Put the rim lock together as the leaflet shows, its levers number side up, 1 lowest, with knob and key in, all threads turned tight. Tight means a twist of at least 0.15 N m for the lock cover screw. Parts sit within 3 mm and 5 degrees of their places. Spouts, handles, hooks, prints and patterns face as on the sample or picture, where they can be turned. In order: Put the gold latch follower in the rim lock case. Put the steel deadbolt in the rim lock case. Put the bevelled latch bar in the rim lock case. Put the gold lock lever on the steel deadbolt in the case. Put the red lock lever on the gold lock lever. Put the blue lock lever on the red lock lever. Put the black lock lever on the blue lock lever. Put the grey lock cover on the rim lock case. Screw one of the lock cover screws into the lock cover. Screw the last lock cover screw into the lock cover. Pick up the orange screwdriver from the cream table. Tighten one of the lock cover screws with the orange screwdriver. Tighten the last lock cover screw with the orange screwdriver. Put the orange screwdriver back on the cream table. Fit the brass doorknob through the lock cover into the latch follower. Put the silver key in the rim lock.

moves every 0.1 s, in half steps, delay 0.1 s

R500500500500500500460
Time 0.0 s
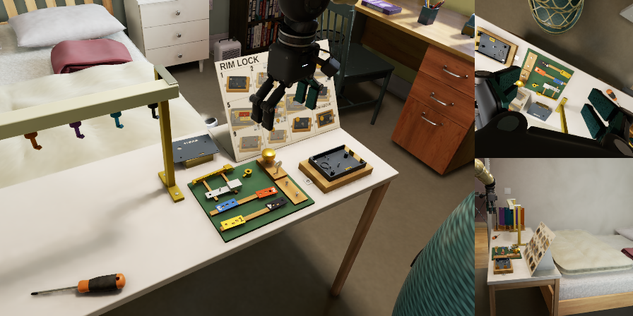C540 R527600405500600500423500436112e641519435

R500504502500502500460
R499510508500508500460
R495526519500520500460
R490546535500536500460
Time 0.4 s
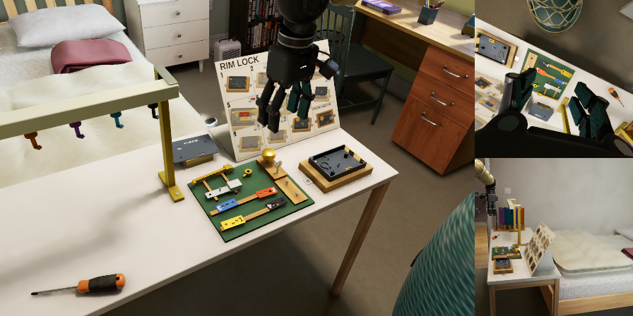C540 R527603407500600500418500442058e640519434

R486562548500550500472e483500491
R485570554500556500500e477502492
R485574558500558500500e472502487
R485574558502558500500e468500485
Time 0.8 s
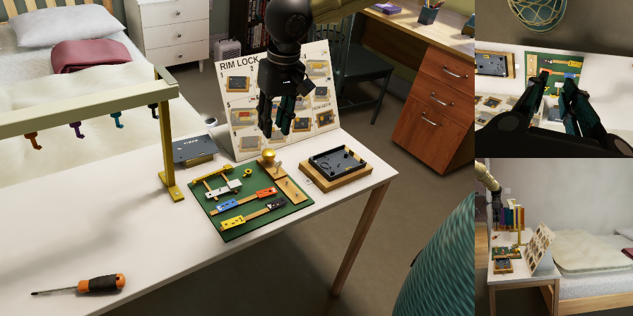C540 R523618419500600499402500479030e635520432

R485574558502558500500e464502486
R487574559502558500500e460504485
R487574559502560500500e458508485
R485574556500560502500
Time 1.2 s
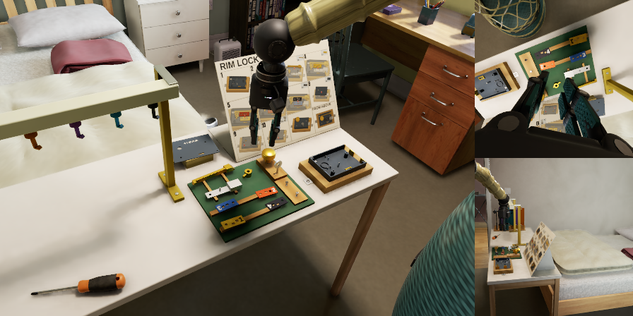C540 R520634431500600500403500524030e626521430

R485576556500558502500
R485576556502556500500
R488580547502546500500e444522495
R491582533502534500500e448528506
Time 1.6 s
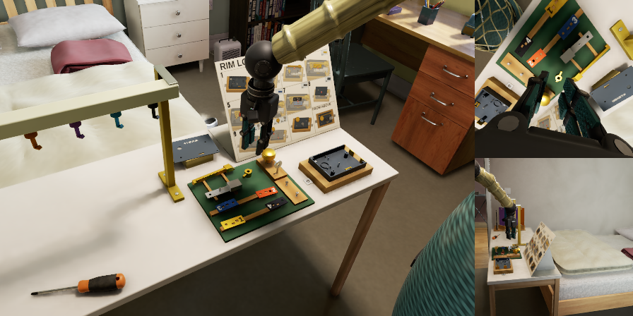C540 R517651443500600499420500560030e614525428

R495578519500520500500
R499568506500508500500
R500550498
R500528498
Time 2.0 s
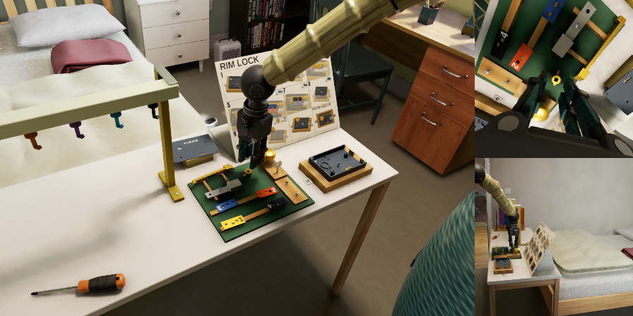C540 R517666446500600499426501568030e606531430

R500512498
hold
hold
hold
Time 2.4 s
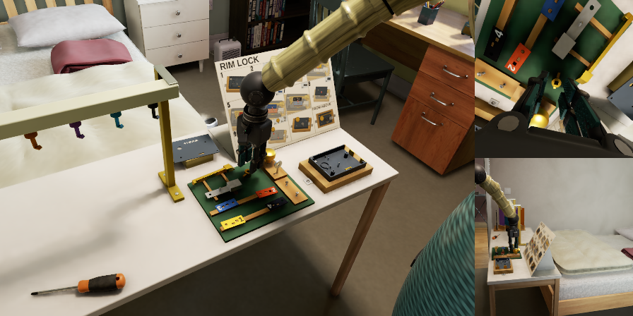C540 R517668446500600500426500568030e605531430

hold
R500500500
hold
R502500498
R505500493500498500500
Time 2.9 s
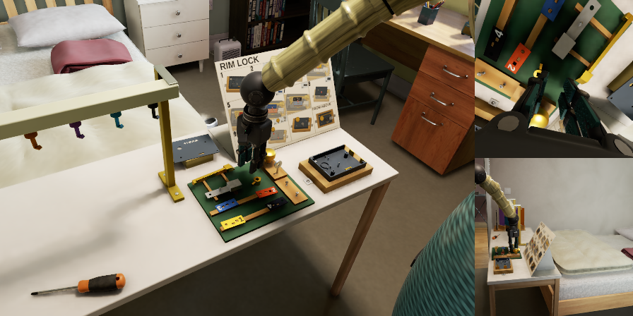C540 R517668446500600499426500568030e605531430

R506500489500496500500
R506500489500496500500
R503506492500496502500
R502512498
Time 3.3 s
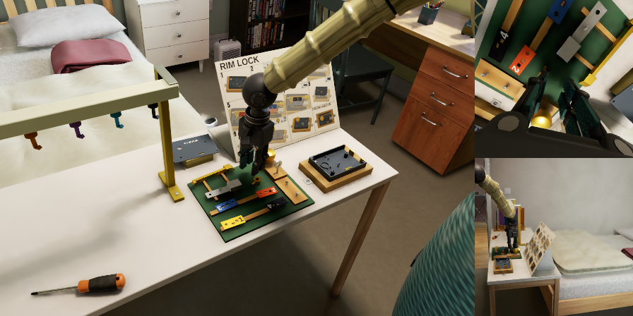C540 R518668443500600500425500566030e606530429

R500518500500500500500e493508507
R500522500e489510506
R500522500e489510504
R500518500e489508502
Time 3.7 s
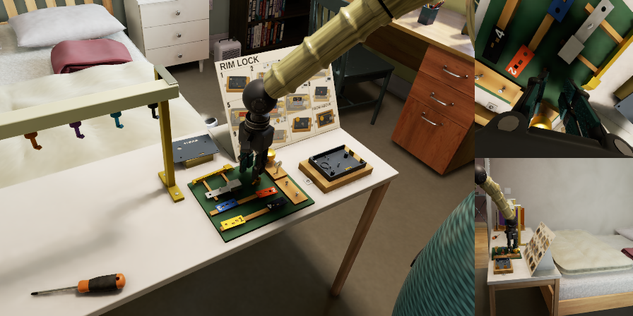C540 R518673444500600499424500565030e604532430

R500514498e492506501
R500508498e496504501
hold
R500510500500500500478
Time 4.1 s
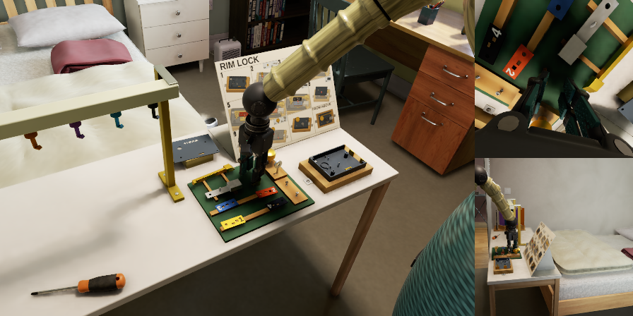C540 R518674443500600499424500565030e603533431

hold
hold
hold
hold
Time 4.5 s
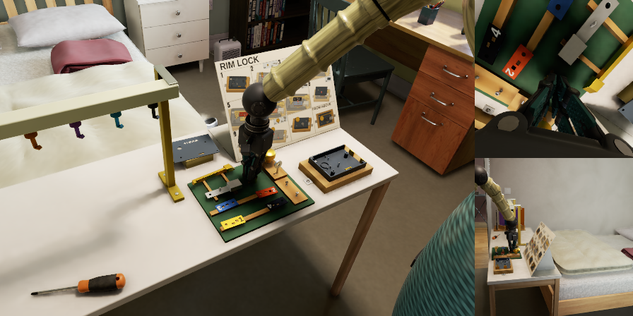C540 R518674443499600499424500565006e603533431

R500506500
hold
hold
R500506500502500500525
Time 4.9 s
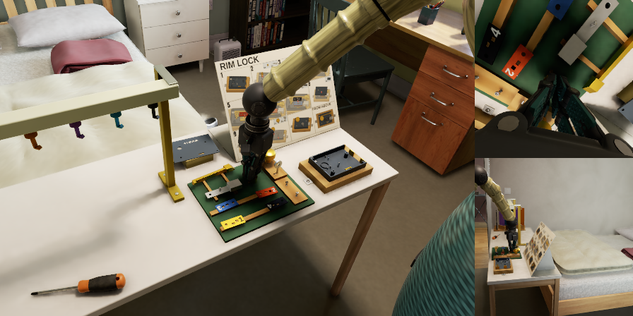C540 R518674443499600499424500565006e603533431

hold
hold
hold
hold
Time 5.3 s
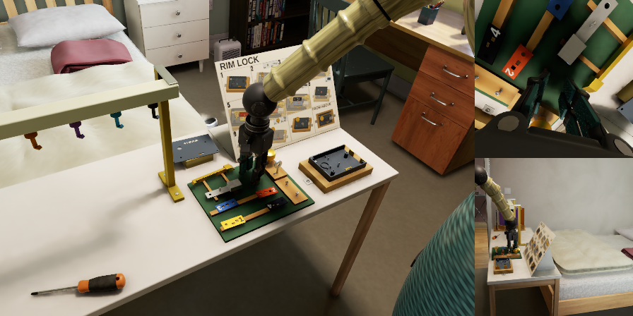C540 R518674443499600500424500565030e603533431

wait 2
R500504500
R500496500
R500484500
R500472498
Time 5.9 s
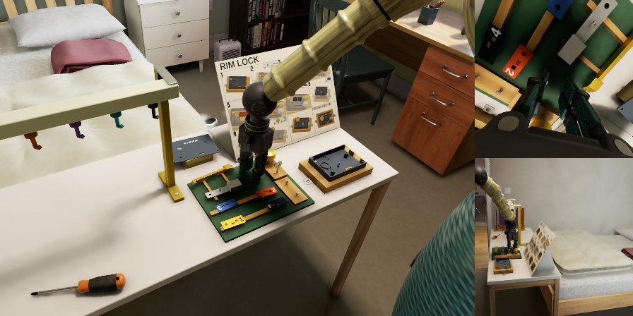C540 R518673444499600499424500565031e603533430

R500468500
R500474500
R500486500
R500492500
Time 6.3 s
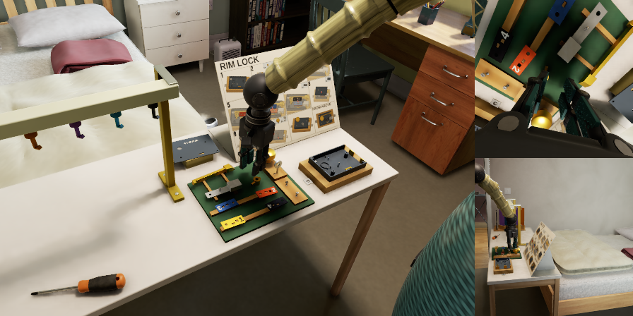C540 R518667443499600500424499565031e606530429

hold
hold
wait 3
R503502496
R506506491
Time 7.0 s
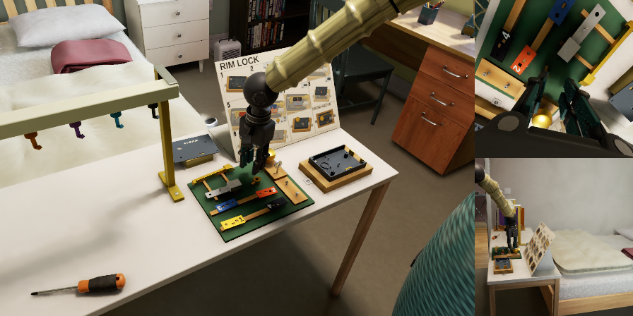C540 R518667443499600500424499565031e607530428

R513510482e502500500
R518514477e502498498
R515512482e499498496
R508506487e499498496
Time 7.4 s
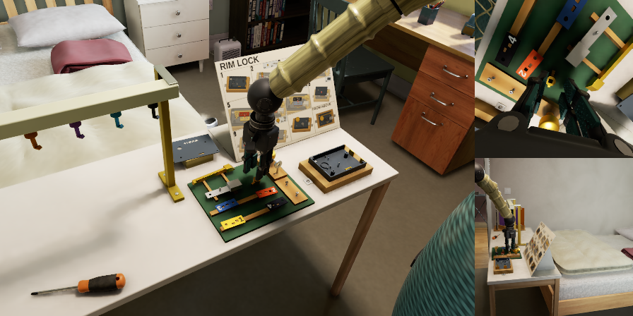C540 R521670439499600500424499565031e607529428

Re498500500
hold
hold
R500502500
hold
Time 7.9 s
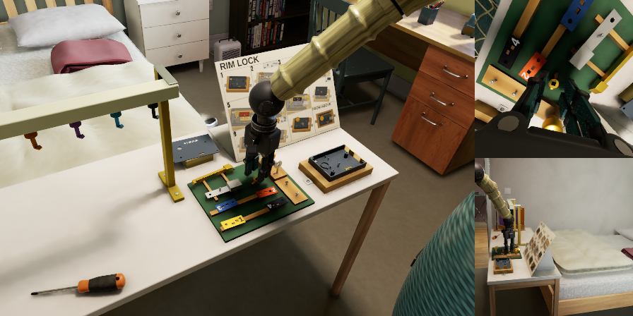C540 R521670439499600500424499565031e607529427

hold
hold
R500500498500502500500
R500504498500504500500
R500510498500504498500
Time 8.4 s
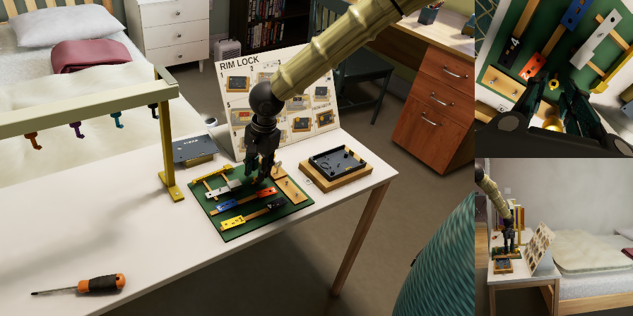C540 R521670439499600500425499566031e607529427

R500516500
R500520500500502500500
R500518500
R500512500
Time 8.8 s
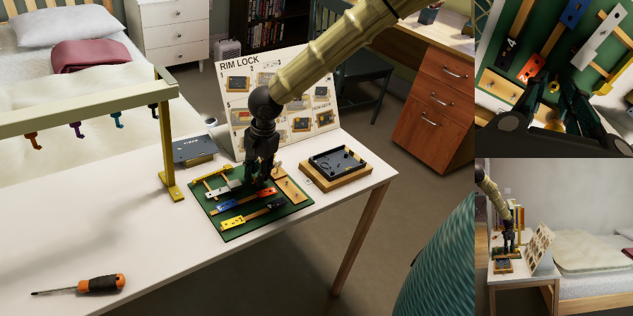C540 R522674438500600500426500568031e604530427

R500506500
hold
hold
R500500500500500500477
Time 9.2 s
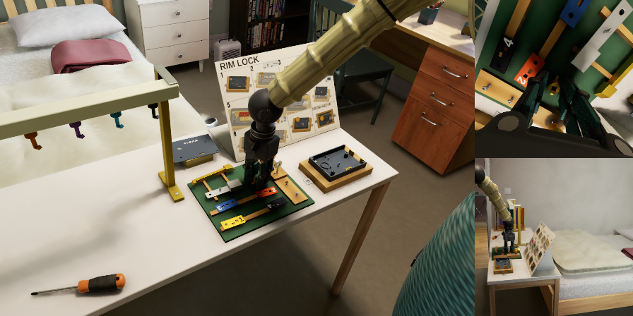C540 R521675438500600500426500568031e603531427

hold
hold
hold
hold
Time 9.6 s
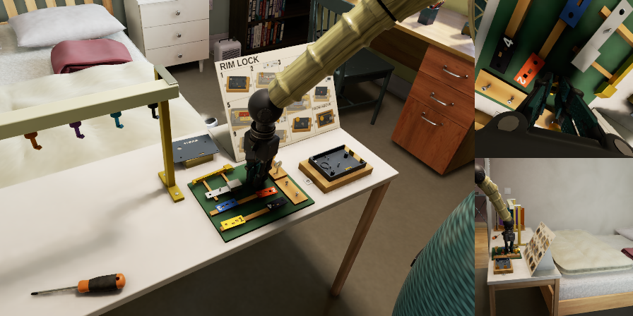C540 R521675439500600500426500568015e603531427

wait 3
R500490500
R500476500
R504452501500496500500
R512432504500490500500e552474504
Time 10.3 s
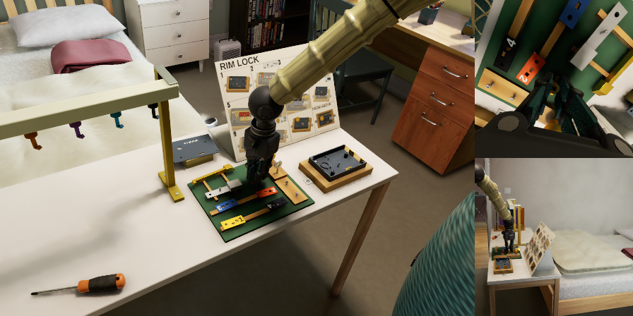C540 R522672439500600500426500567015e605530427

R525418508500478500500
R536414514498468500500
R550414518498458500500e600476536
R557416521500448498500e608482544
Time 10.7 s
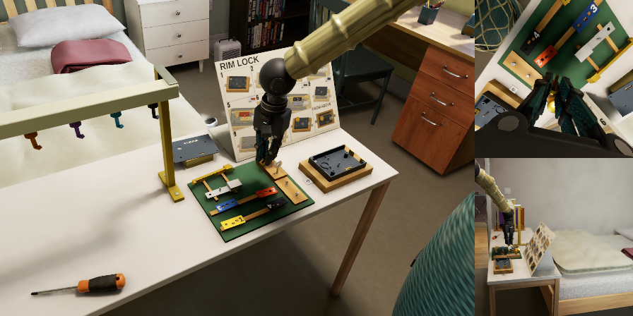C540 R528654441499600499415500552015e619523429

R563414522500446498500e612490544
R565414523500444498500e615496543
R571416524500444500500e619502541
R577422525500444500500e619508541
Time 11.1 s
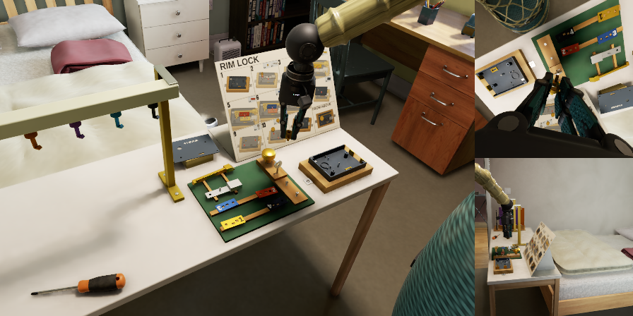C540 R544633446499600500400499508015e651521440

R585444524500444498500e617518543
R590470522500446498500e610526544
R590494522498450498500e601532542
R582512521498454498500e587536540
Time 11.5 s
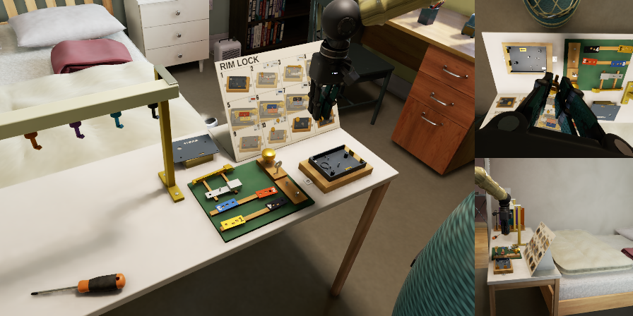C540 R563625451499600499405499468015e676526449

R562534516500464498500e559536536
R543550511500476498500e532530529
R522564503500488498500e502520525
R508570499e482514521
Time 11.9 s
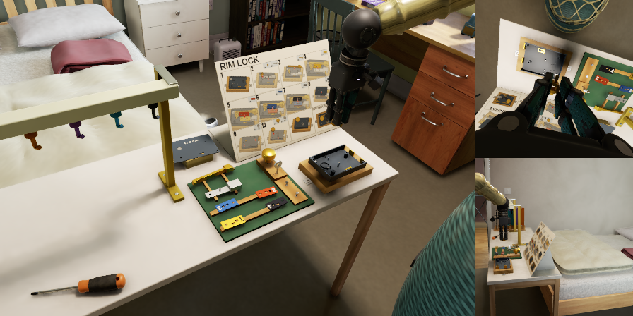C540 R573633454500600499413499451015e685531455

R500572500500498500500e473512518
R500572500e471512518
R500570500e469512519
R498568498e467512519
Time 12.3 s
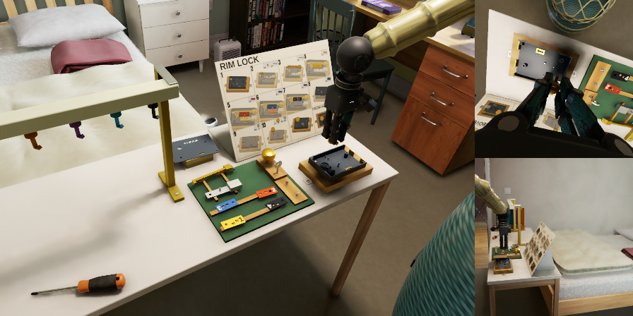C540 R574651454500600499414500450015e678535460

R498564498e467512515
R500556498e471512514
R500536498e480508509
R500520498e489504504
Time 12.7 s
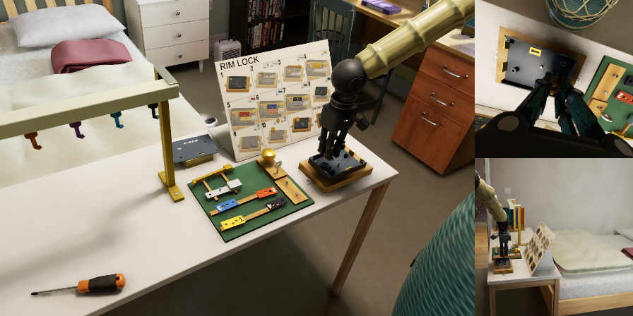C540 R573663454500600499413500450015e671537463

Re496500501
R500500500
hold
hold
hold
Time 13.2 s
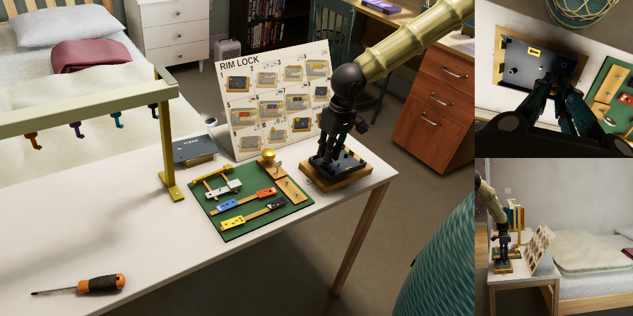C540 R573664454500600499413499450015e671537463

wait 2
R502500502
hold
R502502502
R500506500
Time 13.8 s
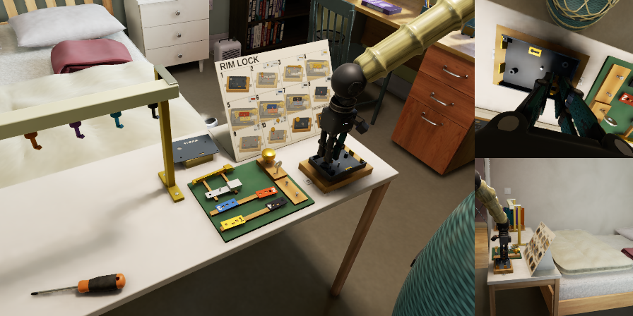C540 R574665454500600499413499450015e671537463

R500510500
R500514500
R498514498
R498514498
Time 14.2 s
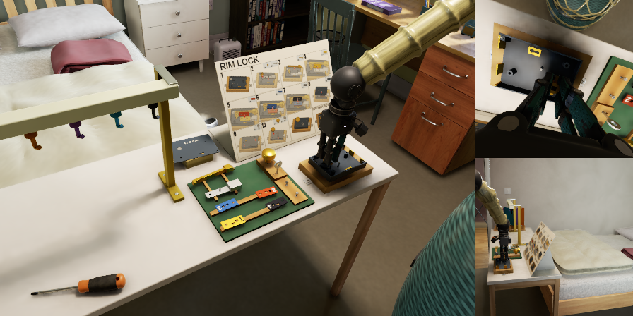C540 R574667454500600499413500450015e669538464

R500514500
R500514500e493506507
R500510500e495506505
R500504500e498502502
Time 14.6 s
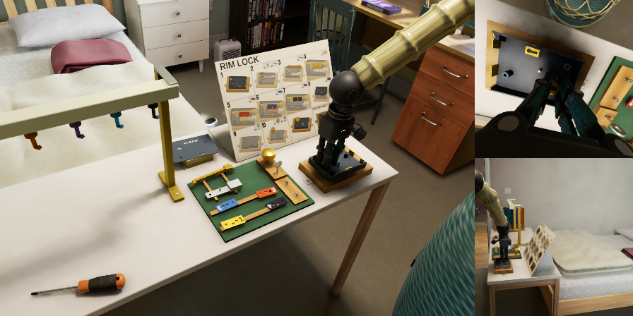C540 R574670454500600499413500450015e668538465

Re498500500
hold
hold
R500500500500500500510
R500500500500500500508
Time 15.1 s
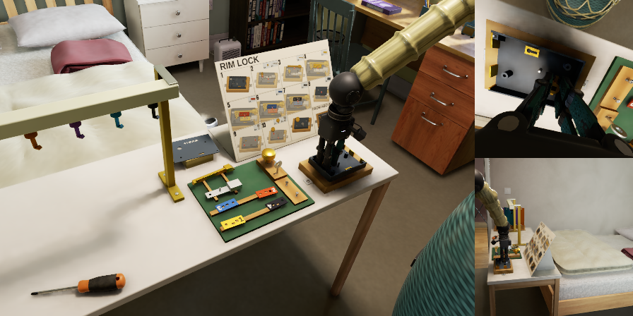C540 R574670454500600499413500450015e667539465

hold
hold
hold
R500492500
R498478498
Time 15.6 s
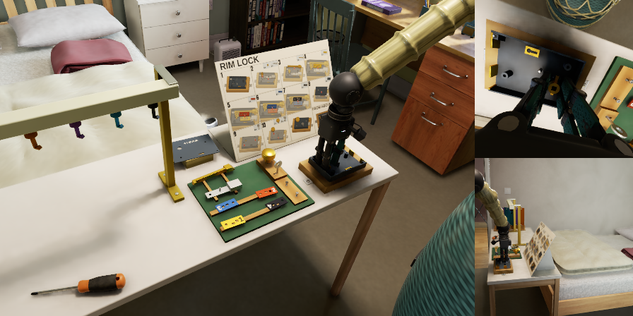C540 R574670454500600499413500450023e668538465

R494458497502502500500e518490487
R488444496502510500513e517484482
R465452488500526500500e482474473
R440470480498544498500e437466462
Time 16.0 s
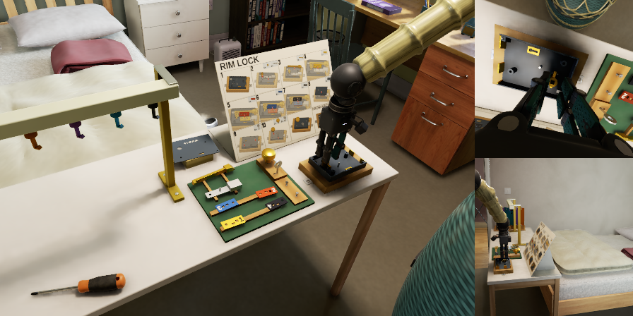C540 R572662454499600500412500453024e671536462

R415488474500562498500e400464452
R403496470500572500500
R400500468500576500500
R398502467500576500500e382476430
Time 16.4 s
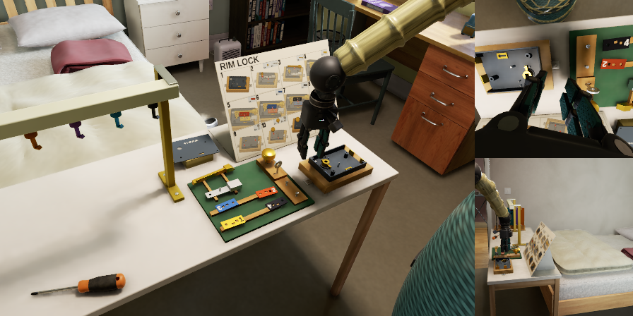C540 R553658448501600500400501501036e644527448

R398502467500576502500e387486431
R398500469502578502500e392490426
R398500469502578502500
R400504470500574502500
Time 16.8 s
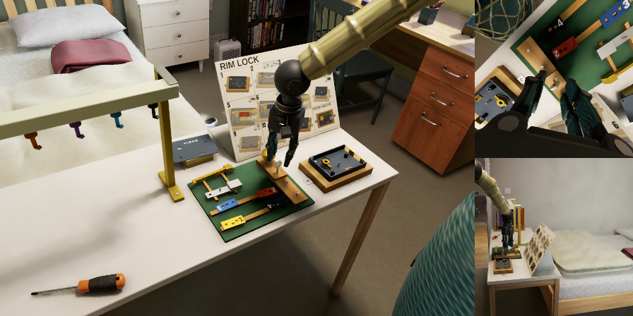C540 R534658442501600500413501550036e626525436

R413512474500566502500e411512435
R430524479500554502500e423518449
R458536487500534502500e442520472
R481542495502514500500e461518492
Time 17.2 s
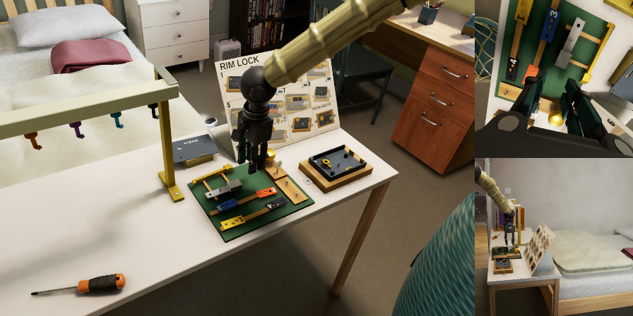C540 R513662436500600499450501587036e603528421

R496534499502504500500e480514501
R500520500e491508503
R502508500e498502502
hold
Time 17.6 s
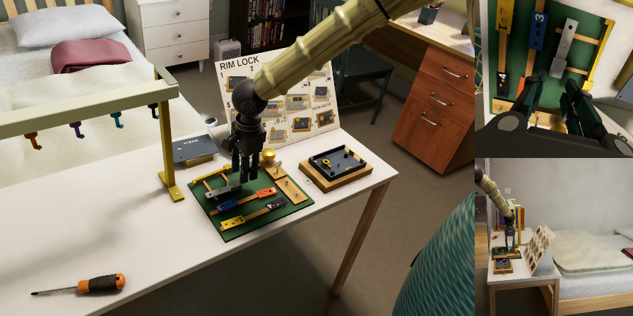C540 R512668436500600500454500589036e600530421

hold
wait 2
R498500498
R499504496498502502500
R499510496
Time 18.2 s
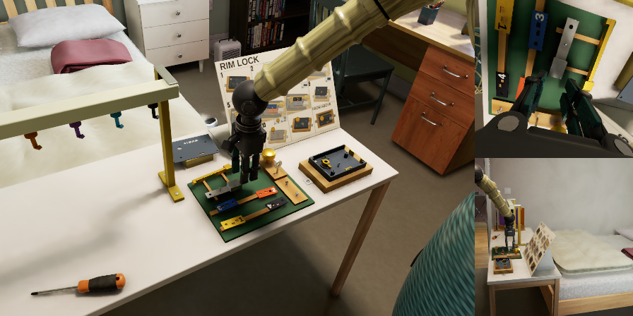C540 R512669435500600500454500589036e600530421

R500514498
R500518498
R500522498
R500522500
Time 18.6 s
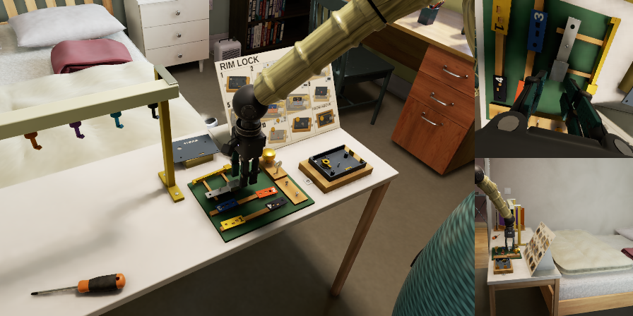C540 R512673435500600499454500589036e597532422

R500518500
R500510500
hold
R500500500
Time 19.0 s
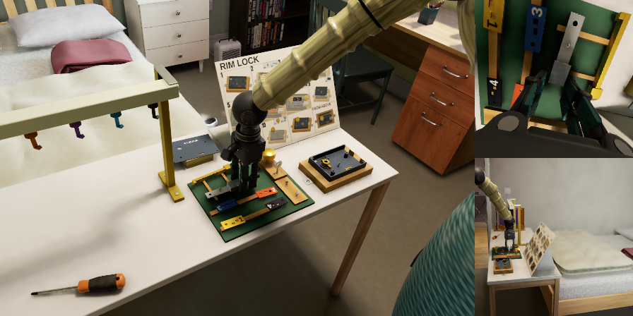C540 R512675435500600499454501589036e596533422

R500500500500500500479
hold
hold
hold
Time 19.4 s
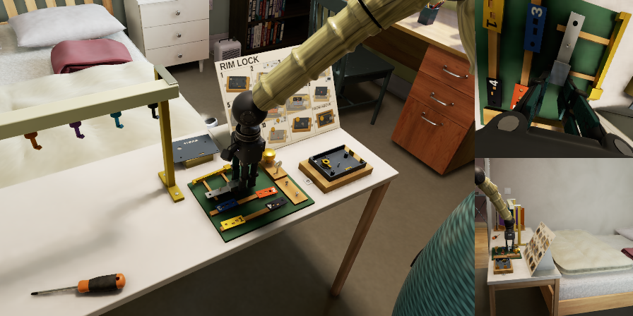C540 R512675435500600499454501589025e596533422

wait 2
R500490500
R504476501
R514452504
R529434509e553464498
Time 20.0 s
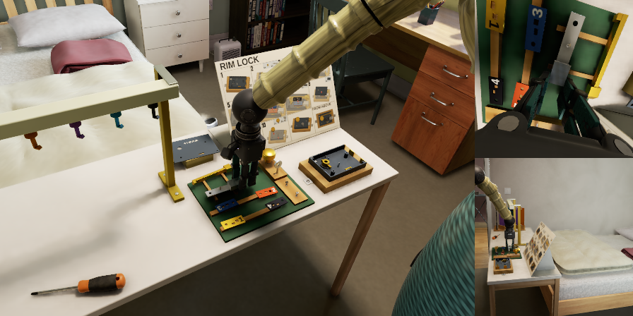C540 R512672435500600499454501589025e599530421

R556430519e576456504
R581442527500498500500e589456510
R596464532e589464514
R602486535e582470517
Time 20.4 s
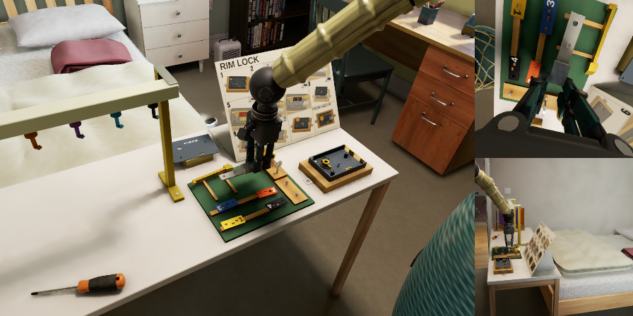C540 R526659440499600500453500589025e617521422

R604496535e578476519
R604498535500498498500e578480517
R604500533e579482515
R604500533e579484511
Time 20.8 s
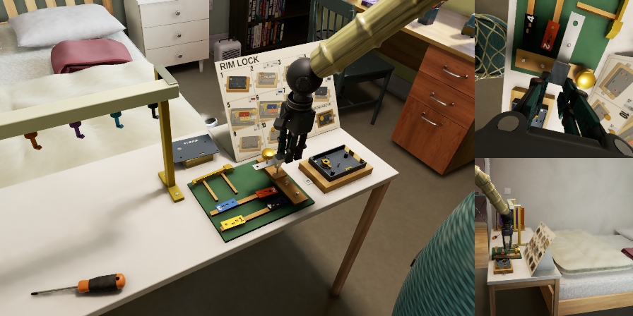C540 R549658447499600500453500588025e635517426

R604498535e581486511
R604498535e584488509
R604498535500498500500e584490507
R604500535e584494505
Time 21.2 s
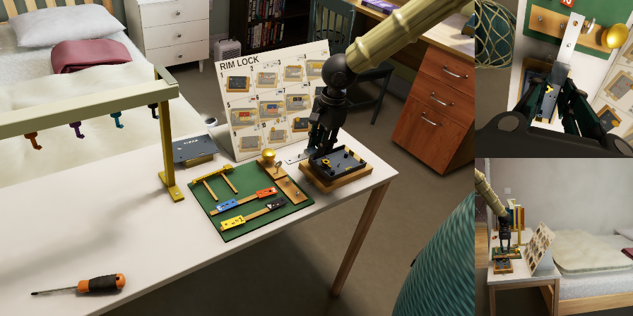C540 R571658454499600499452500588025e654514428

R604498535e586496504
R602500535502498498500e585500500
R598504532e577502500
R587512528e562504502
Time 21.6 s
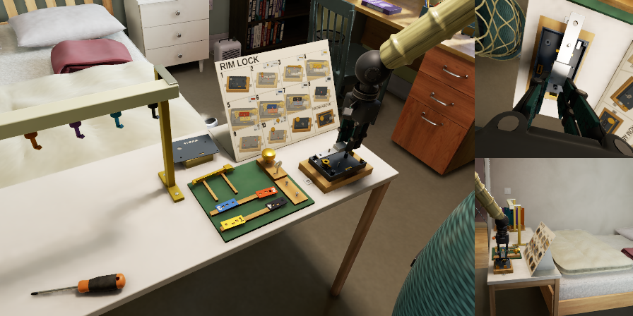C540 R591658461499600500451500587025e668514429

R562526520
R537538512500500498500
R513532506
R504518503
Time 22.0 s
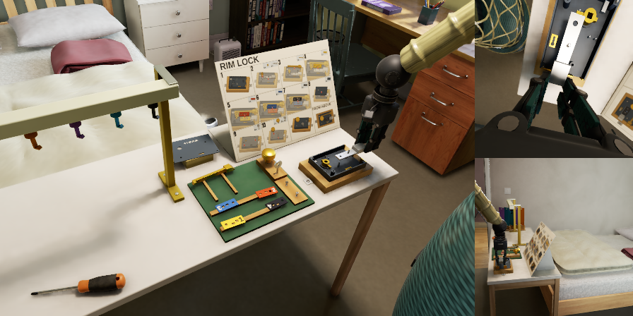C540 R605664465499600500451500587025e676515431

R500508500
hold
hold
hold
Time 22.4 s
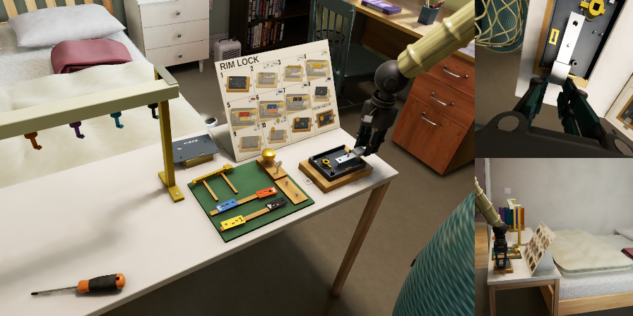C540 R606666466500600500451500587025e673515432

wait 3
R500500500
R500502500498500502500
R500508500
R500514500
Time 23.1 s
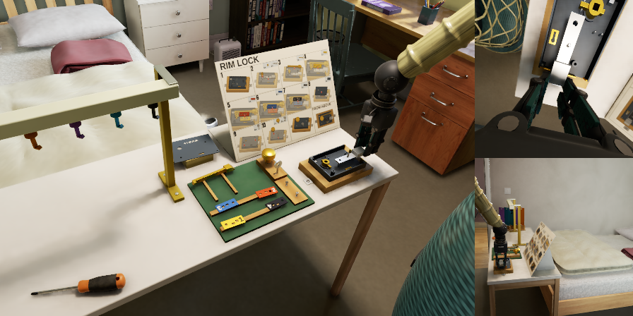C540 R606667466499600499451500587025e674516433

R500516500
R498514500e488506510
R500514498e490506511
R500514498e491504509
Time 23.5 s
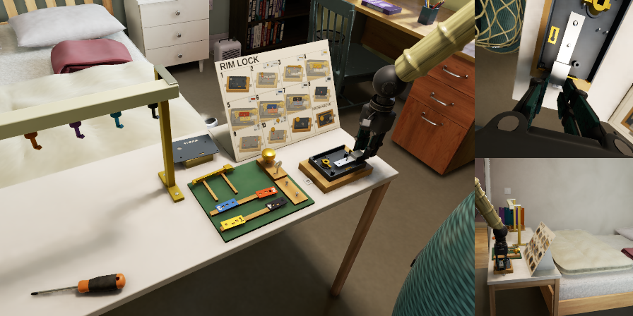C540 R606671466499600499451501587025e671517435

R500510500e491504505
R500504500e495502503
Re500502502
hold
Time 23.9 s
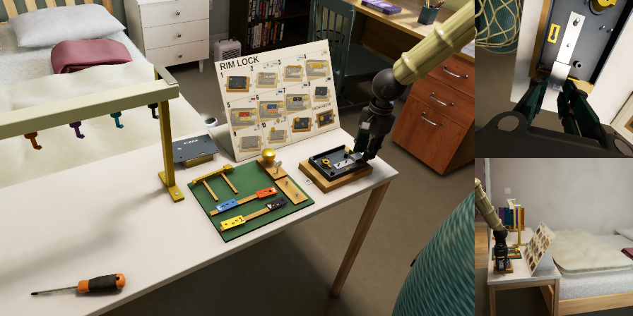C540 R606673466499600499451500587025e669517436

R498500498
hold
R500500500500500500510
R500500500500500500508
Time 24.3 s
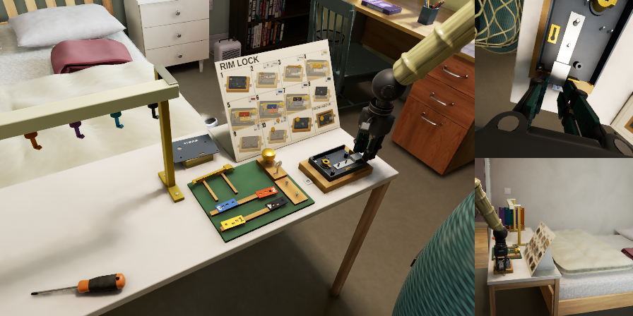C540 R606673466499600499451500587029e669517436

hold
hold
R500496500
R500490500e513500496
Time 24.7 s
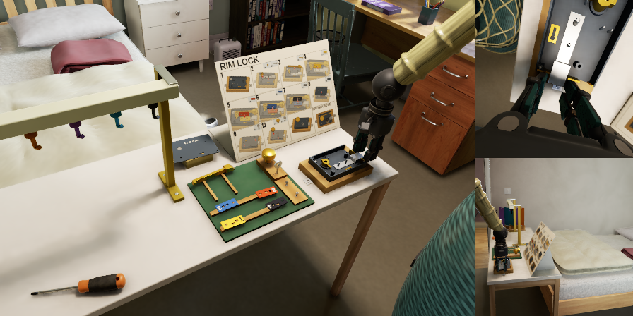C540 R606673466499600499451500587033e669517436

R500478500e522496491
R498456500e538490480
R492438499500500500495e545486471
R472442496e522490475
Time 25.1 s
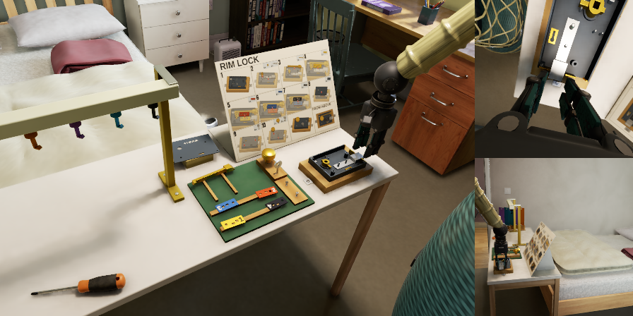C540 R605666466499600499451500587033e674516434

R448460494500498500500e487494490
R420482491e449498504
R403496488e421504512
R393500485500498500500e413508514
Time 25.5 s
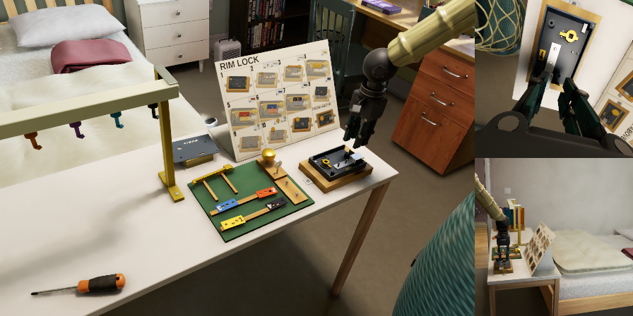C540 R590658464499600499450500587028e667515431

R391500485e413510512
R393502487500498500500e413514510
R391502486e416516509
R389502486500498502500e418518507
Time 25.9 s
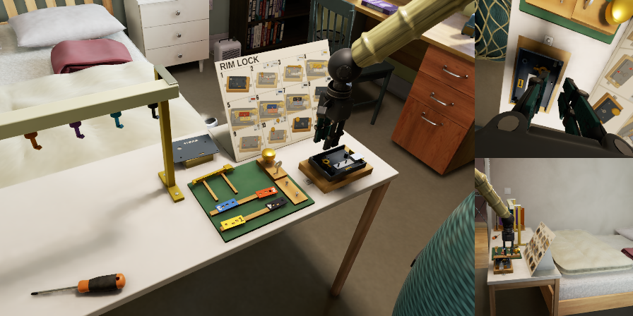C540 R566658461500600499449501586028e647517433

R391500485e420520505
R393500487500498502500e420522503
R391502486e421524501
R391502486500498502500e421528499
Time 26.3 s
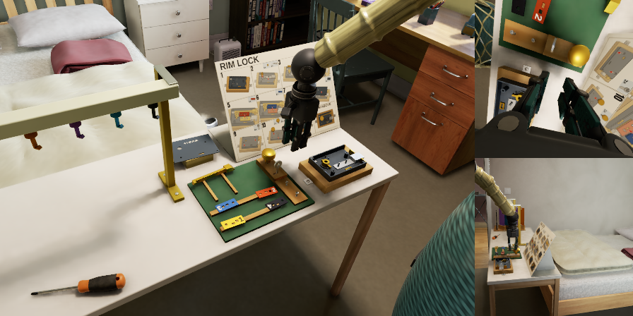C540 R542658458500600499448501585028e629522434

R391502486e421530497
R393500487e423532498
R395504487502498502500e426534496
R407512487e430536497
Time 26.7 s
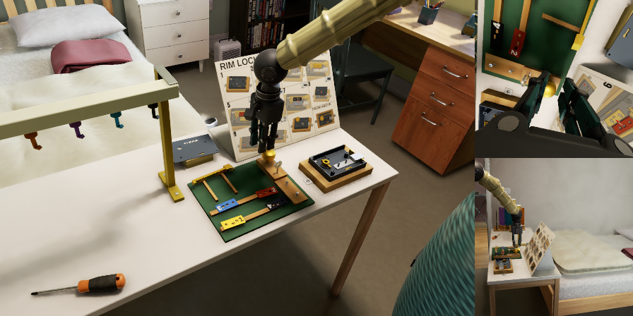C540 R522658456500600499447501585028e616527433

R425524490
R452536494
R478544498500498500500
R496536499
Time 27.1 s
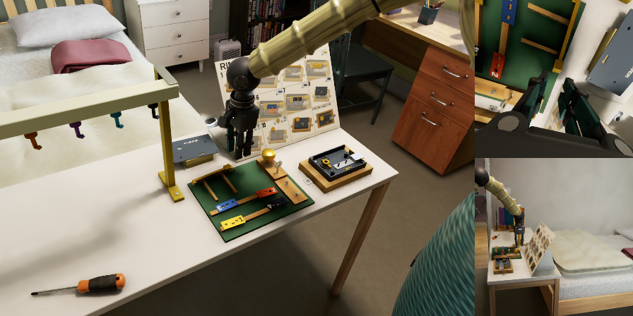C540 R507666454500600499446501584028e601536433

R500520500500500502500
hold
R500502500
hold
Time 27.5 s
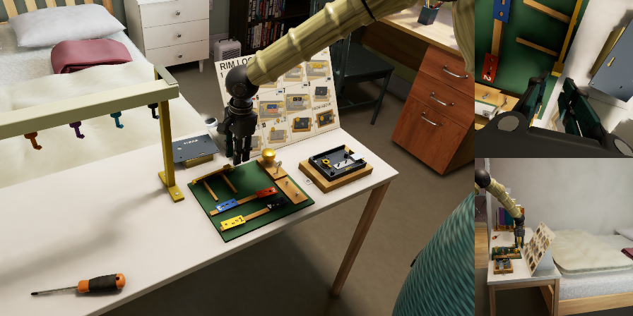C540 R507668454500600499446501584028e600537433

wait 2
R502500498
R502504498
R500510498
R500516498
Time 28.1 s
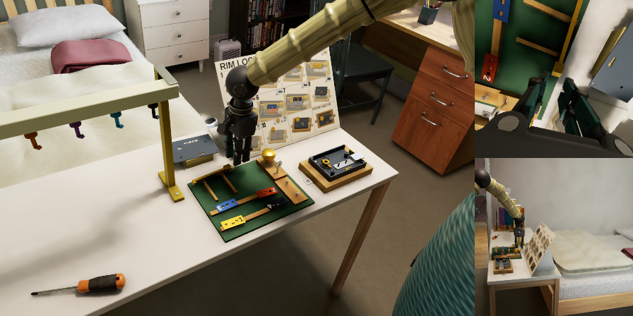C540 R508669454499600499446500584028e599537433

R500522500e491510505
R500524500e491512507
R500522500e491510505
R500518500e491508503
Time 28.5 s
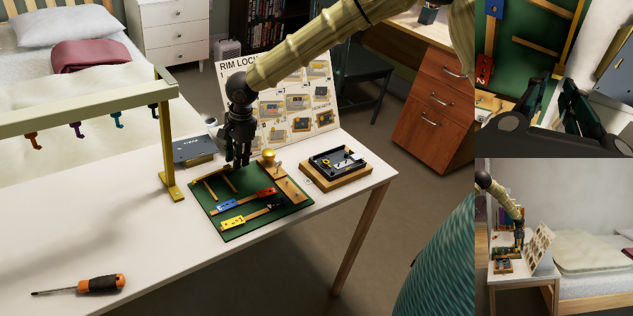C540 R507673454500600499446501584028e598539434

R500512500e493506503
R500506500e498502502
hold
hold
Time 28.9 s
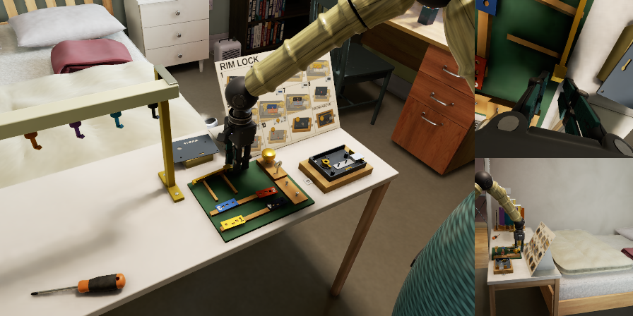C540 R507676454500600499446501584028e596540435

R500500500502500500480
hold
hold
hold
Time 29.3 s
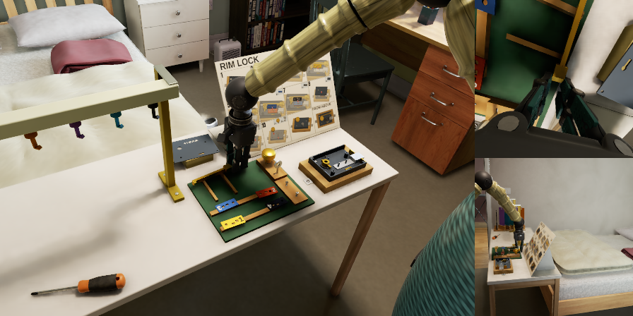C540 R507676454499600500446500584018e596540434

hold
hold
R500488498
R502474498
R508450501e530478501
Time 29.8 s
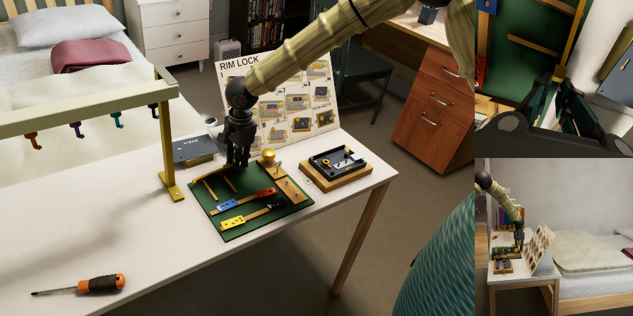C540 R508674454500600500446500584018e597539433

R517430505e546468501
R541424511
R563436514
R584460520498502498500
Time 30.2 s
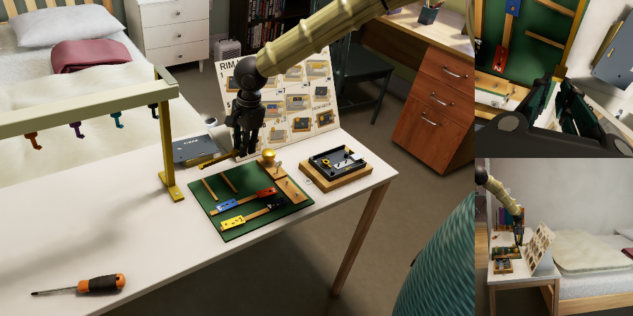C540 R516659456499600500446499584018e610530432

R599484524498504498500e577468512
R607496525e583472515
R609498526500502500500e581474511
R611498526500504498500e582476507
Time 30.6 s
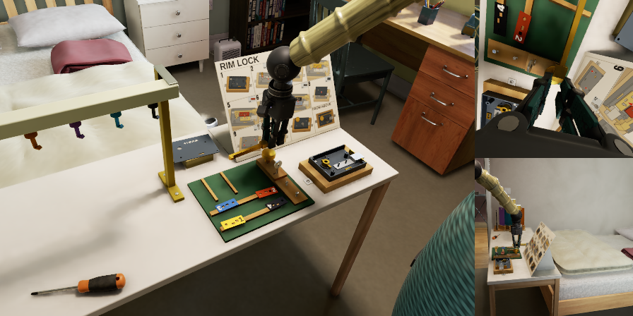C540 R539657461500600500448500585018e627523435

R611498526e582478507
R609498526500502498500e582480505
R609498526500502500500e583482503
R611498526500504500500e587486502
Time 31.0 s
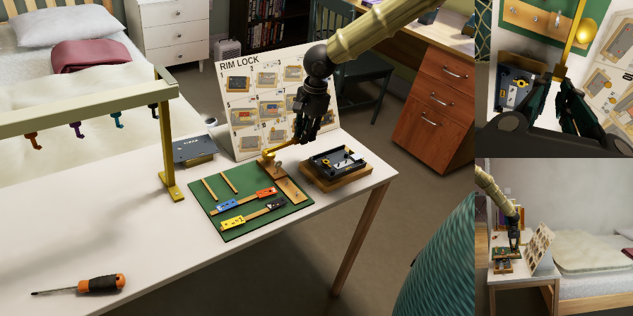C540 R563657466500600500449500586018e646519436

R611498526e585488500
R609498526500502498500e584490495
R605500525e580494495
R595506523500502498500e569498497
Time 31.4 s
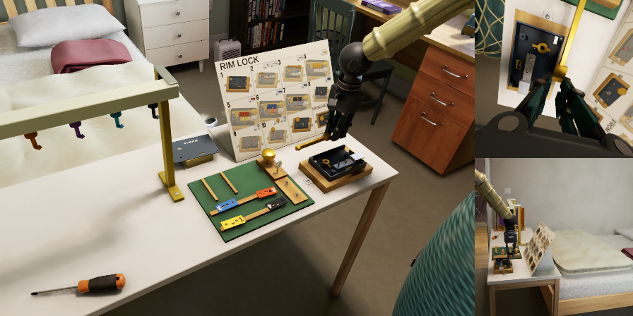C540 R584657471500600500451500587018e660517435

R582516521500504498500e553500500
R556532515e521506507
R533542507e495508515
R515534505e486506514
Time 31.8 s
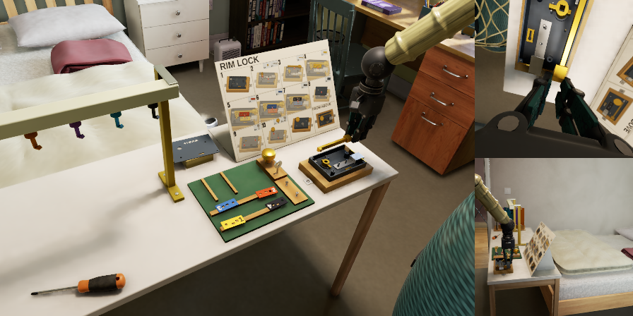C540 R599663475501600500452501588018e672517436

R506520503e488504510
R500508498e495504505
hold
hold
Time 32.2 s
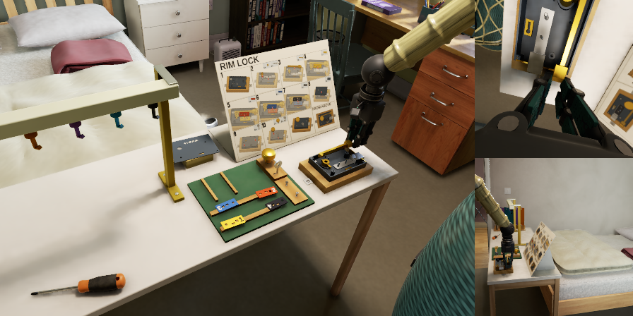C540 R601667475501600500452501588018e669518438

R500498500
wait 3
R498498502500500502500
R497500504
R500502502
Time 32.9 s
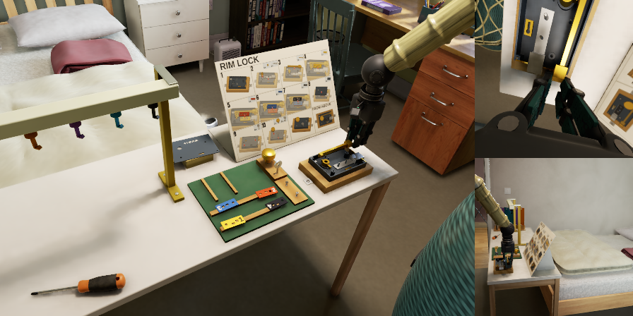C540 R600667475501600500452500588018e669519439

R500506500
R498510500
R498514500
R500516500
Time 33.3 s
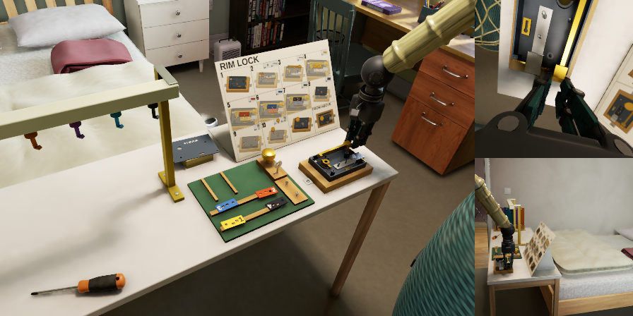C540 R600669476501600500452500588018e668519440

R502516498
R502522498
R502528498
R502530498499500496500
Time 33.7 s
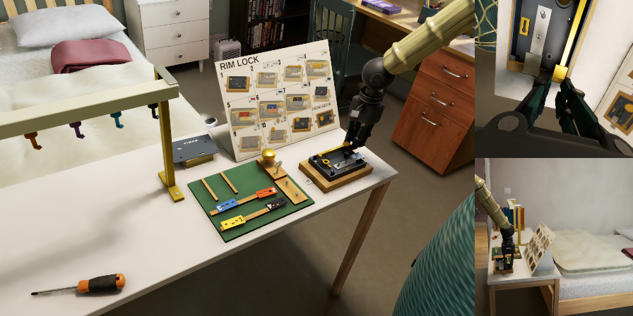C540 R600669476498600500452499588018e669519440

R502530498
R502530498
hold
hold
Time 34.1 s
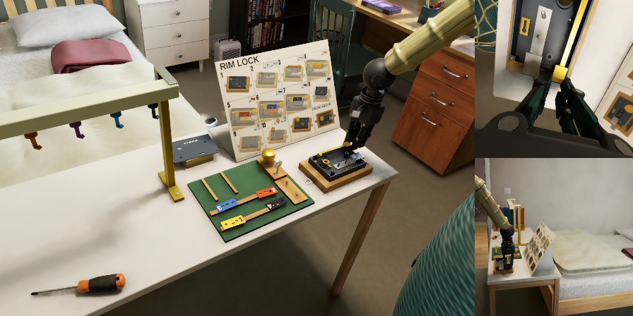C540 R600670476497600500452498587018e669520441

R502522500e470504507
R502516500e475502504
R502508500e480500501
R502502500e484498497
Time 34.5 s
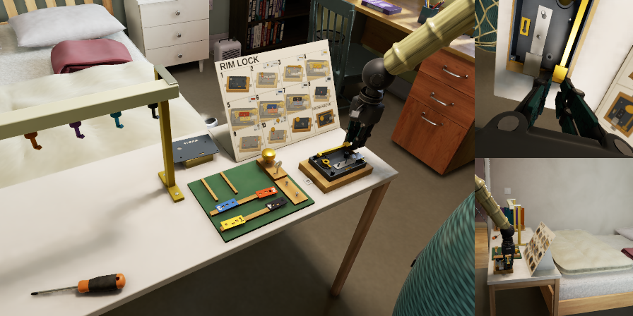C540 R600670476498600500452499588018e669520441

R500502500e488500500
R498502502e491502503
Re493502503
R498502498
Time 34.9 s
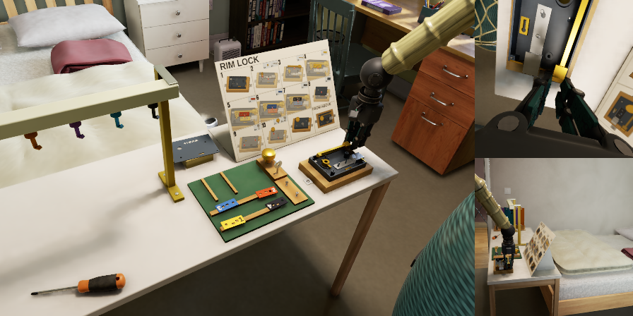C540 R600670476500600500452500588018e668520440

R499502496
R501502496
R501502496
R503502496
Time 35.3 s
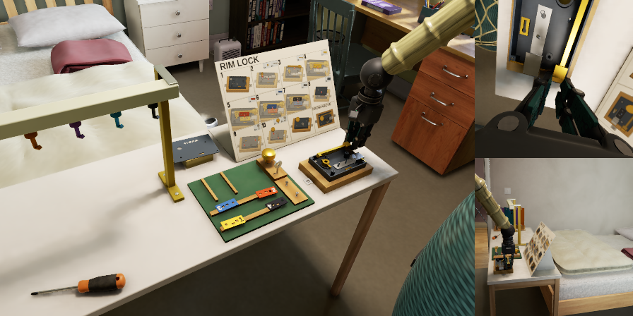C540 R600670476500600500452500588018e668519440

R505502497
hold
R504498501
hold
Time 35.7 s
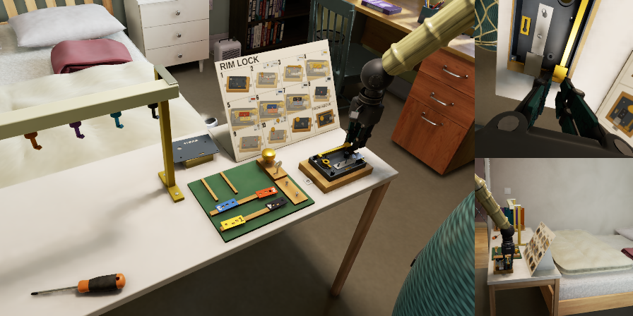C540 R601670475500600500452500588018e667519440

R502500502
R499500504
R497500504
R496498501
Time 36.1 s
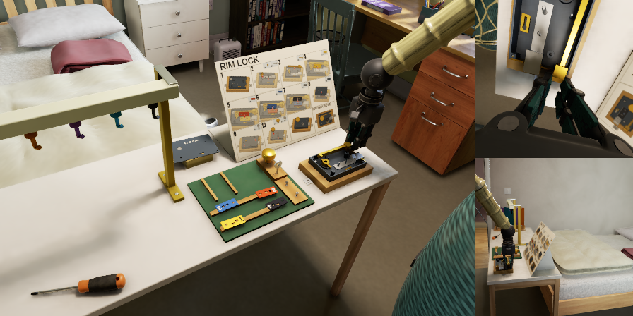C540 R601670476501600500452501588018e668520440

R496498499
R496498497
hold
R498502500
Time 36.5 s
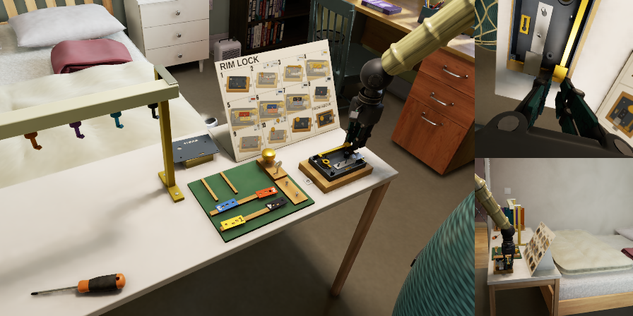C540 R600670476501600500452500588018e667519440

R500506500e499504506
R500510500e497506508
R500512500e495506507
R498510500e493506507
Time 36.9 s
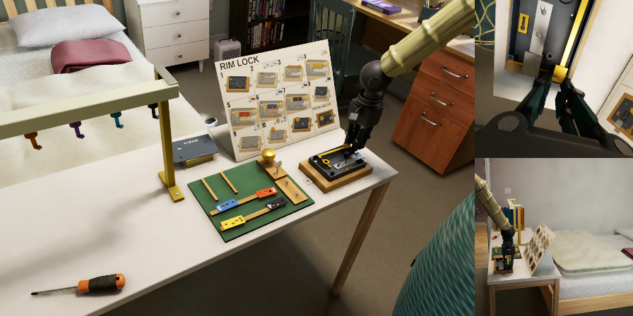C540 R600672476500600500452500588018e666520441

R498508500e493504505
R500506500e488500500
Re486498498
R500504500
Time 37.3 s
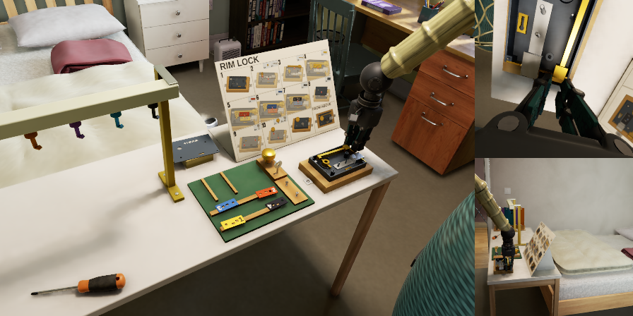C540 R600673476499600499452500588018e667521442

hold
hold
hold
R500502500503498496500
hold
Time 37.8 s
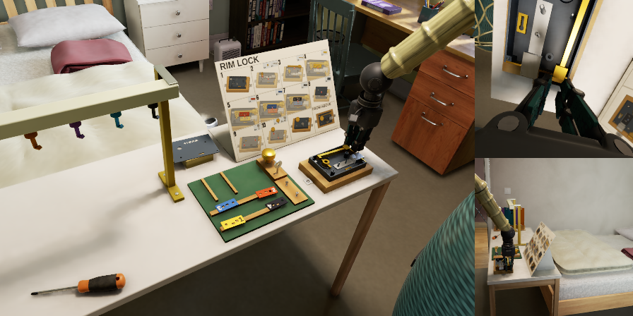C540 R600673476499600499452500588018e667521443

R500502500503496496500
hold
R498500500501498496500
hold
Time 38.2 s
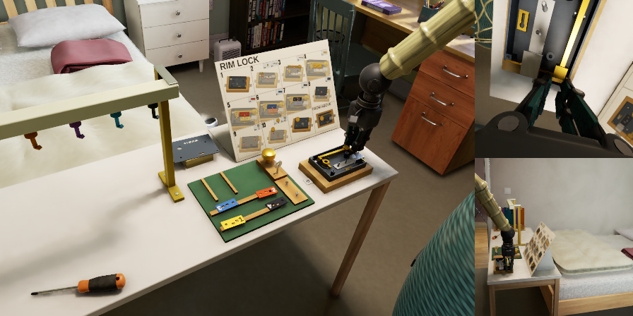C540 R600674476501600501450500587018e664520442

hold
hold
R500500498500500500510
R500500498500500500508
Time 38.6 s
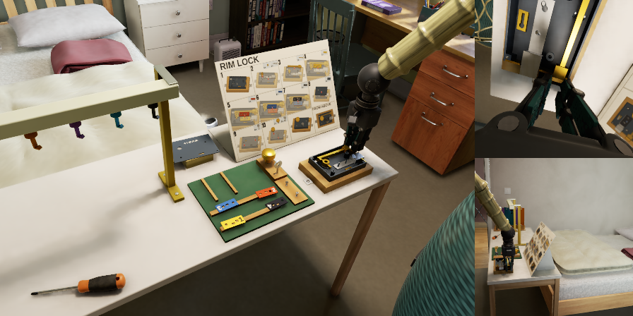C540 R600673476502600500450501586018e663520442

hold
hold
R500494500
R500482500e517498493
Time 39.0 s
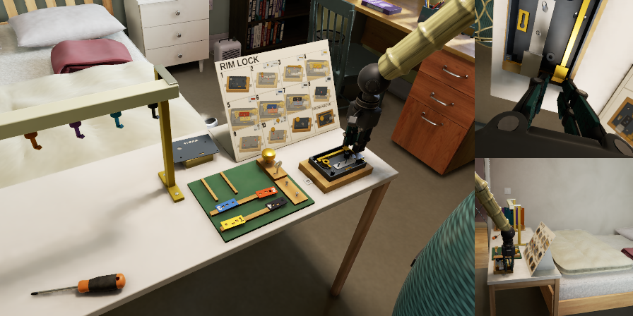C540 R600673476502600500450501586026e664520441

R500466500e529492486
R498452498e536488479
R496456497e535492485
Re532504505
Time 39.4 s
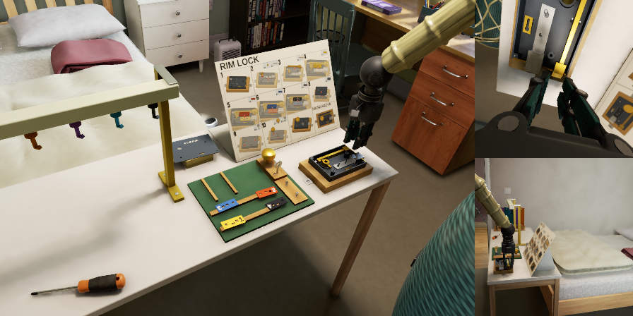C540 R600665476502600501449500586026e671518438

Re531514521
R500502502e530518525
R491498494500500500508e519512519
R473494477e491502505
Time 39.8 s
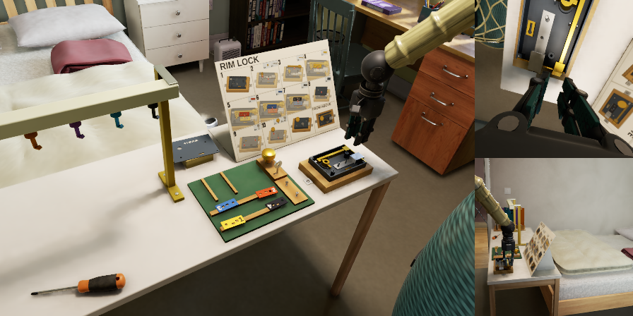C540 R600664475502600500450501586026e676521442

R451496462500502500500e461492492
R432498444500504500500e436488484
R417498434500504500500e420486479
R412500429500504502500e408484467
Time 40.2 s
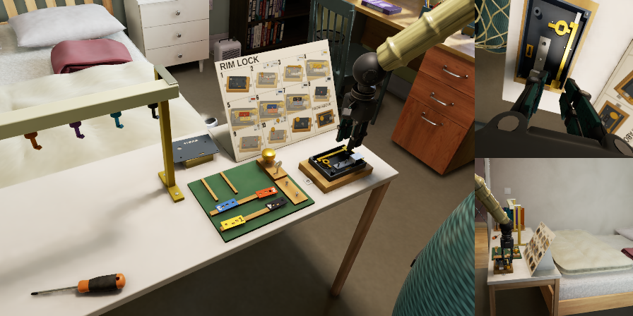C540 R588663466502600501451500587034e663519439

R412500429e409486463
R412500429500504502500e416494468
R412500431e423500473
R412500429498504502500e425502474
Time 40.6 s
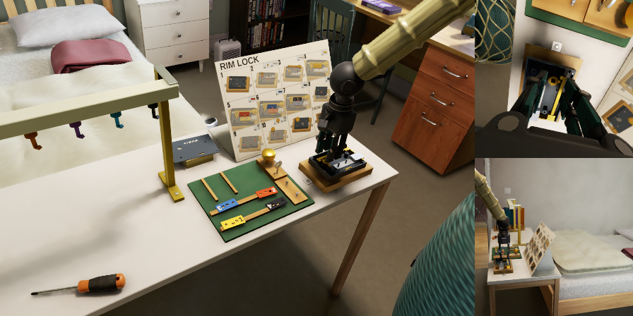C540 R571663453502600501453500588034e648517433

R412500429498504502500e426504472
R412500429498504502500e426506468
R412500429e428508466
R412500429500504502500e430510467
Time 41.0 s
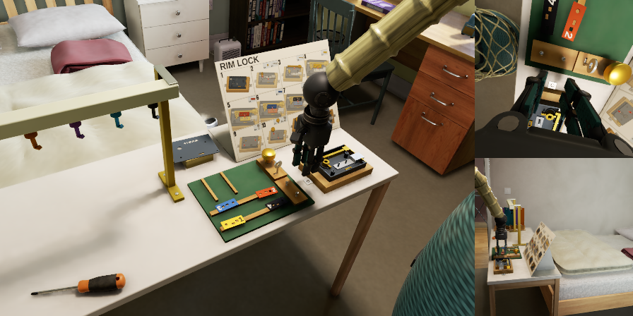C540 R550663436502600500456500590034e627518423

R410500429
R410500431497504504500
R412500431e435516465
R412500431500504502500e435520465
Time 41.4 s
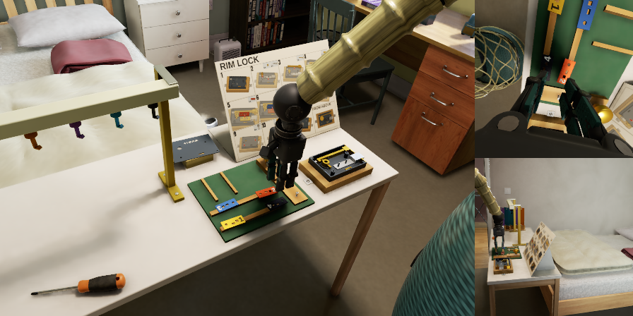C540 R533663422501600500458500591034e615520417

R412500431500504502500e435522461
R412502431500504502500e438524460
R421508437e439526464
R437522449500502502500e445528475
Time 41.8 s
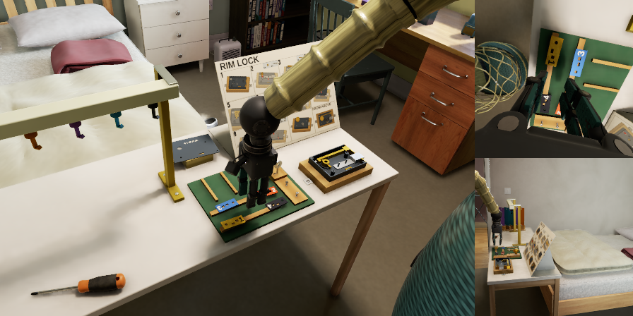C540 R511664406501600500461500592034e598526406

R459530467e457528501
R480528485e477522519
R494516497e493514521
R500506500e500506512
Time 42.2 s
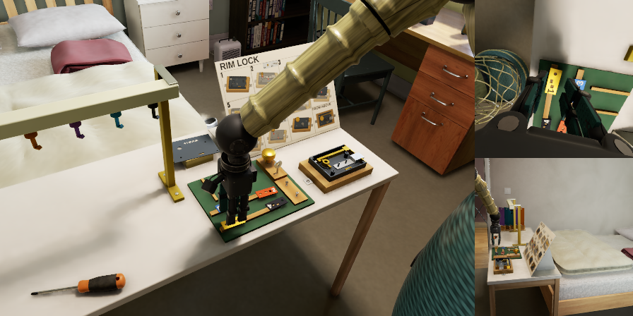C540 R504669400500600500462500592034e591530406

Re501500504
R500500500
hold
hold
hold
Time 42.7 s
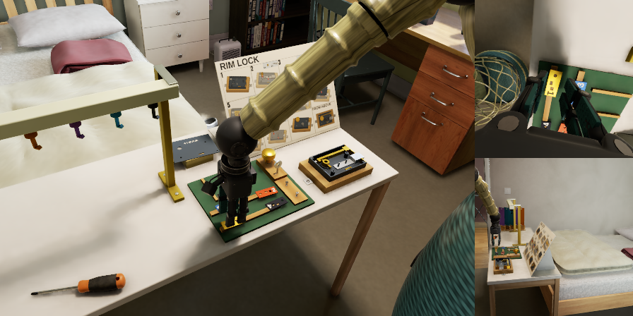C540 R503670400500600500462500592034e591531408

R502502500500496500500
R502506500500494500500
R502512500500494500500
R502518500500496500500
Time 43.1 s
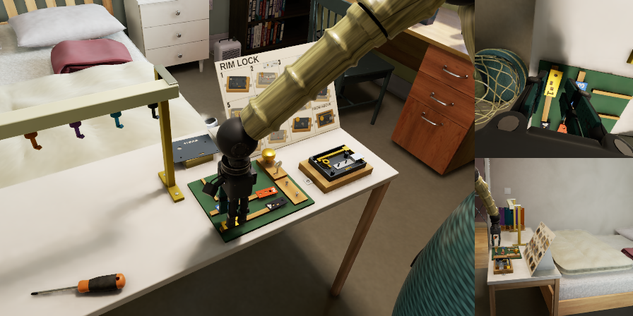C540 R504671400500600500459500591034e591531408

R500522498e490512511
R500522498e491514517
R500516500e494508511
Re495504503
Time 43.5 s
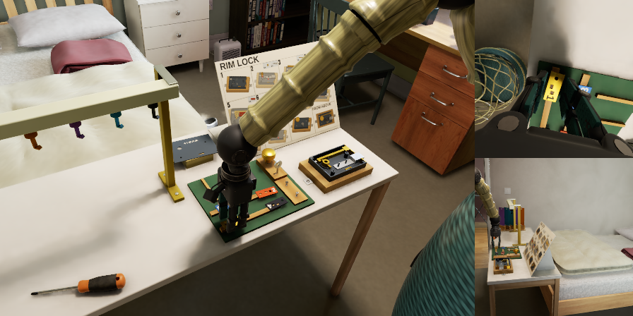C540 R504675400500600500458500591034e589534411

R500502500
R500502500500500500480
hold
hold
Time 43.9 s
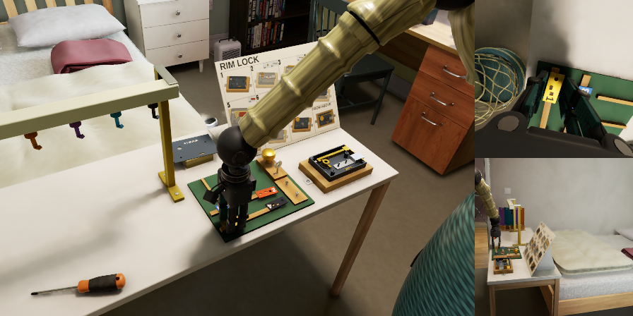C540 R504676400500600500458500591025e588534411

hold
hold
hold
R500488500
R504474501
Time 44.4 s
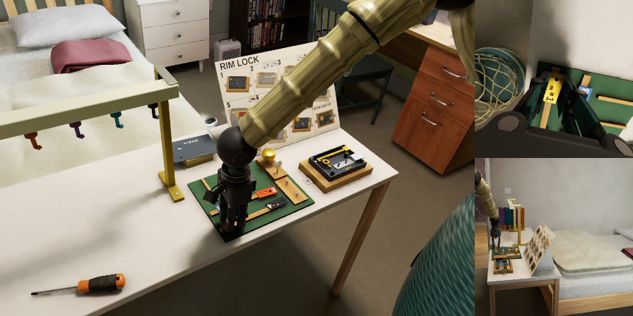C540 R504676400500600500458500591025e588534411

R515454508
R527442519500498500500
R553452537e564466529
R575474551500498500500e568466521
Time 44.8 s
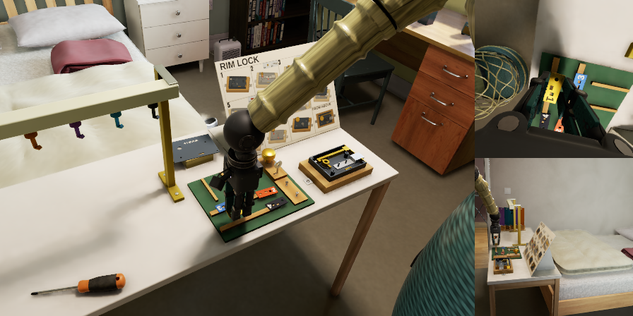C540 R510665404499600500457500590025e599527413

R586490558e564466508
R589496561500498498500
R591498563500496498500
R593500564e570480533
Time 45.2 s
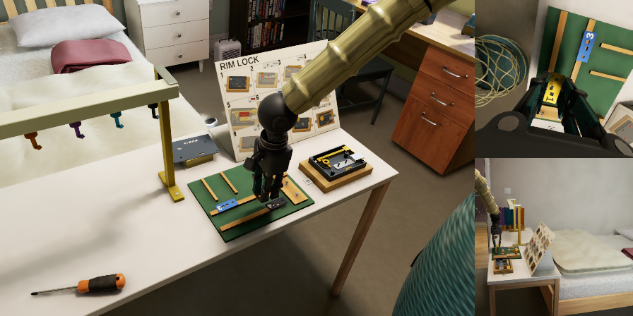C540 R530664417499600500455500590025e614520417

R593500562500498498500e573484536
R591498561e574486534
R591500563502498498500e576488532
R591500563502496498500
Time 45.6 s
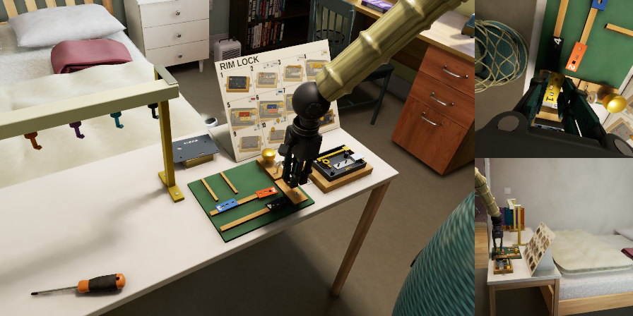C540 R550664431499600500454500589025e631517426

R591498561
R591498561500498498500e581494527
R593498564e584498530
R591500563500498498500e583500525
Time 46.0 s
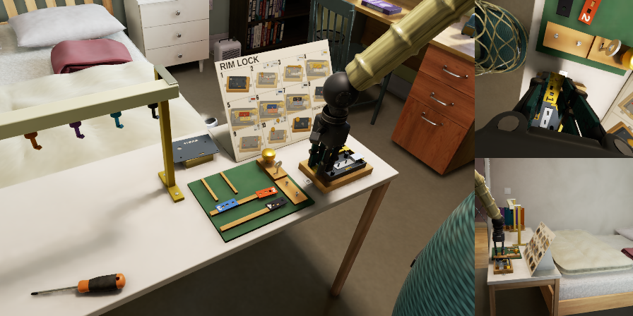C540 R570664444499600499452500588025e649516432

R584506558502496498500e571502522
R573512550e556504517
R549514536
R525512520
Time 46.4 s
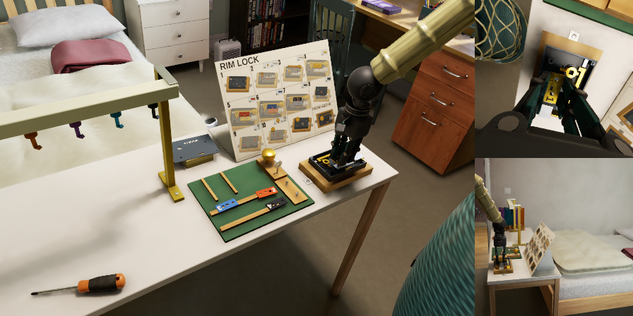C540 R586666454499600500451500587025e663518437

R509506508
hold
hold
hold
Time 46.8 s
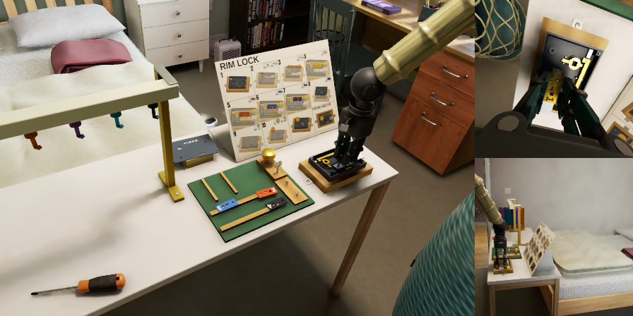C540 R587667455500600500451500587025e662517436

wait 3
R498500500
R496502499498500500500
R498504500
R500508500
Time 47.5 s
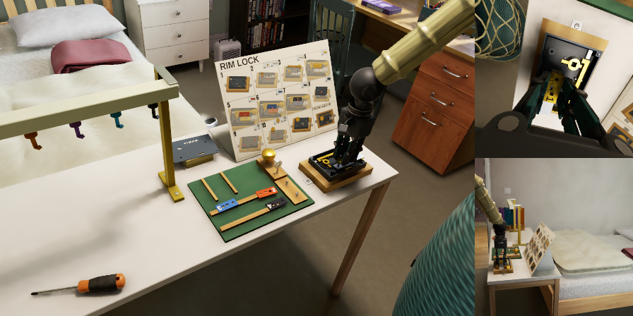C540 R587667455500600499451501587025e662518437

R500512498
R498514498
R500516500
R500516500
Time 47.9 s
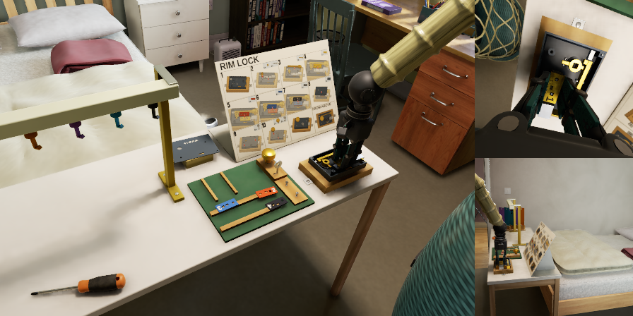C540 R587670455500600499451501587025e660518438

R500510500
R500504500
R500502500
hold
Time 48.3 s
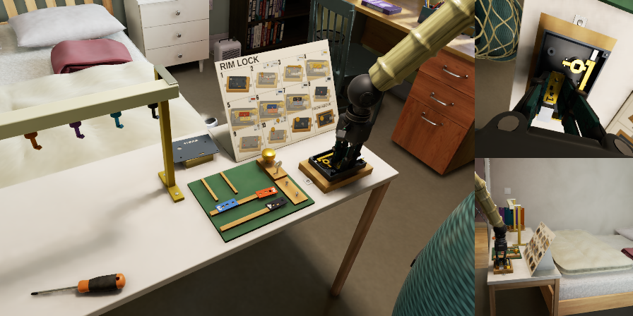C540 R587672455500600499451501587025e657519439

hold
hold
R500498498500500500510
R500500498500500500507
R500500500
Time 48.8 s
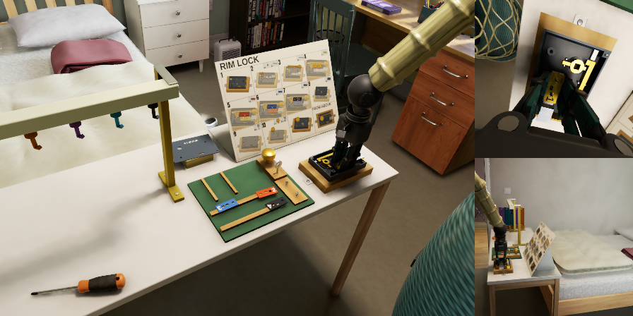C540 R587672455500600499451501587030e657519438

hold
R500498500
R500490498
R498480500e523496498
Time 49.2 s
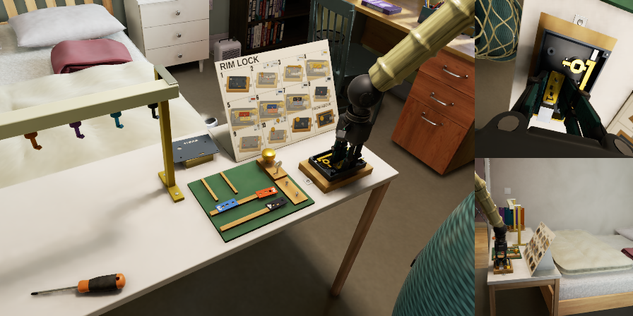C540 R587672455500600499451501587032e658519438

R498458500e540494492
R494442497e545488483
R480444489e524488479
R458460481e493490483
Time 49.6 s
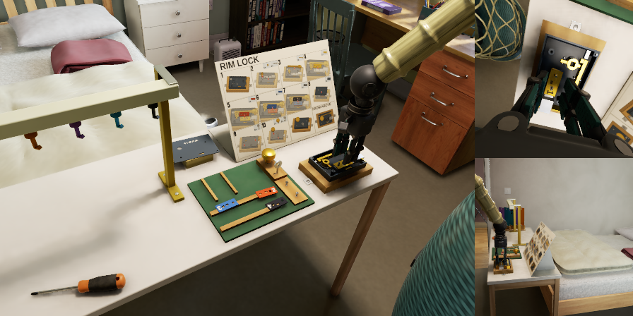C540 R586662455500600499451500587032e665517435

R434480471500502500500e456494485
R417494460500504500500e427498486
R408500455500506500500e417500487
R406502455e415504484
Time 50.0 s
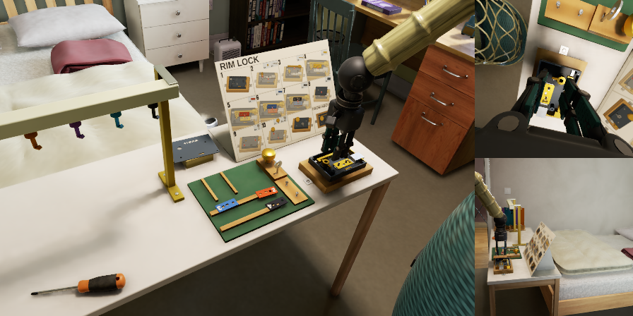C540 R571658448500600500453500588032e651516431

R406500455500504502500e418506483
R406500455500504502500e422508483
R406500455500504502500e422510481
R406502456500504502500e422514479
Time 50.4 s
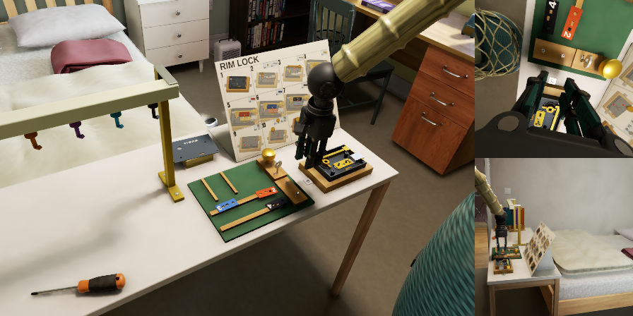C540 R553658439501600500455500589032e638517428

R408504457498504502500e424516480
R414508458498504502500e428518480
R432520467e435520486
R453534478500502502500e444522493
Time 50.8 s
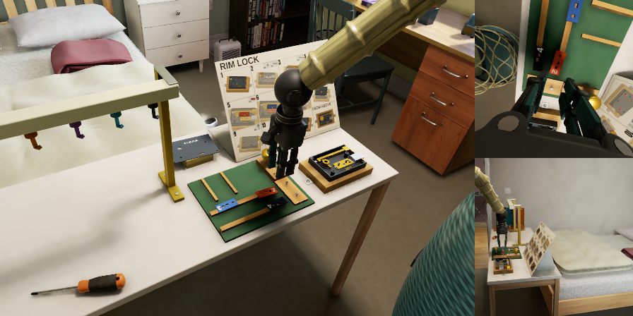C540 R531659429500600499458501591032e617521422

R476546488e455522501
R490546496e467520505
R500534500e479514505
R502518500e489506502
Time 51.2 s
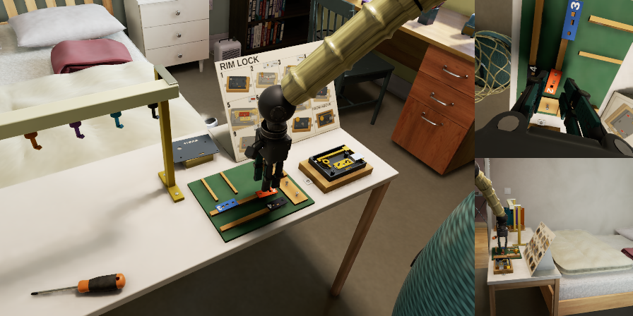C540 R526669427500600499458501591032e610525423

Re496502499
hold
hold
hold
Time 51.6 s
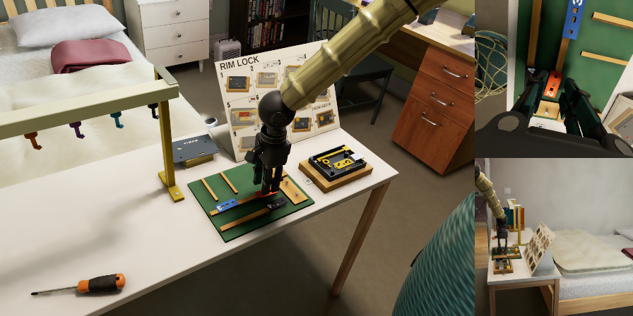C540 R527670427500600499458501591032e609525423

R500500500
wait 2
R502502500500502500500
R504506501502504500500
R504512501
R502518500
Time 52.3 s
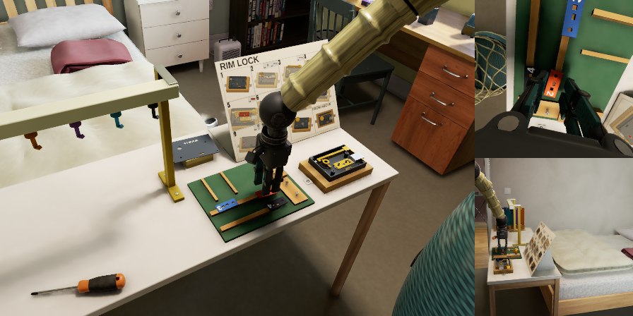C540 R527671427499600500460500592032e608525421

R500522500e488512510
R500522500e488512510
R500516498e491508505
Re494504499
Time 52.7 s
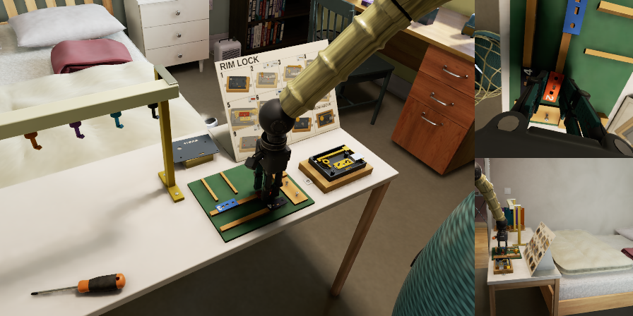C540 R527676427500600500460500592032e606527423

R500502500
R500500500
hold
R500498500500500500482
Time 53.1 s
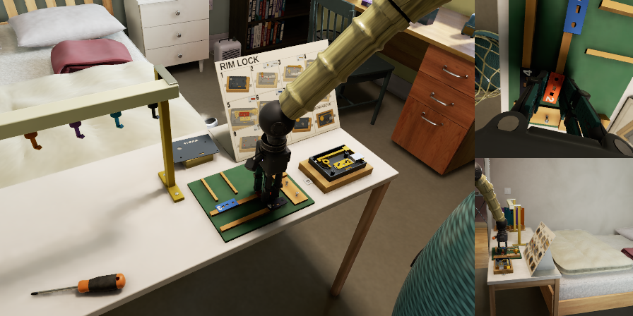C540 R527676427499600500460500592032e605527423

R500500500
R500500500
hold
hold
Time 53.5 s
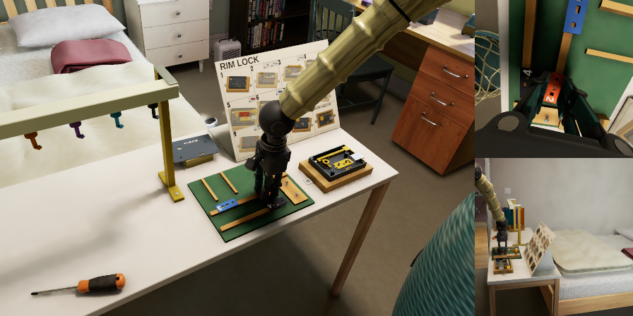C540 R527676427500600500460500592025e605527423

hold
R500492500
R502478500
R511456506
R526438512
R551440522500498500500e577468514
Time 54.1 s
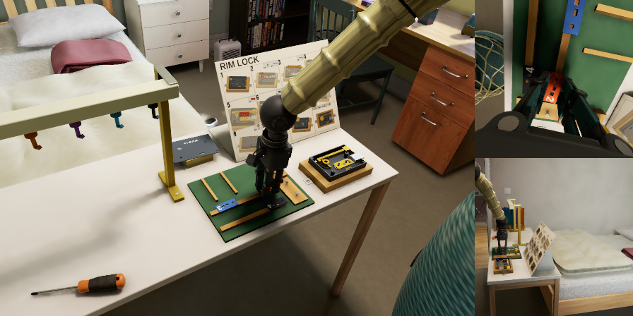C540 R529669428499600500460500592025e613523422

R574454534500496498500
R586476542498496498500
R592492545500496498500e581486525
R596498546500494498500e581488527
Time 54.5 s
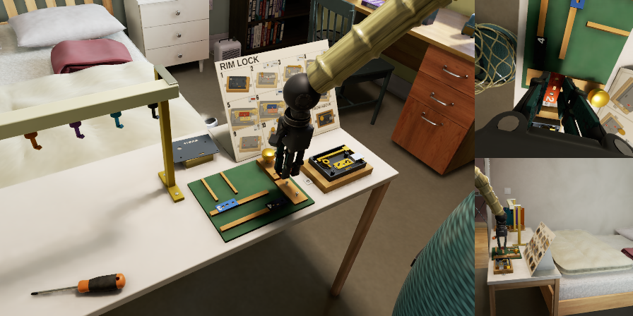C540 R545661435499600500458500591025e632518427

R598500546e581490523
R596500546500496500500e580492519
R594500545502496500500e583494515
R594500545502496498500e581496515
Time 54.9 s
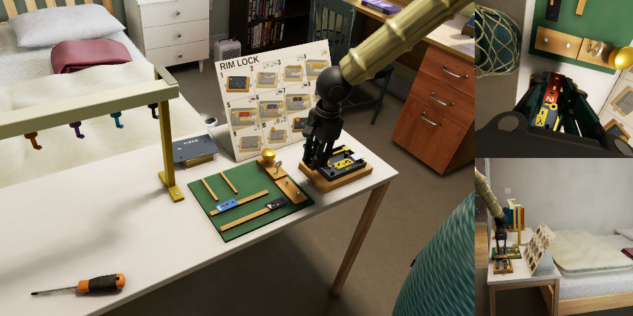C540 R566661445499600499454500589025e650516432

R592504543500496498500e575500514
R575516536500496498500e552504514
R556526527e526506512
R530526515502498498500
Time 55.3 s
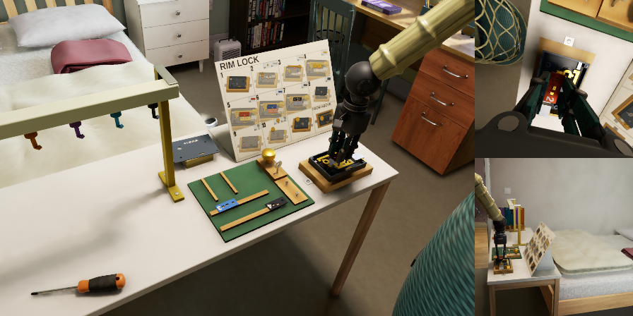C540 R584664454499600499452500588025e663517436

R511518506
hold
R500502500
hold
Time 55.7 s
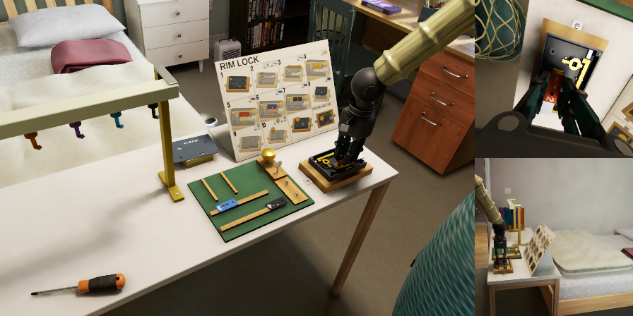C540 R587667455500600500451500587025e662517436

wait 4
R498500500
R498500502498500498500
R498504502
R498508500
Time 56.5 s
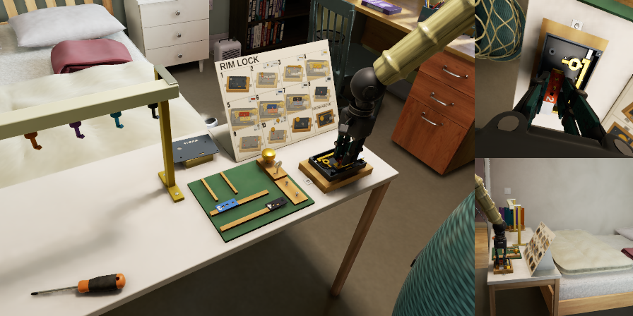C540 R587667455500600500451501587025e661518437

R500510500
R500512500
R500514500
R500512498
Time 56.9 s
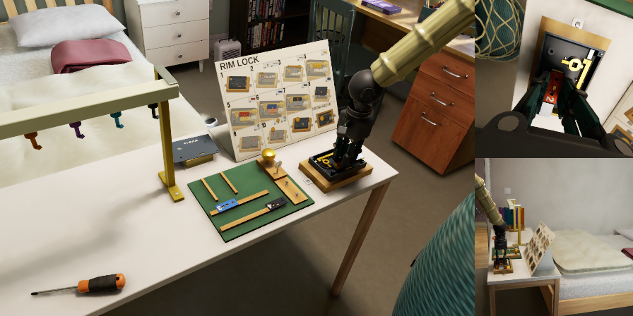C540 R587670455500600499451501587025e659518437

R500508498
R500504500
R500502500
hold
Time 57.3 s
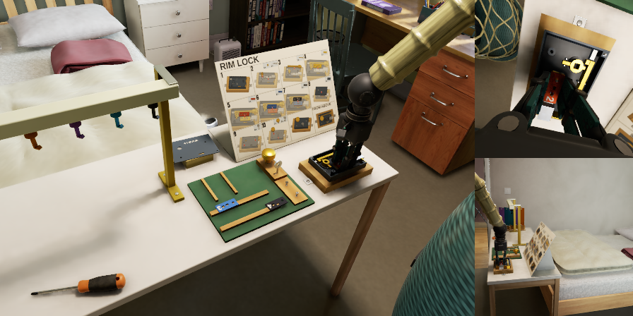C540 R587671455500600499451501587025e657518438

hold
hold
R500500500500500500510
R500500500500498500507
hold
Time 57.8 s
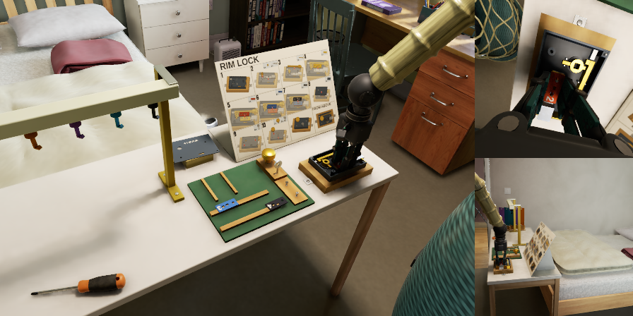C540 R587672455500600499451501587025e657518438

hold
R500494500
R500486500e518498499
R498468498e532494493
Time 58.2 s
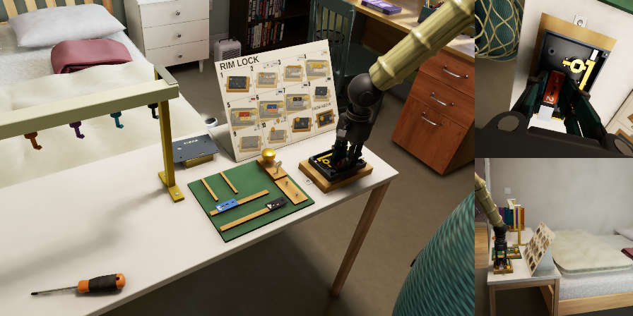C540 R587671455500600500451501587032e659518438

R496446497e543488485
R481442491500502500503e531488481
R460456481e497490481
R434476471e460494485
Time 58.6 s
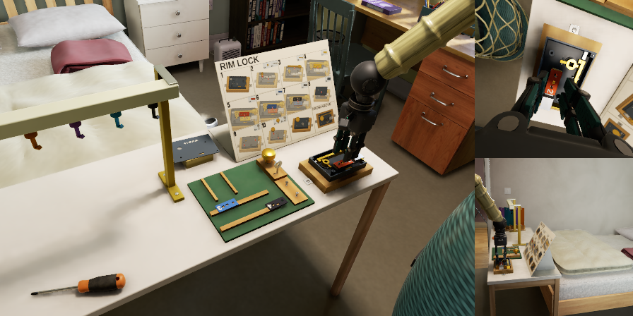C540 R585661454500600500451500587032e665516435

R415492460500500500500e431498487
R406500455500502500500e417502487
R404502452e413504486
R402500454500502502500e415506486
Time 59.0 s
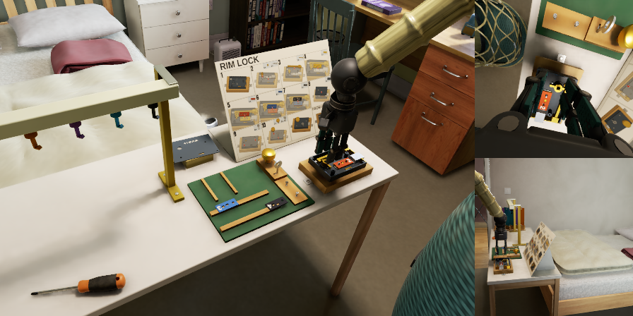C540 R566658445501600500452500588035e647516430

R402500454e417510485
R402502452e420512483
R402502452500502502500e422516481
R402502454
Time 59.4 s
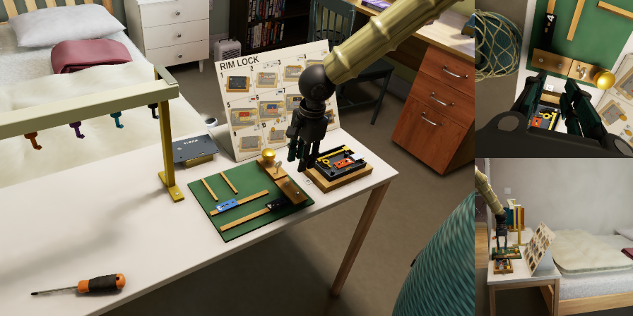C540 R545658435501600500453500588035e629518426

R402502454500502502500
R402502454e425522478
R402500454500502502500e430526483
R404502454
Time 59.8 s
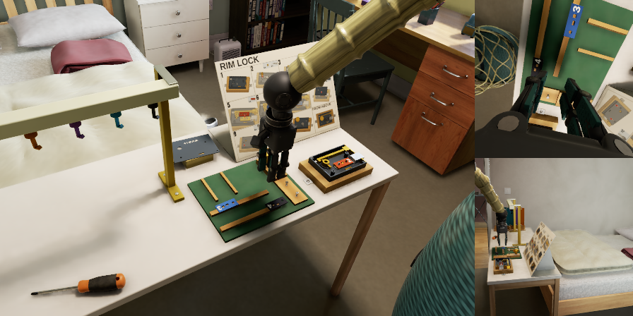C540 R524658425501600500454500589035e612523420

R404502454500502502500
R416512458e434530479
R436526469
R462540482
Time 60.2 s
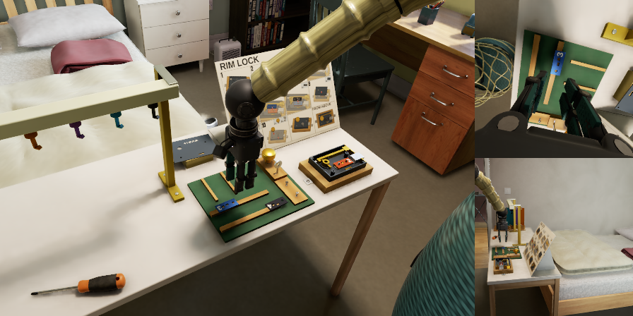C540 R504660416500600500455500589035e597529415

R483548491
R494542497
R500528500
R502512500
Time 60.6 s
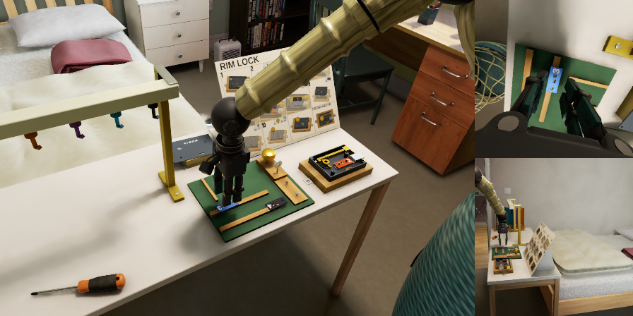C540 R500669414500600500455500589035e591533414

hold
hold
R500500500
hold
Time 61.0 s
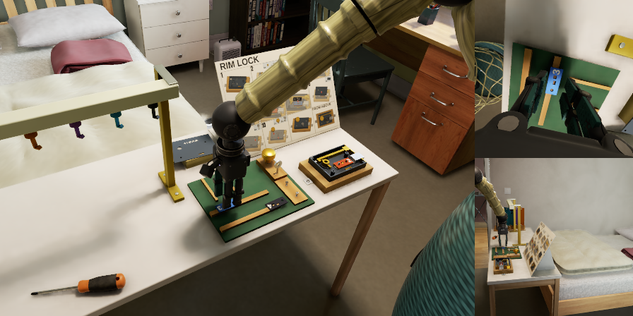C540 R501670414500600500455500589035e591533414

hold
R500502500500498500500
R500504500500494500500
R502512500500490500500e497510518
R502518500500490500500e495512517
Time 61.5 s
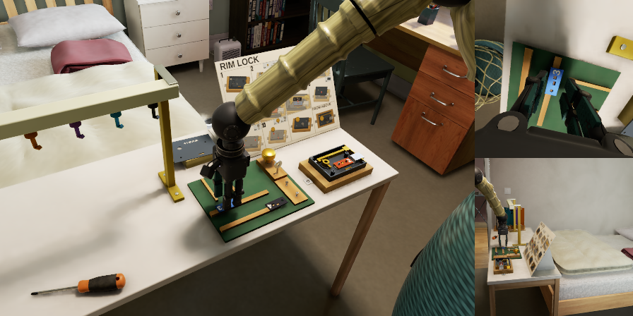C540 R501671414500600500451500587035e591534416

R502522500
R500522500
R500516500
R500508500
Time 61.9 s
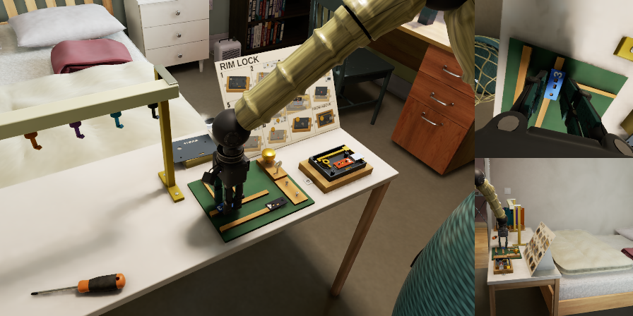C540 R501676415500600500449500586035e589536417

hold
R500500498500500500479
hold
hold
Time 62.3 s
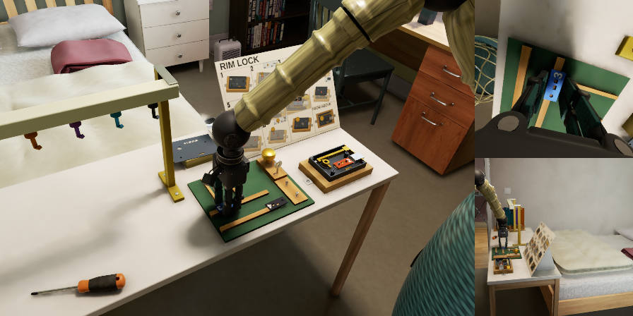C540 R501676414500600500449500586025e589537417

hold
hold
hold
R500488500
R502474502500498500500
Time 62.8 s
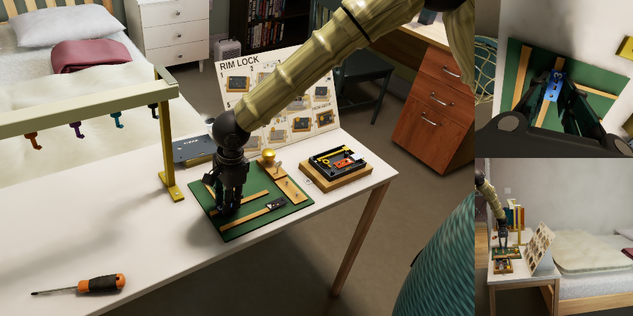C540 R501675414500600500449500586025e589536416

R515452506500484500500
R532440515500468500500e558474540
R558454528500442500500e576480571
R577476539498418500500e584494595
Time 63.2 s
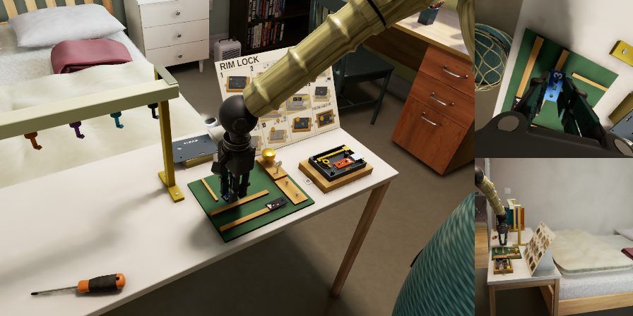C540 R508665418499600500429499571025e601531424

R588492543498406498500e590506606
R594496544500402498500e594514606
R594500544500402500500e599522603
R594500544500402500500e603530602
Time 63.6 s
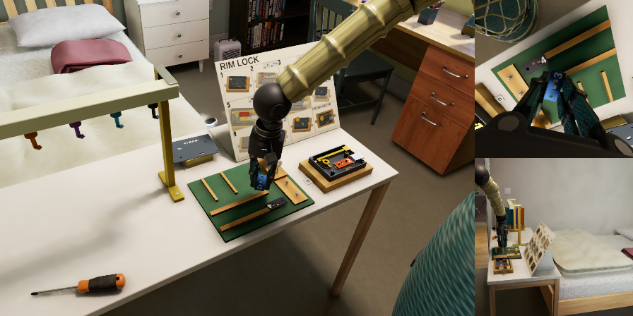C540 R525664426499600500401499515025e616532441

R594500545500402498500e606538598
R594500545500402498500e611544591
R594500545500402498500e614550583
R594500545500400500500e617554576
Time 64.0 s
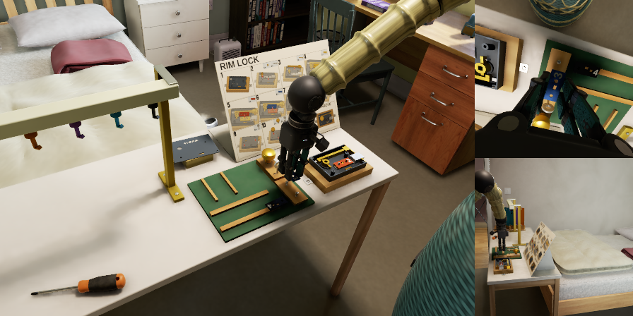C540 R549664437499600499423499437025e646543467

R594500544500400500500e619556566
R594500544502402498500e621560556
R592500543502404498500e620564546
R590500543500406498500e620564537
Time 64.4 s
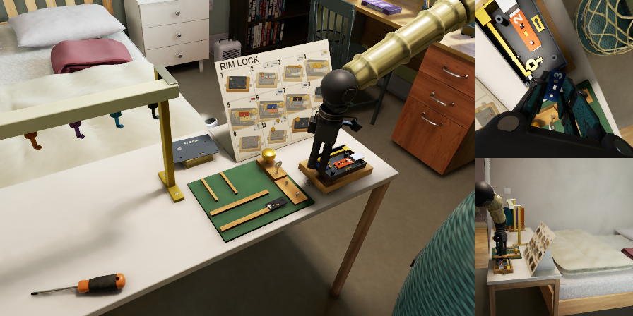C540 R569664446499600500486499401025e674556479

R586506542500410498500e611564528
R579512537502418498500e600562520
R555514525502442498500
R530512515500468498500
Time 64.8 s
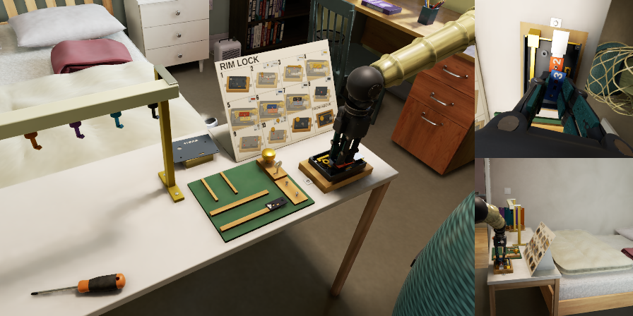C540 R586666454499600500543500410025e695569484

R509508506500486498500
R502504500
hold
hold
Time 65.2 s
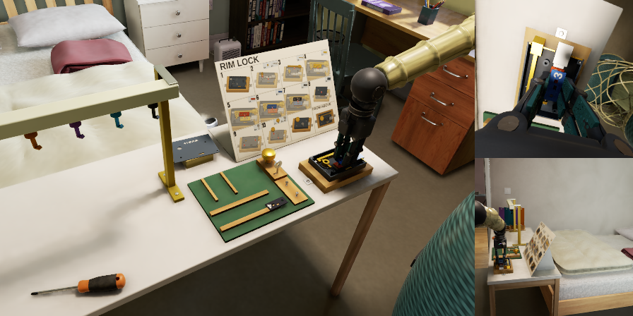C540 R587667455500600500549500413025e697570484

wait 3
R500498502
R500500502500498498500
R500502502
R500504502
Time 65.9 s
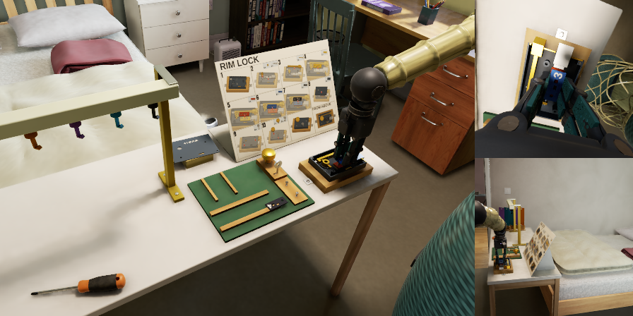C540 R587668455500600500549500413025e696570485

R500508500
R500512500
R500514500
R500512500
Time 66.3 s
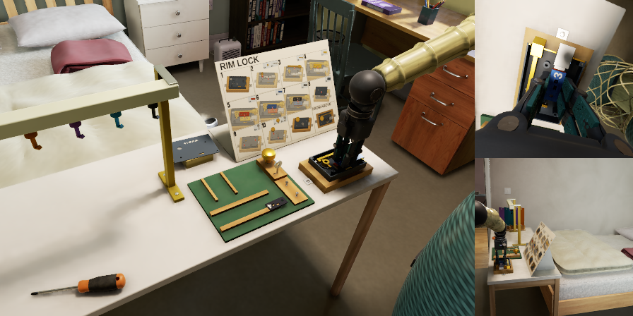C540 R587670456501600500549500413025e696571485

R500508498
R500504498
hold
R500500500
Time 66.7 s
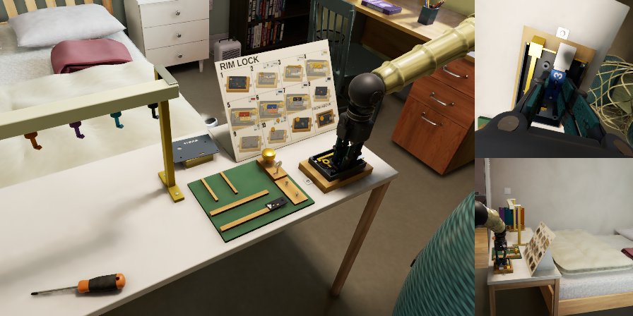C540 R587671455500600500549500413025e695571485

hold
hold
R500500500500500500510
R500500500500500500507
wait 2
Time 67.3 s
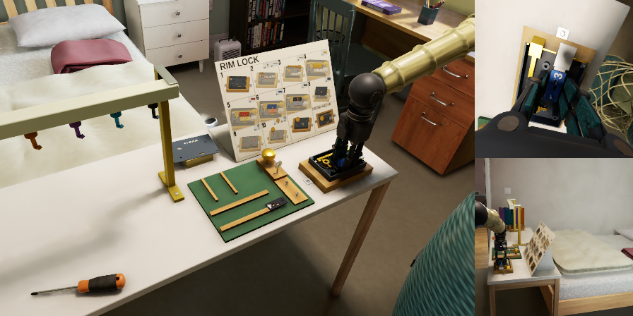C540 R587671456500600500549500413032e695571485

R498494500
R498482500
R498472498e507494495
R495468495e503492494
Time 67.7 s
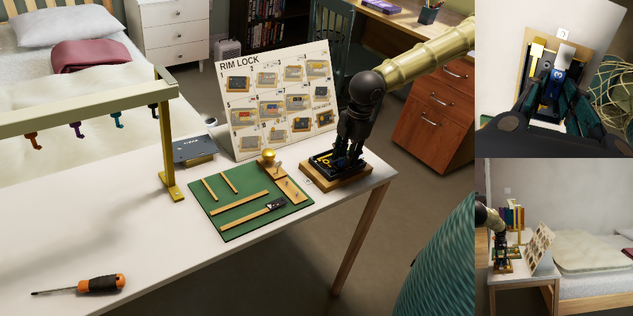C540 R587668455500600500549500413032e696570485

R478476484500500500503e478484497
R454488468e441474499
R433498453e407466499
R418500440500498500500e387464496
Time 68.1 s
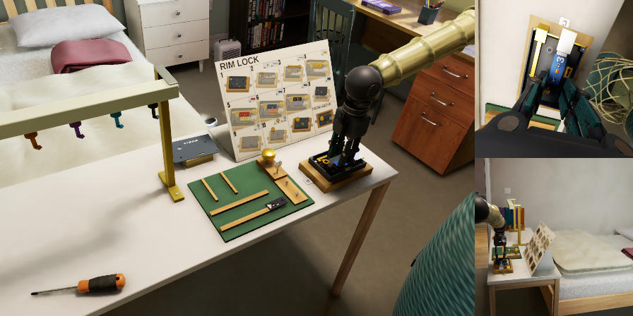C540 R578665449500600500550500413032e685565484

R413500435e380468491
R411502433e379474487
R410500433500498500500e381478483
R409500435e384482477
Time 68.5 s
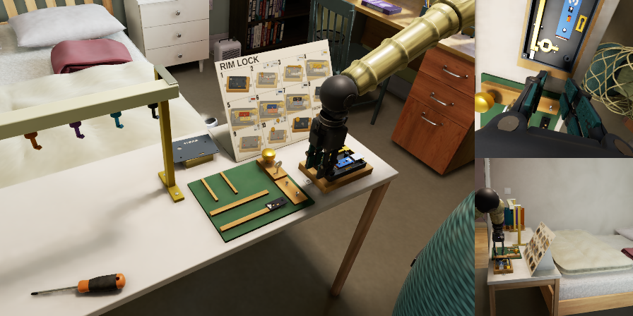C540 R562665437501600500550500414035e665560482

R409500435498498502500e389486474
R411502435498498502500e393492471
R420510443500498502500e403498472
R437524453500498502500e418508479
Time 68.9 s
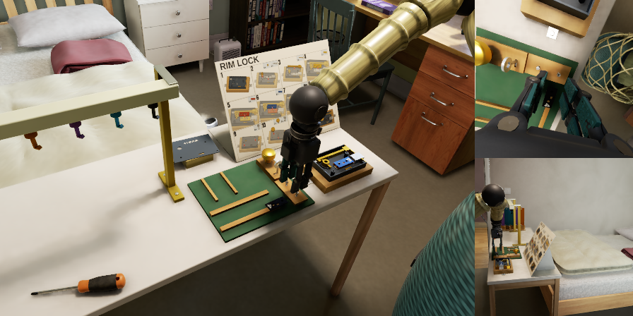C540 R542665423501600500552499415035e639556476

R458528469e443510487
R480524487e470510495
R494514497
hold
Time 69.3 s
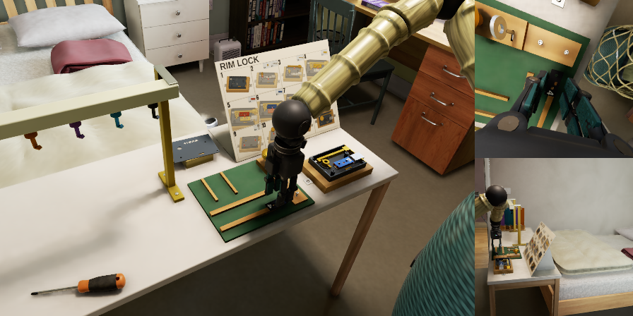C540 R534671418501600500552500415035e625558473

hold
hold
R500500500
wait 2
R500502500
R502504500
R502512500
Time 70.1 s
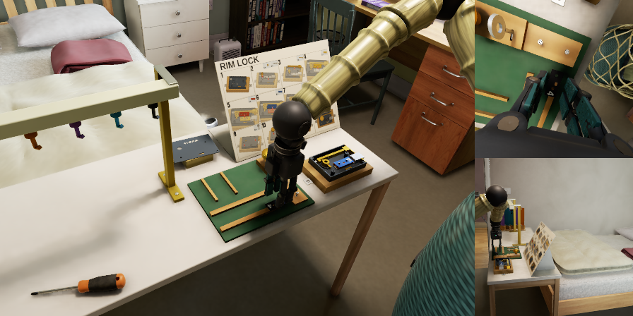C540 R534671418500600500553500415035e625558473

R500518498
R498522498
R500520500
R500512500
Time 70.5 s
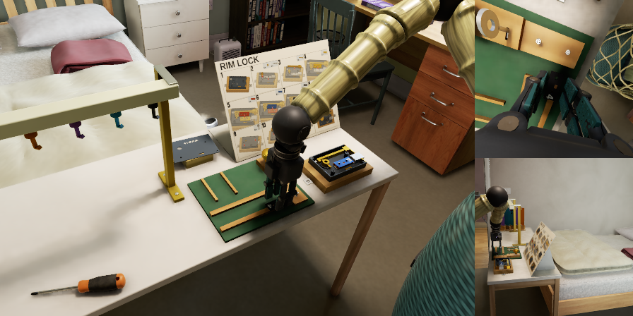C540 R534675418501600500553500415035e623560473

R500506500
hold
hold
R500500500500498500479
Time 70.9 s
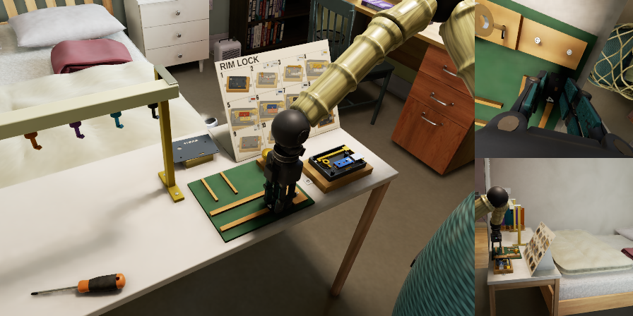C540 R535676418500600500553500415035e623560473

hold
hold
hold
hold
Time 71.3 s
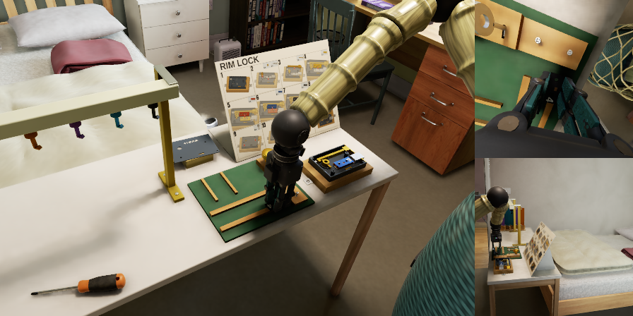C540 R534676418500600500553500415025e623560473

hold
R500490500
R502478500500502500500e512494502
R508458503500512500500e527482498
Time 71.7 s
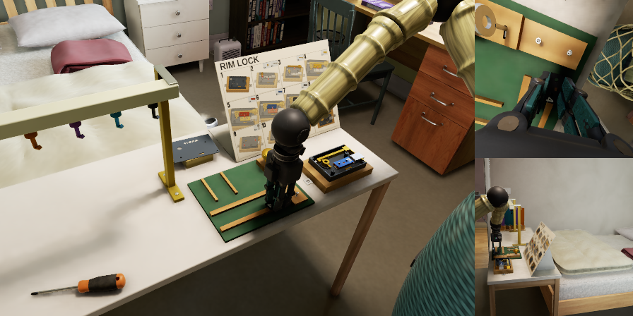C540 R535674418500600500553500415025e624559473

R515444508500526500500e540468492
R527450519500548500500e551458488
R540468529500570500500e555454485
R547486536500584500500e556456481
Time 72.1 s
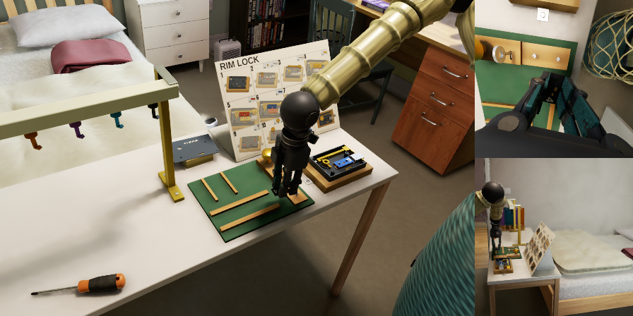C540 R541665422500600500520500402025e635551471

R551496539500590500500e554456476
R553500537500592498500e551456474
R553498537500592498500e547456469
R553498539502592498500e546456467
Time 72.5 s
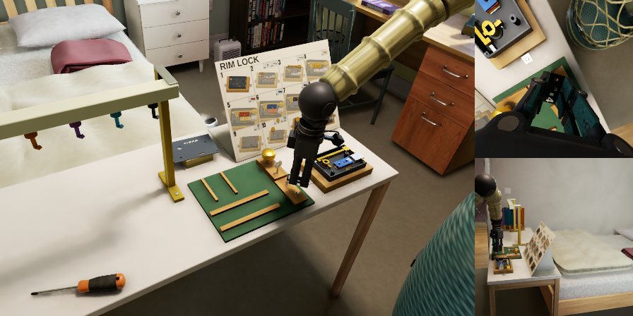C540 R552664430500600499453499412025e646541465

R553498539502592498500e543456462
R553500537500592500500e539454458
R551500537500592500500e536456455
R551498537500592498500e532456452
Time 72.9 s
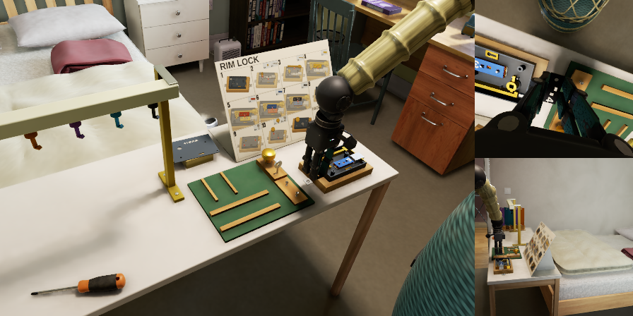C540 R563664438499600500407499462025e656532457

R551498539500592498500e527458448
R553498539502592498500e523458445
R553500537502592498500e517458444
R553502537502592498500e509460443
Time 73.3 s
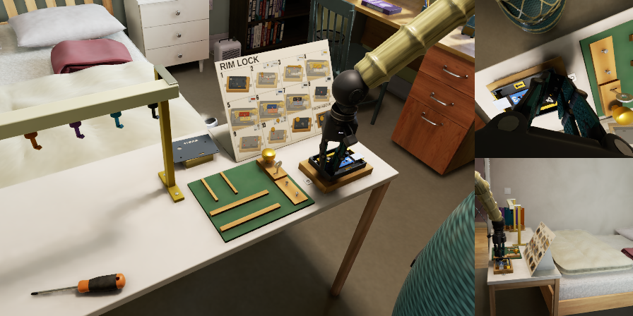C540 R574664446500600500403500523025e660525449

R551504537500590500500
R547508534500584500500
R540512529502572498500e483476455
R525512518502548498500e482486473
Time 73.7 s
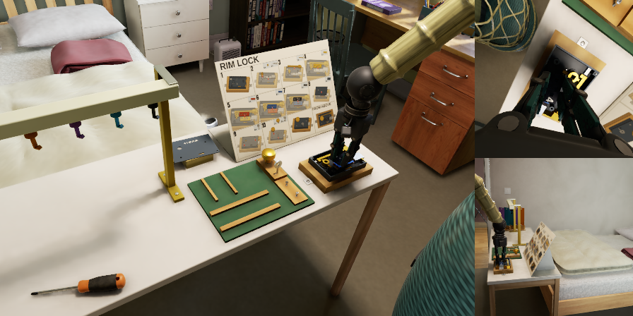C540 R584666453499600499437500577025e662518437

R513508510500524500500
R506504503500510500500
R502502500
hold
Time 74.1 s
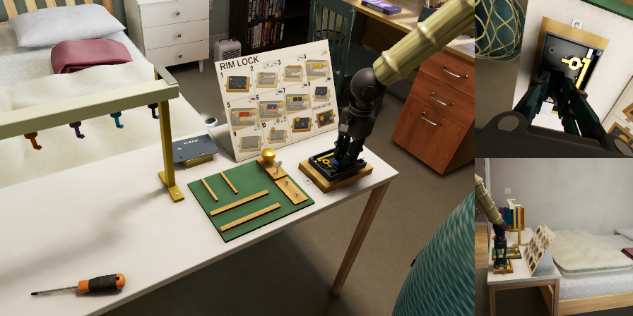C540 R587667455500600500452500588025e659516434

hold
hold
hold
hold
R498500500
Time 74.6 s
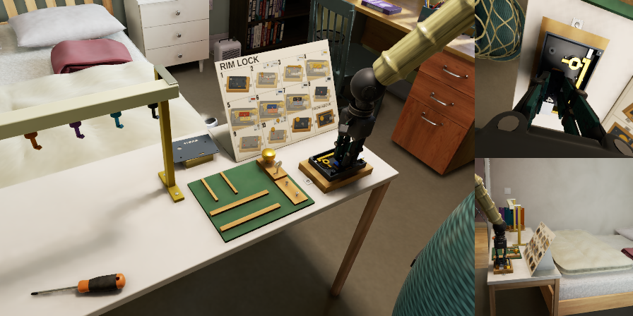C540 R587667455500600500451500587025e659516434

R496500499
R498504500498498500500
R500508500
R500510500
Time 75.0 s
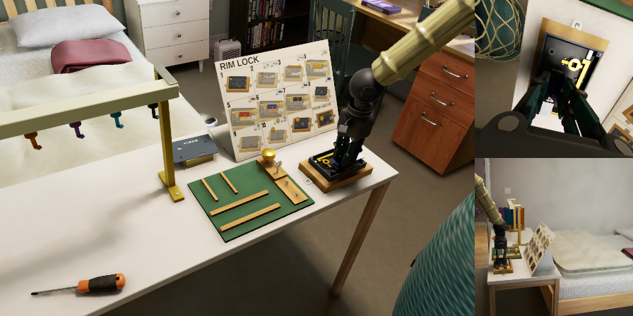C540 R587669455500600499451501587025e659517435

R498510498
R498508498
R500506500
hold
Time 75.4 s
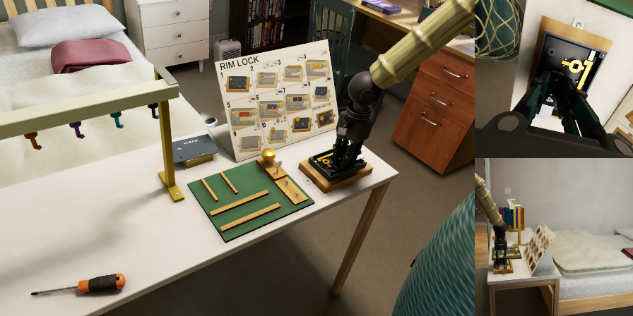C540 R587670455500600499451501587025e657517435

hold
R500500500
hold
R500500500500500500510
R500500500500500500507
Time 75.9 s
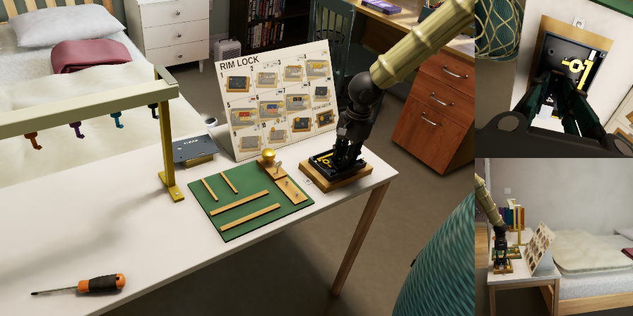C540 R587670455500600499451501587029e657517436

hold
hold
R500498498
R500490498
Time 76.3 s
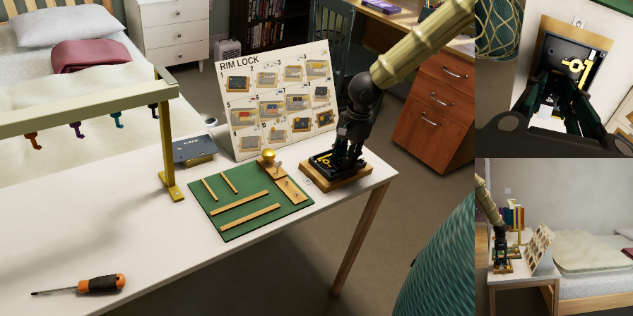C540 R587670455500600499451501587032e657517436

R500476500
R496460499e532490487
R490452496500502500540e533490485
R475466494500502500540e506494489
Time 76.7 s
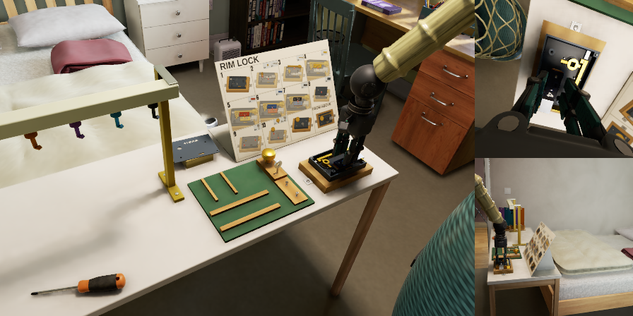C540 R586664455500600499451501587032e661516434

R453486488500500500540e472500496
R428498482500500500540e441504499
R411498476500502500539e424506496
R399498472e416508495
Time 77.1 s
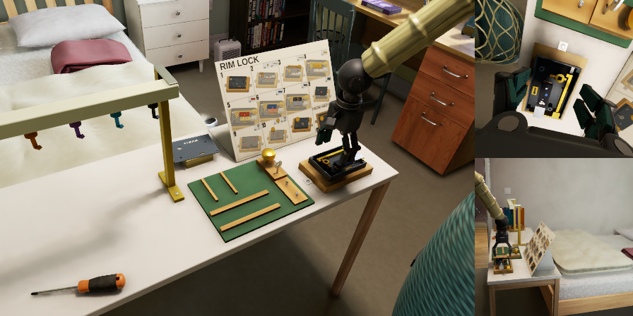C540 R572661452500600499452501588103e651516432

R393500471e414512494
R391502472500502502500e414516494
R393500473e416518493
R393500471500502500500e418520491
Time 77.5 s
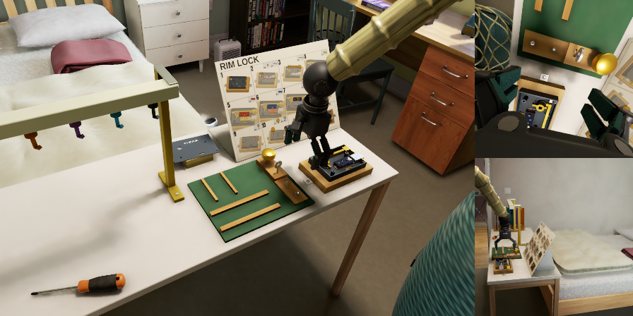C540 R549661446500600499453501588111e632519430

R391500470e421524489
R391500472500502502500e423526488
R394500479e425528490
R398500494500502502500e430532497
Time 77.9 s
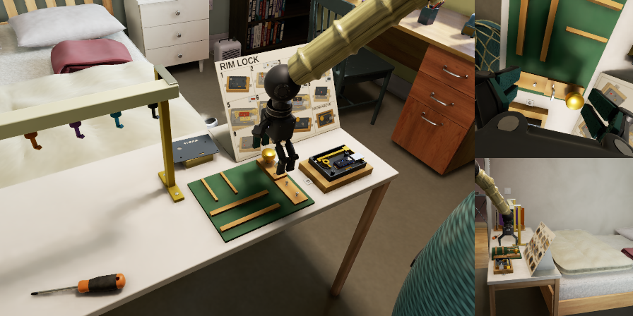C540 R525660440501600499454501589111e615525427

R399500512e434538506
R404502533500502502500e439546514
R407502550e444550523
R409502560502502502500e445554528
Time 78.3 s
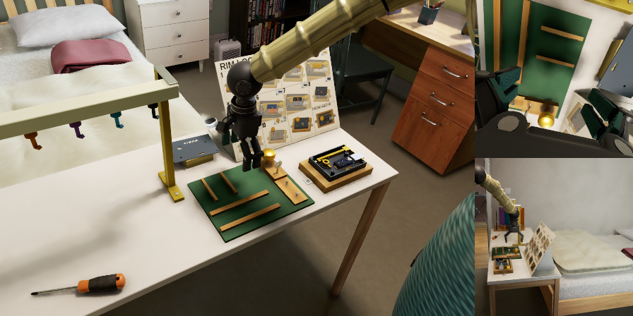C540 R506661444501600499455501589111e604532428

R410502567e445558530
R412502569502502502500e445564528
R414502569500504502500e444566523
R423508563e446566522
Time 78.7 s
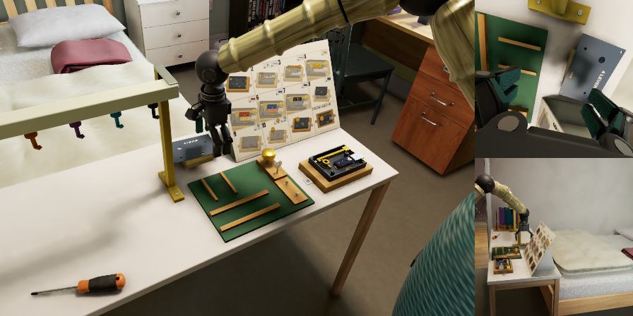C540 R485661460500600498457502590111e588548436

R433516554502502500500e450564518
R451532539e459558514
R470542525
R486534514
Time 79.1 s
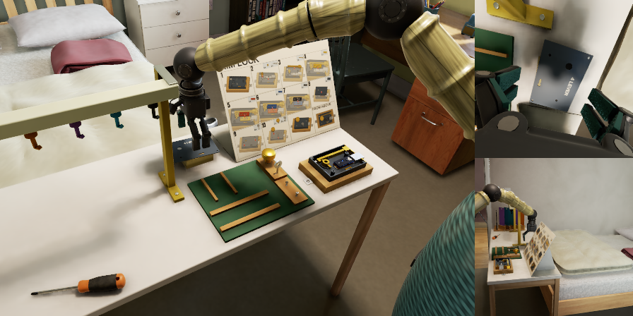C540 R473667469501600499458502591111e579561439

R495520505
R500508502
hold
hold
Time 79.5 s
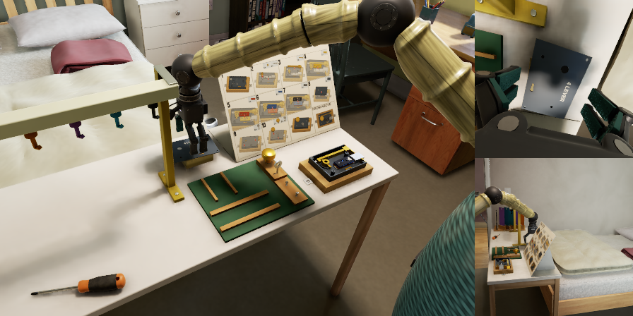C540 R473670470500600499458501591111e577563440

R502500500
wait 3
R503500496502502500500
R505504497502502502500
R503512496
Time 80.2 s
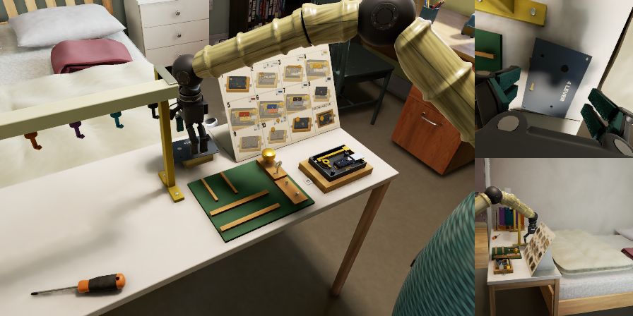C540 R473670470500600500459500591111e578562439

R502520498
R500522498
R500520500
R500514500
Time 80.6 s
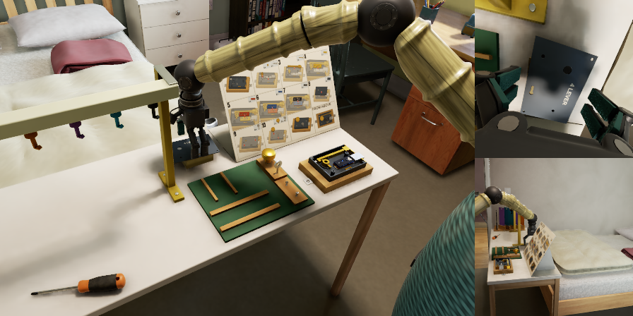C540 R473674469499600500459500591111e577564439

R500508500
hold
R500498500500500500475
hold
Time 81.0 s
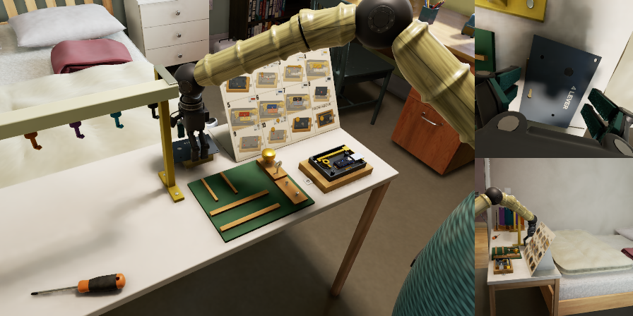C540 R473676469499600500459500591111e577564439

R500500500
hold
hold
hold
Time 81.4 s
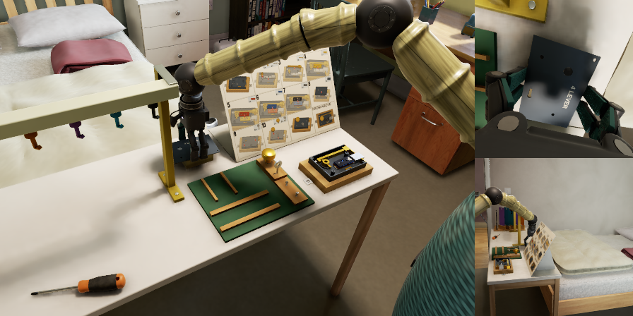C540 R474675469499600499458501591098e577564440

R500490502502502500500
R500476502
R503452494e515476494
R510438487e523466494
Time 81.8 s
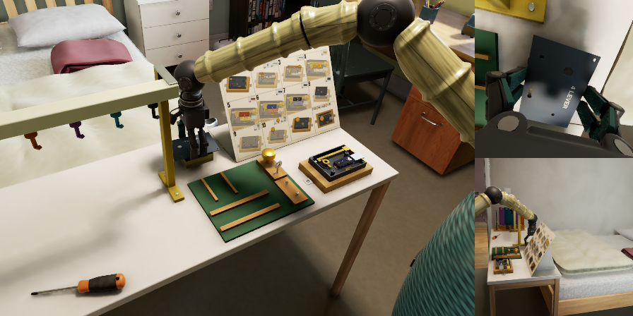C540 R474671469499600500459500591098e578561439

R522438475500498500500e529452486
R535446459e536442479
R545444444500496498500e543434474
R555438436500494498500
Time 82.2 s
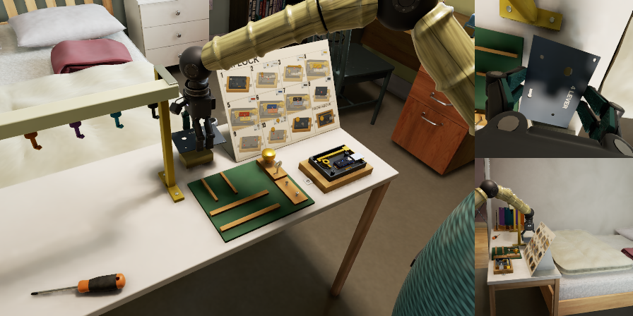C540 R481659461499600500458499591098e586549435

R560434431498494500500
R560434429498496500500e560430465
R560434429498496498500e562434465
R560436431498496498500e563440463
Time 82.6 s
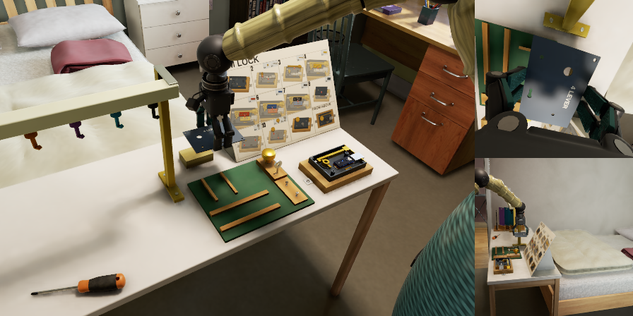C540 R493645446499600500454499589098e599533426

R563442435498496500500e564444466
R567452446500496498500e565450472
R574470465500496498500
R581494487
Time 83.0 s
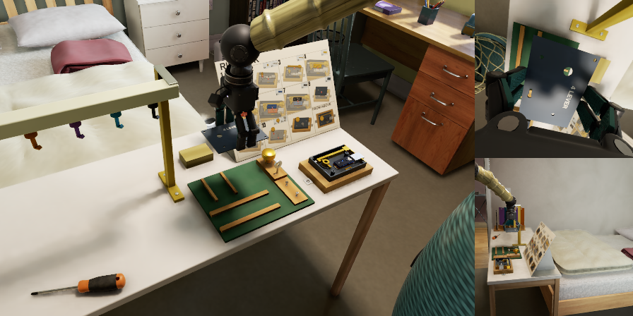C540 R506635435499600501452499588098e610524421

R588516510
R594532523498500500500e563486526
R597538530e564490533
R600540534e559490526
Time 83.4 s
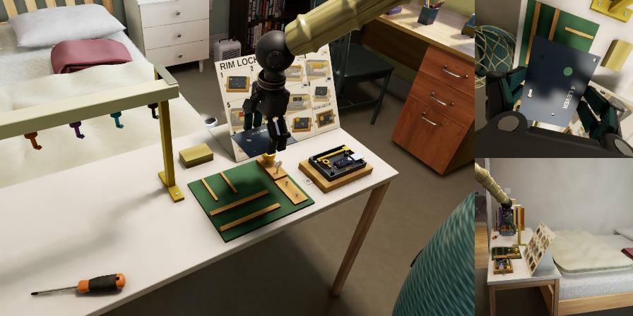C540 R528642438499600500451499587098e628518423

R598540532e557492521
R596540532e553494521
R598542534500500498500e554496519
R598540534e554498519
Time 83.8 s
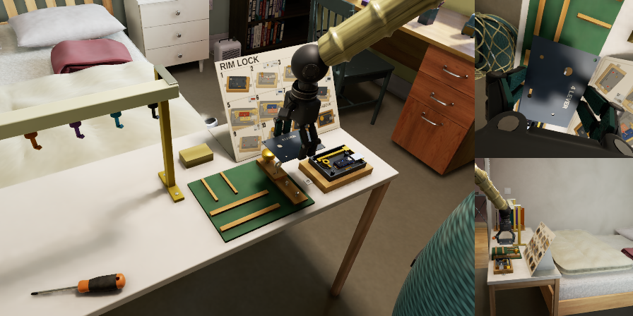C540 R549651445499600500451500587098e640516428

R596540532e552500518
R596540532e550500518
R594540531e546502517
R587538528e542502515
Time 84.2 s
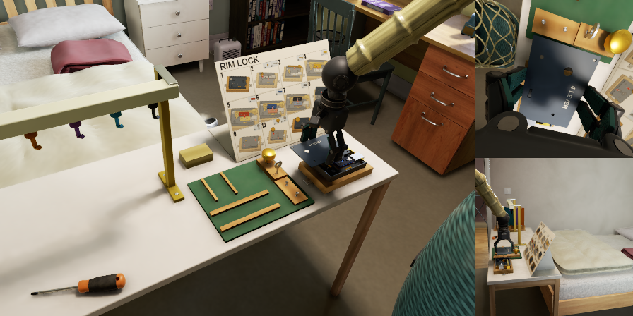C540 R568660451499600500451500587098e649516432

R571536524
R552534518
R531526511
R514516504
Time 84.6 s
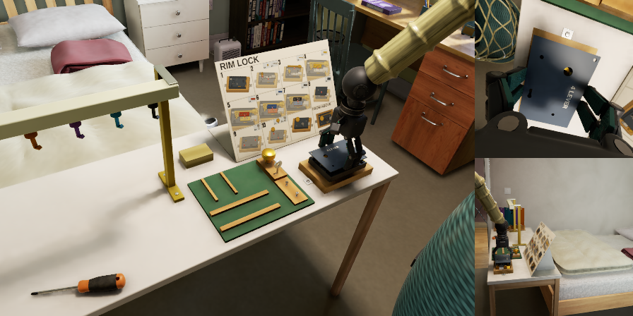C540 R582668456499600500451500587098e656517435

R504506501
hold
hold
hold
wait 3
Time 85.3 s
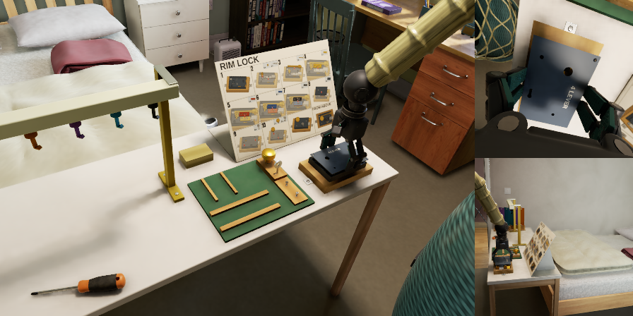C540 R583669456500600500451500587098e655517436

R500500500
R498502500
R498508500
R498510500
R500508498
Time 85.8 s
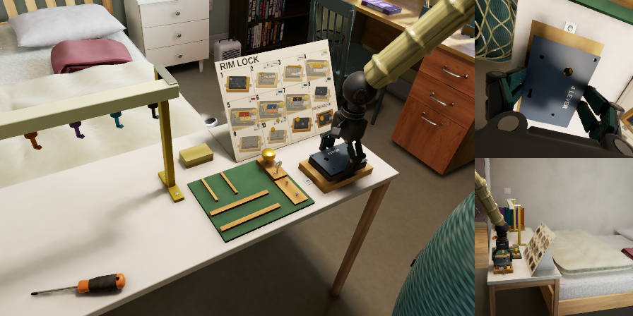C540 R583671456500600500451500587098e653518436

R502504498
R502502500e507506509
R502500502e507506509
Re501502504
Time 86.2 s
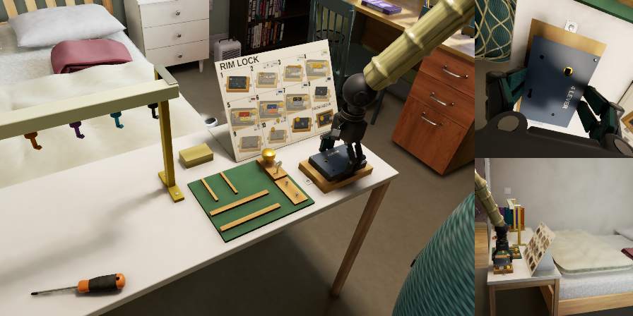C540 R583672457499600500451500587098e654519437

R502500500
hold
hold
R502502500500500500510
R502502500500500500507
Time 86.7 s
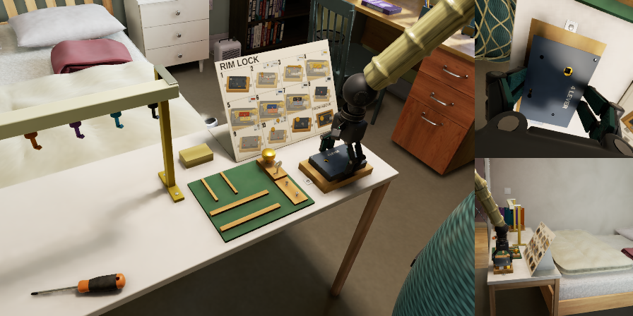C540 R583672457499600500451500587098e654519438

hold
hold
hold
hold
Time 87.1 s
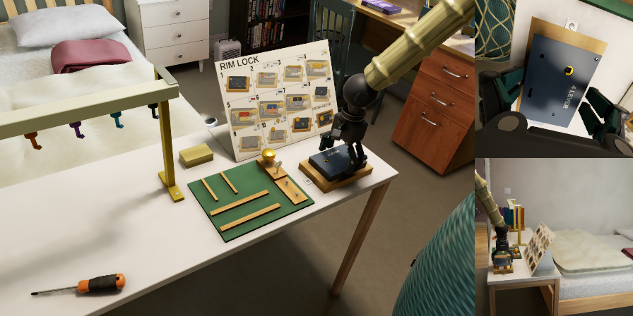C540 R583672457499600500451500587105e654519438

R500494500
R500484500
R498464500500498500500
R496440497500494500500
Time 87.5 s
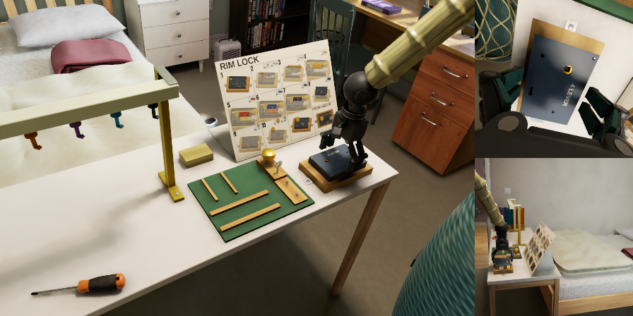C540 R583668457499600500451500587105e657518436

R489426492500478500460e562492490
R478424486500454498460e565506512
R464438484500430498460
R455462479498414500460
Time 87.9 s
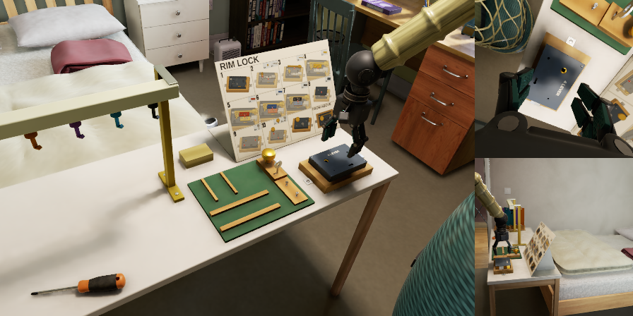C540 R580654455499600500431499572067e667517436

R451482476498404500460e509542568
R451496476500402500469e496548572
R453500476500404500500e487548569
R452500474500404500500e482548564
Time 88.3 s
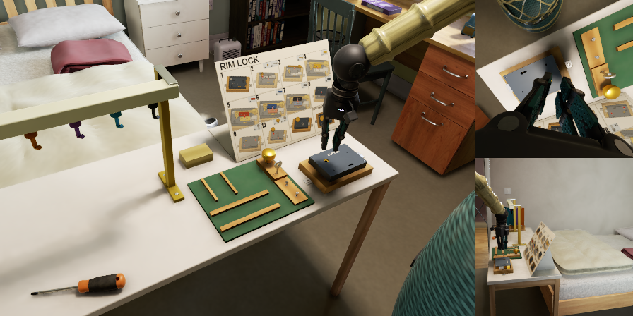C540 R569651449500600500400500500018e669527452

R452500472498404502500e476548559
R453502474498404502500e473548556
R453500476500404500500e467546551
R452502474500404500500e464546547
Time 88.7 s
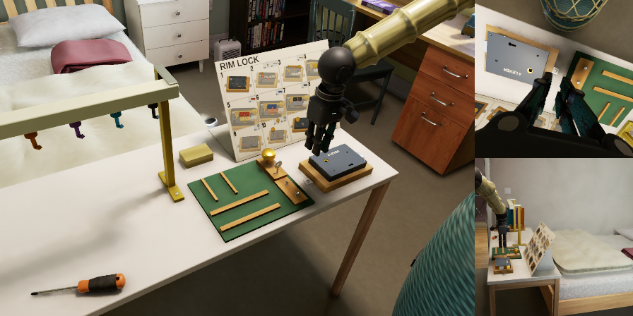C540 R558651444500600500425500434018e662537464

R452502474500404502500e463546543
R453500474500402502500e461546538
R453506474500402500500e455548537
R452520474500404500500e448550534
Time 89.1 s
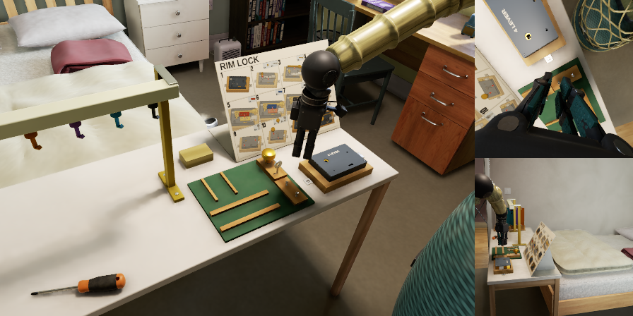C540 R548651438500600500489500401018e653547472

R455538475498412502500e444552532
R463556480498422502500e445552530
R474564486500444502500e451548525
R487564492500470500500e465536517
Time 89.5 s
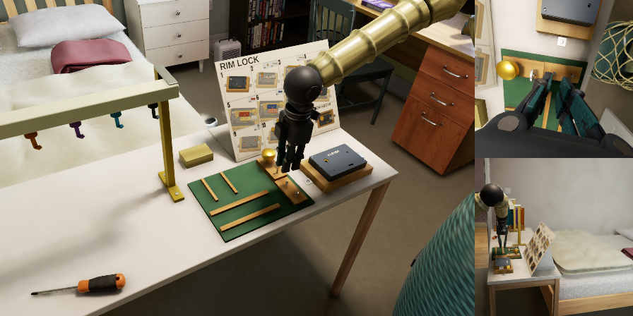C540 R540662434500600499545499411018e641558478

R497550495500488500500e478524509
R500530498e491512505
R500512500e497504504
hold
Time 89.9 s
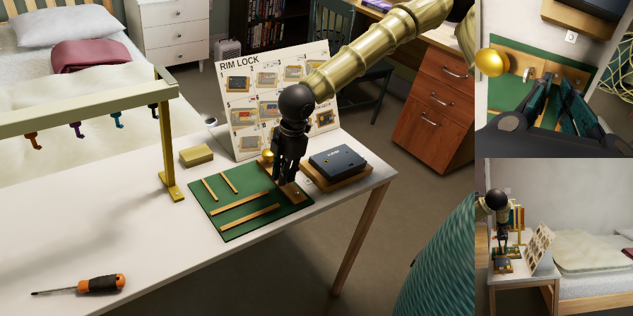C540 R539670434500600499550499413018e638562479

R500500498
hold
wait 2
R502500500
R504504503
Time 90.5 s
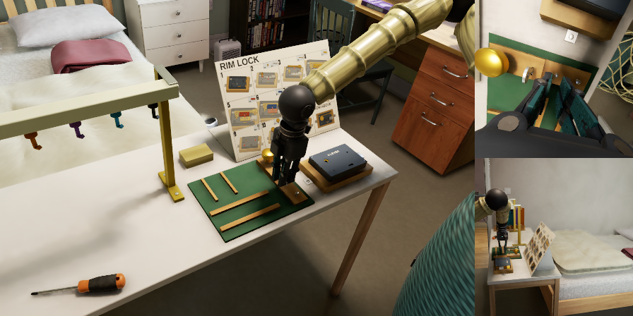C540 R539670434500600500549499413018e637562480

R502510502
R500516500
R500518498
R500516498
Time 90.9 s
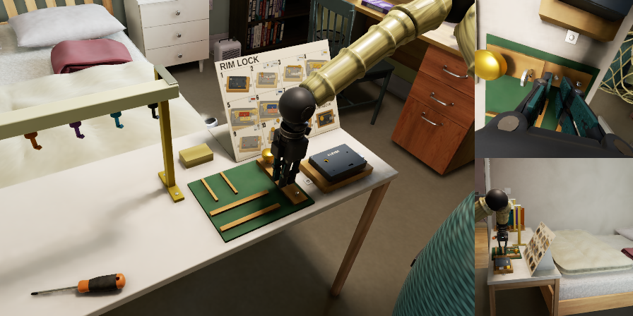C540 R540672434500600499549499413018e637563480

R500512500502500500500
hold
R500502500
R500500500500500500482
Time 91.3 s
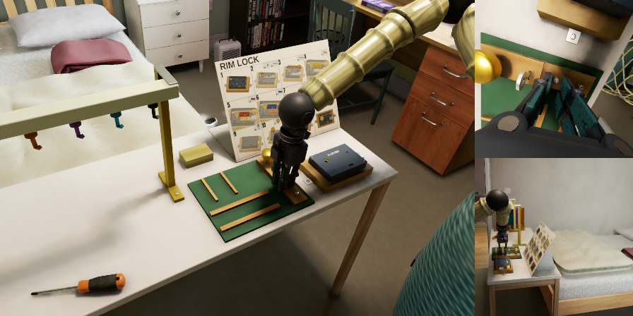C540 R540674434500600500549500413018e636563480

hold
hold
hold
hold
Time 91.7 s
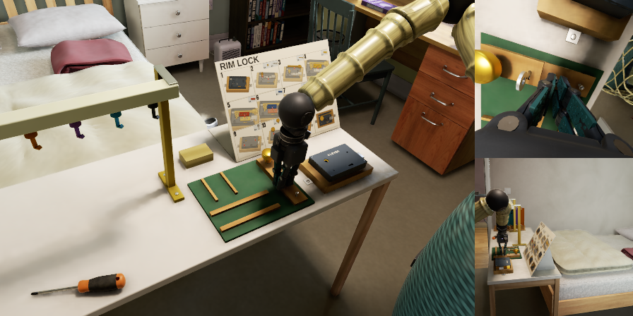C540 R540674434500600500549500413007e636563480

hold
R500490498
R500476498e510496500
R502452500500494500500e522490500
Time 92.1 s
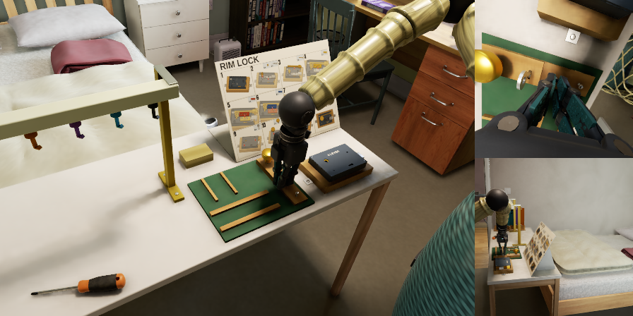C540 R540673434500600500549500413007e636562480

R508436503500484500500e533486499
R519440505500460500500e543496507
R531462509500436498500e547516520
R541484513500418498500e550532530
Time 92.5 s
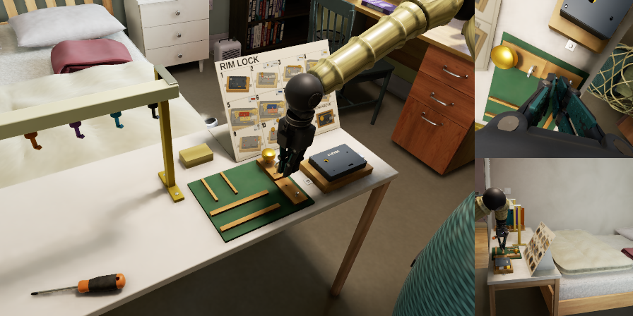C540 R544661435500600500572500431007e646562481

R544496513498406498500e551540535
R547500512500402500500e550542530
R547500512500402500500e552542529
R549500512500404498500e552542527
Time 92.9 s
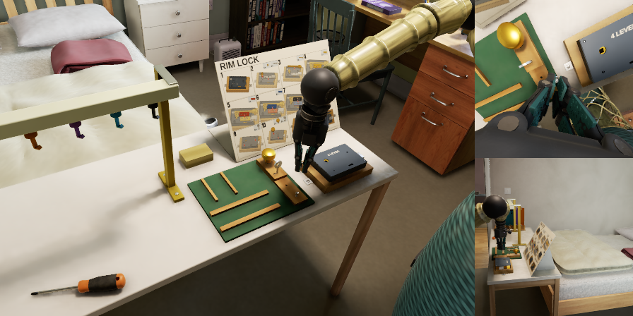C540 R553660437500600500599500487007e655568487

R546500514500404498500e553542525
R546500514500402500500e555542521
R546500514500402500500e554538517
R547500512500402498500e552536514
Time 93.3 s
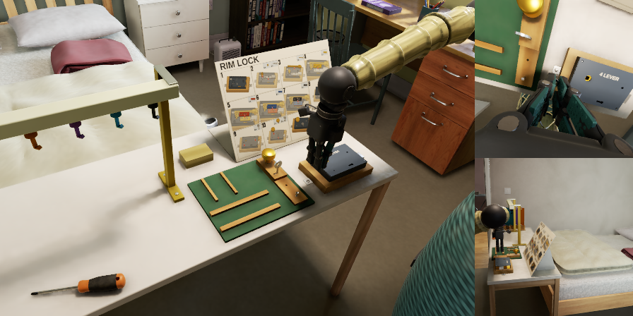C540 R564660441500600500577500564007e670580493

R547500512500402498500e551536512
R546504514500402498500e553538513
R546508514500404498500e551538510
R543512511500410498500e547536508
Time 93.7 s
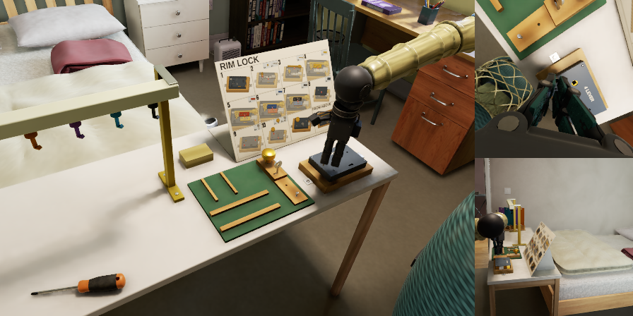C540 R575661444500600501514499599007e681588495

R537512508498420500500e540532502
R525508508500446500500e530520501
R514506504500470500500e514512500
Re502504500
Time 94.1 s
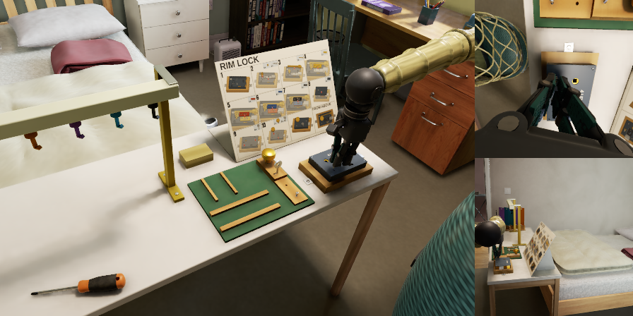C540 R581663445500600500472500596007e688593496

R500502498
R500500500500500500500
hold
hold
hold
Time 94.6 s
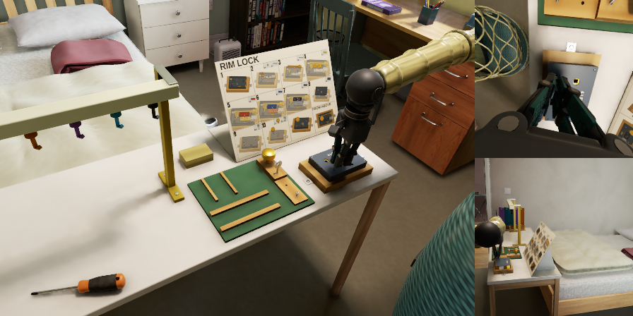C540 R581663445500600500471500596007e689593496

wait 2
R500502498
R500506498
R498510500
R498510500
R500510500
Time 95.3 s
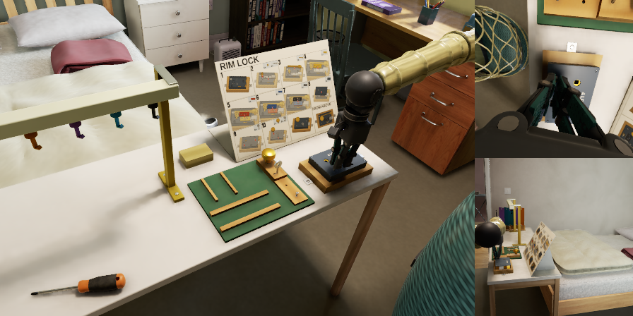C540 R581665445500600500471500596007e688594496

R500508500
R500506500
hold
hold
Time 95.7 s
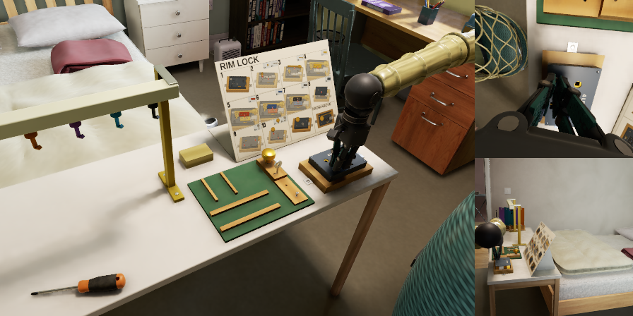C540 R581666445500600500471500596007e688594496

hold
R500504500
R500508500
R500510500
R500510500500502500500
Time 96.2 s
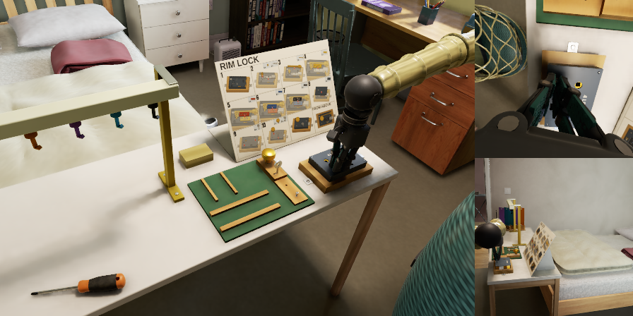C540 R581668445500600500471500596007e688595497

R500506498500518500500e498506502
R501506494500540500500
R502504490500568498500
R500504488500590498500e490484496
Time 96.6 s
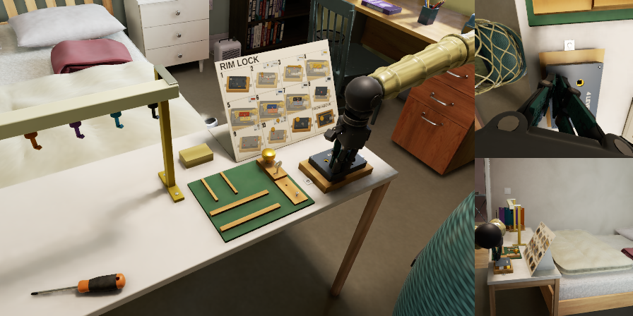C540 R581668444499600500499500600007e687593496

R498504488498598498500e488486496
R494506487498600500500e485482495
R492506489500600500500e483478495
R489504490500600500500e483478495
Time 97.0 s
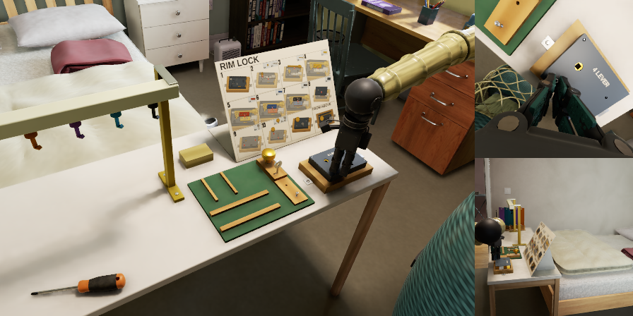C540 R580668441500600500567500574007e685589495

R489504492498602500500e483476493
R487504494498604500500e481476493
R486506496498604500500e481476493
R486506498500604500500e483476493
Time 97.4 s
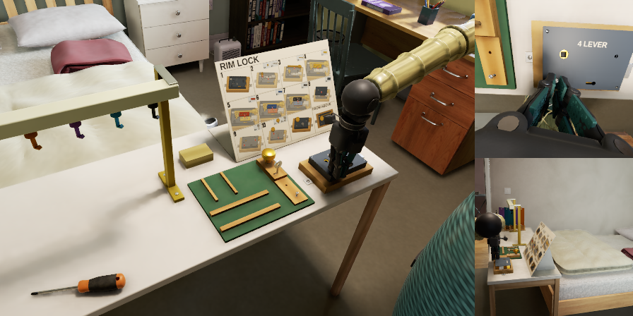C540 R578668440500600500599500517007e682585494

R486506502500606500500e483476491
R485506504498606500500e485476492
R487506506498606500500e487476490
R489506508500608500500e491476491
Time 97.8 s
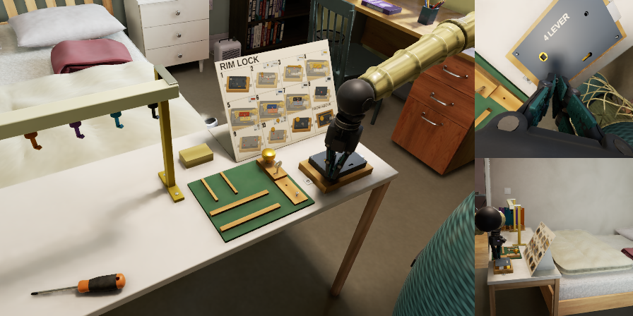C540 R575668441500600500582500442007e678579492

R490506511500608500500e494476489
R492506513500608500500e496474489
R496506514500608500500e498474488
R498506514500608500500e502474486
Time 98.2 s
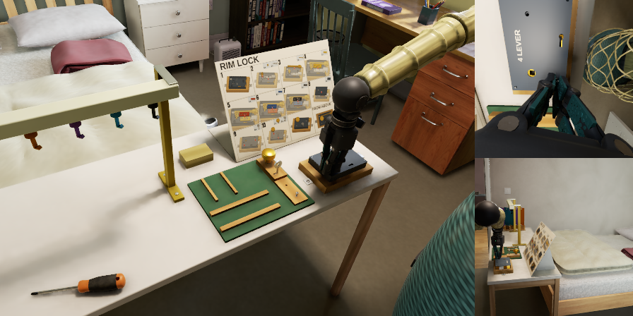C540 R573668444501600499505499400007e677572489

R502504512502608500500e503472484
R504504513502606500500e505470485
R506504511502606500500e505468483
R509504509502608500500e503466478
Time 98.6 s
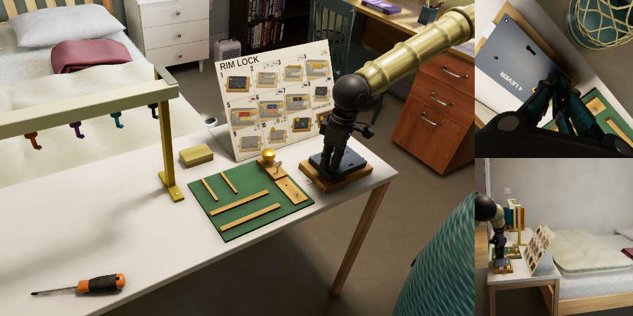C540 R574668446500600499440499420007e678567486

R511504508500608500500e504464476
R511504506500608500500e502462474
R512504502502608498500e500462476
R512504500500608498500e497460471
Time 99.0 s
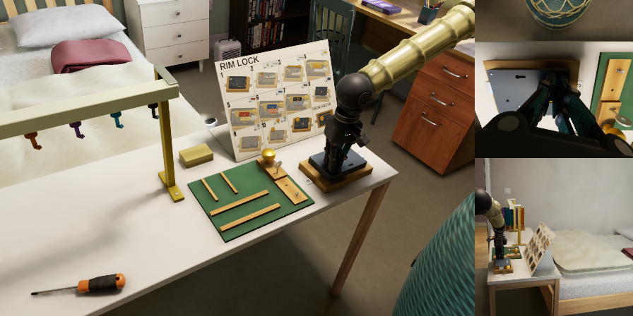C540 R577668448500600500400500498007e680558480

R513504496500608498500e493454467
R513504494502608498500e488450464
R511504492500604498500e484450461
R507504493500584498500e483458467
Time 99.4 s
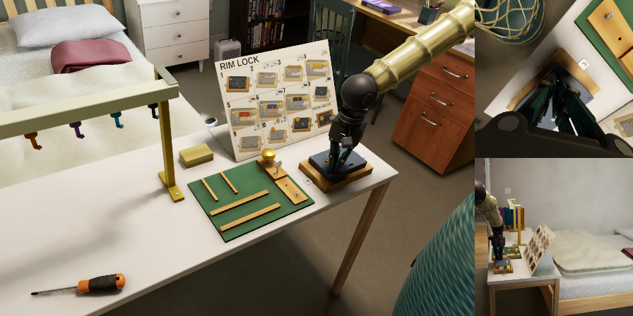C540 R579668447499600500422500563007e679551475

R505504495500558498500e486470475
R503504496500532498500
hold
hold
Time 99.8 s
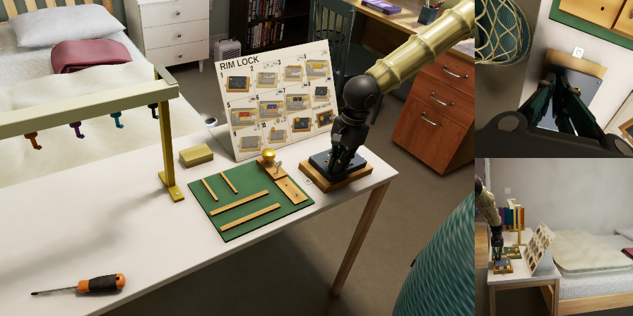C540 R580668446500600500450500587007e677544469

R500504500500500500510
R500504500500500500509
hold
hold
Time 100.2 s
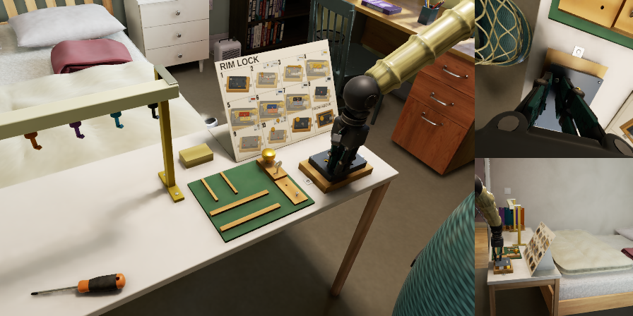C540 R580668446500600500450500587016e677544469

R500500500500498500500
R498500502500482500500
R495500503500462500500e505520517
R493498505500434500500e511536530
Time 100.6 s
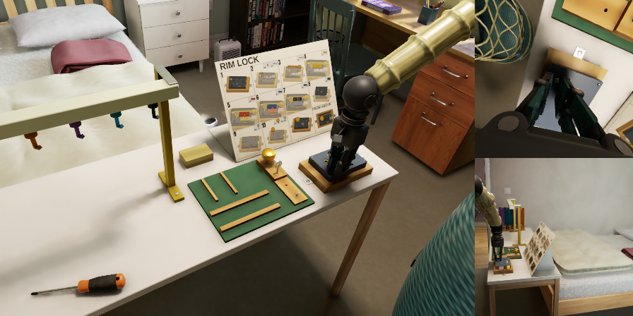C540 R580668446500600500439500579016e678546471

R491498507500410500500e512546536
R489498506500398500500e508548538
R485500504500394500500e504546535
R486500502500394500500e501544533
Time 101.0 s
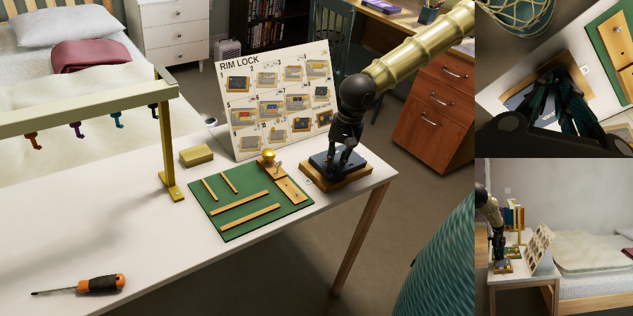C540 R578668447500600500404500527016e679553477

R486500500500394500500e500540528
R486500496500394502500e496536524
R487500492500394502500e493536521
R489500490500394500500e493534521
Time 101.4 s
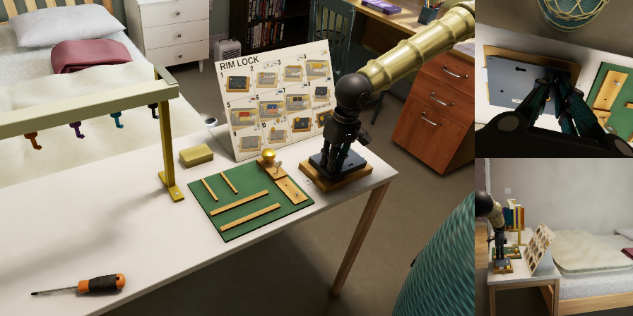C540 R575668447500600500419500441016e679564484

R490500488500394500500e495534521
R492500487500394500500e495532519
R496500487500394502500e497530516
R498502486500394502500e499528516
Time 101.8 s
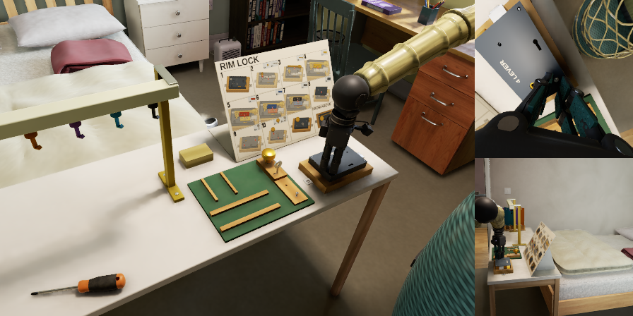C540 R573668444500600499486499401016e678571488

R503500484500394500500e500528514
R504500486502394500500e502528512
R506500489500394500500e504528513
R508500489500394500500e506528513
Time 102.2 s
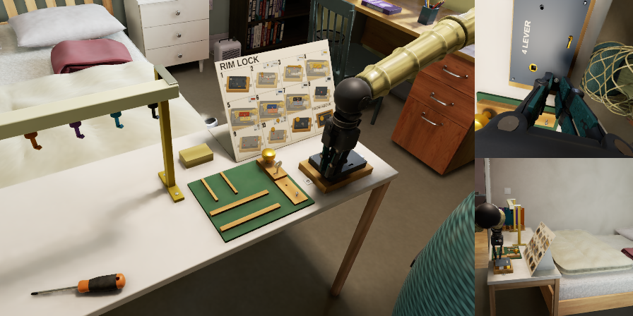C540 R574668442500600500553500415016e678575490

R510500489500394500500e510528514
R513500494500394500500e514528512
R515500496500394500500e517528511
R512500498500396502500e519528509
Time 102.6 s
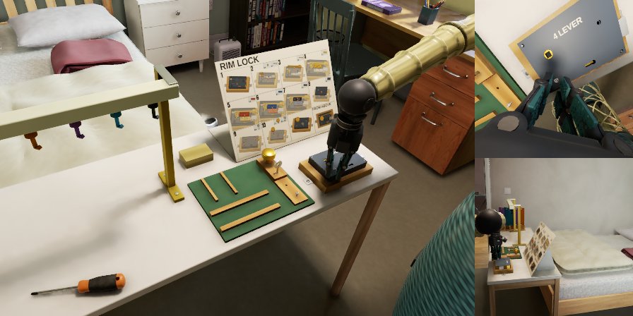C540 R577668440500600500599500489016e680583493

R512500500500398500500e517526509
R512500504500398500500e515524506
R511502506500398500500e517524507
R511500508500398500500e515524506
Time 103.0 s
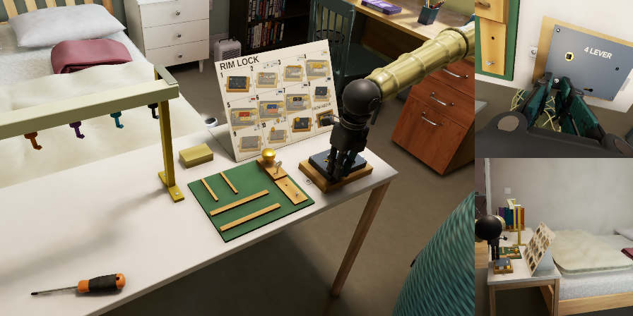C540 R579668441500600499579501561016e684588495

R509500509502400500500e515528508
R506502511502402500500
R502502512500402500500
R502502512500402500500e509524506
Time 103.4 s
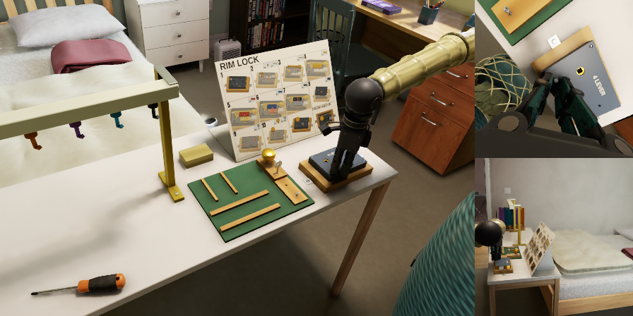C540 R581668443500600500516500599016e687593496

R500502510500418500500
R499500508500442500484
R497500504500468500500
R498500500500488500500
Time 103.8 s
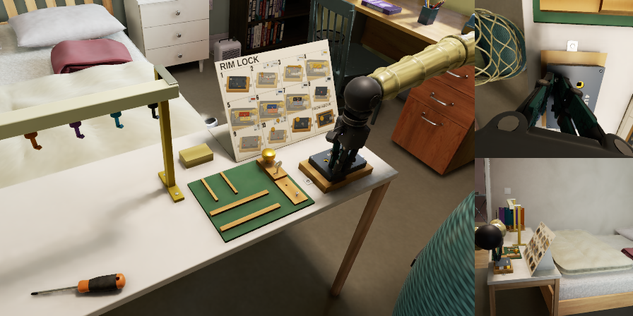C540 R581668445500600500470500595007e688596497

hold
R498500500500502500500
R498500498500516500500
R501500496500536500500e500498500
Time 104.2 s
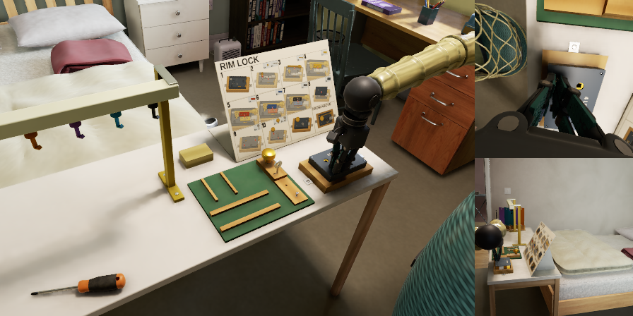C540 R581668445500600499471501596007e688596497

R499500492500562500500
R498500488500586500500e492484497
R496500487500600500500e489480494
R494500487500602500500e487478494
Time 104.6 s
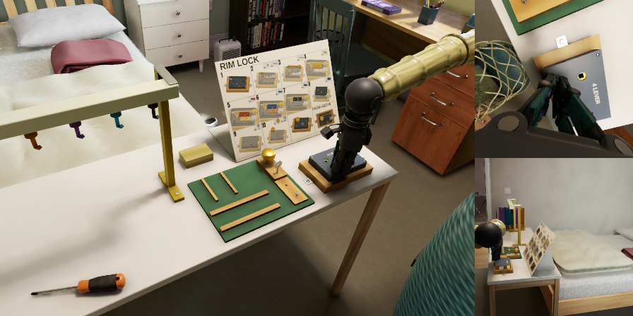C540 R581668443500600500521500598007e687594497

R492500489500602500500e485476494
R489500490500604500500e483476493
R487500492500604500500e479474493
R485500494500604500500e485474495
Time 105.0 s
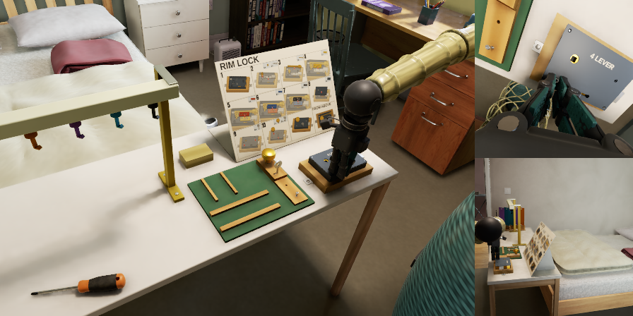C540 R579668440500600500588500548007e683588495

R484500497500602500500e483474493
R484500499500604500500e487474494
R484500501500606500500e485472492
R485500506500608500500e487472490
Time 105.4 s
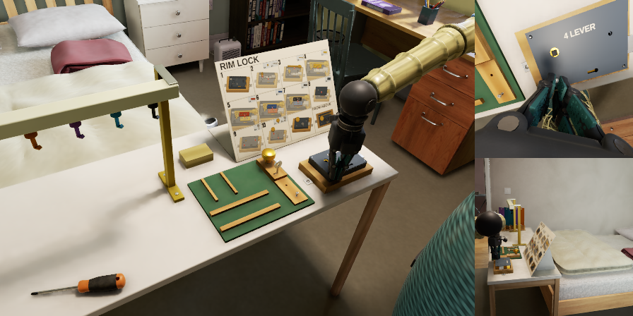C540 R576668440500600500598500482007e680583494

R487498508500606500500e490472488
R488498510500606500500e492472489
R490498511500608500500e494472489
R492498513500608500500e496470487
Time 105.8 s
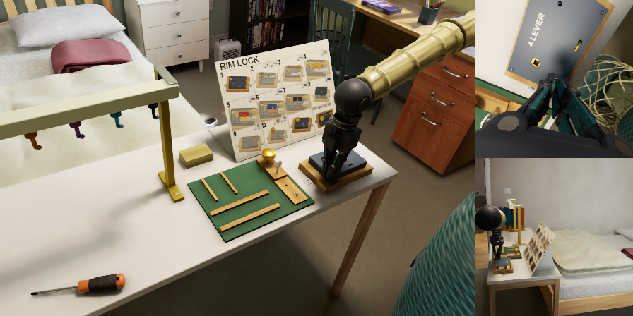C540 R573668442500600499547499412007e677576491

R496498514500608500500e499470484
R500498514500610500500e501470482
R502498514500612498500e503470484
R504498513502610498500e501468482
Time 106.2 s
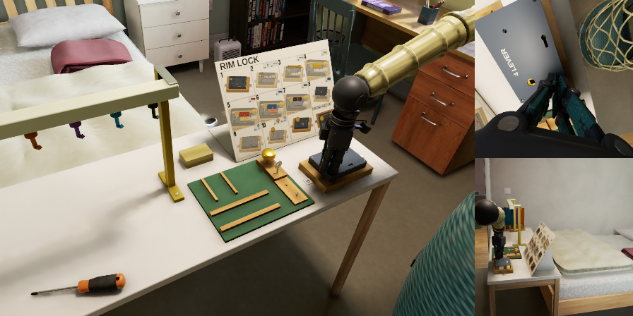C540 R573668445499600498466498406007e678570488

R506498511502608498500e503466480
R509498509500608498500e503464478
R511498506500608500500e507466479
R512498504500606498500e506464477
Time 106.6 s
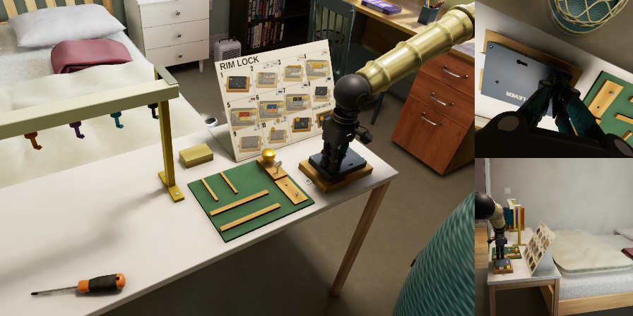C540 R575668447499600499408499460007e680563484

R512498500500606498500e502462476
R512498498500606498500e500458472
R513498494500606500500e499456469
R511498492500606500500e495454467
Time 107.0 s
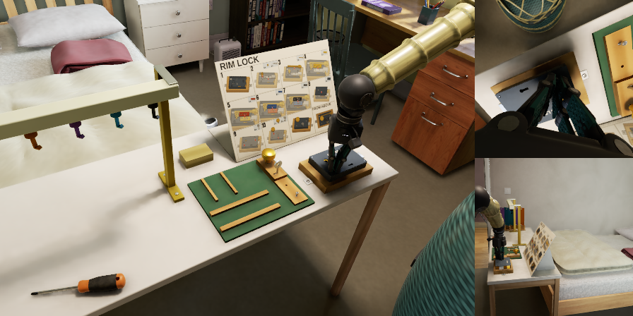C540 R578668447499600500407500537007e680554478

R510498489498602500500e492454464
R506498491498580500500e491462470
R503498492498554500500e491474478
R501498496500528500500e496488489
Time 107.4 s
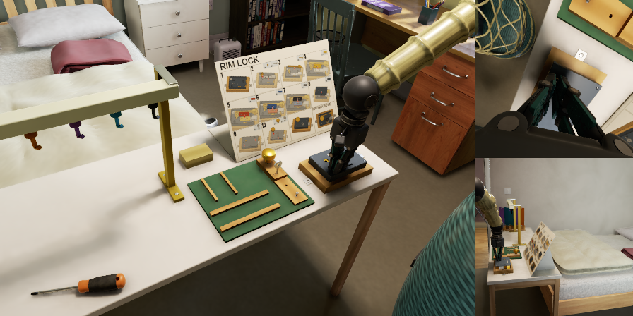C540 R580668446499600500442500581007e679547472

R498498498
hold
hold
R498498498498500500510
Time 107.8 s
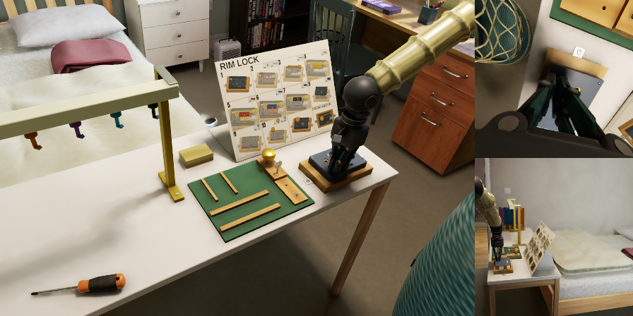C540 R580668446500600500448500586007e678545471

R498498498498500500509
hold
R498496500500498500500
R498500502500488500500
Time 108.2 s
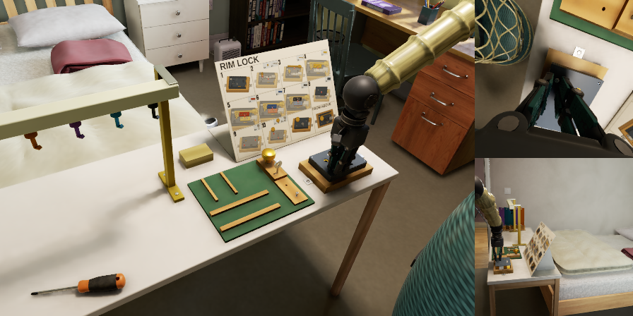C540 R580668446500600500448500586016e678545471

R497500504500472500500
R495498505500446500500e510528524
R491496507500418500500e513544534
R489498506500400500500e510548536
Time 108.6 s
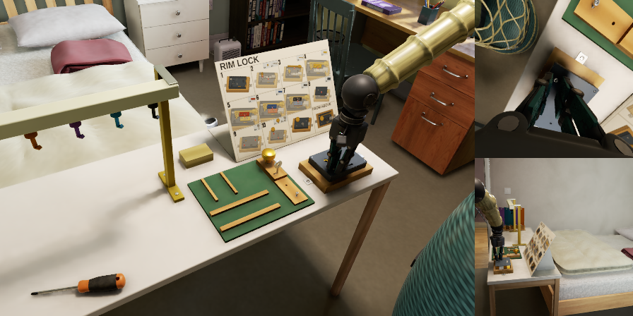C540 R579668447500600500419500559016e679551475

R487500504500394500500e505546533
R486500502500394500500e501544531
R484500499500394502500e498540528
R486500498500394500500e496538526
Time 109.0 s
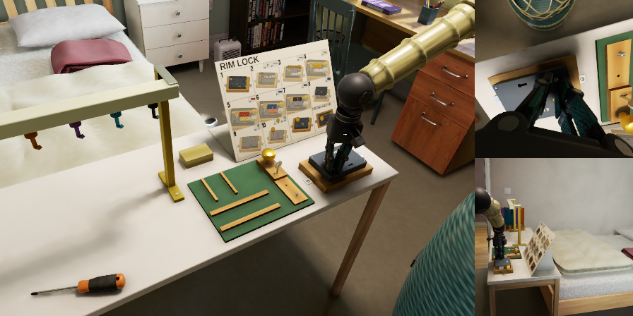C540 R576667447500600500401500483016e680561482

R487500494500394500500e492536523
R487502490500394500500e493534521
R492500489500394500500e493530519
R494500487500394500500e495530517
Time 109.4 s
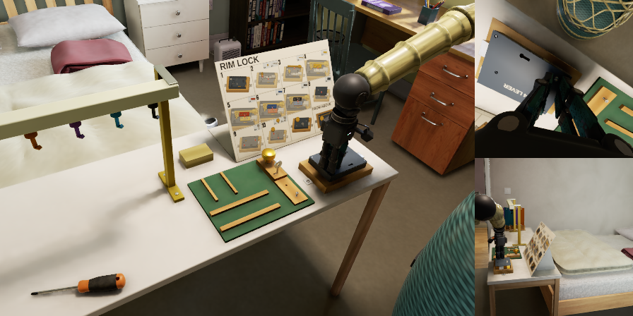C540 R574668446500600500435500424016e679566486

R494500487500394502500e495528515
R496500485500394502500e498526514
R500500486500394500500e498528514
R504500486500394500500e500530514
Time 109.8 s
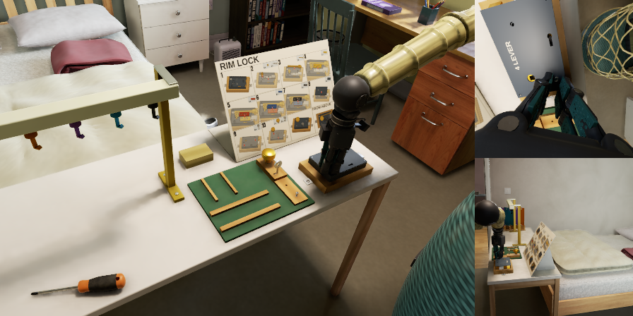C540 R573668443500600500520500402016e677574490

R506500487500394500500e504528515
R508500489500394500500e506528513
R510502489500394500500e508528511
R511500492500394500500e512528512
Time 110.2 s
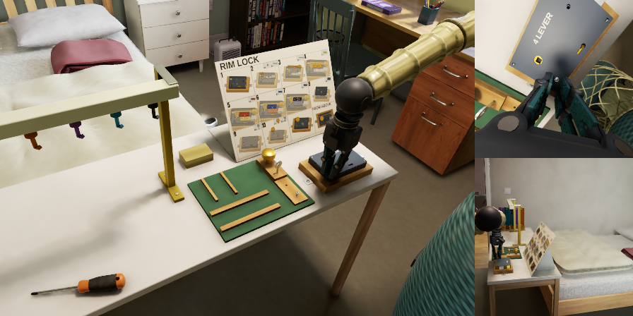C540 R575668441500600500584500446016e678580493

R513500494500394502500e517530511
R512500498500396502500e519528509
R514500502500398500500e515524506
R514500504502398500500e515524506
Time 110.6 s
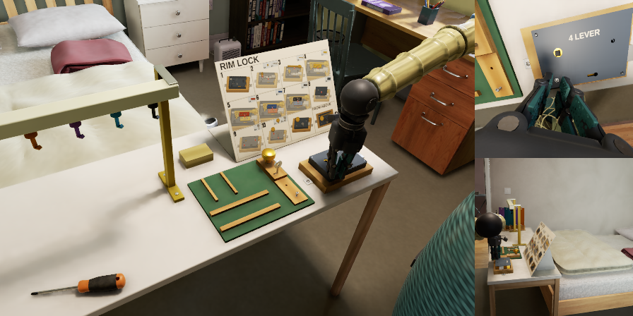C540 R577668440499600499599501512016e681585494

R512500504500398500500e515526506
R511500506500398500500e515526506
R509502509500398500500e515526506
R506502511500398500500e513524506
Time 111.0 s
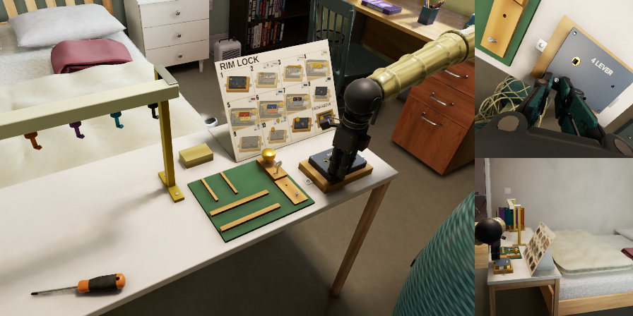C540 R580668441500600499563500578016e685590496

R504502513500400500500e511524506
R502502512502400500500e509522506
R500502510502412500500e505520505
R499502508500434500500
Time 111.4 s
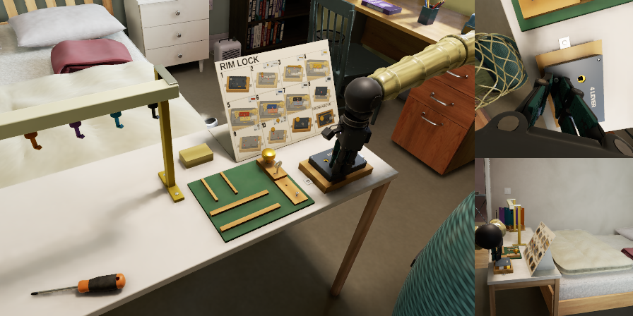C540 R581668444500600500486500599016e688597497

R497500506500460500484
R498500502500484500500
hold
hold
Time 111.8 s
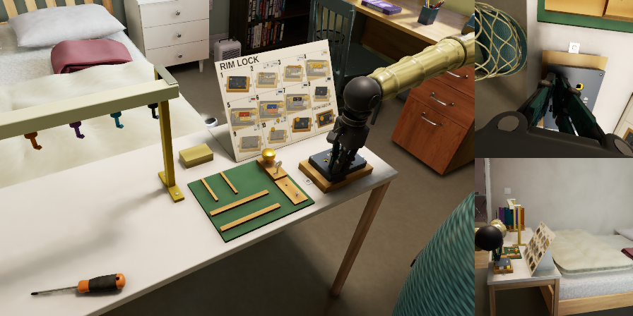C540 R581668445500600500468500595007e688597497

hold
hold
R500500498500510500500
R501500496500528500500
R501500492500552500500
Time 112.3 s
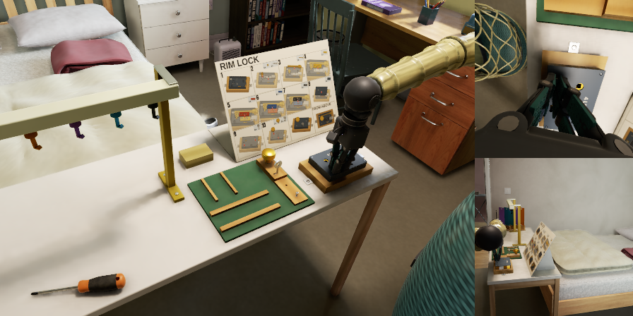C540 R581669445500600500471500596007e688597497

R500500490500578500500e494488497
R498498488500596500500e492486497
R496498487498602500500e489480494
R492498487498602500500e488478496
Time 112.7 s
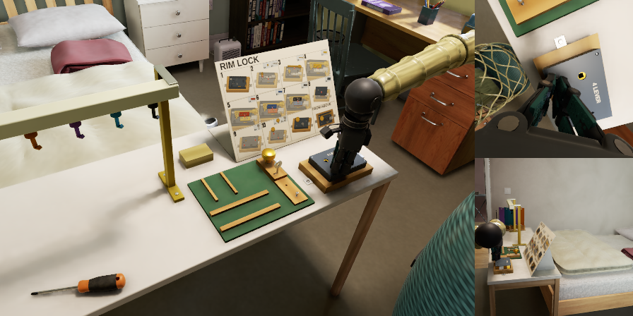C540 R581669443500600500524500597007e687594497

R490498488500602500500e485476495
R489498490500600500500e485476494
R487498492500600500500e483474493
R487498494500602500500e483474493
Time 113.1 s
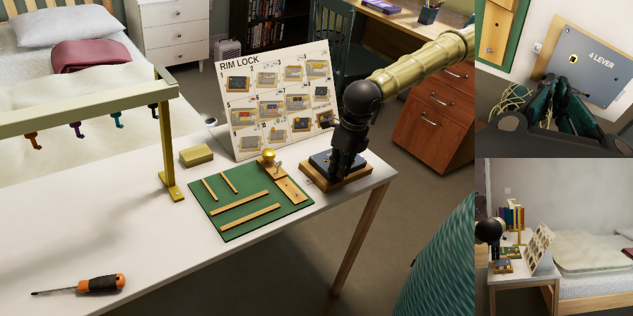C540 R579668440500600500589500545007e682588495

R485498495500602500500e485474494
R484498499500604500500e485474492
R484498501500606500500e487472492
R485498504500606500500e487470490
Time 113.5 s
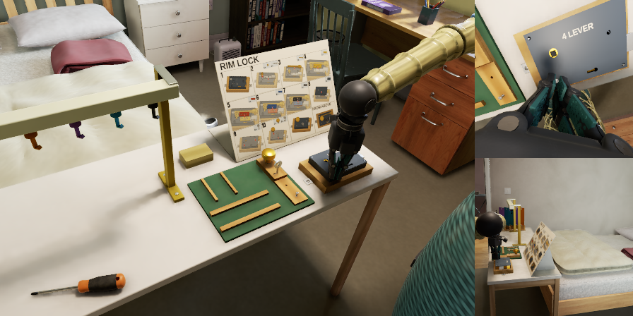C540 R576668440500600500595500469007e679582493

R487498506500606500500e493472491
R489498508500606500500e496474489
R490498511500606500500e498474489
R494498511500606500500e500472488
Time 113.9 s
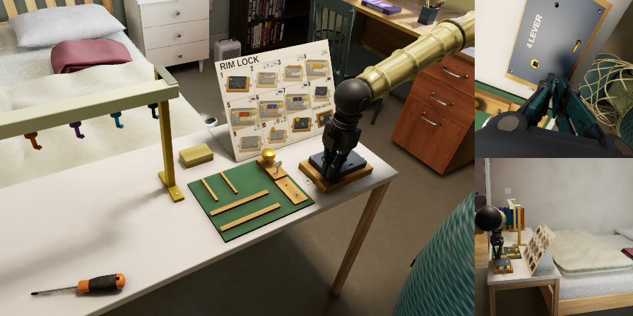C540 R574668442500600499544499410007e677576491

R496498514500606500500e500472486
R498498512500608500500e503472484
R502498512502610500500e505470485
R504498511502610500500e505468483
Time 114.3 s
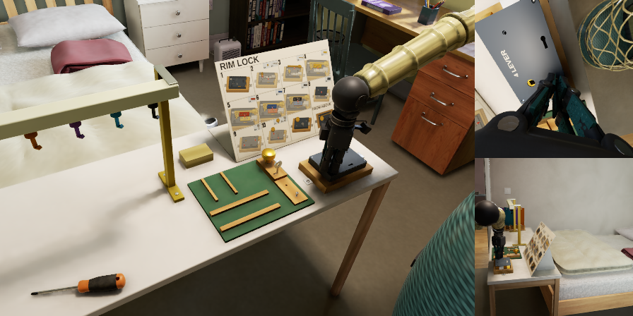C540 R573668445500600499466499406007e678570488

R507498509500608500500e505466481
R509498508500606500500e507466479
R511498506500606498500e505466479
R512498504500608498500e504464476
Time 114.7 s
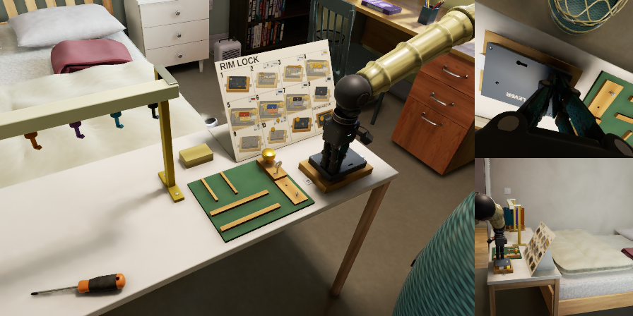C540 R575669447499600500413499451007e680565485

R512496500500608498500e502460474
R512496498500606498500e500458472
R511496494500606500500e497456469
R509496491498606500500e493454467
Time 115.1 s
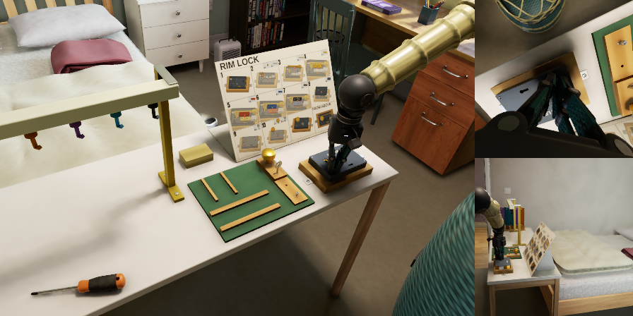C540 R578669447500600500408500538007e680555478

R508496491498590500500e493458468
R505496493500564500500e496470477
R503496494500538500500
hold
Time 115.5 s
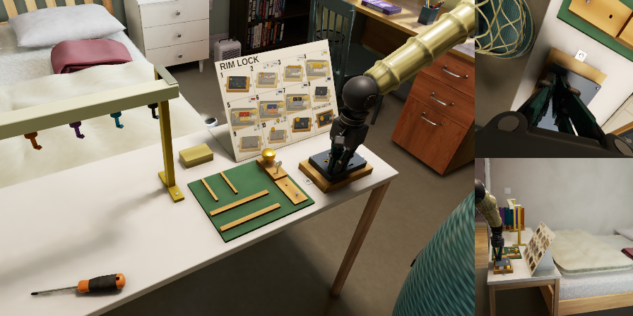C540 R580669446500600500441500581007e679548473

hold
R498496500498500500510
R498496500498500500509
hold
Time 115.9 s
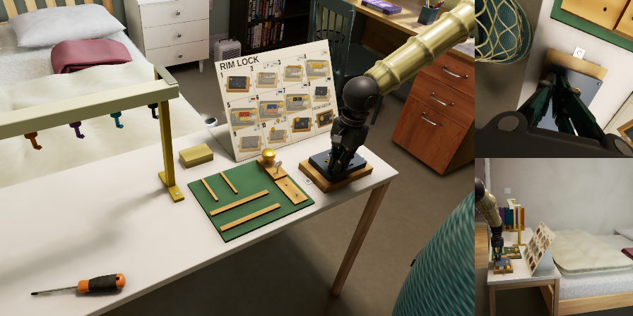C540 R580668446500600500447500585015e678547472

R500500498
hold
R500500500500488500500
R497498504500470500500
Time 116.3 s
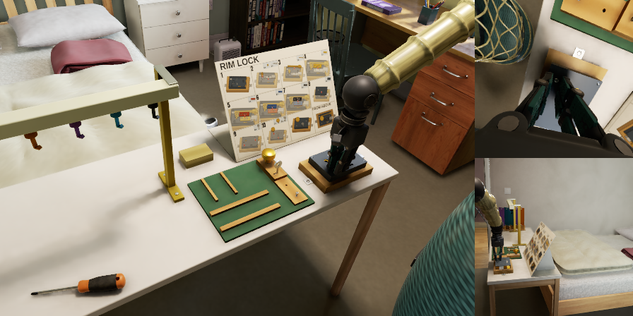C540 R580668446500600499447500585016e679548472

R493498505500442500500e509530522
R491498507500416500500e511544532
R489500506500400500500e508546536
R487498504500394500500e503542531
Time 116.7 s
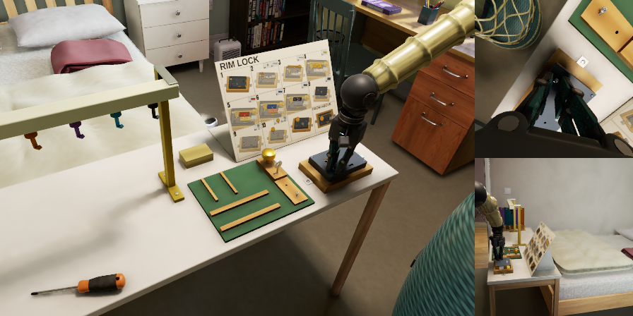C540 R579668447500600499412500548016e680556479

R486500502500394500500e500540528
R486500500500394502500e498538526
R486500498500394502500e494536523
R487500494502394500500e493534521
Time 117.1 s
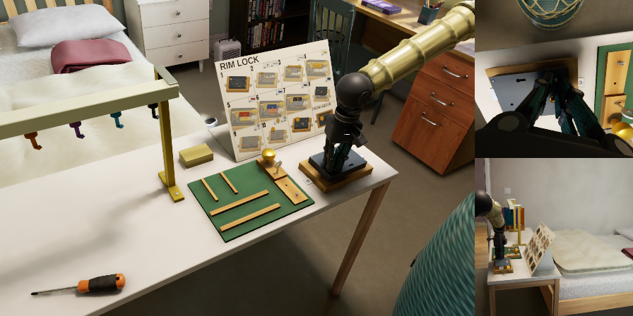C540 R576667447500600499404500470016e680564484

R487500490502394500500e491532519
R490500488500392500500e493530519
R494500487500392500500e493530517
R496502485500392500500e494528515
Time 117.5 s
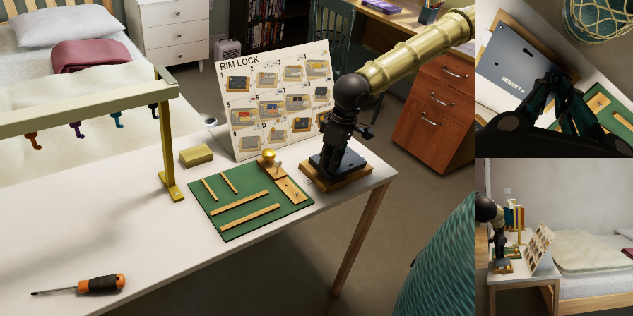C540 R573667445500600500456500410016e678571488

R498500486500392500500e499528516
R500500486500394502500e502530514
R504500486500394500500e502528512
R506500487500394500500e502526511
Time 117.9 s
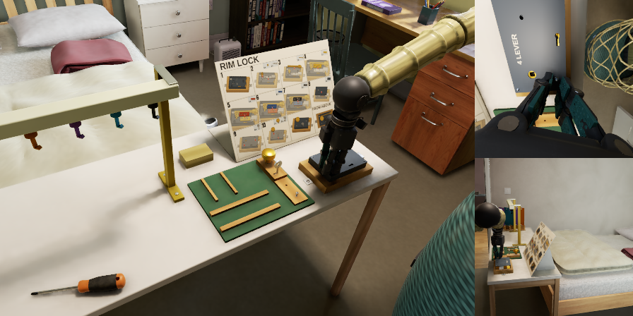C540 R573668442500600500534500406016e678577491

R508500487500394500500e506526511
R512500490500394500500e508526511
R513500494500394500500e511526510
R513500496500394500500e515526510
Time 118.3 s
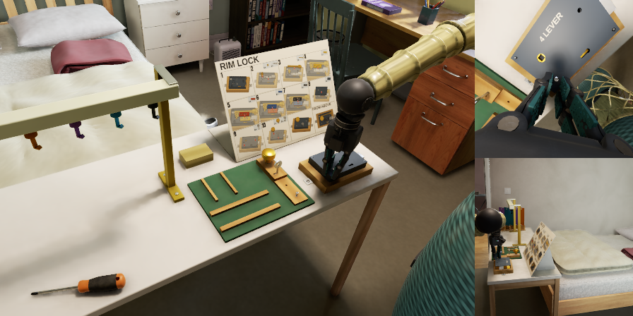C540 R575668440500600500587500450016e679581493

R512500498500396500500e515528508
R512500502500398500500e519526509
R514502504500400500500e517526507
R511500506500400500500e517524507
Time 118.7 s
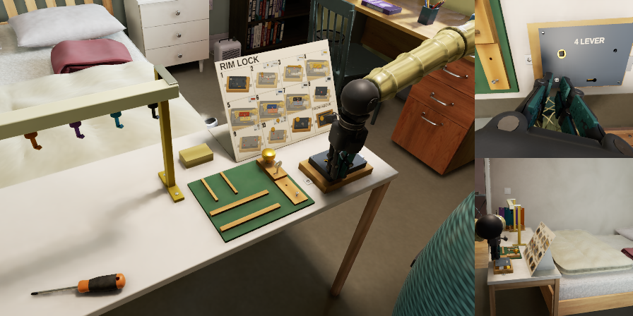C540 R578668440500600500594500535016e683588495

R511500508500398500500e517526507
R509500509500398500500e515526506
R506502511500398500500e513524506
R502502512500400500500e511522506
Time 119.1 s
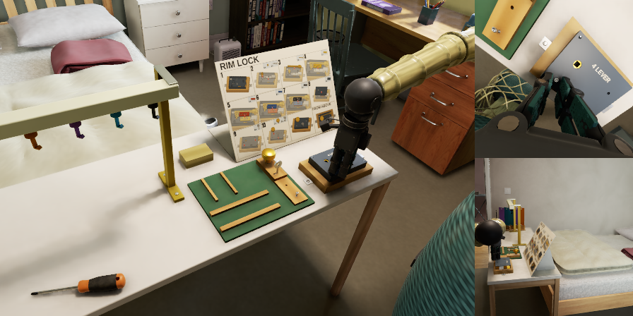C540 R580668442500600499543500590016e686594497

R500502512500400500500e509520506
R500502510500416500500e504516503
R499500508502440500484e502510502
R497500504502466502500
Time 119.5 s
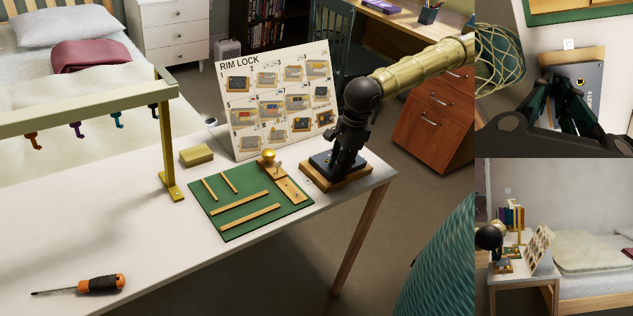C540 R581668445500600499478501598016e688597497

R498500500500488500500
R500500500500498500500
hold
R500500498500514500500
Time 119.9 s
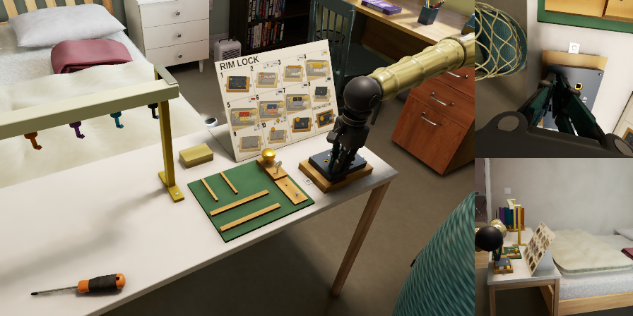C540 R581668445500600500468500595006e688598497

R501500494500532500500
R501500492500558500500e496492497
R500500488498584500500e494488497
R498500486498598500500e492484497
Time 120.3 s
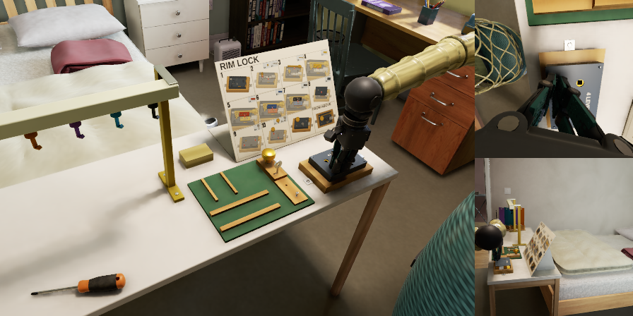C540 R581668444500600500500500600006e687596497

R494500485498600500500e488480496
R492500487498600500500e483476493
R490500488498602500500e481476493
R489500490498602500500e483478493
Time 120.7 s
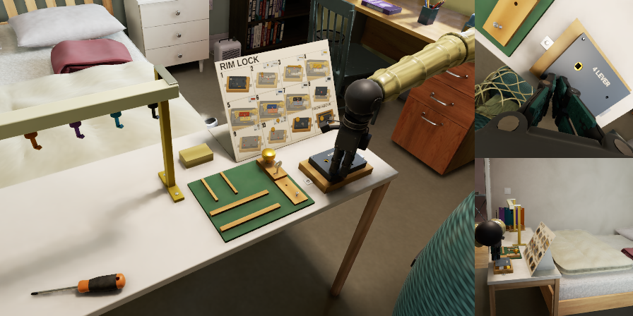C540 R580668441500600500569500573006e684590496

R487500492498600500500e483480495
R487500494498602500500e483476493
R485500495500602500500e483474493
R484500499500604500500e487476494
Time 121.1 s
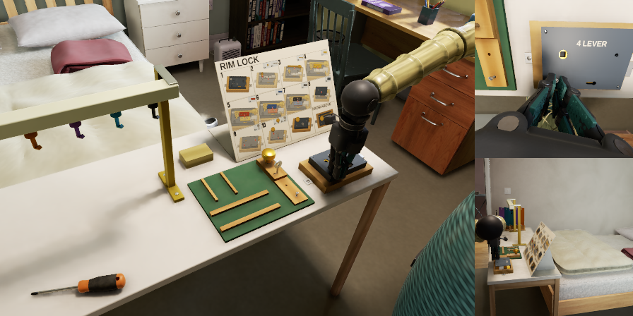C540 R577668440500600500600500504006e680585494

R484500501500606500500e487476494
R485500504500606500500e489474492
R487500506500606502500e494474489
R489498508500606502500e496474489
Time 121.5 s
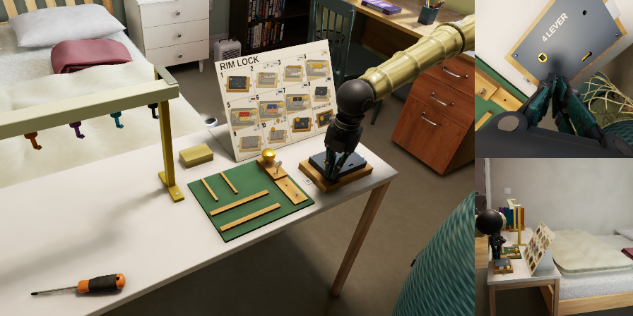C540 R574668441500600500573500432006e678580492

R490498511500606500500e498474489
R494498511500606500500e500474488
R496498512500606500500e502472486
R498498512500606500500e504472486
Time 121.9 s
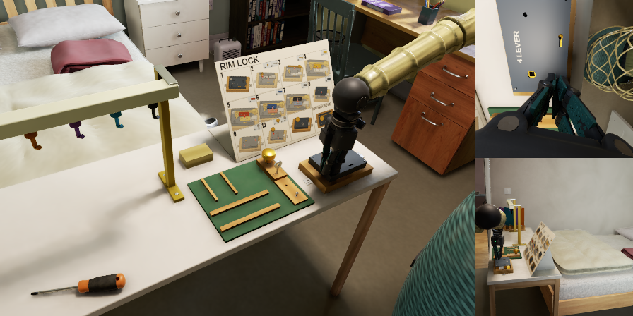C540 R573668444500600499503499400006e678574490

R502498512500606500500e506472485
R504498511500606500500e506470485
R507498509500608500500e507468483
R509498508500608500500e507468481
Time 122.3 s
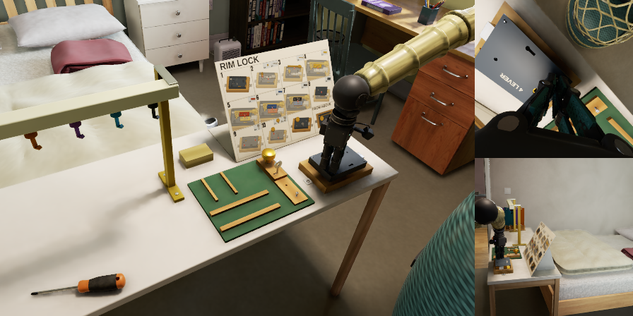C540 R574668446500600499430499428006e679568487

R510498504500606500500e507468479
R512498502500606498500e504464476
R512498500500606498500e504462476
R513498496500606498500e500460474
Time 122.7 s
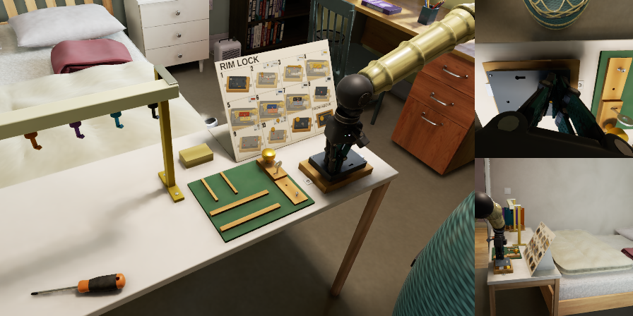C540 R577668448500600499400500500006e681561482

R511498494500606500500e499458471
R509498491500604500500e495456469
R508498491498588500500e492462472
R505498493498562500500e494472477
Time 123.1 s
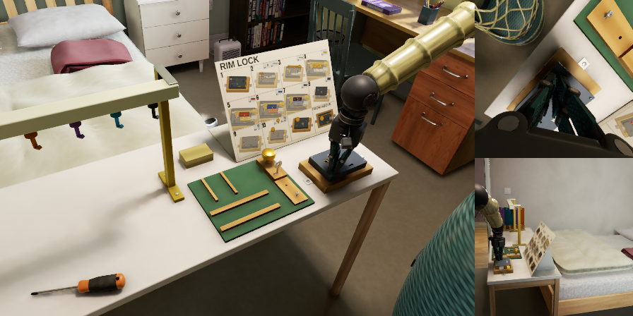C540 R580668446499600500429499570006e680552476

R501498494500534500500e496484487
R500498498500514500500
hold
hold
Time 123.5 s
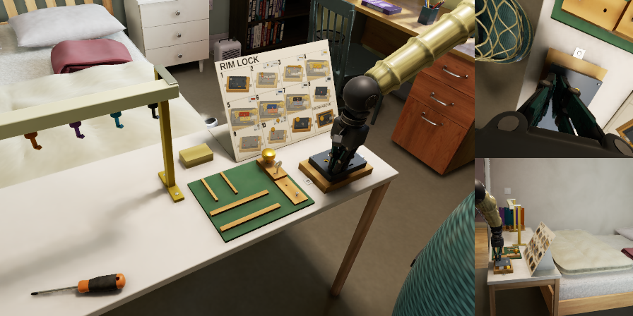C540 R580668446499600500447500585006e680550474

hold
R498498498500498500510
R498498498500498500509
hold
R500498500
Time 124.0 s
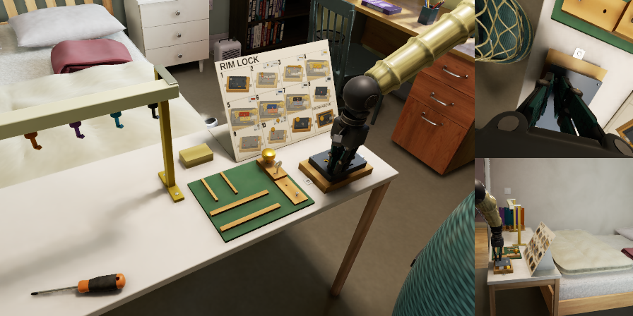C540 R580668445499600500446500584016e679549474

hold
R500498502500488500500
R497500504500468500500
R493500505500440500500e504530523
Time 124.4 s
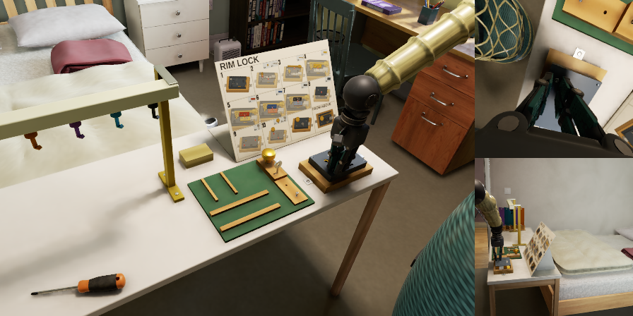C540 R580668446499600500440500580016e680551475

R489498506500414500500e505542531
R489498506500400500500e505546531
R487498504500394500500e501542529
R486498500500394500500e496540526
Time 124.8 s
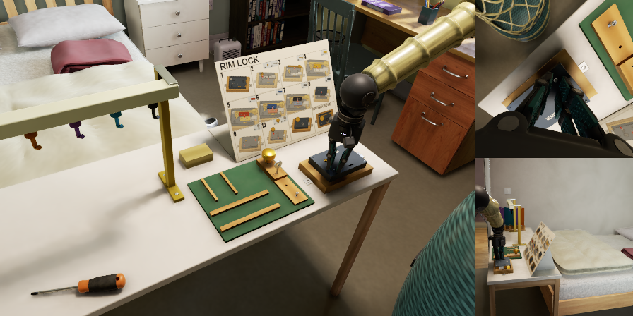C540 R578667447500600500404500527016e681560481

R484500497500394500500e494536523
R486502496500394500500e492534523
R487500494500394500500e493532521
R489500490500394502500e493530517
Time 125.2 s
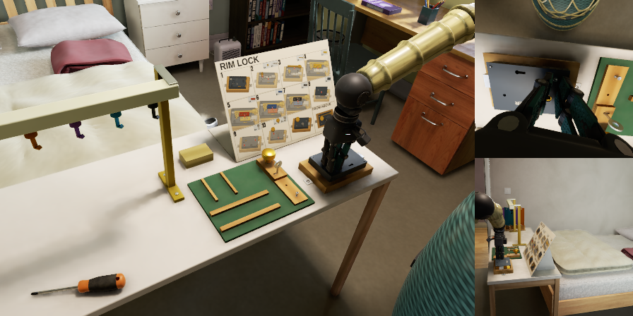C540 R575667447500600499413500450016e679567486

R492500489500392502500e492530515
R494500487502390500500e491530517
R494500485502392500500e493530517
R498500486500394500500e496528514
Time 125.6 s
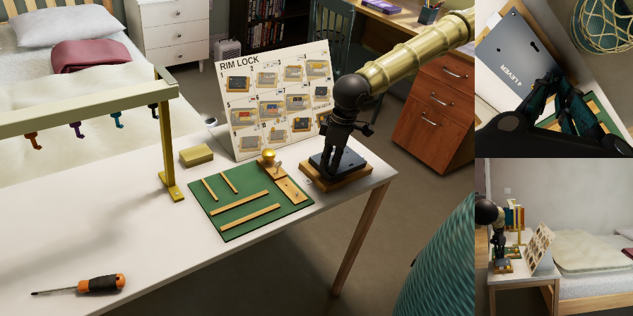C540 R573667445500600500468500405016e678572489

R502500486500394500500e500526512
R504500486500394500500e502526512
R506500487500394500500e504526513
R508500489500394500500e506526511
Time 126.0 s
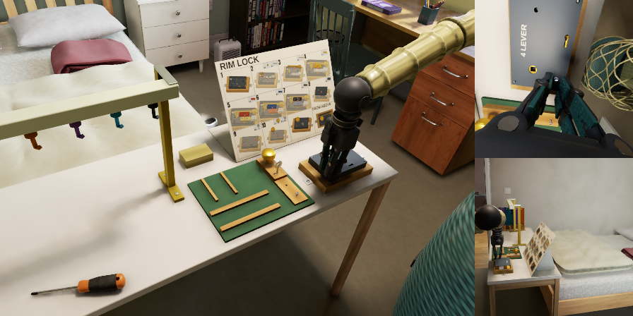C540 R574667442500600500554500416016e678579492

R511502492500394500500e512528512
R513500494500394500500e513526510
R513500496500396500500e515528510
R512500498500396500500e515526508
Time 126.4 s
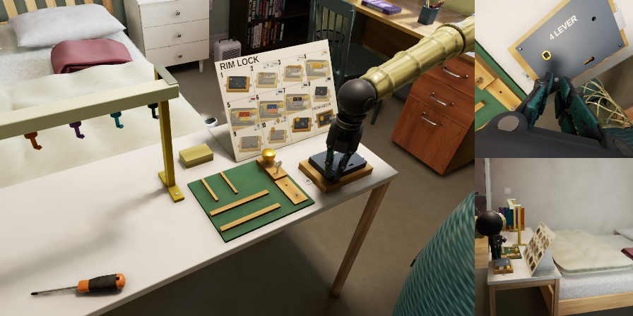C540 R576667440500600500598500480016e680585495

R514502502500398500500e517526507
R512500504500400500500e517524507
R511500506500398500500e517524507
R509500508500398500500e517524507
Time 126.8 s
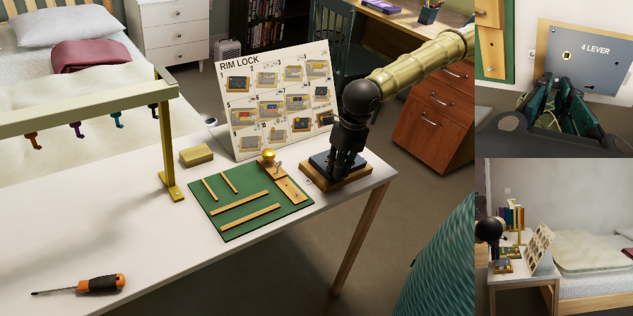C540 R579668440500600500589500546016e683590496

R509500509500400500500e515522505
R506502511500400500500e512522504
R504502513500398500500e511524506
R500502512500400500500e505522505
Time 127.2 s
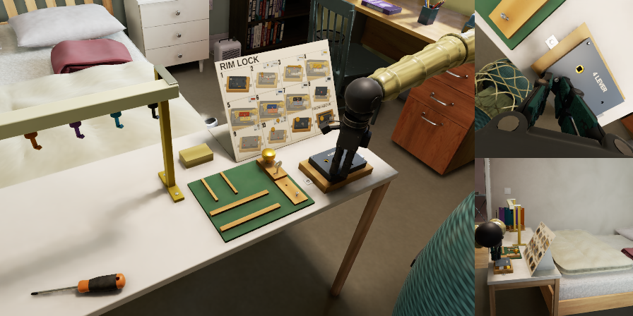C540 R581668443500600499523501597016e687596497

R498502510500418500500e505518505
R499502508502442500484
R499500504502468500500
hold
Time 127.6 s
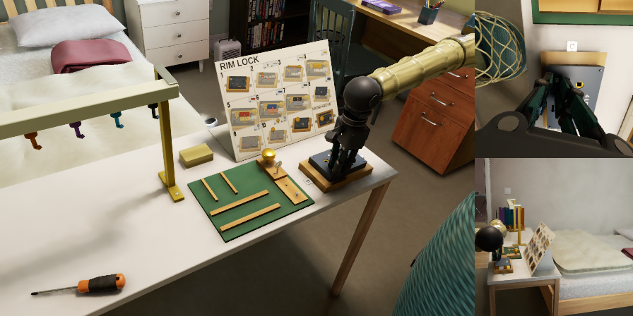C540 R581668445500600500470500595009e688598498

hold
R500498498500502500500
R501498496500516500500
R501498494500534500500
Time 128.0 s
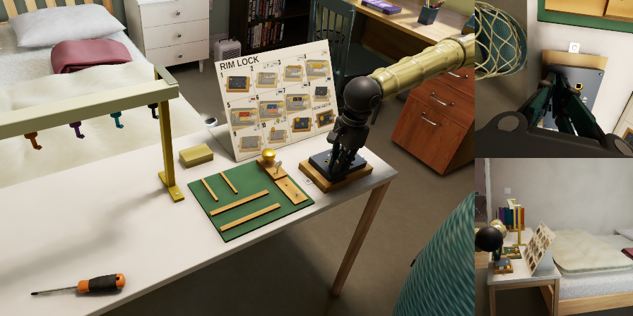C540 R581668445500600500469500595007e687598498

R500498490500562500500e498492500
R498498488500586500500e494490499
R496498485498596500500e492482497
R494498485500600500500e490478496
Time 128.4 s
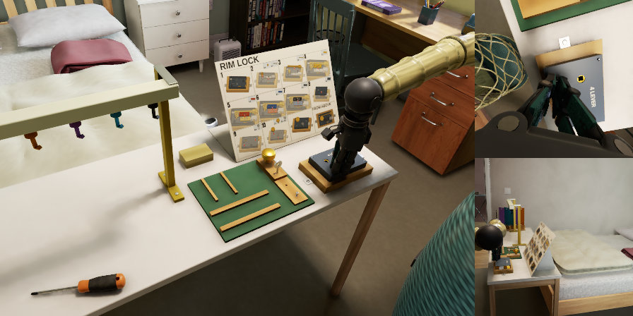C540 R581668443500600500511500599007e687596497

R492498487500602500500e488478496
R490498488498602502500e487474492
R487498490500602502500e487476494
R487498492500602500500e485478495
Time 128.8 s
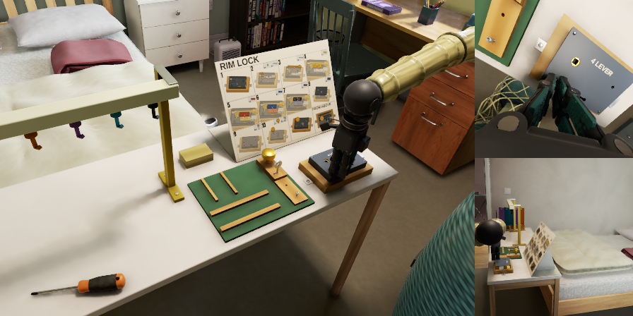C540 R579668441500600500582500557007e683590496

R485498494500600500500e485476495
R484498497500602500500e485474494
R484498499500604502500e487474492
R486498502500606502500e489474490
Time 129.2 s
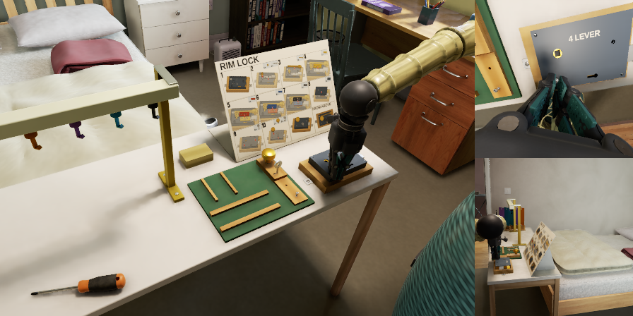C540 R576668440500600500599500483007e679585494

R485498506500606500500e489474490
R487498506500606500500e491474491
R491498509500606500500e496474489
R492498511500606500500e498474489
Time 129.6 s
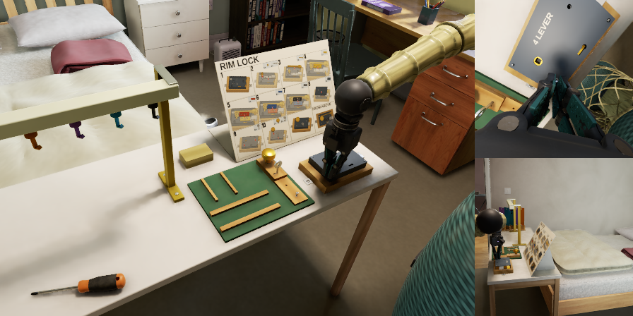C540 R574668442500600500557500418007e678579492

R494498511500606500500e502474488
R496498512500606500500e500470486
R500496512500606500500e504472486
R502496511500606500500e506474487
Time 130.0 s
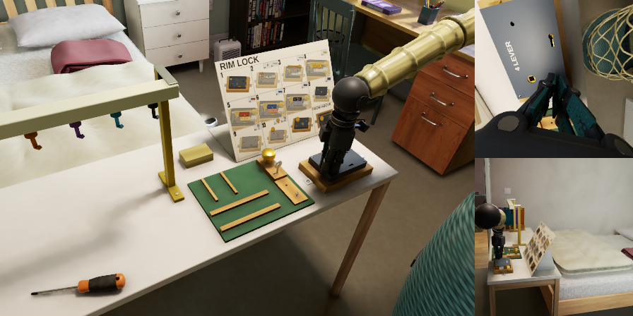C540 R573668444500600499491499400007e678575490

R505496509500606500500e506472485
R507496507500606498500e507470483
R509496506500606498500e507468481
R512496504500608500500e507466479
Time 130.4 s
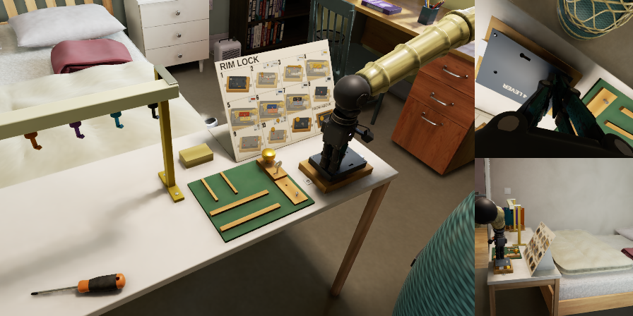C540 R575668447500600500417500445007e680568486

R512496502500608500500e507464479
R512496498498606500500e504464476
R511496496498606500500e502462474
R511496492498606498500e498460473
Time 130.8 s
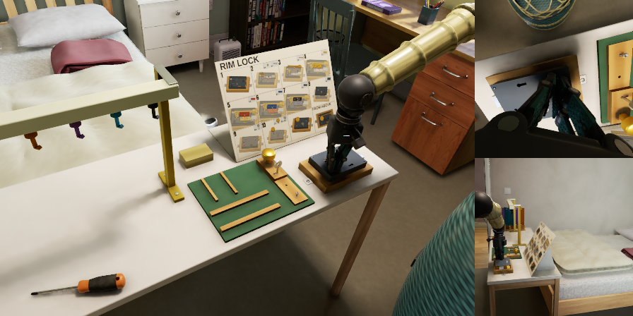C540 R577669448499600500401499512007e681562483

R509496491498604498500e497458471
R508496491498584500500e496464473
R503496492500560500500e497474481
R501496494500534500500
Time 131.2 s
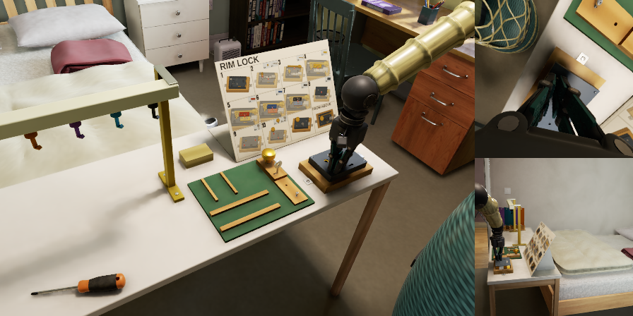C540 R580668446500600500438500578007e680552476

hold
hold
R500496498500500500510
R500496498500500500509
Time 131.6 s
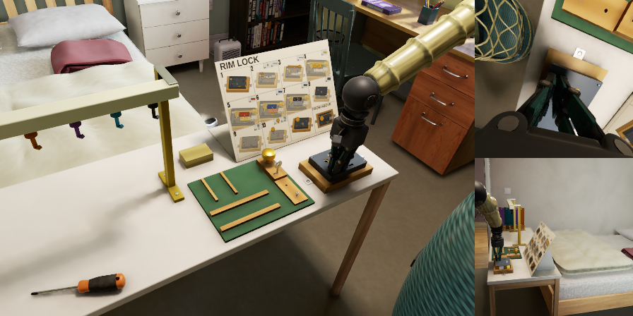C540 R580668446500600500446500584007e680551475

hold
hold
hold
R498498502500488500500
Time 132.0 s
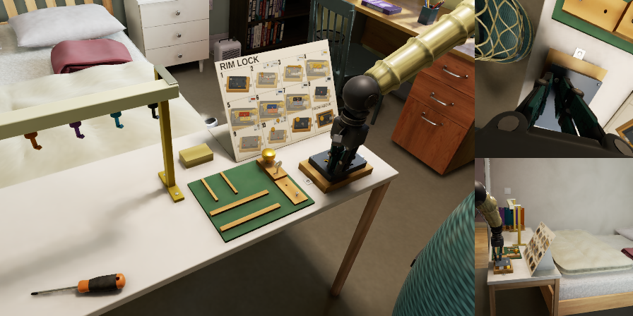C540 R580668446500600500446500584016e680551475

R497498504500470500500
R495498505500442500500e509530522
R491498507500412500500
R487500508500396500500e505544531
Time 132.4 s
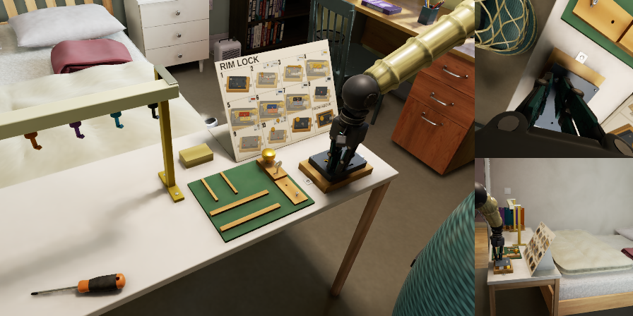C540 R579667446500600500422500562016e681556479

R485500504500394500500e501544531
R486500502500394500500e501540529
R486500500500392500500e496536524
R488502496500404500500e495530519
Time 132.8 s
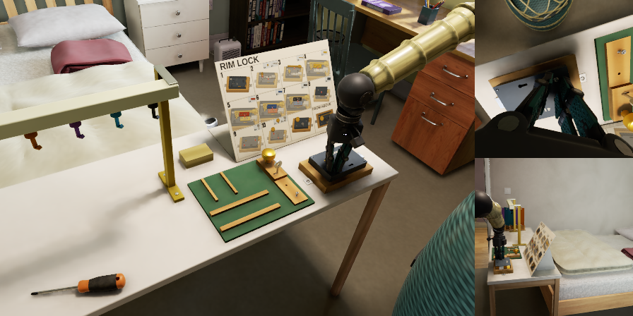C540 R576667448500600500401500487016e681566485

R491504494500422500500e494524515
R494502497500452500500
R498502500500480500484
hold
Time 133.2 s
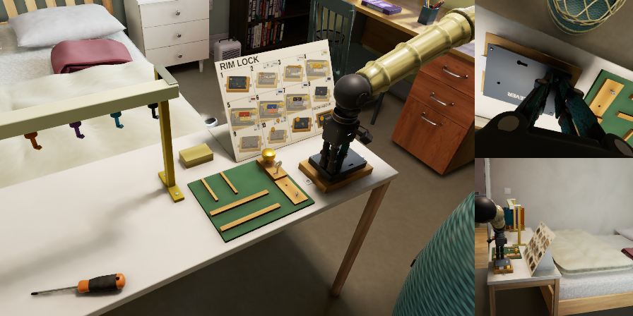C540 R575668447500600500419500442016e680569487

R500500498
hold
R500504500500502500500
R500502500500516500500
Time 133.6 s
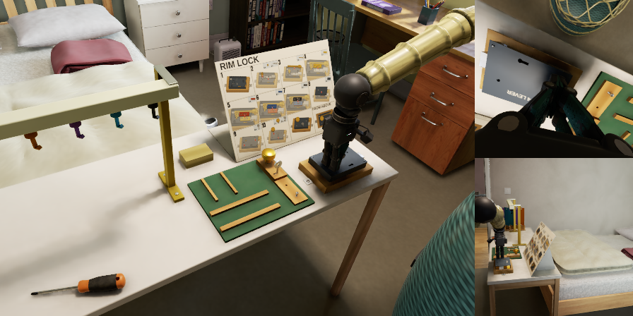C540 R575668447500600500419500441000e680569487

R504502501500534500500
R508502503500564500500e506484491
R512500502500592500500e508476485
R514500500500604500500e507468479
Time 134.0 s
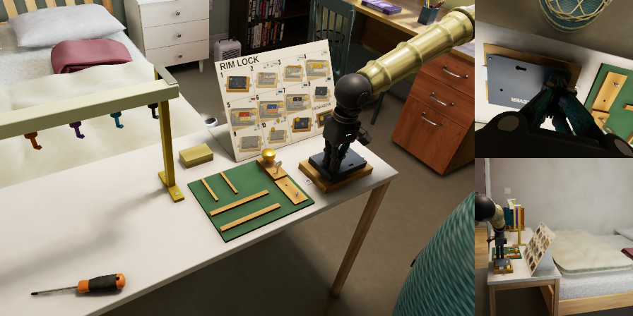C540 R575668447500600499407500464000e680567486

R510500500500574500500e503476482
R502500500500530500500e499490494
R500500500
hold
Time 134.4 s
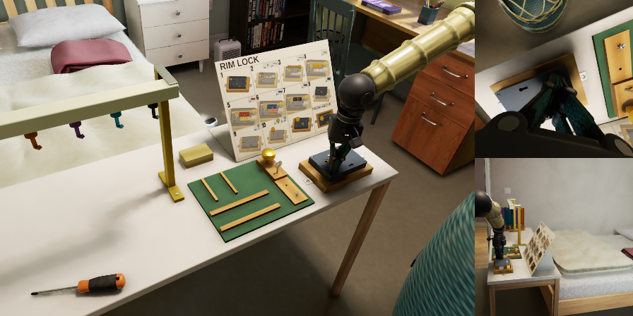C540 R577668447500600499401500516000e682562483

R500500500500500500516
hold
R498498500
hold
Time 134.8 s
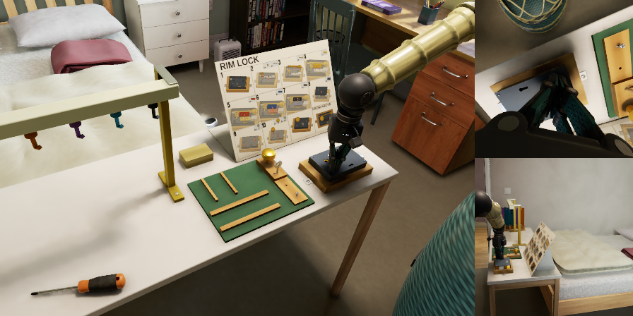C540 R577668447499600499401500516008e682562483

hold
hold
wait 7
R500498500500498500500
R498498500500484500500
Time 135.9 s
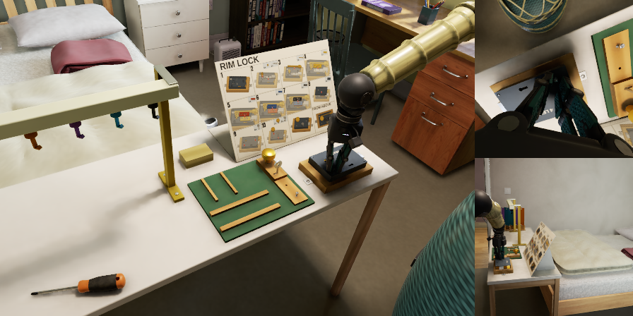C540 R577668447500600499401500515016e682562483

R496498499500466500500
R492500499500436500500e496522514
R488500498500408500500e495534521
R486502496500396500500e491534521
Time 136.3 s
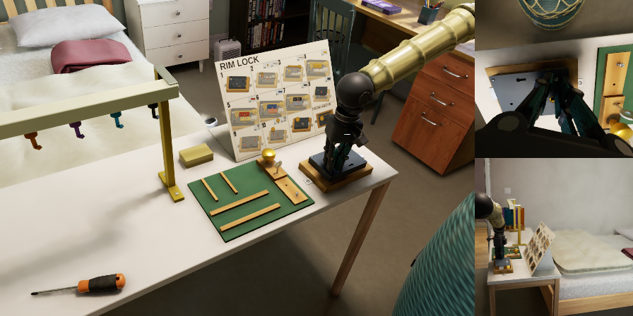C540 R576667447500600499405500470016e681566485

R487502492502394500500e491532521
R490500488502392500500e491530519
R494502489500394500500e492526515
R496504489500408500500e494524513
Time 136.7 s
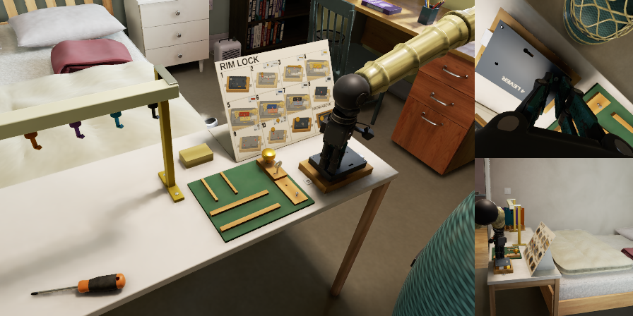C540 R574668446500600500456500410016e679572489

R497504491500428502500e496520510
R499504494500458500500e499512506
R498502498500484500484
hold
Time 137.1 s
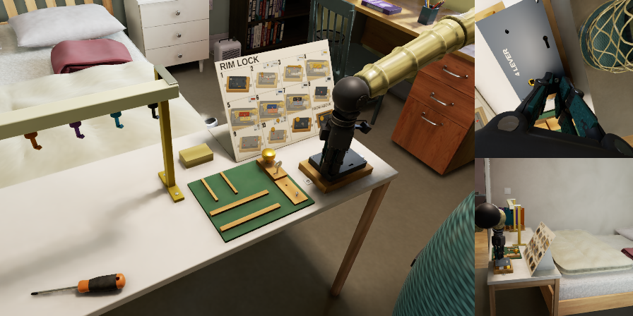C540 R573668444500600500489500401016e678575490

hold
R500500500
R500500500500504500500
R500500502500520500500
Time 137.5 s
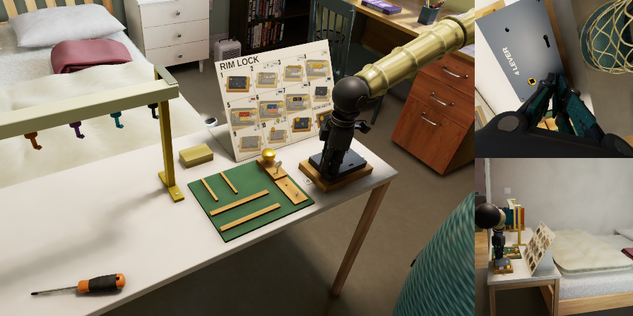C540 R573668444500600500489500401007e678575490

R501500504500540500500
R503500509500570500500e505484493
R506500511500596500500e508480489
R508500511500608500500e508474485
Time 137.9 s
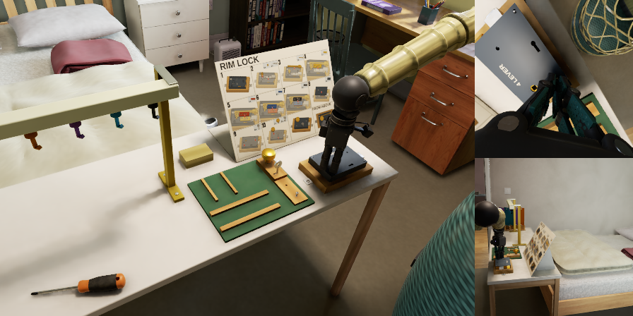C540 R574668446500600499443499418007e679572489

R511500510500610498500e507470483
R513498506500610498500e503466478
R514498502500608498500e505466479
R512498500500590498500e505472483
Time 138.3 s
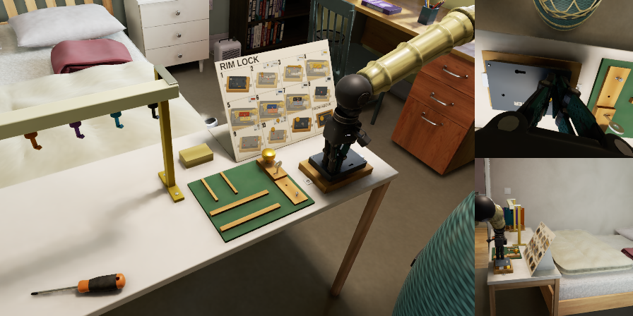C540 R576669448499600500401499485007e681565485

R508498499500564498500e502480488
R504498501500534500500
R502498500500512500500
hold
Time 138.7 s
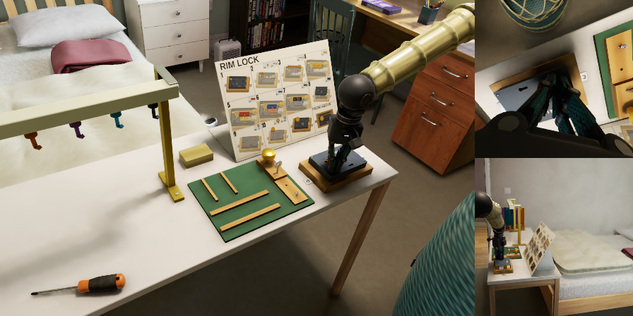C540 R577669448499600500401500515007e682563483

hold
R500498500500500500510
R500498500500500500508
hold
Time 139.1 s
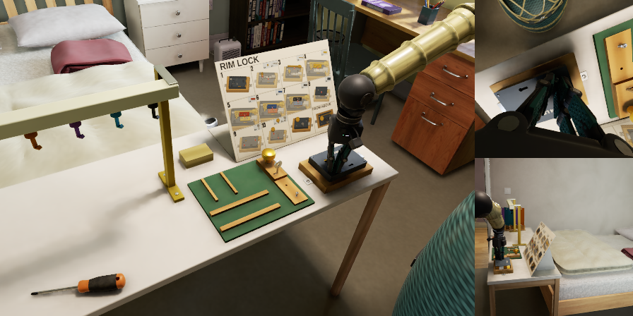C540 R578668448500600500401500515017e682563483

hold
R498496500
R498486500
R498480498500496500503
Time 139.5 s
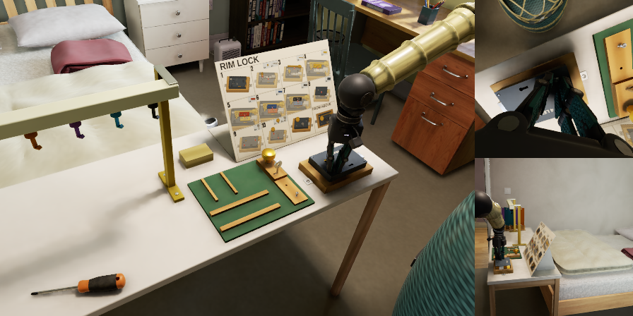C540 R577667448500600500401500515015e682562483

R493480493500486500500
R484488487500468500500
R469496479500442500500e464510510
R458498469500420500500e449518516
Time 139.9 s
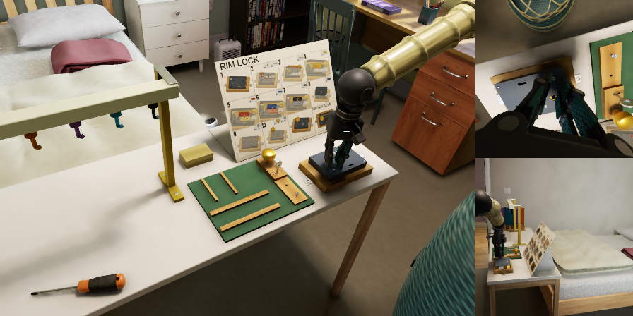C540 R575664446500600500400500498018e681561482

R455500464500410500500e441518515
R453500464500406500500e439520514
R453500464500406500500e439522513
R453500464500406500500e440522511
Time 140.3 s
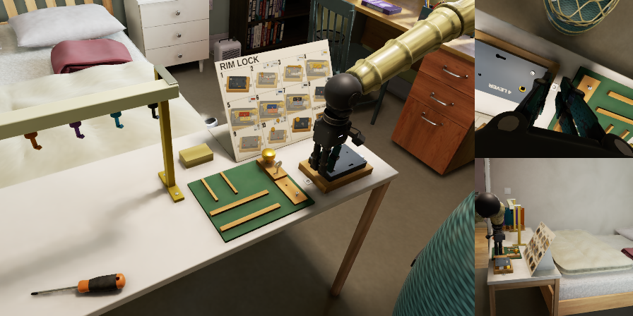C540 R564664437501600500430500429018e665566486

R453500462500404502500e440524511
R451502464500404502500e440524511
R453506464500404502500e438528508
R453512464500408502500e438530506
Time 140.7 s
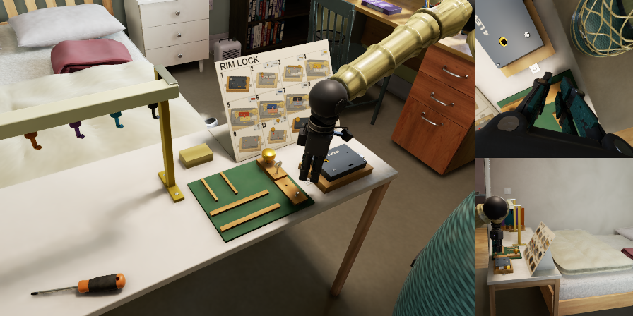C540 R555664431500600500486500401018e655570488

R457520467500414500500e440532507
R466524472500428500500e448532506
R479520482500454502500
R489512490500476502500
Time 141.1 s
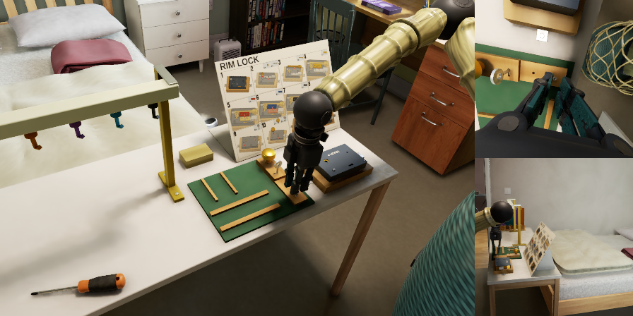C540 R546669424500600500546500411018e640577489

hold
R498500500
hold
R500500500
hold
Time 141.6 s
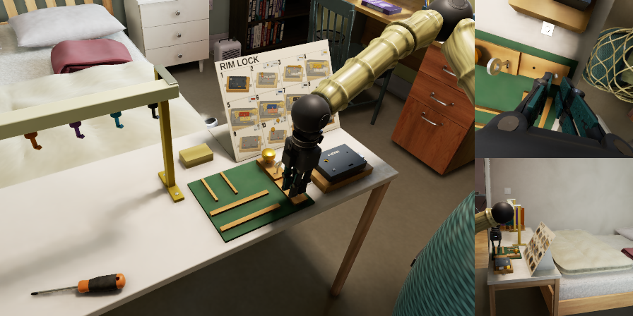C540 R545670423500600500549500413018e640578489

hold
R502502500
R502504500500500498500
R500510500
R500514500
R500516500
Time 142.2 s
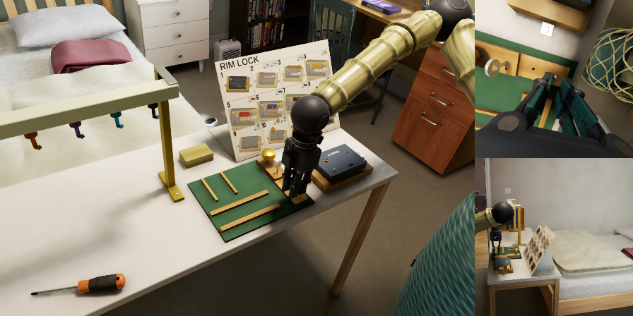C540 R545671424501600500549500413018e639578489

R500516500
R500512500
R500506500e499508504
R500502498e499508504
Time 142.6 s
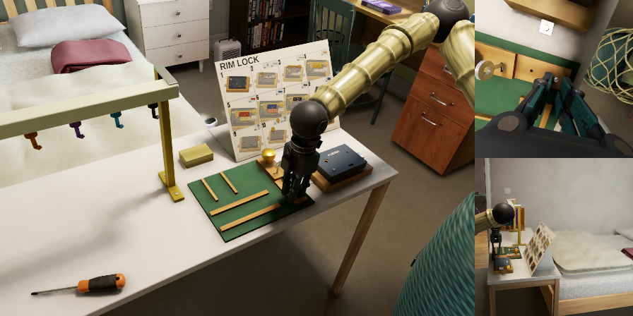C540 R545674424501600500549500413018e638580490

hold
hold
R500500500500500500482
hold
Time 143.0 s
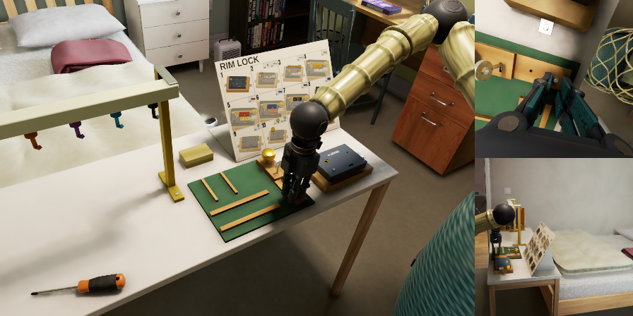C540 R546674424501600500549500413018e638580490

hold
hold
hold
hold
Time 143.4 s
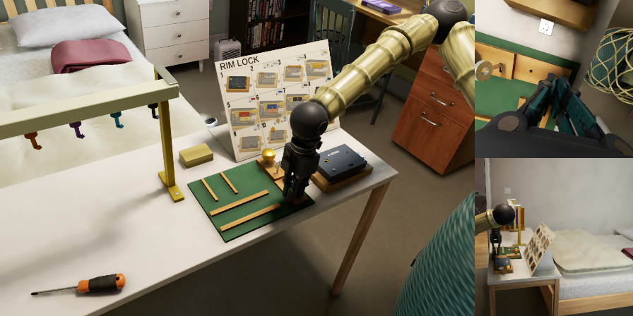C540 R546675424501600500549500413007e638580490

R498490500
R500478500
R504456501500496500500
R507440505502488500500e527480496
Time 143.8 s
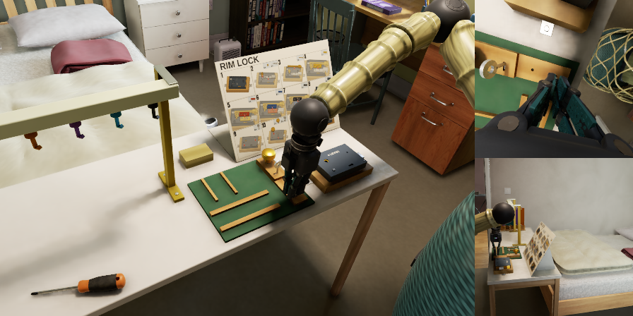C540 R546670424500600500550500413007e640577489

R521444518500466500500e542496505
R536464530500444500500e558512515
R548484542500424500500e571528524
R555496547500412498500e576544528
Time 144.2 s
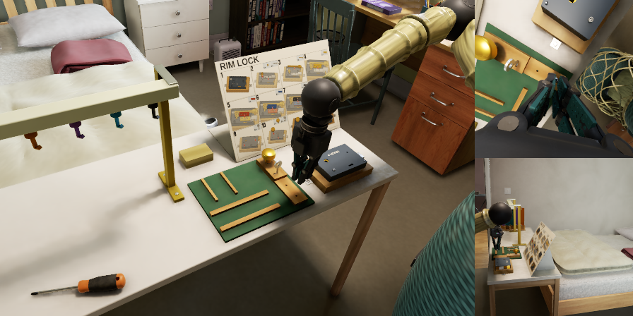C540 R553661430500600500579500439007e652579492

R559500550500408498500e581548525
R559500550500408500500e584544520
R557500548500410498500e579538515
R556500545502412498500e577540512
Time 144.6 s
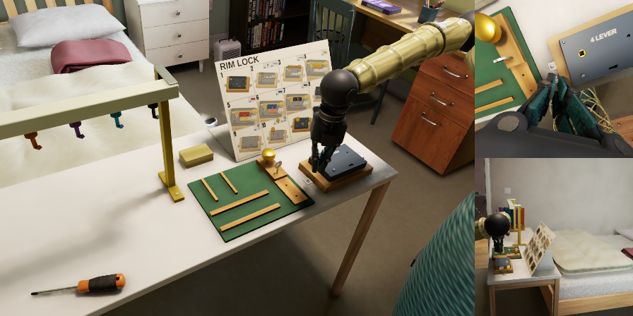C540 R564661439500600500600500495007e666587496

R556500545500412498500e580540509
R557500548500410498500e581536503
R555498547500412500500e579536499
R554498545500412500500e578536496
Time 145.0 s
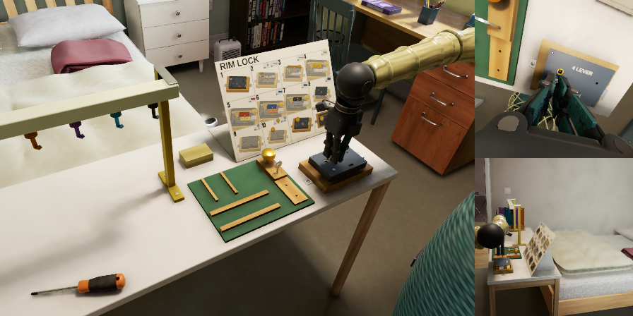C540 R578661451500600500577500564007e689598497

R556500545500412498500e576536494
R555502547502412498500
R554504545502416500500
R548506540500422500500
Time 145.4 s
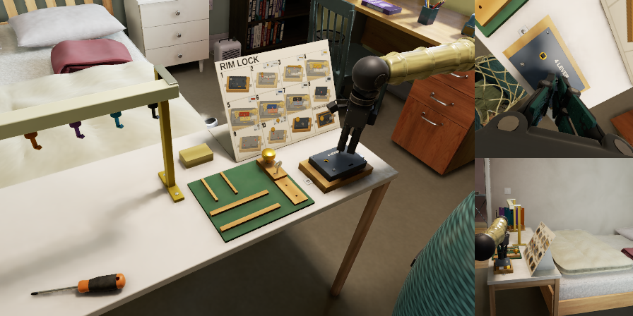C540 R591661461500600500522500598007e705605495

R536508530500440498500e544528491
R519508517500464498500
R509506508500484498500
hold
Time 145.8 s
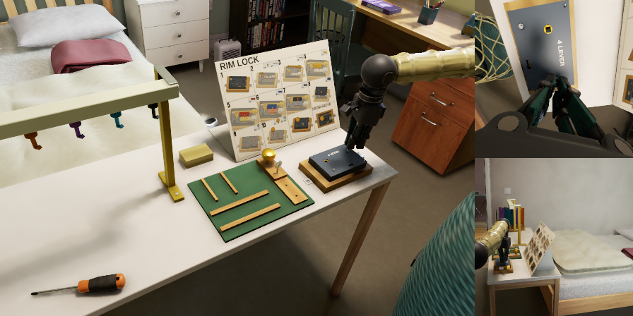C540 R596663466501600500491500600007e712609493

hold
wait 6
R498500498
R496502497500500502500
R498504498
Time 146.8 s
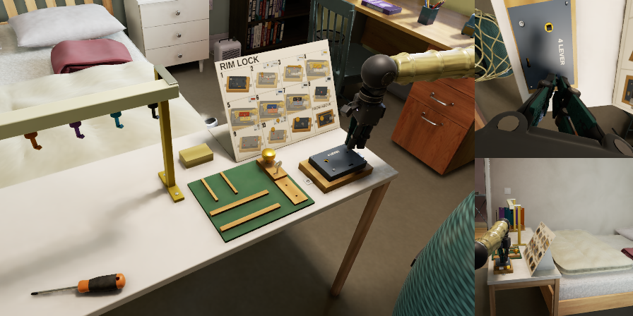C540 R596663465501600500491500600007e712609493

R500508498
R498512500
R498512500
R500508500
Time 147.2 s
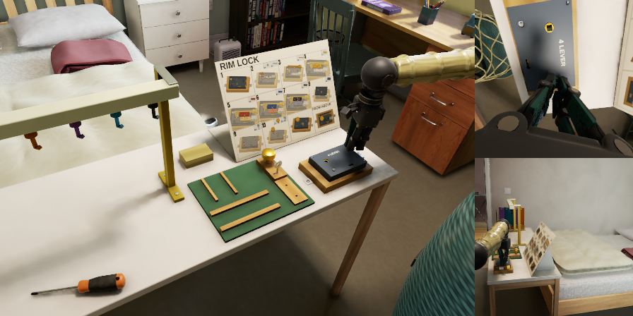C540 R596665465500600500491500600007e712610494

R500504498
hold
hold
R500504500
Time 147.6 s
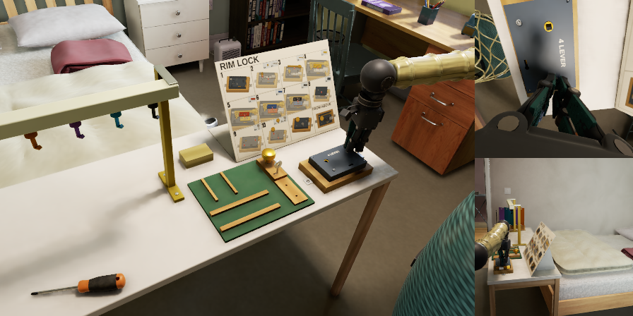C540 R596666465500600500491500600007e712610494

R500508500
R500510500
R500508500500502500500
R498504498500516500500
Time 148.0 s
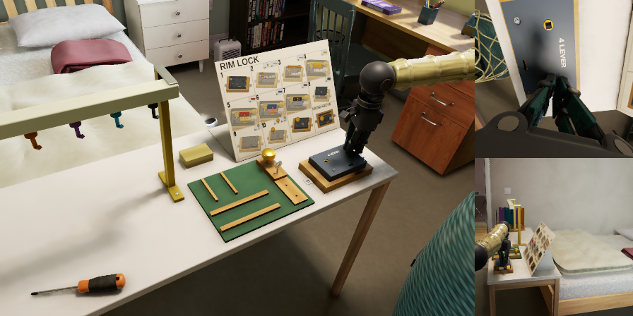C540 R596668465500600500491500600007e713611494

R499504494500538500500
R497504491500566500500e494498501
R496504487500586500500e489498502
R494504487498596500500e488494502
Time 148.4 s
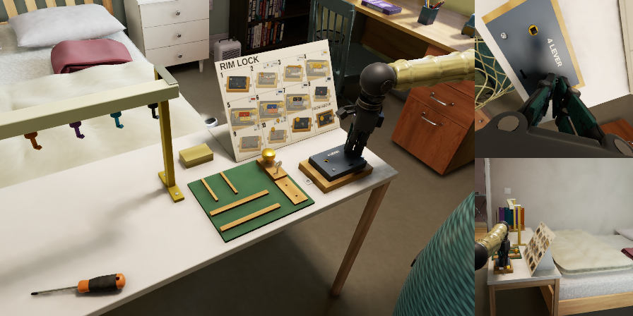C540 R596668464500600500535500594007e712610494

R492504489498600500500e488488502
R489504490498602500500e488488502
R489504492498600500500e486490502
R487504494500600500500e485490504
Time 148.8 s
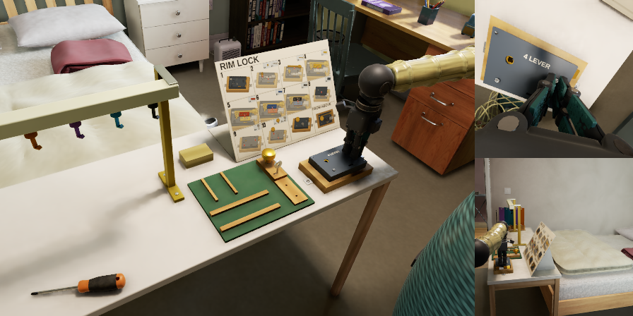C540 R594668462500600500589500545007e709607494

R486504496500600500500e485490504
R486504498500600500500e485490504
R486504500500602502500e488486500
R485504504500604502500e488488500
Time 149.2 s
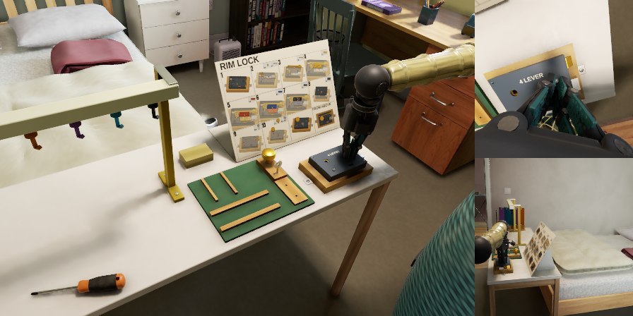C540 R591668461500600500596500472007e706604495

R487504506498606500500e490488500
R489502508500606502500e492488499
R490504511500606502500e496494499
R492504511500604500500e496492499
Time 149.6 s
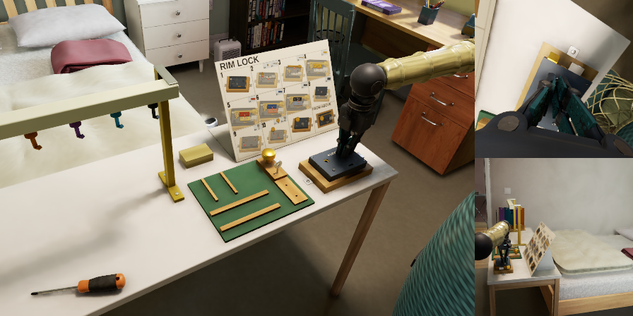C540 R589668463500600500548500412007e704602495

R494504513500606500500e498490498
R498502514500608502500e505496497
R500502514502608502500e507496497
R504502513500608500500e507492495
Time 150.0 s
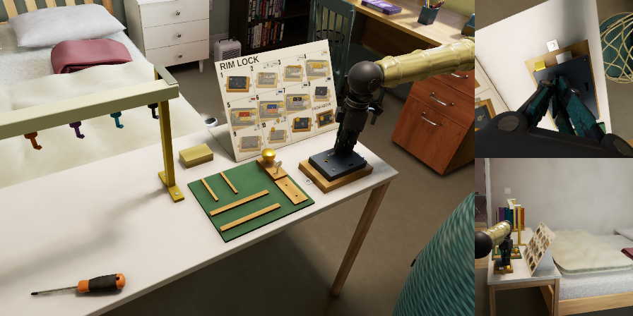C540 R589668466500600500471500404007e704600494

R504502511500606500500e509494495
R507502509502604500500e511490494
R509502508502606500500e513492494
R511502506500606500500e513492492
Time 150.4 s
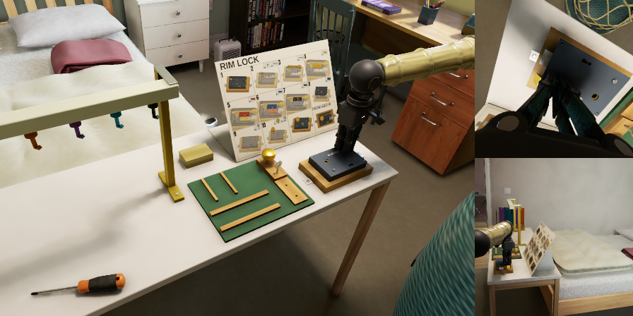C540 R590668468500600500411500454007e707598493

R512502504500604500500e513496494
R512502500500604500500e509496493
R512502498500606500500e511490492
R511502496500606498500e511488494
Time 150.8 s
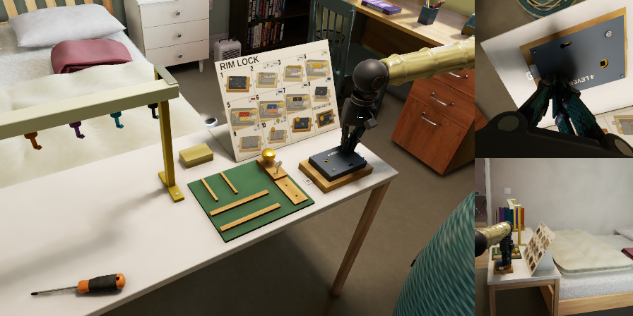C540 R593668469500600499402500520007e709597492

R511502494500604498500e507492495
R509502491500598500500e507494495
R505502493500576500500e505494497
R503502494500550500500e501492496
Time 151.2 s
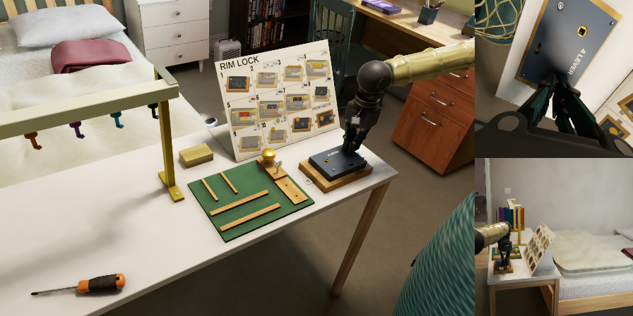C540 R595668467500600500445500584007e712595490

R501502496500524500500
hold
hold
R500502500500500498510
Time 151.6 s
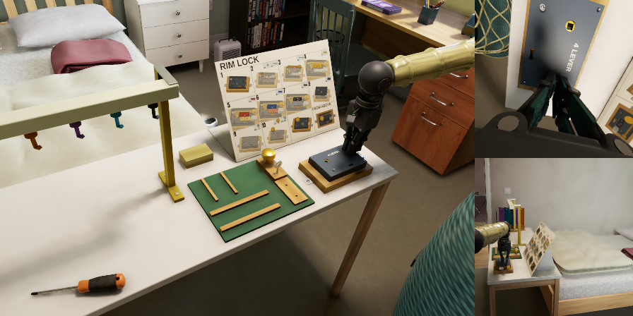C540 R595668467500600500455500589007e712594490

R500502500500500498509
R500502500500500500500
hold
R498498500500496500500
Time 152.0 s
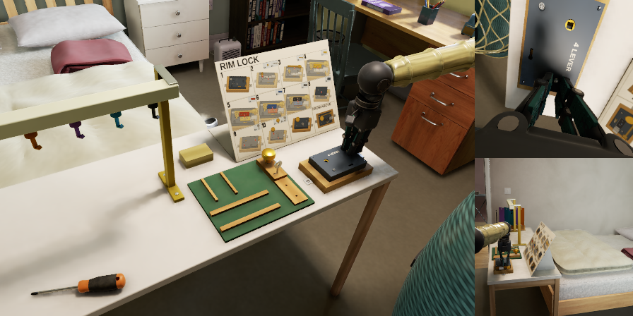C540 R596668467500600500455500589016e712594490

R498498502500480500500
R495498503500458500500e497508504
R493498505500430500500
R491498507500408500500e495508505
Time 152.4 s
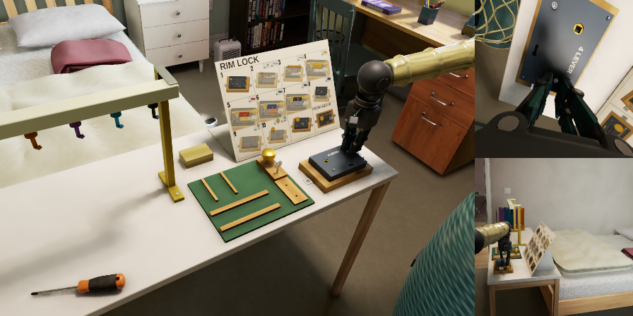C540 R595668468500600500430500571016e711595490

R489498506500400500500e491510507
R487498506500398500500e487512508
R486500502500396500500e487508508
R486500498502396500500e487506506
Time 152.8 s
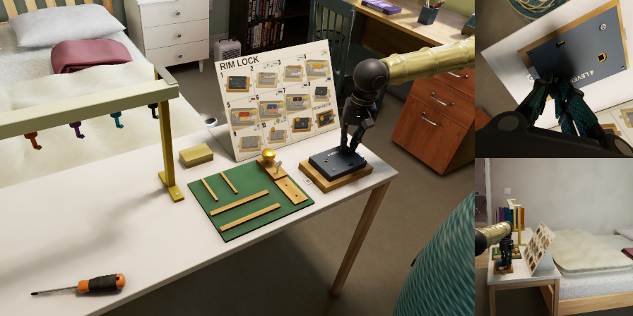C540 R592668469500600499400500502016e709597492

R486498496502396500500e487506506
R487500494500396500500e487506506
R487500492500396500500e487504506
R490500488500396500500e489506506
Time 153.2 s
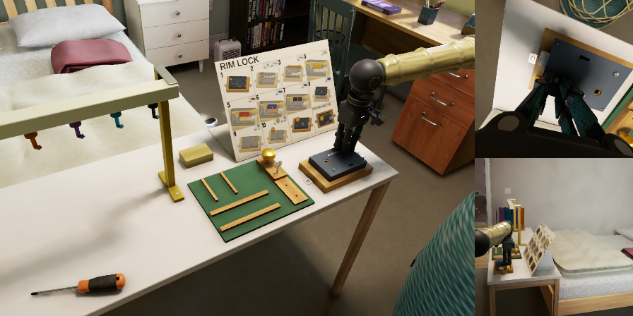C540 R589668468500600500428500431016e706598493

R492500487500396500500e491510507
R494500487500396500500e493508505
R498500488500396500500e495508503
R500500486500396500500e497512504
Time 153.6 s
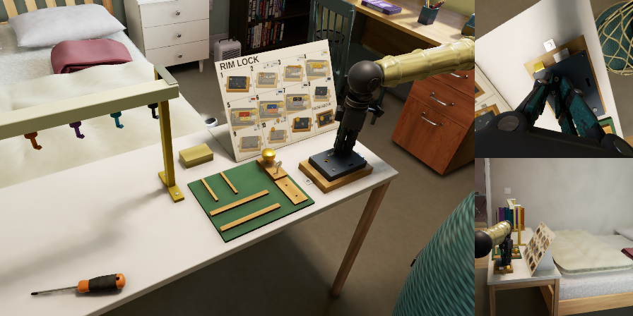C540 R588668465500600500498500400016e704600494

R502498486500396500500e499512504
R506498487500396500500e504512503
R508500489500396500500e506510501
R510500489500396500500e508508499
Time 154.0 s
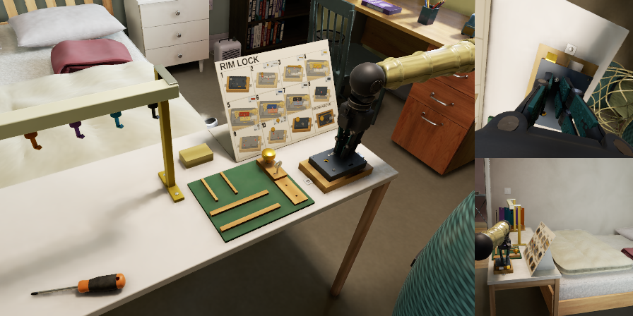C540 R589668462500600500569500428016e704603495

R511500492500396500500e510512500
R511500494500398500500e512514500
R512500498500400500500e512512498
R512500500500400500500e514514498
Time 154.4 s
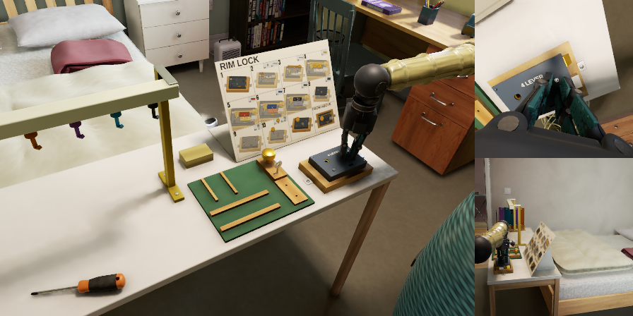C540 R592668461500600500600500497016e707605495

R512498502500400500500e514514498
R512500504500400500500e514514498
R511502506500400500500e512516498
R509500508500400500500e512512498
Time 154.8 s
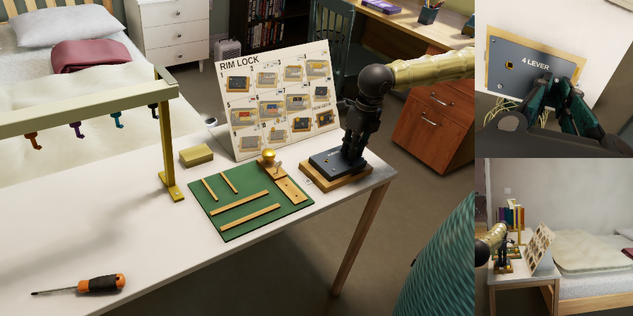C540 R595668462500600500575500566016e710609494

R506500511500402500500e511510498
R504502511500402500500e508512499
R502502511500406500500e510508500
R501502508500428500500e504508501
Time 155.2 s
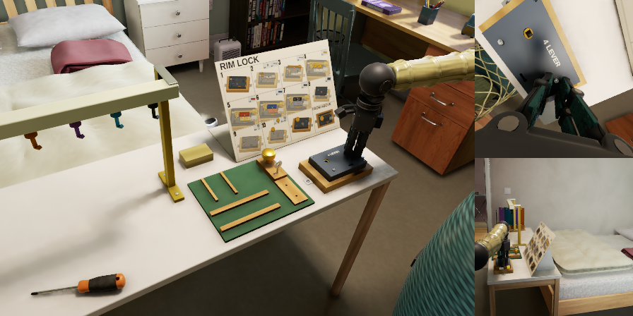C540 R596668464500600499520501598016e712610494

R499500506502452500484
R499500504502476500500
hold
R500498500
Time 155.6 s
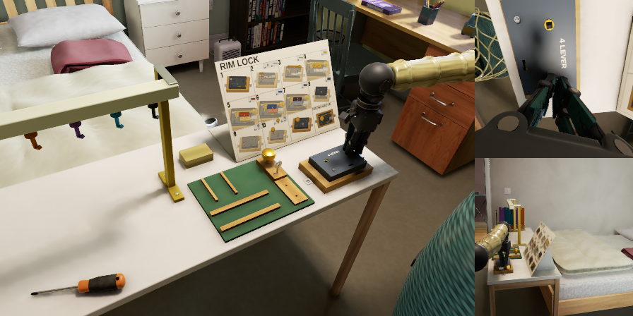C540 R596668465500600500489500599007e712611494

R500498500500504500500
R500498498500520500500
R499498494500542500500
R500498490500568500500
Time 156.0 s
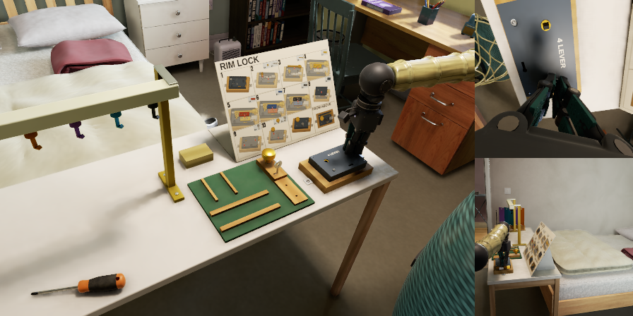C540 R596668465500600500505500600007e712611494

R498498488500588500500e494496501
R494498487498598500500
R492498489498600500500
R489498490500600500500e488486502
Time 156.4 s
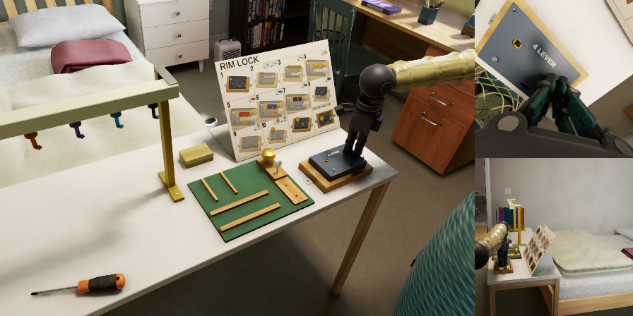C540 R595668463500600500568500573007e710608494

R489498492500600500500e488490502
R487498494500598500500e487490504
R486498496500598500500e485492504
R486498498500600500500
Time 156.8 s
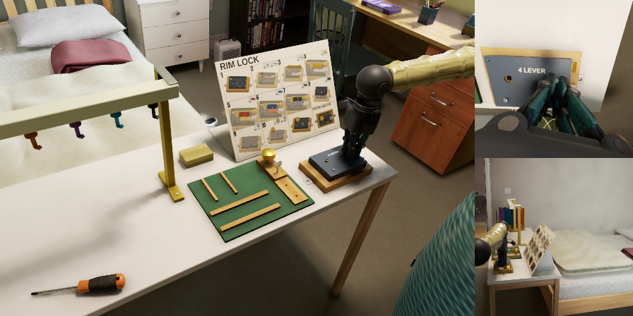C540 R592668461500600500600500508007e707606495

R486498500500602500500
R486498502500604502500e490488500
R487498506500604500500e492490501
R489498508500604500500e492490501
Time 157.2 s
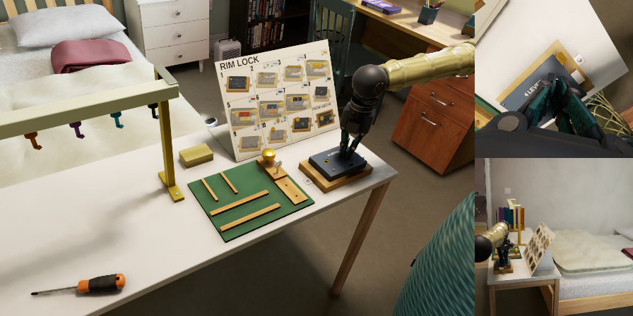C540 R590668462501600500577499436007e705603495

R491498509500604500500e496490499
R492498511500604500500e498492500
R494498511502604500500e500490498
R496498512502604500500e503486496
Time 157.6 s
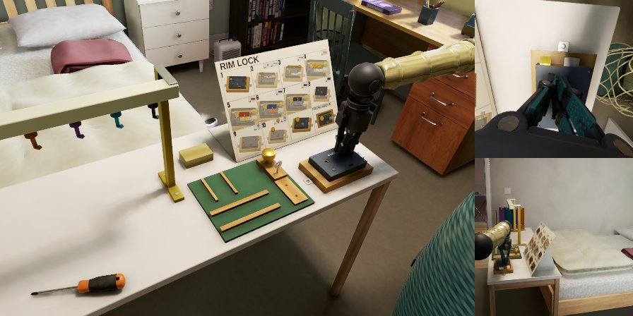C540 R589668465500600500509500400007e704601495

R500498512500604500500e505488495
R502498512500604500500e509492495
R504498513500604500500e509494495
R506498511500604500500e509496495
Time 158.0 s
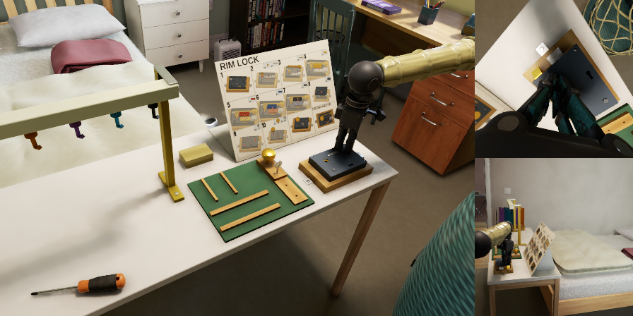C540 R589668467500600499436500423007e706599493

R509498509500604500500e513494494
R509498506500604500500e511494494
R512498504500604500500e513492492
R512498502500604500500e513492492
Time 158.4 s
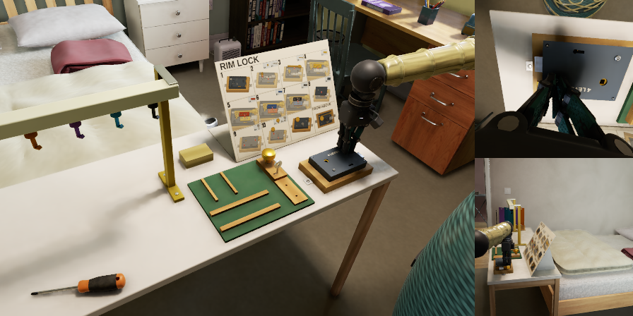C540 R591668469500600499402500481007e708599493

R512498500500606498500e511492494
R511498496500606500500e511492494
R511498494500604500500e511488492
R509498493500596500500e507490493
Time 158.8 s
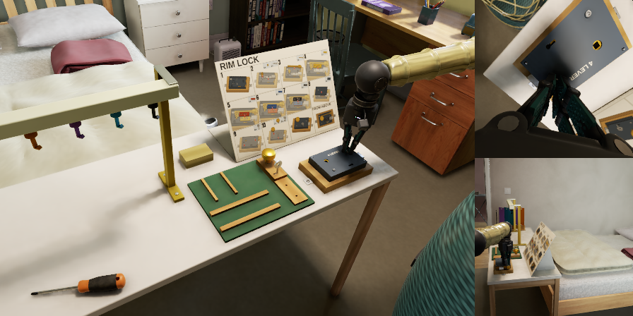C540 R594669468500600500417500556006e711597491

R507498493500576500500e505494495
R503498494500550500500e502496498
R502498498500524498500
R500498500
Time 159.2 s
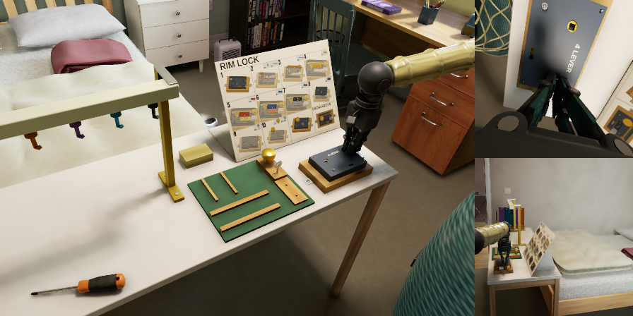C540 R595669467500600500454500589006e712595490

hold
R500498500500500500500
R500498500500500500510
R500496500500500500509
R500498500
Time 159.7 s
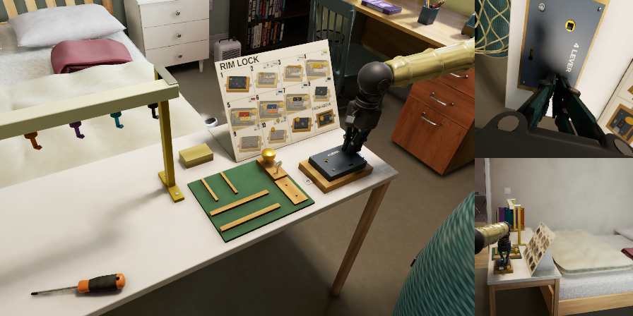C540 R595668467500600500455500589017e712595490

hold
R500500500500496500500
R498498502500480500500
R495498503500458500500
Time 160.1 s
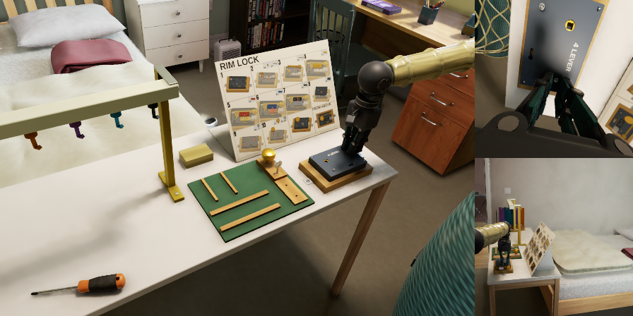C540 R595668467500600500452500588016e712595490

R493498505500430500500e493512505
R491498507500408500500
R489498508500400500500
R487498504500398500500e489508506
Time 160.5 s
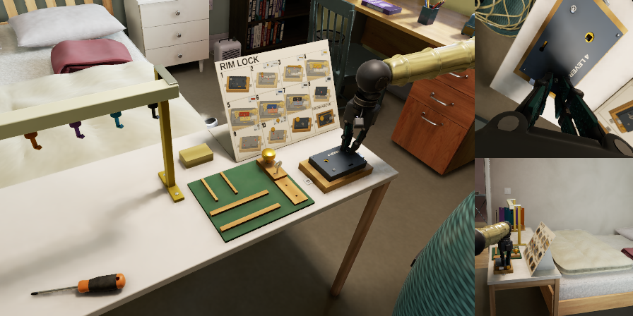C540 R594668468500600500418500557016e711596491

R486500500500396500500e487512508
R486500500500396500500e487510508
R486498498502396500500e485508508
R487500494502396500500e487508508
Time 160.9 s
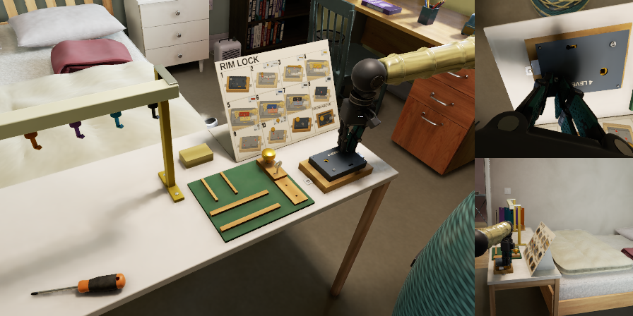C540 R591668469500600499402500483016e708598492

R489500490500396500500e487504506
R492500489500396500500e489506504
R492498489500396500500e491506505
R494500487500396500500e491508505
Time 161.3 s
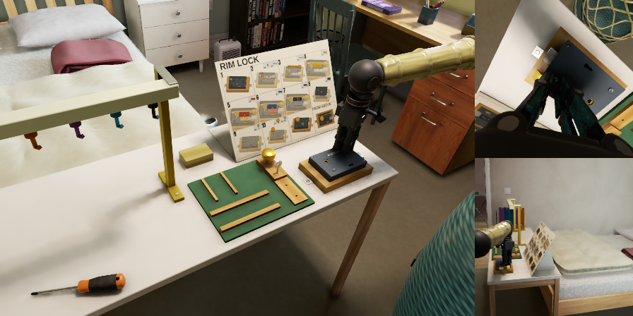C540 R589668467500600500451500413016e705600494

R496500485500396500500e493510505
R500500486500396500500e497510504
R502500486500396500500e500508502
R504500486500396500500e504512503
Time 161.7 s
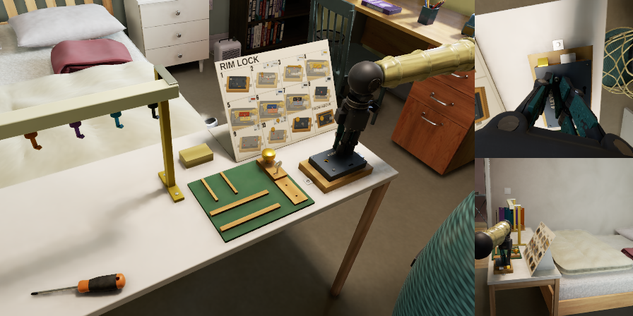C540 R588668464500600500518500402016e704601495

R508498489500396500500e506512501
R511500492500396500500e510512500
R511500492500396500500e512512500
R511500494500398500500e512514500
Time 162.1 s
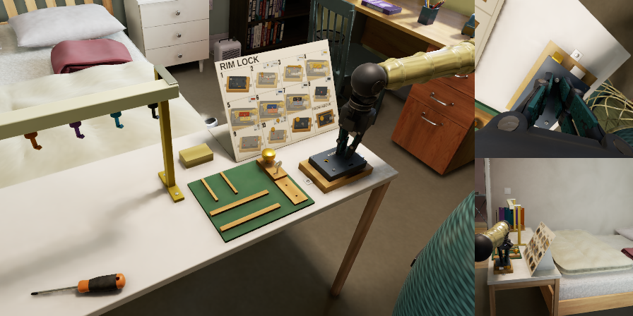C540 R590668462500600500582500443016e705604495

R513500496500400500500e512512498
R512500500500400500500e514514498
R512498502500400500500e514514498
R512500504500400500500e515510496
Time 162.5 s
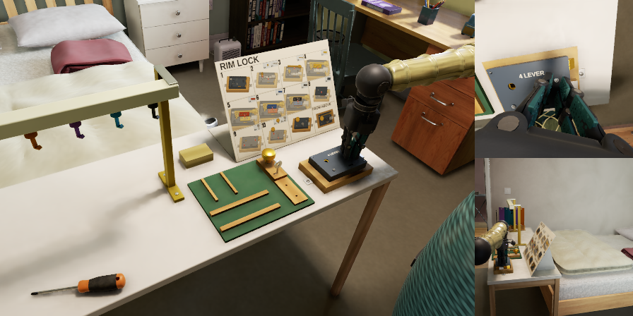C540 R593668461500600500597500525016e709607494

R511500506500400500500e515508496
R509500508500400500500e512512498
R506502511500402500500e510516500
R504502511500402500500e508512499
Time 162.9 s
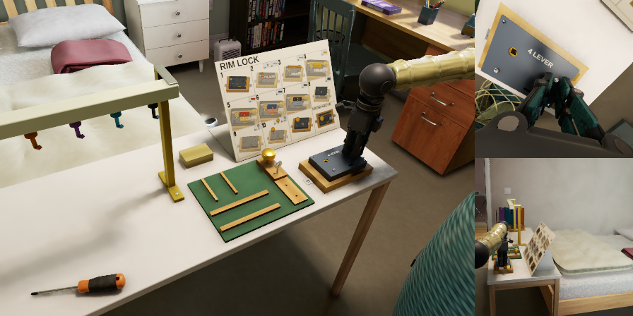C540 R595668463500600499554500584016e711610494

R502502511500406500500e508506499
R501500508502428500500e502508500
R499500506502452500484
R500500502500476500500
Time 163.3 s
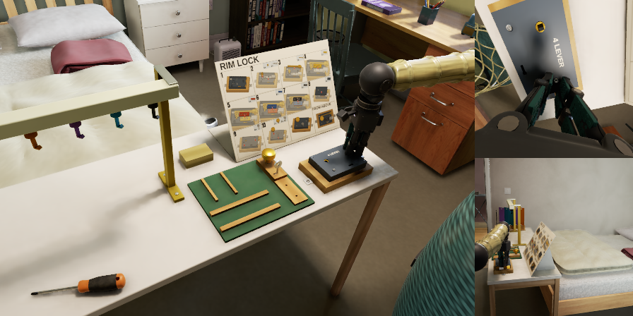C540 R596668465500600500500500600016e712611494

R500500500
hold
R500500500500504500500
R500500498500520500500
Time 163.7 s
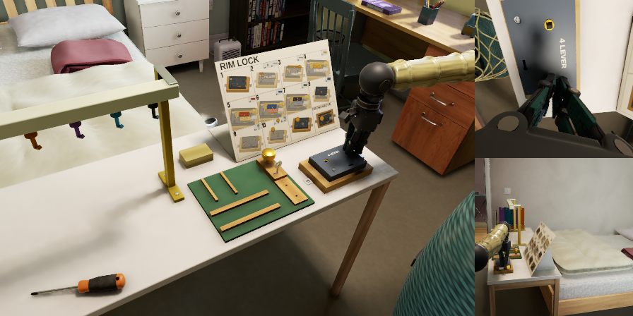C540 R596668465500600500490500599006e712612494

R499500494500540500500
R497500491500568500500
R496500487500588500500e494494501
R494500487500598500500e491496503
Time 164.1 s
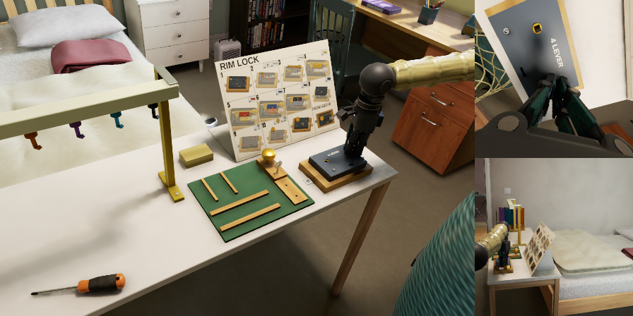C540 R596668464500600500528500596006e712610494

R492500489500600500500e491490503
R489500490498600500500e488488502
R489500492498600500500e488490502
R487500494500598500500e485490504
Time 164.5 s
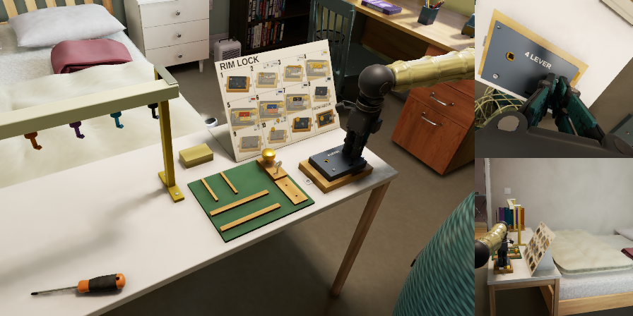C540 R594668462500600500586500551006e709608494

R486500496500598500500e485490504
R486500498500600500500e488486502
R486500500500602500500e488488502
R486500502500602500500e488490502
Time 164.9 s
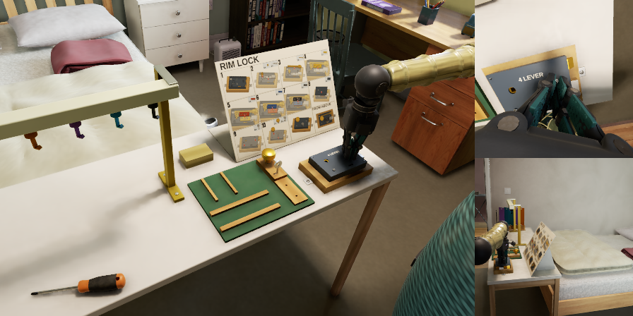C540 R591668461500600500598499479006e706605495

R487500506500604500500e490488500
R487498508500604500500e492488501
R490498511500604500500e496488499
R492498511502604500500e498490500
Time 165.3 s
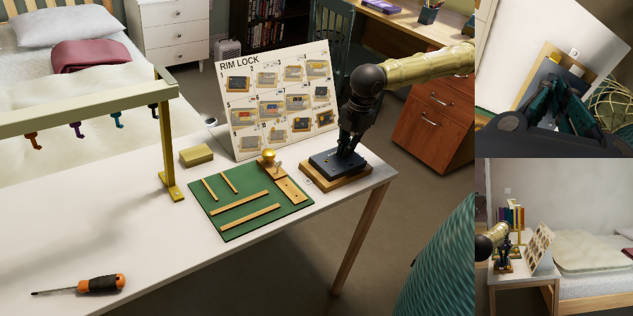C540 R589668463501600499563499422006e704603495

R494498511502604500500
R496498514502604500500
R500498514502604502500e507494495
R502498512502604500500e511500498
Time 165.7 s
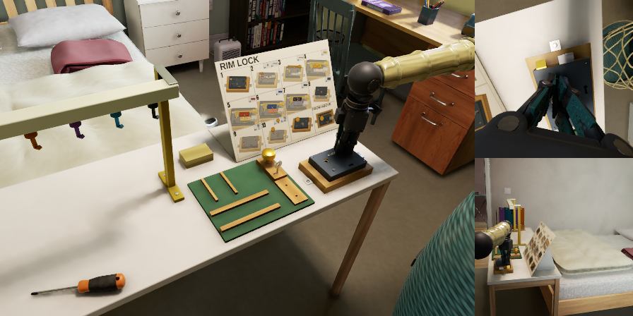C540 R589668466501600499480500402006e705600494

R504498513500604500500
R506498511500604500500
R509498509502604500500e511494494
R511498506502604500500e511498494
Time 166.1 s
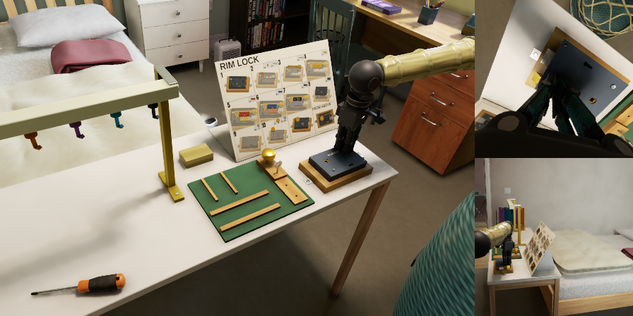C540 R590668468500600499422500437006e706599493

R512498504500604500500e513492492
R512498502500604500500e513492492
R512498500500604500500e515492492
R511498496500604500500e511492494
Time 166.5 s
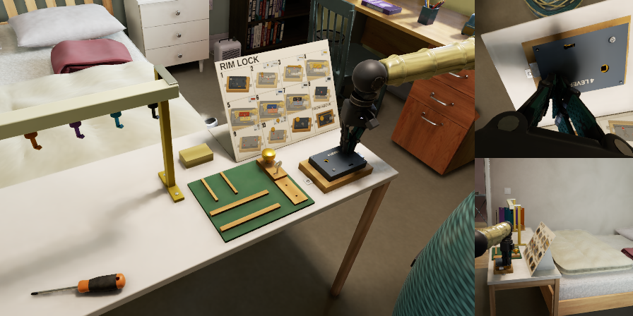C540 R593668469500600499402500520006e710598491

R511498494500604498500e509492495
R509498493500598498500e507492495
R507498493500576500500e503492494
R503498494500550500500e502496498
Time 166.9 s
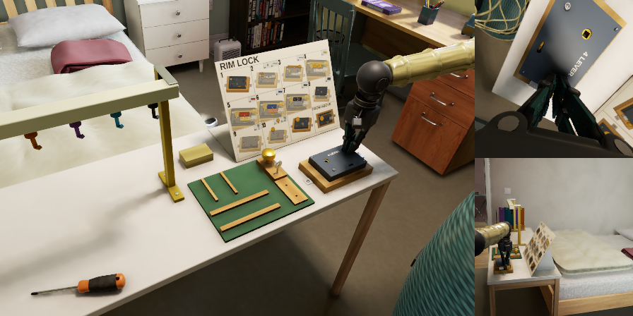C540 R595668467500600500441500581006e712596490

R502498498500524500500
R500498500500508500500
hold
hold
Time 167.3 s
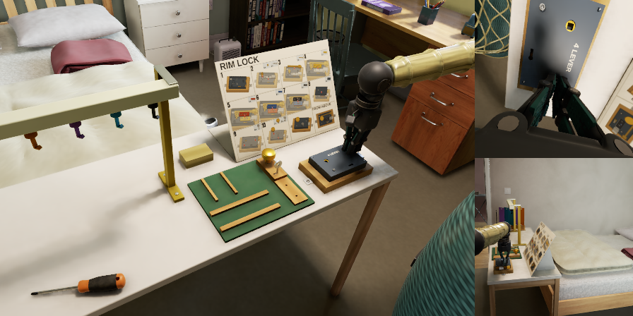C540 R595668467500600500455500589006e712596490

R500498500500500500510
R500498500500500500509
R500498500
hold
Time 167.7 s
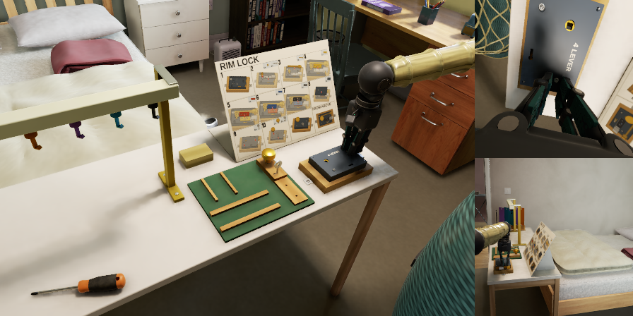C540 R596668467500600500455500589016e712596490

R500498500500494500500
R498500502500480500500
R495500503500460500500
R493498505500430500500
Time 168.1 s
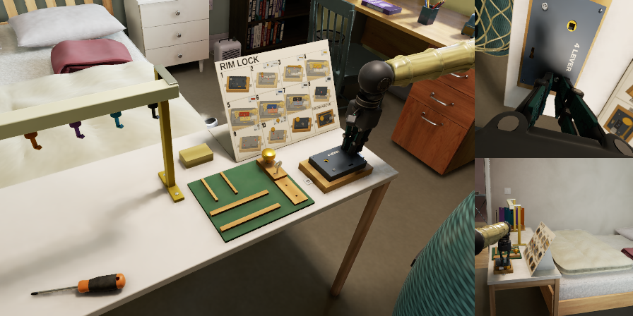C540 R595668467500600500446500584016e712596490

R491496507500408500500e491508505
R489496506500400500500e489510506
R487500506502396500500e485512508
R486500502502396500500e485508508
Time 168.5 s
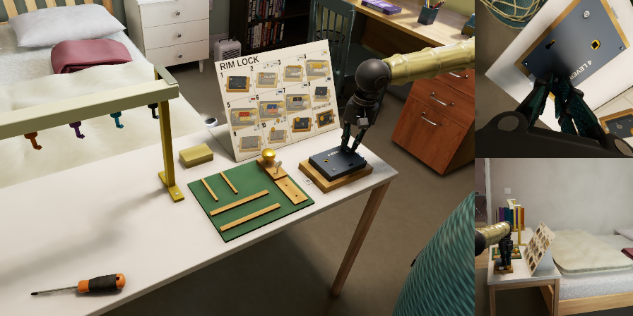C540 R594668468500600499409500540016e711597491

R486500498500396500500e485504506
R486500496500396500500e485506506
R487498494500396500500e485508508
R487498492500396500500e487508508
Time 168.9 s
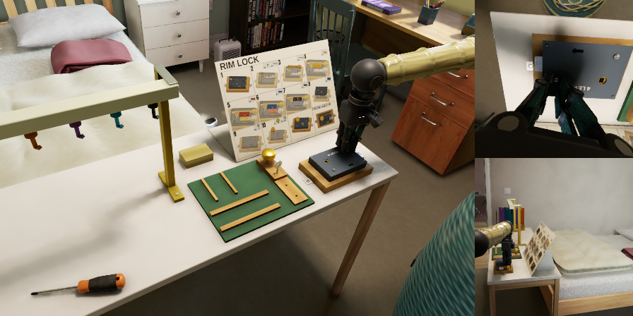C540 R590668468500600500411500455016e707599493

R489500490500396500500e489508506
R492500489500396500500e491506505
R496500487500396500500e493508505
R498500486500396500500e495512505
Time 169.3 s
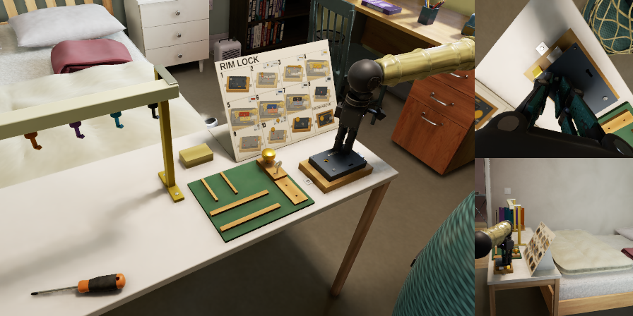C540 R588668466500600500469500405016e704601494

R500500486500396500500e497510504
R503500484500396500500e500508502
R504498486500396502500e504510501
R508500489500396502500e508510499
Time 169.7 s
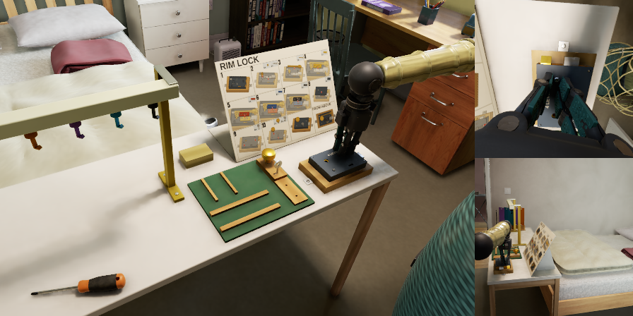C540 R589668463500600500546500411016e704603495

R509500491500396500500e508514501
R511500492500396500500e508512499
R511500494500398500500e510514500
R513498496502400500500e512512498
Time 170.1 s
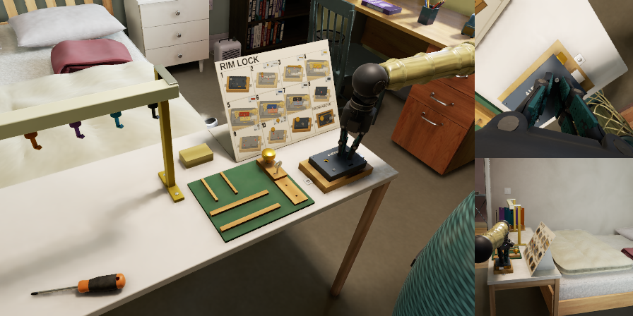C540 R591668462500600499595500469016e706606495

R512500500500400500500e514512498
R512500502500400500500e514514498
R512500504500400500500e514514498
R511500506500400500500e513508496
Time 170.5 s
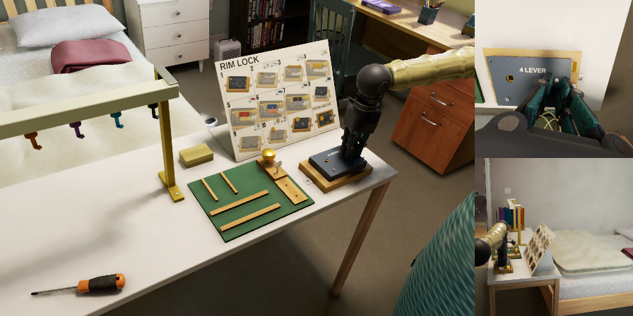C540 R593668462500600500594500534016e709608495

R509500509500402500500e512512498
R506500511500402500500e510516500
R504502511500402500500
R502502511502406500500
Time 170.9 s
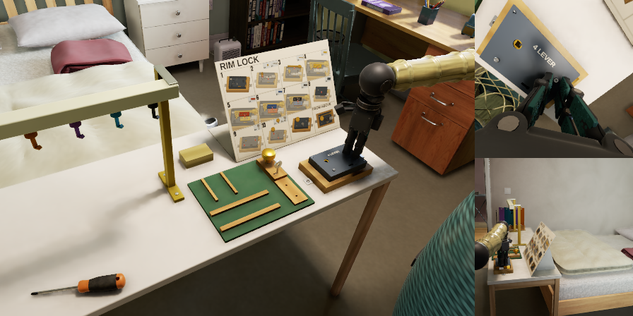C540 R595668463500600499546501589016e711610494

R501500508502426500500
R501500506500452500484
R500500502500476500500
hold
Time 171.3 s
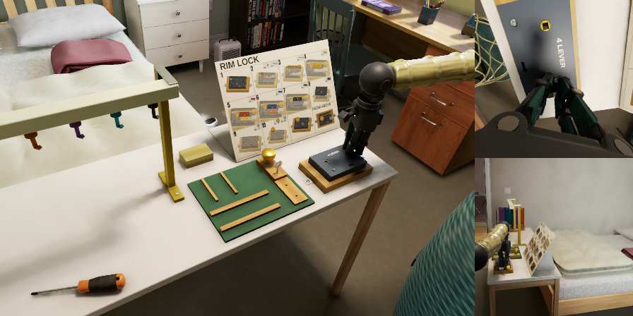C540 R596668465500600500492500600011e712611494

hold
R498500500500506500500e498510502
R498500498500520500500
R499500494500540500500
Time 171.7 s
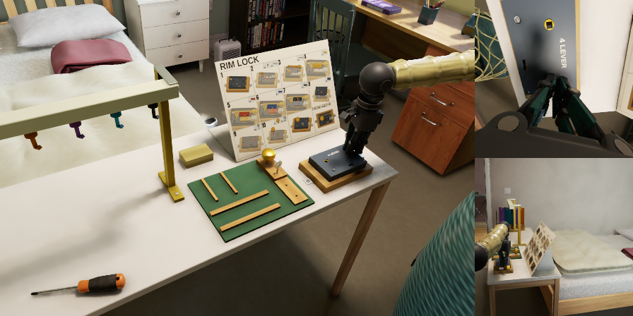C540 R596668465500600500492500600007e712612494

R497500491500568500500
R496500487500590500500e494492501
R494500489500598500500e489494502
R492500489500600500500e491488503
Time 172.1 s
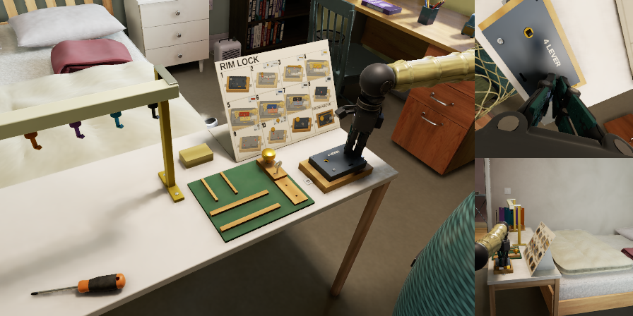C540 R596668463500600500545500589007e711610494

R489500490500600500500e488486502
R487500492500600500500e487490504
R487500494500600500500e487490504
R486500496500598502500e488490502
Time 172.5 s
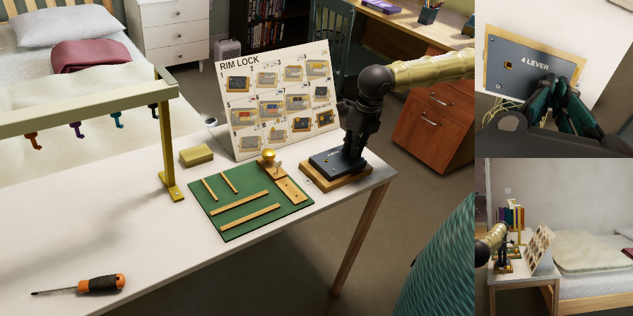C540 R593668462500600500594500535007e708607495

R486498498500598502500e488486500
R486498502500602500500e488486502
R485498504500604500500e488490502
R487498506500604502500e492492501
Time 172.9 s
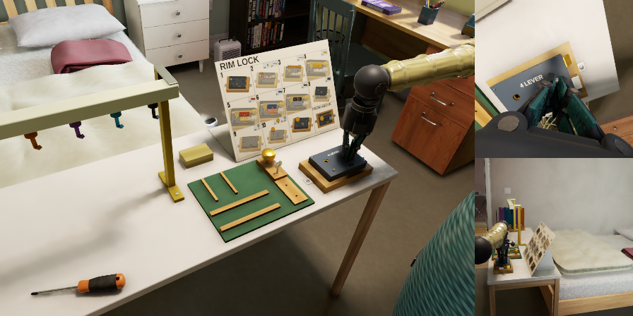C540 R591668462501600500592499461007e705605495

R489498508500604502500e494490499
R490498511500604500500e494488499
R492498511500604500500e496488497
R494498513502604500500e500488498
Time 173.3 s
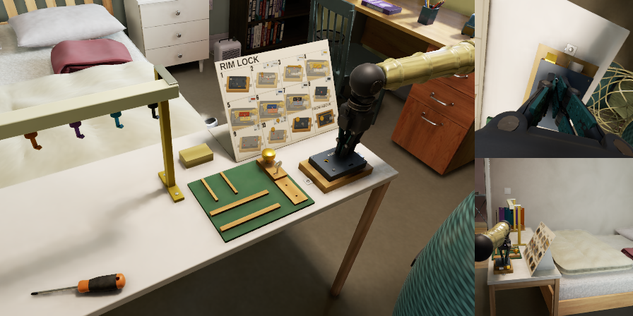C540 R589668463500600499546499411007e704603495

R498498514502604500500e503490496
R500498514500604500500e505488495
R502498512500604500500e507490495
R504498511502604500500e509492495
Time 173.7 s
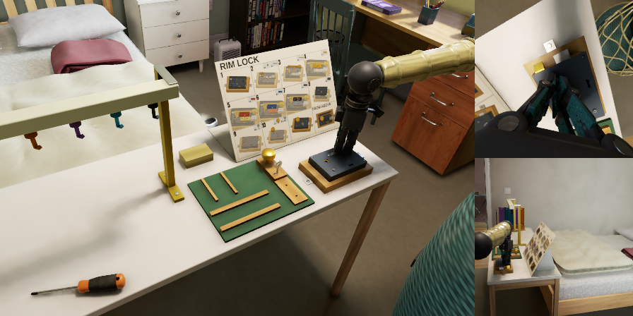C540 R589668466500600499470499405007e705601494

R507498509502604500500e509496495
R509498509500604500500e513494494
R511498506500604500500e513490492
R512498504500604498500e513492494
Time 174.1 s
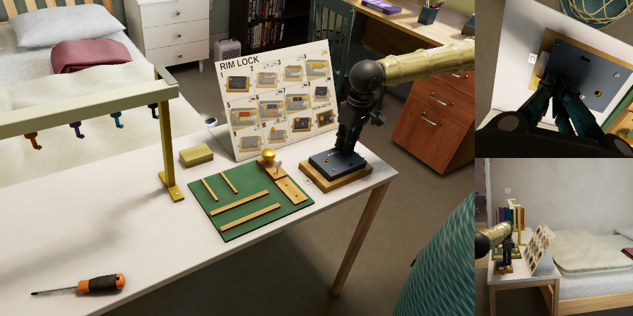C540 R591668469500600499407499462007e708599493

R512498502500604498500e513492494
R512498498500604500500e515492492
R511498496500604500500e509494493
R509498493500604498500e509490495
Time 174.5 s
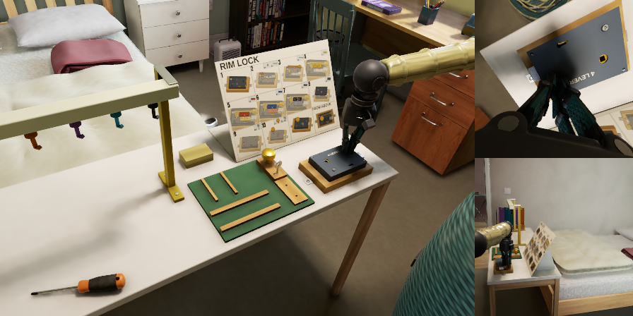C540 R594668468500600499408500539007e711598491

R509498491500598500500e507490493
R505498493500576500500e505492495
R503498494500550500500e502496498
R500498498500524500500
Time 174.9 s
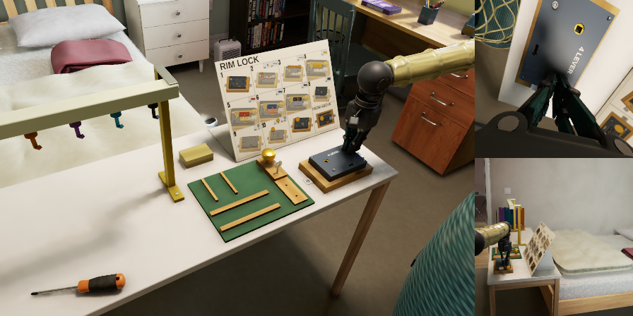C540 R595668467500600500445500584007e712596490

hold
hold
R500498500500500500510
R500498500500500500509
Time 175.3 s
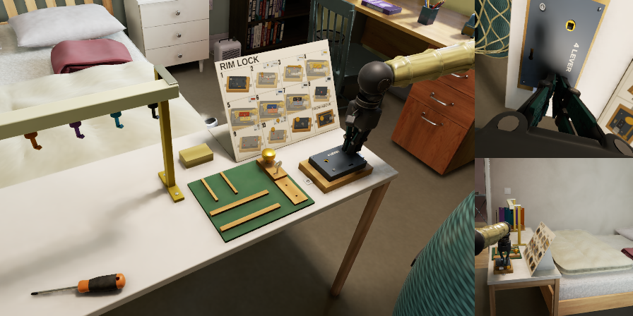C540 R595668467500600500455500589007e712596490

hold
R498498500
R498498500500496500500
R498498502500480500500
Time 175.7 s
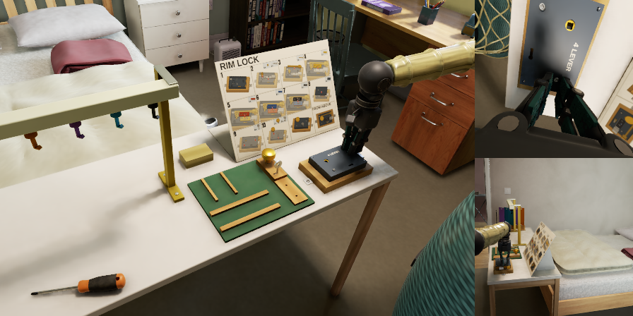C540 R595668467500600499454500589016e712596490

R497498504500460500500
R493498505502432500500e493506503
R491498507502408500500
R489498506500398500500e489510506
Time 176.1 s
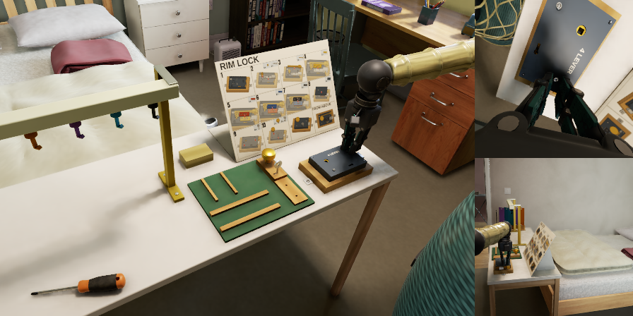C540 R595668468500600500430500571016e712597491

R487498504500396498500e489508508
R486500502500396500500e485508508
R484500499500396500500e485508508
R486500496500396500500e485508508
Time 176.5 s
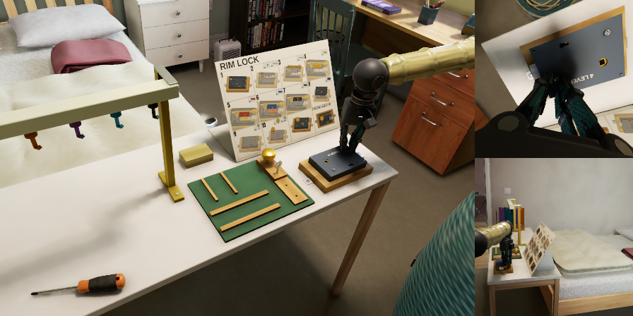C540 R592668469500600499400500492016e708599493

R487500494500396500500e489504506
R489500492500396500500e487506506
R489498490502396500500e489508506
R492498489502396500500e491510507
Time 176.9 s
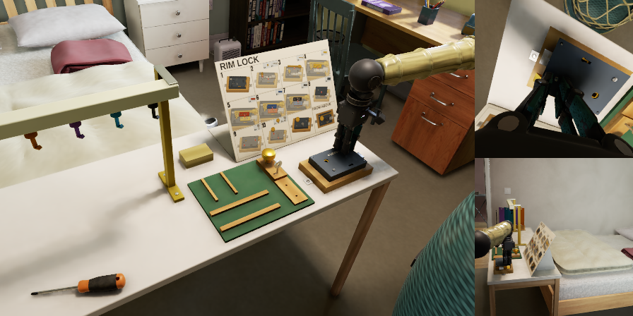C540 R589668468500600499428500431016e706600494

R496500485500396500500
R498500486500396500500
R500500486500396500500e497512504
R502500486500396500500e499516504
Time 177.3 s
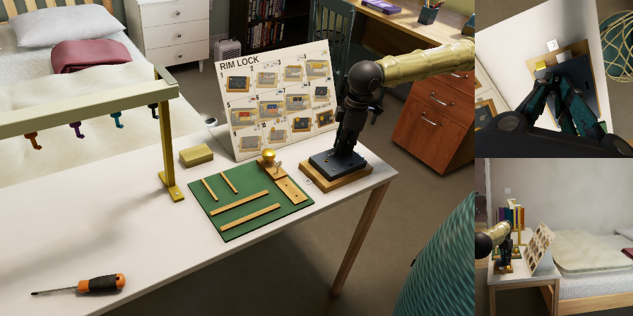C540 R588667465500600500498500400016e704601494

R504500486500398500500e504512503
R508498487500398500500e506512501
R510500489500396500500e508512499
R511502494500396500500e511508498
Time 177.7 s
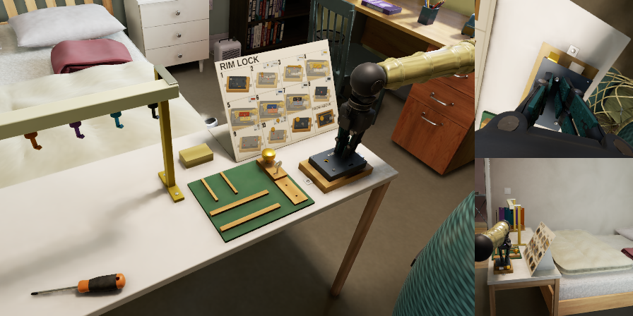C540 R590667462500600500576500435016e705604495

R511500496500396500500e510514500
R513498496500398500500e512512498
R512500498500400500500e514512498
R512500502500402500500e514514498
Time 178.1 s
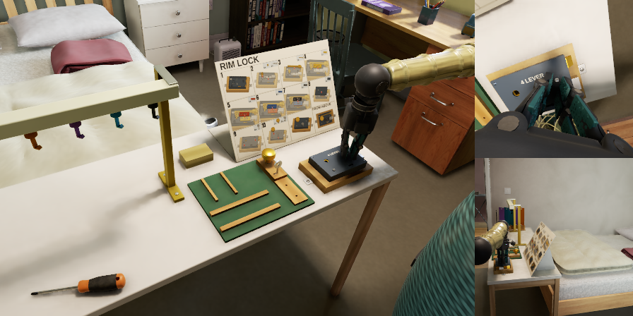C540 R592667461500600500600500497016e707606495

R511500506500400500500e513510496
R511500508500400500500e513510496
R509500508500402500500e514512498
R507500509502402500500e510514500
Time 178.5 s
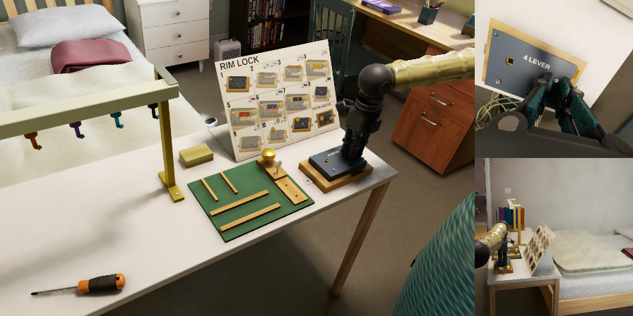C540 R595668462500600499575500566016e710609494

R504502511502400500500e508514499
R502502511500406500500e506510499
R501500508500428500500e504504499
R501500506500452500484e500506500
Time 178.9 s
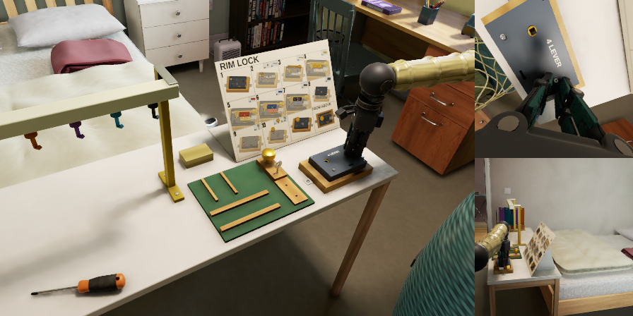C540 R596668465500600500512500599016e712612494

R500500502500476500500
hold
hold
R498500500500504500500
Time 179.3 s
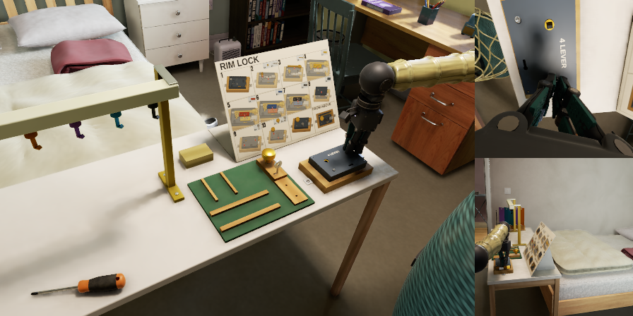C540 R596668465500600499489501599006e712612494

R498500498500520500500
R499500494500540500500
R497500491500568500500
R496500487500590498500e491494503
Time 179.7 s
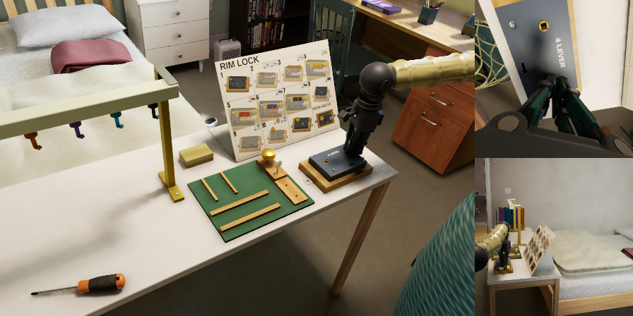C540 R596668465500600499510501599006e712611494

R494500489500598498500e489496504
R492500489500600500500e489490502
R489500490500600500500e488486502
R487500492500600500500e488486502
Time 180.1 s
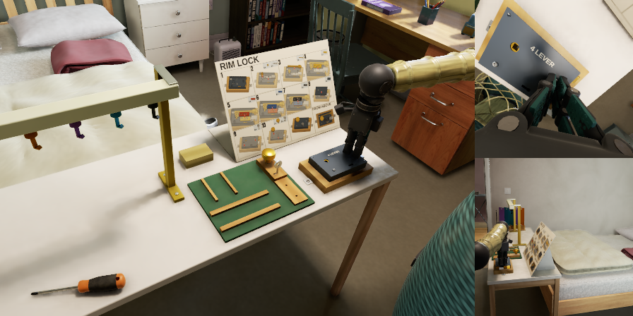C540 R595668462500600500574500567006e709609494

R487500494500600500500e488486502
R486500496500600500500e488486502
R486500498500600500500e487492504
R486500502500600500500e488488502
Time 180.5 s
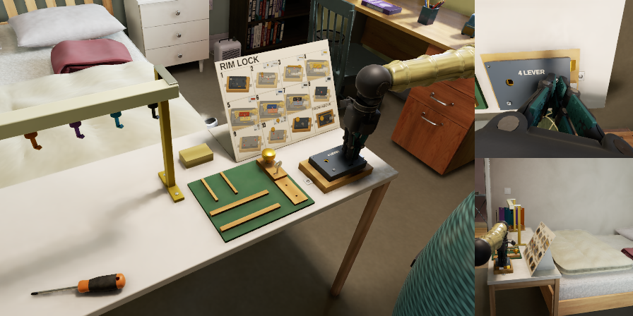C540 R592668461500600500600499498006e706606495

R485500504500602500500e488490502
R487500506500604500500e492490501
R489500508502604500500e492488501
R490500511502604500500e494488499
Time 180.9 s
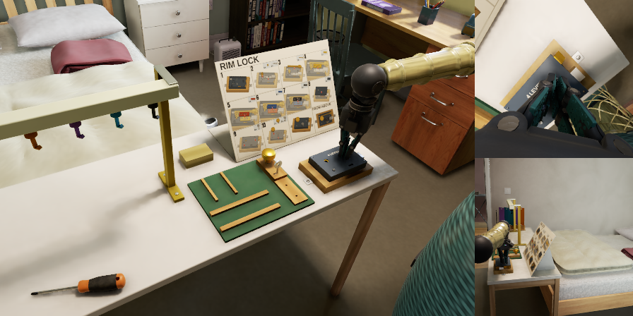C540 R589668462501600499570499428006e704604495

R492500511502604500500e498492500
R494500513502604500500
R498500514500604500500
R500500514500604500500e507490495
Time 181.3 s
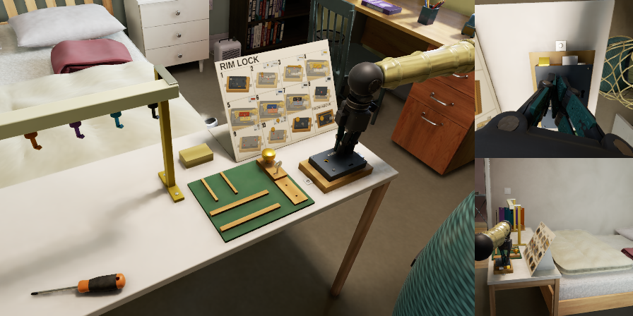C540 R588668465501600499499499400006e704601494

R502500512502604500500e509498497
R504500511502604500500e511494496
R507500509502604500500e515490494
R509500509502604500500e513494494
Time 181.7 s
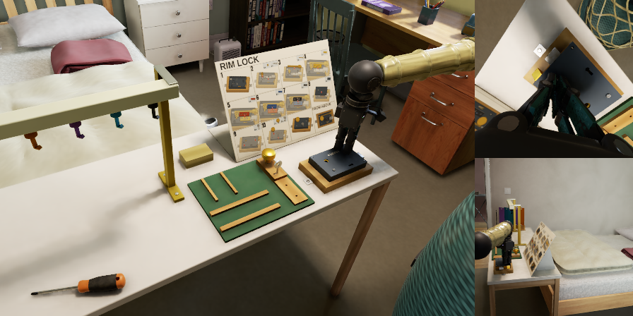C540 R589668467500600499436500423006e706600494

R511500506500604500500e513494494
R512498504500604500500e513494494
R512498502500604500500e511496494
R512498498500604500500e513492492
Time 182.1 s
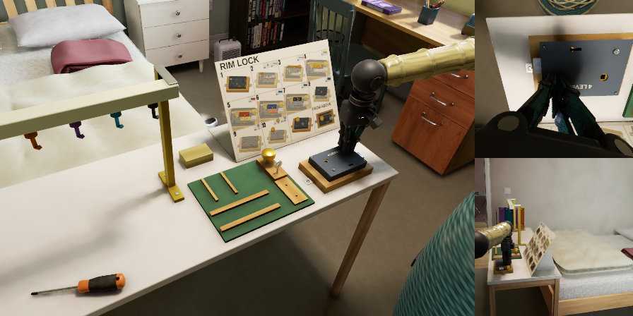C540 R592668469500600500400500500006e709599492

R511498496500604500500e511488492
R509498493500604500500e511490494
R509498493500598500500e507494495
R505498493500576500500e505494497
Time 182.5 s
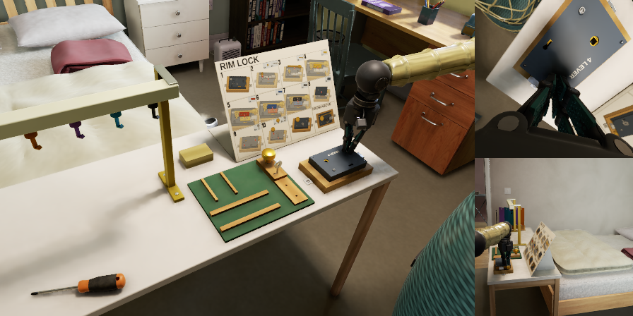C540 R595668468500600500423500563006e711597491

R503498494500550500500
R500498498500524500500
hold
R500498500500502500500
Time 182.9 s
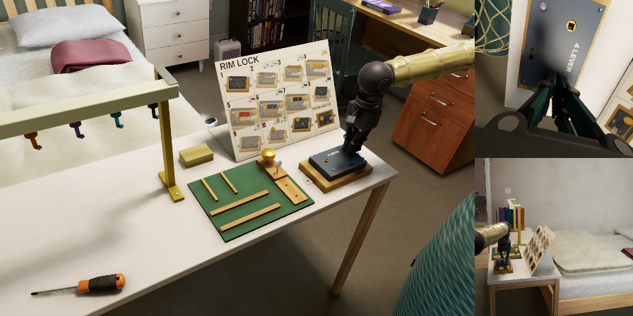C540 R595668467500600500454500589006e712596490

hold
hold
R500498500500500500510
R500498500500500500508
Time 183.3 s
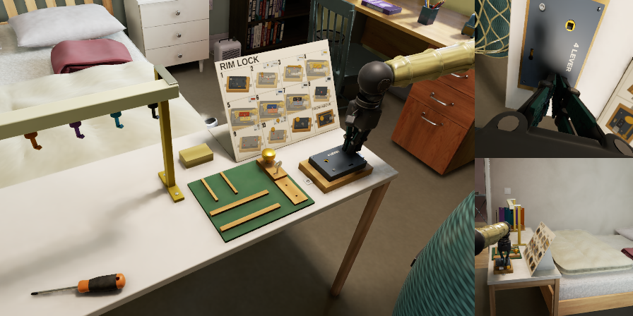C540 R595668467500600500455500589006e712596490

hold
hold
R498498500
R498488500500498500500
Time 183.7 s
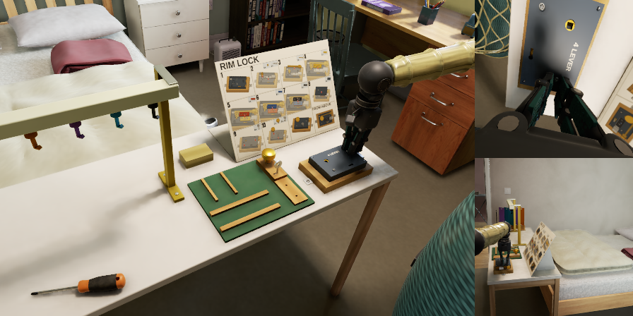C540 R596668467500600500455500589014e712596490

R496478497500496500500
R486478488498484502500
R467486477497466504500
R444494461495440507500e447494516
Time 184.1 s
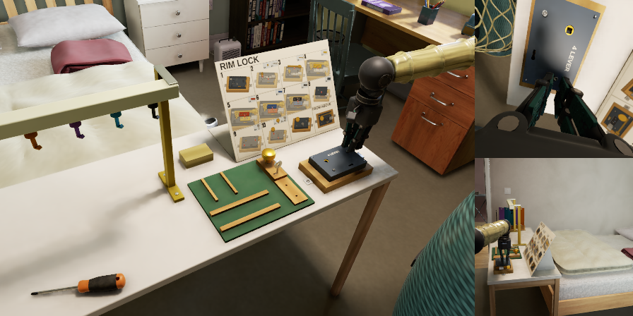C540 R593664465499600499447500585014e709593491

R425498447491420509500e424498522
R414500440489410508500e407498526
R411500437487404508500e393498523
R411500435485402504500e381502521
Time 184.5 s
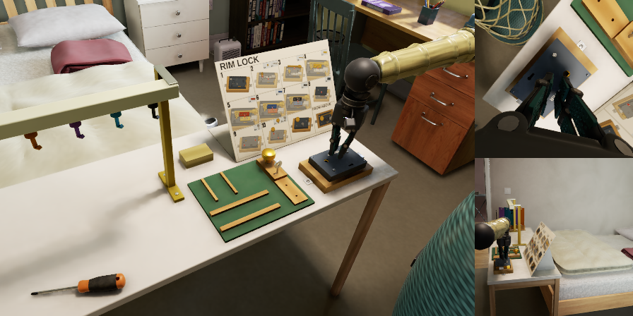C540 R579664456496600492412501548014e695593494

R413500437486404502500e374510518
R413500437486404500500e366514513
R413500437484404497500e354514503
R413500437486404496500e347518494
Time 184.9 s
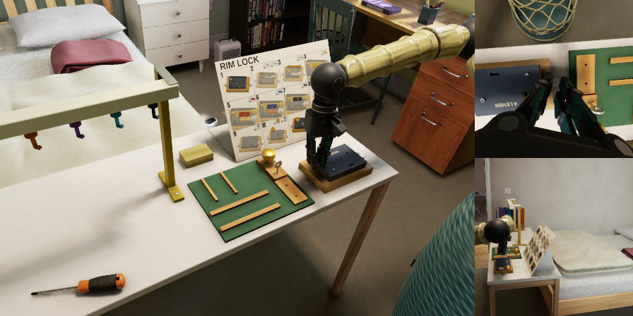C540 R558663441508598481405501468014e659595498

R415500438489404494500e343520483
R415500438489404490500e335514467
R415500438492404489529e337512456
R414502440496404487500e339510442
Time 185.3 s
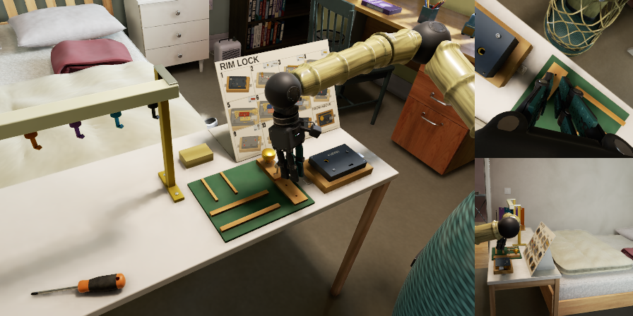C540 R541663429525595483443500418014e632597494

R414500442498404488500e347508431
R416500442500406488500e358504423
R416500442502408488500e372464404
R416500444506406489500
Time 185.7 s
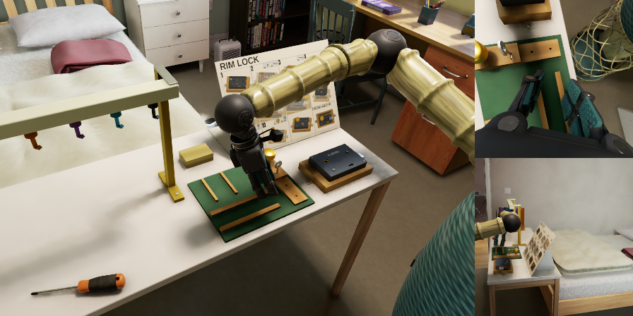C540 R520664415541591507520499402043e592597474

R414498444509404491500e397468398
R412500443509404491500e410484405
R410500445511404494500e423488411
R410498443515402496500e438482417
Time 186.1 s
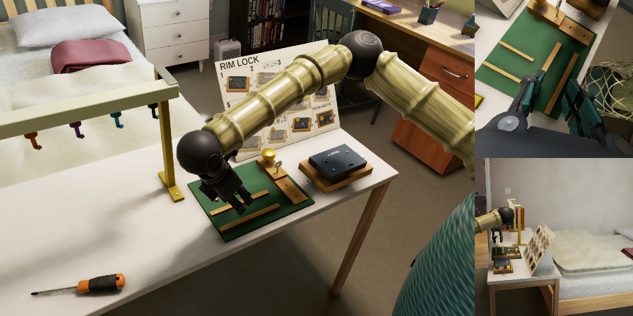C540 R501663402532587539579499439043e571592453

R410498443514402498500e453476426
R410498443514402502500e467474438
R408498443514402504500e479476454
R408498441515402506500e488488474
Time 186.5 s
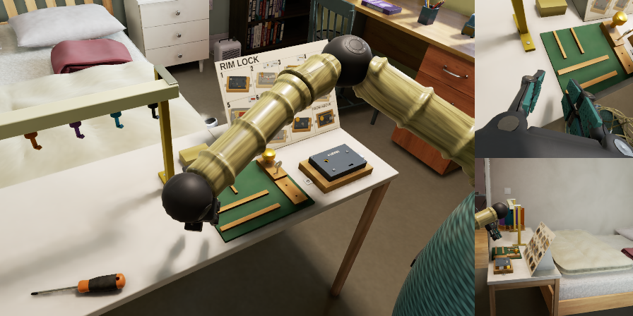C540 R483663391502582558600499498043e564589441

R409498439513402510500e495504495
R409498439510402512500e504508511
R409496439508402513500e511508522
R409496437506402515500e515514533
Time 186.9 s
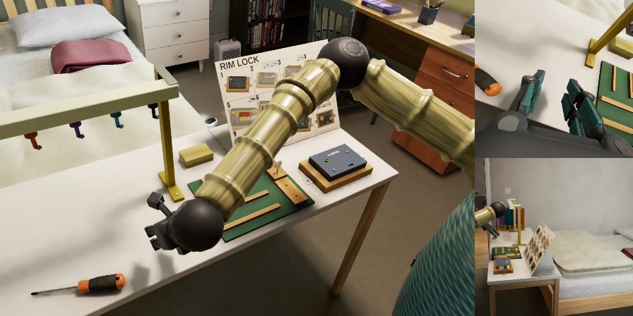C540 R461663376453574547570499572043e562589438

R411496439503402517500e516528541
R418500444501408516500e513540543
R429504450499418516500e508544536
R453504466498444512500e504536525
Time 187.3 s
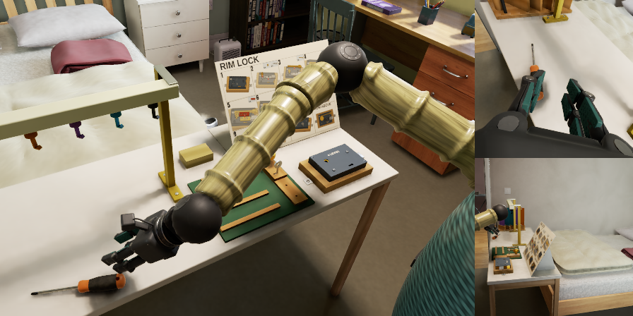C540 R442664362426567507508500600043e563596444

R476504484499470508500e503524517
R492502497497486504500
hold
hold
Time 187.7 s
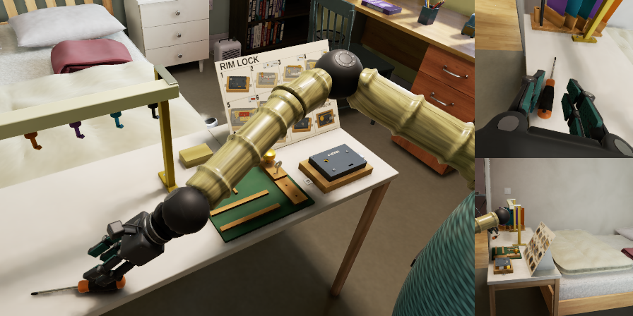C540 R437665358424565490488500599043e563599446

R500498500
hold
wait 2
R497500495500498500500
R493502493502496500500
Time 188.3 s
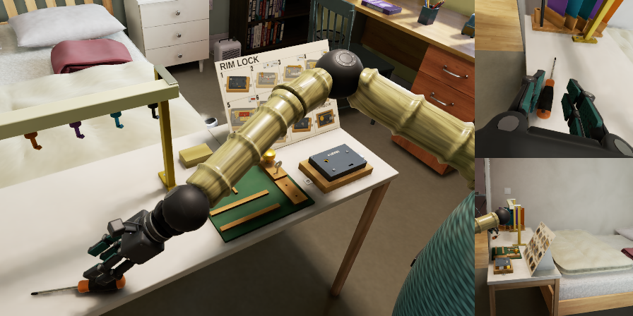C540 R437665359424564490487500599043e563599446

R495506493502496500500
R498512498
R500522500
R500530500e495524503
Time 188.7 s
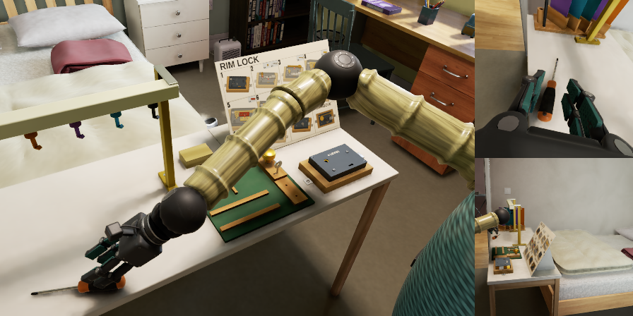C540 R436667358424564489485500599043e562600445

R500534500e497526506
R500536502e495526503
R500532500e496522501
R500528498e496522501
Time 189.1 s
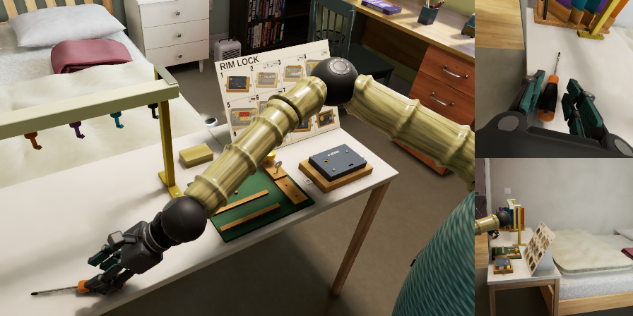C540 R436674358424564489485500599043e561606445

R502520500e498514502
R502510502
R500502500
hold
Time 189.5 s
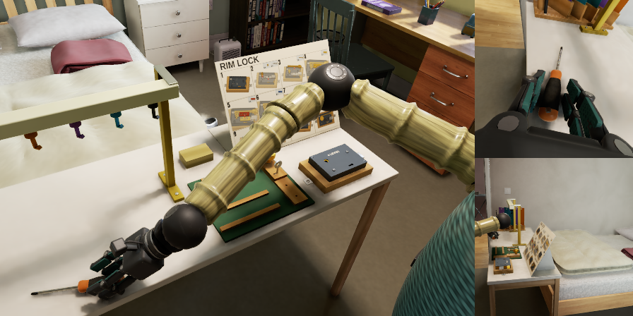C540 R436677358424564489485500599043e561608446

hold
R500502500500500500490
R500500500500500500490
R500498500500500500490
R500498500500500500487
hold
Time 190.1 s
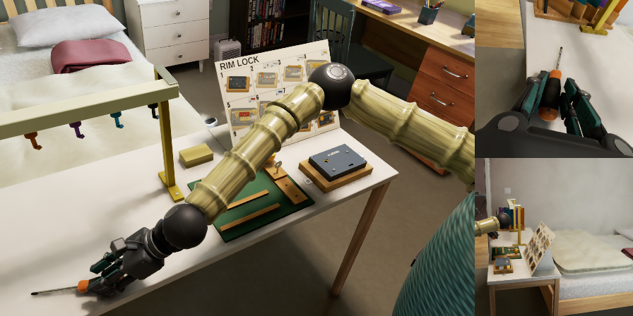C540 R436677358424564489485500599031e561607446

R500498500
hold
hold
hold
R500490500
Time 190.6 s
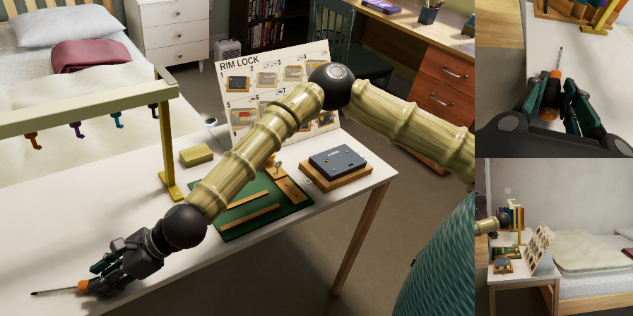C540 R436677358424564489485500599030e561607446

R502476500
R507452505500500498500e512464504
R518434511501502494500e519450507
R542430527502504486500e534434518
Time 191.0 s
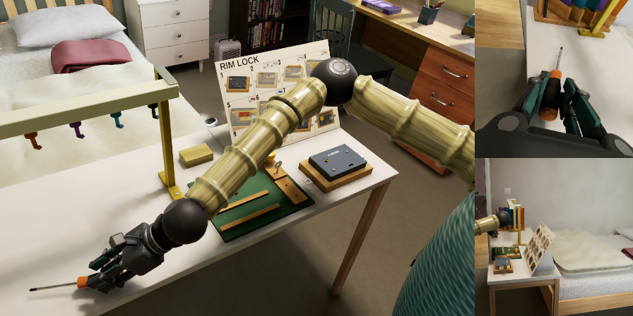C540 R436672358424565489485500599030e562603446

R564440541503506478500e545428525
R579454553502508474500e551434533
R586470558502510472500e553446535
R589478561503510470500e553456537
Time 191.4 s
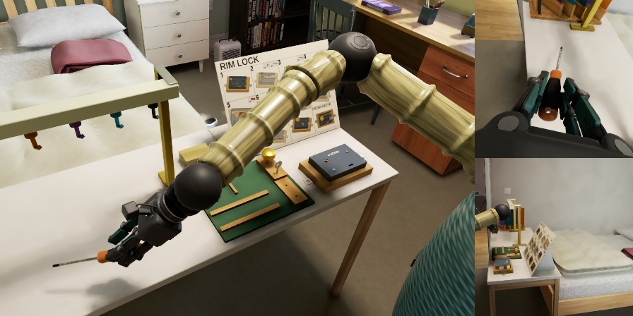C540 R449659366433574493490500599030e571589451

R590478559503510470500e553462537
R590478559503510470500e553466535
R590480559501510468500e551472533
R589480561501512468500e553476535
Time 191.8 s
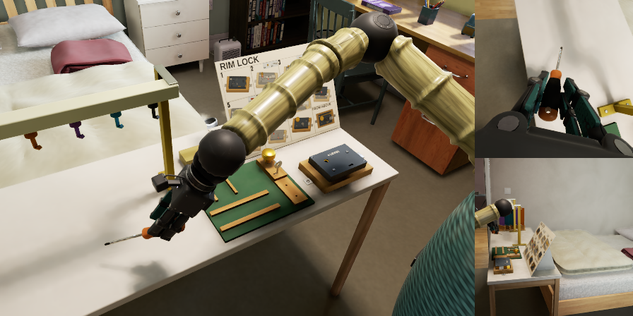C540 R471653380452588499498500600030e586579461

R590478559501512470500e553478533
R590476559499510469500e555480533
R590478559499510469500e555484533
R589478561499510469500e556488531
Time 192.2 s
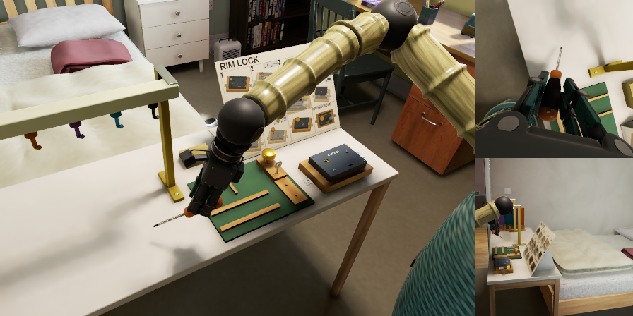C540 R491648393473596501506500600030e599574469

R590478559499510469500e556490531
R590478559497510469500e556490529
R590478559497510469500e556492527
R590478559497510469500e558496528
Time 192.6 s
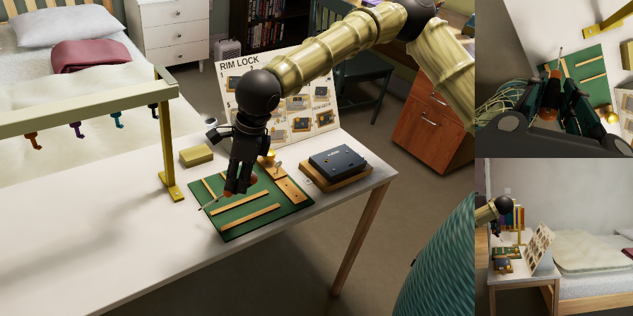C540 R510643405494600500513500599030e612572476

R590478559497510469500e558496528
R592478559495512469500e559496526
R590478559495512469500e561498524
R590476559495510469500e561502524
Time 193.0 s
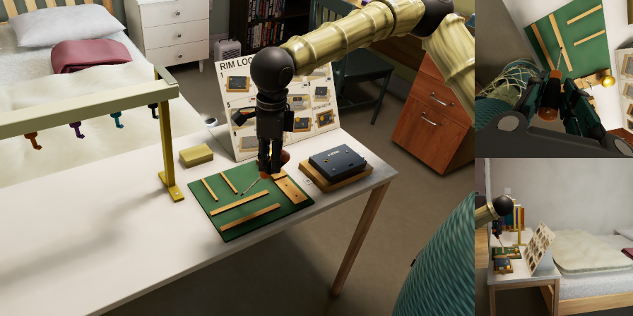C540 R530638418515599496521500598030e626572482

R590476559495510469500e561504524
R590476559495510471500e563504522
R590478559493510470500e566500517
R590476559493510470500e569474501
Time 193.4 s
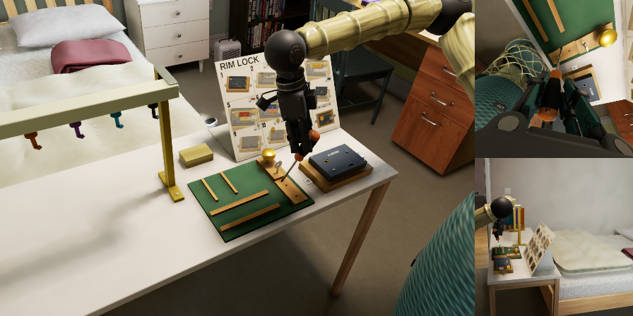C540 R550633430535593490528500596030e640572486

R588476559493510470500e569454489
R581480551492510472500e561456486
R570488546494508477500e552480494
R548498532497504483500e533490497
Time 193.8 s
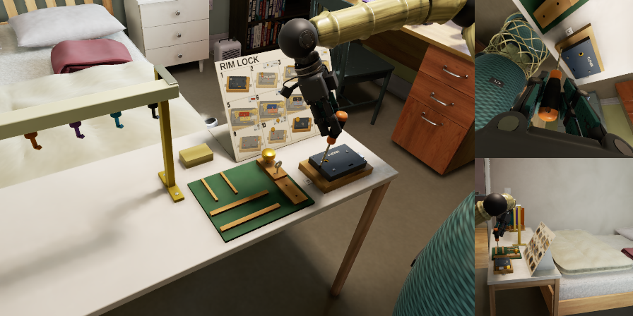C540 R568628441551584480535500594030e654565485

R525502518498502489500e515488494
R509502506e503490494
hold
hold
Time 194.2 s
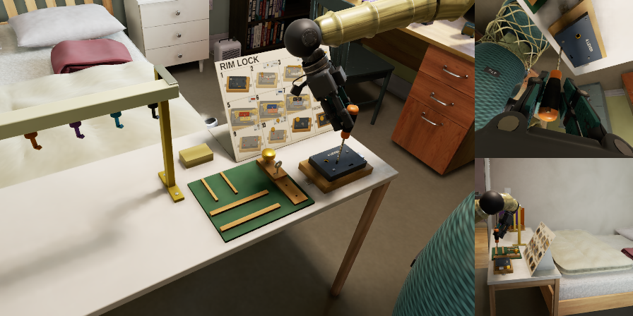C540 R573628445556580478537500593030e656563484

hold
hold
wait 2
R498502502500500502500
R497504504
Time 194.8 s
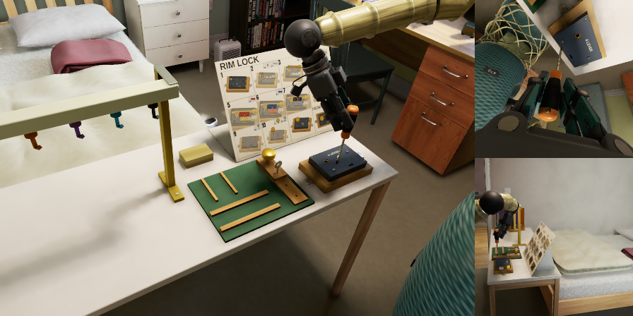C540 R573629445556580478536500593030e656563484

R498508502
R498514500
R498516500
R500516500
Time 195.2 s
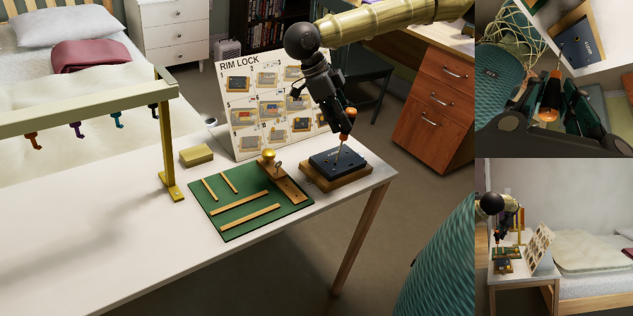C540 R573631446555580478536500593030e656564485

R500516498
R500516498
R500510500
R500506502
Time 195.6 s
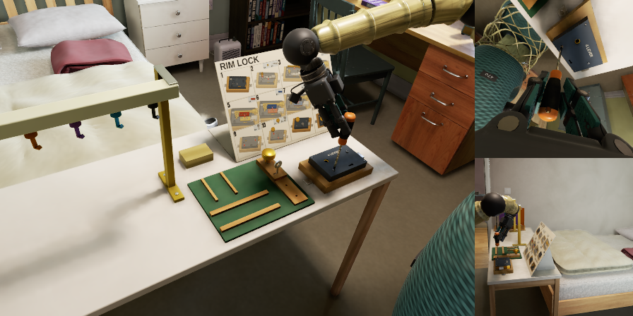C540 R573634445556580478537500593030e655566485

hold
R500506500
hold
hold
R502506500502504502500
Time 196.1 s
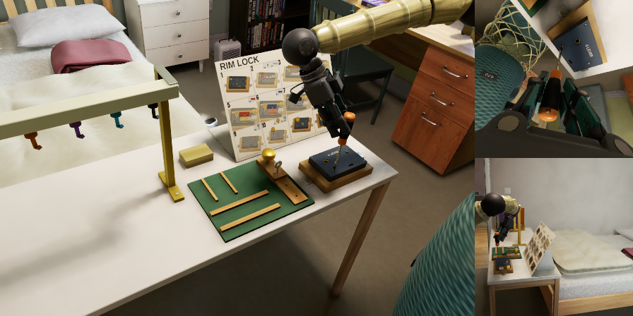C540 R573634445556580478537500593030e655566485

R502506502502512502500
R501506504500526502500
R503506507500542500500
R505506507502552502500
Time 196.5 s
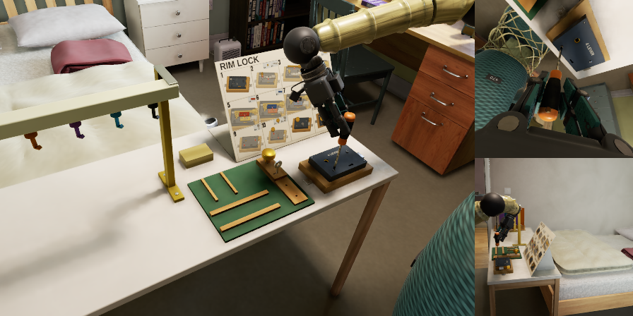C540 R573634446553580472546501589030e657566486

R507506505502556502500
R507506505502558500500
R505506505502560500500
R508506503502560500500e573510502
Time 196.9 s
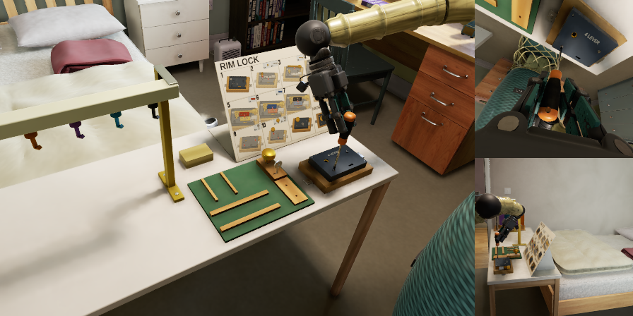C540 R574634447535580451581501559030e673566486

R508506501502560500500
R508506501502560500500
R508506501502560500500
R508504501502560500500
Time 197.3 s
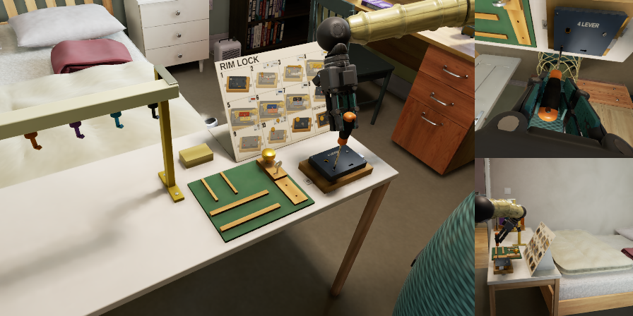C540 R576634448511580441598500518030e690568485

R508504501502560500500
R508504499502560498500
R507504497502560498500
R507504497502560498500
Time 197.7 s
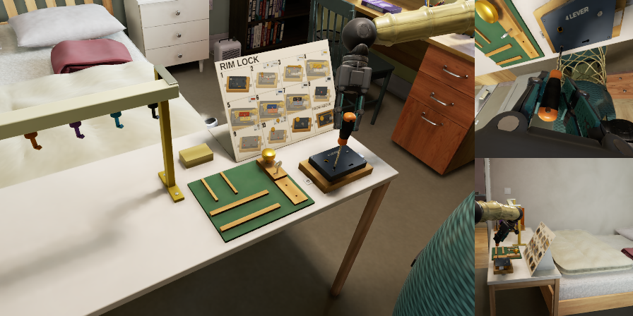C540 R578635448484580442597501475030e707568480

R509504497500562498500
R509504497500562498500
R507504495500562498500e561486461
R505504495501562496500
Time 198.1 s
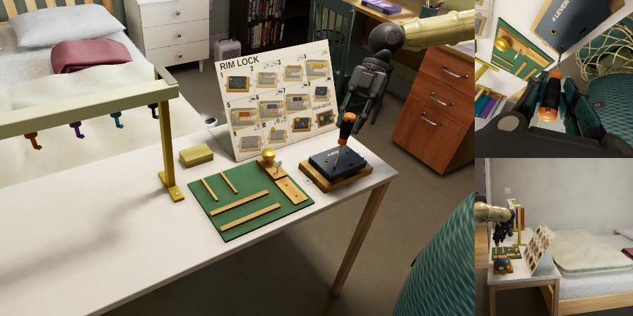C540 R580635447463579452580501440030e719568475

R505504493501562496500e544486465
R505504493500558498500e538502476
R505504495498550498500e527502482
R502504498496536497500e512498488
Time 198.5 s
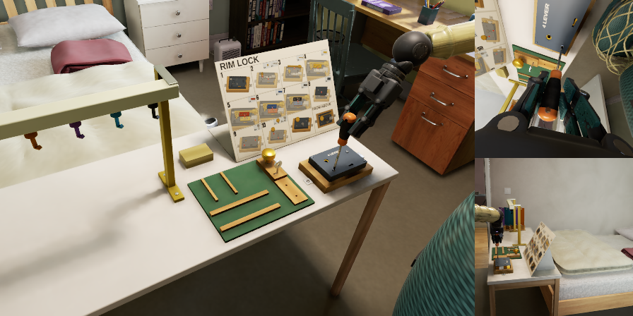C540 R581635445446580472548502412030e729567468

R500504498499522496500e503494494
hold
hold
hold
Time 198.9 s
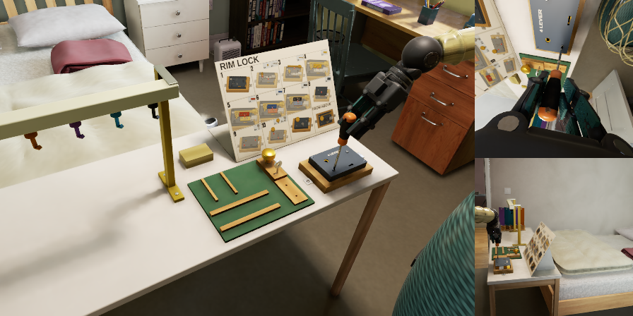C540 R581635445443580480534501406030e732568467

R500500500499496496500e495506507
R498494502499490496500e493522519
R500482502498492498500e499528518
R500472500500494500500e503530517
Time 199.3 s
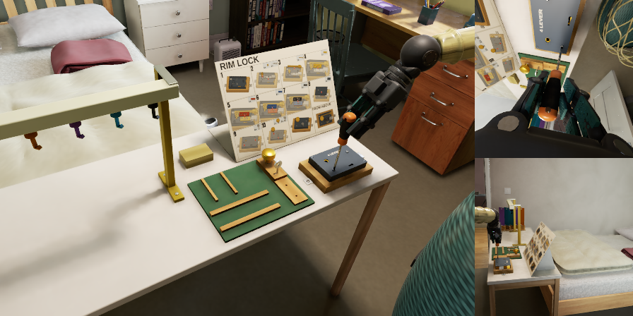C540 R581634445445580477537500407030e731572470

R500466500500490500500e502524514
R501466508500480500500
R505478517500456500500
R508492526500436500500
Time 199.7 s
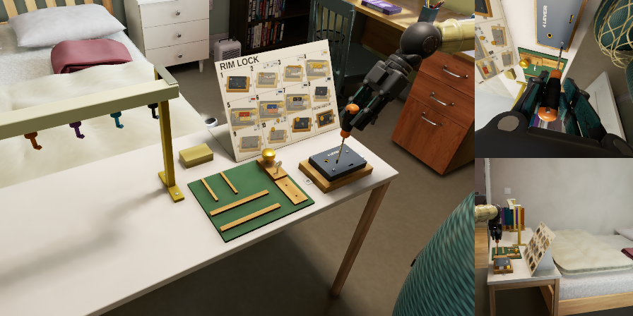C540 R581628446447580473545500411030e731575472

R507500532500424500500
R509502532500416500500
R511502532500410500500
R510502538500404500500e402496541
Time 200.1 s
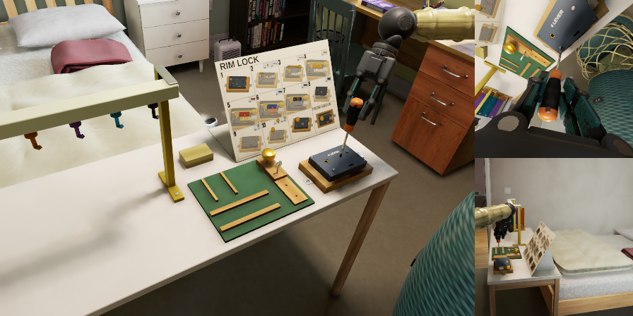C540 R584626453472580447589501454030e717580482

R512504540500400498500e392494539
R514506541500398498500
R514506541500400498500
R512508538500406498500
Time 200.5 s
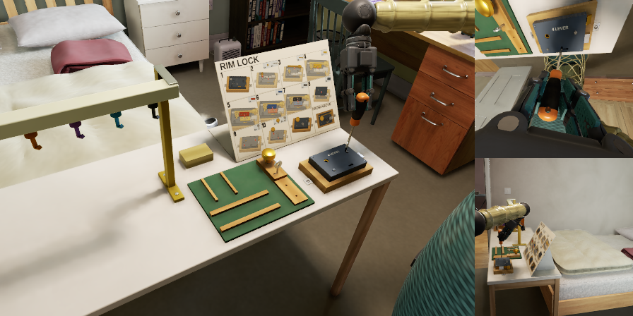C540 R587627462515580442596501526030e696578489

R507508532500424498500
R505506519502452500500e456478497
R503502509502476500500e480470489
R502500502502490500500
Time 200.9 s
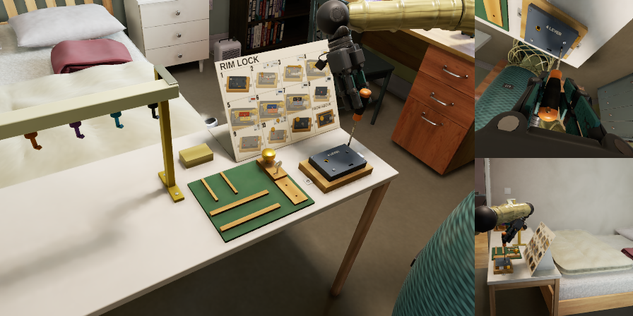C540 R589629468539580454575501566030e686576490

hold
hold
hold
R500498498
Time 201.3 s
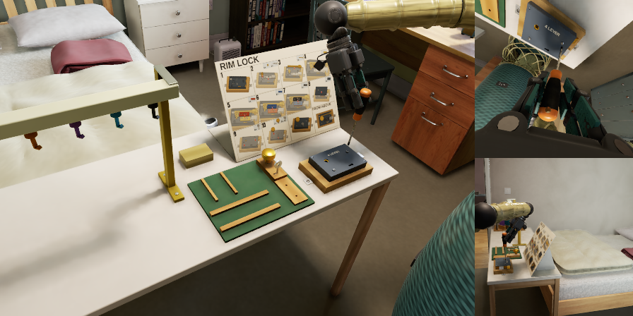C540 R589629469541580457572501569030e685574489

hold
hold
hold
R500502498498500498500e497490495
R501506496e495484493
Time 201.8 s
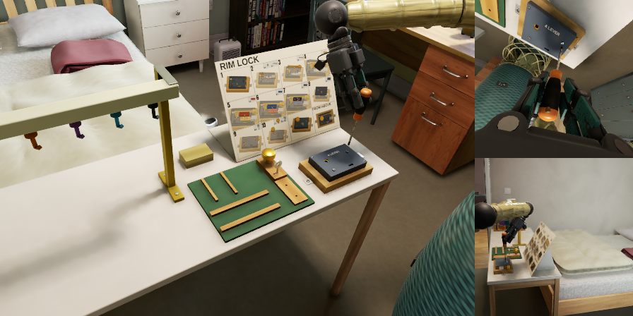C540 R589628468541580457572501569030e685574489

R501510496e497484493
R500514498e497486493
R500516500
R498516500
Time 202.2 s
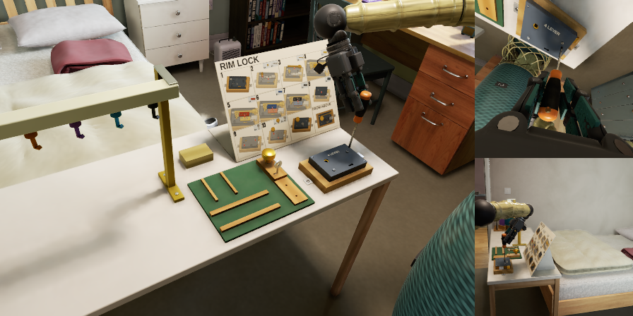C540 R589631468541580456572500569030e684571488

R500516500
R500516500
R500510500
R500508500
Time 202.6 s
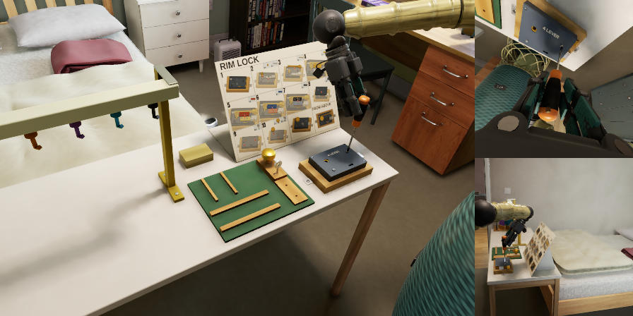C540 R589634468541580456572501569030e684572488

hold
hold
R502508500502504500500
R502508500502512500500
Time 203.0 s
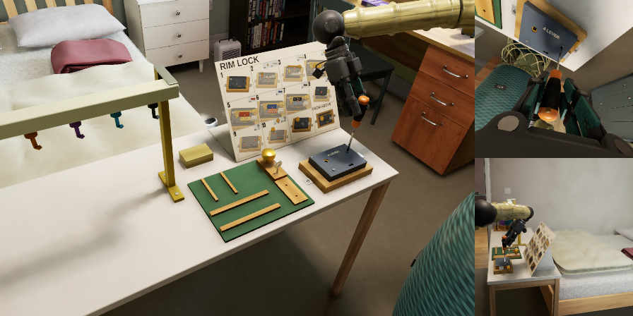C540 R589634468541579456573501569030e684572488

R504508501502526500500
R506508503502542500500
R508508503502552500500
R510508504502556500500
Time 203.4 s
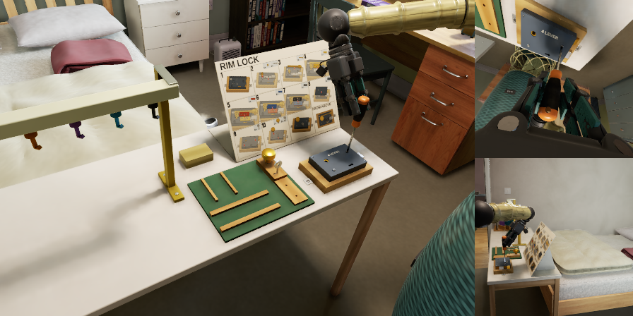C540 R590634469533580449584501554030e689573487

R510508502502558500500
R508506501502560498500
R508506499502560498500
R508506499500560498500
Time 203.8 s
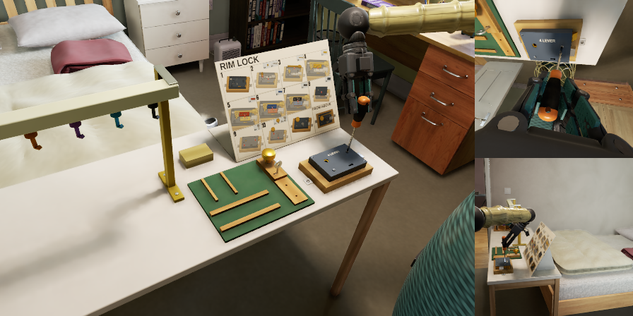C540 R592635469505580440600501509030e708576484

R508506499500560500500
R509506497500560500500e583532477
R509506497502562498500e581534475
R507506495500562498500
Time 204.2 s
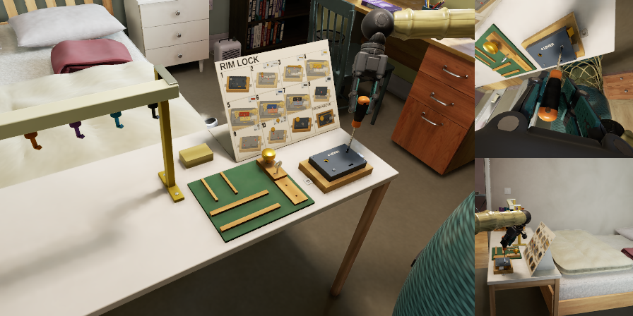C540 R593635469482579442596501471030e721580480

R507506495500562498500
R507506495500562498500
R505506495500562498500e563546476
R505506493500560498500e555568487
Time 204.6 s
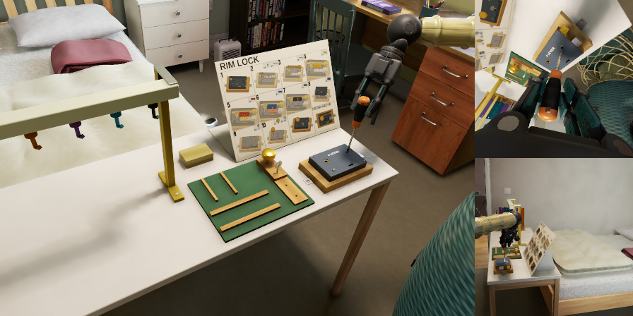C540 R595635468456579458570501428030e740590473

R503506492498562498500e546572491
R503506492498562500500e538562490
R501506492498562500500e528544490
R501506492498562500500e517530493
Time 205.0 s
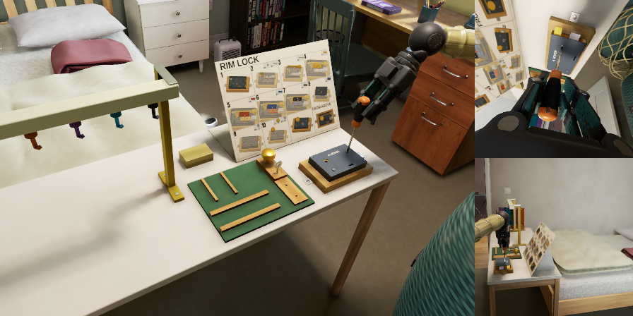C540 R596635466442579481533501406030e749603470

R499506492498558500500e509512495
R499506492498552500500e498496498
R499506496498538500500e498492500
R498506498496522499500
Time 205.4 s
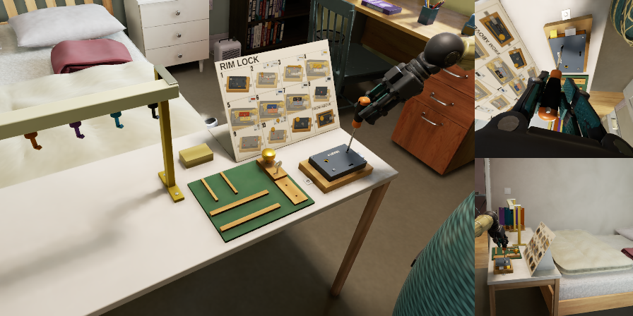C540 R596635464439579502499502400030e750604470

R498506500496512499500
Re493504505
hold
hold
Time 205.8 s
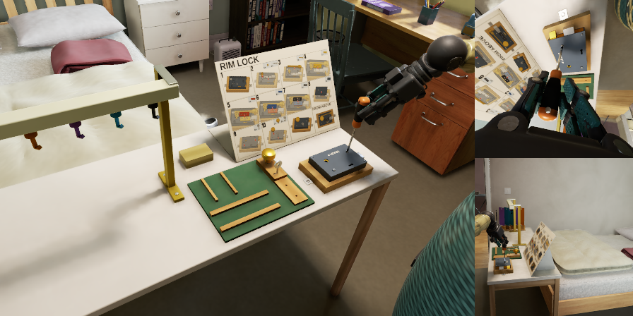C540 R596635464439579506492502400030e750605470

R500502500498498500500
R498496502498492500500
R498486502498492500500
R498474498498496498500
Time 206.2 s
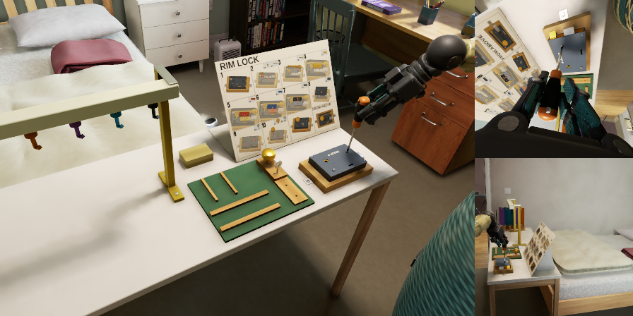C540 R596634465439579503495500400030e750604470

R493462493500496498500
R482458487501490496500
R458476471500476488500
R436498455501462482500
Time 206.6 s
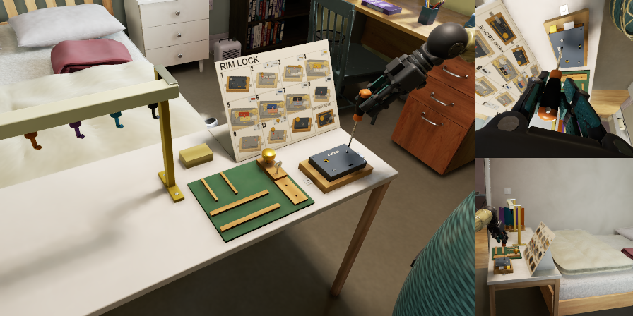C540 R594627463442581499502500400030e743593472

R422512445503454478500
R418516442505450479500
R416518440507448479500e355416531
R414518440509448481500e348430526
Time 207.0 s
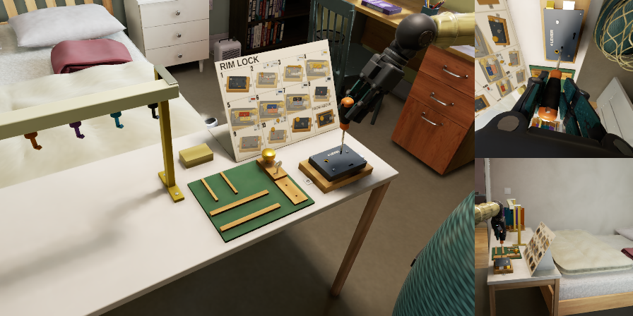C540 R577629451459590485536500407030e715571478

R414518440511448482500e339436517
R413518439515446482500e332444510
R411518439517446482500e330452499
R411518439519446485500e330460487
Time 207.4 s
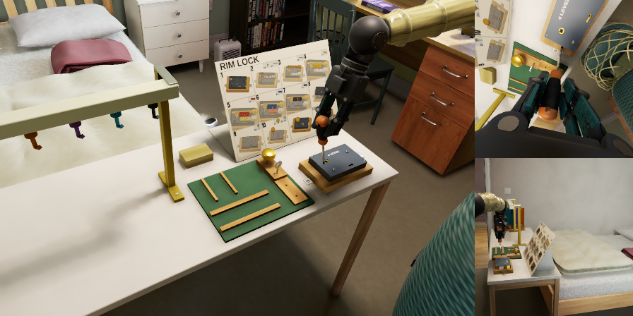C540 R560633440478596481566500425030e688561481

R411516437520446487500e335468478
R411516437522446489500e341474468
R409518439524446492500e349478459
R410518441523446494500e356482451
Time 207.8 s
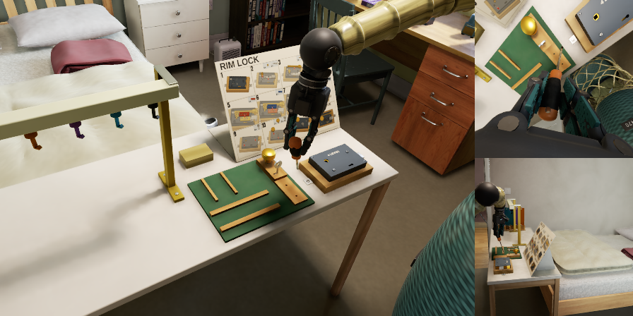C540 R541636426496599491591500459030e651553476

R410518441525446496500e367486444
R409516439524446500500e376492440
R408516441526446502500e389496438
R408516441526446504500e399498437
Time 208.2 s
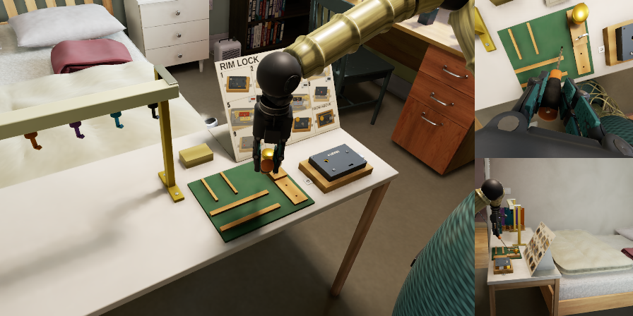C540 R520640413501600508600499499030e621550465

R408516441525444508500e409500437
R408516441523444510500e419500438
R408516441522446514500e428504442
R406514442522446516500e436508447
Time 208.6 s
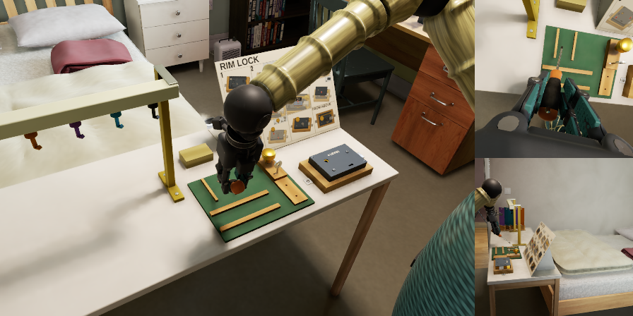C540 R498645398488596526590499544030e595551447

R408514441519444517500e443512452
R406514440517444521500e450514460
R406514440517446523500e455518466
R406514440514446525500e460524473
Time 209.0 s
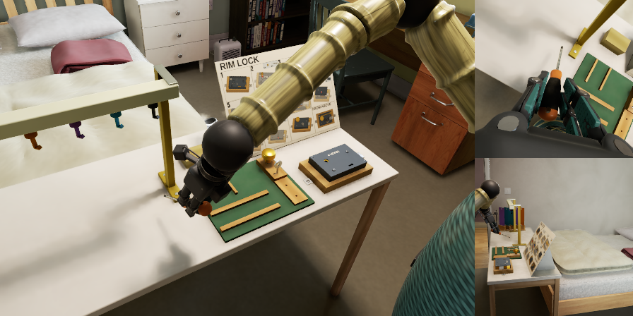C540 R480648387468590530568499573030e585554439

R408514441510444524500e464530484
R408512441508444526500e465534490
R406512440506444527500e466542499
R407514438503444529500e465552504
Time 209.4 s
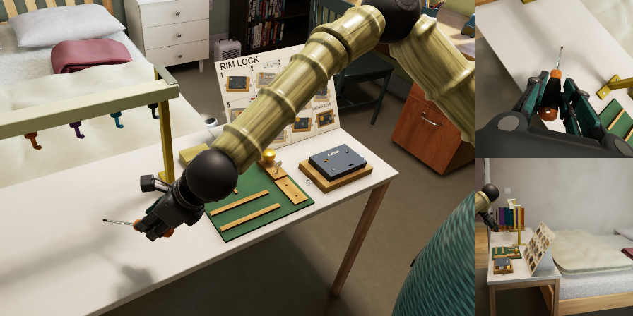C540 R456652371441579518528499596030e573563433

R414516444502448527500e466558509
R423520449498452524500e468562511
R445536465497464520500e471562514
R468552483498480512500e476558512
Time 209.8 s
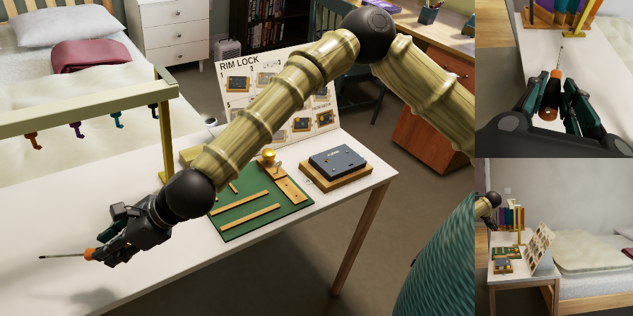C540 R438657359426567494491500600030e565576434

R488562496499492506500e482554513
R498566502e484552514
R501558504
R500544502
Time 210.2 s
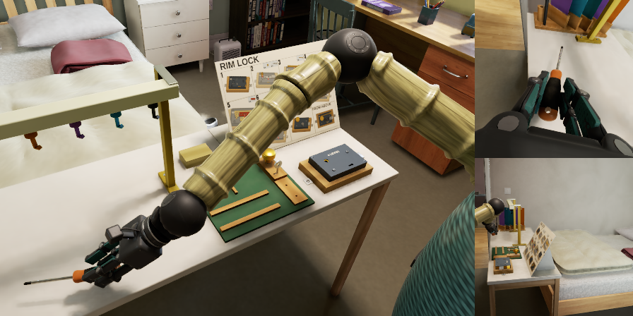C540 R435670357424564489485499599030e561587436

R502530500
R502520500
R502512502
R500506502
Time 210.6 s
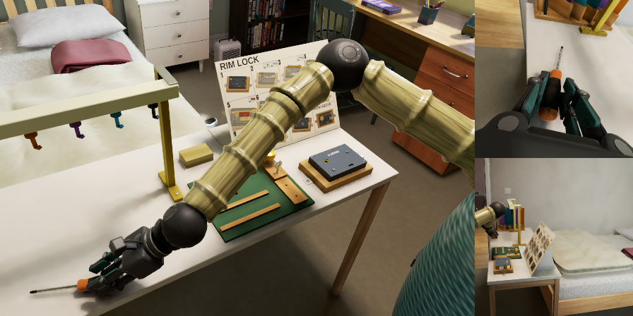C540 R436677357424564489485499599030e560590436

R500502500
hold
hold
R500502500500500500510
hold
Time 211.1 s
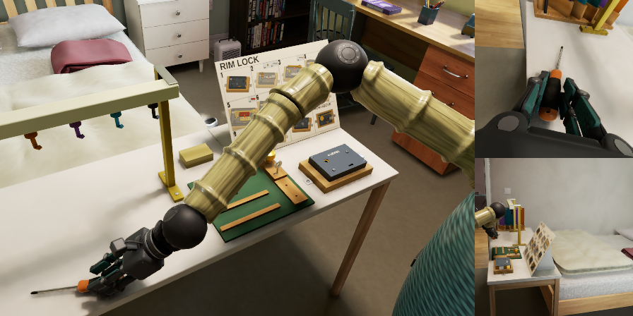C540 R436677357424564489485500599030e560590436

hold
hold
R500498500
R500490500
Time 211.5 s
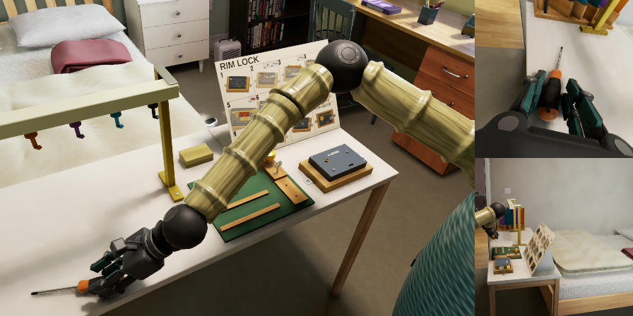C540 R436677358424564489485500599040e560590436

R500474500e506486501
R500448500e514468500
R505436505500502498512e519452497
R516442517501506496500
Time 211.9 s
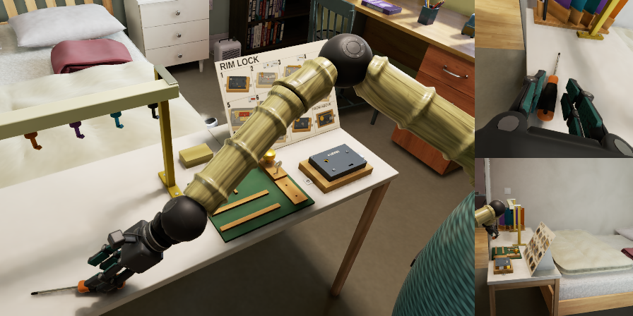C540 R436668358424564489486500599041e563583436

R531460533501510492500
R550480557500518486500e540452519
R565490573501524482500e544456527
R572496580501528480500e548458532
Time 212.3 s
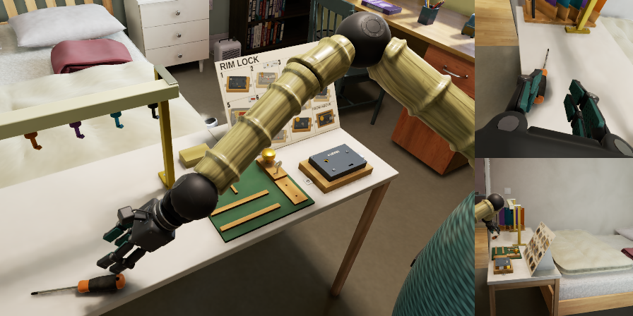C540 R446662369430571499498500600052e571573440

R576498583499528480500e548460530
R576498583500528478500e551464533
R577496585498530477500e551470535
R578496583496530477500e551474537
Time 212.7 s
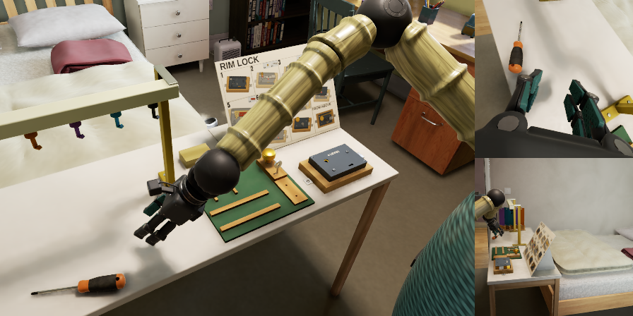C540 R463661387442581511519500598052e582565447

R576498583495528479500e553478537
R576498583495528479500e554484539
R578498583493530479500e556488541
R578496583493530479500e558492544
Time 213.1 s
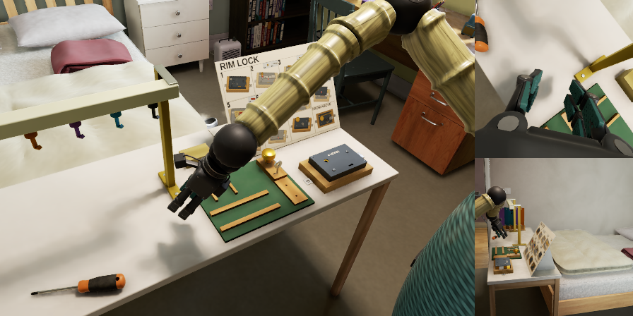C540 R478660402456588517537501593052e591562454

R576496583491528478500e560494544
R576498583491528480500e562498544
R576498583489530482500e564502545
R578498583489530482500e566504543
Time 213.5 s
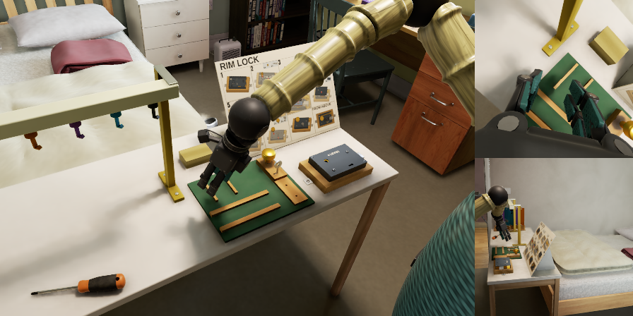C540 R497659422474595518558501581052e609560466

R578496581489528482500e568506543
R576496581487528482500e570510544
R576496583484528483500e572514542
R576498583484530485500e577516541
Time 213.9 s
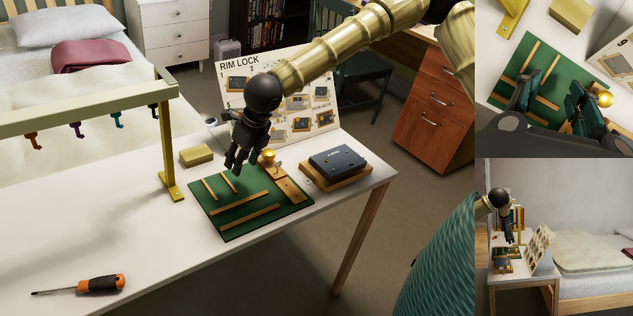C540 R511659437487598513572500569052e620561473

R574498581486528486500e575518538
R569500574486526488500e569520535
R559506562487522490500e558518528
R538508541493514493500e536514518
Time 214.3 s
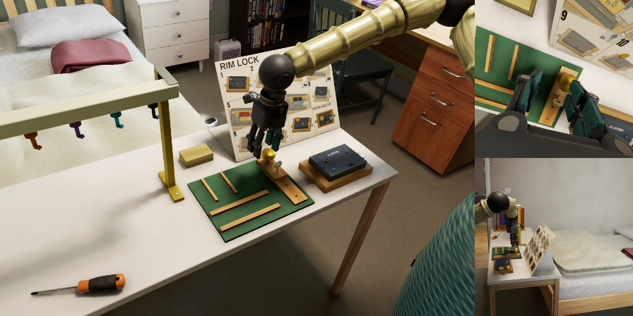C540 R528659455498600502585501552052e640566483

R517508519497508495500
R505504507
hold
hold
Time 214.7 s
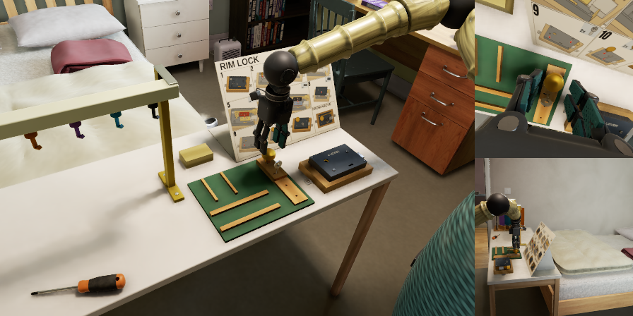C540 R531660458500600500587500549052e642567484

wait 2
R500502500
R500504498
R500512498
R500518500
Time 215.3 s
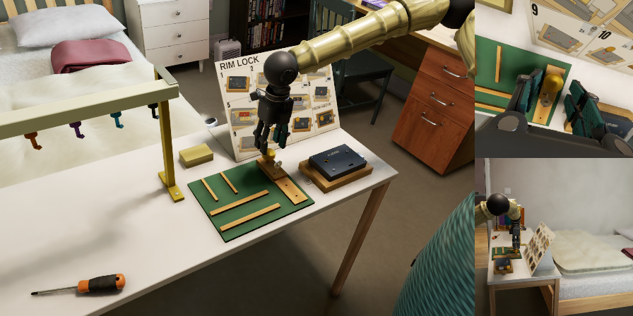C540 R531660457500600500587500549052e642567484

R498522500
R498524498
R500524498
R500520500
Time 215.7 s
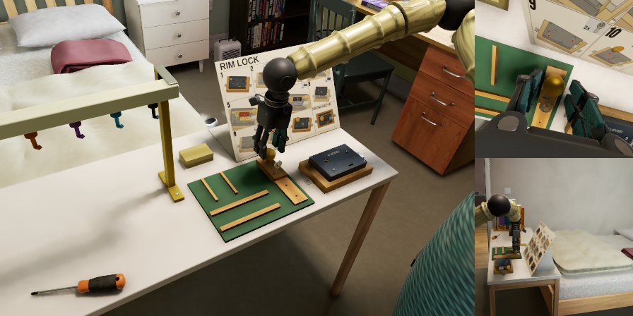C540 R531665457500600500587500549052e641569485

R500512500
R500506500
hold
hold
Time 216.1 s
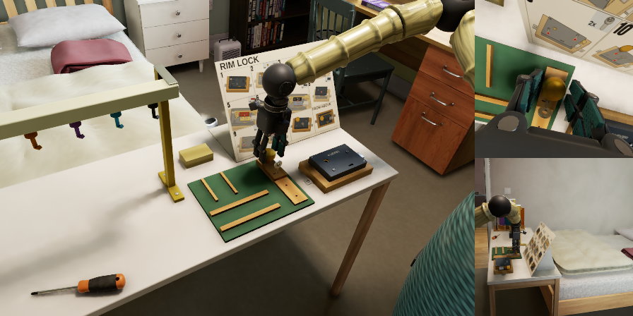C540 R531668457500600500587500549052e640570485

R500500500500500500477
hold
hold
hold
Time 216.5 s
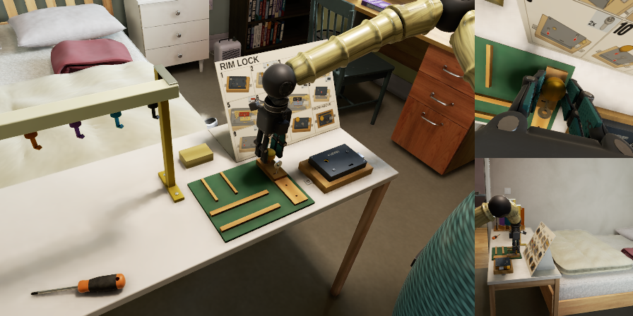C540 R531668457500600500587500549039e640570485

hold
hold
R500492500
R500480500
R500458498e511490496
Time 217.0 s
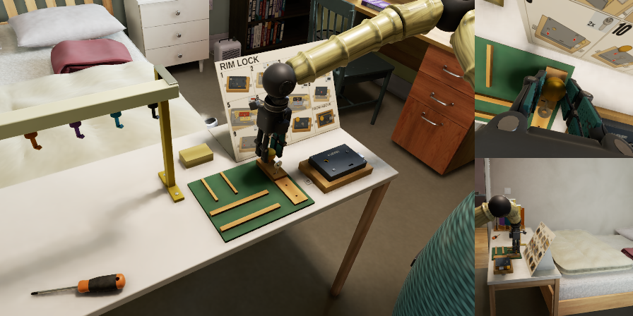C540 R531666458500600500587500549038e641569485

R504440499e517482493
R521430497e534474491
R541428496e552472494
R567438497e573476498
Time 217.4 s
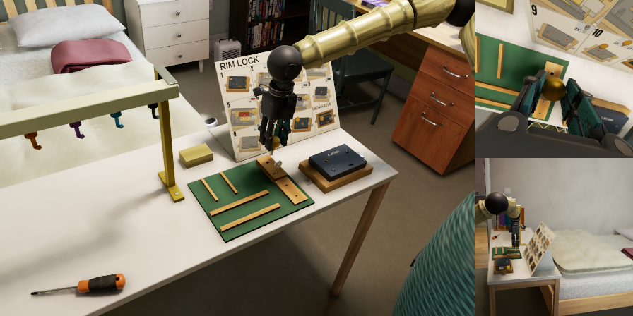C540 R535652457500600500587500549038e648564484

R586454496e589484500
R596476493e597496503
R598492494
R598500494
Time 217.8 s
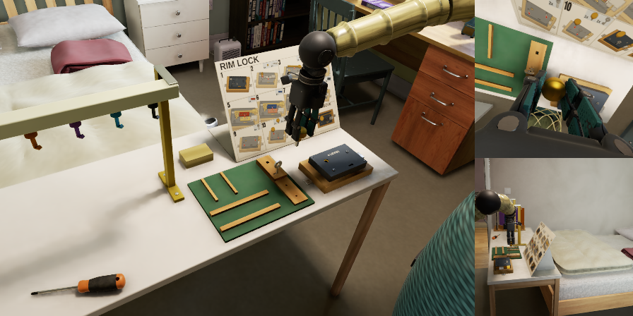C540 R555646456499600500587501549038e669562484

R594504493
R578516494
R555532497e547524508
R531542499e518524511
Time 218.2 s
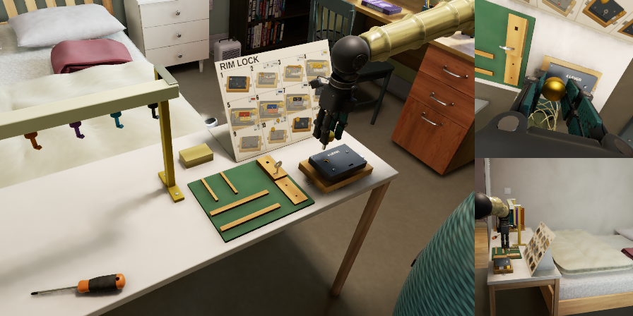C540 R572649454499600500587501549038e685566484

R512544500e500518510
R502530498e493510505
R500516498e493506503
R500506500e498502502
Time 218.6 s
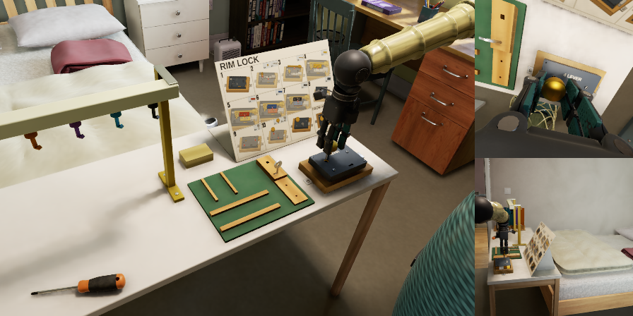C540 R574656454500600500587500549038e685568486

Re498502500
hold
hold
hold
hold
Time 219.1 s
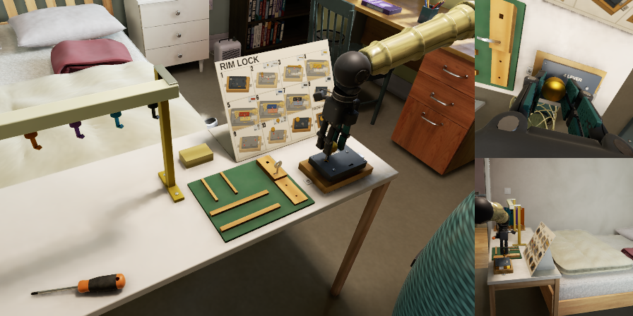C540 R574657455500600500587500549038e685569486

hold
R500502498
R498504498
R498508500
R500514500
R500516498
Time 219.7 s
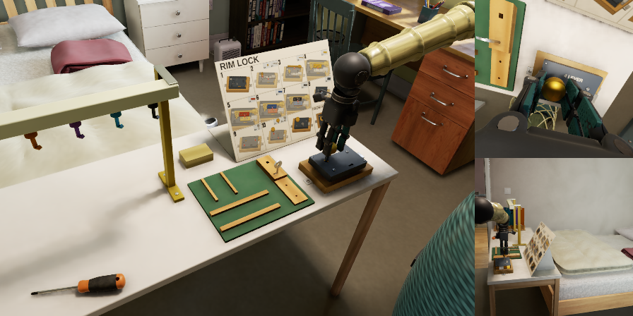C540 R574658455500600500587500549038e685569486

R500514498
R500514500
R500514500
R500510500
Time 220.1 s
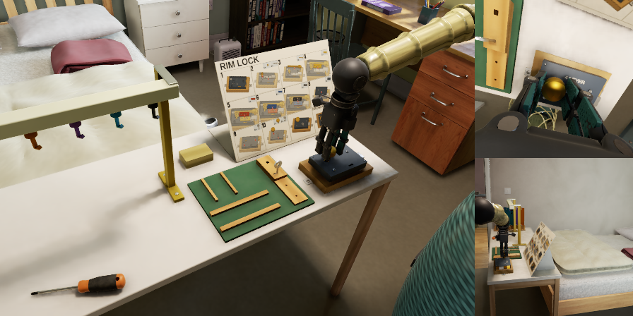C540 R574662455500600500587500549038e684570487

R498506498
hold
R500500500
hold
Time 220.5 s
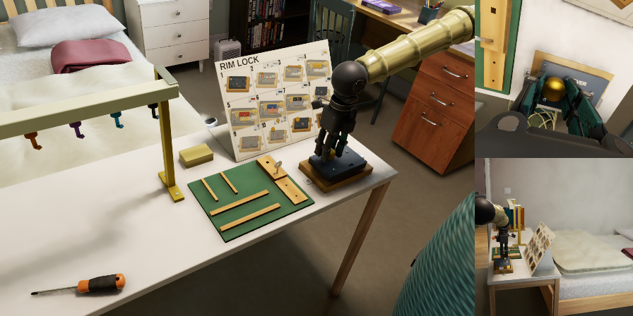C540 R574663454500600500587500549038e683570487

hold
R500502498500500498510
R500502498500500498508
R500500500500500500500
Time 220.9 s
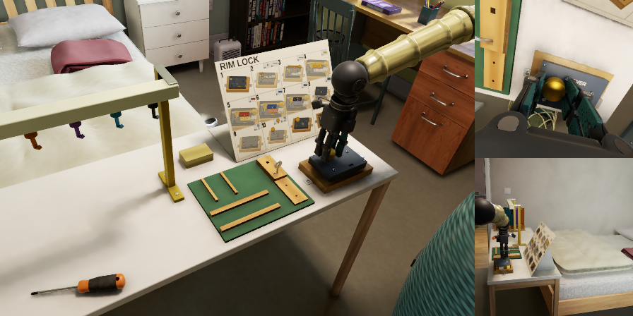C540 R574663454500600500587500549039e683570487

hold
hold
R498490498
R498478498
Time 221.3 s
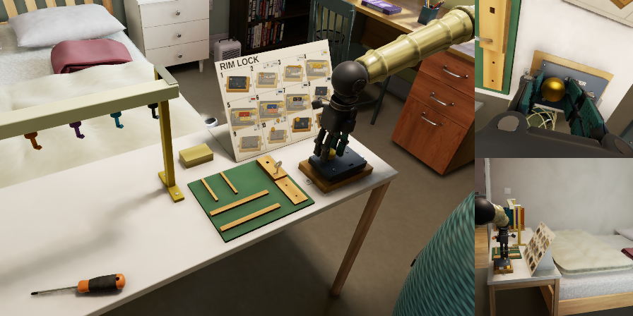C540 R574663455500600500587500549046e683570487

R498464500e509494495
R494458499500506500470
R481472495500522500500
R463490490502540500500
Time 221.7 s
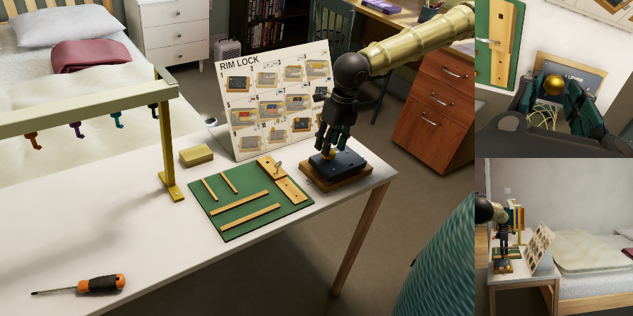C540 R573655454500600500589500546042e683567485

R440498484502564500500e428460484
R425500478502582500500e407450475
R417500476504590501500e398446465
R415500476504592501500e397446459
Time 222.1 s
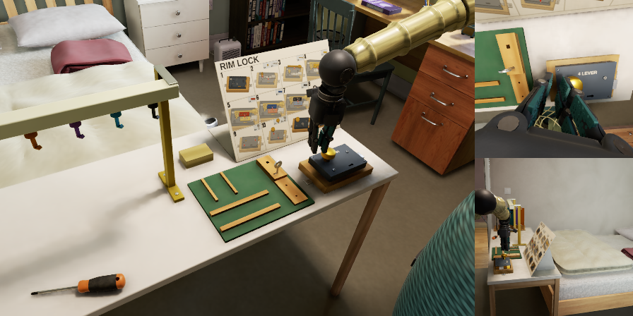C540 R559655451501600501600499496016e664556480

R417500476504592501500e396448453
R419502477502592500500e399454447
R425512478502584498500e405466450
R434518481502572498500e414476456
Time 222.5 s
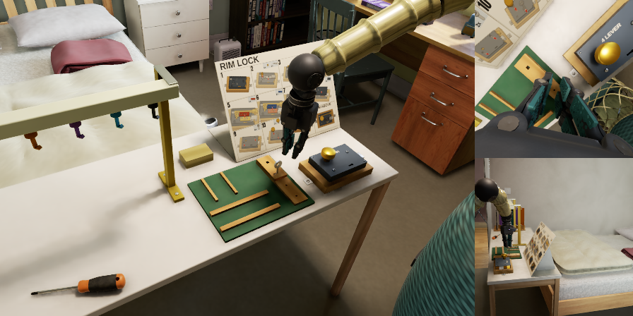C540 R543655446503600503579499439016e647548472

R456520487502550500500e442486470
R477516492502526502500
R494508499500510502500
hold
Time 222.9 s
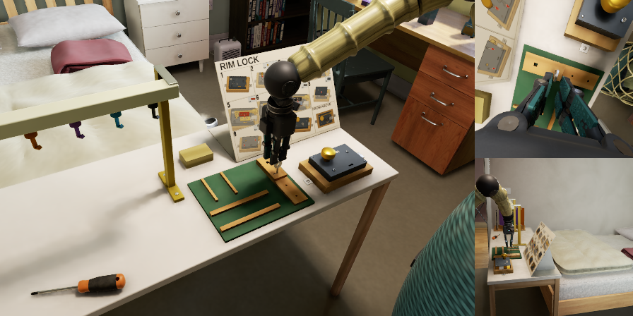C540 R533659443505600503550500413016e633545465

R500500500500500500500
hold
hold
hold
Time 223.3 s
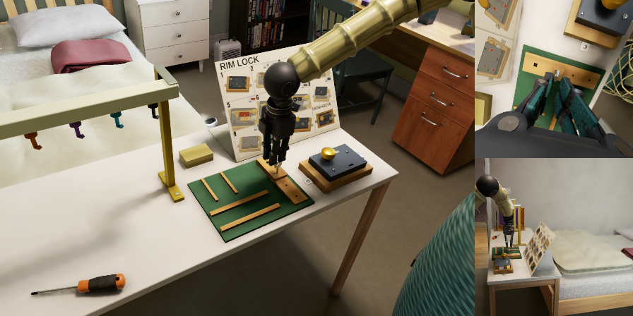C540 R532660444505600502549500413016e633545465

hold
R500500498
R500504498
R500510498
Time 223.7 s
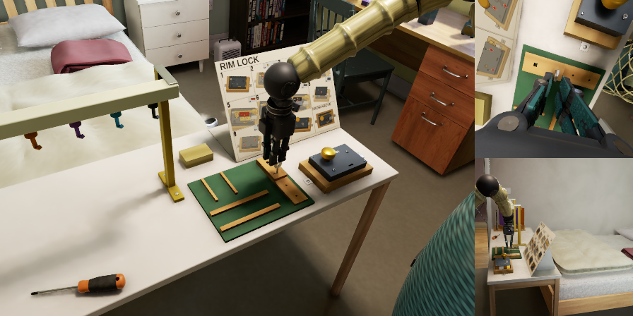C540 R533660443505600502549500413016e633545465

R500518500
R500522500
R500524500
R500522500
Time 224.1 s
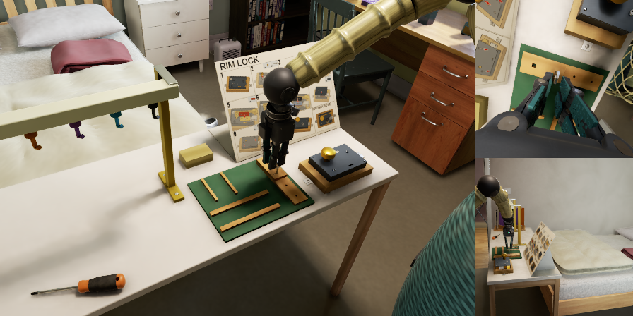C540 R533664443505600502549500413016e631546465

R500520500
R500514500
hold
R500502498
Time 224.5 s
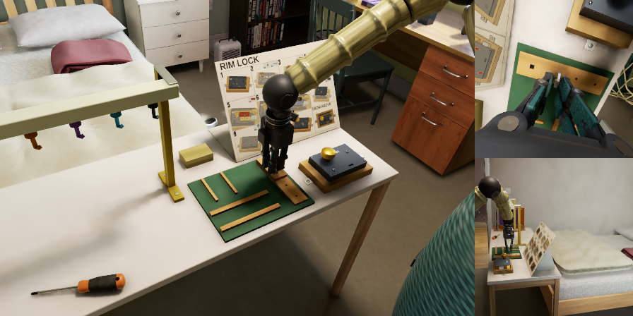C540 R533668444505600502549500413016e629547466

R500500498500500500483
hold
hold
hold
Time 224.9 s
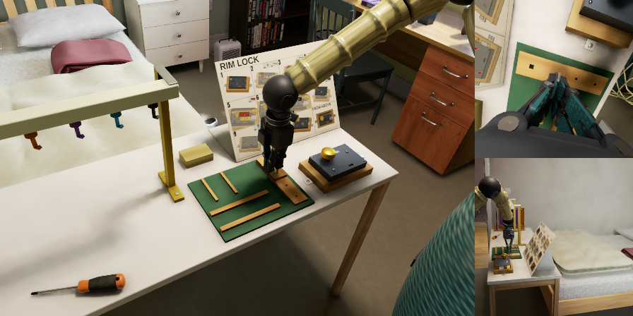C540 R533668443505600502549500413003e629547466

hold
hold
R500492500
R500482500e510498502
R500462500e518490499
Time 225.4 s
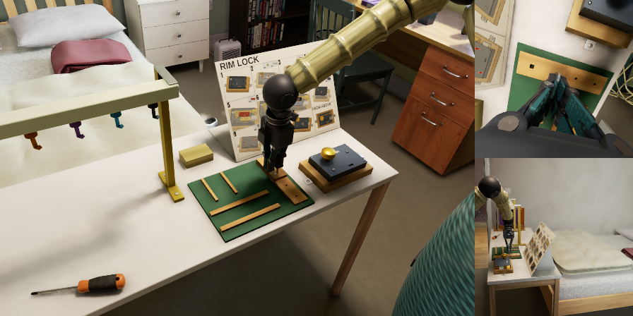C540 R533667443505600502549500413003e629547466

R504444501e527482494
R518432501e544476493
R534430501500500502500e561474496
R560434506e583474499
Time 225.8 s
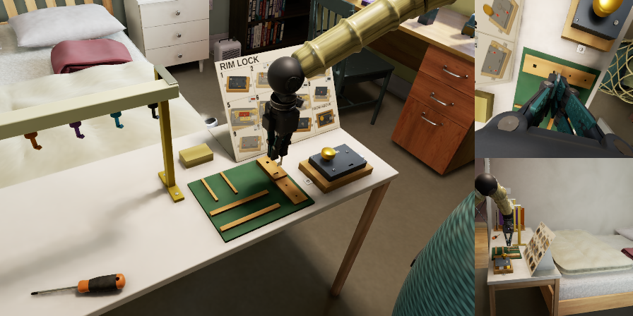C540 R535654443504600502549500413003e636544465

R580440509e601478502
R591460511498500500500e607488505
R593478511498500500500e604498509
R596492509498500500500e604506509
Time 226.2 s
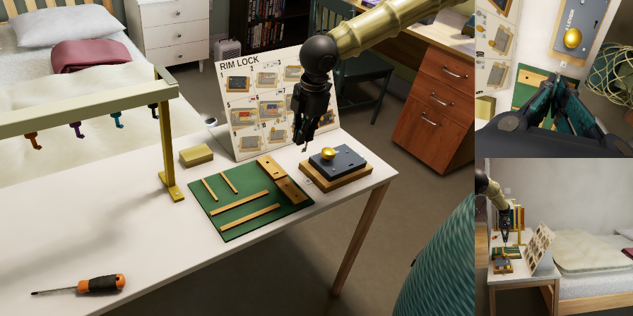C540 R555643446502600501549500413003e663539465

R598498510500500500500e604510509
R598500510500500502500
R594502509
R588508508
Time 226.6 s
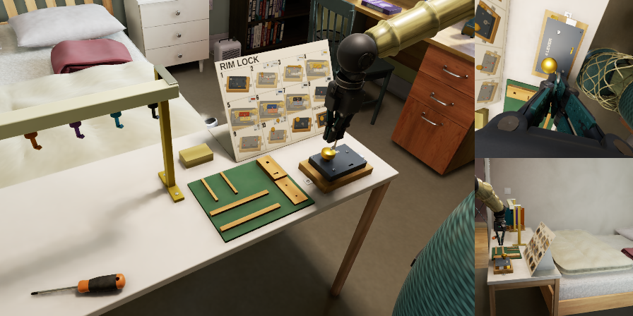C540 R576643448500600501549501413003e686542467

R576516508498500500500e580530505
R552530504e551530512
R528544502e516522515
R508548501e492512513
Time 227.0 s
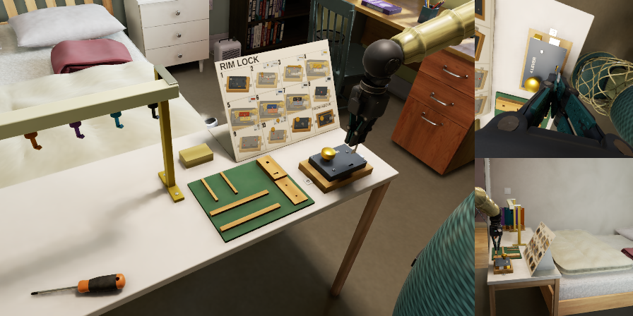C540 R588648449499600500549500413003e698547468

R502544498e484508512
R500530500e489506508
R500516500
hold
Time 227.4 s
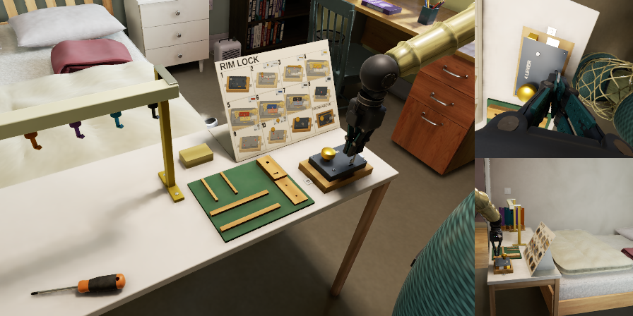C540 R589656449500600500549500413003e696550470

hold
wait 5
R500502500
R500504500
R500508500
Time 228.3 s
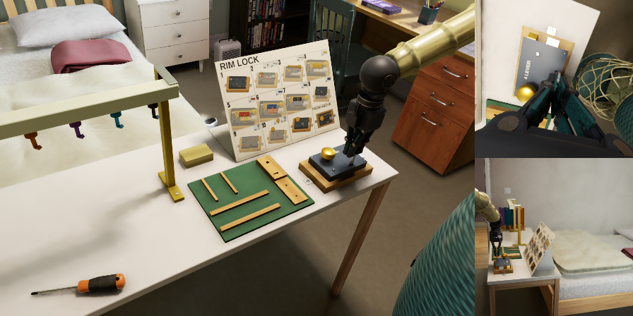C540 R589656449500600500549500413003e696550470

R500512500
R498514500
R498514498
R500514498
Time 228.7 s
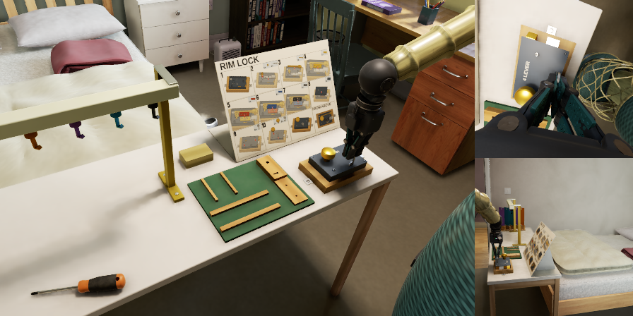C540 R588659449500600500549500413003e694550471

R500514500
R500512500
R500508500
R500504500
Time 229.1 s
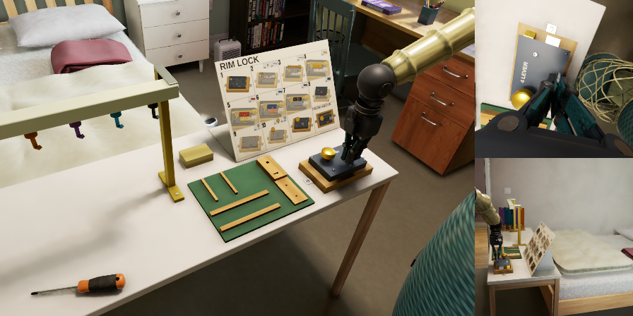C540 R588662449500600500549500413003e693550472

hold
R496500497
R495500495500500502500
hold
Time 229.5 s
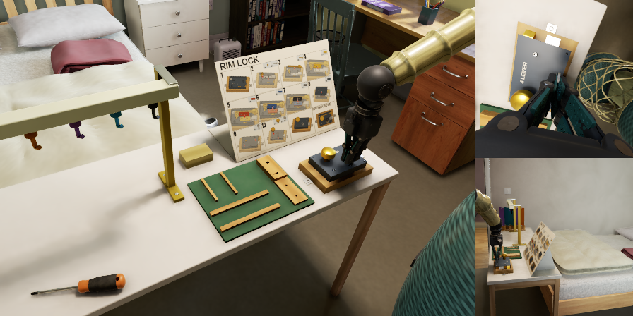C540 R588663449500600500549500413003e692550472

R496500497498500502500
hold
R498502498
hold
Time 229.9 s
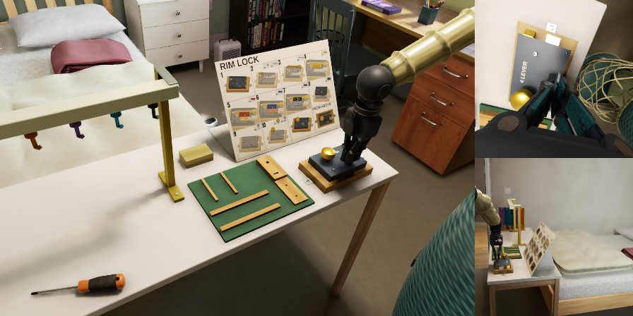C540 R588663449500600500549500413003e692550472

hold
R498504498
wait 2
R498504498497500504510
R498504498497500504507
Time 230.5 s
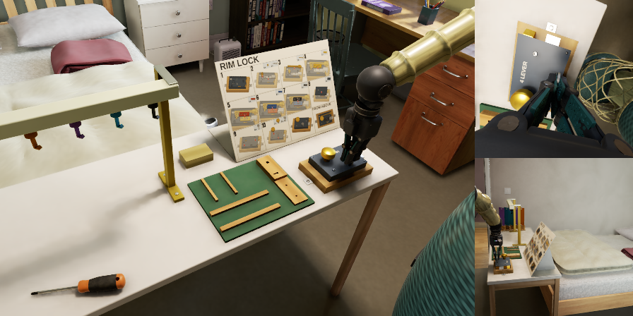C540 R588663449500600500549500413007e692550472

hold
hold
R500498500500500500500
hold
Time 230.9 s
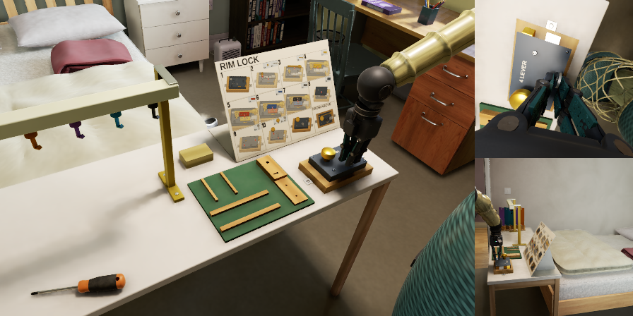C540 R588663448499600499549500413013e693551472

R500494500
R500484500e510502500
R500462498e517498493
R501436496e527488482
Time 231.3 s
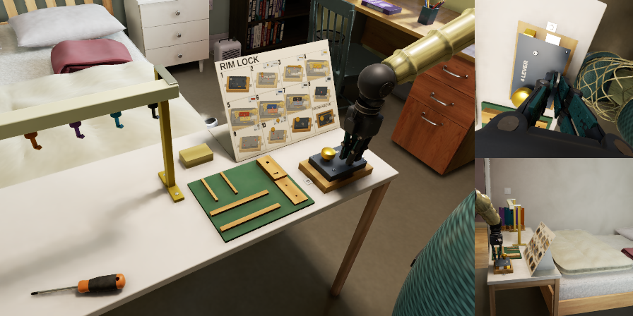C540 R588659449499600499549500413013e695551472

R502422486e532482475
R509422471e533478471
R511436467e526480474
R510460473e517486482
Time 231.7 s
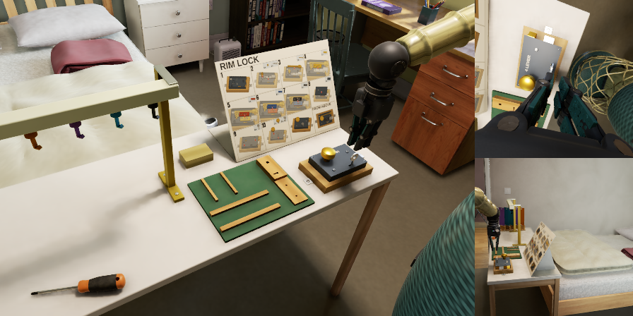C540 R590643444498600499549500413013e702546466

R507482483e508494491
hold
hold
hold
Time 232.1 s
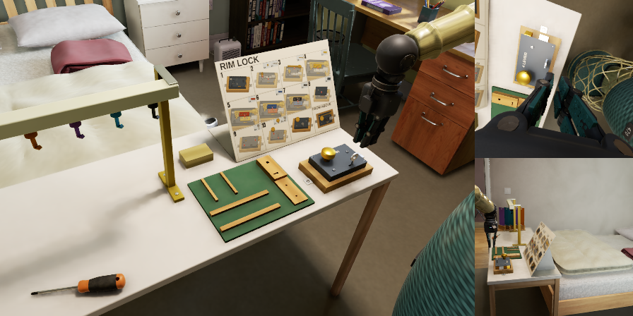C540 R591641441499600499549500413013e703545465

hold
hold
hold
hold
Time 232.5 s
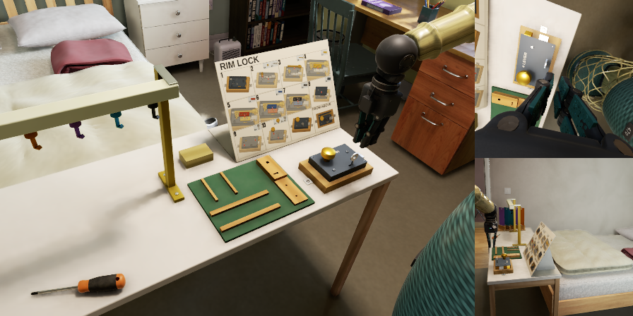C540 R591641442499600499549500413013e703546465

hold
hold
hold
hold
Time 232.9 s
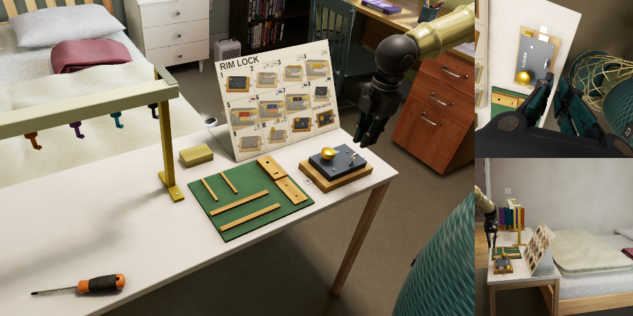C540 R591641442499600499549500413013e703546465

done
